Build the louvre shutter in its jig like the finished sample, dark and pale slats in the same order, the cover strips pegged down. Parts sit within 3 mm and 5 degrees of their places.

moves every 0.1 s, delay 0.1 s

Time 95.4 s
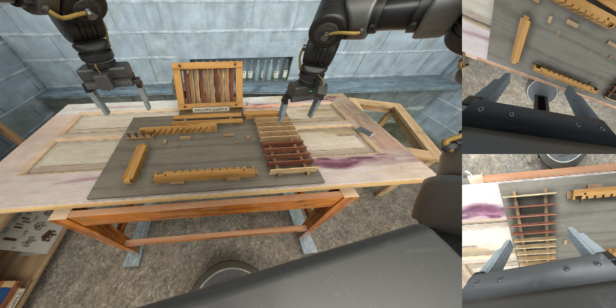C548 R559585370500600500403500477110e598504322 L419568355500600500597500523110e410496291 E487548

hold
R500497500 L500497500
R500491500e500491500 L500491500e500491500
R500482500e500482500 L500482500e499482500
R500475499e500476500 L500475499e500476500
R500471499e499475499 L500472499e503475499
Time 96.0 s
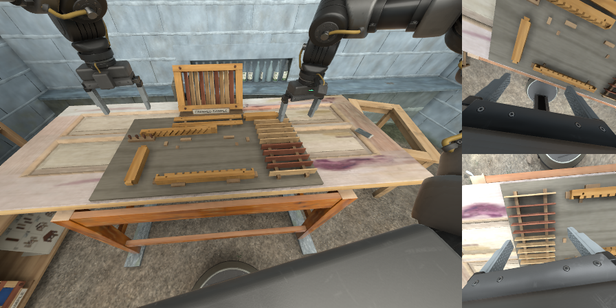C548 R559584370500600500403500477110e598505322 L419567355500600500597500523110e410497291 E487548

R500473499e499476499 L500474499e502476499
R500478500e500478500 L500477500e501478500
R500481500e500479501 L500480500e499479501
R500484501e501480502 L500484501e496480501
R500492500 L500492500
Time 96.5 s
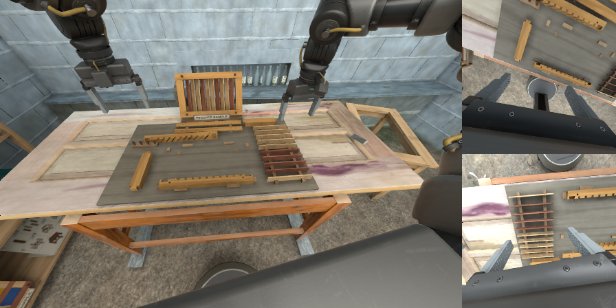C548 R559583370500600500403500477110e598504322 L419566355500600500597500523110e411496291 E487548

hold
hold
hold
hold
hold
B500500502
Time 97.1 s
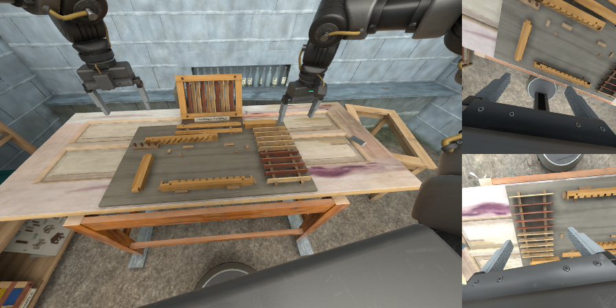C548 R559585370500600500403500477110e598504322 L419568355500600500597500523110e410496291 E487548

B500500510
B500500522
R498499500 L498500499 B500500534
L496500499 B500500545
L496500499 B500500554
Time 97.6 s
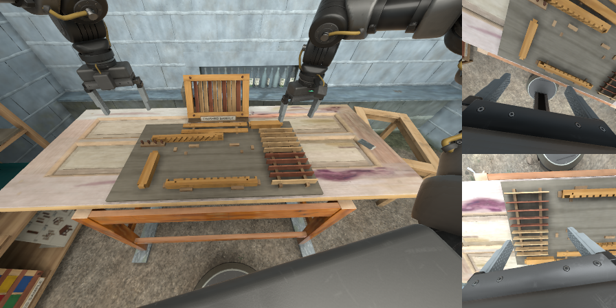C548 R559585370500600500403500477110e597504322 L419568355500600500597500523110e409496291 E487548

R498499500 B500500562
L499500499 B500500568
R499500500 B500500573
B500500577
L499500499 B500500577
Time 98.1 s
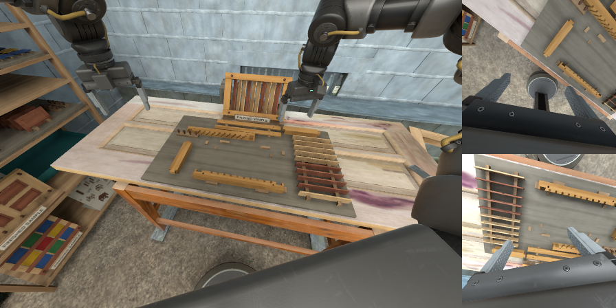C548 R559585370500600500403500477110e594504325 L418568355500600500597500523110e407496288 E487548

R499499499 B500500576
B500500573
B500500568
B500500562
B500500553
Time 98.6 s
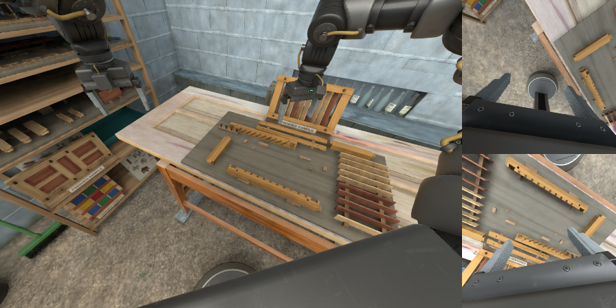C548 R559585370500600500403500477110e598504323 L418568355500600500597500523110e410496291 E487548

B500500543
R502500499 L502499500 B500500533
B500500523
B500500510
R503500500 L503499500 B506500503
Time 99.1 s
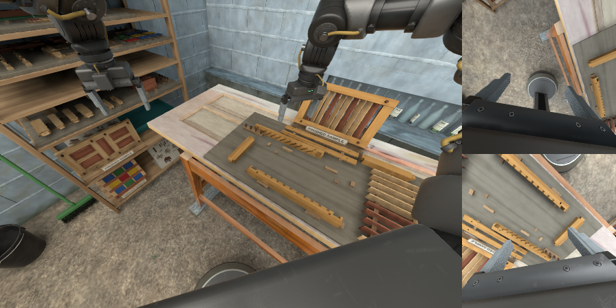C548 R559585370500600500403500477110e598504323 L418568355500600500597500523110e410496291 E487548

B520500502
R501501502 L501501503 B535500504
B546500506
L496506508 B551500507
B551500507
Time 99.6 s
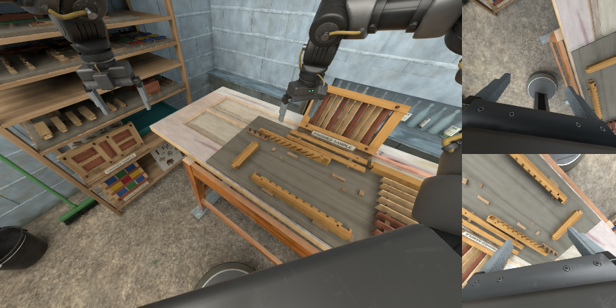C548 R559585370500600500403500477110e597504326 L419567355500600500597500523110e409496294 E487548

B546500507
B534500505
B518500503
hold
hold
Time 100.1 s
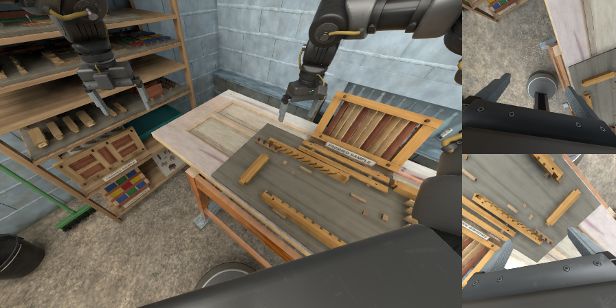C548 R559585369500600500403500477110e598504321 L419568355500600499597500523110e411496289 E487548

hold
hold
hold
hold
hold
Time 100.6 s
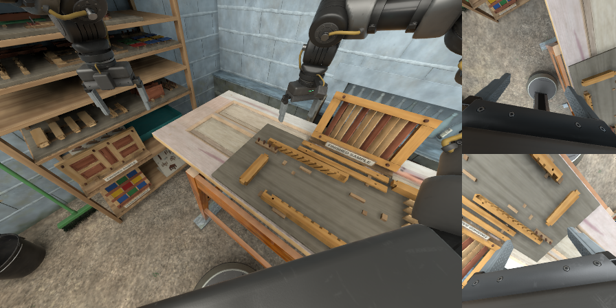C548 R559585370500600500403500477110e598504322 L419568355500600500597500523110e410496291 E487548

hold
hold
hold
E498500
E482499
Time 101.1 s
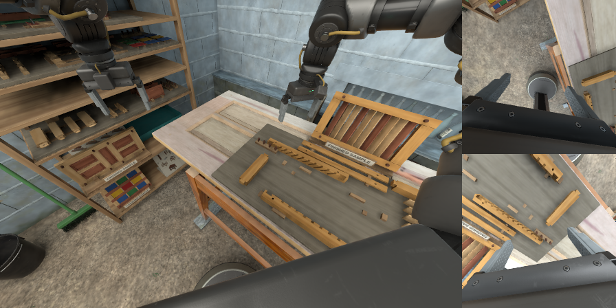C548 R559585370500600500403500477110e598504323 L419568355500600500597500523110e410496291 E487548

E452497
E419495
E395493
E388493
E400494
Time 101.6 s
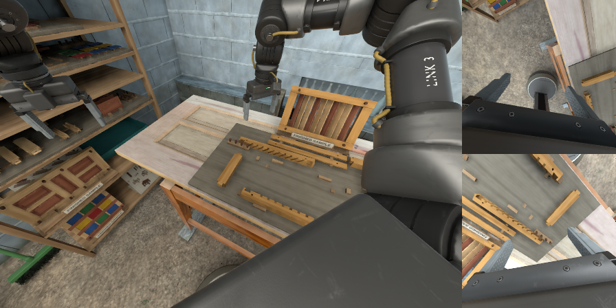C547 R508585381500600500417500445110e560505350 L381568319500600500584500555110e394496257 E467547

E429496
hold
hold
hold
hold
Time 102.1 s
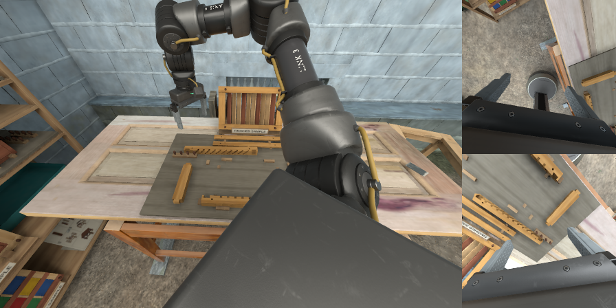C546 R462585377500600500437500422110e521505363 L359568279500600500563500577110e391497224 E449546

hold
hold
R501501500500500500460
R503508504500498500460
R506517510500495500460
R510528517500491500460
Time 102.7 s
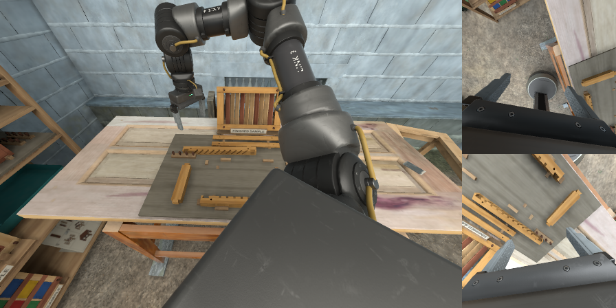C546 R462589378500600500440500420090e521507364 L359568279500600500563500578110e391497223 E449546

R514538523500488500460
R516543526500486500500
R516545527500486500500
R516545527500485500500e508535515
R516545526500486500500e508537514
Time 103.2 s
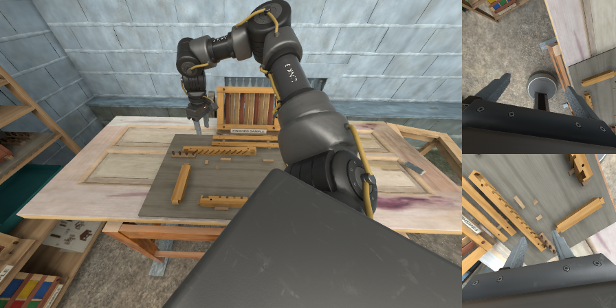C546 R469608389500600500458500409050e523517369 L359568279500600500563500578110e391497223 E449546

R517545526500486500500e508537512
R516545527501486500500e506537510
R516545527501486501500e506538509
R516544526501486501500e502535506
R515540524500487500500e499532504
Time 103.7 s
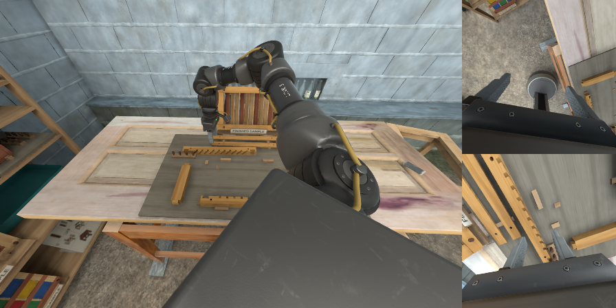C546 R477631403500600500482500402050e526536375 L359569279500600500563500578110e391497223 E449546

R513535521500488500500e498530503
R509526515501491500500e499523502
R506518510501494500500e499517501
R503508505e499506500
Re500501500
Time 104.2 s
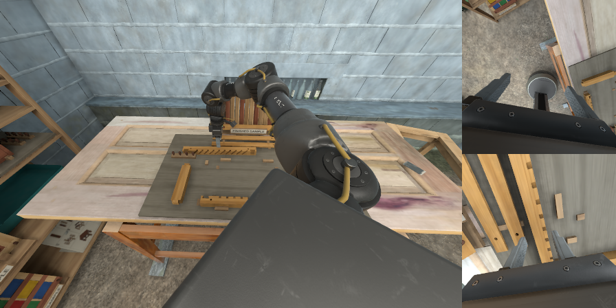C546 R482646412500600500498500400050e525550376 L359569279500600500563500578110e391497223 E449546

hold
hold
hold
R499507499
R498515499
R498520499
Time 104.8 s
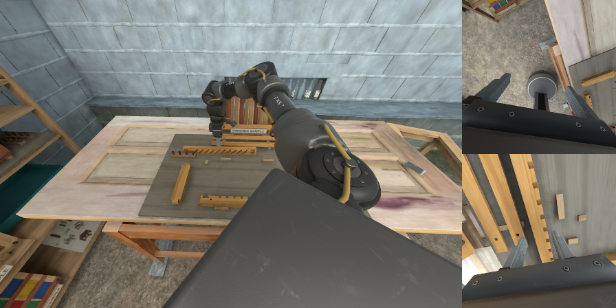C546 R482646412500600500498500400050e525550376 L359568279500600500563500578110e391496223 E449546

R499521499
R500522500
R500521500500499501500
R500517500
R500513499500500500500
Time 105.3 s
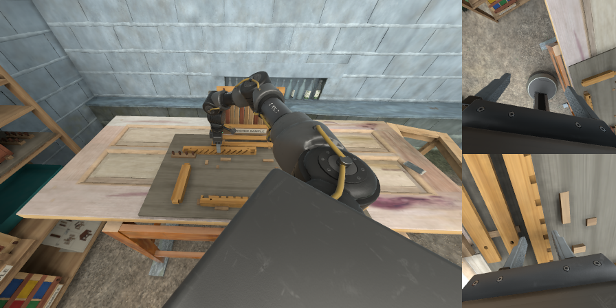C546 R482657412500600500499500400050e522557376 L359568279500600500563500578110e391496223 E449546

R500507499
hold
hold
R500499500500500500460
R500499500500500500460
R500500500500500500460
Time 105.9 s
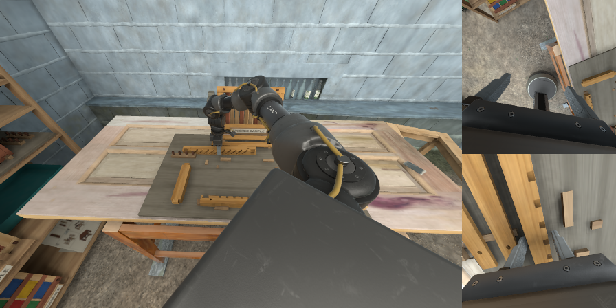C546 R482660411500600500499500400050e521560376 L359568279500600500563500578110e391496223 E449546

hold
R500500500500500500464
hold
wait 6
R500489500
R501477499
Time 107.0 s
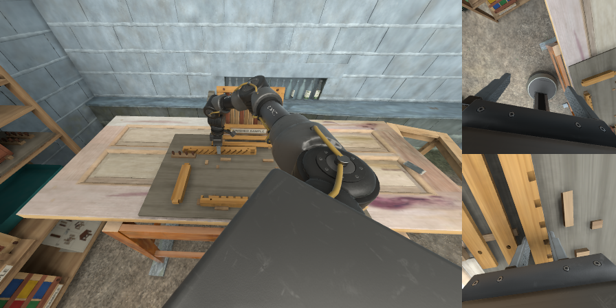C546 R482660411500600500499500400036e522560376 L359568279500600500563500578110e391496223 E449546

R507463495
R515457488e531469504
R528468478500501501500
R540486470
R547500466
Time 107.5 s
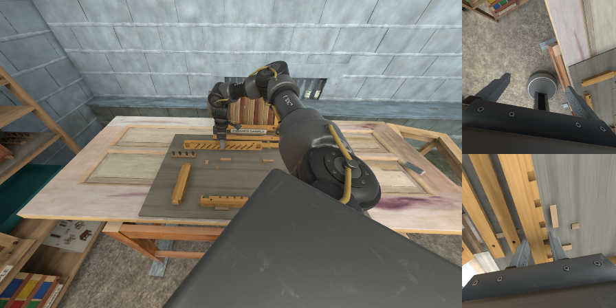C546 R490646406499600500498500400036e534549377 L359569279500600500563500578110e391497223 E449546

R547503466
R547504465499501501500
R544505466
R539510469500501500500e542505487
R530516476
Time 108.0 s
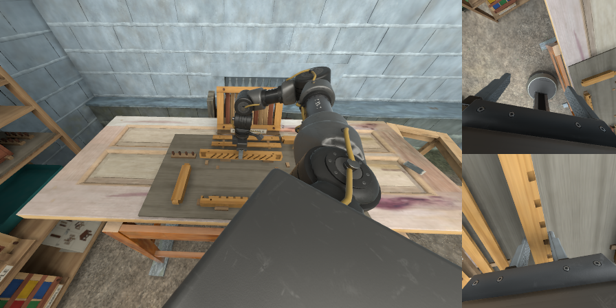C546 R515649387498600500497500400036e568552372 L359569279500600500563500578110e391497223 E449546

R517519486
R508518494
R502510499e501506499
Re501505499
hold
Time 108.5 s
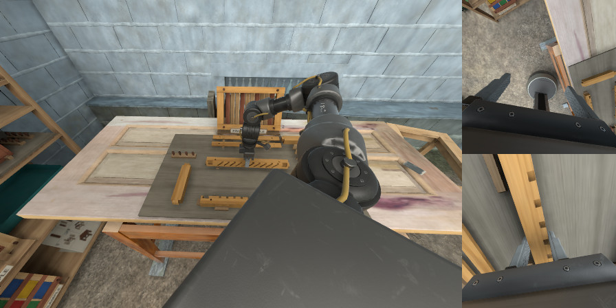C546 R520656383499600500497500400036e572555370 L359569279500600500563500578110e391497223 E449546

hold
hold
R499499501
R499500503500500501500
R499500504
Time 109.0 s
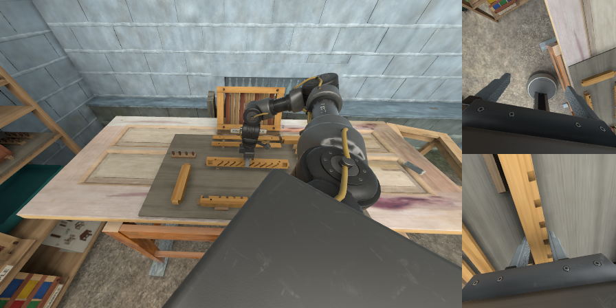C546 R520656384498600500497500400036e572555370 L359569279500600500563500578110e391497223 E449546

R500500505
R500500504
R500501504
R500501504
R501501505
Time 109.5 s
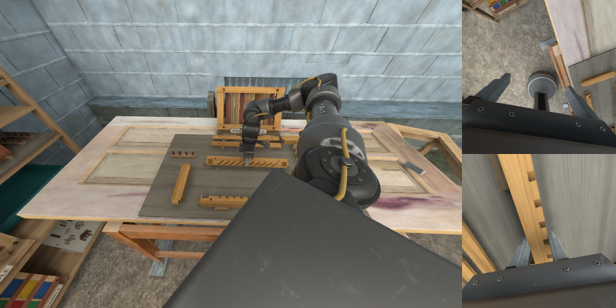C546 R520657386498600500497500400036e571555371 L359569279500600500563500578110e391497223 E449546

R501501504
R502500502
R503499500
R504499500
hold
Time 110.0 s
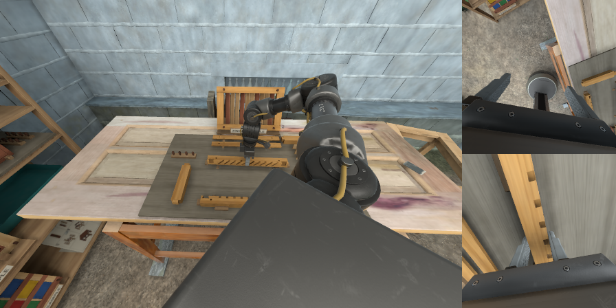C546 R521658387497600500497500400036e571556370 L359569279500600500563500578110e391497223 E449546

R502500500500501499500
R501501500
R501501500500500498500
R501501500
R501500501
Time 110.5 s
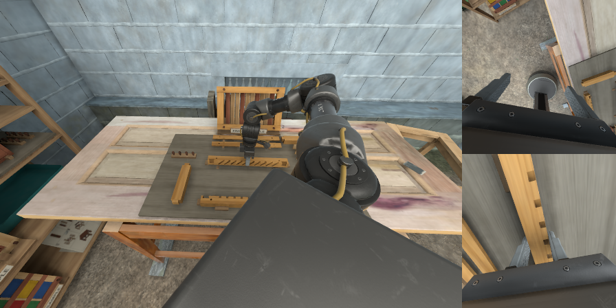C546 R521658388499600500496500400036e570556371 L359569279500600500563500578110e391497223 E449546

R500499502
R500499503
R500500503
R500501502
R500502502
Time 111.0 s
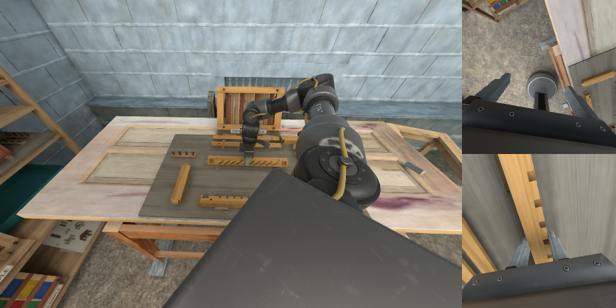C546 R521659389499600499497499400036e569556372 L359569279500600500563500578110e391497223 E449546

R500503502
R500503502
R500503500
R500503499
R500503499
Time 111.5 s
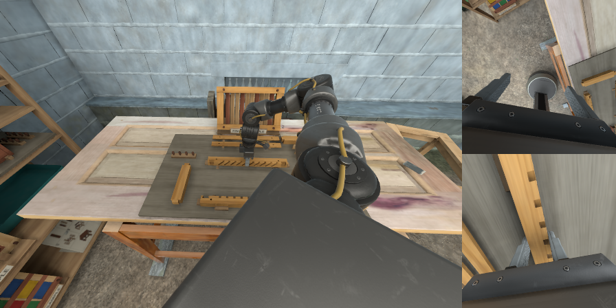C546 R521661388499600500497500400036e569557372 L359569279500600500563500578110e391497223 E449546

hold
R499500500
hold
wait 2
R500499500
hold
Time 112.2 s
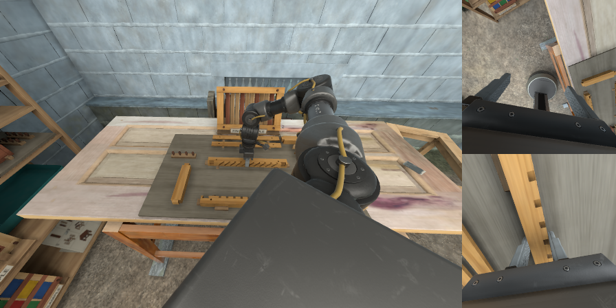C546 R521661388499600500497500400036e568557371 L359569279500600500563500578110e391497223 E449546

hold
hold
R500500500500500500510
hold
hold
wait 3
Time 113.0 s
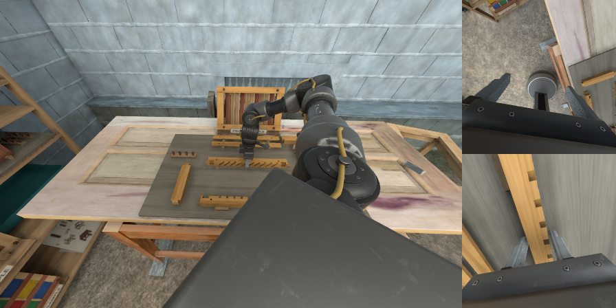C546 R521661389499600500497500400046e568557372 L359569279500600500563500578110e391497223 E449546

R500489499
R501477499
R508464495
R518459489500500500476
R533470482
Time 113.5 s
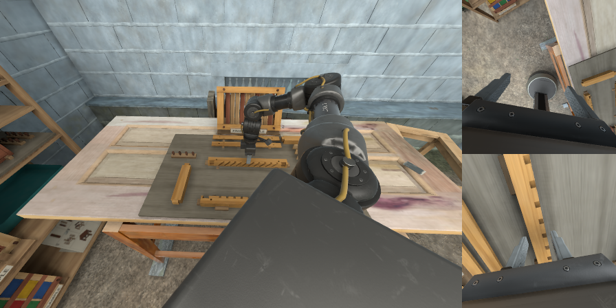C546 R523651387499600500496500400046e573554370 L359569279500600500563500578110e391497223 E449546

R546486475
R552497472
R553500471
R553501471
R552501471e544498458
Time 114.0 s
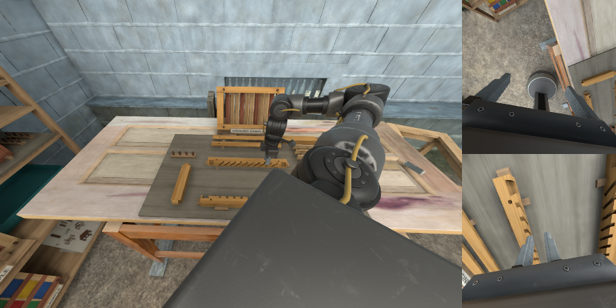C546 R549645373499600500497500400022e602556351 L359568279500600500563500578110e391497223 E449546

R552501471e540489457
R553500471e535479456 Le500500501
R552500472
R552500472
R551500472
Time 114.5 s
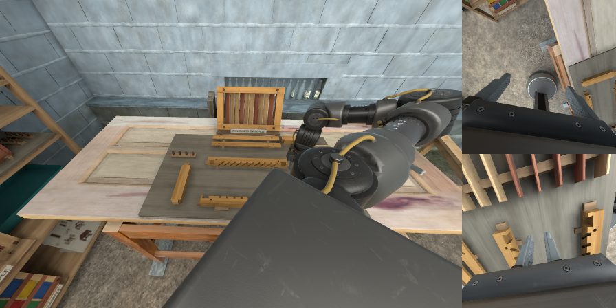C546 R576645359499600500497500400022e620549327 L359569279500600500563500578110e391497223 E449546

R552500471e524493444
R552500472
R553501471
R553501471e511493449
R551501472e508494452
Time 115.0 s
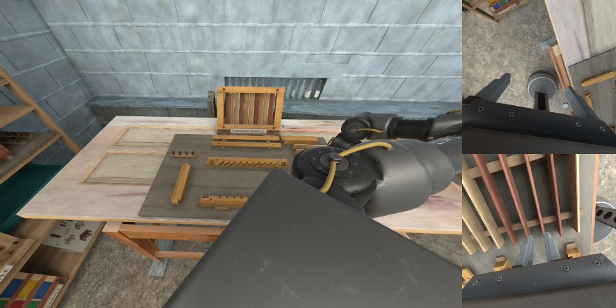C546 R600645346499600500497500400022e628545305 L359568279500600500563500578110e391497223 E449546

R547500474e504492461
R543500476e500480474
R533500482e498478487
R522500488500500499500e497480497
R510500495e498488501
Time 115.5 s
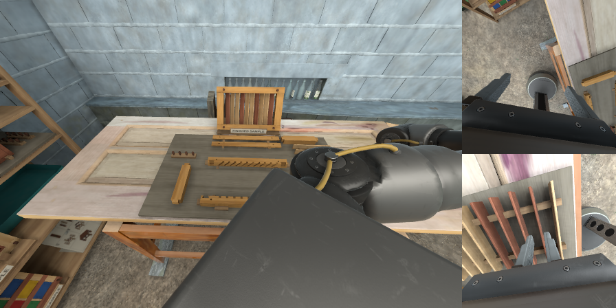C546 R621646334499600500497500400022e630538288 L359568279500600500563500578110e391497223 E449546

hold
hold
hold
R500508500e500501506
R499517500e500504512
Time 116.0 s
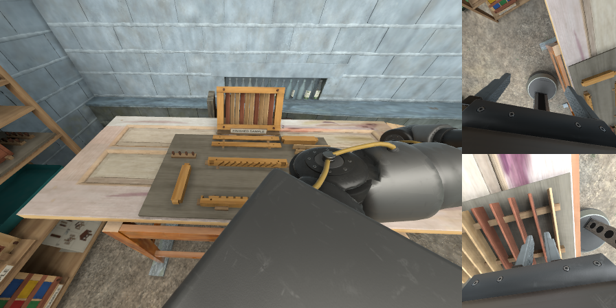C546 R623646333500600500497500400022e630535288 L359568279500600500563500578110e391497223 E449546

R499523500e501510512
R500523501e501514510
R501520500e502515504
R500516499e501513504
R500509499
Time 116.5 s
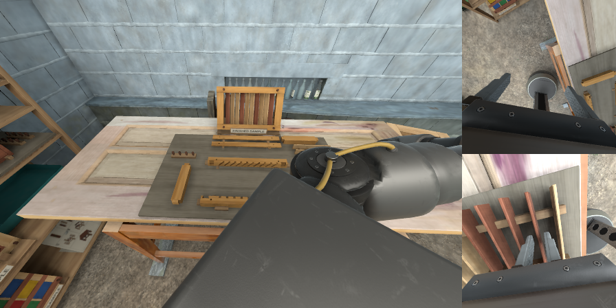C546 R623657333500600500496500400022e630541292 L359569279500600500563500578110e391497223 E449546

R499504500
hold
R500500500500500500478
hold
hold
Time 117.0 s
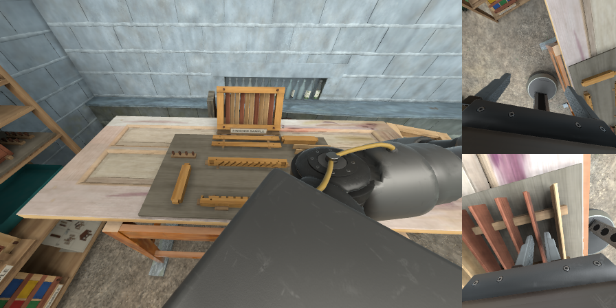C546 R623658333500600500496500400022e630542293 L359568279500600500563500578110e391497223 E449546

hold
hold
hold
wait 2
R499489500
R498477500
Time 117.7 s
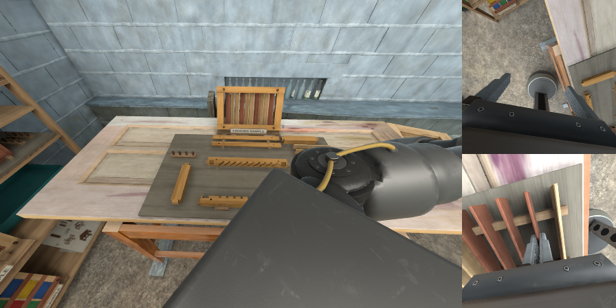C546 R623658333500600500497500400005e630542293 L359568279500600500563500578110e391497223 E449546

R490464502502497501500
R480459506503493503500e492459499
R466470510505488505500e489461512
R456487513506485507500e493480514
R450499516507483508500
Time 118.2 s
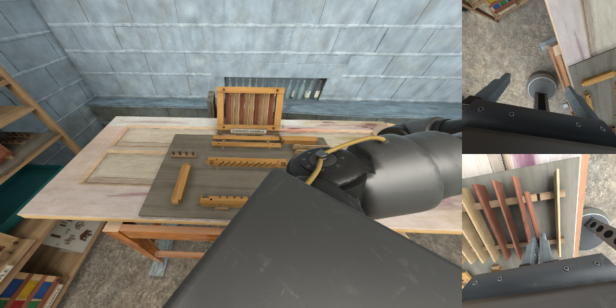C546 R611643337494600506511506401005e627525295 L359569279500600500563500578110e391497223 E449546

R450502516507483508500
R451502515507483508500
R449501514507482508500
R450501514507482507500
R449502514507483507500e501520516
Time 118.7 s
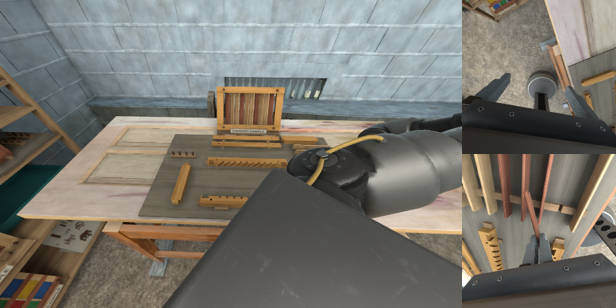C546 R587644344479597513537520409005e627530300 L359569279500600500563500578110e390497223 E449546

R449502514507483507500
R450501514508483508500
R450501514507483508500
R450501513507483508500
R449501513507482507500e493523528
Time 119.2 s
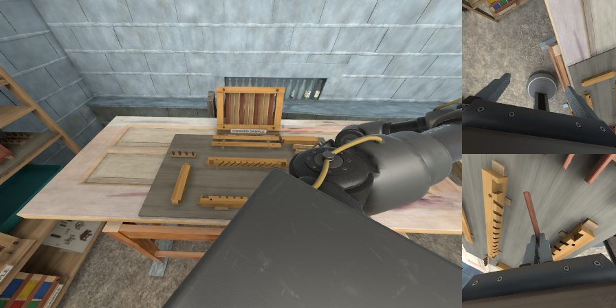C546 R561644351462591516559537428005e626540310 L359568279500600500563500578110e391497223 E449546

R450501513507483507500
R450500513507483508500
R450500513507483508500
R450500513507483507500
R450501512507483507500
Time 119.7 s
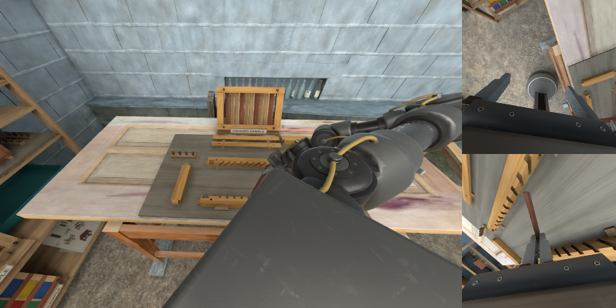C546 R535645358446583512571553454005e620550326 L359568279500600500563500578110e391497223 E449546

R450501512507482507500e475515536
R451501512507482508500
R451500512507483508500
R453501511507484507500
R454505509506486506500
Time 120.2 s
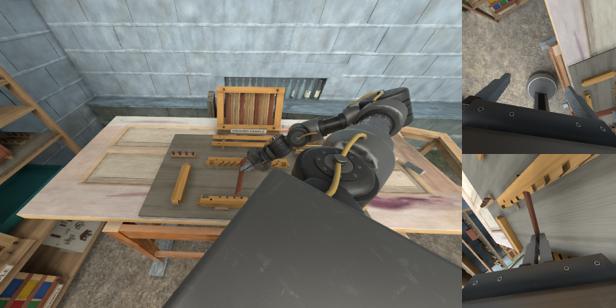C546 R510646364434575503573566484005e607556346 L359568279500600500563500578110e391497223 E449546

R460510507505490504500
R471513504503494503500
R481512501
R491507499
hold
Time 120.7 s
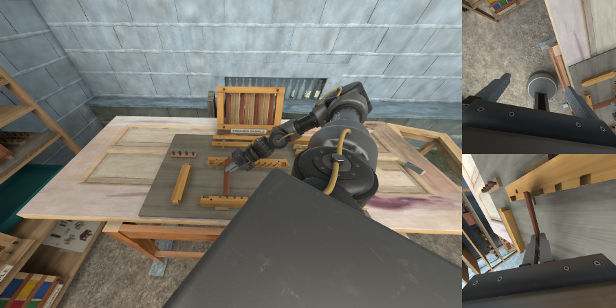C546 R493651366429571498571571498005e589559361 L359569279500600500563500578110e391497223 E449546

hold
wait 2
R500500500
R499501500
R497502499
R497503499
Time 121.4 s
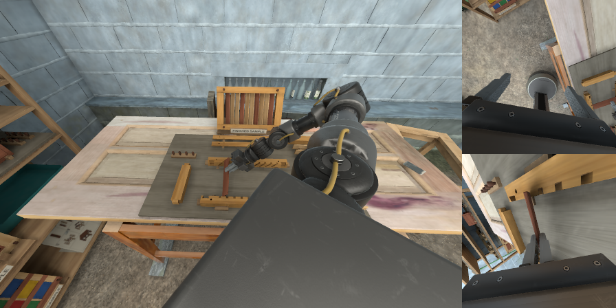C546 R493651366429571499571571497005e589559361 L359569279500600500563500578110e391497223 E449546

R497503500
R497503501
R497503502
R498502501
R498502500
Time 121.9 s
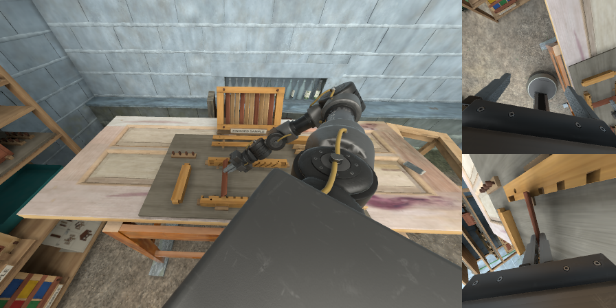C546 R492653367429571499571571497005e586559363 L359569279500600500563500578110e391497223 E449546

R498503500
R497503500501501500500
R497503499503502499500
R497503499503502499500e499505499
R497503499
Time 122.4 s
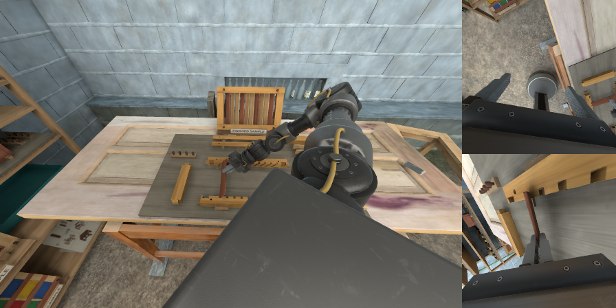C546 R490654367429571501571571498005e584560364 L359569279500600500563500578110e391497223 E449546

R497504499
R496504500
R496504500
R496503501
R496503500
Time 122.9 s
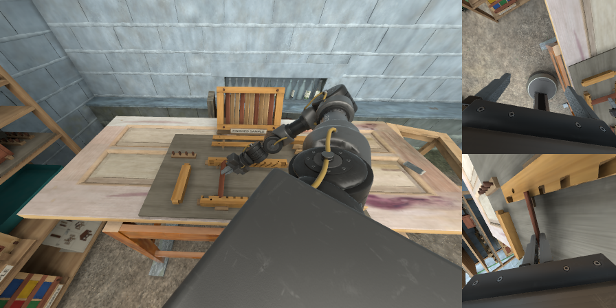C546 R488656366430571502571571498005e583562365 L359569279500600500563500578110e391497223 E449546

R496503500
R496503500
R496503500
R496504500
R496504500
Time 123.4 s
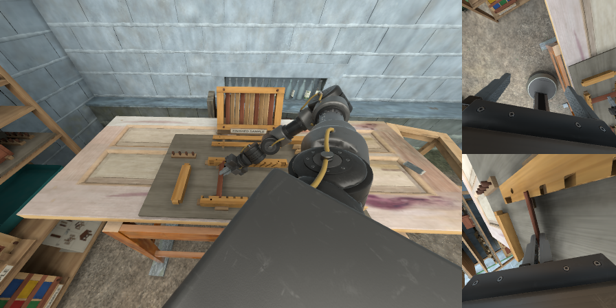C546 R486658367430571502571570498005e580563366 L359569279500600500563500578110e391497223 E449546

R497503500
R497502500
hold
hold
hold
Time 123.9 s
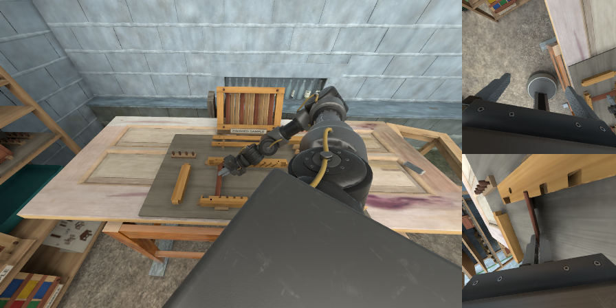C546 R485659367429571502571571498005e578564367 L359569279500600500563500578110e391497223 E449546

R499500499
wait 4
R499500499500500500510
R499500499500500500509
hold
hold
R500500500
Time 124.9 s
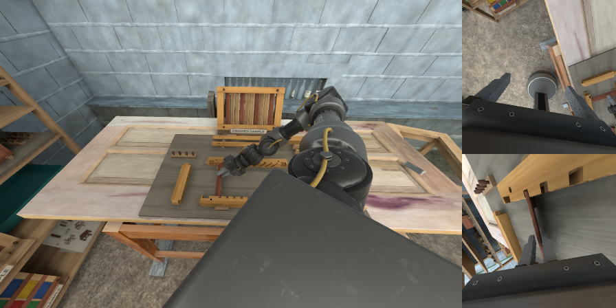C546 R485659366430571502571571498014e578565367 L359569279500600500563500578110e391497223 E449546

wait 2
R507493499
R516485499500501500500
R529476497500502500500
R539473494498504499508
R547479490496509496500
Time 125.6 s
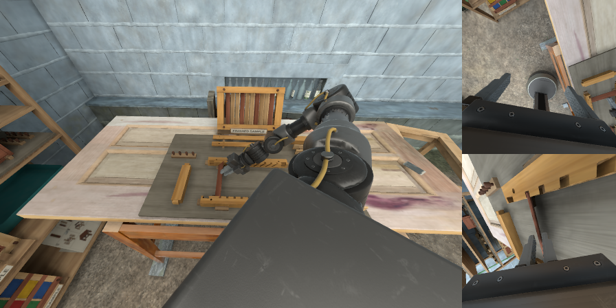C546 R493652365430571503571570496014e591559360 L359569279500600500563500578110e391497223 E449546

R550488487494513495500e543484465
R550495485493515494500e539487465
R549498485493516494500e534488465
R550500484493517493500e529487466
R550500484493517493500e527486465
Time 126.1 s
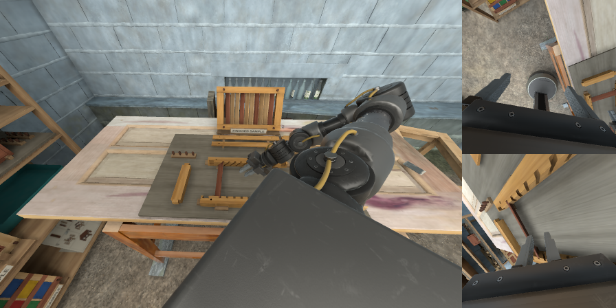C546 R518647359439578512573562471022e610551342 L359569279500600500563500578110e391497223 E449546

R550500483492517493500
R549500483492517493500
R549500484493517493500
R550500483493516493500
R551499483493516493500e514479466
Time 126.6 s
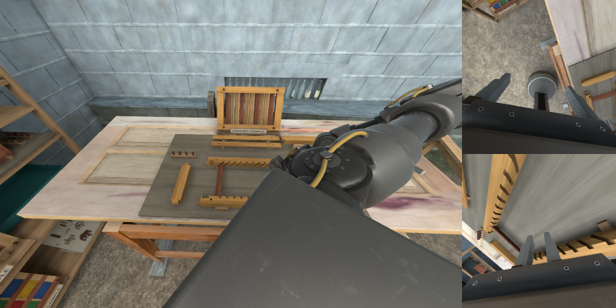C546 R544647351454587518567547442022e621541325 L359568279500600500563500578110e391497223 E449546

R550499483493517493500e511480468
R549499483493517494500e508480470
R550500482492516493500e505479474
R551500482492517493500e502478478
R550499483493517493500e501479479
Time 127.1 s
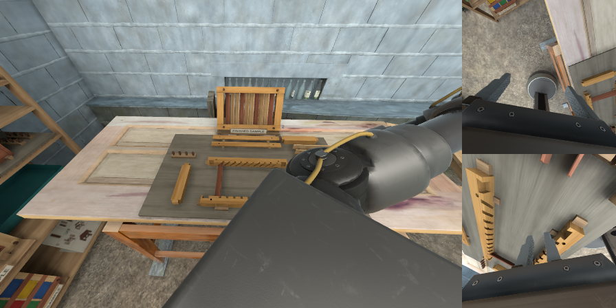C546 R570647342469594517551531420022e625530310 L359568279500600500563500578110e391497223 E449546

R550499482493517493500
R549499482493516493500
R550499482493516493500
R550499481492517493500
R550499481492517493500
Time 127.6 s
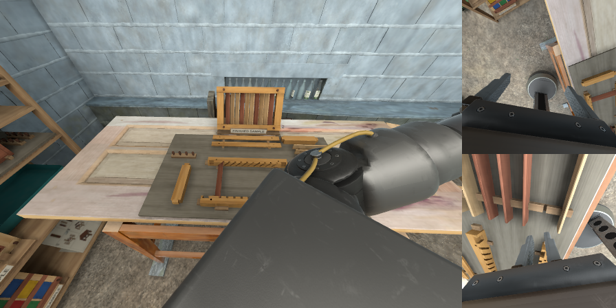C546 R593647334484598513530517406022e624523303 L359568279500600500563500578110e391497223 E449546

R549499482493517493500e499491490
R546498483494515494500
R541498485494514495500
R531499488495510496500
R520500492497507497500
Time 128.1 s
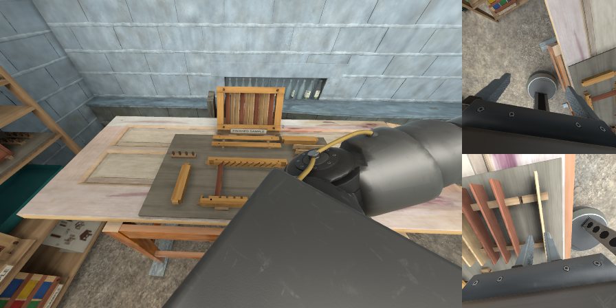C546 R617646325497600503503503400022e623518299 L359568279500600500563500578110e391497223 E449546

R510500496
R504500499499501499500
R500500500
hold
hold
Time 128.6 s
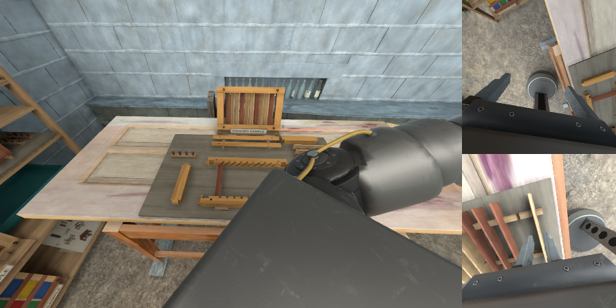C546 R623646323500600500496500400022e623518299 L359568279500600500563500578110e391497223 E449546

R500508500
R500517501500499499500
R500523501
R500523501
R500521501
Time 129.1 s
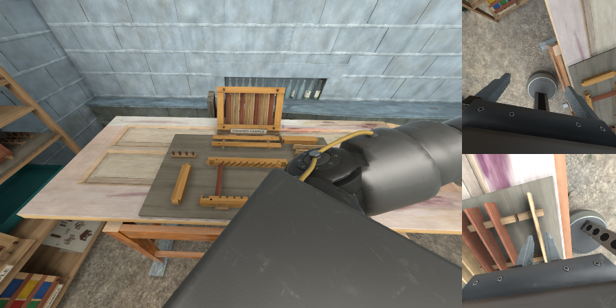C546 R623652323501600500497500400022e625523301 L359569279500600500563500578110e391497223 E449546

R500516500
R500509499
hold
hold
R500500500500500500478
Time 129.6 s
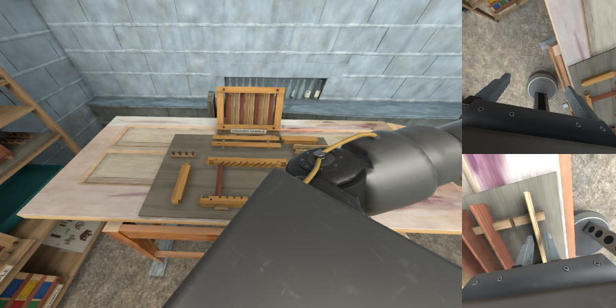C546 R623659323501600500497500400022e626529303 L359568279500600500563500578110e391497223 E449546

hold
hold
hold
hold
hold
R499489500
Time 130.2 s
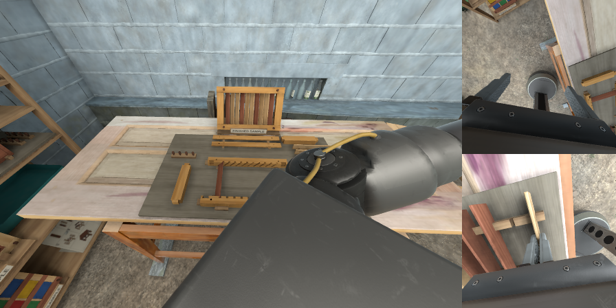C546 R623659323501600500497500400005e626529303 L359568279500600500563500578110e391497223 E449546

R498477501500499501500
R491464503502496502500
R482460507503493503500
R469470512505489505500e493477491
R459487516506485506500e498494496
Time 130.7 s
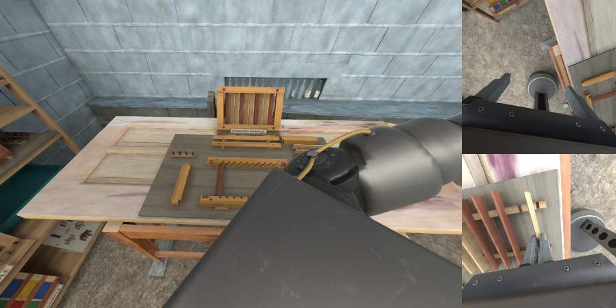C546 R618644325498600503504503400005e623518300 L359568279500600500563500578110e391497223 E449546

R454498519507483507500
R453502520507483508500
R453502520507483508500
R453501519508482508500
R452501517507482508500
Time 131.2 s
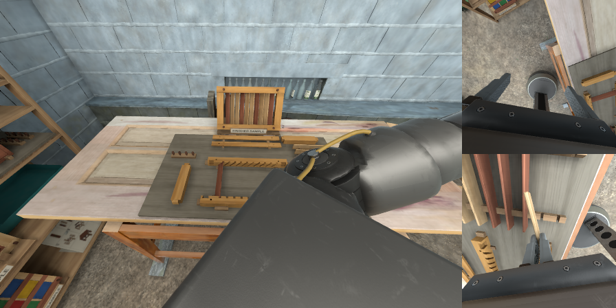C546 R592643335481597512535518408005e623520303 L359568279500600500563500578110e391497223 E449546

R452501518507483508500
R454501518507483507500
R454501518507483507500e502520516
R453501518507483508500
R452501518507483508500
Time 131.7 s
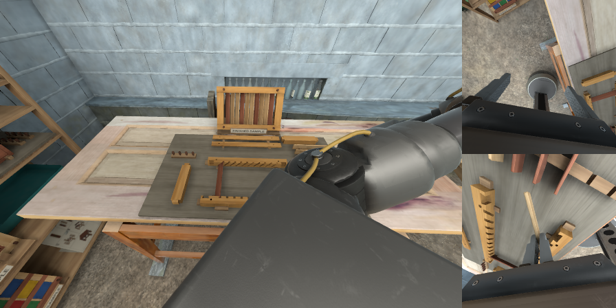C546 R567644345464592516557535426005e624530312 L359569279500600500563500578110e391497223 E449546

R453501517507483507500
R453501517507483507500
R453500517507483508500
R454500516507483508500
R454500516507483507500e488523528
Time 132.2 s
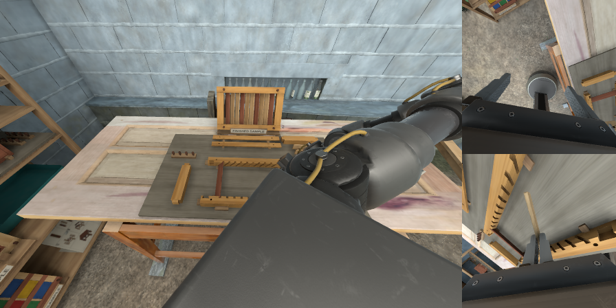C546 R546644353449585514570550449005e621538324 L359569279500600500563500578110e391497223 E449546

R454501516507483507500
R454501516508483507500
R454501515507483508500
R453500516507483508500
R455501515507483507500
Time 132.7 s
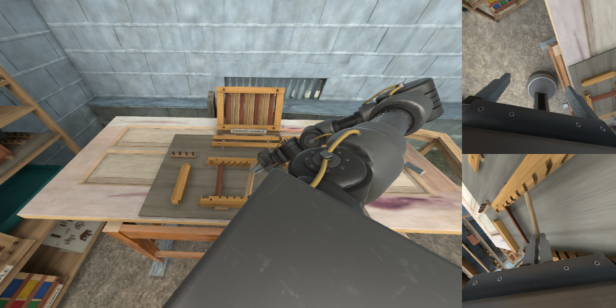C546 R519645362434575505574565481005e609550343 L359569279500600500563500578110e391497223 E449546

R458505512506486506500
R462510509504490504500
R471512505502494503500
R482511502
R492507500501500500500
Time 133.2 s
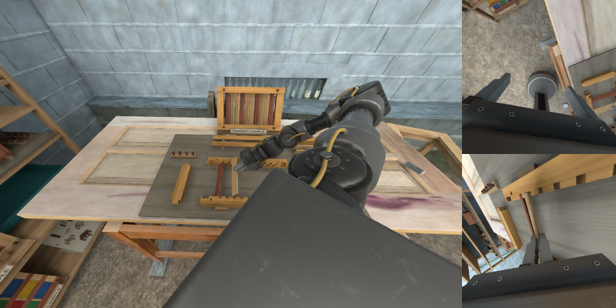C546 R502650366429570498570571498005e596557356 L359569279500600500563500578110e391497223 E449546

hold
hold
hold
hold
R499501500
R498503500
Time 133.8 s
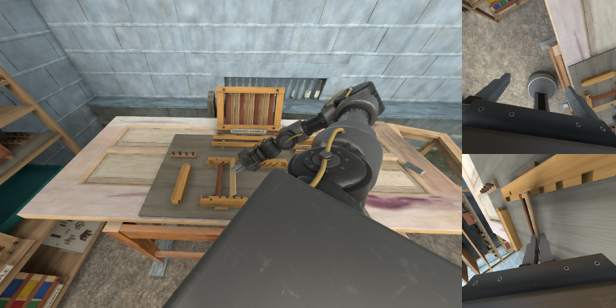C546 R501651366429571499571571498005e595557357 L359569279500600500563500578110e391497223 E449546

R497504501499500501500
R497504501
R497503500
R497503501
R497502501
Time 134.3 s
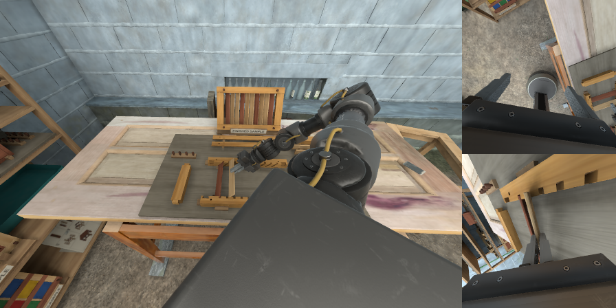C546 R500652366429570498570571497005e593558359 L359569279500600500563500578110e391497223 E449546

R498502501
R498502500
R497503500501500500500
R497503499501501500500
R497502499502502500500
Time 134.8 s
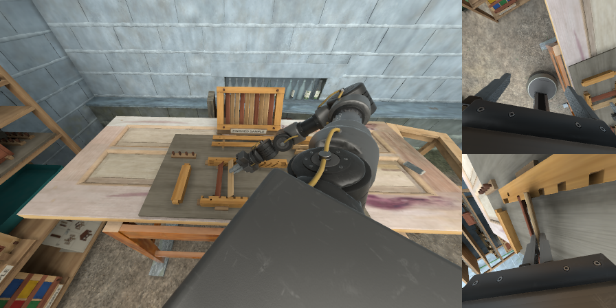C546 R499654366429570499570571498005e591559360 L359569279500600500563500578110e391497223 E449546

R497502499503503499500
R496503499
R495504500
R495504500
R496504500
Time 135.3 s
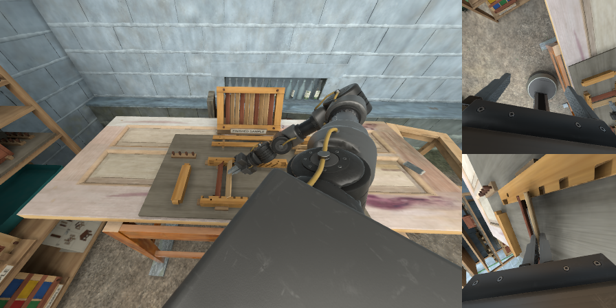C546 R497655366429571503571571498005e589560361 L359569279500600500563500578110e391497223 E449546

R496504500
R496504500
R496504500
R496504500
R496504500
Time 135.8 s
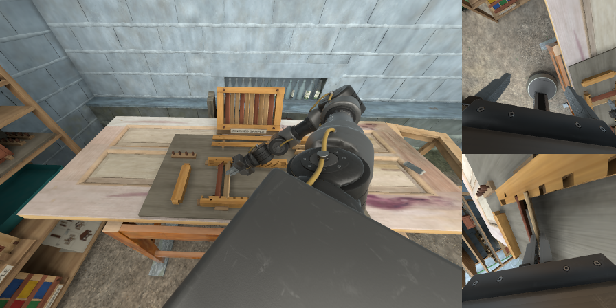C546 R494658366429571503571571498005e586562363 L359569279500600500563500578110e391497223 E449546

R496503500
R496503500
R496503500
R497503500
hold
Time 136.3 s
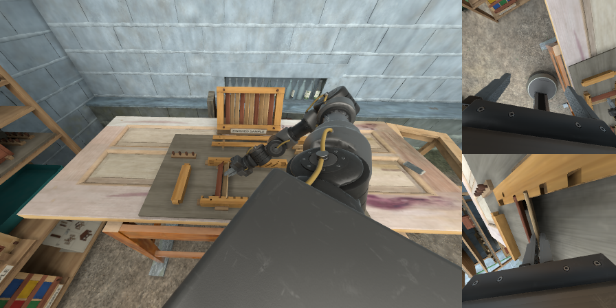C546 R492660366429571503571571498005e584563364 L359569279500600500563500578110e391497223 E449546

hold
R499501500500500500510
R499501500500500500509
hold
hold
hold
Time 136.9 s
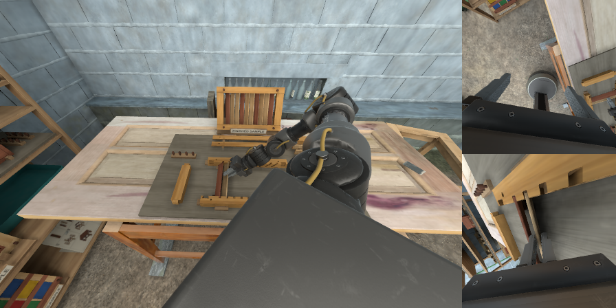C546 R492660367429570503570571498014e583564364 L359569279500600500563500578110e391497223 E449546

hold
hold
hold
R507492499
R516485499
R529477500499502500500
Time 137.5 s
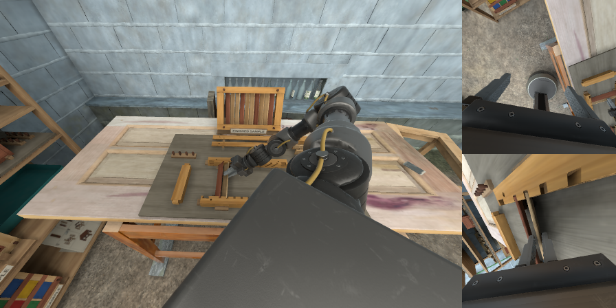C546 R495657366429571503571571498014e587561362 L359569279500600500563500578110e391497223 E449546

R539473500498504499508
R547478502496509496500e541479467
R551487503494513494500e538482467
R549495505493516494500e530486470
R548498505492517494500e525487472
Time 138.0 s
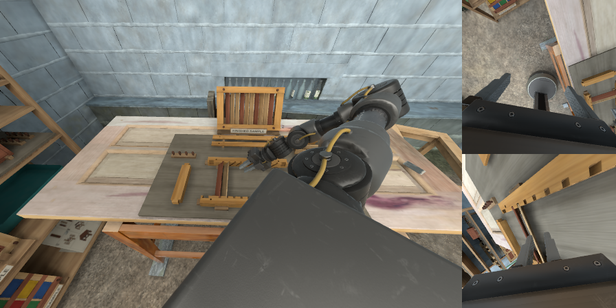C546 R516648367434575508573566483022e603553350 L359568279500600500563500578110e391497223 E449546

R547500505492517493500
R547500505493516493500
R547500505493516493500
R547499505493517493500
R547499504493517493500
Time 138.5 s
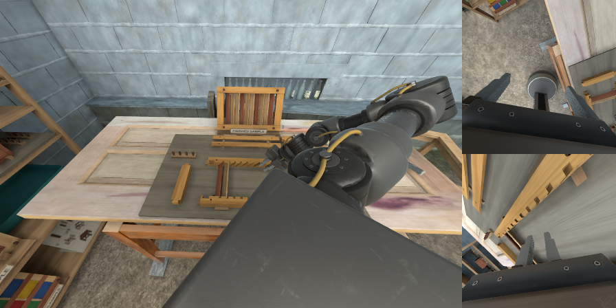C546 R542648370449584516569552450022e615545335 L359569279500600500563500578110e391497223 E449546

R548499504493517493500
R548499504492516493500e509490482
R547499504492516493500e507491485
R547499504493516493500
R547499504493517493500
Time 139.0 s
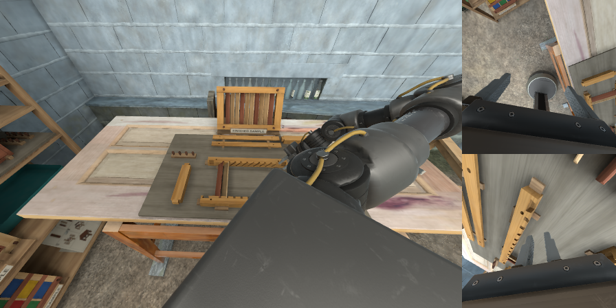C546 R565647372463591517558537427022e619540327 L359568279500600500563500578110e391497223 E449546

R548500504493517493500
R548499503493517493500
R548499503493516493500
R547499503493516493500
R548499503493517493500
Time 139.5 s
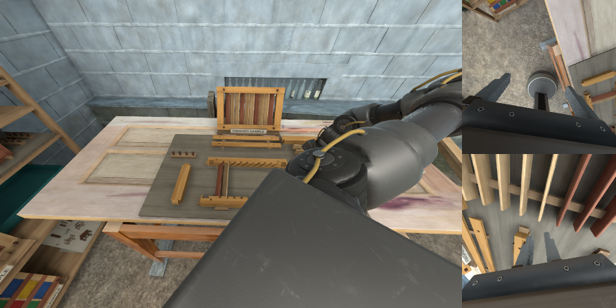C546 R592647374480597513535520408022e620534324 L359569279500600500563500578110e391497223 E449546

R548498503493517493500
R547498502492516493500e497501506
R547498502492516493500
R543498503494515493500
R539498502494514494500
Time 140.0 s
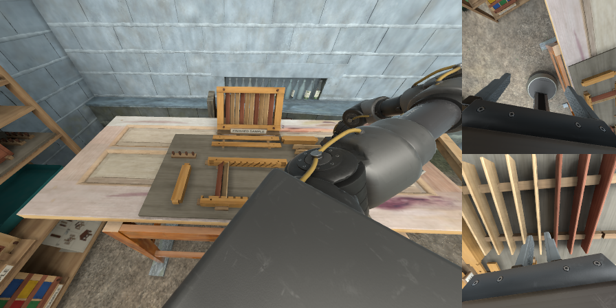C546 R616646376495600504508505400022e618533327 L359569279500600500563500578110e391497223 E449546

R528499501496510495500
R519499500497507497500
R509500500
hold
hold
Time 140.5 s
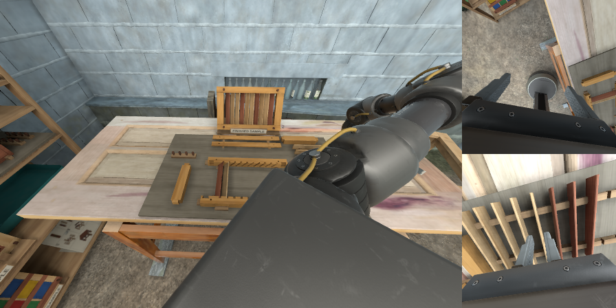C546 R625646376499600500497500400022e617534329 L359569279500600500563500578110e391497223 E449546

R500499500
hold
R500504499
R500513498500501499500
R500520497
R499524499
R500523499
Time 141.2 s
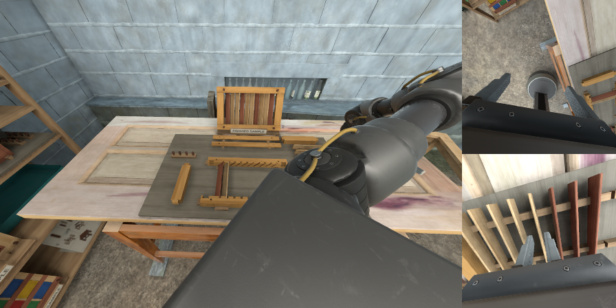C546 R625651375500600500496500400022e616538332 L359569279500600500563500578110e391497223 E449546

R500519500
R500512500
R500505499
R500501499
hold
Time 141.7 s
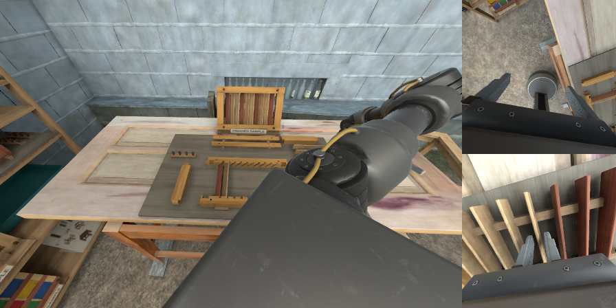C546 R625659375500600500496500400022e615542334 L359569279500600500563500578110e391497223 E449546

R500500500500500500478
R500500500
hold
hold
hold
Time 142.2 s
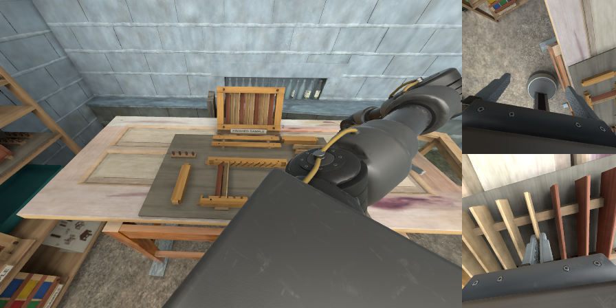C546 R625659375500600500496500400005e615542334 L359569279500600500563500578110e391497223 E449546

hold
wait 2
R500489500
R498477500
R491465499502496501500
R481460498503492503500
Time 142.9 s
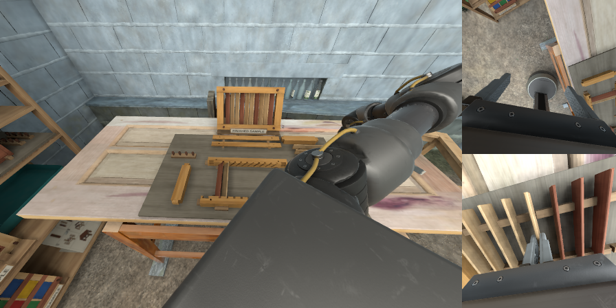C546 R624653375500600500497500400005e616539332 L359568279500600500563500578110e391497223 E449546

R469470497505488505500e508481478
R460486498506485507500
R456498498507483508500
R456502498507483508500
R456502498507483508500
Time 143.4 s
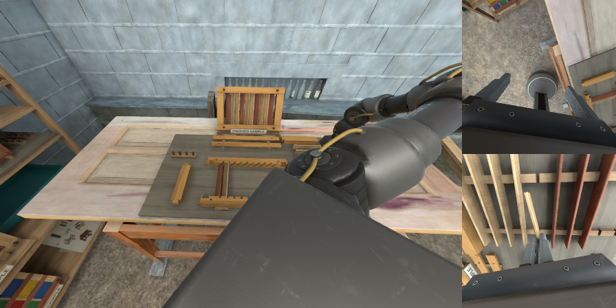C546 R604643374488599510523512404005e620531322 L359569279500600500563500578110e391497223 E449546

R456501497507483508500
R456501496507483507500
R456501496507482507500
R455501497507482508500
R455502497507483508500e500511504
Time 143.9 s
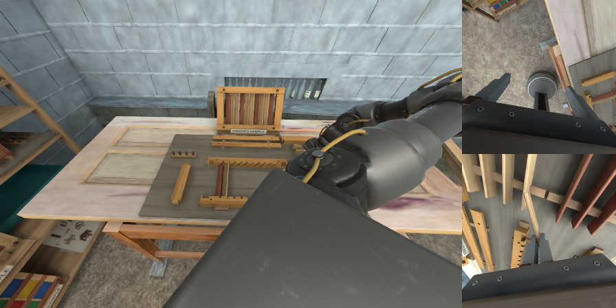C546 R584644373473595515547527416005e621532322 L359569279500600500563500578110e391497223 E449546

R456502497507483507500e500512505
R456501496507483507500e499512507
R456500496507482508500e497512510
R456500496507483508500e496513511
R456501495506483507500
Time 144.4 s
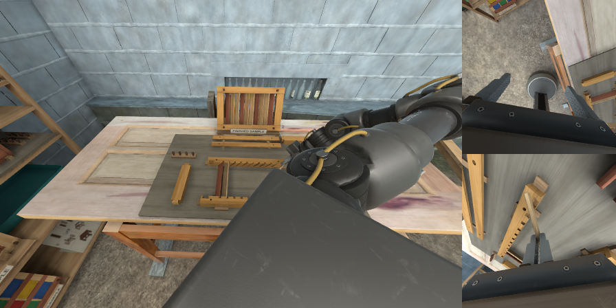C546 R559645371454588515566545440005e620539326 L359569279500600500563500578110e391497223 E449546

R456501495507483507500
R456501496507482508500
R456501495507482508500
R456500495507483507500
R456500495507483507500
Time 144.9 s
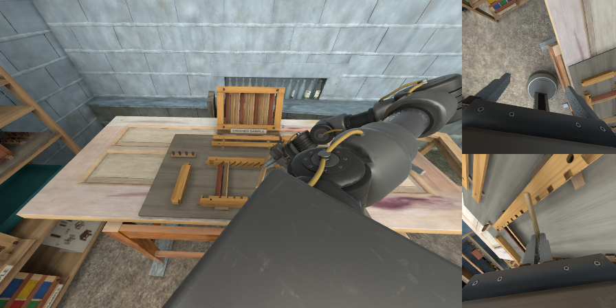C546 R538645369441580510574558466005e616544334 L359568279500600500563500578110e391497223 E449546

R457501495507483507500
R458502495506483507500
R459506495505486506500
R462510496504489505500
R471512497503494503500
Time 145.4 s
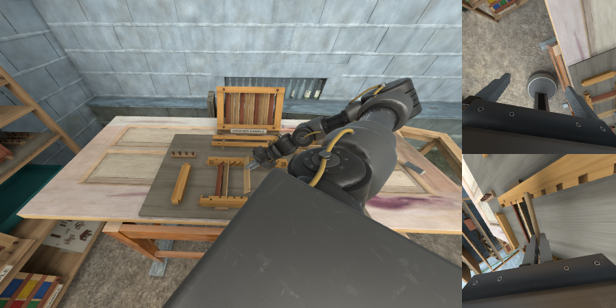C546 R516647366431572500572569494005e606551346 L359568279500600500563500578110e391497223 E449546

R482511498
R492507499
R498503499500500500500
R501500500
hold
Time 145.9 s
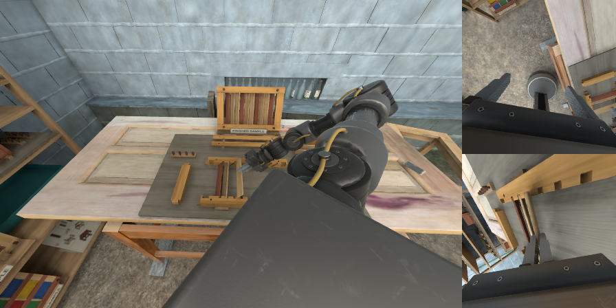C546 R509651365430571499571570498005e599555353 L359568279500600500563500578110e391497223 E449546

hold
R499500500
R498500501500499501500
R497501501
R496502500
R496503500
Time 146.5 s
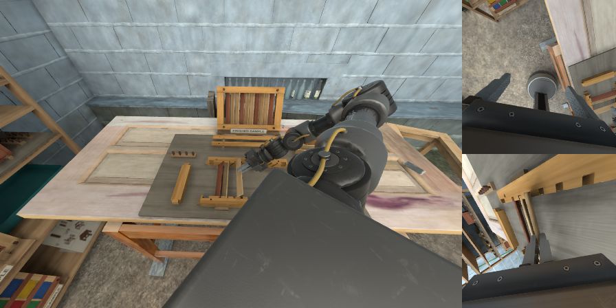C546 R509651366429570498570571498005e599555354 L359568279500600500563500578110e391497223 E449546

R497503501
R498502502
R498502501
R497502500
R497503500
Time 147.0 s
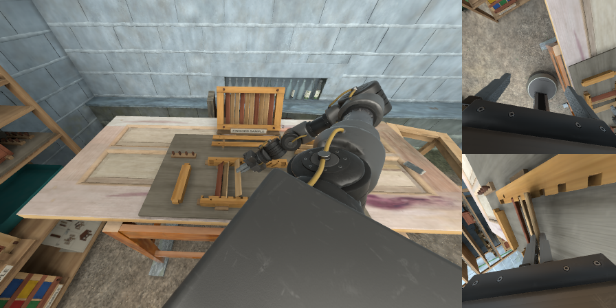C546 R507653366429570498570571498005e597556355 L359568279500600500563500578110e391497223 E449546

R497503500501501500500
R497503499503503500500
R497503499503503500500
R496503499
R496504500
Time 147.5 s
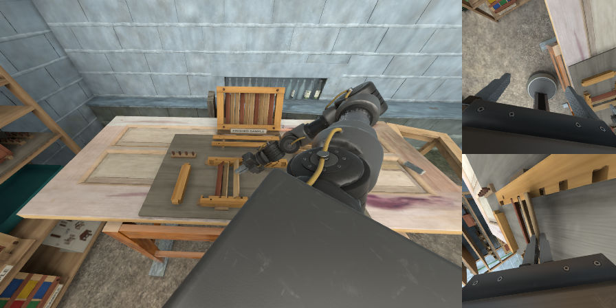C546 R506654366429570502570571498005e595557357 L359568279500600500563500578110e391497223 E449546

R496504500
R496504500
R495503500
R496503500
R496504500
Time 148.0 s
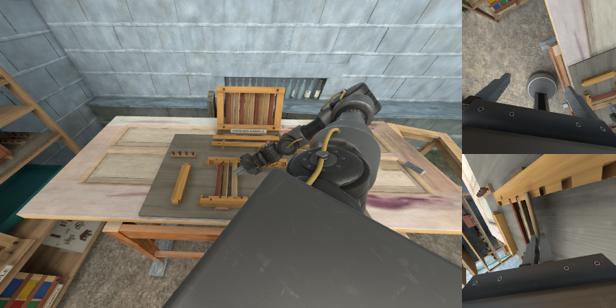C546 R503656366429570502570571498005e593559359 L359568279500600500563500578110e391497223 E449546

R495504500
R495504500
R496503500
R496504500
R496503499
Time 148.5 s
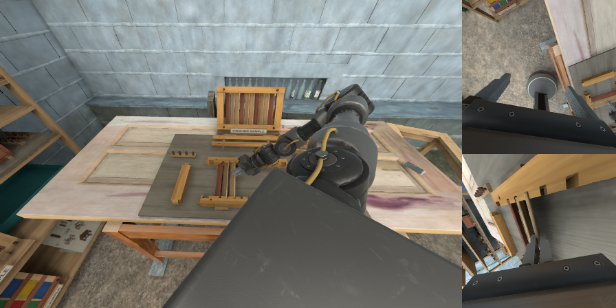C546 R501658366429570502570571498005e591560360 L359568279500600500563500578110e391497223 E449546

R497502499
R498501500
hold
hold
R500500500500500500510
R500500500500500500509
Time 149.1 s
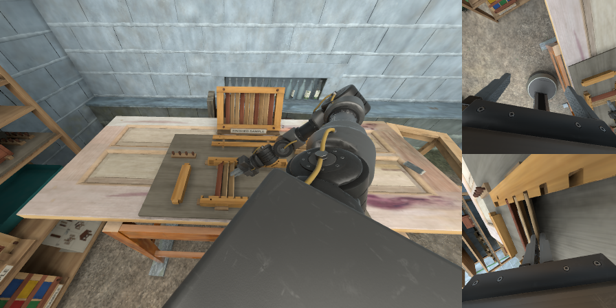C546 R500659366429570502570571498005e589561361 L359568279500600500563500578110e391497223 E449546

hold
hold
hold
hold
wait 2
R507493500
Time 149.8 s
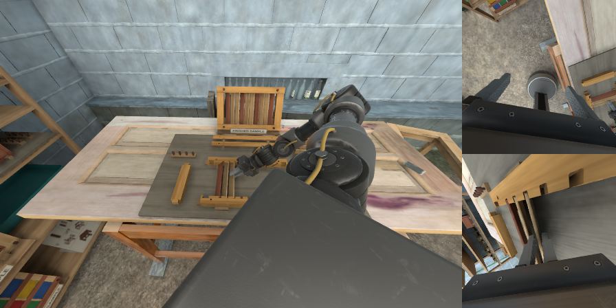C546 R500659366429570502570571498014e589561361 L359568279500600500563500578110e391497223 E449546

R516485499
R528477498499502499500
R538474496498505498508e538479468
R546478495496509497500e540480464
R547487493494513495500e535481464
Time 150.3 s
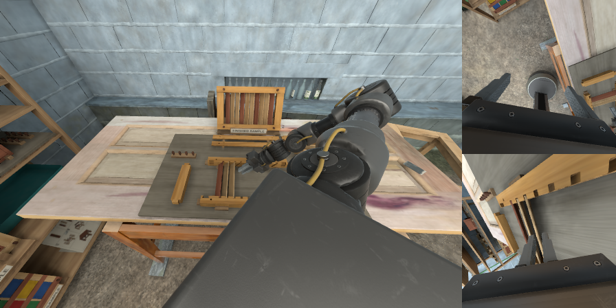C546 R516649365431573505572569491022e604552349 L359568279500600500563500578110e391497223 E449546

R546494493493516494500e527483468
R544499493493517493500e522486471
R543500493493516493500
R544499492492516493500
R545499492492517493500
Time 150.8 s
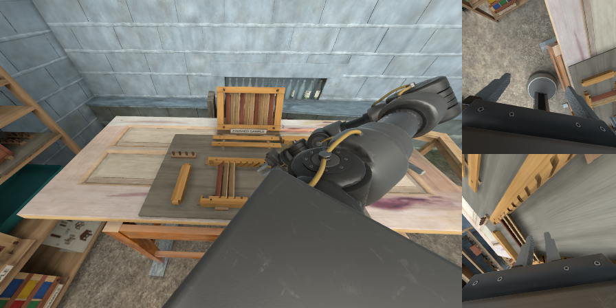C546 R539648361443581514573557462022e616544333 L359569279500600500563500578110e391497223 E449546

R544499492493517493500
R543500492493516493500
R543499492493516493500
R544499492493517493500e508484478
R544499492493517493500e507486479
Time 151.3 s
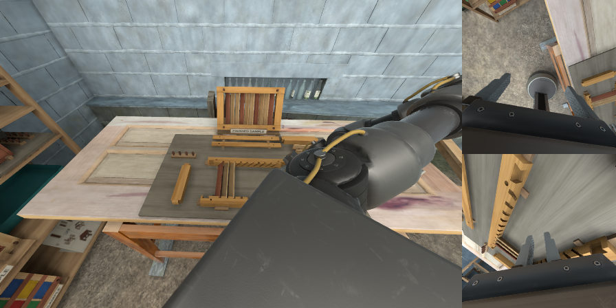C546 R562647357458589518563542435022e621535322 L359569279500600500563500578110e391497223 E449546

R544500491493517494500
R545499491493516493500
R544499491493516493500
R544499491492517493500
R544499491492517493500
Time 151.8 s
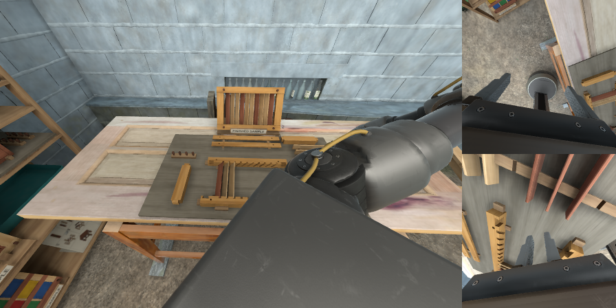C546 R584647353474595516544526414022e622528314 L359569279500600500563500578110e391497223 E449546

R544499491493516493500
R544499490493516493500
R544499490493517493500e499493495
R544498490493517493500e499494496
R543498491493516493500e499495498
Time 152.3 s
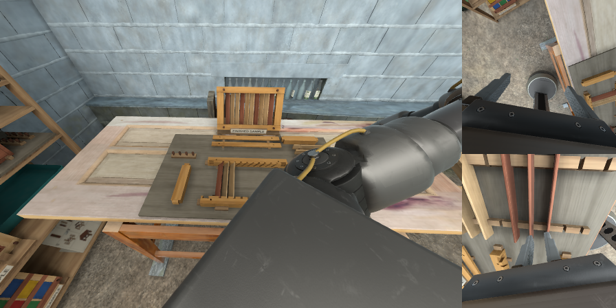C546 R607646348490599509518510402022e622523312 L359569279500600500563500578110e391497223 E449546

R540498491493515494500
R535499492494513494500
R527499493496510496500
R518499496497507497500
R509499498
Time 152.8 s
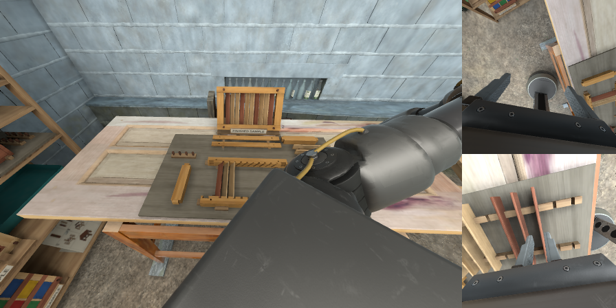C546 R623646345499600501498501400022e621522312 L359569279500600500563500578110e391497223 E449546

hold
hold
hold
R499509498
R499518497500501499500
R499523498
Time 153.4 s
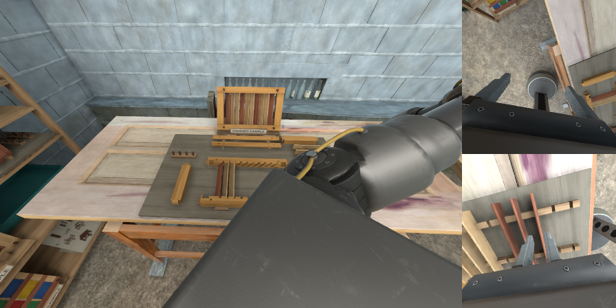C546 R624648344500600500497500400022e622524314 L359569279500600500563500578110e391497223 E449546

R500523499
R500521500
R500517500
R500509500
R500503499
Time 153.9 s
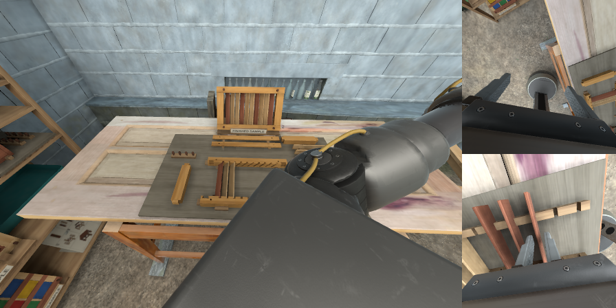C546 R624659344500600500496500400022e622532317 L359569279500600500563500578110e391497223 E449546

hold
R500500499500500500478
hold
hold
R500499500
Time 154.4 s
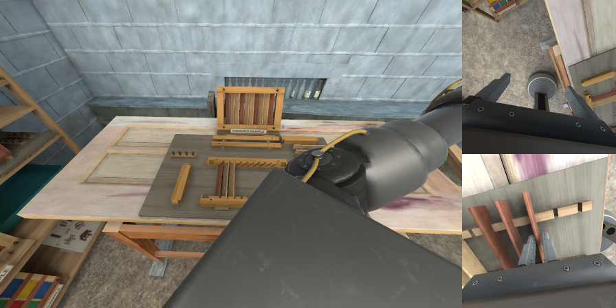C546 R624659344500600500496500400008e622532317 L359569279500600500563500578110e391497223 E449546

hold
hold
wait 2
R500489499
R498477499
R491465501501496502500
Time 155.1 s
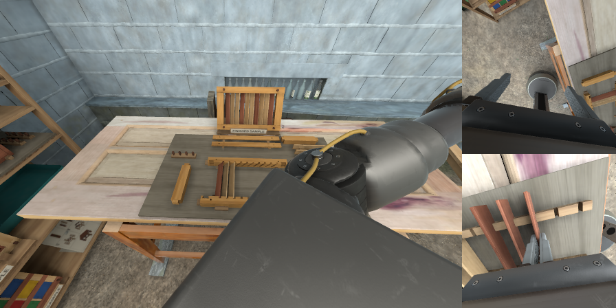C546 R624657344500600500496500400005e622531316 L359569279500600500563500578110e391497223 E449546

R482460505503492503500
R471471508505488505500e498479485
R463486510506485507500
R460498511507483508500
R460501511507482508500
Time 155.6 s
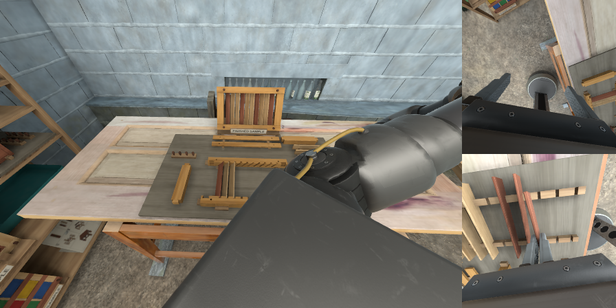C546 R611643347492599507515508401005e621520310 L359569279500600500563500578110e391497223 E449546

R459502510507483508500
R459501510507483508500
R459501509507483507500
R459501509507483507500
R459502509507483508500
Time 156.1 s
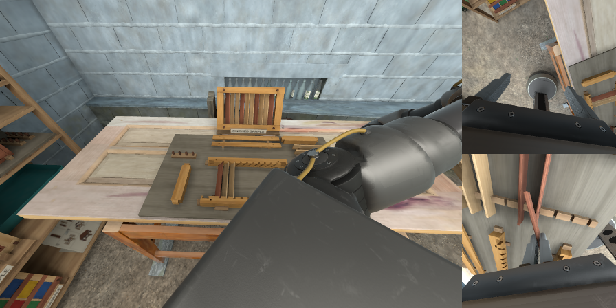C546 R590644352476596514542523412005e622524313 L359569279500600500563500578110e391497223 E449546

R460502510507483508500e502515507
R460501509507483508500e501516509
R459501508507483507500e500516511
R459501508507482507500
R459501509507483508500
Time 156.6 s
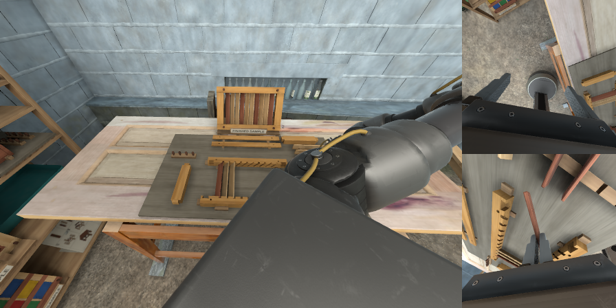C546 R569644357459590515562539432005e622532318 L359568279500600500563500578110e391497223 E449546

R460500509507483508500
R460501508507483507500
R460501507507483507500
R460500508507483508500
R460500508507483508500
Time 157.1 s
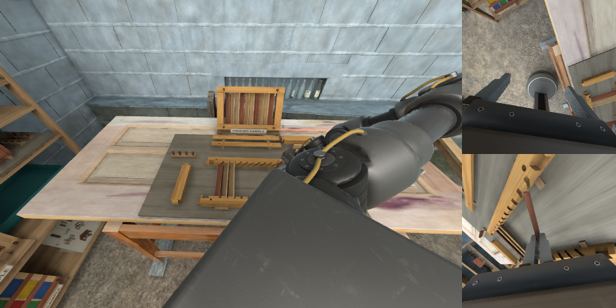C546 R548645361444582511573555459005e618539329 L359568279500600500563500578110e391497223 E449546

R460501507507483507500
R459501507507483507500
R460502507507483507500
R462506506506486506500
R465510504505489505500
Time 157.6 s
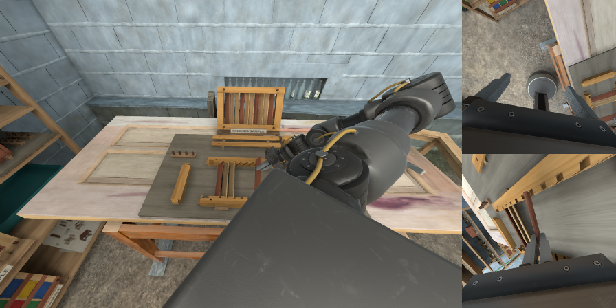C546 R528646364432573501573568489005e610547343 L359568279500600500563500578110e391497223 E449546

R472512502503493503500
R482512501
R491507500
R497502499
hold
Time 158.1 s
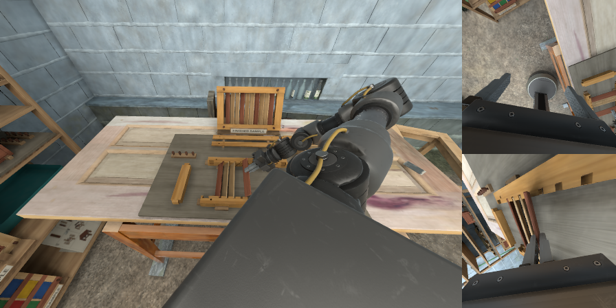C546 R517651365429571498571571498005e603552350 L359568279500600500563500578110e391497223 E449546

hold
hold
hold
R499501500500500501500
R498502499
R497503499
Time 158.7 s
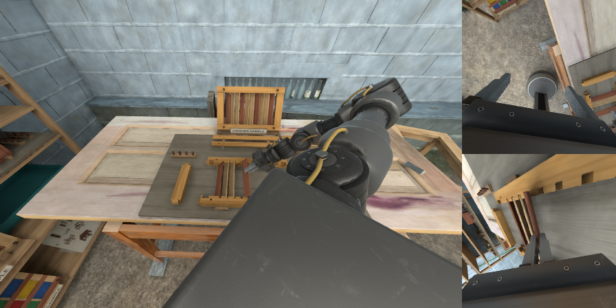C546 R517651365429570498570571498005e603552350 L359568279500600500563500578110e391497223 E449546

R497503500
R497503502
R497503502
R498503501
R498502500500501500500
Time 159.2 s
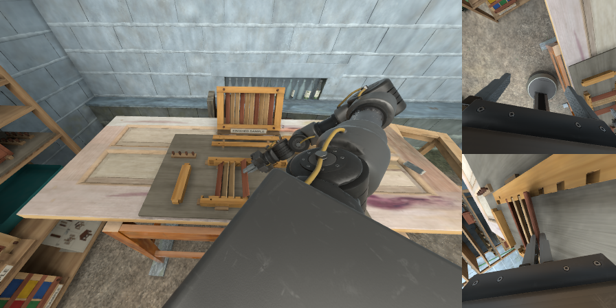C546 R516653366429570498570571498005e601554352 L359568279500600500563500578110e391497223 E449546

R498502500
R497503499501501499500
R497504499502502499500
R497504499502503500500
R497504499
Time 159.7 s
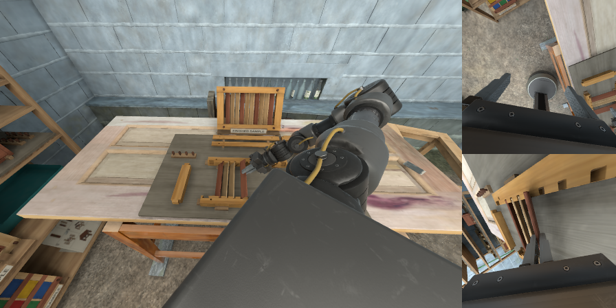C546 R514654366429570501570571498005e600554353 L359568279500600500563500578110e391497223 E449546

R496504499
R496504500500500499500
R496504500
R496504500
R496504500
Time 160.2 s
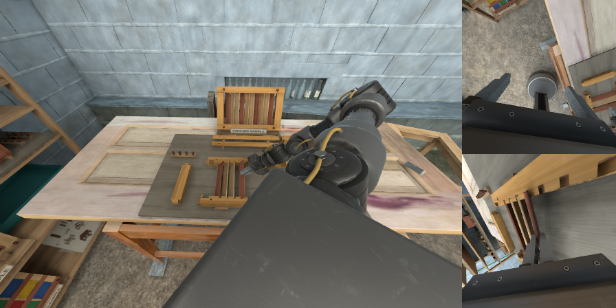C546 R512656365429571503571571498005e598556354 L359568279500600500563500578110e391497223 E449546

R496504500
R496504500
R495504500
R496504500
R496504500
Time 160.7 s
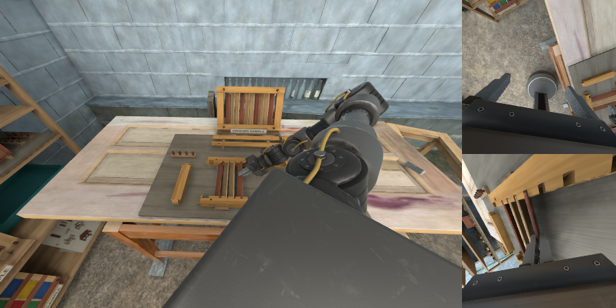C546 R510658365429571503571571498005e596557356 L359568279500600500563500578110e391497223 E449546

R496503500
R497503500
hold
hold
hold
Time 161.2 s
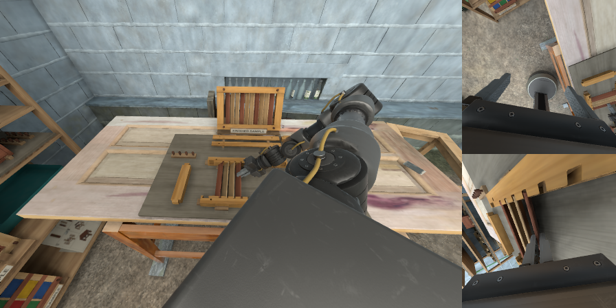C546 R508660366429571503571571498005e594559358 L359568279500600500563500578110e391497223 E449546

R500500500500500500510
R500500500500500500509
hold
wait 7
R506493499
R513485499
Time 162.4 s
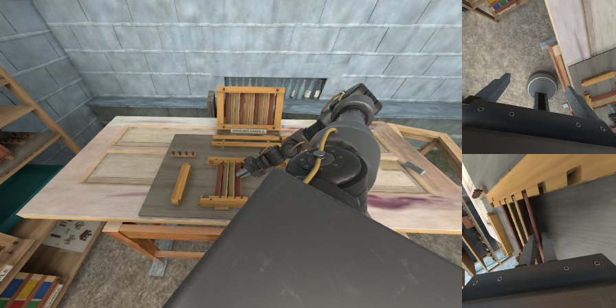C546 R508660366429571503571571498014e594559358 L359568279500600500563500578110e391497223 E449546

R513474498500500497500
R506468497500500494540
R484476496499500489540
R462490497499500486540
R449497498499499485540
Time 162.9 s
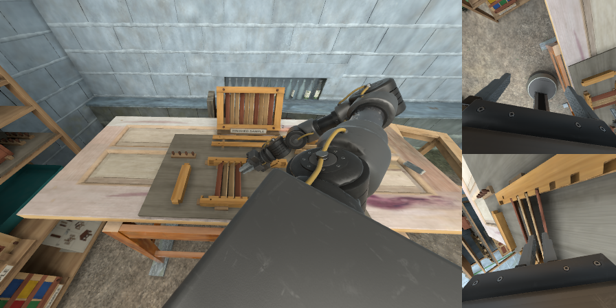C546 R508648365437578502578563497021e597555356 L359568279500600500563500578110e390497224 E449546

R447499499499499485536
R448498498500500486500
R449497497500500486500e424510535
R450496496500500485500e417503531
R450496497500500485500e413497524
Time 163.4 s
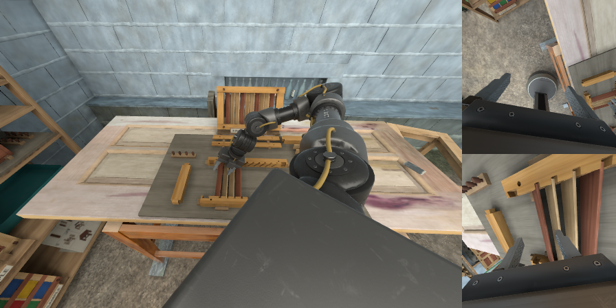C546 R482647363458591501591542497064e563561373 L359568279500600500563500578110e391497223 E449546

R449498497500500485500e411498515
R449498498500500485500e412495507
R449497497499500485500
R451496497499500485500
R455496496500500487500e422489485
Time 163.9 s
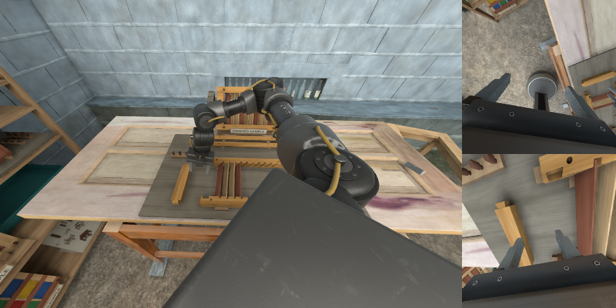C546 R456646362484599500599516497064e519559375 L359569279500600500563500578110e391497223 E449546

R460497496500500489500e431483482
R471498497500500492500e449482483
R481498499500500494500e464485486
R491498501
hold
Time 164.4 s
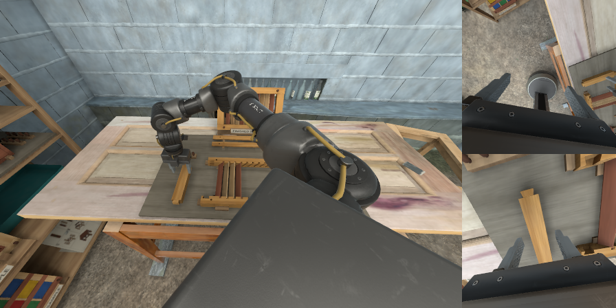C546 R440645361500600500600500497064e495552368 L359569279500600500563500578110e391497223 E449546

R500500500
hold
hold
R500507500
R500515500
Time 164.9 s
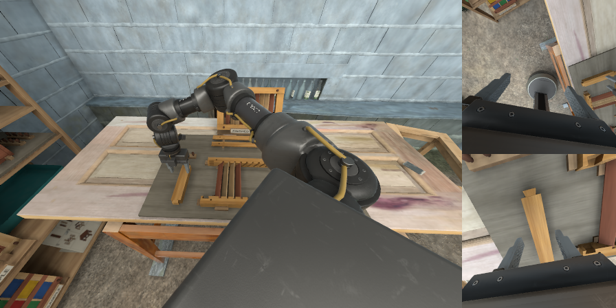C546 R439645361500600500600500497064e495552367 L359569279500600500563500578110e391497223 E449546

R500522500501500500500
R500523500
R500523500
R500521499
R500518499
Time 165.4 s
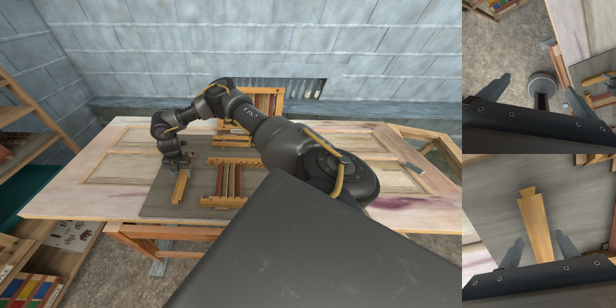C546 R439655361500600500600500497064e493558366 L359569279500600500563500578110e391497223 E449546

R500513500
R500507500
hold
R500500500
R501500500500500500460
R501500500500500500460
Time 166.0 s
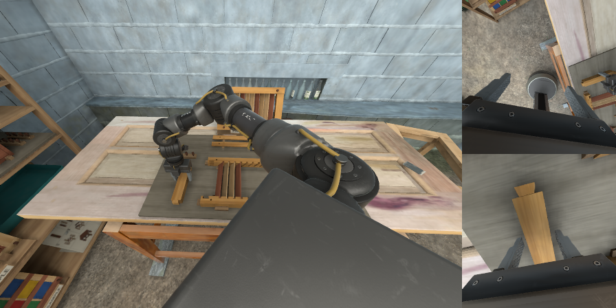C546 R439661361500600501600500497064e492562366 L359569279500600500563500578110e391497223 E449546

R500499500500500500460
R500499500500500500460
R500499500500500500490
R500499500500500500490
R500499500500500500490
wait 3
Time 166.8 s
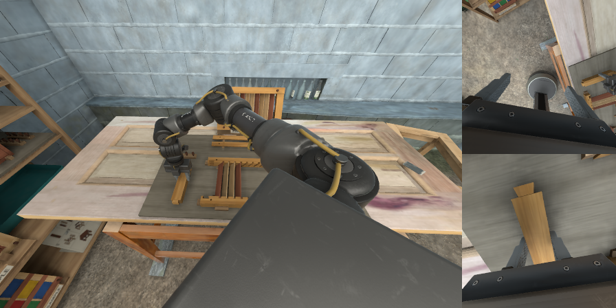C546 R439661361500600501600500497044e493562366 L359569279500600500563500578110e391497223 E449546

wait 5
R500489499
R501477500
R506464501
R516458502499500500500
R531465504498500500500e533475515 Le501500500
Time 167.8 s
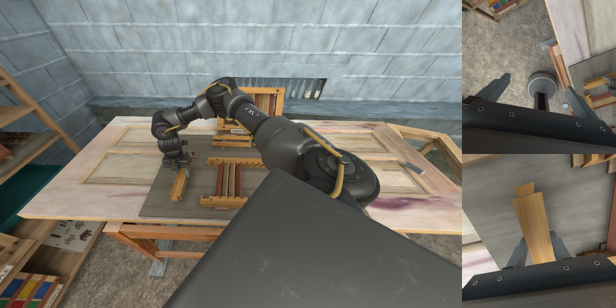C546 R441650361500600501600500497044e495557367 L359569279500600500563500578110e391497223 E449546

R545480507e544483517
R554493508498500500500
R553498508497500500500
R547507507
R536513505498500500500
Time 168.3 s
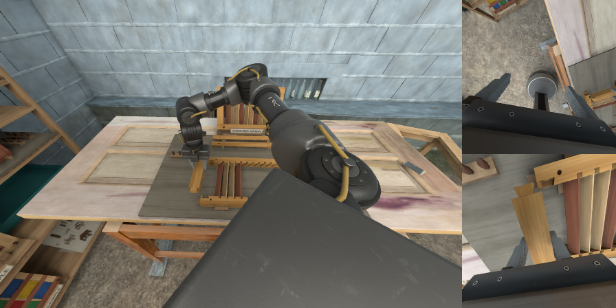C546 R466644365499600497600501497044e521551376 L359568279500600500563500578110e391497223 E449546

R521517502
R508516500
R501510500
hold
R500499499
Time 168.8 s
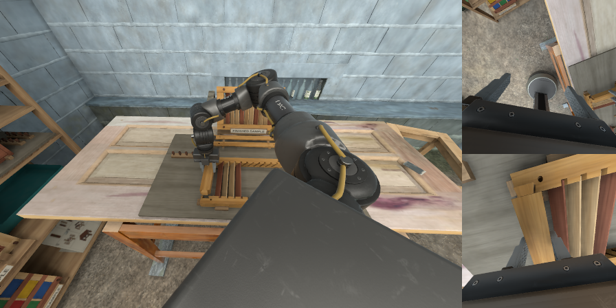C546 R472650366500600496600500497044e527554376 L359569279500600500563500578110e391497223 E449546

hold
hold
R500500500
R500502500
R500503500500500499500
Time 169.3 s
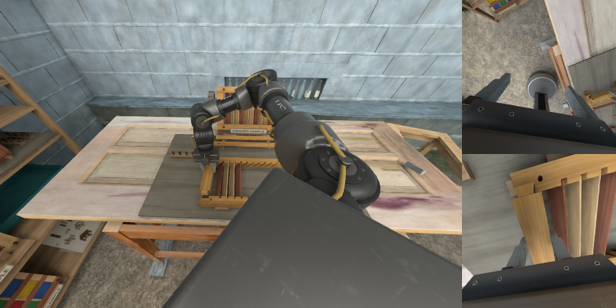C546 R472650366499600496600500497044e526555377 L359569279500600500563500578110e391497223 E449546

R501502499
R501502500
R500502501
R500502501
R500502500
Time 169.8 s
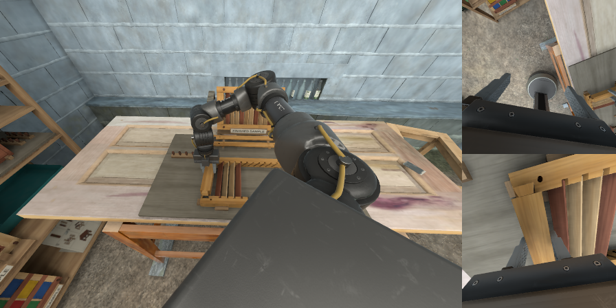C546 R472652366500600496600500497044e526556376 L359569279500600500563500578110e391497223 E449546

R500502500
R500502500
R500502500501500500500
R500503499503500500500
R500504498503500500500
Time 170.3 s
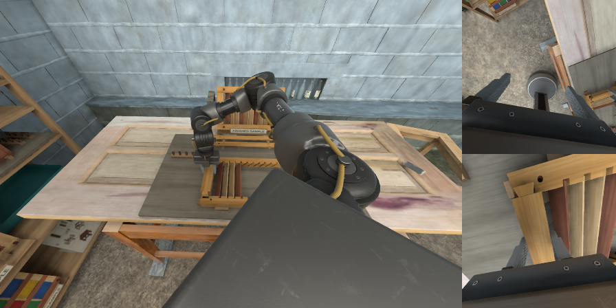C546 R472654366500600498600500497044e525557376 L359569279500600500563500578110e391497223 E449546

R500504498502500500500
R500504499
R500505500
R500505500
R500505500
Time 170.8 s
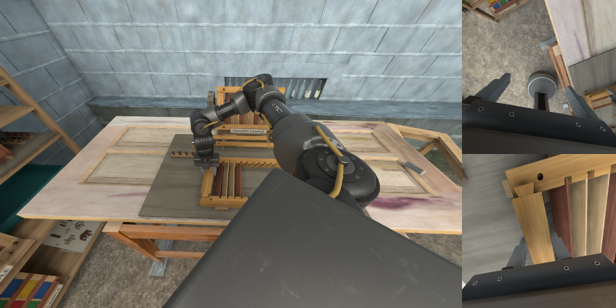C546 R472656366500600500600500497044e524558376 L359569279500600500563500578110e391497223 E449546

R500504500
R500504500
R500504500
R500505499
R501504499
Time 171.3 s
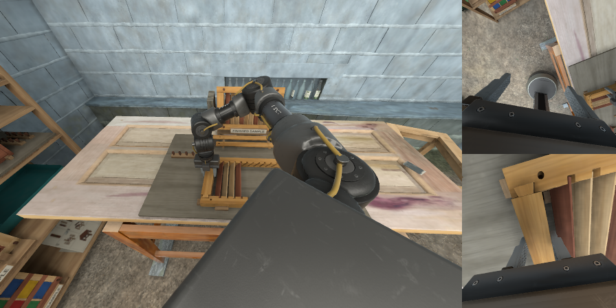C546 R472659366500600500600500497044e524560376 L359569279500600500563500578110e391497223 E449546

R501503499
R500501500
hold
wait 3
R500501500500500500510
R500501500500500500505
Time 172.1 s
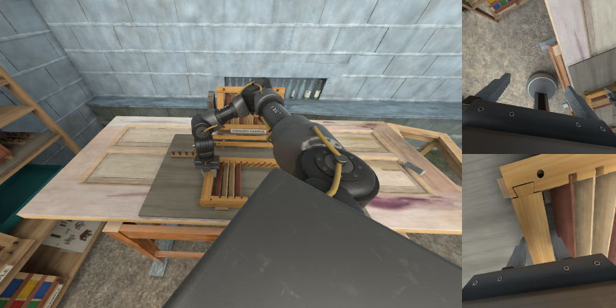C546 R472660366500600500600500497044e524561376 L359569279500600500563500578110e391497223 E449546

hold
hold
hold
R500499499
hold
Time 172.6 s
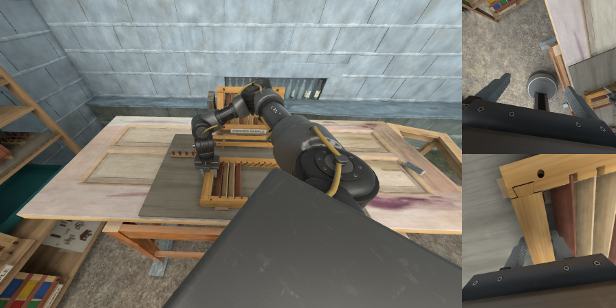C546 R472661366500600500600500497049e524561376 L359569279500600500563500578110e391497223 E449546

hold
R500500500
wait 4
R500501500
Re499497500
R500500500
hold
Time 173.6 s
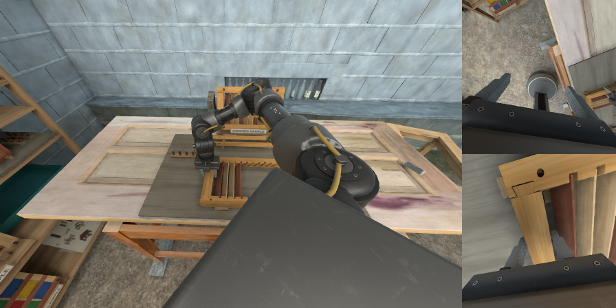C546 R472661366500600500600500497049e523560376 L359569279500600500563500578110e391497223 E449546

hold
R501489500
R502477500
R511465501500503500500
R524461503500507500473
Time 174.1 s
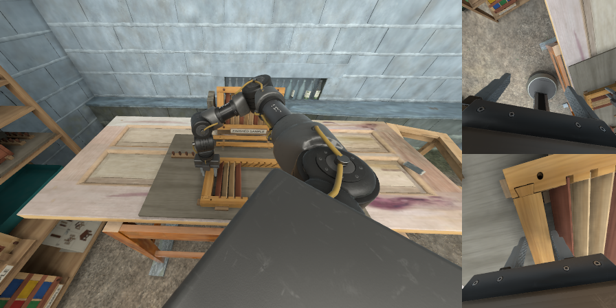C546 R473655366500600500600500496049e526556376 L359569279500600500563500578110e391497223 E449546

R540472505500512500500
R553487507499515500500
R559498508499517500500
R560500508500518500500
R559501507500518499500
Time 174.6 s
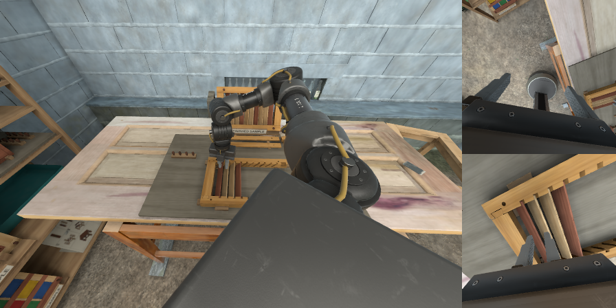C546 R493645369500600500597500476022e548553376 L359569279500600500563500578110e391497223 E449546

R559500507500517499500
R559500507500517499500
R560500507500517500500
R559500507500517500500
R559500508500518500500
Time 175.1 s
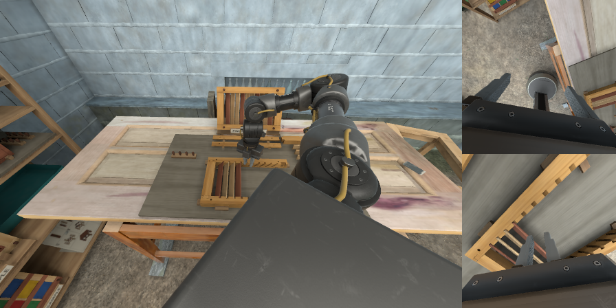C546 R526645373500600500583500445022e585555364 L359569279500600500563500578110e391497223 E449546

R558500508500518500500
R558500507500517499500e543506464
R559501507500517499500e539502466
R558501507500517500500e533494468
R559500507500517500500e528487470 Le500499500
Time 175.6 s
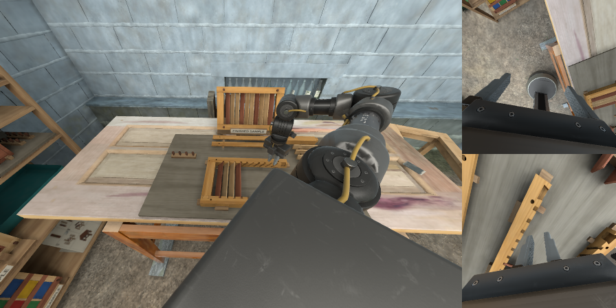C546 R557646377500600499562500422022e606555347 L359569279500600500563500578110e391497223 E449546

R559499508500517500500
R558499508501518499500
R558499508501518499500
R559500507500517499500
R558500507500517500500e509490485
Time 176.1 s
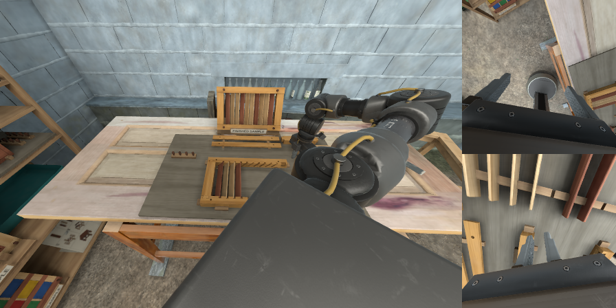C546 R587646381500600500535500406022e616551334 L359569279500600500563500578110e391497223 E449546

R558500508500517500500
R557500508501517500500
R555500507501517499500
R550500506500515499500
R537500505500511500500
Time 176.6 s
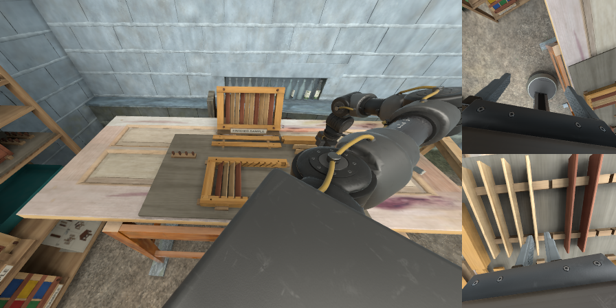C546 R616645385500600500505500400022e618548331 L359568279500600500563500578110e391496223 E449546

R524500504500507500500
R512500501
R504499500500501499500
hold
hold
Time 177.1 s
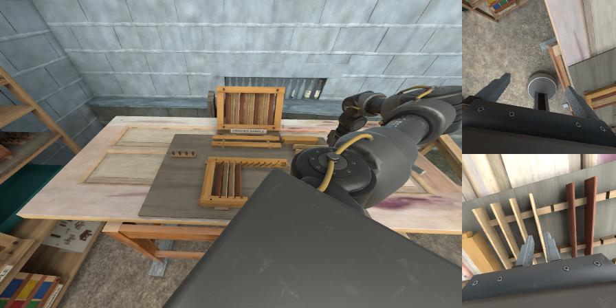C546 R625645386500600500496500400022e617548332 L359568279500600500563500578110e391496223 E449546

hold
R500509499
R500519499
R499524499
R499524500e498515504
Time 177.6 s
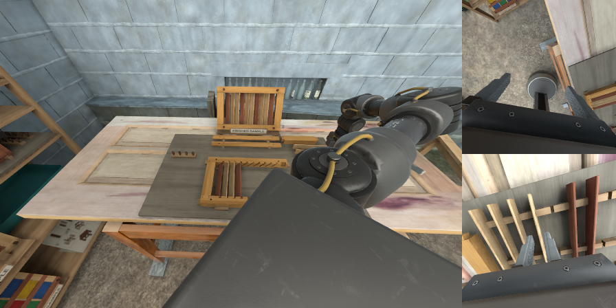C546 R625649386500600500496500400022e617550333 L359568279500600500563500578110e391496223 E449546

R500521500e498513503 Le499500500
R500517499
R500509500
hold
hold
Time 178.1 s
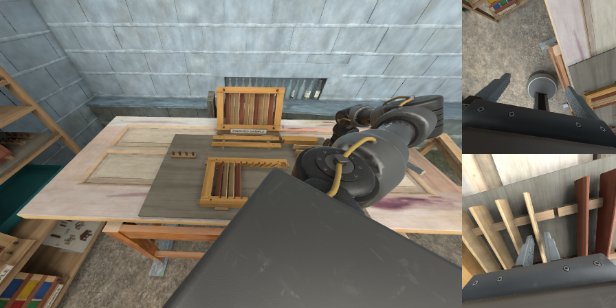C546 R625659386500600500496500400022e615555335 L359569279500600500563500578110e391497223 E449546

R500499499501500500478
R500500499
hold
hold
hold
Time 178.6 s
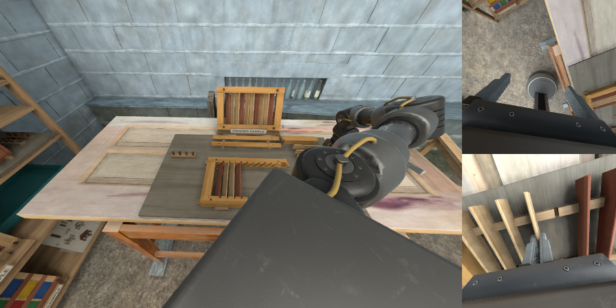C546 R625659386500600501496501400005e616555334 L359568279500600500563500578110e391497223 E449546

hold
R500489499
R499477499
R492465498501497501500
R483461497503492503500
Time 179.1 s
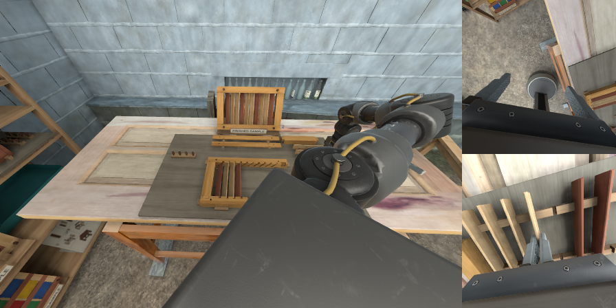C546 R624651385500600501498501400005e618551331 L359569279500600500563500578110e391497223 E449546

R473471495505487505500
R466486494506484507500
R462497494507483508500e510505479
R462501494507483508500
R462502493507483508500
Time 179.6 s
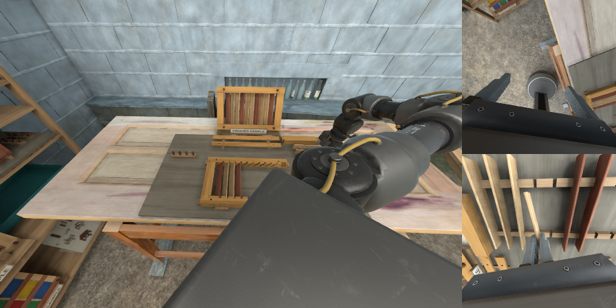C546 R607643383487599510524513404005e623548320 L359568279500600500563500578110e391496223 E449546

R462501492506483508500
R461501492507483508500
R462501492507483507500
R462501492507483507500
R462501493507483508500
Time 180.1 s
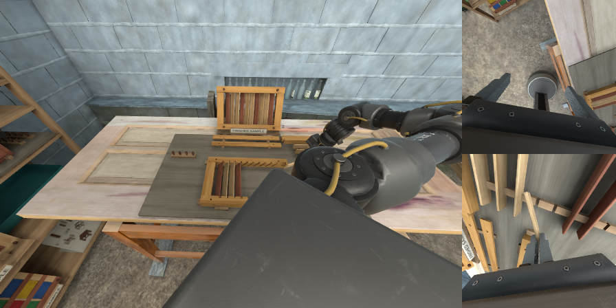C546 R588644379471595515549528417005e626551315 L359568279500600500563500578110e391496223 E449546

R462501492507483508500e503512495
R462501492507483508500
R462501492507482507500
R462501492507482507500
R462500491506483507500
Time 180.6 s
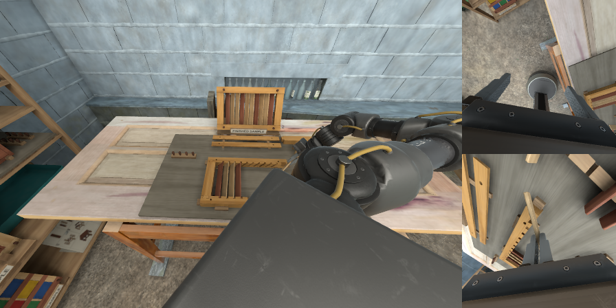C546 R568645375455588515566545440005e626556315 L359569279500600500563500578110e391497223 E449546

R463501491506483508500
R463501491507483508500e497511506
R463500491507483508500e496513508
R463500490507483507500
R463501490507483507500
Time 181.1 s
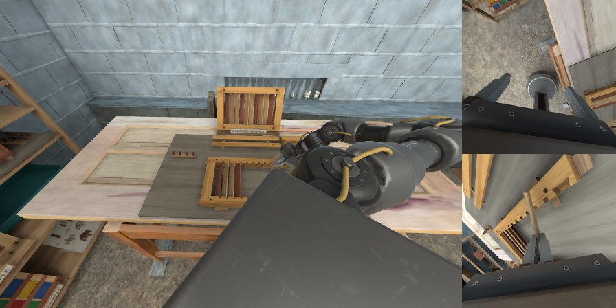C546 R551646371441580510573558465005e624560317 L359569279500600500563500578110e391497223 E449546

R462501490507483507500
R463502491507484507500
R464506492505486506500
R466510493504489505500e487511522
R474512496503493503500e488510519
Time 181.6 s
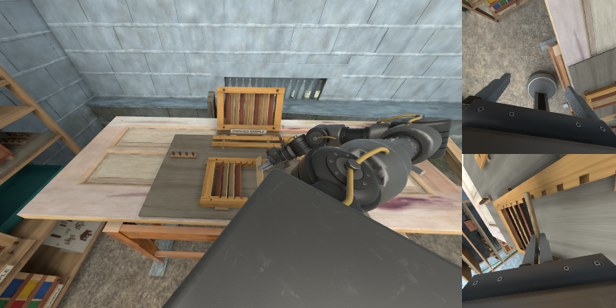C546 R530648366430572499572570494005e618565329 L359569279500600500563500578110e391497223 E449546

R483511498e491508513
R492506499
R497502499500500500500
R500500500
hold
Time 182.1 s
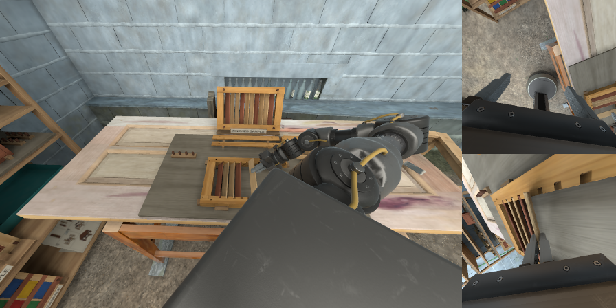C546 R525651365430571499571570497005e616567333 L359568279500600500563500578110e391497223 E449546

hold
R500500500
R498501499500500501500
R497502499
R497503500
R497503501
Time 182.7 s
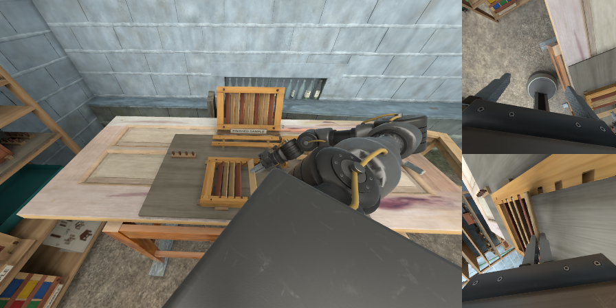C546 R524652365429570499570571497005e615567334 L359568279500600500563500578110e391497223 E449546

R497503501
R497503501
R498503501
R498503501
R498503500
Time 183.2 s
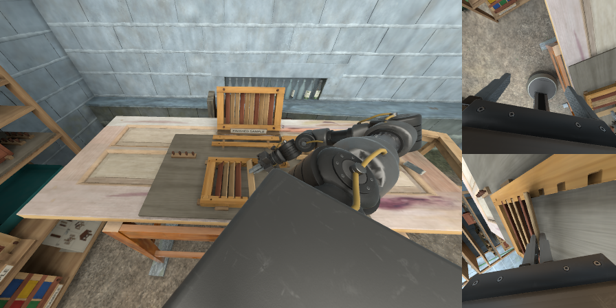C546 R523653366429570499570571498005e614567335 L359569279500600500563500578110e391497223 E449546

R497503500501501499500
R497503499503502499500
R497503499503502500500e499498502
R497503500e494486512
R496504500e489483519
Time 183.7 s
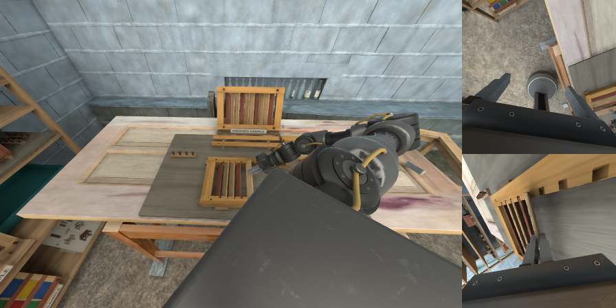C546 R521655366429570502570571498005e613566337 L359568279500600500563500578110e391497223 E449546

R495505499e489488517
R495505500e491492513
R496504500e490493513
R496504500e489492514
R496504499e489494513
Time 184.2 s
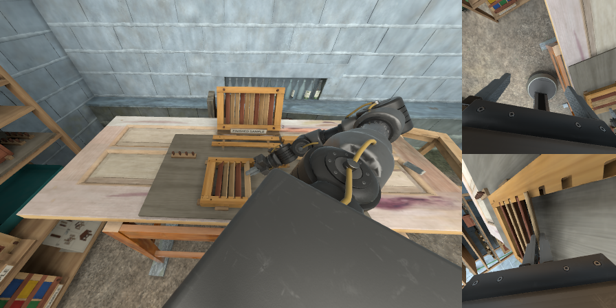C546 R519657366429570502570571498005e607561345 L359569279500600500563500578110e391497223 E449546

R496504500e490494512
R496504500e491497510
R496504500e491499509
R496504500e491498509
R496503500
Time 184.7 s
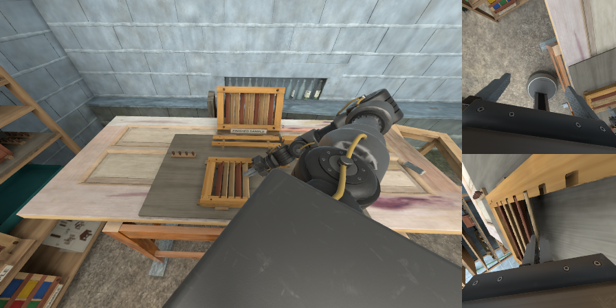C546 R517659365429570502570571498005e603559350 L359568279500600500563500578110e391497223 E449546

R497502500
hold
R500501500
hold
hold
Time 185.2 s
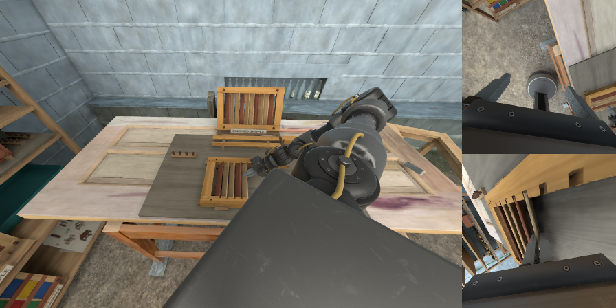C546 R516660366429570502570571498005e601559352 L359569279500600500563500578110e391497223 E449546

hold
R500500500500500500510
R500500500500500500509
hold
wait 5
R507493499e510496492
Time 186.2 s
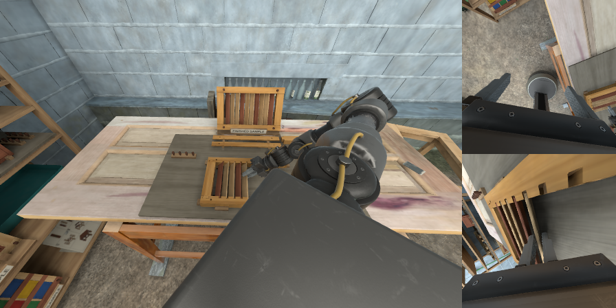C546 R516660366429570502570571498014e600559352 L359569279500600500563500578110e391497223 E449546

R515485499500501500500e520491482
R528477500499503499500e529484472
R538473503498505498508
R544479507496510496500
R544487511494514494500
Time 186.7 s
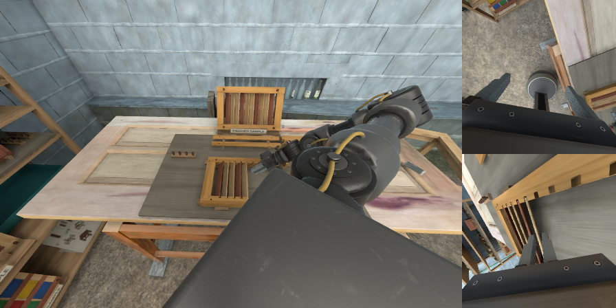C546 R529650367431572505572569493014e611553342 L359568279500600500563500578110e391497223 E449546

R541495513492516493500
R538498514492516493500
R537500514493517494500
R538499513493517494500e508495485
R539499513493517493500
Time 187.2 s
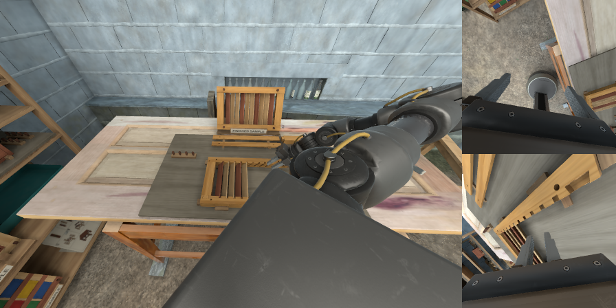C546 R552648374443581514572557460022e619546328 L359568279500600500563500578110e391497223 E449546

R538499512493516493500
R538500513493516493500
R537499513493517493500
R538499512493517493500
R538499512493517493500
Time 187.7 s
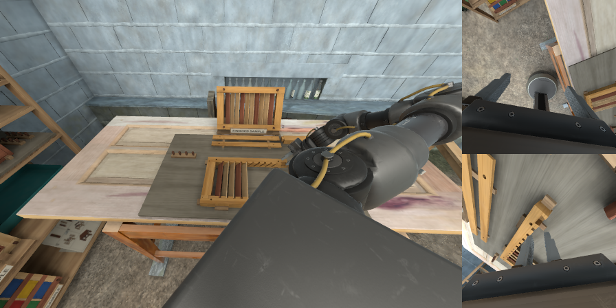C546 R571647380459589518562542434022e620542325 L359568279500600500563500578110e391497223 E449546

R538499512493516493500
R538499512493516493500e499497502
R538499512493516493500
R538499512493517493500
R538499511493517493500
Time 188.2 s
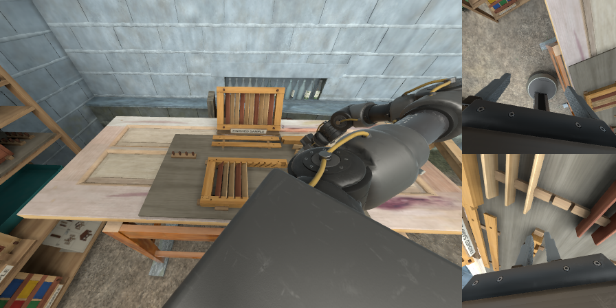C546 R589647386473595516546528415022e620541327 L359569279500600500563500578110e391497223 E449546

R538498511493517493500
R538498511493517493500
R538498511492516493500
R538498510492516493500
R537498511493516493500
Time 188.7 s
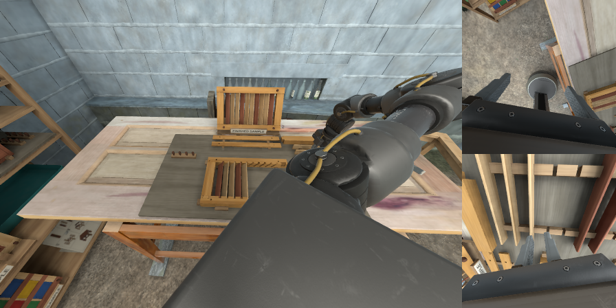C546 R609646392488599509521511403022e616540333 L359569279500600500563500578110e391497223 E449546

R536498510494516493500
R532498509494514494500
R523499506496510495500
R515499504497507497500
hold
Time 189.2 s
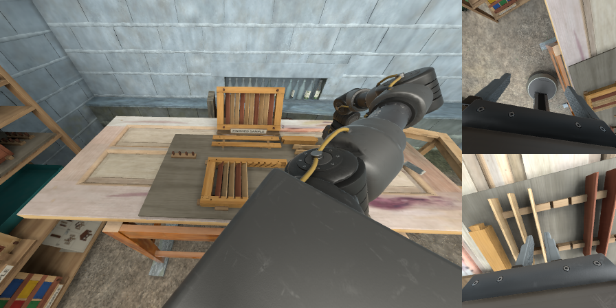C546 R624646396499600501498501400022e609543342 L359569279500600500563500578110e391497223 E449546

R503499500
hold
hold
hold
R500509500500500499500
R500519499
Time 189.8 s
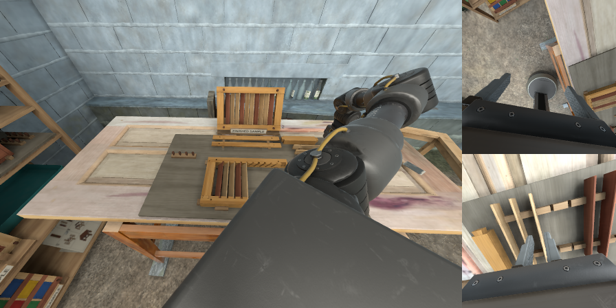C546 R625646396500600500496500400022e608545344 L359569279500600500563500578110e391497223 E449546

R500524499
R500524500
R500521500
R500517500
R500509499
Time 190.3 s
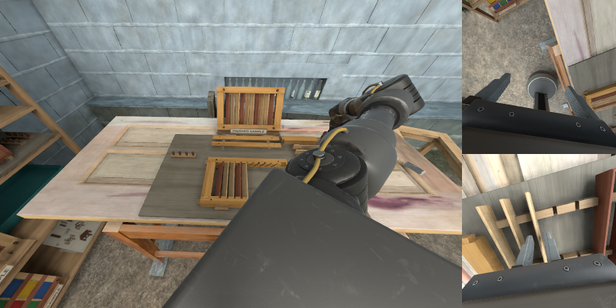C546 R625657396500600500496500400022e605550348 L359569279500600500563500578110e391497223 E449546

hold
R500500500
R500500500500500500478
hold
hold
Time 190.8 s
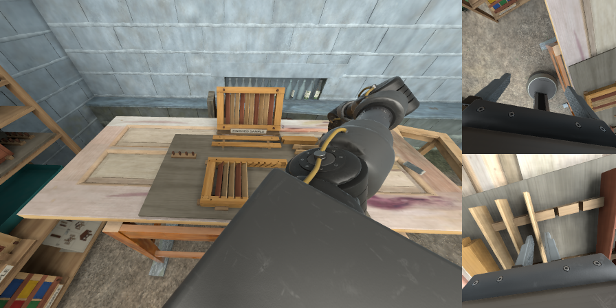C546 R625659396500600500496500400015e605551348 L359569279500600500563500578110e391497223 E449546

hold
hold
hold
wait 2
R500489500
R499477499500499500500
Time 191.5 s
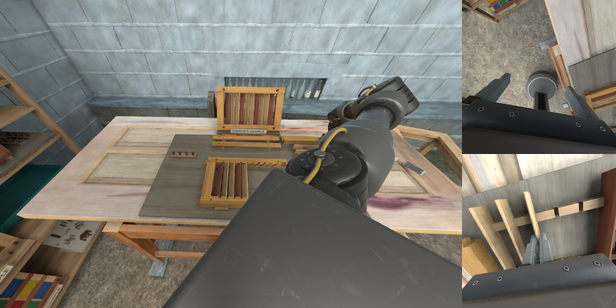C546 R625658396501600500496500400005e605550347 L359569279500600500563500578110e391497223 E449546

R492466497502496502500e516481481
R484461494503492503500e519479475
R475470491505488505500e519481473
R469485489506484507500e516485475
R465496489507483508500e515491476
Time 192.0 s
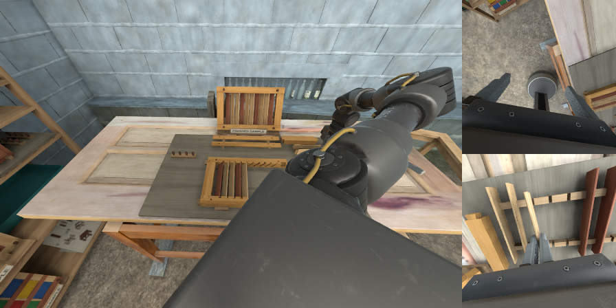C546 R616643393494600506512507401005e614540336 L359569279500600500563500578110e391497223 E449546

R465501490507483508500
R465502489507483508500
R465502488507482508500
R465501488507483508500
R465501488506483507500
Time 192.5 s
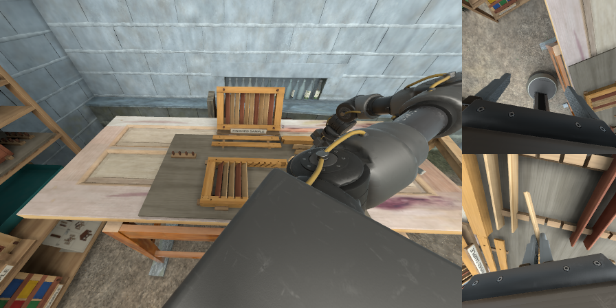C546 R600644388479597513538520410005e618539328 L359568279500600500563500578110e391497223 E449546

R466501488506483507500
R466501488507483508500
R465501487507483508500
R465501487507483508500
R465501487507483507500
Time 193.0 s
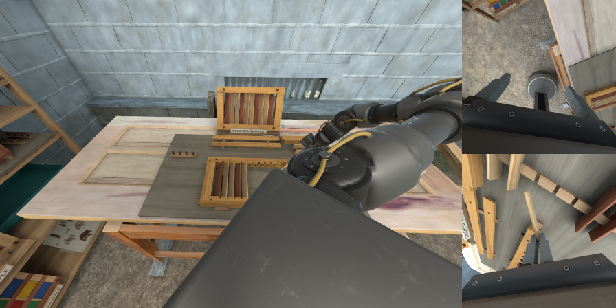C546 R580645381461591516560538430005e621540323 L359569279500600500563500578110e391497223 E449546

R465501487507483507500e501508499
R465501487507483507500e501508500
R465501487507482508500e500509502
R466500487506483508500e499508504
R466500486506483507500
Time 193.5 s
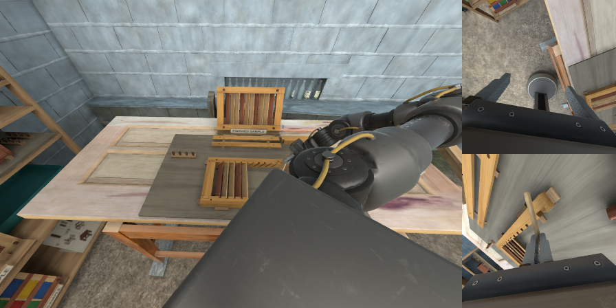C546 R564645375447584513572552454005e622543323 L359569279500600500563500578110e391497223 E449546

R466500486507483507500
R466501486507482508500
R466501486507482508500
R466502486506484507500
R466506488505486506500
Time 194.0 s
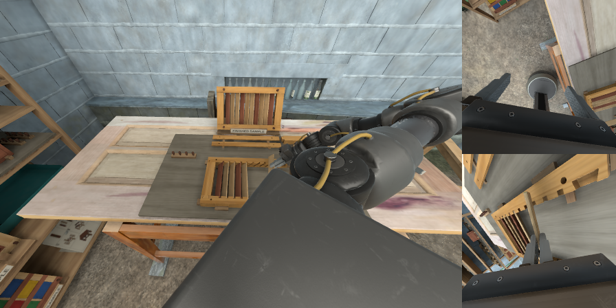C546 R547646368434575504574566484005e619547328 L359568279500600500563500578110e391497223 E449546

R467510490505489505500e489514519
R474512494503493503500e489514517
R483511497501497501500
R492507499
hold
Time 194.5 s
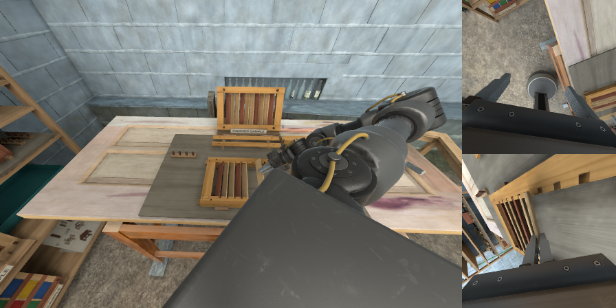C546 R533651364429571498571570498005e614553337 L359569279500600500563500578110e391497223 E449546

hold
R501500499
hold
R499501500
R498501501501500501500
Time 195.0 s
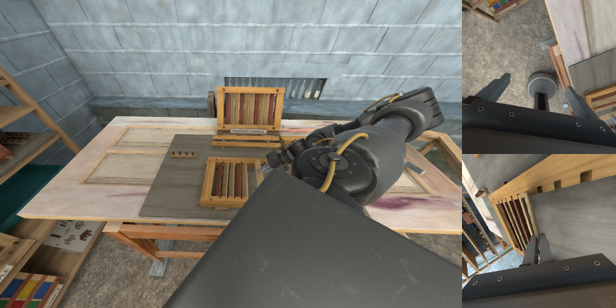C546 R533651364430571498571570497005e614553338 L359569279500600500563500578110e391497223 E449546

R497502501
R497502500
R497503500
R497503501
R497503502
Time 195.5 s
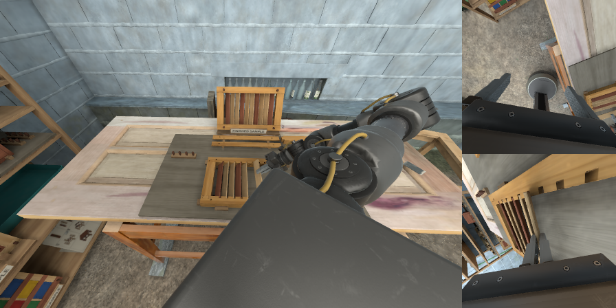C546 R532652365429570499570571498005e613553339 L359569279500600500563500578110e391497223 E449546

R498502501
R498502500
R498503500500501500500
R497503500501502500500e497497505
R497503499502503499500e496497506
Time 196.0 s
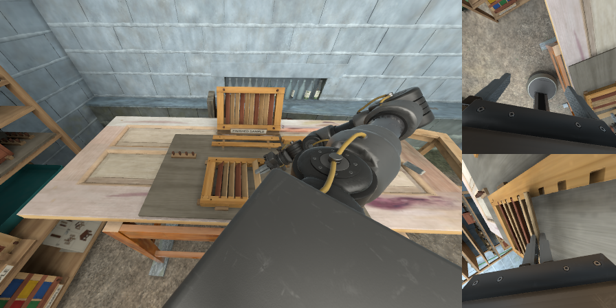C546 R531654365429570499570571498005e611554341 L359569279500600500563500578110e391497223 E449546

R497504498502502499500
R497504499
R496504500e494499509
R496504500e492499510
R496505500e492499510
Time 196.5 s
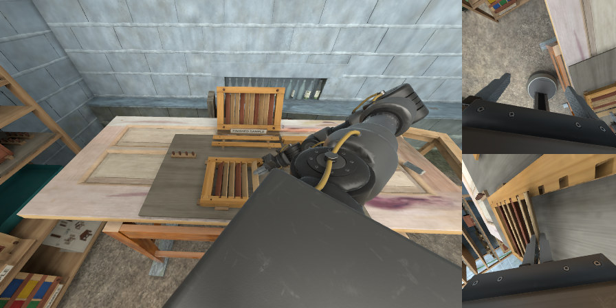C546 R528656365429571502570571498005e608553345 L359569279500600500563500578110e391497223 E449546

R496505500e494500508
R496505500e493501508
R496504500e493502508
R496504500e493501508
R496504500e493501507
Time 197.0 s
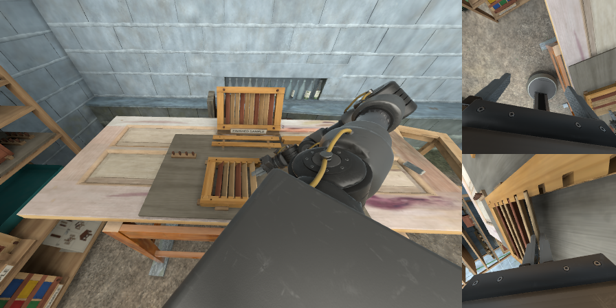C546 R526658365429571502571571498005e604554349 L359569279500600500563500578110e391497223 E449546

R496504500e493502508
R496504500
R496504499
R497503500
hold
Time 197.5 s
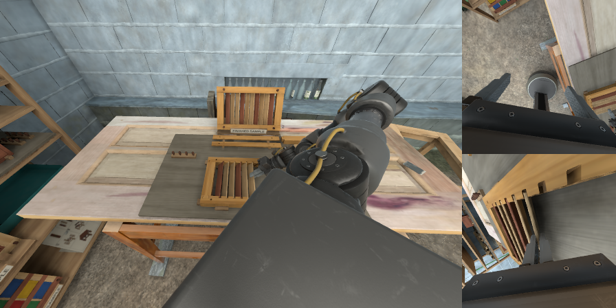C546 R524660365429571502571571498005e602554351 L359569279500600500563500578110e391497223 E449546

hold
R500500500500500500510
R500500500500500500509
hold
hold
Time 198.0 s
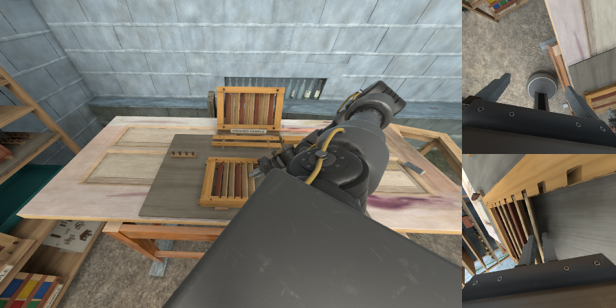C546 R524660365429571503571571498014e601555351 L359569279500600500563500578110e391497223 E449546

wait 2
R507492499
R517484499
R532476498499504499500e524477473
R542473497497508497508
R545479496495512495500
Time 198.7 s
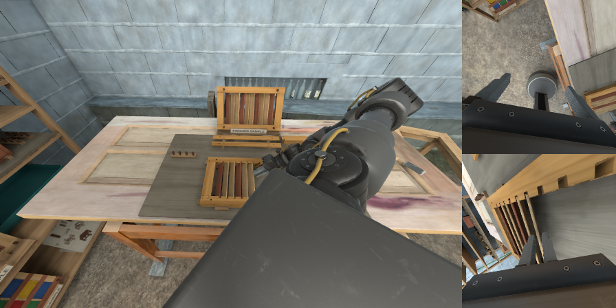C546 R533653364430572505571570494014e610546341 L359568279500600500563500578110e391497223 E449546

R542487497493515494500
R539496497492517493500
R537499498492518493500
R537500497492518493500
R537499496492518493500e509487481
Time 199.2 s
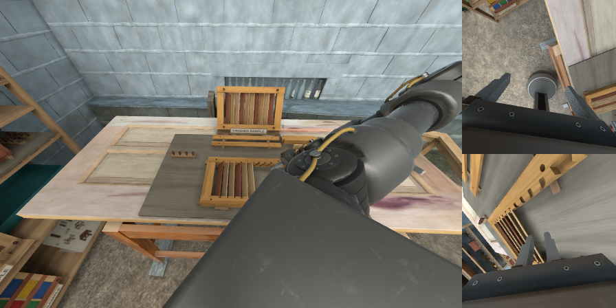C546 R552648363440579512573561469022e616537332 L359568279500600500563500578110e391497223 E449546

R537499496493518493500
R537499496493518493500
R537499496492517493500
R537499497492517492500
R537499496492517492500
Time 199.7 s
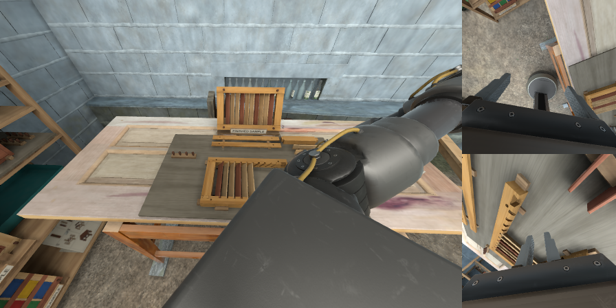C546 R571648361455588518565546439022e619531324 L359569279500600500563500578110e390497223 E449546

R536499495492518493500
R537498495493518493500
R537498495493517493500
R537499495492517493500
R536499495492518493500
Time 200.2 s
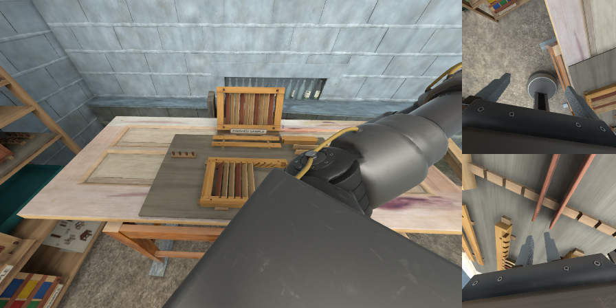C546 R591647359472595517547529416022e619525320 L359569279500600500563500578110e391497223 E449546

R537499495492518492500e499495498
R537498495492517492500e499496499
R536498495493517493500e497496502
R536498494493518493500e496496505
R534498494493517493500e497498505
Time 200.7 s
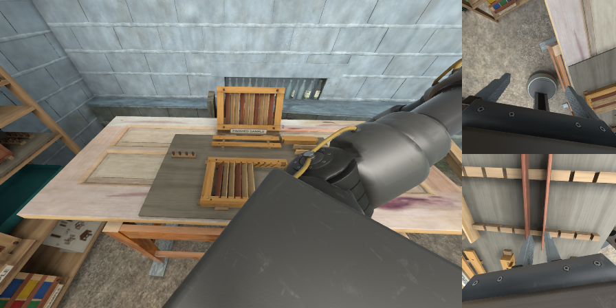C546 R609646357489599509521512403022e618522320 L359569279500600500563500578110e391497223 E449546

R531498495493515494500
R524499496495511495500
R516499497497507497500
R508499498498504498500
hold
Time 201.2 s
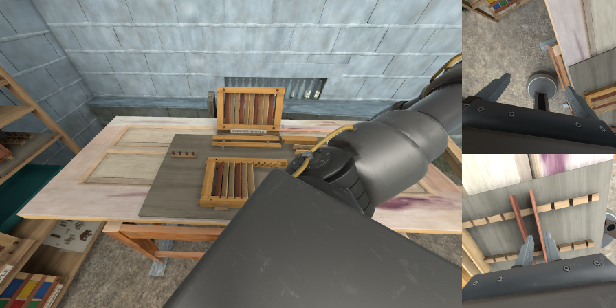C546 R624646354499600501497501400022e617521322 L359569279500600500563500578110e391497223 E449546

hold
hold
R499509500
R499518500
R499523500
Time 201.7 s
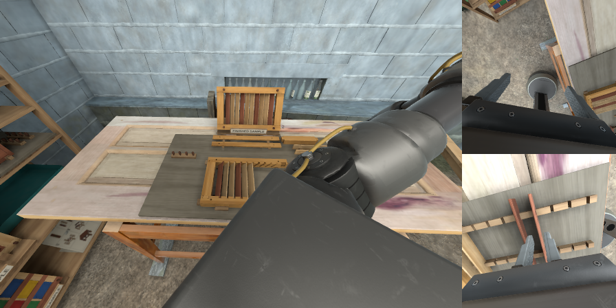C546 R624648354500600500496500400022e617524324 L359569279500600500563500578110e391497223 E449546

R500524500
R500522500
R500516500
R500509499
hold
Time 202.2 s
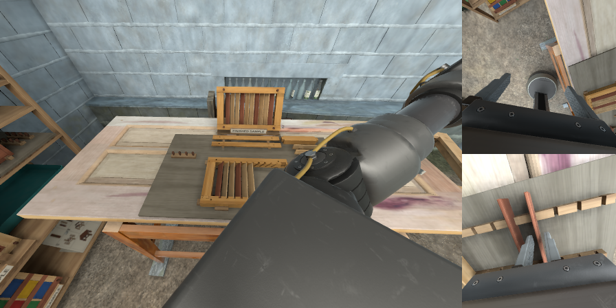C546 R624658354500600500497500400022e617532328 L359569279500600500563500578110e391497223 E449546

R499500500
R500499500500500500478
hold
R500500500
hold
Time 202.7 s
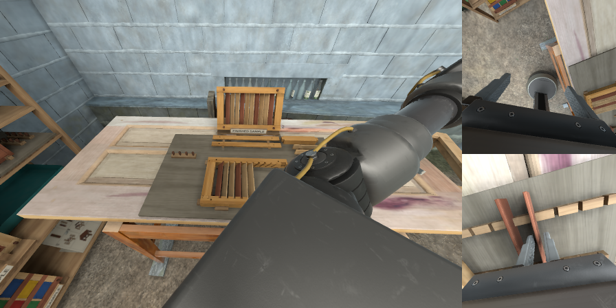C546 R624659354500600500497500400006e617532328 L359569279500600500563500578110e391497223 E449546

hold
hold
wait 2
R500490500
R498478500500499501500
R493466500502496502500
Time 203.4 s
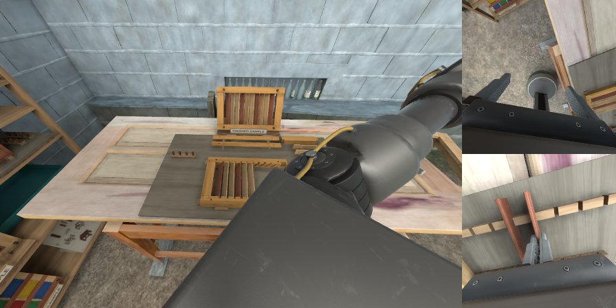C546 R624658354500600500497500400005e617531327 L359569279500600500563500578110e391497223 E449546

R486462501504492503500
R478470504505487505500
R472485505506484507500
R470496506507483508500
R470500506507484508500e505503491
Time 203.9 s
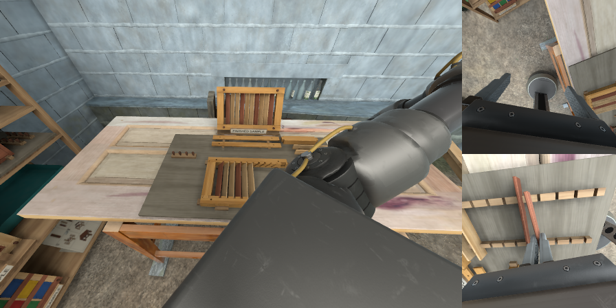C546 R615643356493600506514507401005e617519320 L359569279500600500563500578110e391497223 E449546

R470502505507484507500e505506494
R469501505507483507500e504507497
R469501505507483507500
R468501505507483508500
R469502504507483508500
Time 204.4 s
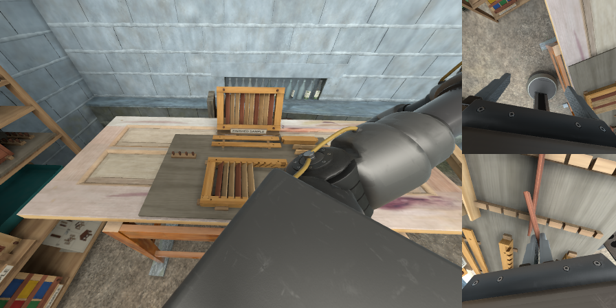C546 R598644359476596514542524413005e619522318 L359569279500600500563500578110e391497223 E449546

R469501504507483507500
R470501504507483507500
R470500504507483507500
R469501504507483507500
R469501504507483507500
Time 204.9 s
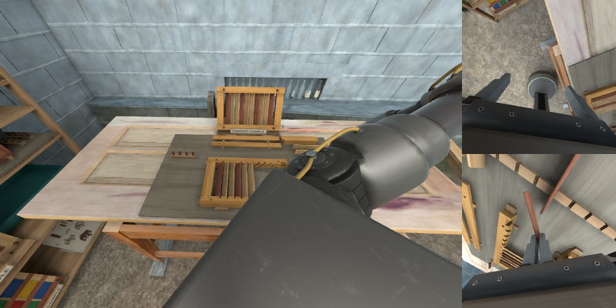C546 R584644361461591516561539430005e619525320 L359569279500600500563500578110e391497223 E449546

R470501503506483507500
R470501503506483508500
R470501503507484508500
R469500503507483508500
R470500503507483507500
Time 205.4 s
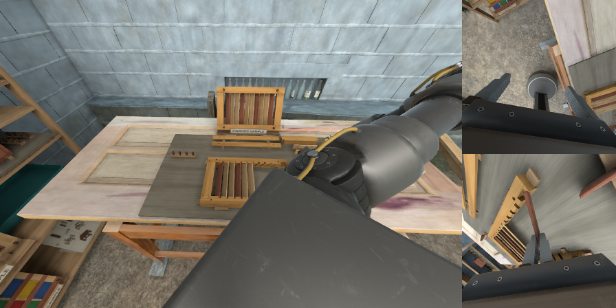C546 R566645363444582511572556459005e618532326 L359569279500600500563500578110e391497223 E449546

R470500503507483507500
R470501503507483507500
R469502503507484507500e494515515
R469506502506486506500
R470510501505489505500
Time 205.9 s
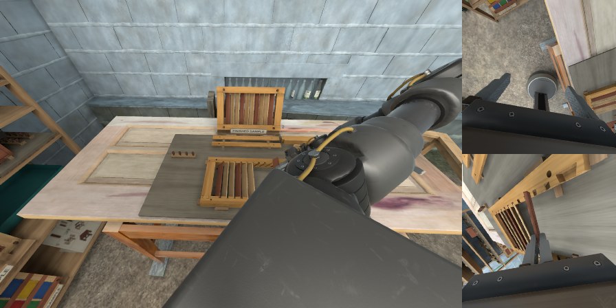C546 R552646364433574503573567486005e615538333 L359569279500600500563500578110e391497223 E449546

R476512500503493503500
R483512500
R491507499500499500500
hold
hold
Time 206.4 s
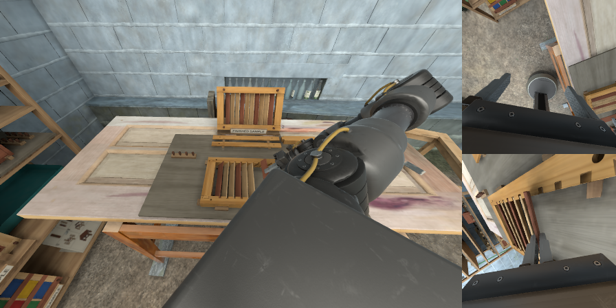C546 R541651364429571498571571498005e611545341 L359569279500600500563500578110e391497223 E449546

hold
hold
R500501501
R499502501
R498503500
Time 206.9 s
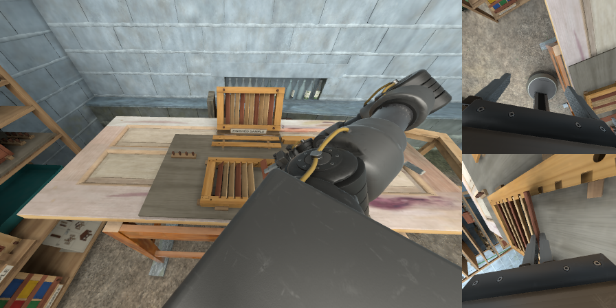C546 R541651364429571498571571498005e610545341 L359569279500600500563500578110e391497223 E449546

R497503500
R497503501
R497503501
R497503501
R497503501
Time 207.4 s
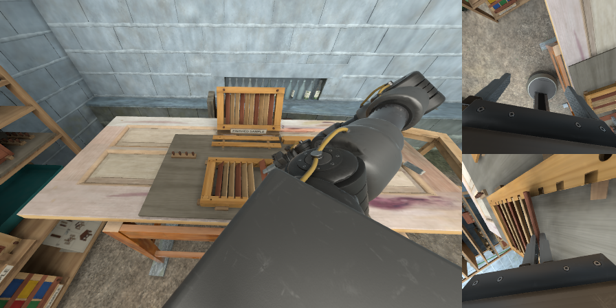C546 R540653365429571499571571498005e609546343 L359569279500600500563500578110e391497223 E449546

R497503501
R497503500
R498502500501501500500
R497503499503503500500
R497503499503503500500
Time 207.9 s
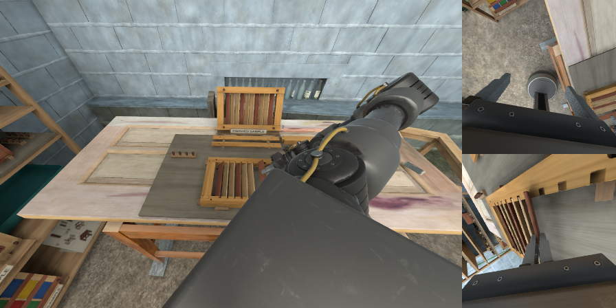C546 R539654365429570500570571498005e609547344 L359569279500600500563500578110e391497223 E449546

R496504499
R496504499
R496504500
R496504500
R496504500
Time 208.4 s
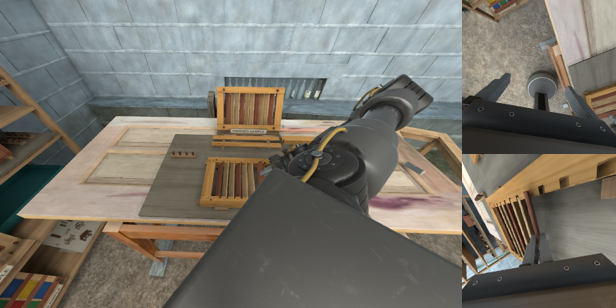C546 R536656365429570502570571498005e608549345 L359569279500600500563500578110e391497223 E449546

R496504500
R496504500
R496504500
R496504500
R496504500
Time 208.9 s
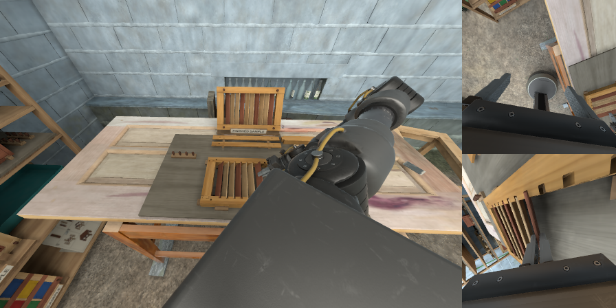C546 R534658365429570502570571498005e606550347 L359569279500600500563500578110e391497223 E449546

R495504499
R496504499
R497502500
R499501500
hold
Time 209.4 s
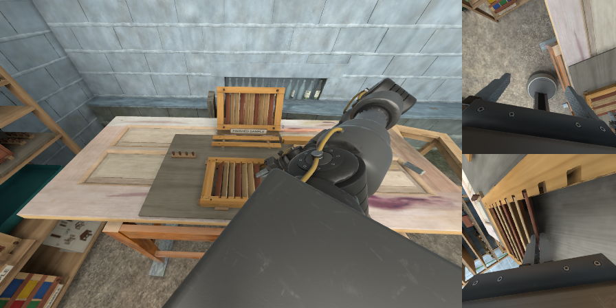C546 R532660365429570503570571498005e604552349 L359569279500600500563500578110e391497223 E449546

hold
R500500500500500500510
R500500500500500500509
hold
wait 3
R506493499
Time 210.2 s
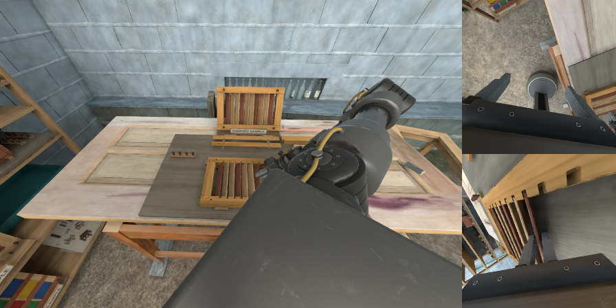C546 R532660365429570503570571498014e604552349 L359569279500600500563500578110e391497223 E449546

R515485499
R528476502499503499500e518477478
R538473505498506497508
R541479510495510495500
R539487515494514495500
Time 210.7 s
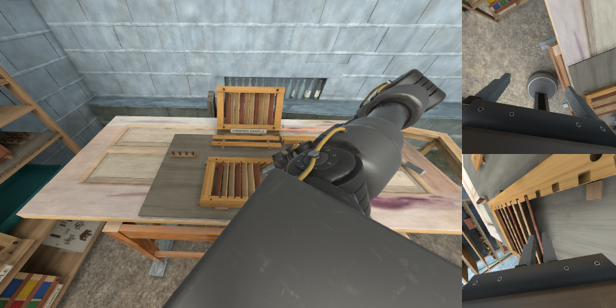C546 R545650366431572505572569492021e612540339 L359568279500600500563500578110e391496223 E449546

R536495518493516494500
R533498519493517494500
R531499518493517493500
R531499517493517493500
R532499517493516493500
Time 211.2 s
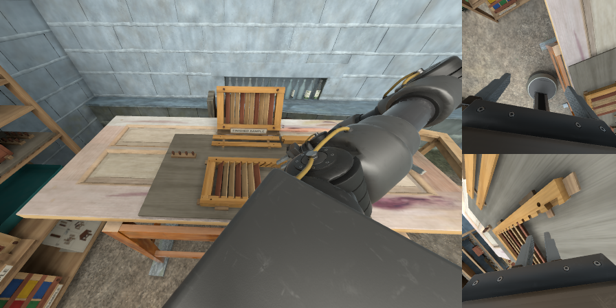C546 R561647374441580513573560466022e614536334 L359568279500600500563500578110e391496223 E449546

R532499517493516493500
R532499517493517493500e501497498
R531499517493517494500e501498498
R532499517493516494500e500499500
R532500516493516493500
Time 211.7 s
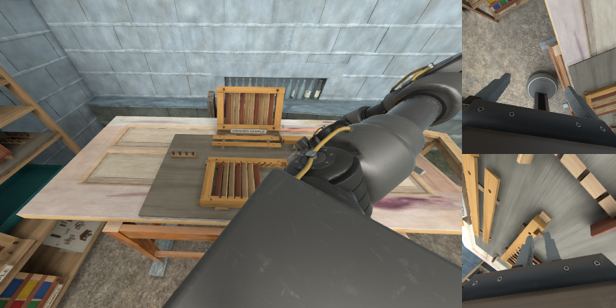C546 R579647384457588518563544436022e614534333 L359568279500600500563500578110e391497223 E449546

R532499517493517493500
R532499517493517493500
R532499516493516493500
R532499515493516493500
R532498515493517493500
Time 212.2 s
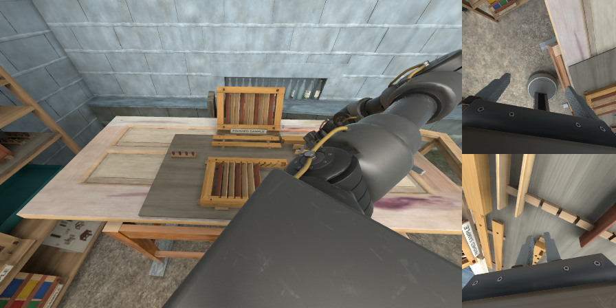C546 R594647392471594517548529417022e613534336 L359569279500600500563500578110e391497223 E449546

R532498516493517493500
R532498516493516493500
R532499515492516493500
R532499515492517493500
R531499515493516493500
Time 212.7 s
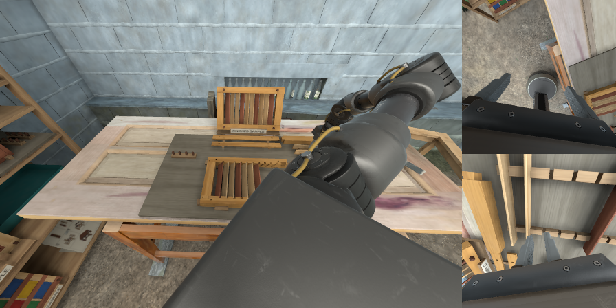C546 R612646401488599509521511403022e606538345 L359569279500600500563500578110e391497223 E449546

R529498514494515493500
R526498512495513494500
R519499509496510495500
R512499506497507497500
R506500503
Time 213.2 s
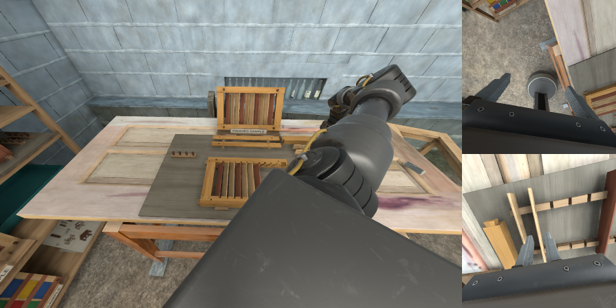C546 R625646407499600501498501400022e599547353 L359569279500600500563500578110e391497223 E449546

hold
hold
hold
hold
R500508499
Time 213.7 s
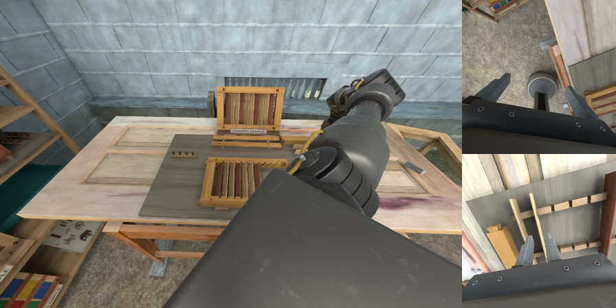C546 R626646407500600500497500400022e599548354 L359569279500600500563500578110e391497223 E449546

R500517499500500499500
R499523499
R500524499
R500521499500499500500
R500517499
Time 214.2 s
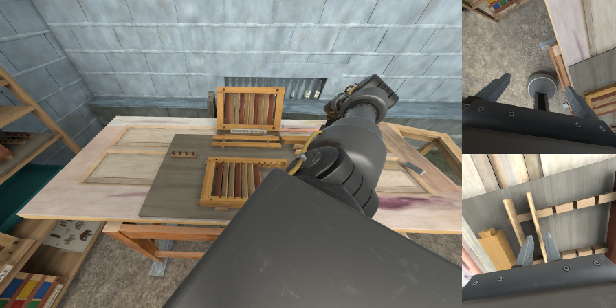C546 R626655407500600500497500400022e597554355 L359569279500600500563500578110e391497223 E449546

R500509500
hold
hold
R500499499500500500478
hold
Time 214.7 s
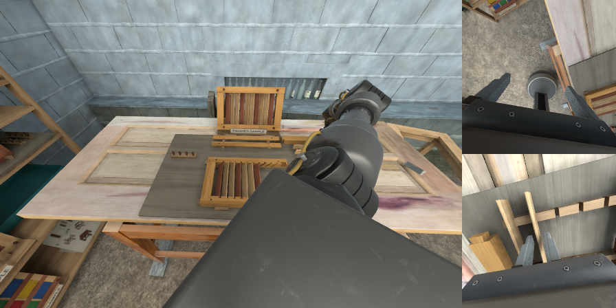C546 R626659407500600500498500400022e596556356 L359569279500600500563500578110e391497223 E449546

hold
hold
hold
hold
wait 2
R500490500
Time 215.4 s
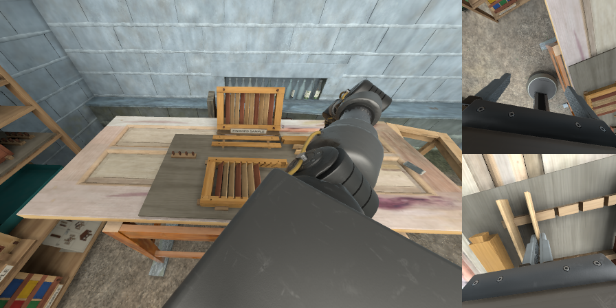C546 R626658407500600500497500400005e596556356 L359569279500600500563500578110e391497223 E449546

R499478499
R493466496502496502500
R487460492503492503500
R480469488505488505500
R474484486506485507500
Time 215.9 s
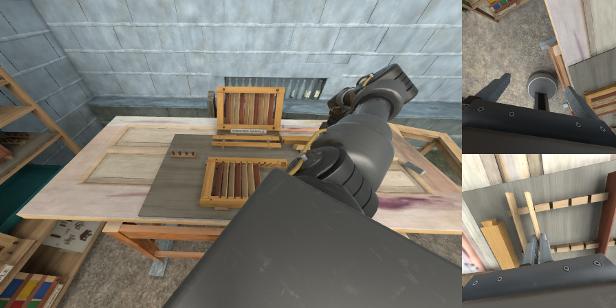C546 R622645405498600503505503400005e601544351 L359569279500600500563500578110e391497223 E449546

R471496485507483508500e519482475
R472500485507483508500
R472502484507483508500
R472501483506483508500
R471501484507483507500
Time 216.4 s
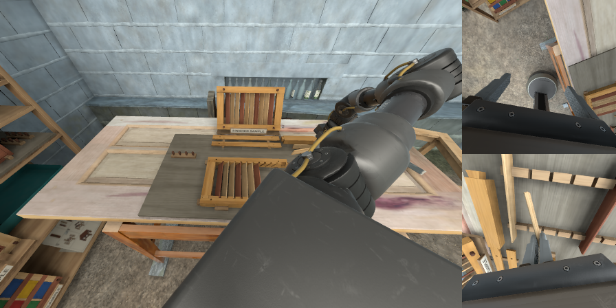C546 R608643397483598512533517407005e610534339 L359568279500600500563500578110e391497223 E449546

R471501484507483507500
R471501484507483508500
R472501483506483508500
R472501483506483507500
R472501483507483507500
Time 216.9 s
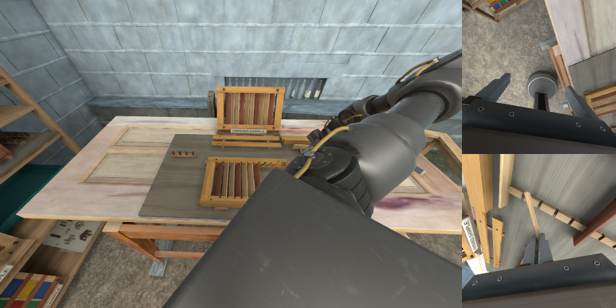C546 R592644388465592516557535426005e614531332 L359568279500600500563500578110e391497223 E449546

R472501483507483507500
R472501483507483508500
R472500483507483508500
R472500482507483507500e504505496
R472501482506483507500
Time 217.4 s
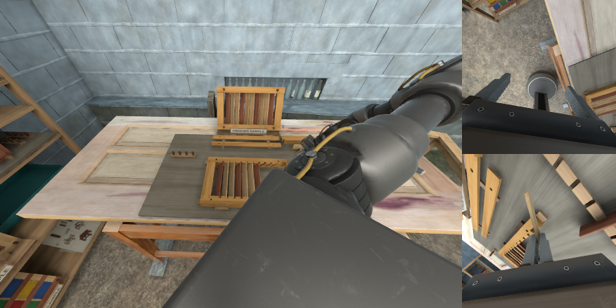C546 R577644379449585514571551451005e616533330 L359568279500600500563500578110e391497223 E449546

R472501482506483507500
R473501482506483507500
R472500482507483508500
R472501482507483508500
R472502482507484507500
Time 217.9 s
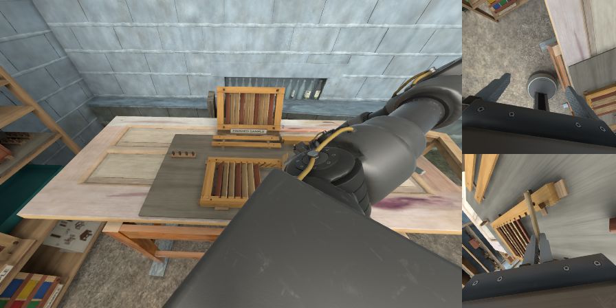C546 R563645370435576506574564480005e616536332 L359569279500600500563500578110e391497223 E449546

R471506483506486506500
R471510487504488505500
R476512492502492503500
R483511496
R491507499
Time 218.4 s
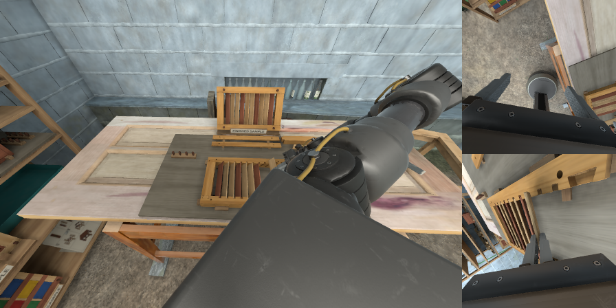C546 R551650364430571498571570498005e612541338 L359569279500600500563500578110e391497223 E449546

hold
hold
hold
hold
R500501499501500501500
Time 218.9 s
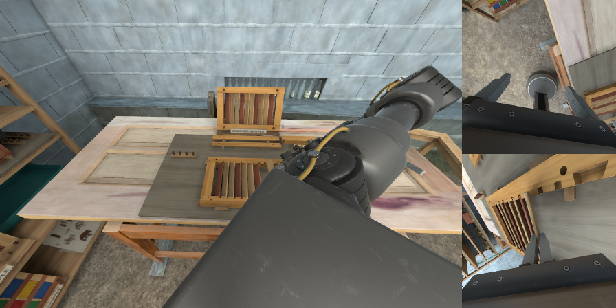C546 R550651364430571498571570497005e612542339 L359569279500600500563500578110e391497223 E449546

R499502499
R497502500
R497503500
R497503500
R497503501
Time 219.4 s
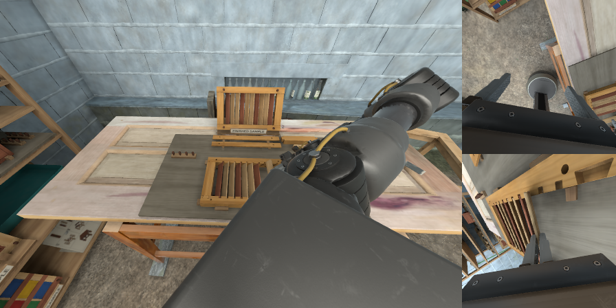C546 R549652364429570499570571498005e611543340 L359569279500600500563500578110e391497223 E449546

R497503501
R497503501
R497503501
R497503500
R497503500501501500500
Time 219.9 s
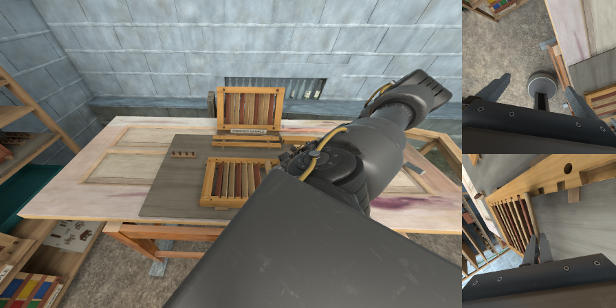C546 R547653364429570499570571498005e610544341 L359569279500600500563500578110e391497223 E449546

R497503499503503500500
R497503499
R497503499
R496504500501500500500
R496504500
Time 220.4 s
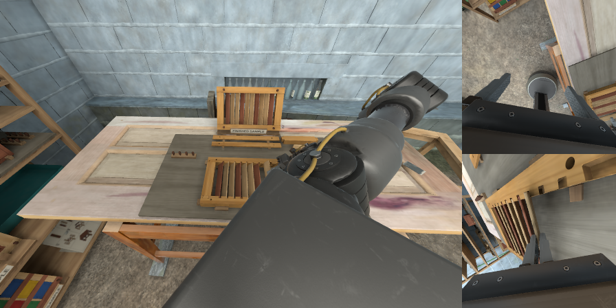C546 R545655364429570502570571498005e610546342 L359569279500600500563500578110e391497223 E449546

R496504500
R496504500
R496504500
R496504500
R496504500
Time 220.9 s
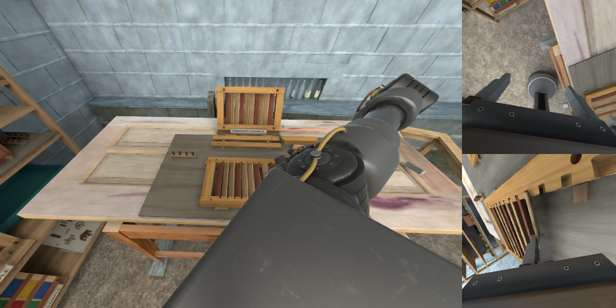C546 R543657364429570503570571498005e608547344 L359569279500600500563500578110e391497223 E449546

R496504500
R496504500
R495504500
R496504500
R497503500
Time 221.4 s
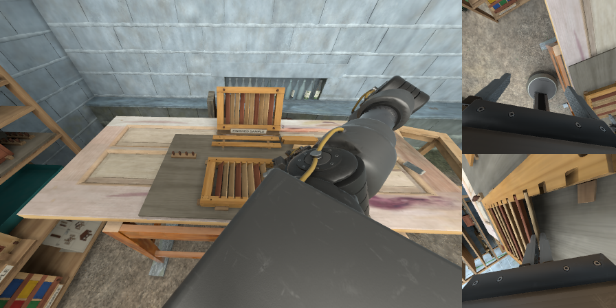C546 R541659364429570503570571498005e606550347 L359569279500600500563500578110e391497223 E449546

hold
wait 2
R500500499500500500510
R500500499500500500509
hold
hold
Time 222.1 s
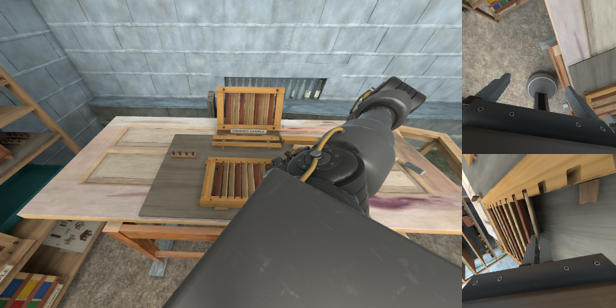C546 R540660364429570503570571498013e606550347 L359569279500600500563500578110e391497223 E449546

hold
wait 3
R507493500
R516485500
R528477503499503499500
R534474505498505498500e515471477
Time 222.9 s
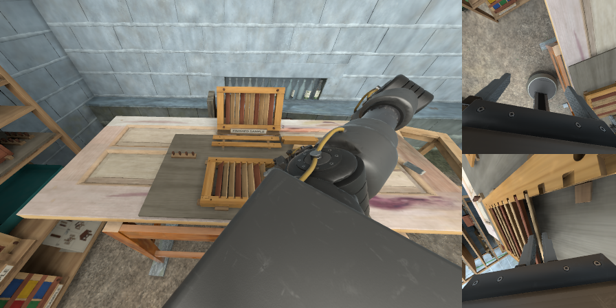C546 R545656364429570503570571498014e610545342 L359569279500600500563500578110e391497223 E449546

R525481504498504498500e504478491
Re494487505
Re488495514
R499501501e488497514
Re488496513
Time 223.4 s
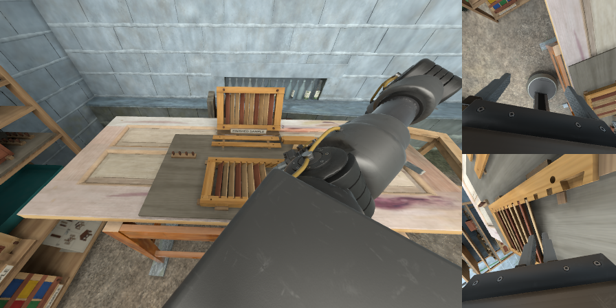C546 R553650366431572505572569493014e609538342 L359569279500600500563500578110e391497223 E449546

Re488498513
Re488497512
Re489498511
Re489499511
Re489500511
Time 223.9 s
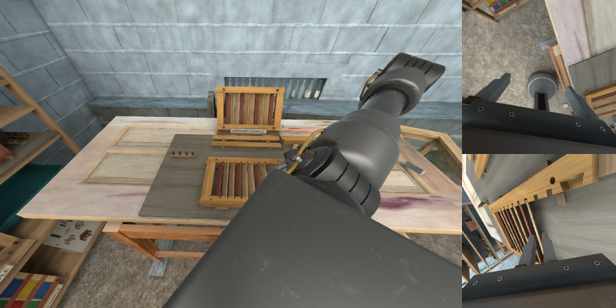C546 R553649366431572505572569493014e603536348 L359568279500600500563500578110e391497223 E449546

Re489499510
Re489500510
Re490500509
Re490501509
R500500501500501500508e491501508
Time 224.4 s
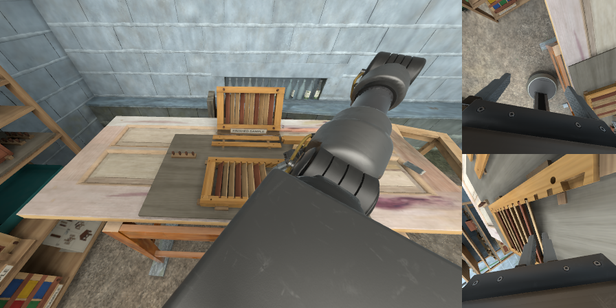C546 R553650366431572505572569493014e597536354 L359568279500600500563500578110e391497223 E449546

R511498507498506498500e493496505
R525495515495512496500e496491501
R532494521493515494500
R531496522493516493500
R529499522493517493500
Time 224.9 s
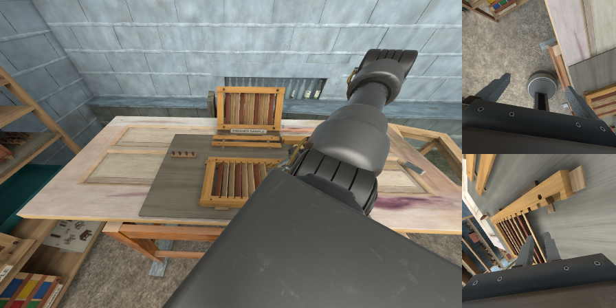C546 R561648371435576509573565479022e595533355 L359569279500600500563500578110e391497223 E449546

R529499522493517493500
R529499522493517493500
R529499522493517493500
R529499521493517493500
R529499521493516493500
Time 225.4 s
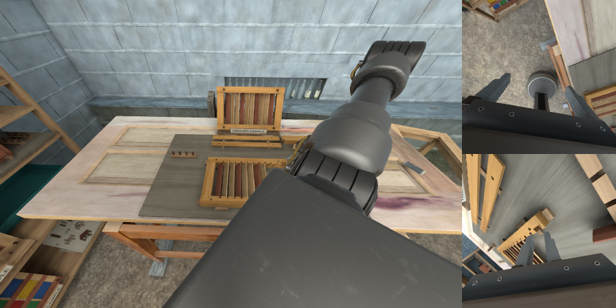C546 R577648384451585517568550447022e594529354 L359568279500600500563500578110e391497223 E449546

R528499521493516493500
R528499521493517493500
R529499520493517493500
R529499520493517493500
R528499520493516494500
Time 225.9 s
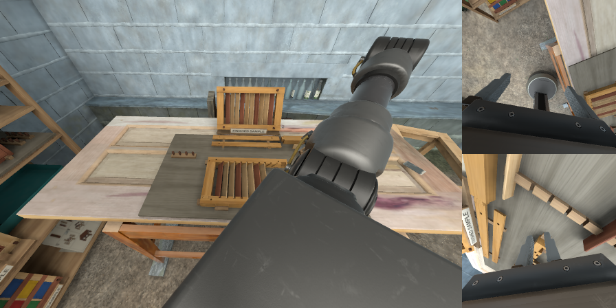C546 R592647394466593518554534423022e594528354 L359568279500600500563500578110e391497223 E449546

R529499520493516493500
R529498520493516493500
R529498520493517493500
R529498519493517493500
R529499518493517493500
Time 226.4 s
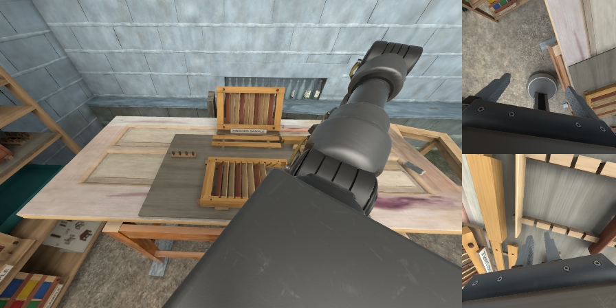C546 R606646404480597514534520408022e594532355 L359568279500600500563500578110e391497223 E449546

R529498519493516493500
R528499519493516493500
R526498519494515493500
R523498517495514494500
R518499512496511495500
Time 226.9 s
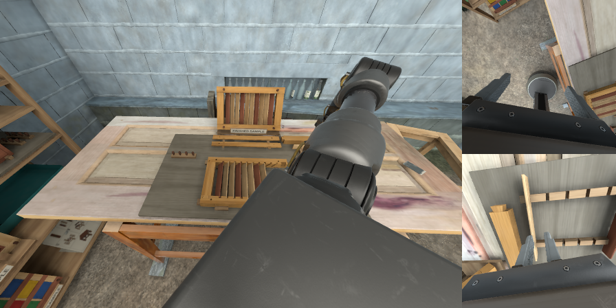C546 R620646414495600505508505400022e592542358 L359568279500600500563500578110e391497223 E449546

R513499507497508497500
R507499504498504498500
hold
R500500500
hold
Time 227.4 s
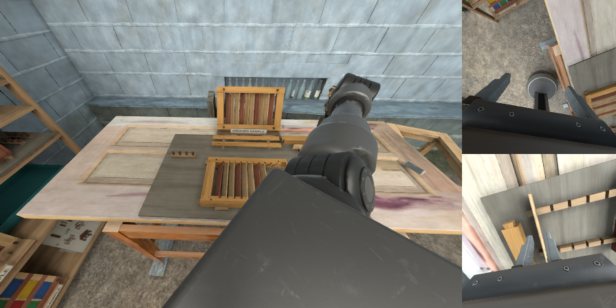C546 R626645417500600500496500400022e589552361 L359568279500600500563500578110e391497223 E449546

hold
R500508500
R500515500
R500518499
R500512500
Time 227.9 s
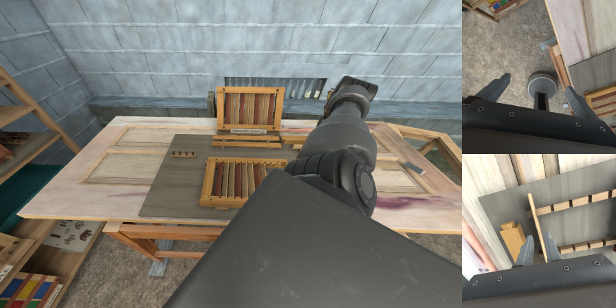C546 R626649417500600500496500400022e589556361 L359568279500600500563500578110e391497223 E449546

R500506500
hold
hold
hold
hold
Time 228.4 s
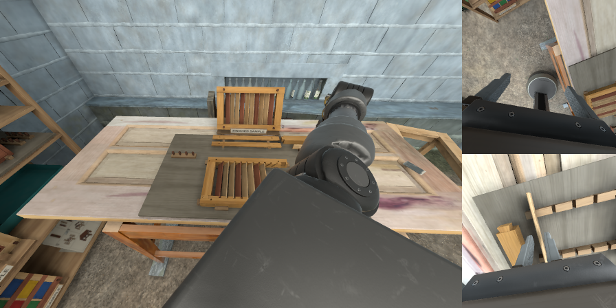C546 R626652417500600500496500400022e589557361 L359568279500600500563500578110e391497223 E449546

hold
R500499499
R500493499
R500488500
R500486500
R501487499500499500500
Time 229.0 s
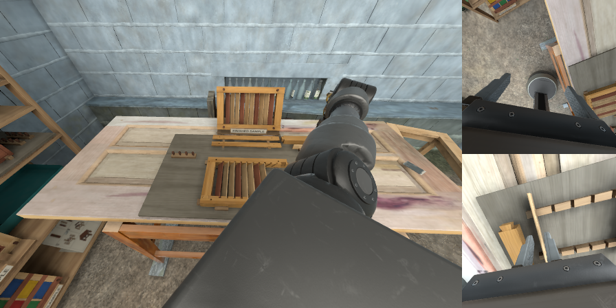C546 R626649417500600500496500400022e589555361 L359568279500600500563500578110e391497223 E449546

R501491499
hold
R500499499
hold
hold
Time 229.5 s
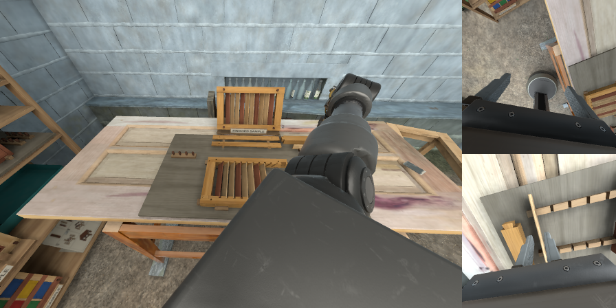C546 R626646417500600500497500400022e590552361 L359568279500600500563500578110e391497223 E449546

R500499500500490500500
R500499500500477500500
R500500500500462500500
R500500500500452500500
R500500499500447500500
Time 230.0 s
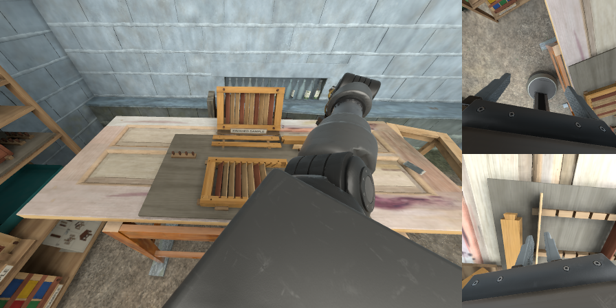C546 R626646417500600500535500406022e589551361 L359568279500600500563500578110e391497223 E449546

R500500499500446500500
R500499500500446501500
R500499501500445501500
R500500500501446500500
R500500500501445500500e500500500
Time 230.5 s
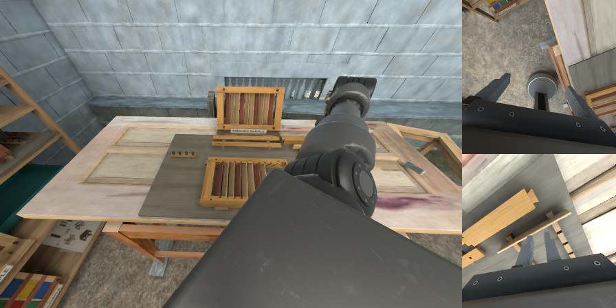C546 R626646417500600500597500476022e589552362 L359568279500600500563500578110e391497223 E449546

R500500500500445500500
R499500500500446500500e500499501
R500500499500446500500
R499499500500446501500e501498500
R501500499500453500500
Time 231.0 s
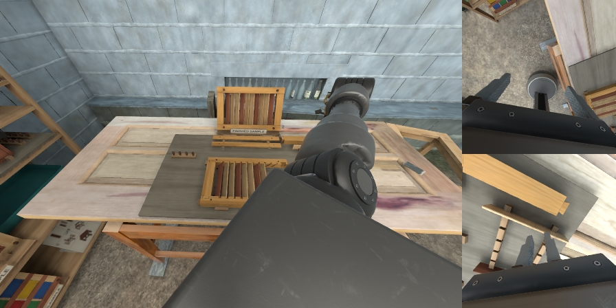C546 R626646417500600500569500573022e589552362 L359569279500600500563500578110e391497223 E449546

R498500500500463500500
R496499500500475499500
R490499501500484500500
R484499500500486500500
R479499500500484500500
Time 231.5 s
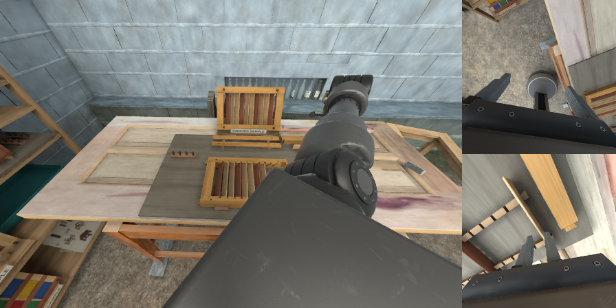C546 R622646417500600500530500595022e586550363 L359569279500600500563500578110e391497223 E449546

R478499501500482500500e486484507
R479499500500483500500e488485506
R484499500500487500500
R490499500500492500500
R495500500500496501500
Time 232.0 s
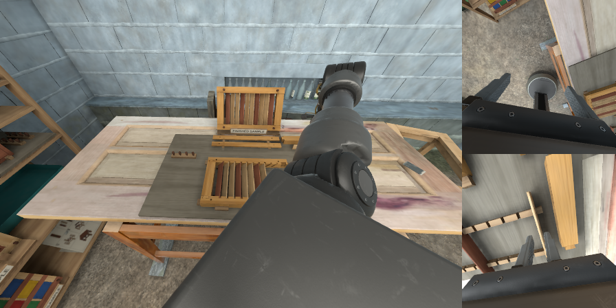C546 R614646418500600500506500600022e581544366 L359569279500600500563500578110e391497223 E449546

hold
hold
hold
hold
R500509500500500499500
R500518500
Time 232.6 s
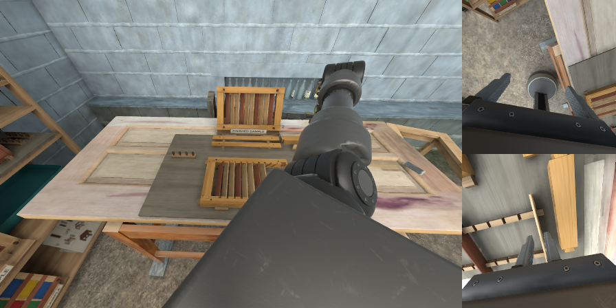C546 R613646418499600500504500600022e580544366 L359569279500600500563500578110e391497223 E449546

R501524500e506518498
R501524501e508518497
R500520500e507518497 Le500500499
R501514500e508515495
R500507499e509510496
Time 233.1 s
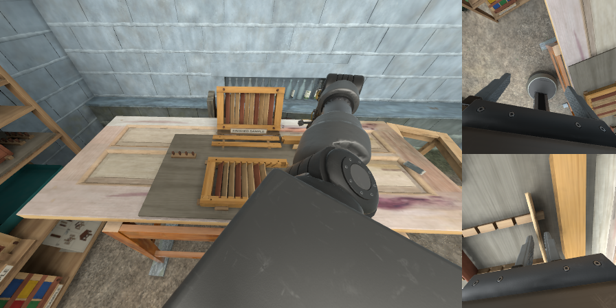C546 R613656418500600500504500600022e582552365 L359568279500600500563500578110e391497223 E449546

Re506503497
hold
R499500499500500500478
hold
R500500500
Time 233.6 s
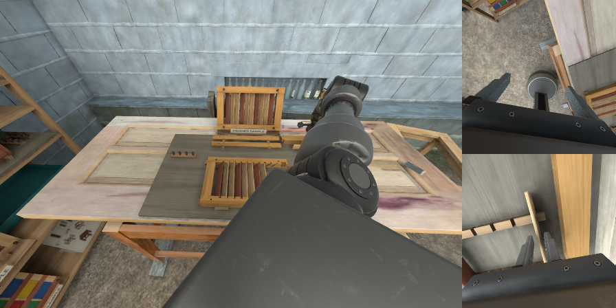C546 R613658418500600500504500600014e585554364 L359568279500600500563500578110e391497223 E449546

hold
hold
hold
R500491500
R499482500
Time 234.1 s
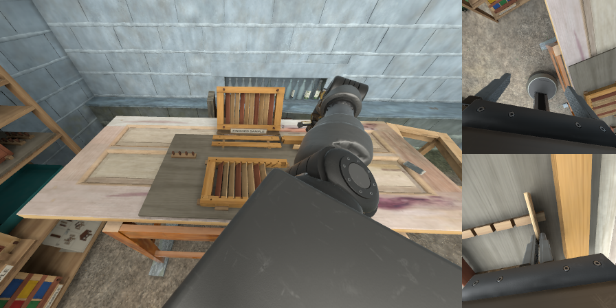C546 R613658418500600500503500600005e585554364 L359568279500600500563500578110e391497223 E449546

R496476498499502500500
R495474494498504501500
R494472492497505502500e499472498
R491476488496508503500e499472497
R487483483495512505500
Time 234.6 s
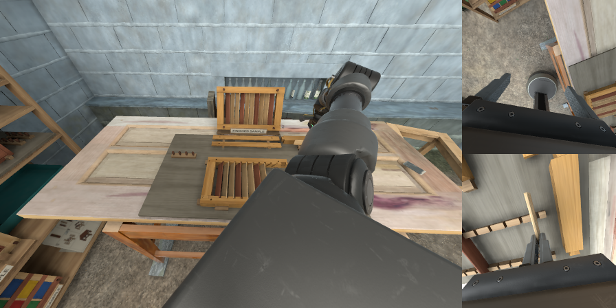C546 R611647416498600498508502600005e586543363 L359568279500600500563500578110e391497223 E449546

R482491478494515507500
R480497477493516507500
R480500477492517507500
R480501478492517507500
R480501478493516507500
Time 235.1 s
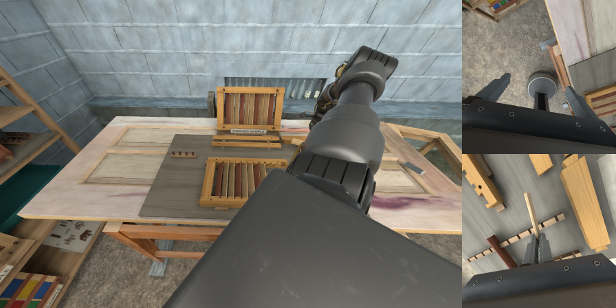C546 R603643406487599490532514594005e588536360 L359569279500600500563500578110e391497223 E449546

R480501478493516507500
R480501478493517507500
R480501478493517507500
R480501478493516507500
R480501478493516507500
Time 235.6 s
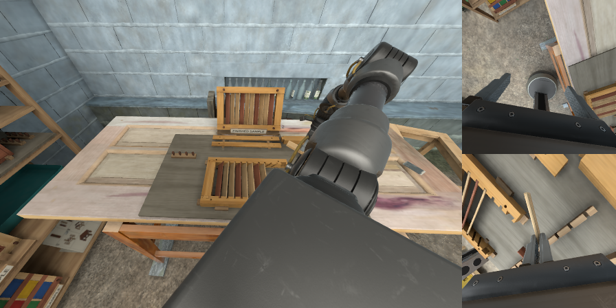C546 R591644393469594484557532575005e596533354 L359569279500600500563500578110e391497223 E449546

R480500479493516507500
R481500479493517507500
R481500479493517507500
R480501479493516507500
R480501480493516507500
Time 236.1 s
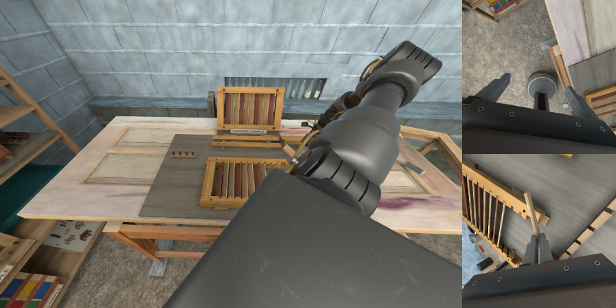C546 R581644383453587484571548551005e602532348 L359569279500600500563500578110e391497223 E449546

R481500480493517507500
R481500480493517507500
R480500480493516507500
R480500479493516507500
R480501480493516507500e514505484
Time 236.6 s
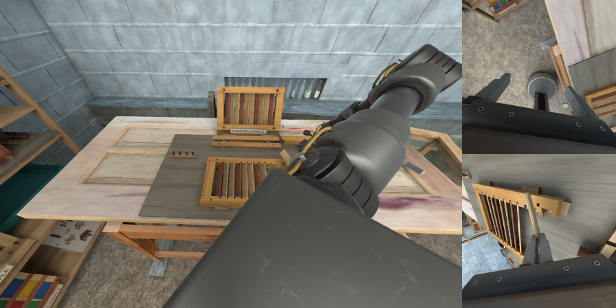C546 R571645372439578490575562522005e608533341 L359569279500600500563500578110e391497223 E449546

R479504482494516507500
R477508484495514506500
R478511487496510504500
R481512493497505502500
R487510497499502501500
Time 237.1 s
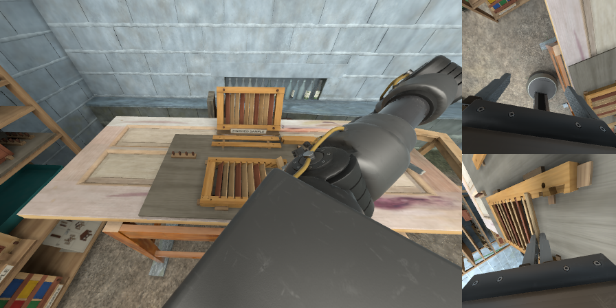C546 R560648364430571498571570499005e612538338 L359569279500600500563500578110e390497223 E449546

hold
hold
hold
hold
R500500500
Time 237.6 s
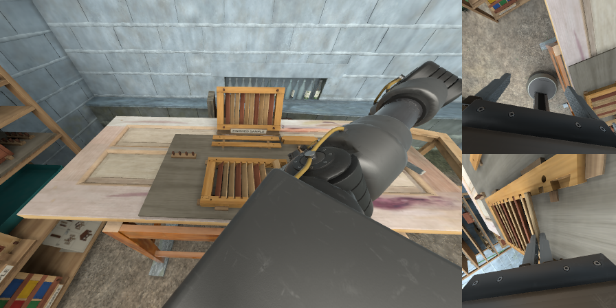C546 R558650364429571499571571498005e611539339 L359569279500600500563500578110e391497223 E449546

R499502501
R498504501
R497504501
R497503500
R497503501
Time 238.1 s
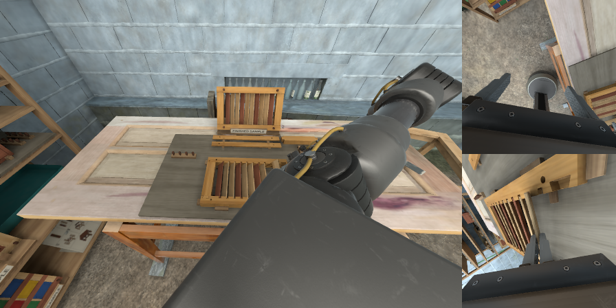C546 R557651364429571499571571498005e611541340 L359569279500600500563500578110e391497223 E449546

R497503501
R496503501
R497503501
R497503500
R498503500
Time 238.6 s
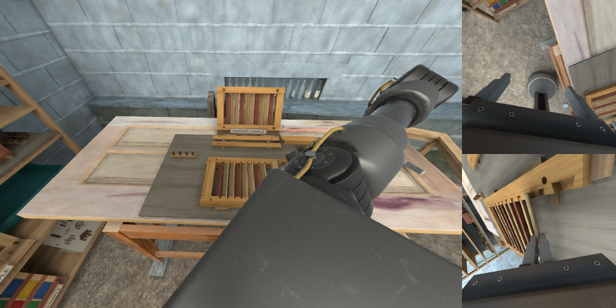C546 R556653365429571498571571498005e610542341 L359569279500600500563500578110e391497223 E449546

R497503499502502500500
R497503499503503500500
R497503499
R497504500501501500500
R496504500
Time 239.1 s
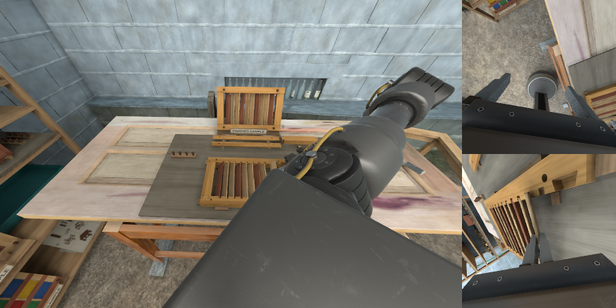C546 R554654364429571502571571498005e610543342 L359569279500600500563500578110e391497223 E449546

R496504500
R496504500
R496504500
R496504500
R496504500
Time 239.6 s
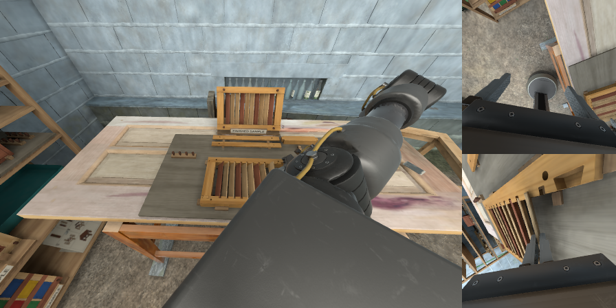C546 R552656364429571503571571498005e609545344 L359569279500600500563500578110e391497223 E449546

R496504500
R495504500
R495504500
R496504500
R497503500
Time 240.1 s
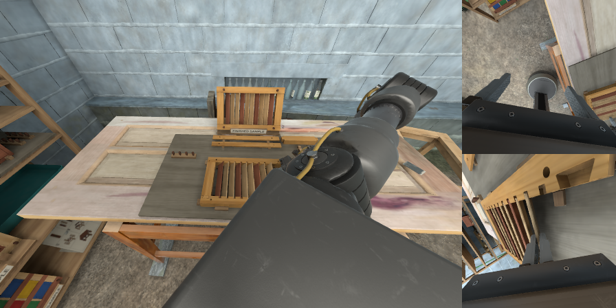C546 R550658365429571503571571498005e607547345 L359569279500600500563500578110e391497223 E449546

R498502500
hold
hold
R499500500500500500510
R499500500500500500509
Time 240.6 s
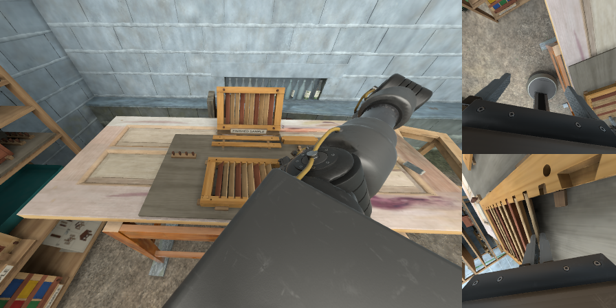C546 R549659365429571502571571498005e607548346 L359569279500600500563500578110e391497223 E449546

hold
hold
hold
hold
R508492499
R517484499500501500500
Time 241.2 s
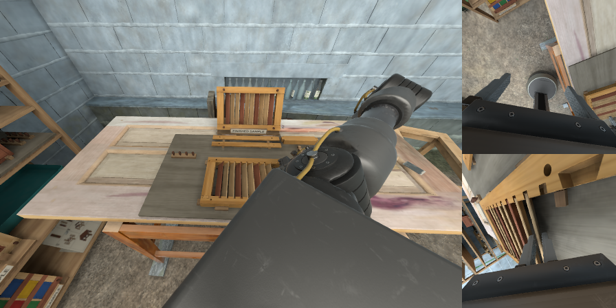C546 R549659365429571502571571498014e607548346 L359569279500600500563500578110e391497223 E449546

R530477499498505498500
R539474499496509496508
R540479500494513495500
R535487501493516494500e511481478
R530495502493517493500e508487483
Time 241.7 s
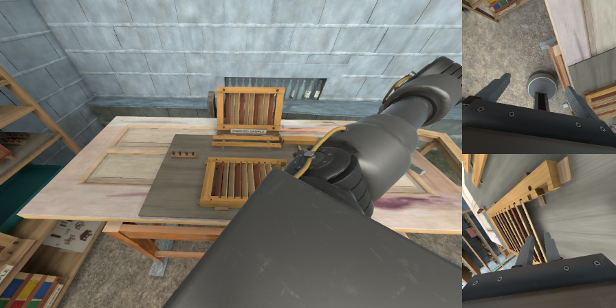C546 R567648365435576509573565480022e614535334 L359569279500600500563500578110e391497223 E449546

R528498502493517493500e506489486
R527499501492517493500
R527499501492518493500
R527499501492518493500
R527499501493518493500
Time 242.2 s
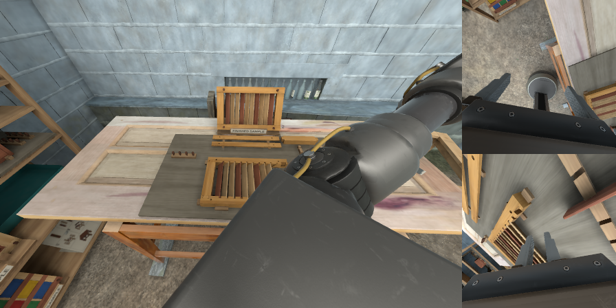C546 R580647365448584516570553452022e616530329 L359569279500600500563500578110e391497223 E449546

R527499500493517492500
R526499500493517492500
R526499500492518493500
R527499500492518493500
R527499500493517493500
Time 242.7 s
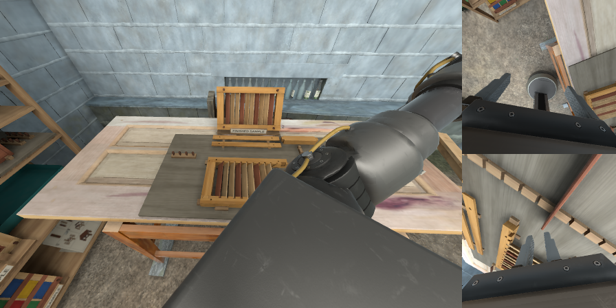C546 R594647366464592518556536426022e616525326 L359569279500600500563500578110e391497223 E449546

R527499500493517493500
R527499500492517493500
R526499499492517493500
R526499499492518492500
R526498499493518492500
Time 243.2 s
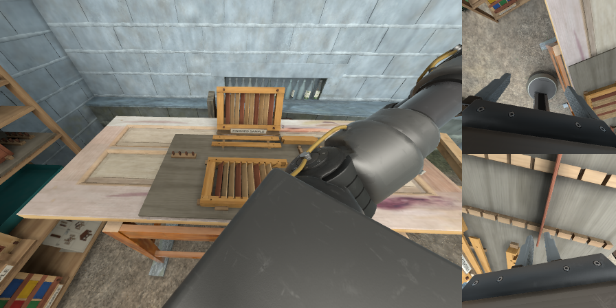C546 R609646365483598513531517407022e614522327 L359569279500600500563500578110e391497223 E449546

R526498498493517493500
R526498498492517493500
R525499498492516493500
R523499499494515494500
R517499499496511495500
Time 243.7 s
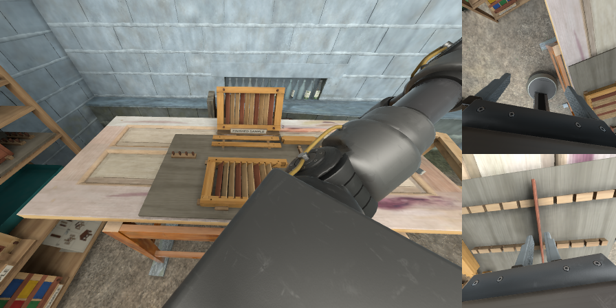C546 R622646365497600503503503400022e612522330 L359569279500600500563500578110e391497223 E449546

R511499499497507497500
R505499499498504498500
hold
R500499500500500500500
hold
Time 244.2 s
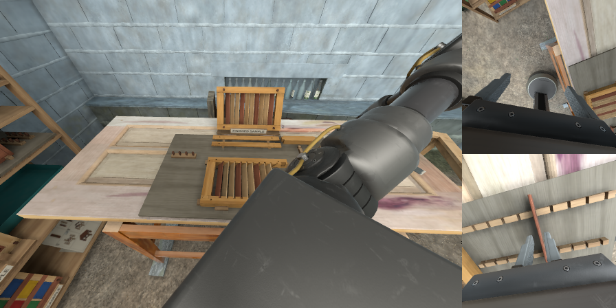C546 R625645365500600500496500400022e612522332 L359569279500600500563500578110e391497223 E449546

hold
R500509500
R499519500
R499524501
R499524501
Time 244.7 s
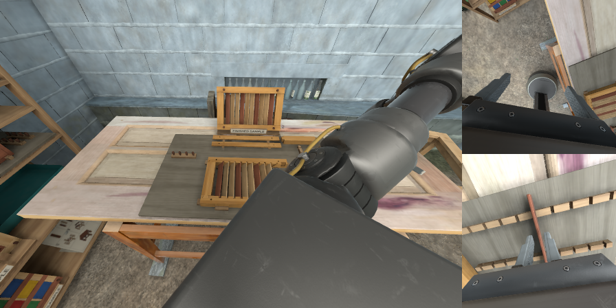C546 R624651365500600500496500400022e612527334 L359569279500600500563500578110e391497223 E449546

R500522500
R500517499
R500509499
R500503499
hold
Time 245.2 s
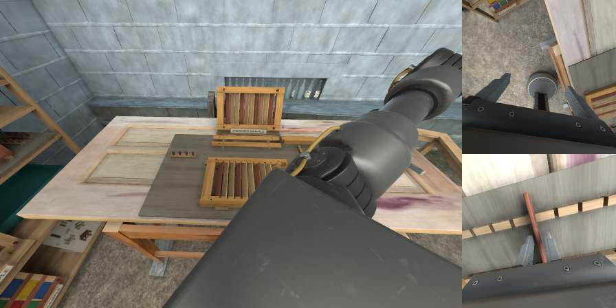C546 R624659365500600500496500400022e611533337 L359569279500600500563500578110e391497223 E449546

R500500500500499500478
hold
R500500500500500500500
hold
hold
hold
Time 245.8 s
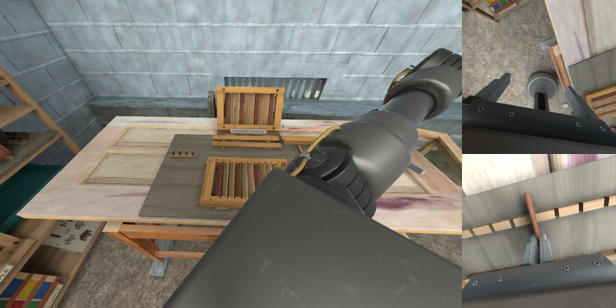C546 R625659365500600500497500400005e611533337 L359569279500600500563500578110e391497223 E449546

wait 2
R499489500
R499478500500499500500
R495468500502496502500e504475482
R489465500504491504500e504472479
R484472500505487506500e504477480
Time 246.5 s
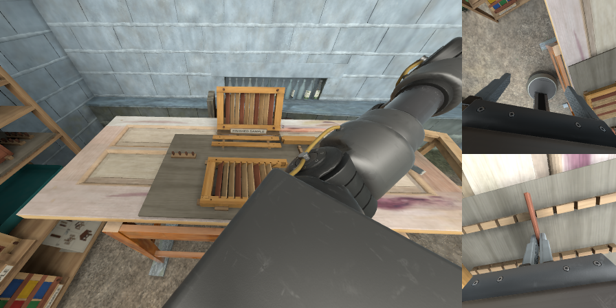C546 R624651365499600501499501400005e612526333 L359568279500600500563500578110e391497223 E449546

R481484500506485507500
R479494501507484507500
R479498502507483507500
R479500501506483507500
R479501501507483507500
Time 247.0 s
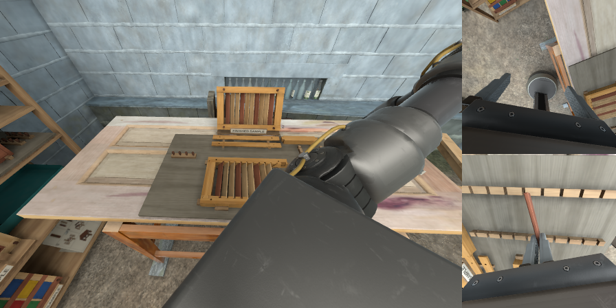C546 R614643365487599510525513404005e614520326 L359568279500600500563500578110e391497223 E449546

R479501500507484507500
R479501500507484508500
R478501500507483508500
R478501500507483507500
R479501500506483507500
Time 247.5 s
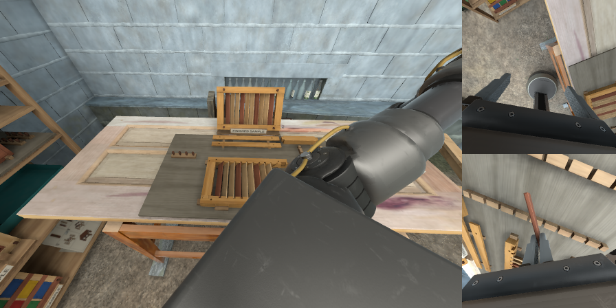C546 R603644366471594515549529418005e616522324 L359568279500600500563500578110e391497223 E449546

R479501500506483507500
R479501500507484507500
R479501499507484507500
R478501499507484508500
R479501499507483508500
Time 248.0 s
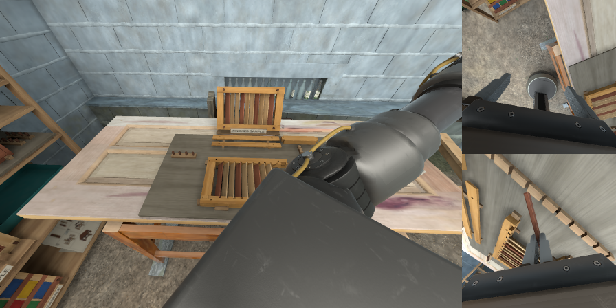C546 R591645366453587515567546442005e617526326 L359568279500600500563500578110e391497223 E449546

R479500499507483507500
R480500499506484507500
R479501498506484507500
R479501498507483507500
R478501498507483507500
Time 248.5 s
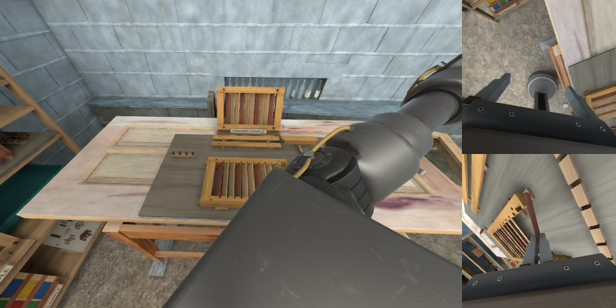C546 R582645365440580509573559466005e616530329 L359569279500600500563500578110e391497223 E449546

R478503498507484507500
R475507498506485507500
R475510498505487505500
R478511499503491503500
R484511499502496502500
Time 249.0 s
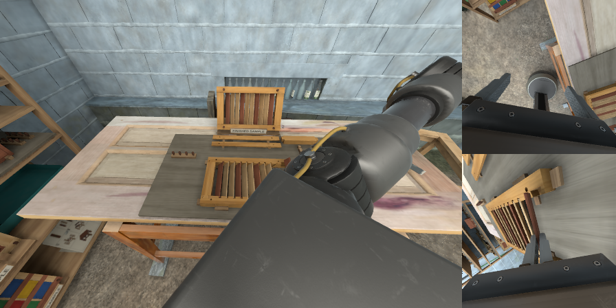C546 R569648364430572500571570494005e613537336 L359568279500600500563500578110e391497223 E449546

R491507499
hold
hold
hold
R500501500
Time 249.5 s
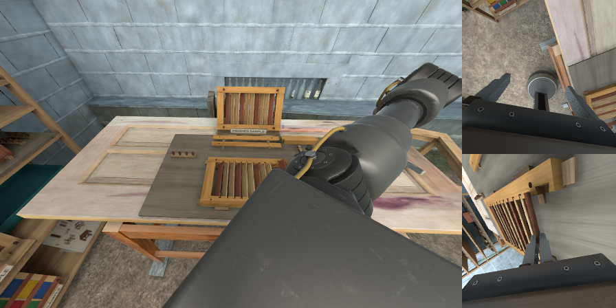C546 R565651364429570499570571498005e612540338 L359568279500600500563500578110e391497223 E449546

R499502501500500499500
R498502501
R497503500
R497503500
R497503501
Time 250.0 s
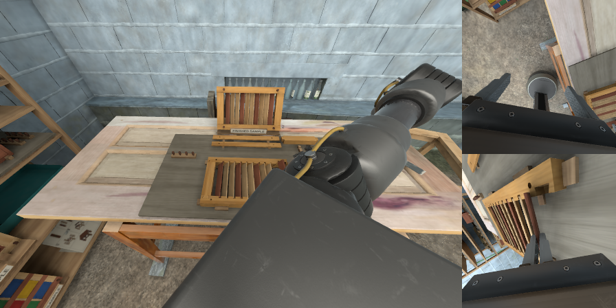C546 R564652364429571499571571498005e611541339 L359568279500600500563500578110e391497223 E449546

R497503502
R497502501
R498502500
R498502499500501500500
R497503499501502500500
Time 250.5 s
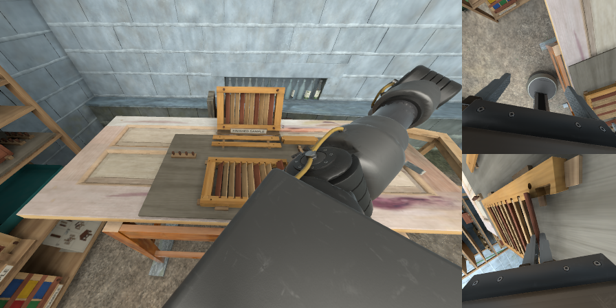C546 R563653364429571499571571498005e611542340 L359569279500600500563500578110e391497223 E449546

R496503499502503500500
R496504499502502500500
R496504499
R496504500
R496504500
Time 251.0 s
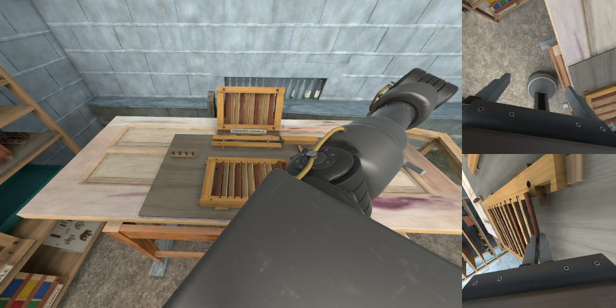C546 R561655364429571502571571498005e611543341 L359568279500600500563500578110e391497223 E449546

R496504500
R496504500
R496504500
R496504500
R496504500
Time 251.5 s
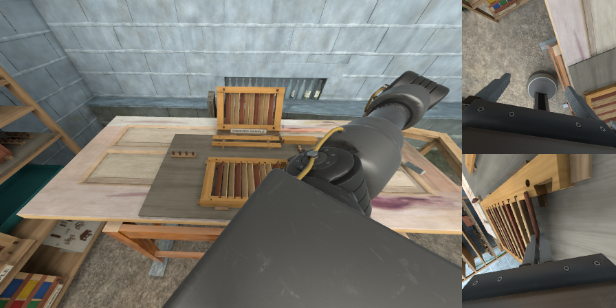C546 R559657364429571502571571498005e610545342 L359568279500600500563500578110e391497223 E449546

R496504500
R496504500
R496503500
R497503500
R498502500
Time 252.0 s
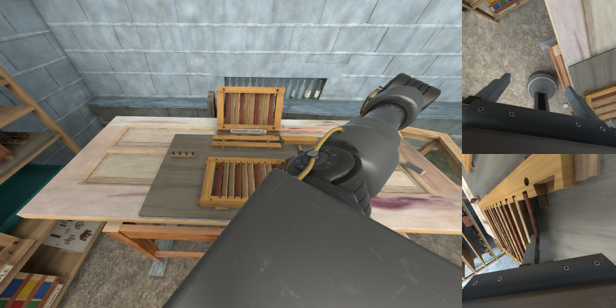C546 R557659364429571502571571498005e608547344 L359568279500600500563500578110e391497223 E449546

hold
R500500499
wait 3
R500500500500500500510
R500500500500500500509
hold
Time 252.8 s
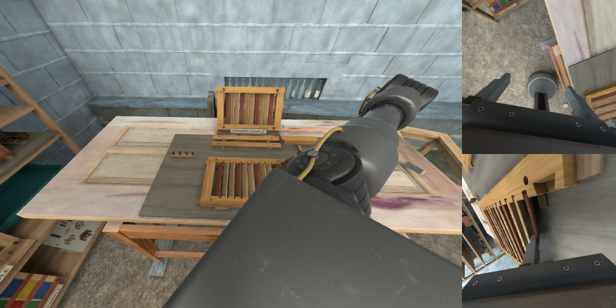C546 R556660364429571502571571498005e608547344 L359569279500600500563500578110e391497223 E449546

hold
hold
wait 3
R506493500
R514485499500500499500
R521478499500500494500
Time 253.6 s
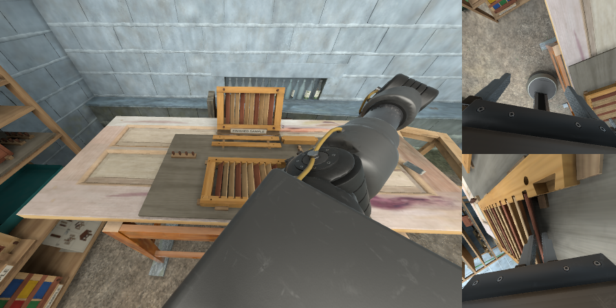C546 R558658364430571502571571498014e610545342 L359569279500600500563500578110e391497223 E449546

R523475498499500489500
R520479499499500485500
R514485499499500482500e500470490
R509489500499500481500
R508490500499500481500
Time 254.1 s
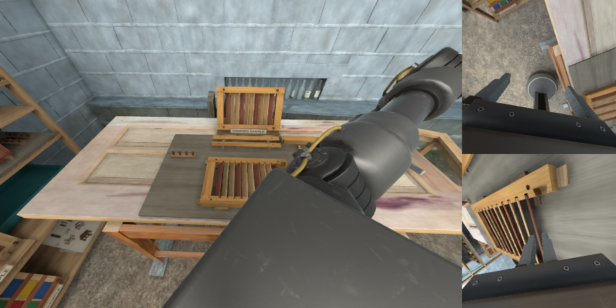C546 R567648364448585502585552497014e611529336 L359569279500600500563500578110e391497223 E449546

R508491499499499481500
R507492499499499481500
R506492500499500481500
R505492500499500482500
R505493500500500484500
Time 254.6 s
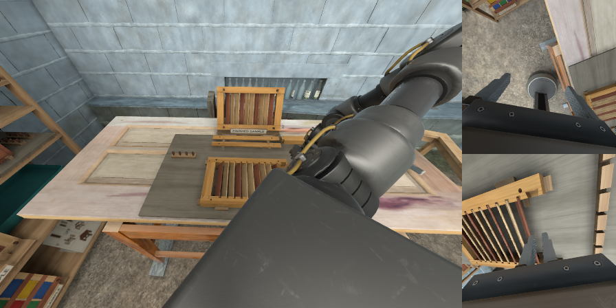C546 R571644364479598500598521496014e606522339 L359569279500600500563500578110e391497223 E449546

R504495500500500486500
R503496500500500488500
R502497499499500491500
hold
hold
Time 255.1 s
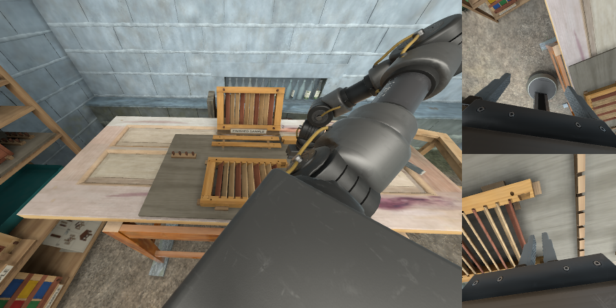C546 R573641364500600500600500496014e603522343 L359569279500600500563500578110e391497223 E449546

hold
B500500501
B500500511
B500500528
R498499500 L498500498 B500500541
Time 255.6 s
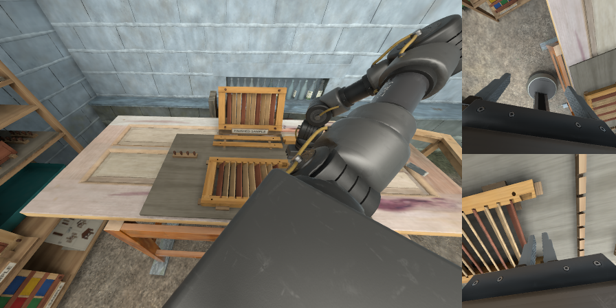C546 R573642363500600500600500496014e602522342 L359568279500600500563500578110e390497223 E449546

R497498500 B500500542
B500500530
R501500500 L501500500
R504501500 L504499502
L504499503
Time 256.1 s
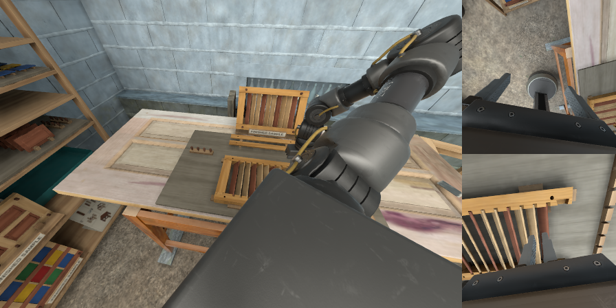C546 R573641364500600500600500496014e603522343 L359569279500600500563500578110e391497223 E449546

hold
hold
hold
hold
hold
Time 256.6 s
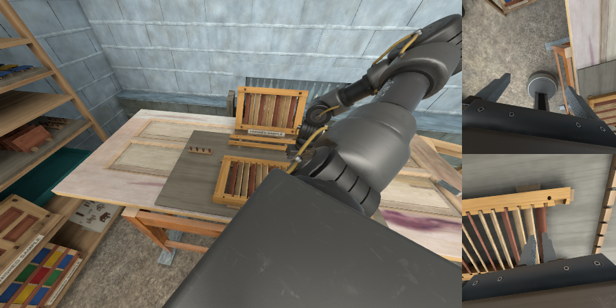C546 R573641364500600500600500496014e603521343 L359569279500600500563500578110e391497223 E449546

hold
hold
R503500505500497500540
R507500510500493500540
R513501518500487500540
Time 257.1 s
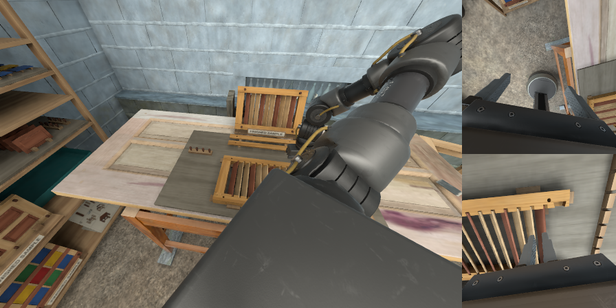C546 R574641365500600500600500499018e603522343 L359569279500600500563500578110e391497223 E449546

R517501524500483500539
R519501527500482500500
R519501528500481500500
R519501528500481500500
R519501528500481500500
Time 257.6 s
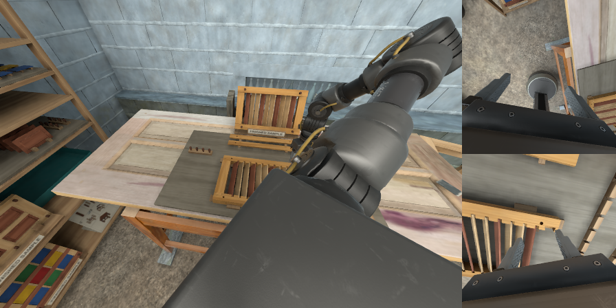C546 R584642379500600499595500532064e601523345 L359569279500600500563500578110e391497223 E449546

R520501528501481500500
R520502528501481500500
R520501528500481500500
R520501528500480500500
R519501528500480500500
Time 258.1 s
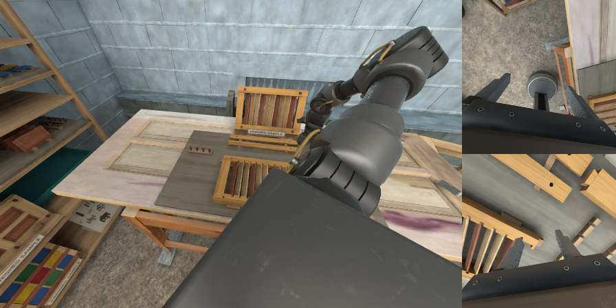C546 R594643394500600499578501563064e598528350 L359569279500600500563500578110e391497223 E449546

R520501528501481500500
R520502528501481500500
R520502528500481500500
R519501528500481500500
R518501527501482499500
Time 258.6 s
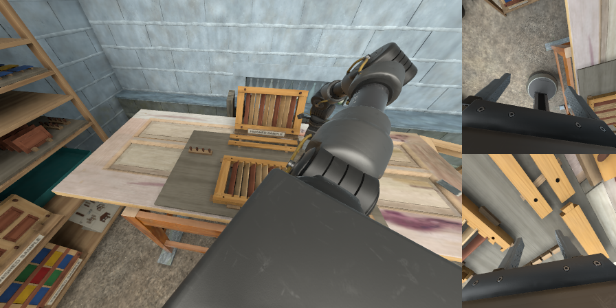C546 R604644408499600499552501585064e594537356 L359569279500600500563500578110e391497223 E449546

R514501521501485499500
R510501515500490500500
R507500511500492500500e496519506
R508500510500493500500
R508500510501493500500
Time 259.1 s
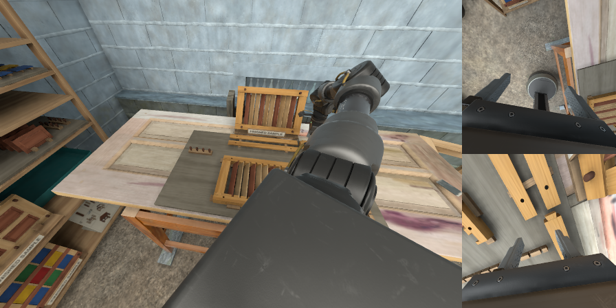C546 R609644416500600500536500593064e591545360 L359569279500600500563500578110e391497223 E449546

R509500511501493500500
R508501513501492500500
R510501514500491499500
R509501513500491499500
R508501511500492500500
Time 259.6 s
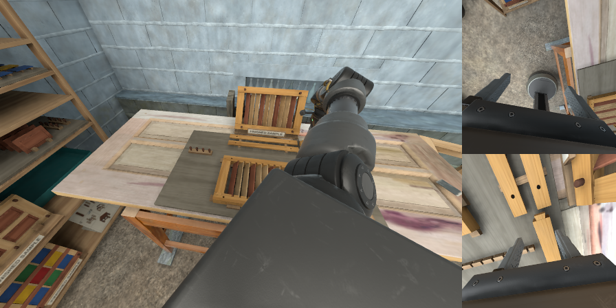C546 R613644423500600500522500598064e585549364 L359569279500600500563500578110e391497223 E449546

R506501507500494500500
R504500503
hold
hold
hold
R501506499
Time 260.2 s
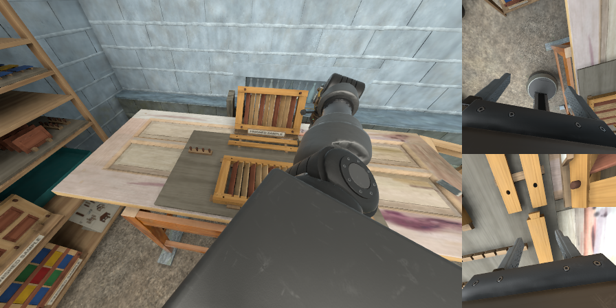C546 R615644425500600500515500599064e582553365 L359569279500600500563500578110e391497223 E449546

R501507499
hold
hold
R500500499
hold
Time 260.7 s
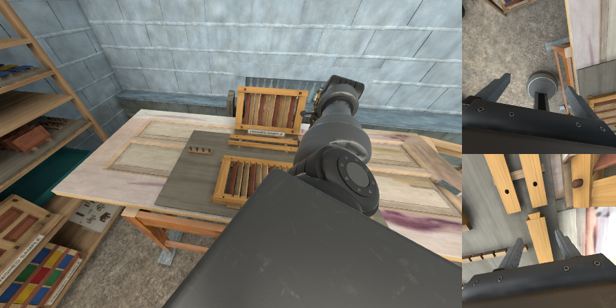C546 R615646425500600500515500599064e583554365 L359569279500600500563500578110e391497223 E449546

hold
hold
hold
R501497499
R501494498
hold
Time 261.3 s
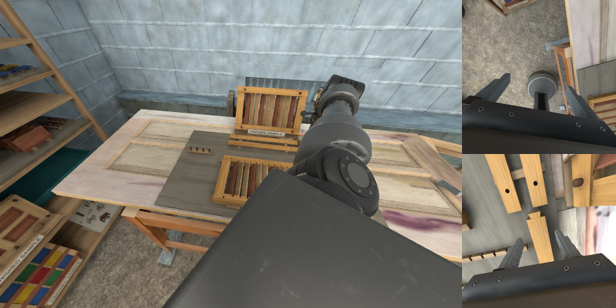C546 R616646424500600500516500599064e583554365 L359569279500600500563500578110e391497223 E449546

hold
hold
R500499500
hold
hold
hold
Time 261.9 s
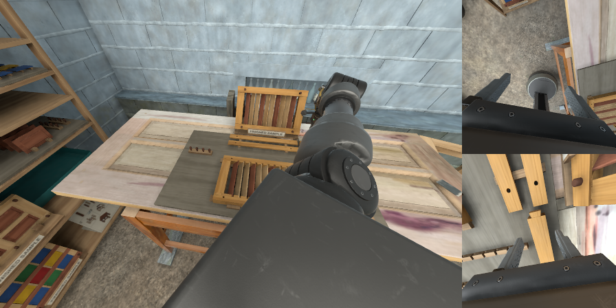C546 R616645424500600500516500599064e583552365 L359569279500600500563500578110e391497223 E449546

hold
hold
L500502500
R500499500e501500499 L500506500e500506500
Re501502499 L500510499e500511500
Re501504499 L500514499e501515500
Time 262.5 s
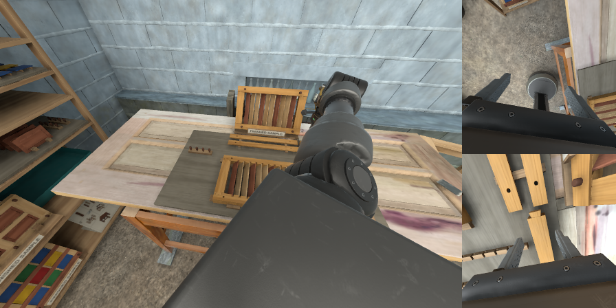C546 R616643424500600500515500599064e583551365 L359569279500600500563500578110e390497223 E449546

Re501505499 L500516500e501516500
Re501506499 L500519500e500519500
Re500507499 L500519500e500520500
Re500508499 L500520499e500521500
Re500508499 L500519499e501520500
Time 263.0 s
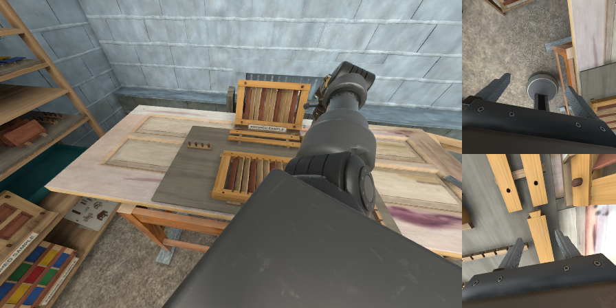C546 R616633424500600500515500599064e584544364 L359569279500600500563500578110e390497223 E449546

Re500507499 L500518500e500518500
R500500499e500506499 L500516500e500515500
Re499505499 L500513500e500513500
L499509499e500509500
Le500504500
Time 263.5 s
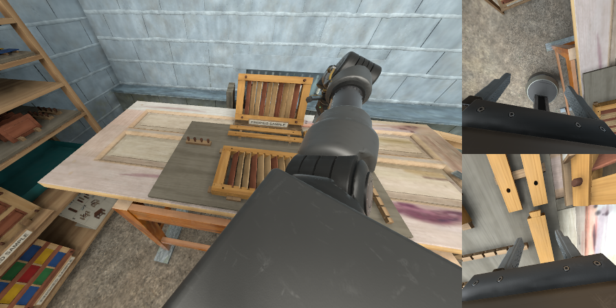C546 R616626424500600500515500599064e583539364 L359569279500600500563500578110e391496223 E449546

L500501500
hold
hold
hold
hold
R506500499
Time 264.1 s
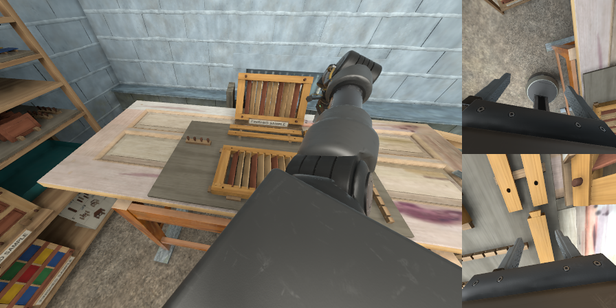C546 R616625424500600500515500599064e583539364 L359569279500600500563500578110e391497223 E449546

R513500497
R521500496
R524500496
R521500497500501500500
R514500497
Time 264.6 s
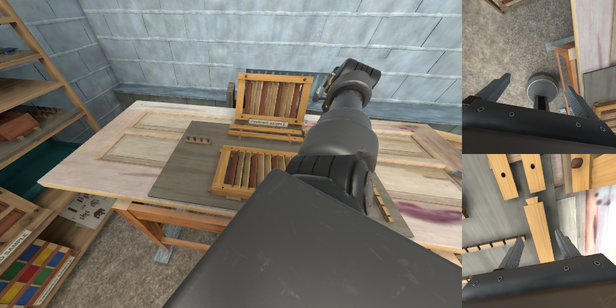C546 R625625423500600500516500599064e586545363 L359569279500600500563500578110e390497223 E449546

R507499499
hold
hold
hold
R500507500
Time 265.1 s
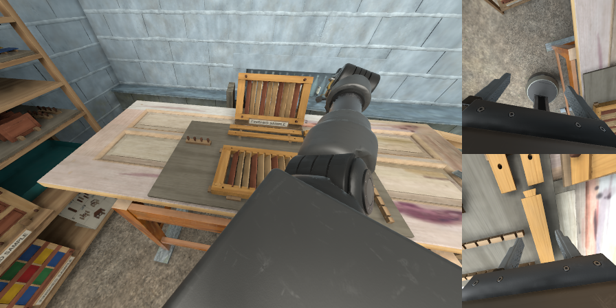C546 R627625422500600500516500599064e586546363 L359569279500600500563500578110e391497223 E449546

R501514500
R501521500
R500523501501499500500
R500523500
R500520500
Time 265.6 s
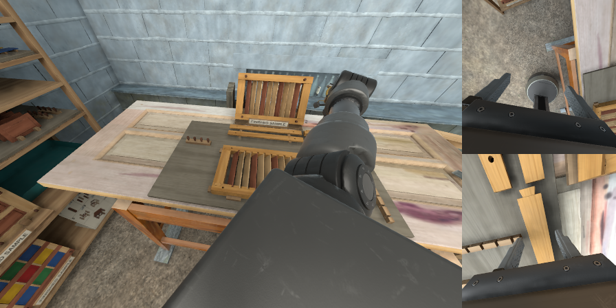C546 R627635422500600500516500599064e587551362 L359569279500600500563500578110e391497223 E449546

R500516500
R500513500
hold
R501502500
R500500500
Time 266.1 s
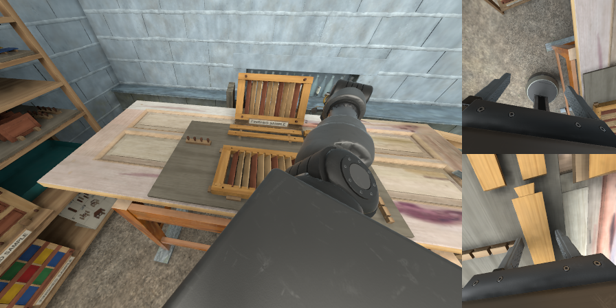C546 R627640422500600500516500599064e588556362 L359569279500600500563500578110e391497223 E449546

R500500499500500500460
R499500500500500500460
R500500500500500500460
R500500500500500500460
R500499500500500500460
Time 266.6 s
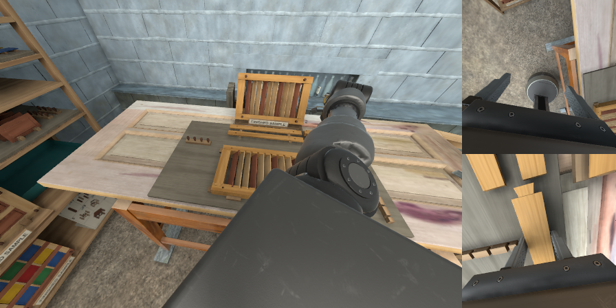C546 R627641422500600500516500599044e588556362 L359569279500600500563500578110e391497223 E449546

R500499500500500500490
R500499500500500500490
R500499500500500500490
hold
hold
hold
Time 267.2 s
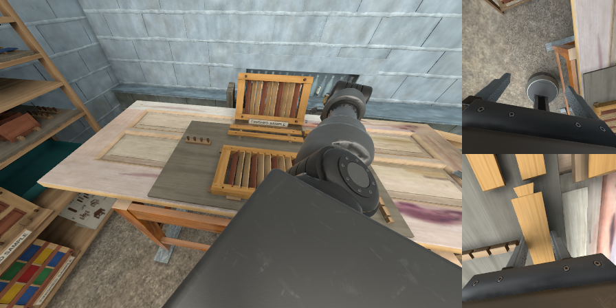C546 R627641423500600500516500599044e588556362 L359569279500600500563500578110e391497223 E449546

hold
R500491500
R499482500
R497476498500501500500
R497475494500503500500
R496476493500504500500
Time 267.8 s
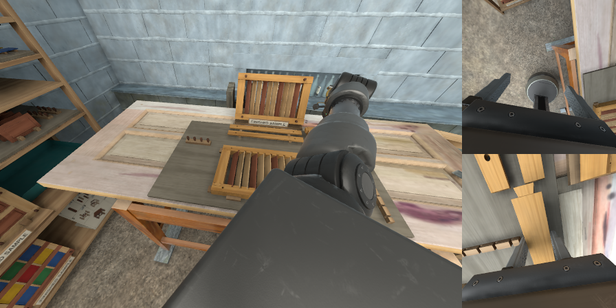C546 R627633422500600501517499598044e588549362 L359569279500600500563500578110e391497223 E449546

R496476493499504500500
R495479491499506499500
R491485486499509499500
R488490480500512500500e514471485
R486492476500514500500e518468480
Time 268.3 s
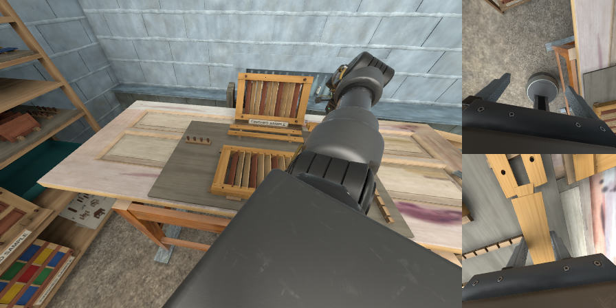C546 R624625417500600500528500596044e589540360 L359569279500600500563500578110e391497223 E449546

R484494473499517500500
R482497471499518500500
R482499470499519500500
R482499470500519500500
R481498470500520500500
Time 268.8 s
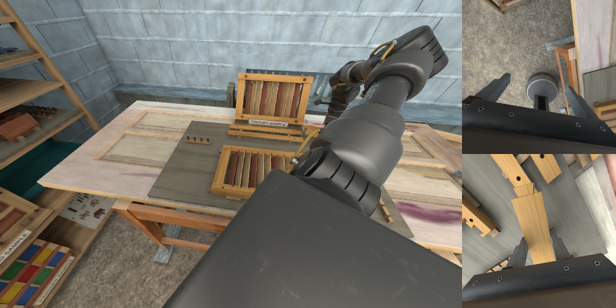C546 R616624403501600499556500583044e599526348 L359569279500600500563500578110e391497223 E449546

R481498470499520500500
R482498471499519500500
R482499471499519500500
R481499471499519500500
R482499470499519500500
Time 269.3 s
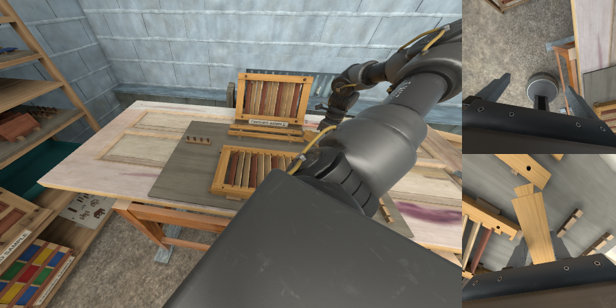C546 R607623388501600499581500558044e607520337 L359569279500600500563500578110e391497223 E449546

R482498470499519500500
R482498470499519500500
R482499471499520500500
R482499471499520500500
R481499471499519500500e509500484
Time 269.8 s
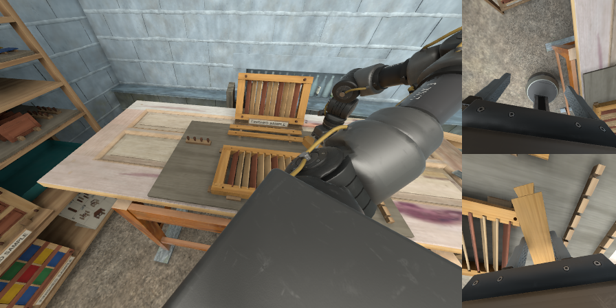C546 R596623372500600497597501523044e613517326 L359569279500600500563500578110e391497223 E449546

R481499470499519500500
R482499470499519500500
R483502472499518500500
R484509474499517500500
R488515481499513500500
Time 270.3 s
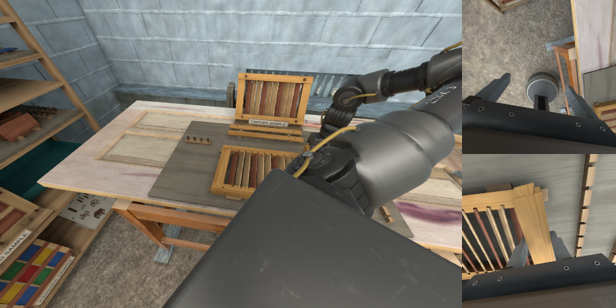C546 R587625357499600497600500491044e616517320 L359569279500600500563500578110e391497223 E449546

R493518489
R497514496500502500500
R500507499
R500501499
hold
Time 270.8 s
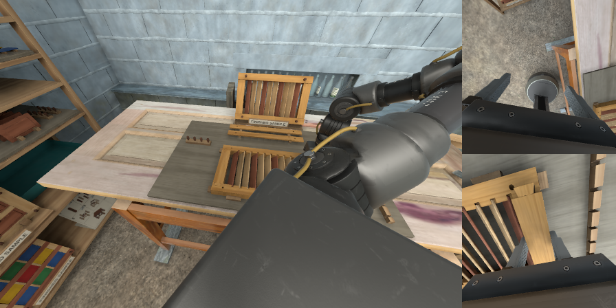C546 R586631354499600496599500484044e616520321 L359569279500600500563500578110e391497223 E449546

hold
hold
R500500500499500500500
R500501500
R500501500
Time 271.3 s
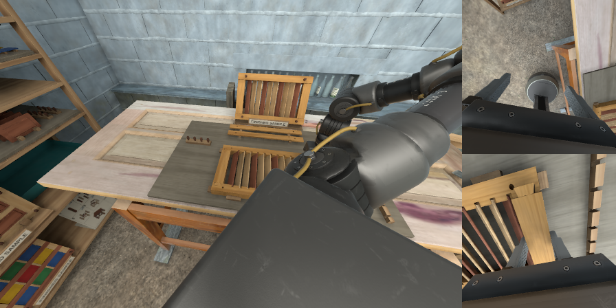C546 R586631354499600496599500484044e616520322 L359569279500600500563500578110e391497223 E449546

R500502500
R500502501
R500502501
R500502501
R500502500
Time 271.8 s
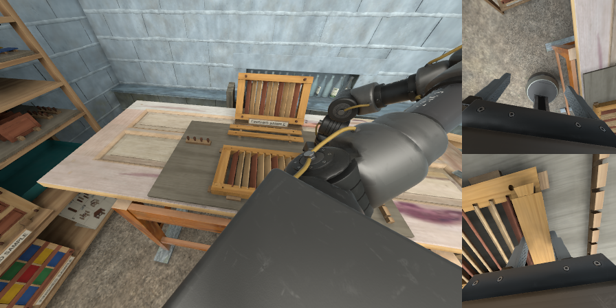C546 R586632355499600496599500484044e616521323 L359569279500600500563500578110e391497223 E449546

R500502500
R500503500
R500503500502500499500
R500503499504500499500
R500504499
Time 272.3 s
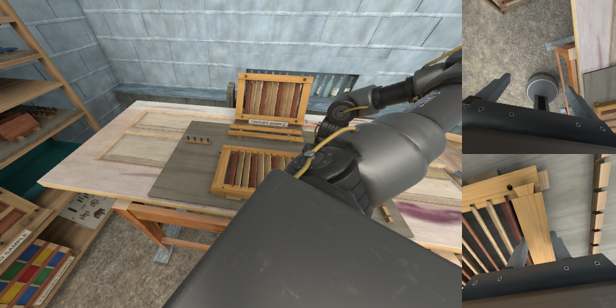C546 R586634354500600499599500484044e617522323 L359569279500600500563500578110e391497223 E449546

R500504499
R500505500
R500505500
R499505500
R499504500
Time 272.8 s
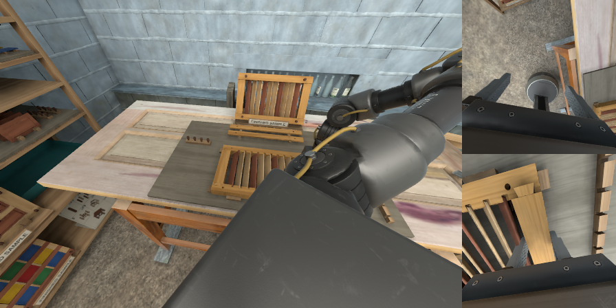C546 R586637354500600499599500484044e617524324 L359569279500600500563500578110e391497223 E449546

R500505499
R500505499
R500505500
R500504500
R500503500
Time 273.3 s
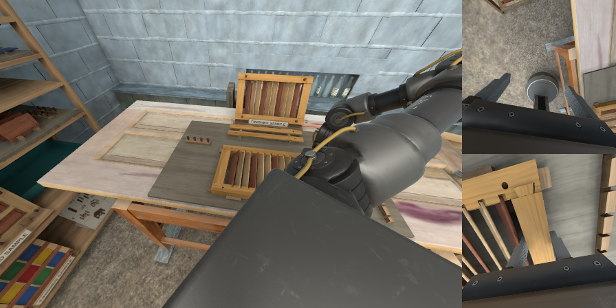C546 R586640354500600499599500484044e616525326 L359569279500600500563500578110e391497223 E449546

R500502500
hold
hold
R500501499500500500510
R500501499500500500505
hold
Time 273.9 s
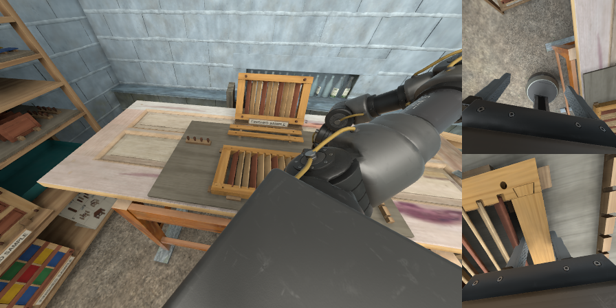C546 R586641354500600500599500484049e617526326 L359569279500600500563500578110e391497223 E449546

hold
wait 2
R500498500 L500498499
R500492500e502495498 L500492499e500492500
R500484500e502486499 L500484500e500484500
R500476500e501478499 L500476500e501478501
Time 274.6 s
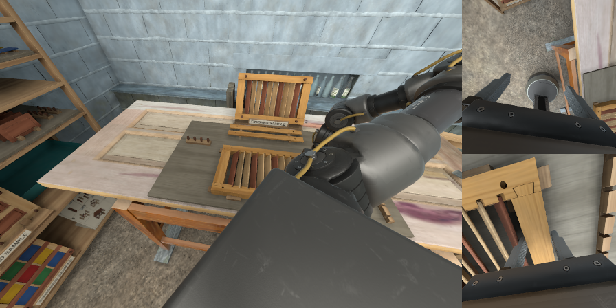C546 R586640354500600500599500484049e617526325 L359568278500600500563500578110e391497223 E449546

R500472499e500474498 L500473500e503476502
R500474499e500476498 L500475500e502477501
R500478500e500478500 L500478500e500478500
R500479500e500479500 L500479500e499479500
R500480500e500479501 L500480500e499479500
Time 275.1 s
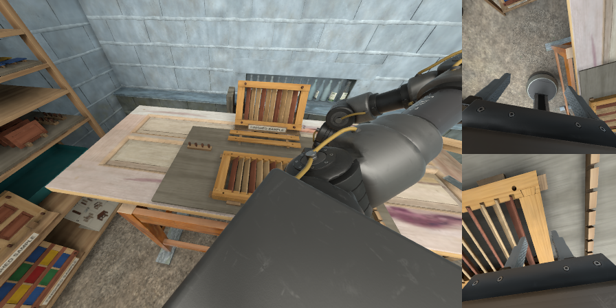C546 R586639354500600500599500484049e617524325 L359567279500600500563500578110e391495223 E449546

R500485500e500483503 L500485500e497481498
R500493500
hold
hold
hold
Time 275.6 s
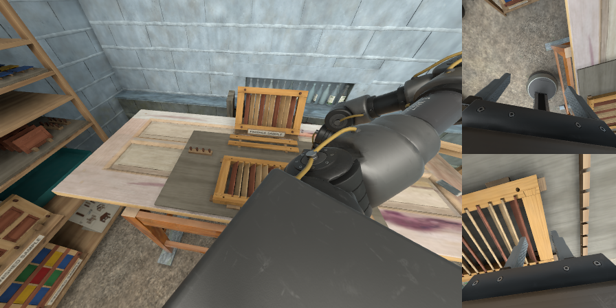C546 R586641354500600500599500484049e617527326 L359569279500600500563500578110e390497223 E449546

L500499499
R500499499500500500503
R499500503500502500500
R498501510500505500500
R496502519500510500500
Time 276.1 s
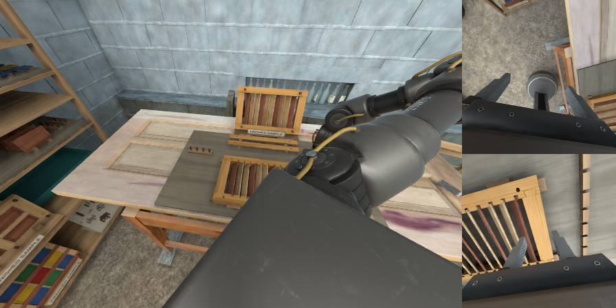C546 R585641355500600500598500482052e616527327 L359569279500600500563500578110e391497223 E449546

R495502526500515500500
R494503532500518500500
R494503534500519500500
R494503534500519500500
R494503534500519500500
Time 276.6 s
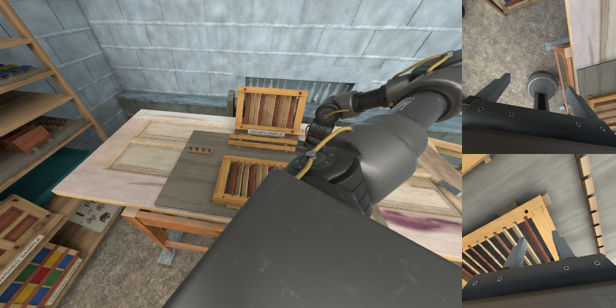C546 R583642368500600499591500459052e613531334 L359569279500600500563500578110e391497223 E449546

R493503534500519500500
R494503534501518499500
R494503534501519499500
R494503534500519500500
R493503534500519500500
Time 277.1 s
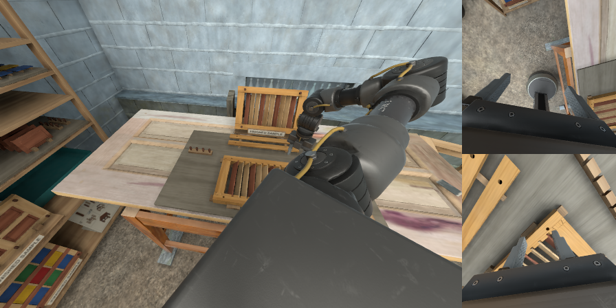C546 R580644387500600500570500428052e606540346 L359569279500600500563500578110e391497223 E449546

R493503534501519500500
R493503534501519500500
R494503534500518500500
R494503535500519499500
R494503535500519499500
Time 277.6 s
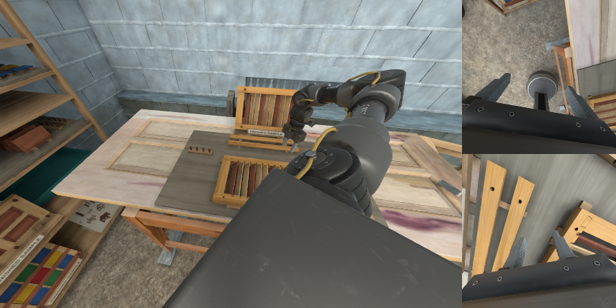C546 R576645405499600499542500409052e596550356 L359569279500600500563500578110e391497223 E449546

R494504534501519499500
R494504534501519500500
R494503534501518500500
R494503533500518499500
R495504527500516499500e449516523
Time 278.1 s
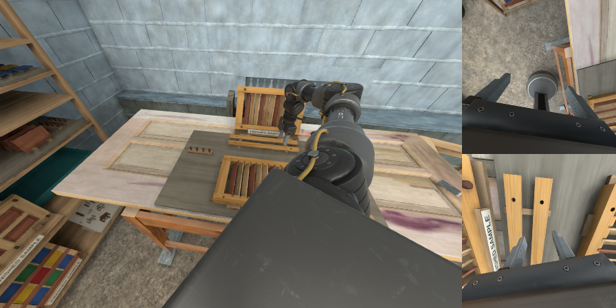C546 R573647423499600500509500400052e578562367 L359569279500600500563500578110e390497223 E449546

R496504518500511500500e455509518
R499500513501507499500e462505513
R498501510501506499500e467504510
R499502510501506499500e473502508
R499500512500505500500e477500506
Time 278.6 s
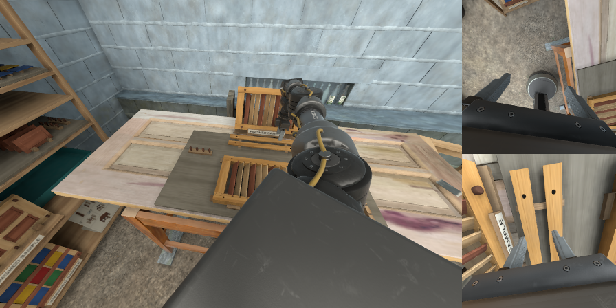C546 R571649430500600500493500400052e561565373 L359569279500600500563500578110e390497223 E449546

R500499512500505500500
R500498510500505499500
R501499506500503499500
hold
hold
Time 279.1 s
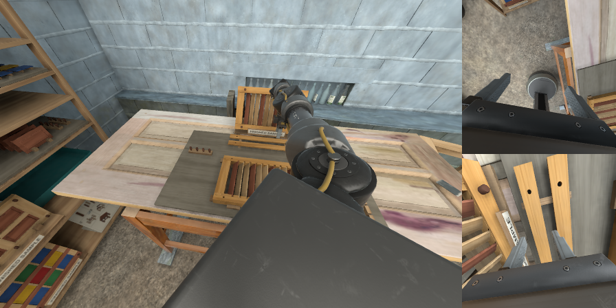C546 R571649436500600500485500401052e552567375 L359569279500600500563500578110e391497223 E449546

hold
hold
R500508499
R500518499
R501524500500501500500
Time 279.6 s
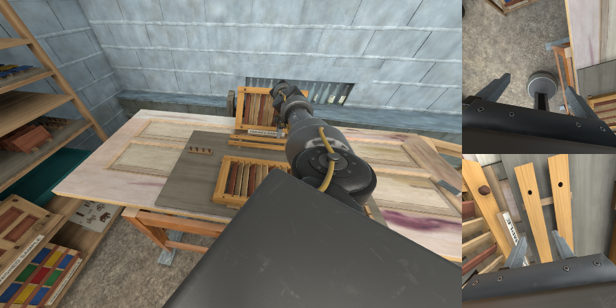C546 R571651436500600500485500401052e552569374 L359569279500600500563500578110e391497223 E449546

R501525501
R500522500
R500517500
R500509500
hold
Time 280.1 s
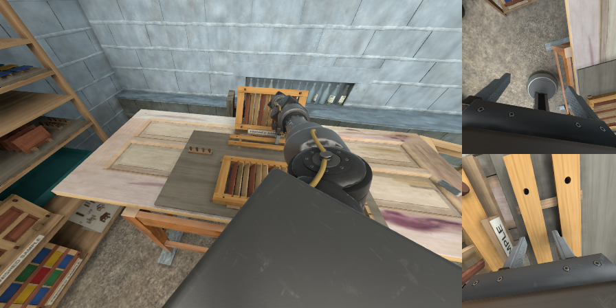C546 R571662435500600500484500401052e551576373 L359569279500600500563500578110e391497223 E449546

hold
R500499500500500500460
R500500500500500500460
R500500500500500500460
R500500500500500500460
R500499500500500500490
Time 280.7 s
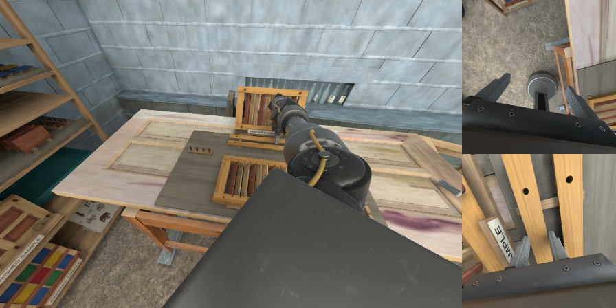C546 R571662436500600500484500401036e551576373 L359569279500600500563500578110e391497223 E449546

R500499499500500500490
R500499499500500500490
hold
hold
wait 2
R500490500
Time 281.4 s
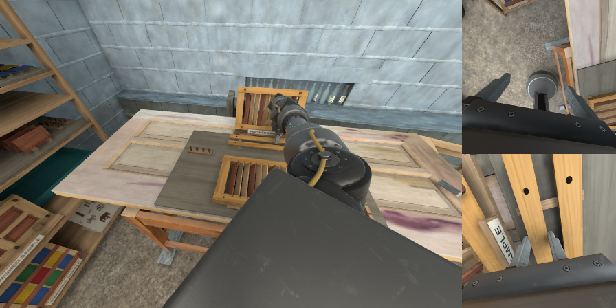C546 R571662435500600500484500401035e551576373 L359569279500600500563500578110e391497223 E449546

R500480499
R499471493e519467502
R498466484e545455497
R496470475e564459487
R495481469e565474481
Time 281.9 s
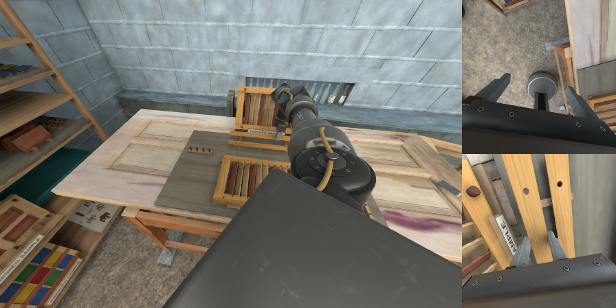C546 R571651432501600500484500401035e567560371 L359569279500600500563500578110e391497223 E449546

R495490467
R493495461
R491497454
R491499447
R492499445
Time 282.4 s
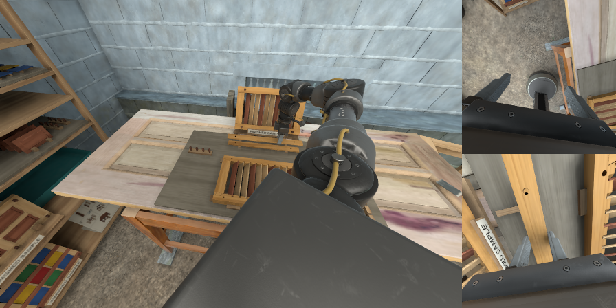C546 R568647415501600501484501401035e588555362 L359569279500600500563500578110e391497223 E449546

R492499446
R491500447499499501500e525498478
R492506454e519500483
R494514463499500501500e512501488
R497518476
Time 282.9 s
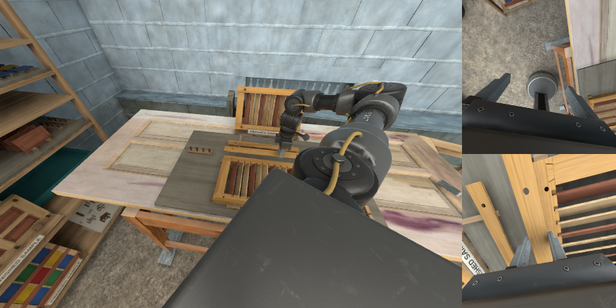C546 R563647387501600501485501401035e604553349 L359569279500600500563500578110e391497223 E449546

R498517488
R499511496
R499505499
hold
hold
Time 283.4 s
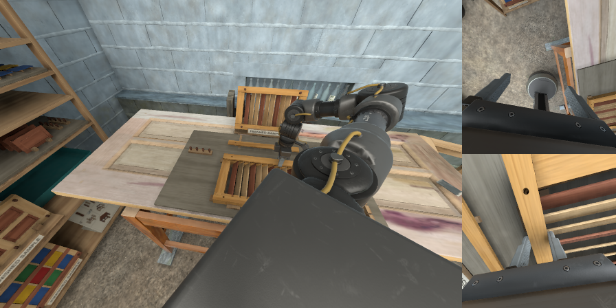C546 R563653382500600500485500401035e604553349 L359569279500600500563500578110e391497223 E449546

hold
R500500500
R499502500
R499503500
R499504500
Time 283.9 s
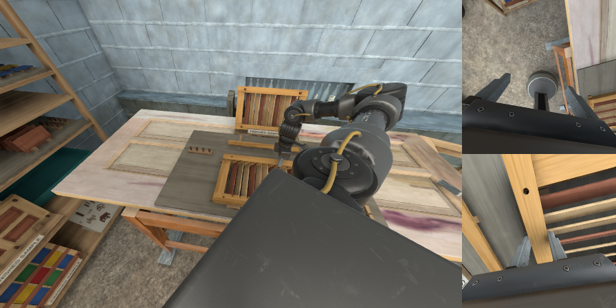C546 R562654382500600500485500401035e603553349 L359569279500600500563500578110e391497223 E449546

R500503500
R500503500
hold
hold
R500500499500500500511
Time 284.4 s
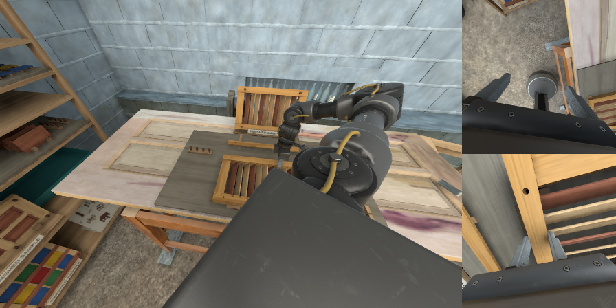C546 R562655383500600500485500401035e603554350 L359569279500600500563500578110e391497223 E449546

hold
hold
hold
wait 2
R500490500
R498479501
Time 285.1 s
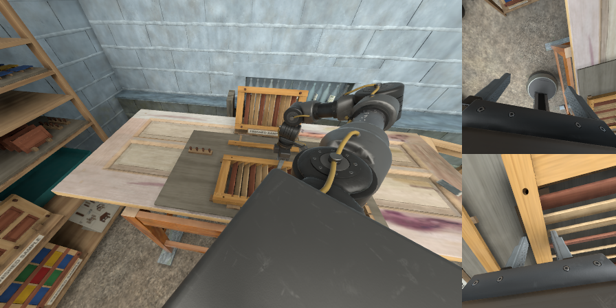C546 R562656382500600500485500401046e603554350 L359569279500600500563500578110e391497223 E449546

R488470503500496500500
R475468506500492500480
R460479511500488500500
R451493515499485500500
R447502516499483500500
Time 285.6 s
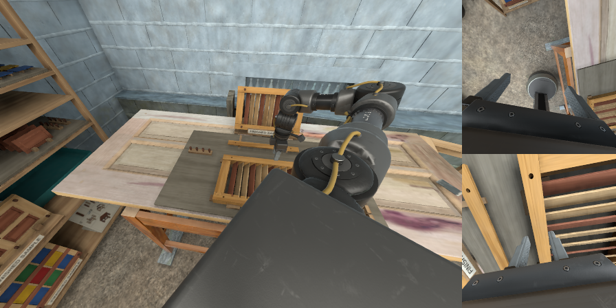C546 R553643385500600501494501400031e600553353 L359568279500600500563500578110e390497223 E449546

R446503516500483500500
R447503515501483500500
R448502514500483500500e453501526
R447503514500483500500
R446502516501483500500
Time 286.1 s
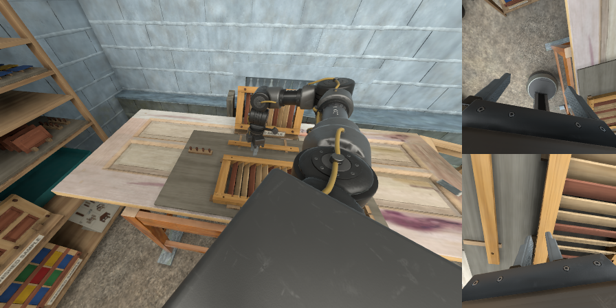C546 R523644394500600499527499404026e572556370 L359569279500600500563500578110e390497223 E449546

R447504514500484500500
R447503514500484500500
R446503515500483501500e444496511
R447503515501483501500e444494508
R448502515501483500500
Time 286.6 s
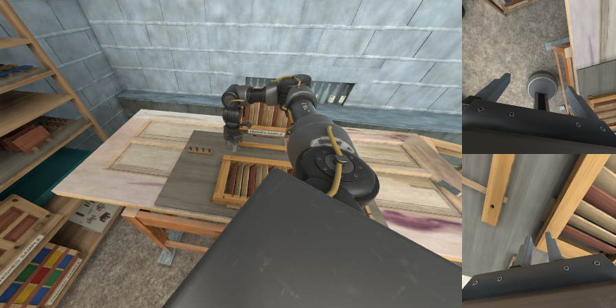C546 R496647401500600499555499416026e544556377 L359569279500600500563500578110e390497223 E449546

R448503515501483500500
R451502514501485500500
R457503512500487500500
R468501509500490500500
R479500506501493501500
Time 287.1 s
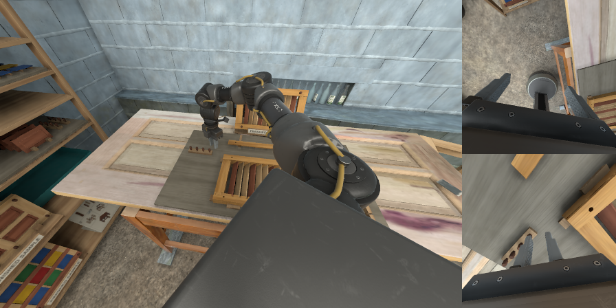C546 R471647408500600499575499434026e516557375 L359568279500600500563500578110e391497223 E449546

R490500503
hold
R501500500500500500500
hold
R500500500
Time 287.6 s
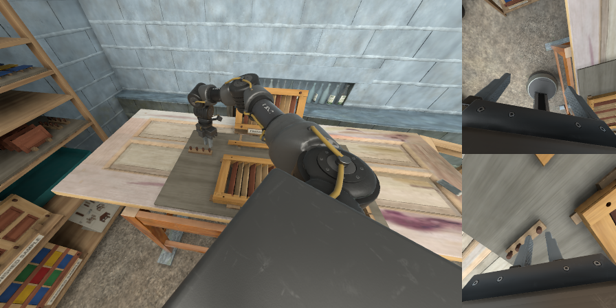C546 R467647409499600500578500437026e512557374 L359568279500600500563500578110e391497223 E449546

hold
R500504500
R500510500
R500516500500501499500
R500519500
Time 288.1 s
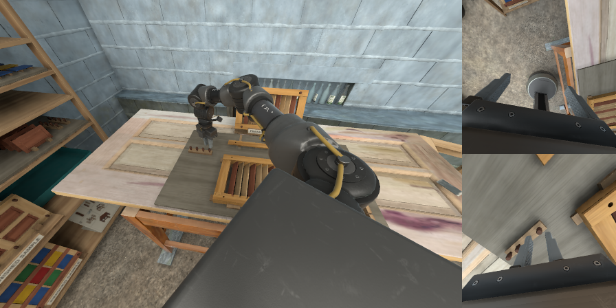C546 R467650409500600500578500437026e511559374 L359568279500600500563500578110e391497223 E449546

R500519500
R500516499
R500510499
R500505500
hold
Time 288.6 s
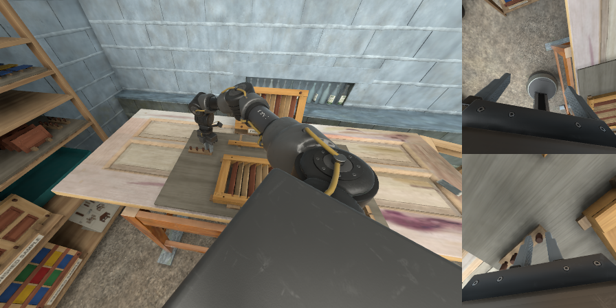C546 R467658409500600500577499437026e509564372 L359568279500600500563500578110e391497223 E449546

hold
R500499499500500500474
hold
hold
hold
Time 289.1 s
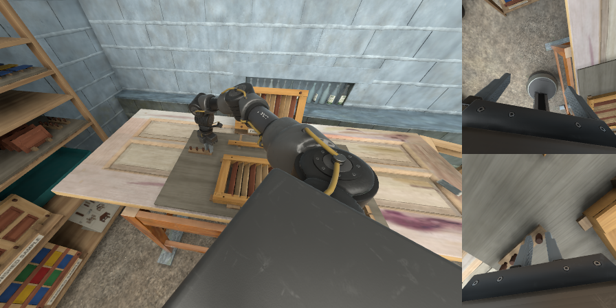C546 R467658409500600500577500437013e509564372 L359568279500600500563500578110e391497223 E449546

hold
hold
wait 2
R500489500
R502477500
R508464498
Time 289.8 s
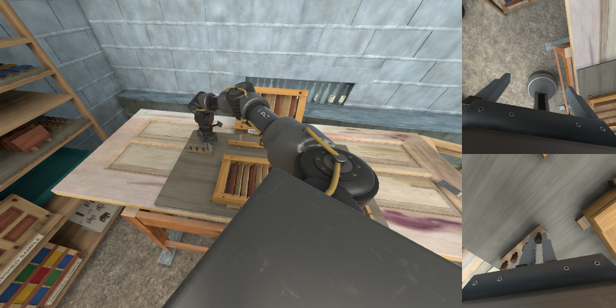C546 R468654409500600500577500437013e511561373 L359568279500600500563500578110e391497223 E449546

R518458495e530467508
R534467491e545469509
R548483487e557481508
R556495485
R557498485
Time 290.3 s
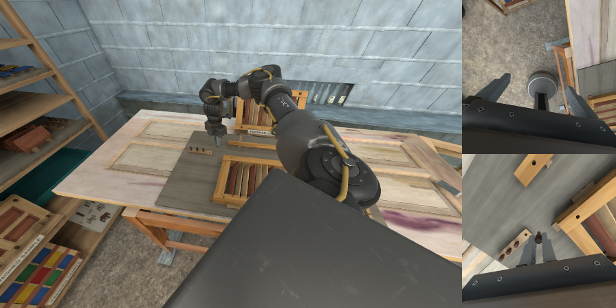C546 R483642405500600500577500437013e529551377 L359569279500600500563500578110e391497223 E449546

R556499485
R555498485
R555498485500499500500
R556499484
R557499484
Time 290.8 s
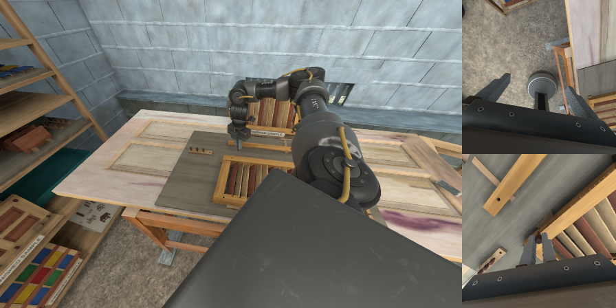C546 R515641397500600500578500437013e566552373 L359570279500600500563500578110e390497223 E449546

R557499485
R555499486
R556499485
R556499485
R556499484
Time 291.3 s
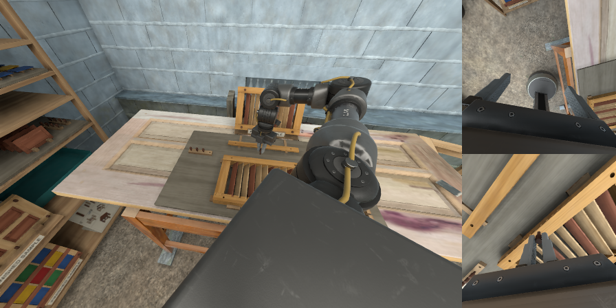C546 R541641390500600500578500437013e587554362 L359569279500600500563500578110e390497223 E449546

R556499484
R556499485e539499464
R556500485e535488463
R555500485e529480465
R548505487e520478473
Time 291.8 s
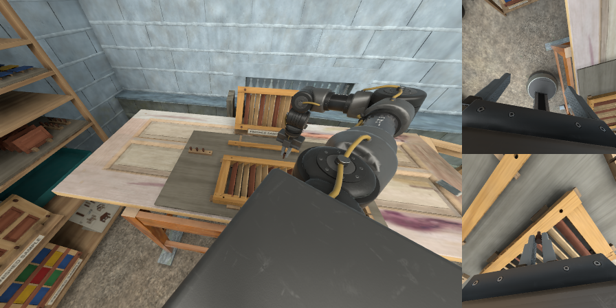C546 R572640382500600500578500437013e611551341 L359569279500600500563500578110e390497223 E449546

R538512490e513483481
R523517495
R510517498
R502511500
hold
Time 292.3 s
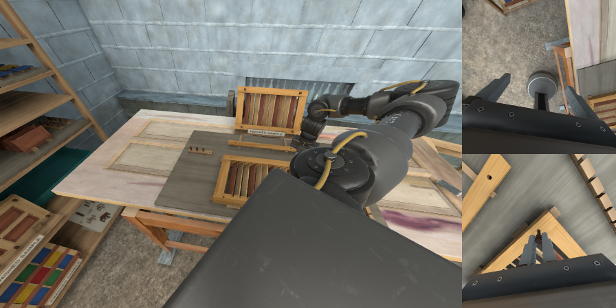C546 R583647379500600500578500437013e614547336 L359569279500600500563500578110e391497223 E449546

hold
hold
hold
hold
R499501500
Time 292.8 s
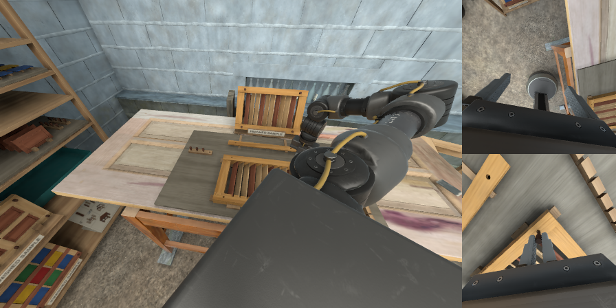C546 R583647379500600500578500437013e614547336 L359569279500600500563500578110e391497223 E449546

R499502500500500501500
R499504499
R500504499
R499505500
R500506500
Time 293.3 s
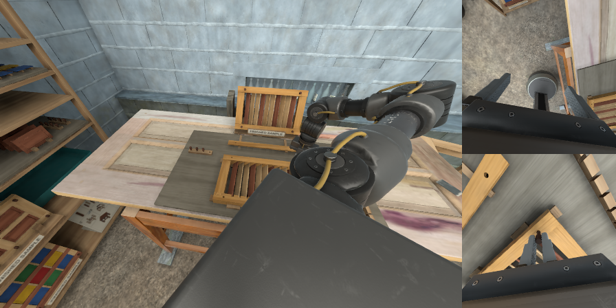C546 R583648379499600500578501437013e614547337 L359569279500600500563500578110e391497223 E449546

R500506500
R500506500
R500505500
R500506500
R500506500
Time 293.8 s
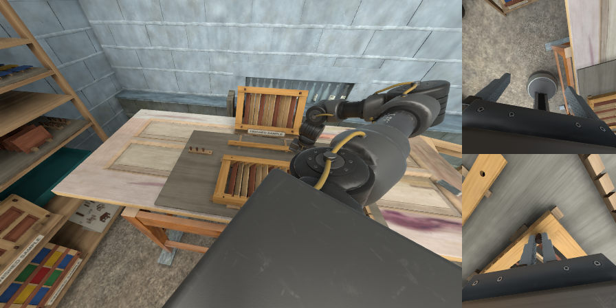C546 R583652379499600500578501437013e613548338 L359569279500600500563500578110e391497223 E449546

R500506500
R500504500
R500502499
hold
hold
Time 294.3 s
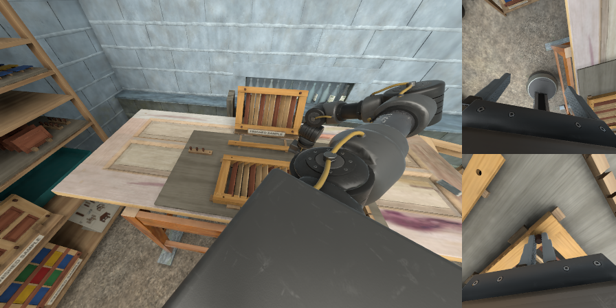C546 R583654379499600500578501437013e613548339 L359569279500600500563500578110e391497223 E449546

R500501500
R500501500500500500513
hold
hold
hold
hold
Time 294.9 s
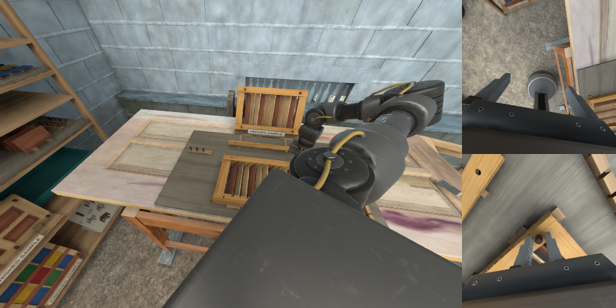C546 R583654379499600500578501437026e613548339 L359569279500600500563500578110e391497223 E449546

hold
R500490500
R499479501500501500500
R498470506500505500500
R495468513500510500526
R493478520499515500500
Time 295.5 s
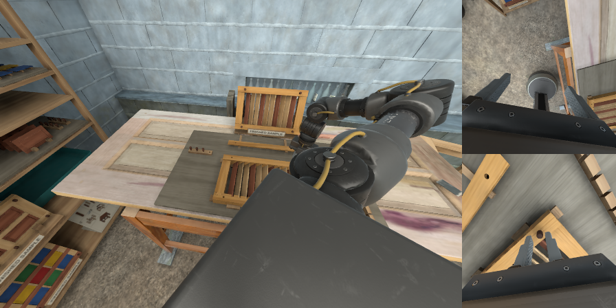C546 R582645381499600501575501434026e614546337 L359569279500600500563500578110e391497223 E449546

R491491524499518500500
R490501526500519500500
R491505526500519499500
R491506526500519499500
R490506526500519500500
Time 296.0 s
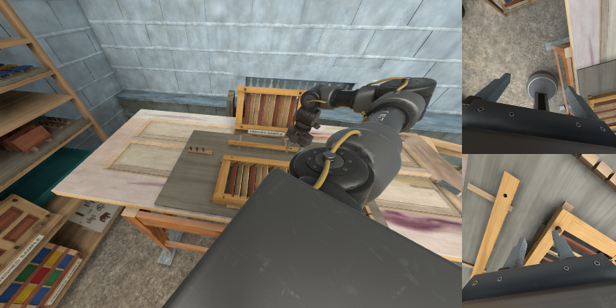C546 R578642391499600500553500415052e608548344 L359569279500600500563500578110e391497223 E449546

R490506526500519500500
R491506526500518500500
R491506526501518499500
R491506525501519499500
R490506525500519500500
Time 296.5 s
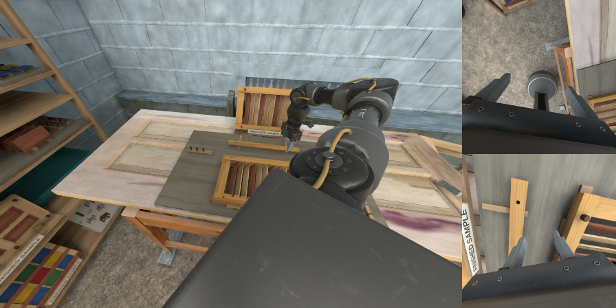C546 R573645406500600500519500402052e596553356 L359569279500600500563500578110e391497223 E449546

R491506525500519500500
R492506523500517500500
R493505520500515500500
R495504515501511500500
R496502510501507499500
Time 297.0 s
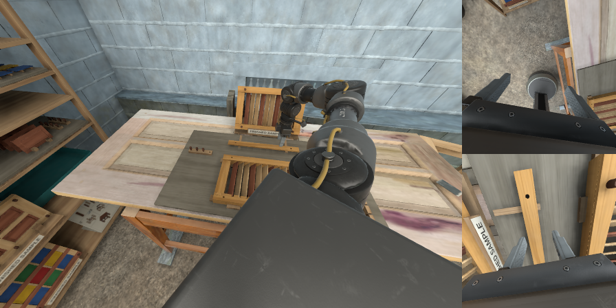C546 R569648417499600499491499400052e586557363 L359569279500600500563500578110e391497223 E449546

R498500505
R499499502500501500500
hold
hold
R501509499
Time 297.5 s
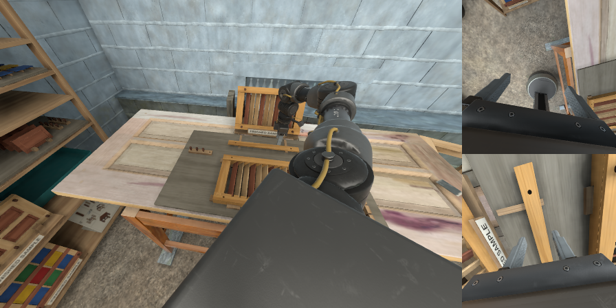C546 R568649420500600500484500401052e582558365 L359569279500600500563500578110e391497223 E449546

R501518499
R501524500
R501524500
R500521500e493505503
R500516500
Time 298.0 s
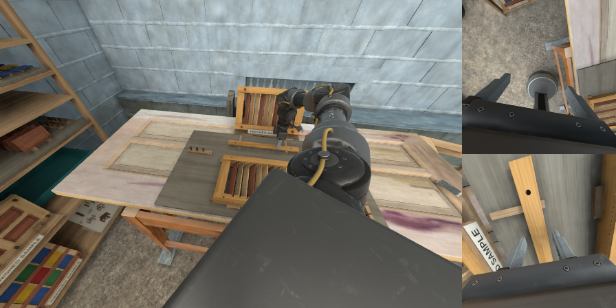C546 R569657420500600499484499401052e580561366 L359569279500600500563500578110e391497223 E449546

R500508500
hold
hold
R500500500501500500460
R500500500501500500460
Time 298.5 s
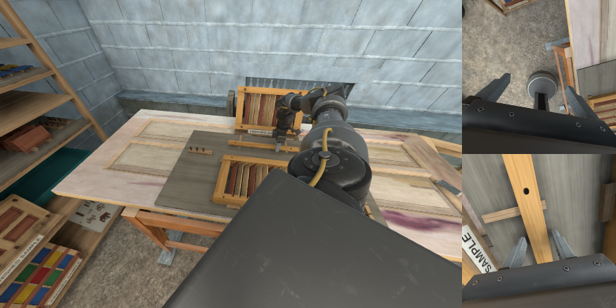C546 R569662420500600500484500401052e578562367 L359569279500600500563500578110e391497223 E449546

R500500499500500500460
hold
R500500500500500499464
hold
hold
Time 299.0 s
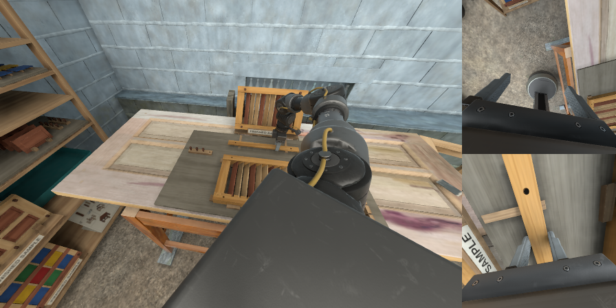C546 R569662420500600500485500401035e579562367 L359569279500600500563500578110e391497223 E449546

hold
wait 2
R500489500
R499476499
R496461497
R492454492500498501500
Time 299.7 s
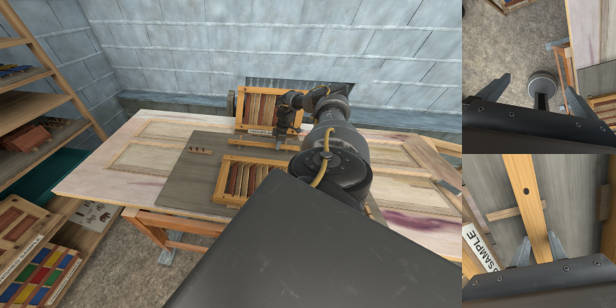C546 R568656420501600500484501401035e582559365 L359569279500600500563500578110e391497223 E449546

R479462481500495501500
R466478470499491500500
R458491464499489500500
R455498462499489501500
R455501460499489501500
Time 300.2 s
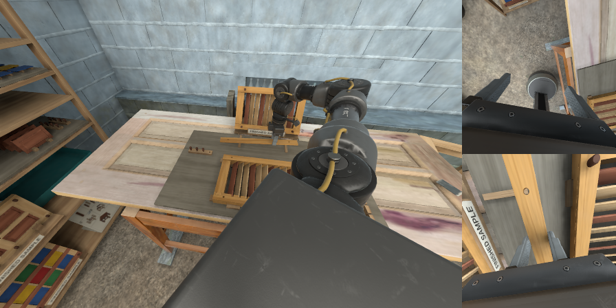C546 R556643409501600501495501400035e588555362 L359569279500600500563500578110e391497223 E449546

R455502460499489501500
R455502460499489501500
R455502460499488501500
R455501461500488500500
R455501461499489500500e475503514
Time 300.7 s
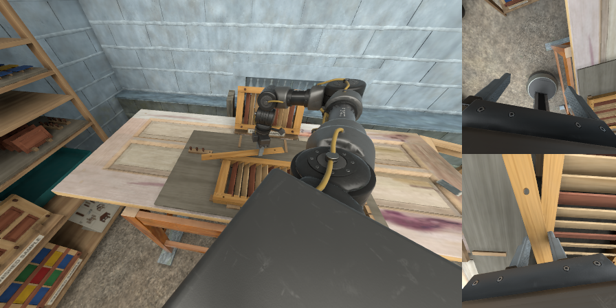C546 R534643389500600500515500401035e585556364 L359569279500600500563500578110e391497223 E449546

R455501461499489500500e470502515
R455500462499489501500e463504516
R456501461499489501500e459501516
R456501461500489501500e453494516
R456501461500488500500e445488516
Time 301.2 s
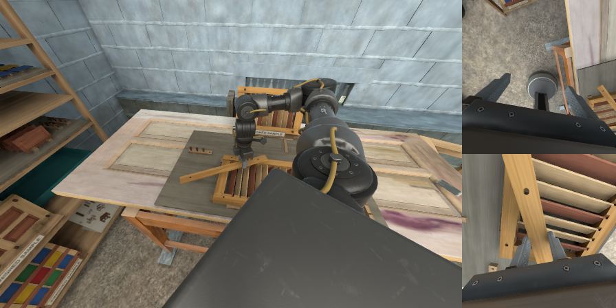C546 R511644369500600500534500406035e568558372 L359569279500600500563500578110e391497223 E449546

R456500461499488500500e439486513
R456500461499489500500e435484508 Le499500500
R455500462499489501500e434488503
R456501461500488501500e434494499
R456501462500489500500
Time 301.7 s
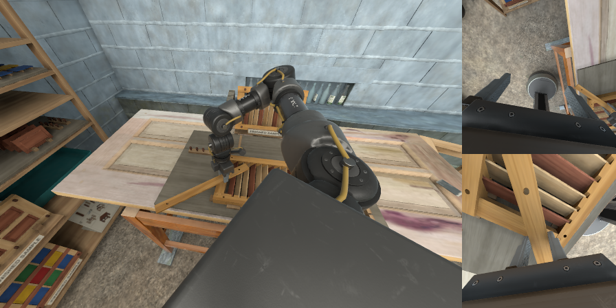C546 R486645348500600500554500416035e529551377 L359569279500600500563500578110e390497223 E449546

R456501461499489500500
R456501461499489500500
R456500461499489501500e437491479
R456500462500489501500e439490475
R456500462500489501500e444495472
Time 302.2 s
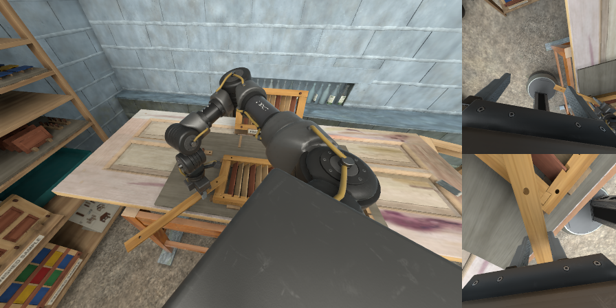C546 R466646330501600500568499427035e502551370 L359569279500600500563500578110e390497223 E449546

R456500461500489500500e448500471
R456500462500488500500e451501468
R456501462499488501500e456502466
R457501461499489501500
R456500462500489501500
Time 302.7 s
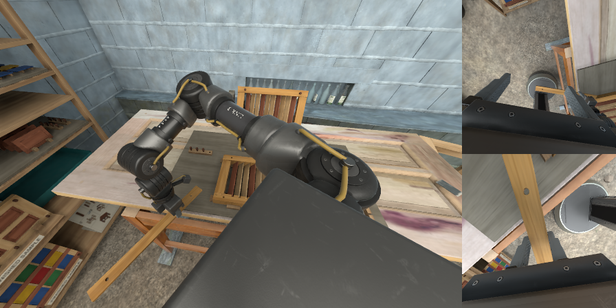C546 R443646310501600500582499443035e475550354 L359569279500600500563500578110e390497223 E449546

R460500464500490501500
R463500468500491501500
R472500476499493501500
R482500484500495500500
R492500492
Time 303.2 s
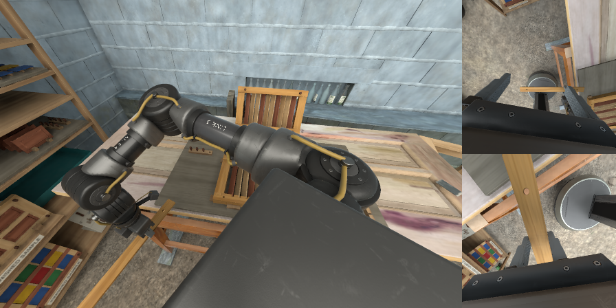C546 R424646293500600500590500457035e458551336 L359569279500600500563500578110e391497223 E449546

hold
R500500500499500501500
hold
hold
B500500498
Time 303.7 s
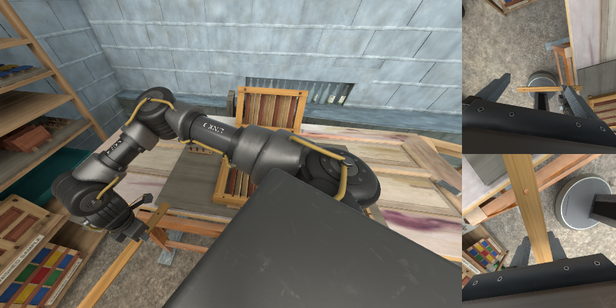C546 R422646291500600500591500459035e457552333 L359569279500600500563500578110e390497223 E449546

B500500493
B500500485
B500500477
R501499502 L501499502 B500500469
B500500462
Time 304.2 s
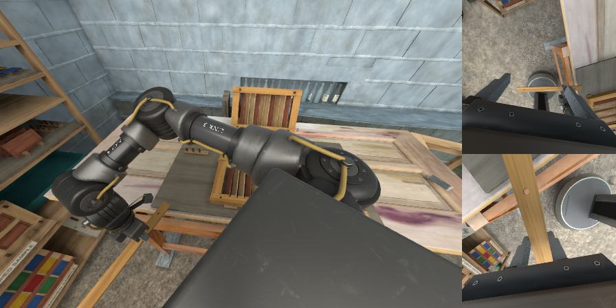C546 R422646291500600500591500459035e458552335 L359569279500600500563500578110e391497225 E449546

L501500501 B500500454
R501500500 L501500501 B500500448
B500500443
L501499501 B500500437
B500500433
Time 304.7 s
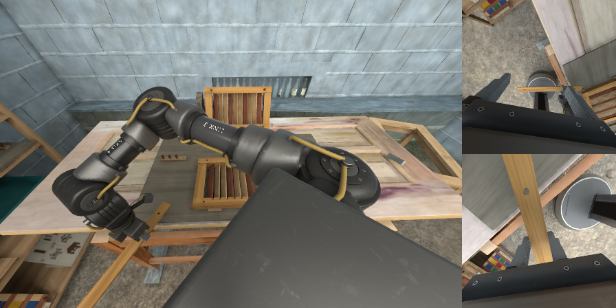C546 R422646291500600500591500459035e460552335 L359569279500600500563500578110e391497227 E449546

R501499501 B500500429
B500500425
L501500500 B500500421
B500500419
B500500417
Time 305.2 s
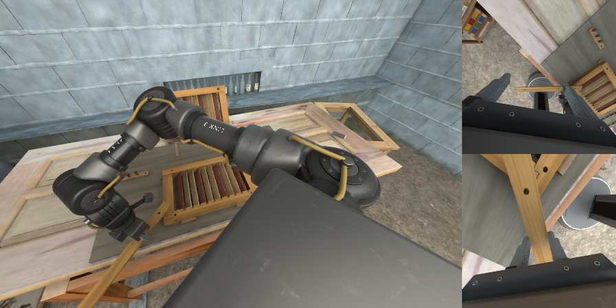C546 R422646292500600500591500459035e461551336 L359569279500600500563500578110e391497227 E449546

L501499500 B500500417
B500500418
B500500418
B500500420
B500500421
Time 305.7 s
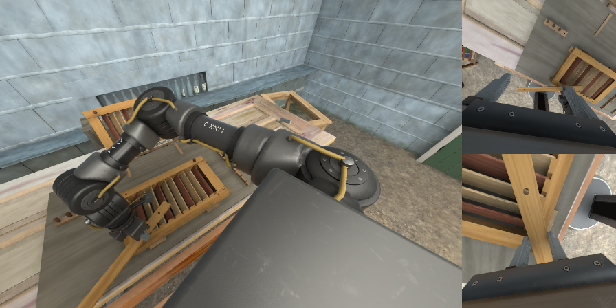C546 R422646292500600500591500459035e461551335 L359569279500600500563500578110e391497227 E449546

B500500426
B500500429
B500500434
B500500439
B500500444
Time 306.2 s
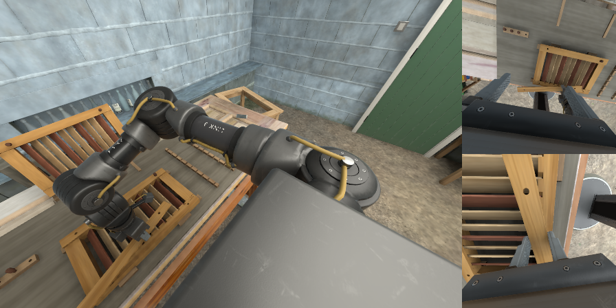C546 R422646291500600500591500459035e460551335 L359569279500600500563500578110e391497226 E449546

R500500499 B500500451
L500500499 B500500458
B500500464
L499500498 B500500472
B500500480
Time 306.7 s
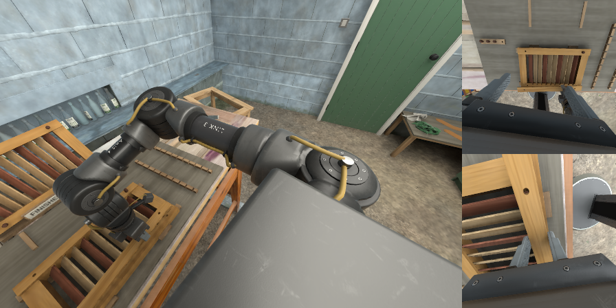C546 R422646291500600500591500459035e457552334 L359569279500600500563500578110e391497223 E449546

R499499499 B500500488
R499499498 L500500498 B500500494
hold
hold
hold
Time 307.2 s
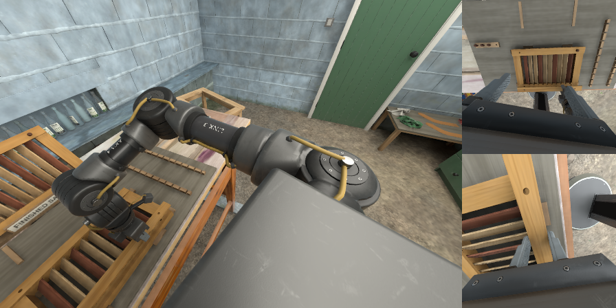C546 R422646291500600500591500459035e457552334 L359569279500600500563500578110e391497223 E449546

L500499500
hold
hold
hold
E507500
E528500
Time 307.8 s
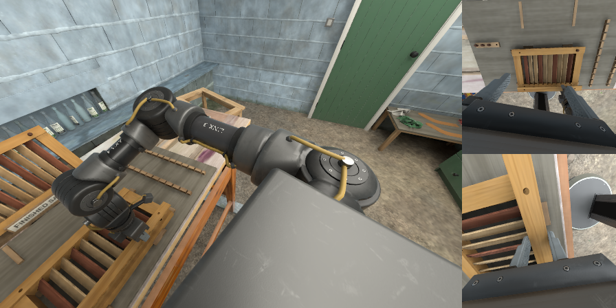C546 R422646291500600500591500459035e457552334 L359569279500600500563500578110e391497223 E449546

E559500
E593500
E621500
E637500
E641500
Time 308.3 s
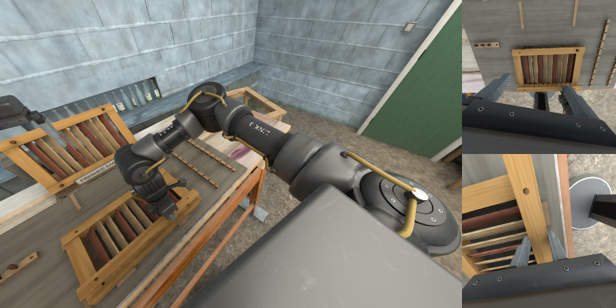C546 R447646314500600500572500431035e495552342 L384569323500600500585500552110e395497260 E469546

E633500
E613500
E583500
hold
hold
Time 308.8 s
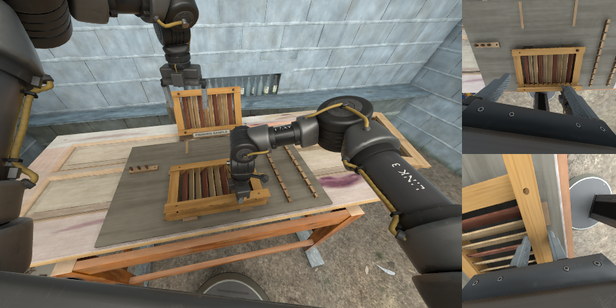C546 R515646327500600500510500401035e569552318 L472569376500600500599500485110e440497320 E509546

hold
hold
hold
hold
hold
R497507501
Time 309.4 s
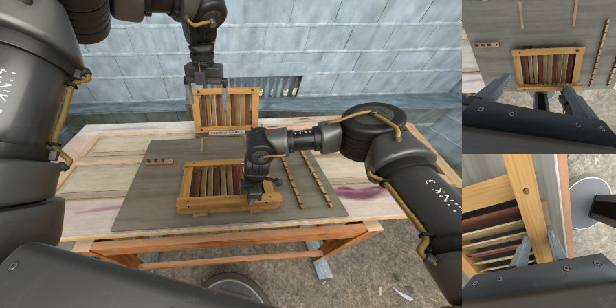C546 R519646327500600500506500400035e573552315 L479569377500600500598500480110e444497323 E511546

R494515501500499500500
R494518501
R496515501
R499509500
hold
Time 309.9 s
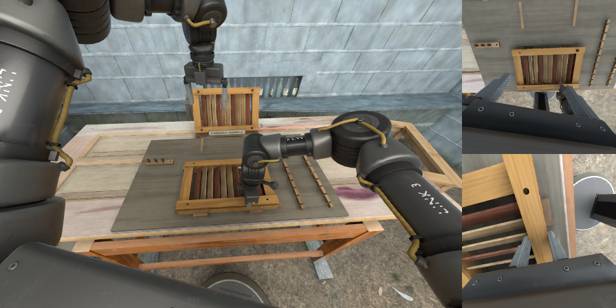C546 R517653327500600500507500400035e570556315 L479569377500600500598500480110e444497323 E511546

hold
hold
hold
R499500500
R499502499
R499504499
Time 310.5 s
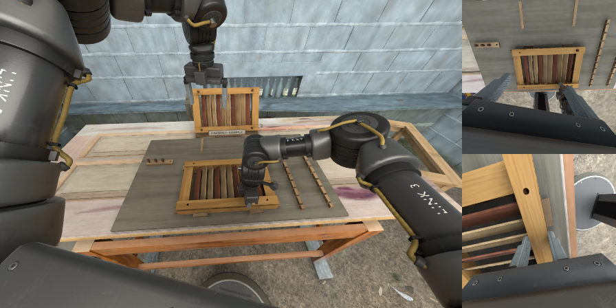C546 R517653327500600500507500400035e570557315 L479569377500600500598500480110e444497323 E511546

R500505499501500500500
R500504500
R500503500
R500502500
hold
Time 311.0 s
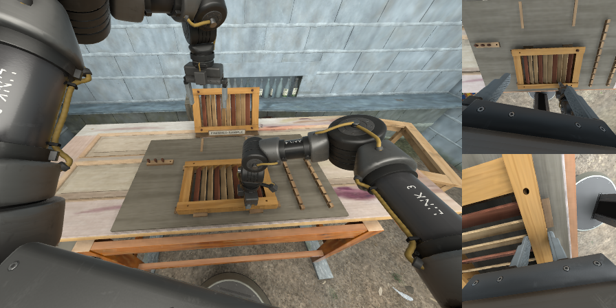C546 R517656327500600501507501400035e569559315 L479569377500600500598500480110e444497323 E511546

hold
R500501500500500500511
hold
hold
hold
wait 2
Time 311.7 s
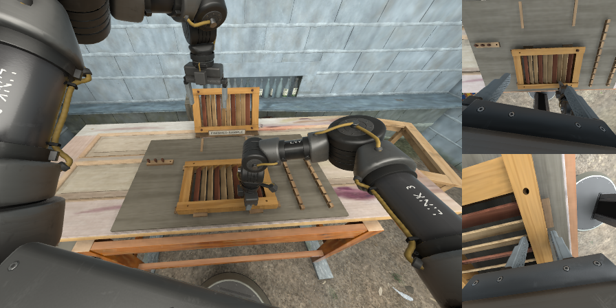C546 R517656327500600501507501400046e569559315 L479569377500600500598500480110e444497323 E511546

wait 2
R501490500
R502479499
R511468497
R522464495
R537472493e537476494
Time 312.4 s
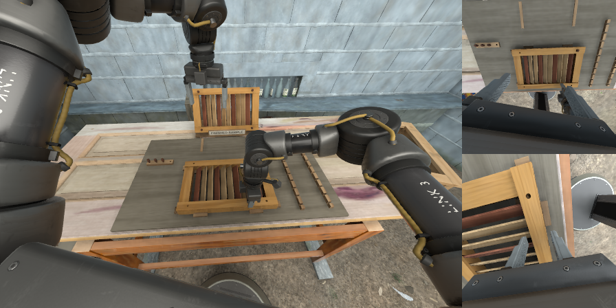C546 R521645326500600501507501400046e576551315 L479569377500600500598500480110e445497323 E511546

R547484490e546482491
R553491488
R554493489
R554495489
R553494489
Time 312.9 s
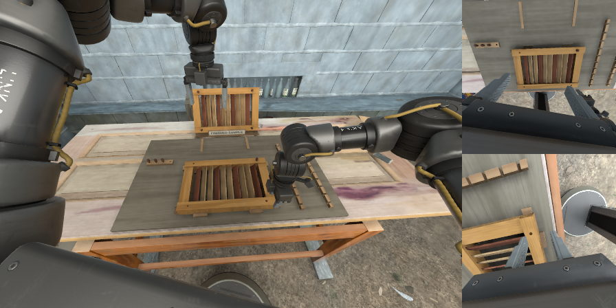C546 R544639321500600501507501400046e595545310 L479569377500600500598500480110e444497323 E511546

R553494489
R554494489e546490472
R553494489499500500500
R554493489
R553494489
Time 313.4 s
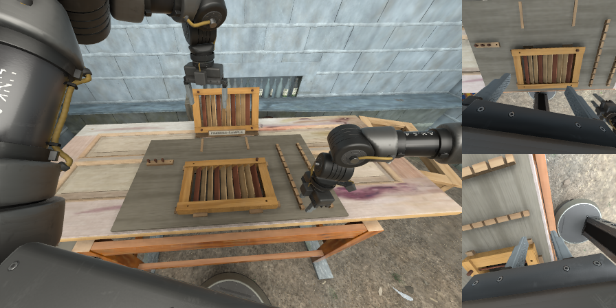C546 R572636316500600500507500400046e620542296 L479569377500600500598500480110e444497323 E511546

R552494489
R548494490
R543495491
R532496493
R521497496
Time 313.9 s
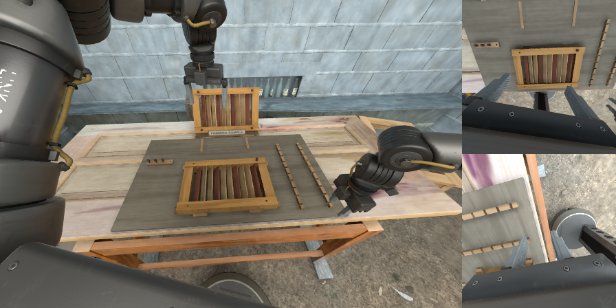C546 R597633311499600500507500400046e641541276 L479569377500600500598500480110e444497323 E511546

R510499498
hold
hold
hold
hold
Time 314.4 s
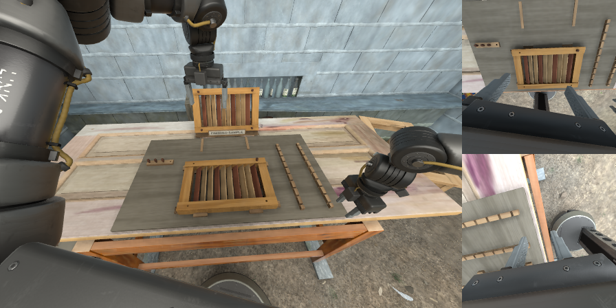C546 R600633310500600500507500400046e642541273 L479569377500600500598500480110e444497323 E511546

L492507501500504500460
L483516502500508500460
L471527504500512500460
L462534506500516500460
L457539507500518500460
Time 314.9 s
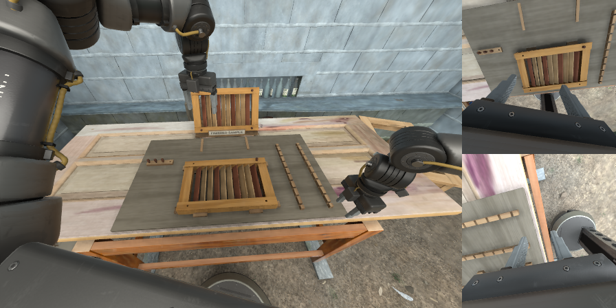C546 R600633310500600500507500400046e642541274 L468579378500600500594500465073e433501326 E511546

L457540507500519500460
L458540506500519500467e464524508
Re499496501 L458539506500519500500e464528508
L458539506500519500500e466531508
L457539507500519500500e468531506
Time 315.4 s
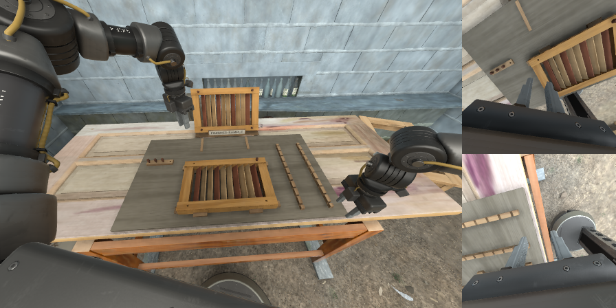C546 R600633310500600500507500400046e642540274 L446599382500600500576500435026e415513330 E511546

L457539507500519500500e471532505
L458539507500519500500e473530502
L458539506500519500500e476531502
L459539506501519500500e477532501
L458539507501519500500e479533500
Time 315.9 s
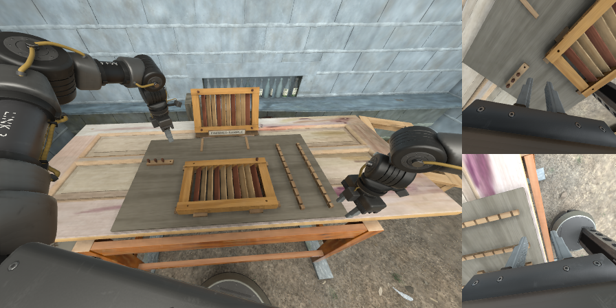C546 R600633310500600500507500400046e642540274 L425619385500600499550499414026e401530331 E511546

L457539507501519500500e483533500
L457539507500519500500e487533500
L459538506500518501500e492533501
L461536506501518501500e493533500
L465533505501516500500e496531500
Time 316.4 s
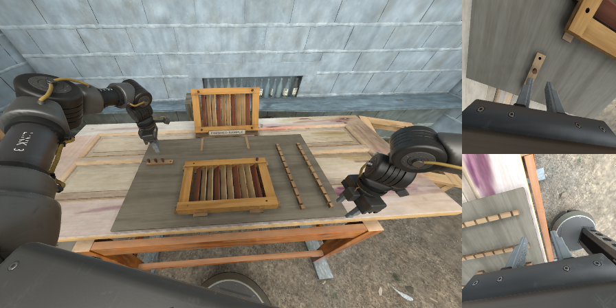C546 R600633310500600500507500400046e642540274 L403639388500600500520500402026e396547331 E511546

L473525504500512500500e502524502
L482517503500508500500e504516502
L492508502e502508501
L498501501501502500500e498503499
Le498499499
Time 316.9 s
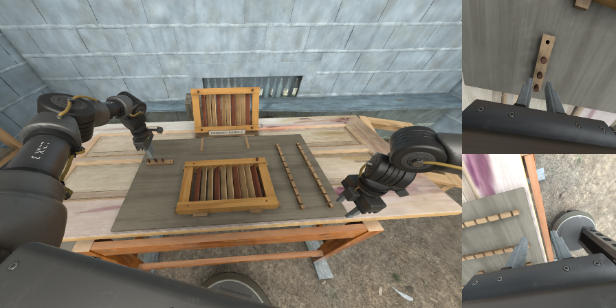C546 R600633310500600500507500400046e642540274 L395647390500600500507500400026e396554332 E511546

hold
hold
hold
L501507499
L502515498500499501500
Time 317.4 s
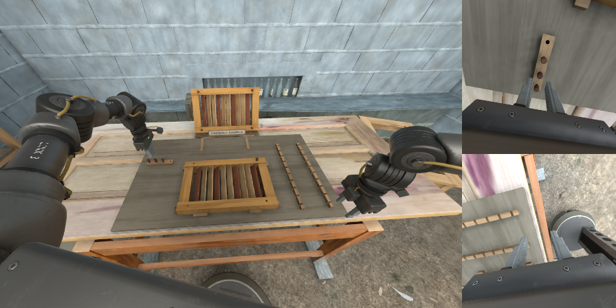C546 R600633310500600500507500400046e642540274 L395647390500600500506500400026e396554332 E511546

L502521498
L501521500
L501519500
L501515500
L500508500500500500500
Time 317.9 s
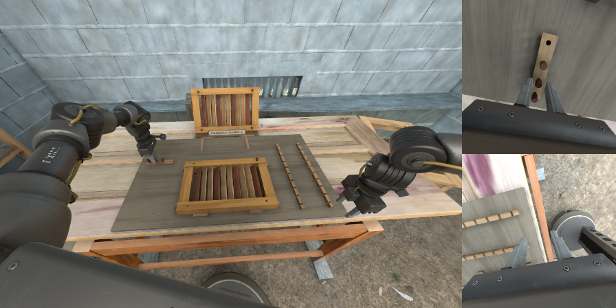C546 R600633310500600500507500400046e642540274 L396658389500600500507500400026e399561333 E511546

L500503499
hold
L500500500500500500474
hold
hold
hold
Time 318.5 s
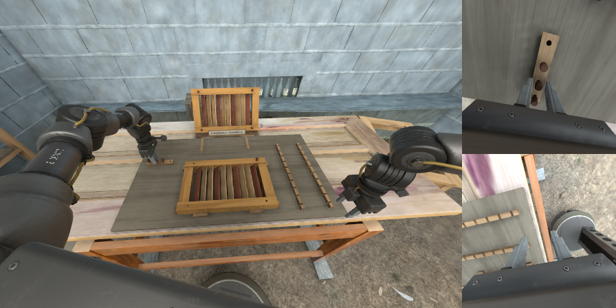C546 R600633310500600500507500400046e642540274 L396659389500600500507500400014e399562333 E511546

hold
hold
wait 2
L500488500
L500476499
L502460498500501500500
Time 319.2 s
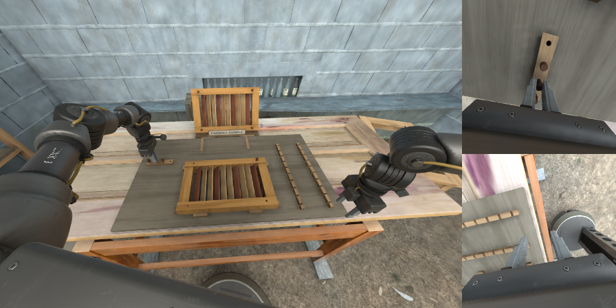C546 R600633310500600500507500400046e642540273 L396656389500600500507500400013e399561332 E511546

L507452496500503500500
L523458490500507500500
L540472483499512500500
L550487478499516500500
L554496477499517499500e502488500
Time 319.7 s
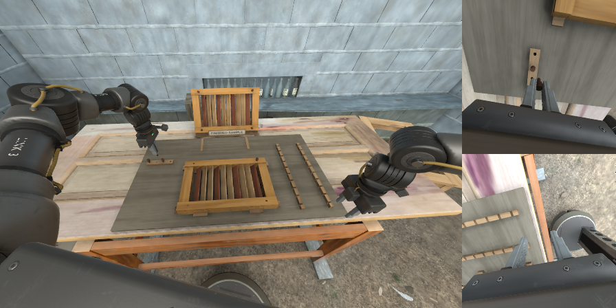C546 R600633310500600500507500400046e642540274 L410637383499600500492500400013e392546330 E511546

L554501476499517499500e507493503
L555501476500517500500e513495506
L555501476500517500500
L555501477500518499500
L555501476499518499500
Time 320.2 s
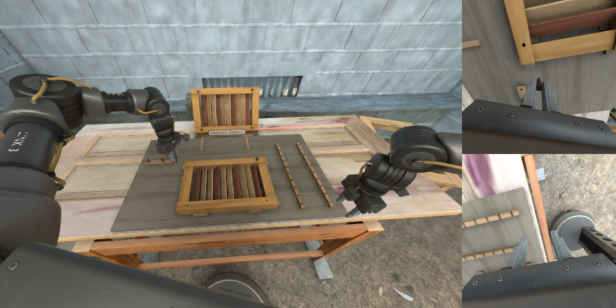C546 R600633310500600500507500400046e642540274 L435637372499600500465500406013e396543331 E511546

L554501477499517500500
L554501476500517500500
L555501476500517500500e535497511
L555500476500517499500e539497510
L555500476499517499500e542498509
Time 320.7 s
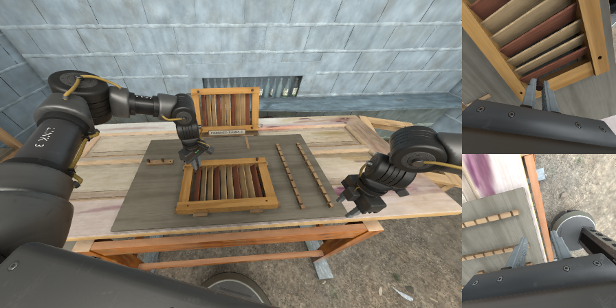C546 R600633310500600500507500400046e642540274 L463638360499600500438500422013e411543337 E511546

L554501476500517500500
L554501476500518500500
L554501477500518500500
L555500477500517499500
L554501476500517499500
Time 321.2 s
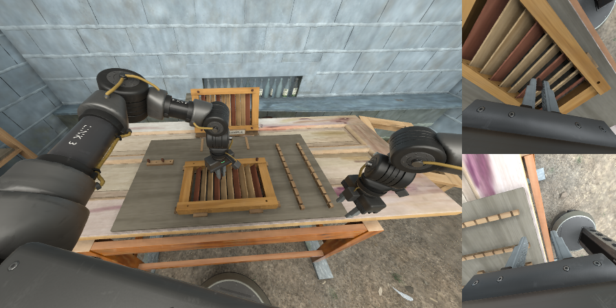C546 R600633310500600500507500400046e642540274 L494639347500600500415500447013e439544341 E511546

L555501476500517499500e551500495
L555501476500517500500e555497491
L554500477500517500500
L554500476500518500500
L553501477500517499500
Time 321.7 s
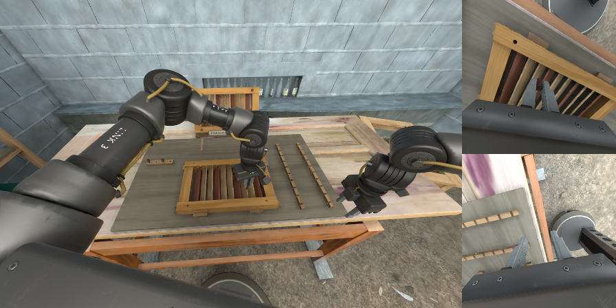C546 R600633310500600500507500400046e642540274 L519639336500600500404500472013e461543337 E511546

L546507479500515499500
L537514483500512500500
L522518490500507500500
L510518496
L502511500
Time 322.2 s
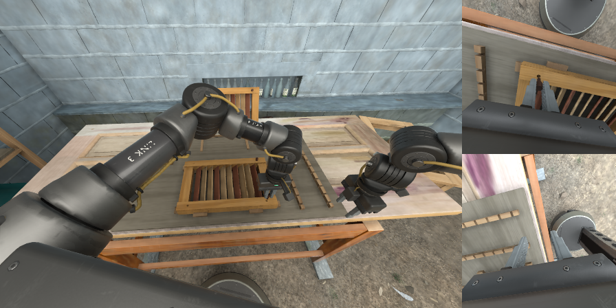C546 R600633310500600500507500400046e642540274 L538645328500600500400499493013e482548329 E511546

hold
L499500500
hold
L500500500500501500500
hold
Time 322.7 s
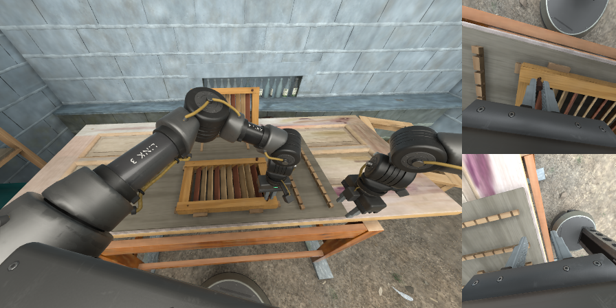C546 R600633310500600500507500400046e642540274 L538647328500600500400500493013e483550329 E511546

hold
L499501500
L498503501501500500500
L498504501
L499505501
L500505500
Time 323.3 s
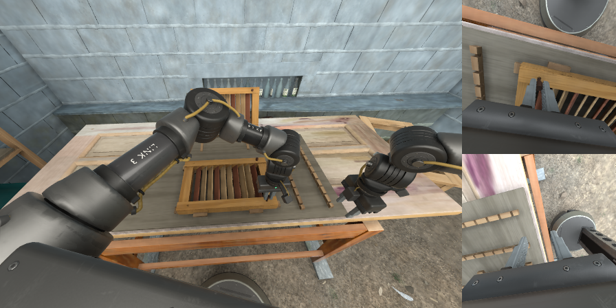C546 R600633310500600500507500400046e642540274 L538648328500600500400500494013e483551329 E511546

L500505500
L500505500
L500506500
L500506500
L499507500
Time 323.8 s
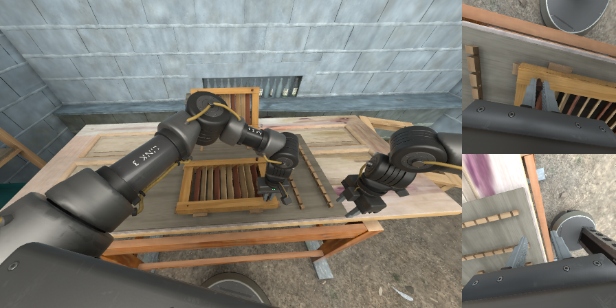C546 R600633310500600500507500400046e642540274 L538650329500600500400500494013e484552329 E511546

L499507500
L499506500
L499505500
L499504500
hold
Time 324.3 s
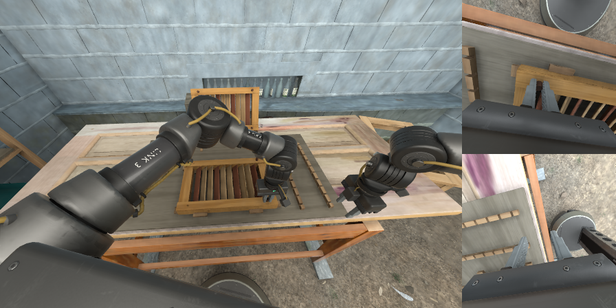C546 R600633310500600500507500400046e642540274 L538653328500600500400500494013e484555329 E511546

L499501498
L500501497
L500501496
L500501495
hold
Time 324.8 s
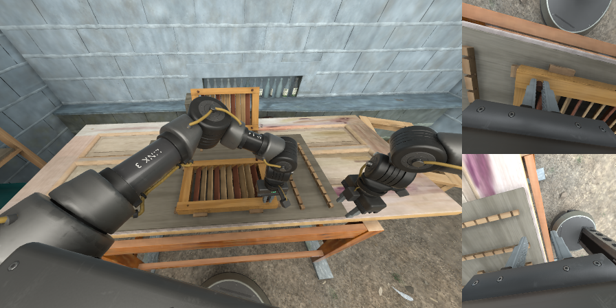C546 R600633310500600500507500400046e642540274 L538654328500600501400500493013e484555328 E511546

L499500497
L499500500
L499500501
hold
hold
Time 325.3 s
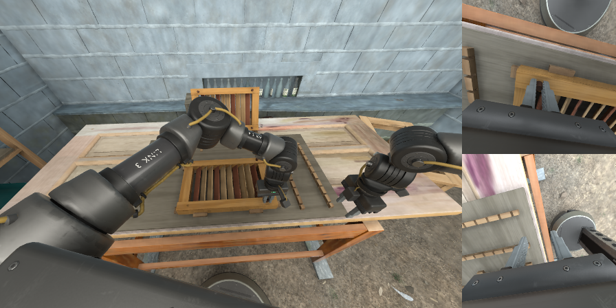C546 R600633310500600500507500400046e642540274 L538654328500600500400500494013e484555329 E511546

hold
L499500501500500500513
hold
hold
L500500500
hold
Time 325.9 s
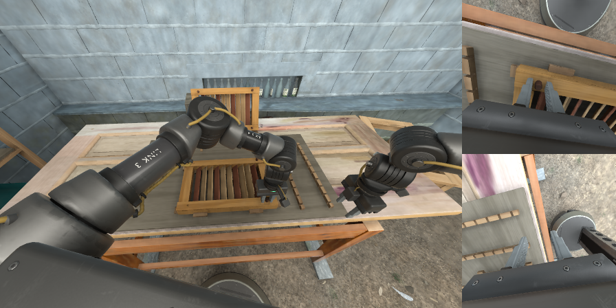C546 R600633310500600500507500400046e642540274 L538654328500600500400500494026e484555329 E511546

hold
hold
L500490500
L498479501
L490467504500499500500e488471506
L479464509500497500500e476469511
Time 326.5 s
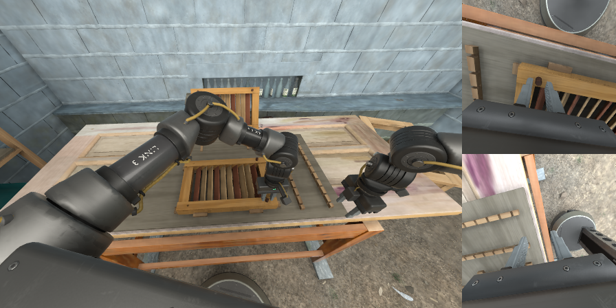C546 R600633310500600500507500400046e642540274 L536647329500600500400500493026e481549330 E511546

L465474516500496500500
L455490521500495500500
R499499501 L449500525499494500500
L448503525499494500500
L448503524500494501500
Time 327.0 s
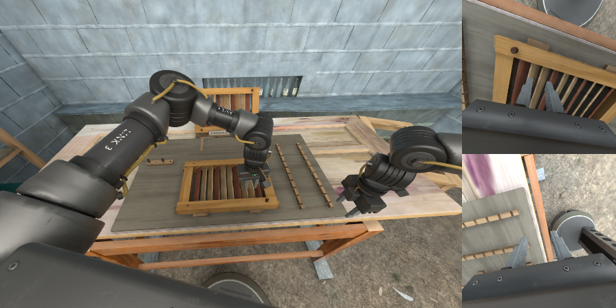C546 R600633310500600500507500400046e642540273 L514640339501600500401501484026e460544338 E511546

L448503524500494501500
L449503523500495500500e456497505
L449503524500495500500
L449503524500494500500
L448503525500494500500
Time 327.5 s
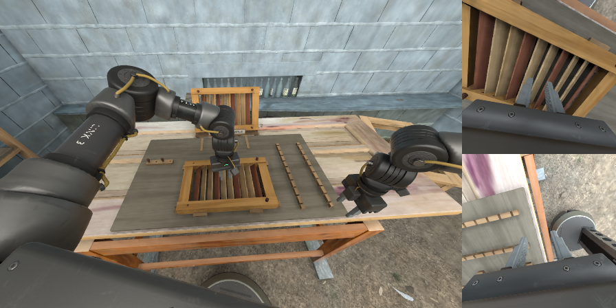C546 R600632310500600500507500400046e642539273 L488641352500600500403500474026e435542340 E511546

L449503524500494500500
L450502524500494500500
L449503524500494501500e465498495
L449503524500494500500
L449503524500494500500
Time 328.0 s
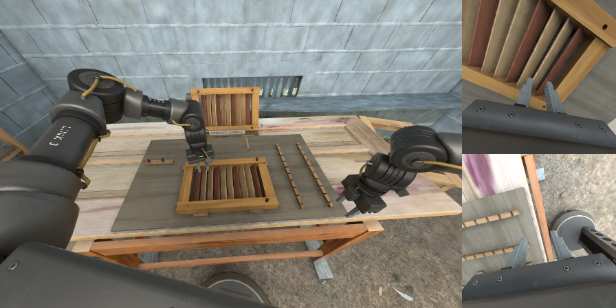C546 R600633310500600500507500400046e642540274 L462644364500600500407500464026e415544338 E511546

L449503523500494500500
L449503524500494501500
L448503525500494501500
L449503524500495500500
L449503524501495500500
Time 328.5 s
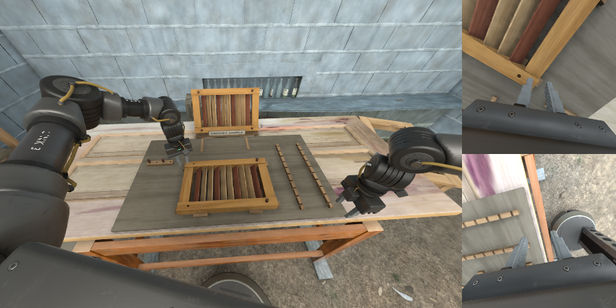C546 R600633310500600500507500400046e642540274 L435646376500600499411500455026e402546334 E511546

L449503524501494500500
L449502524500494500500e489514497
L453502522500495500500e494517498
L458503520500495501500
L469502515501496501500
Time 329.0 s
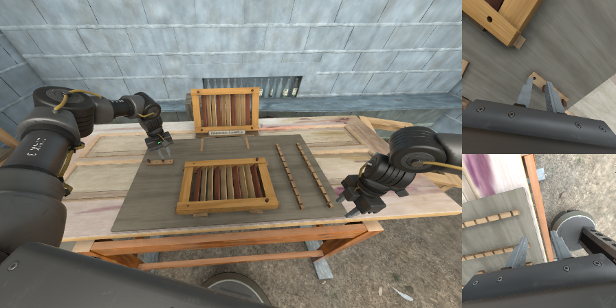C546 R600633310500600500507500400046e642540274 L413646387501600500415500447026e398550333 E511546

L480500510
L490500504500499500500
hold
L500500500
hold
hold
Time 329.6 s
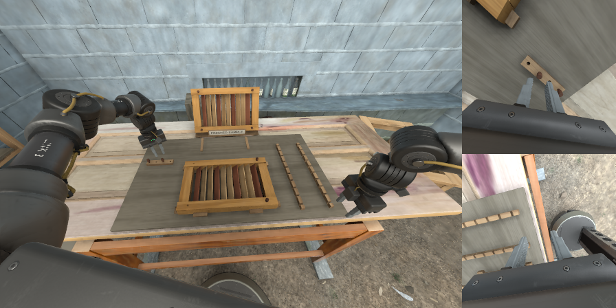C546 R600632310500600500507500400046e642540274 L405647391500600500417500445026e400553333 E511546

L500507499
L500515499500500501500
L500521499
L500522500
L500520499501499500500
L500515499
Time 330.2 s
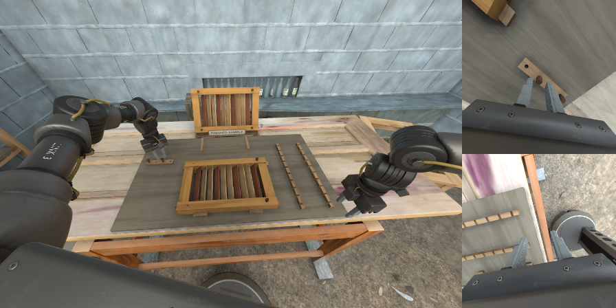C546 R600632310500600500507500400046e642540274 L405654390500600500417499445026e402558334 E511546

L499508499
L499503500500500500500
hold
L501500500500500500474
hold
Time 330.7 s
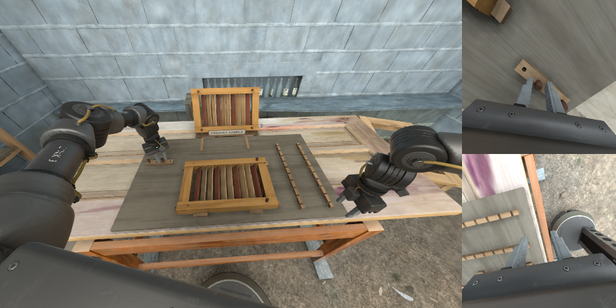C546 R600632310500600500507500400046e642540274 L405658390500600500417500444026e402561334 E511546

L500499500
hold
hold
hold
L500491500
L500480500
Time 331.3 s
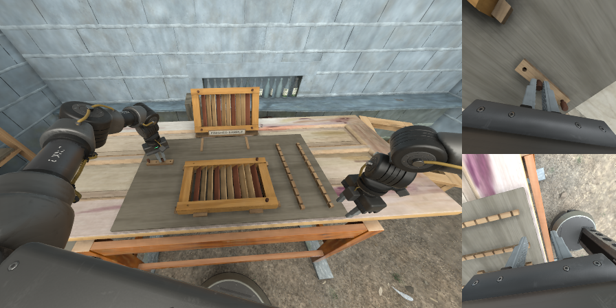C546 R600632310500600500507500400046e642540274 L405658390500600500417500444013e402561334 E511546

L501466500
L504458499
L516459496
L530467493
L542482492
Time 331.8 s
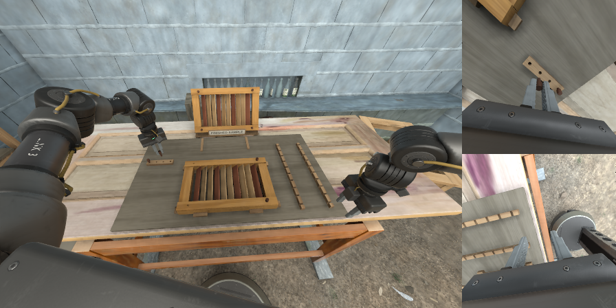C546 R600632310500600500507500400046e642540274 L408642390500600501417500444013e398550333 E511546

L548495491e513492505
L551502490
L552503489
L551503490
L550504490
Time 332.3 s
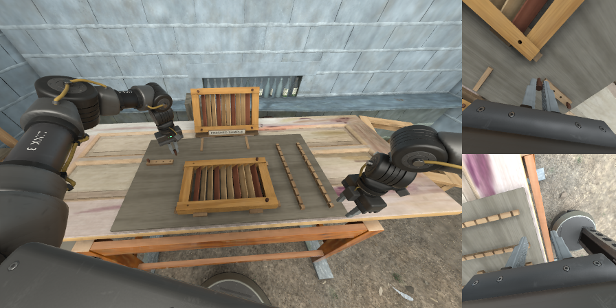C546 R600632310500600500507500400046e642539274 L434638385499600500417500444013e407546336 E511546

L541511491
L530517494
L516519497
L506516499
L501510500
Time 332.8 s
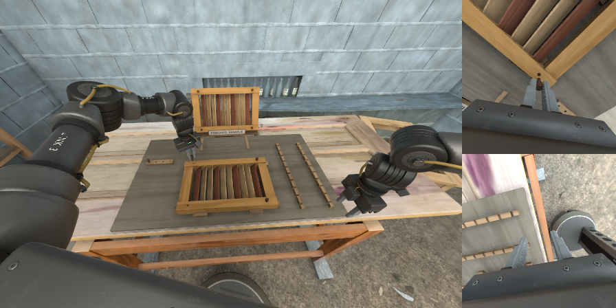C546 R600632310500600500507500400046e642539274 L450645381499600500417499444013e415551338 E511546

L500503500
hold
hold
hold
L499501500
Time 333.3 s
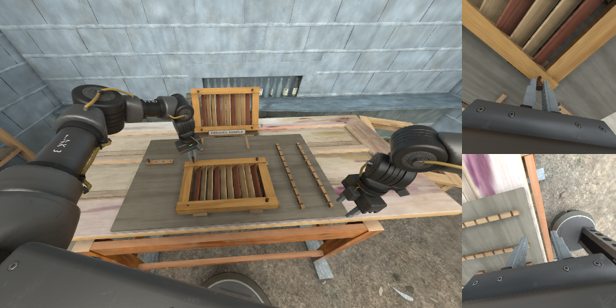C546 R600632310500600500507500400046e642539274 L450646382500600500417500444013e415552339 E511546

L499502499500501499500
L499503499
L500504499
L500505500
L500506500
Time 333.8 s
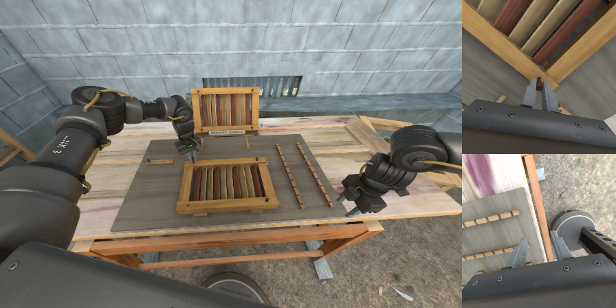C546 R600632310500600500507500400046e642539274 L450648381500600500417501445013e414552338 E511546

L500506500
L500506500
L500506500
L500506500
L500506499
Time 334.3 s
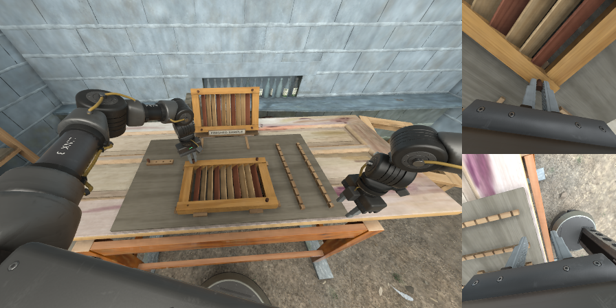C546 R600632310500600500507500400046e642539274 L450651381500600500417501445013e415555339 E511546

L500506499
L500505499
L500503500
L499502500
L498500500
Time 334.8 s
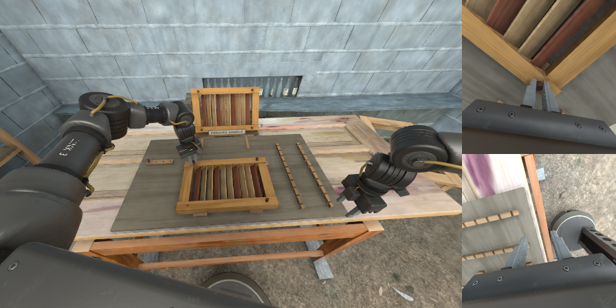C546 R600632310500600500507500400046e642539274 L450653381500600500417501445013e415556339 E511546

L496500499
L495500499
hold
L494500499
L495500500
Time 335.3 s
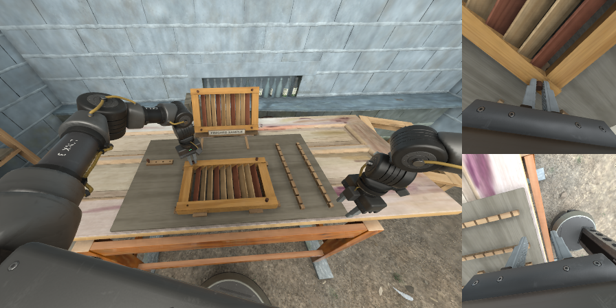C546 R600632310500600500507500400046e642539274 L450653381502600501417502445013e414556338 E511546

L498500500
L499500500
hold
L499500500
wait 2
L499500500499500501513
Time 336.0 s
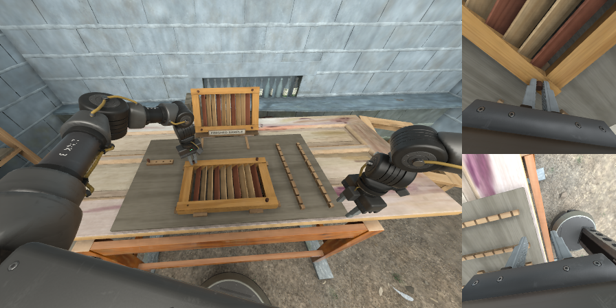C546 R600632310500600500507500400046e642539274 L450653381501600500417501445013e415556339 E511546

hold
L499500500500500500500
hold
hold
hold
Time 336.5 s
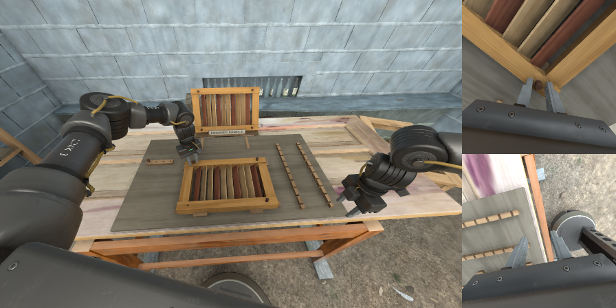C546 R600632310500600500507500400046e642539274 L450654381500600500417500445026e415556339 E511546

hold
hold
L501499499
hold
hold
L500500500
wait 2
L500490500
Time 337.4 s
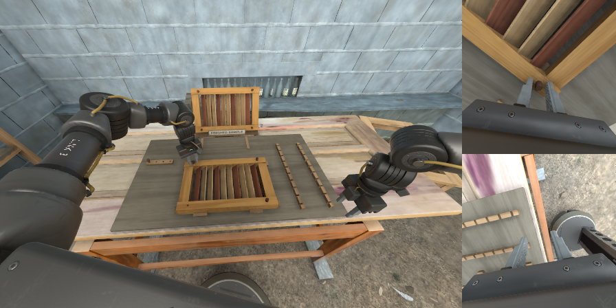C546 R600632310500600500507500400046e642539274 L450653381500600500417500445026e416556339 E511546

L498479500
L489467502500497500500e488476498
L478465502500494500500
L462477504500491500500
L451494505500489500500
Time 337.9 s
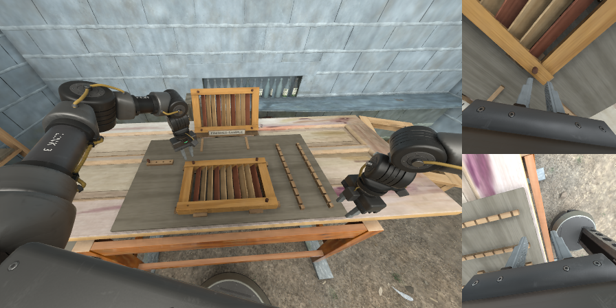C546 R600633310500600500507500400046e642540274 L441640382500600500421501439026e408548337 E511546

L444505507500487500500
L444508507499487500500
L444507507500487501500
L445506506500487501500
L445506506500487500500
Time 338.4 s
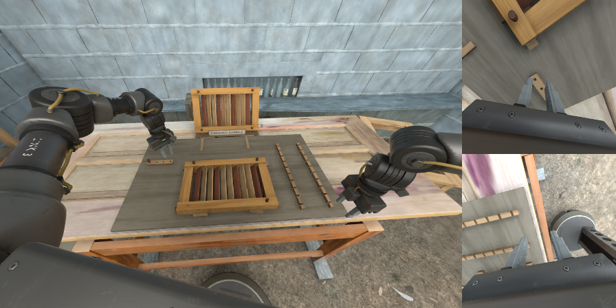C546 R600633310500600500507500400046e642540274 L413643386500600500437500422026e396551332 E511546

L445507506500487500500
L449507506500488500500
L455506506500489501500
L466504504500492501500
L479502503501495501500
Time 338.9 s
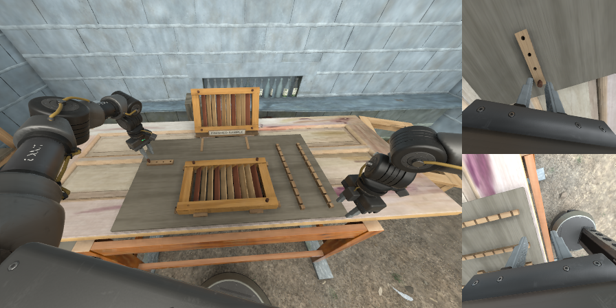C546 R600633310500600500507500400046e642540274 L389647388500600499454500411026e394556331 E511546

L490501501
L496500501500499500500
L499500500
hold
hold
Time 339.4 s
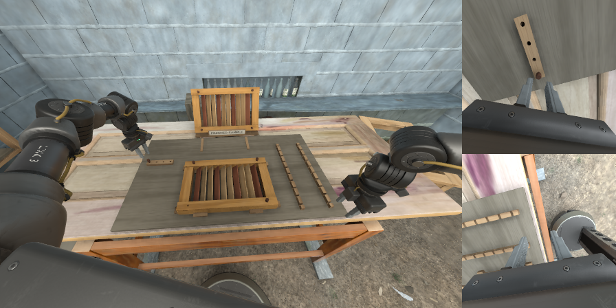C546 R600633310500600500507500400046e642540274 L386647389500600500456500410026e395557331 E511546

L501507500
L501515500501500500500
L500521500
L500522500
L500520500
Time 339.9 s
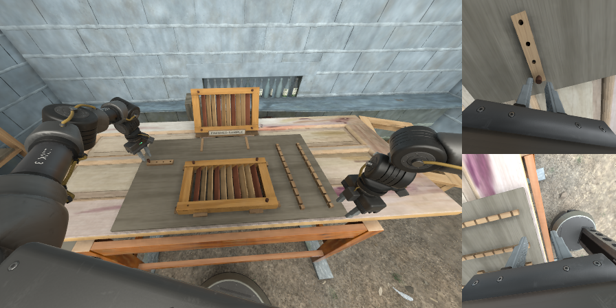C546 R600633310500600500507500400046e642540274 L386653389500600500456500410026e395560331 E511546

L500515500
L500508499
L500503500
hold
L500500500500500500474
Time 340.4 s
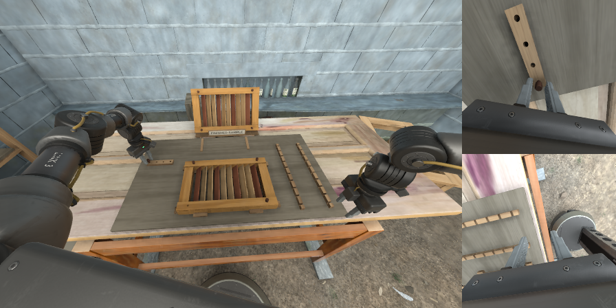C546 R600633310500600500507500400046e642540274 L386659389500600500456500410026e398565332 E511546

hold
hold
hold
hold
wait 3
L500490500e495488499
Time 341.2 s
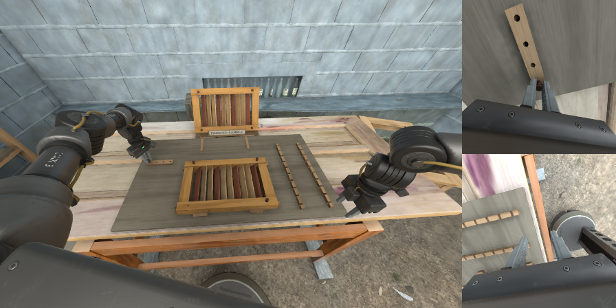C546 R600633310500600500507500400046e642540274 L386659389500600500456500410013e398565332 E511546

L500478500
L501463499
L504456495500501500500
L514459486500506500500
L525468475499511500500
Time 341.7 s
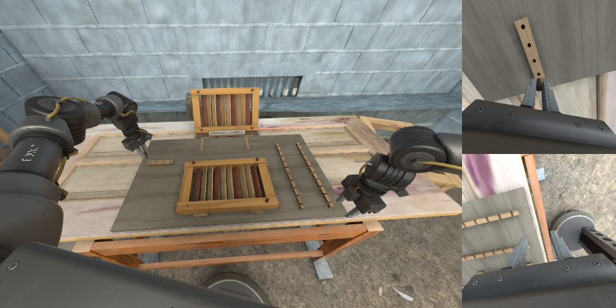C546 R600633310500600500507500400046e642540274 L389642387500600501453501412013e389551328 E511546

L533483467499515500500
L538494462499517500500
L539501461499517500500
L540502461499517499500
L540503461499518499500e494498495
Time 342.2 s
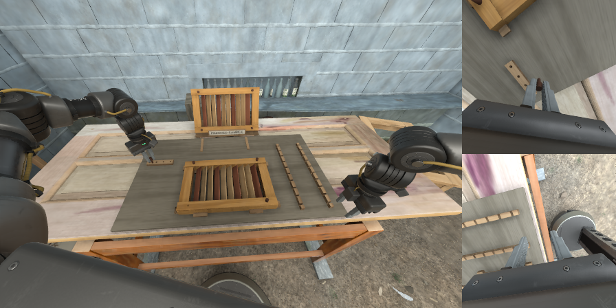C546 R600633310500600500507500400046e642540274 L405638371499600501432500426013e379546321 E511546

L541503461500518500500e499498499
L541502461500518500500e503498502
L540502461499517500500e506499505
L539502461499517499500e512498508
L540502461499517499500e516501511
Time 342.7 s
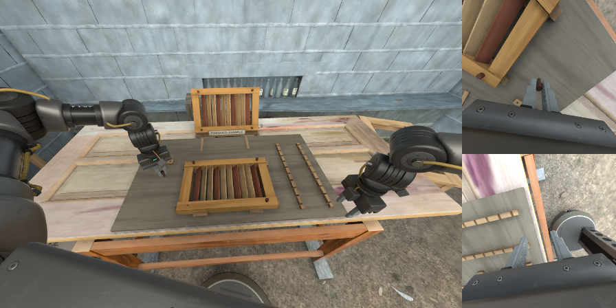C546 R600633310500600500507500400046e642540274 L428638349499600501411500453013e380545322 E511546

L539502462499517500500e519501514
L540502461499518500500e525502517
L540502461499518500500e530501519
L539503462499517500500e535502520
L532509469499514500500
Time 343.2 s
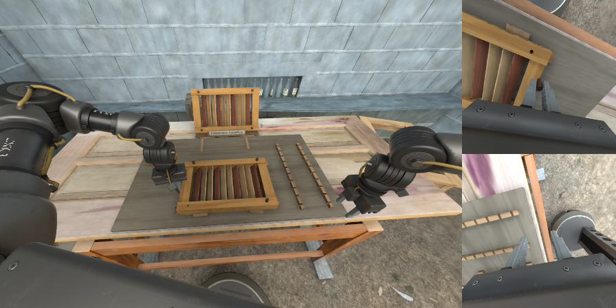C546 R600633310500600500507500400046e642540274 L446640331499600501402500480013e390545328 E511546

L524516476499511500500
L514519486500506499500
L505517494
L501510498
L500504499500500500500
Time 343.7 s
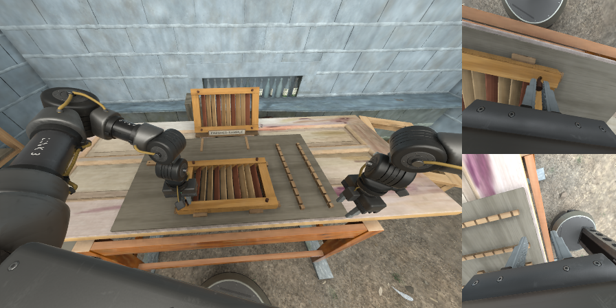C546 R600633310500600500507500400046e642540274 L455647322500600500400500493013e402551334 E511546

L500500500
hold
hold
hold
hold
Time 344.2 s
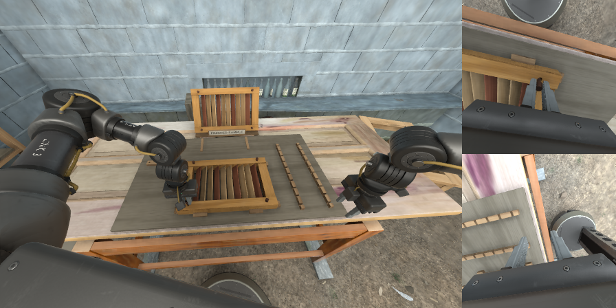C546 R600633310500600500507500400046e642540274 L455647322500600500400500493013e402552334 E511546

L499500500
hold
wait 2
L499500500
L498501500
L498503500
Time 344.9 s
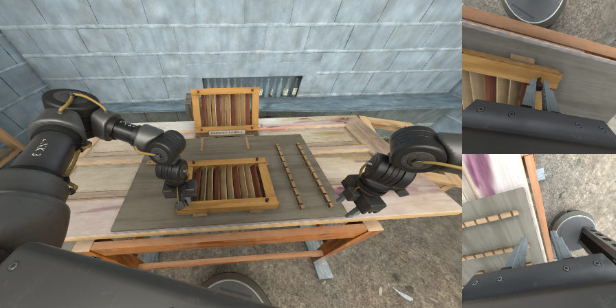C546 R600633310500600500507500400046e642540274 L454647322500600500400500493013e401552334 E511546

L499504500
L500505500
L500505500
L500506500
L500506500
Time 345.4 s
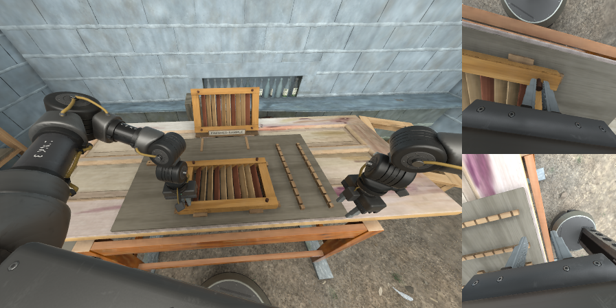C546 R600633310500600500507500400046e642540274 L454650322500600500400500493013e401554334 E511546

L500506500
L500506500
L500506500
L500506500
L500505500
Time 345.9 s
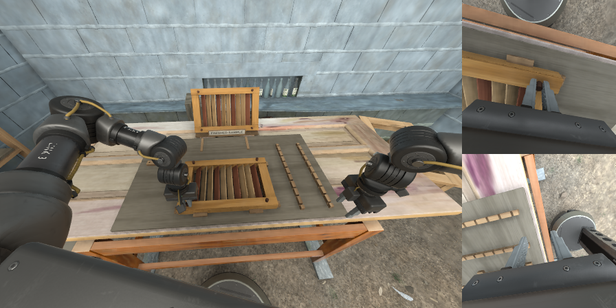C546 R600633310500600500507500400046e642540274 L454653322500600500400500493013e401557334 E511546

L500504500
L499502501
L499500502
L499500504
L499500505
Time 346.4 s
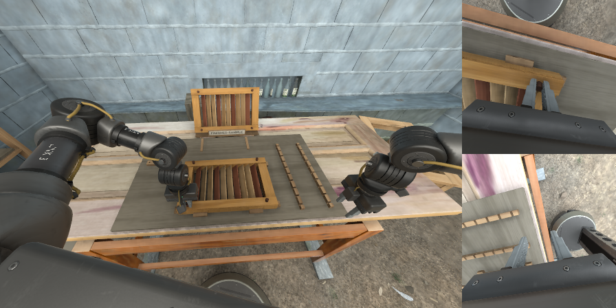C546 R600633310500600500507500400046e642540274 L454654323500600500400500493013e401558334 E511546

L499500505
hold
L500501503
L501501501
L503501500
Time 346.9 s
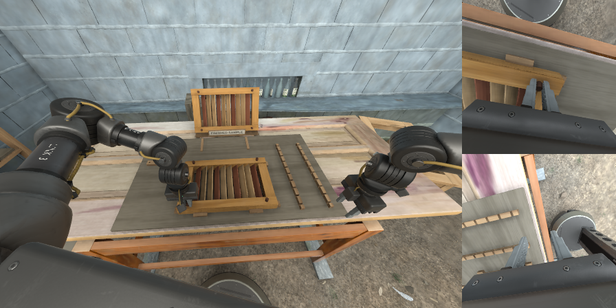C546 R600633310500600500507500400046e642540274 L454654323500600500400500493013e401558334 E511546

L504501499
L504500499
L504500499
hold
L501500499
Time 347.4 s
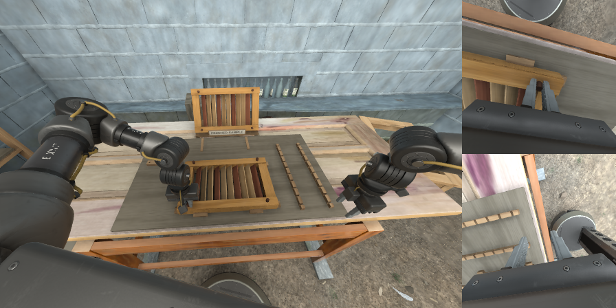C546 R600633310500600500507500400046e642540274 L455654323499600500400499493013e403558335 E511546

L499500499
hold
hold
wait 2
L499500499500500500513
hold
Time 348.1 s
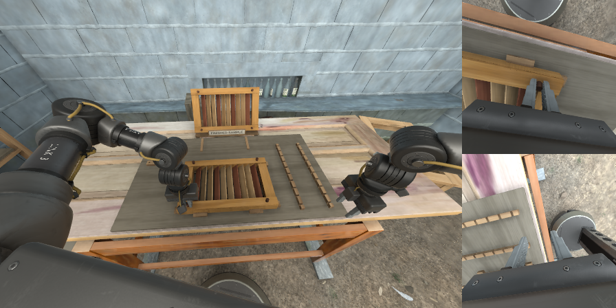C546 R600633310500600500507500400046e642540274 L454654323500600501400500493013e402558334 E511546

hold
hold
hold
hold
L501491500
Re500499500 L499480500e498482500
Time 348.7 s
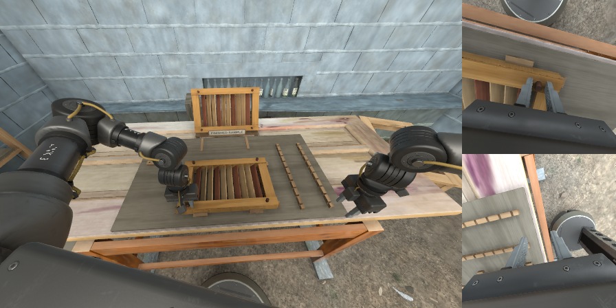C546 R600633310500600500507500400046e642540274 L454654322500600500400500493026e401558334 E511546

Re500499500 L492467501e489471496
L483462502500501500540e478467490
L468468504500501500540
L455480506499500500540
L447489507499499500540
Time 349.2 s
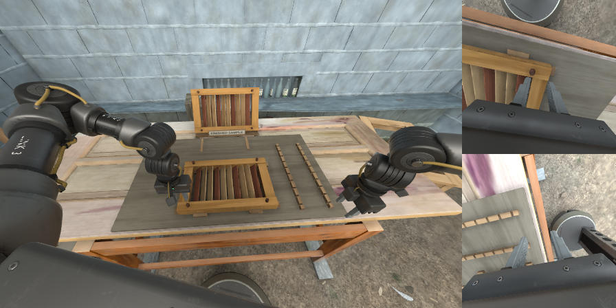C546 R600633310500600500507500400046e642540274 L447640324500600501400500494041e392546330 E511546

L446492507500500500540
L446493507500500500540
L448493507
L452494507
L458495506
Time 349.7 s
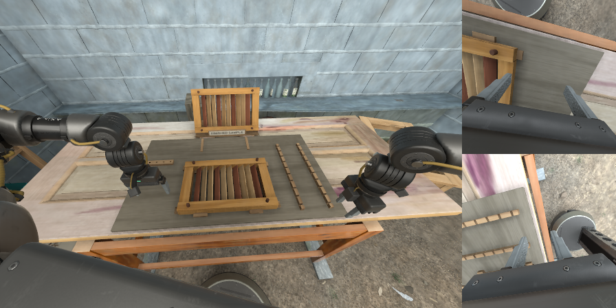C546 R600633310500600500507500400046e642540274 L418635327501600500400501493110e363546305 E511546

L468496504
L479497503
L490498502
hold
L500500500
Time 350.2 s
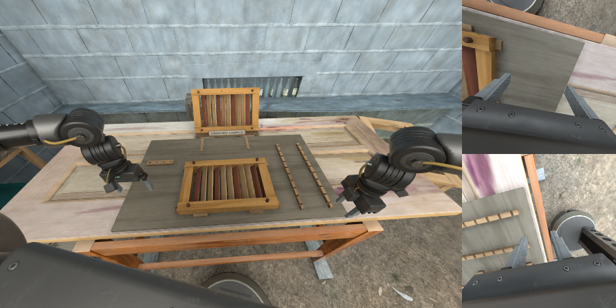C546 R600633310500600500507500400046e642540274 L406633329501600500400501493110e358547298 E511546

hold
hold
hold
hold
L500500500
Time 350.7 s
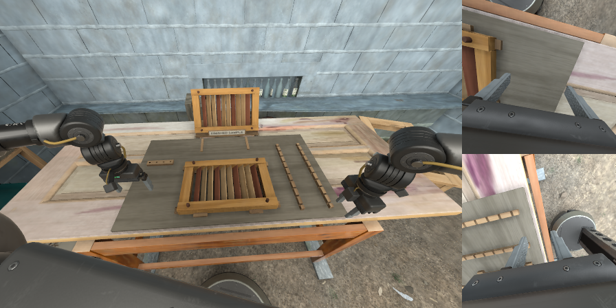C546 R600633310500600500507500400046e642540274 L406633329500600500400500493110e357547298 E511546

hold
hold
hold
hold
hold
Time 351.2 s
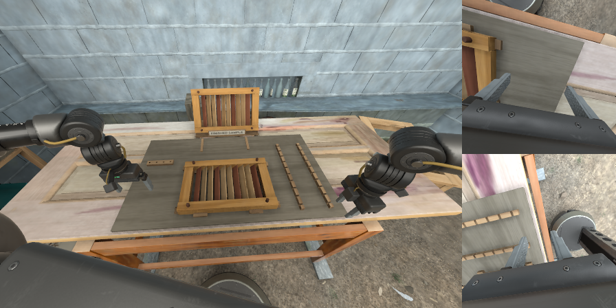C546 R600633310500600500507500400046e642540274 L406633329500600500400500493110e357547298 E511546

done
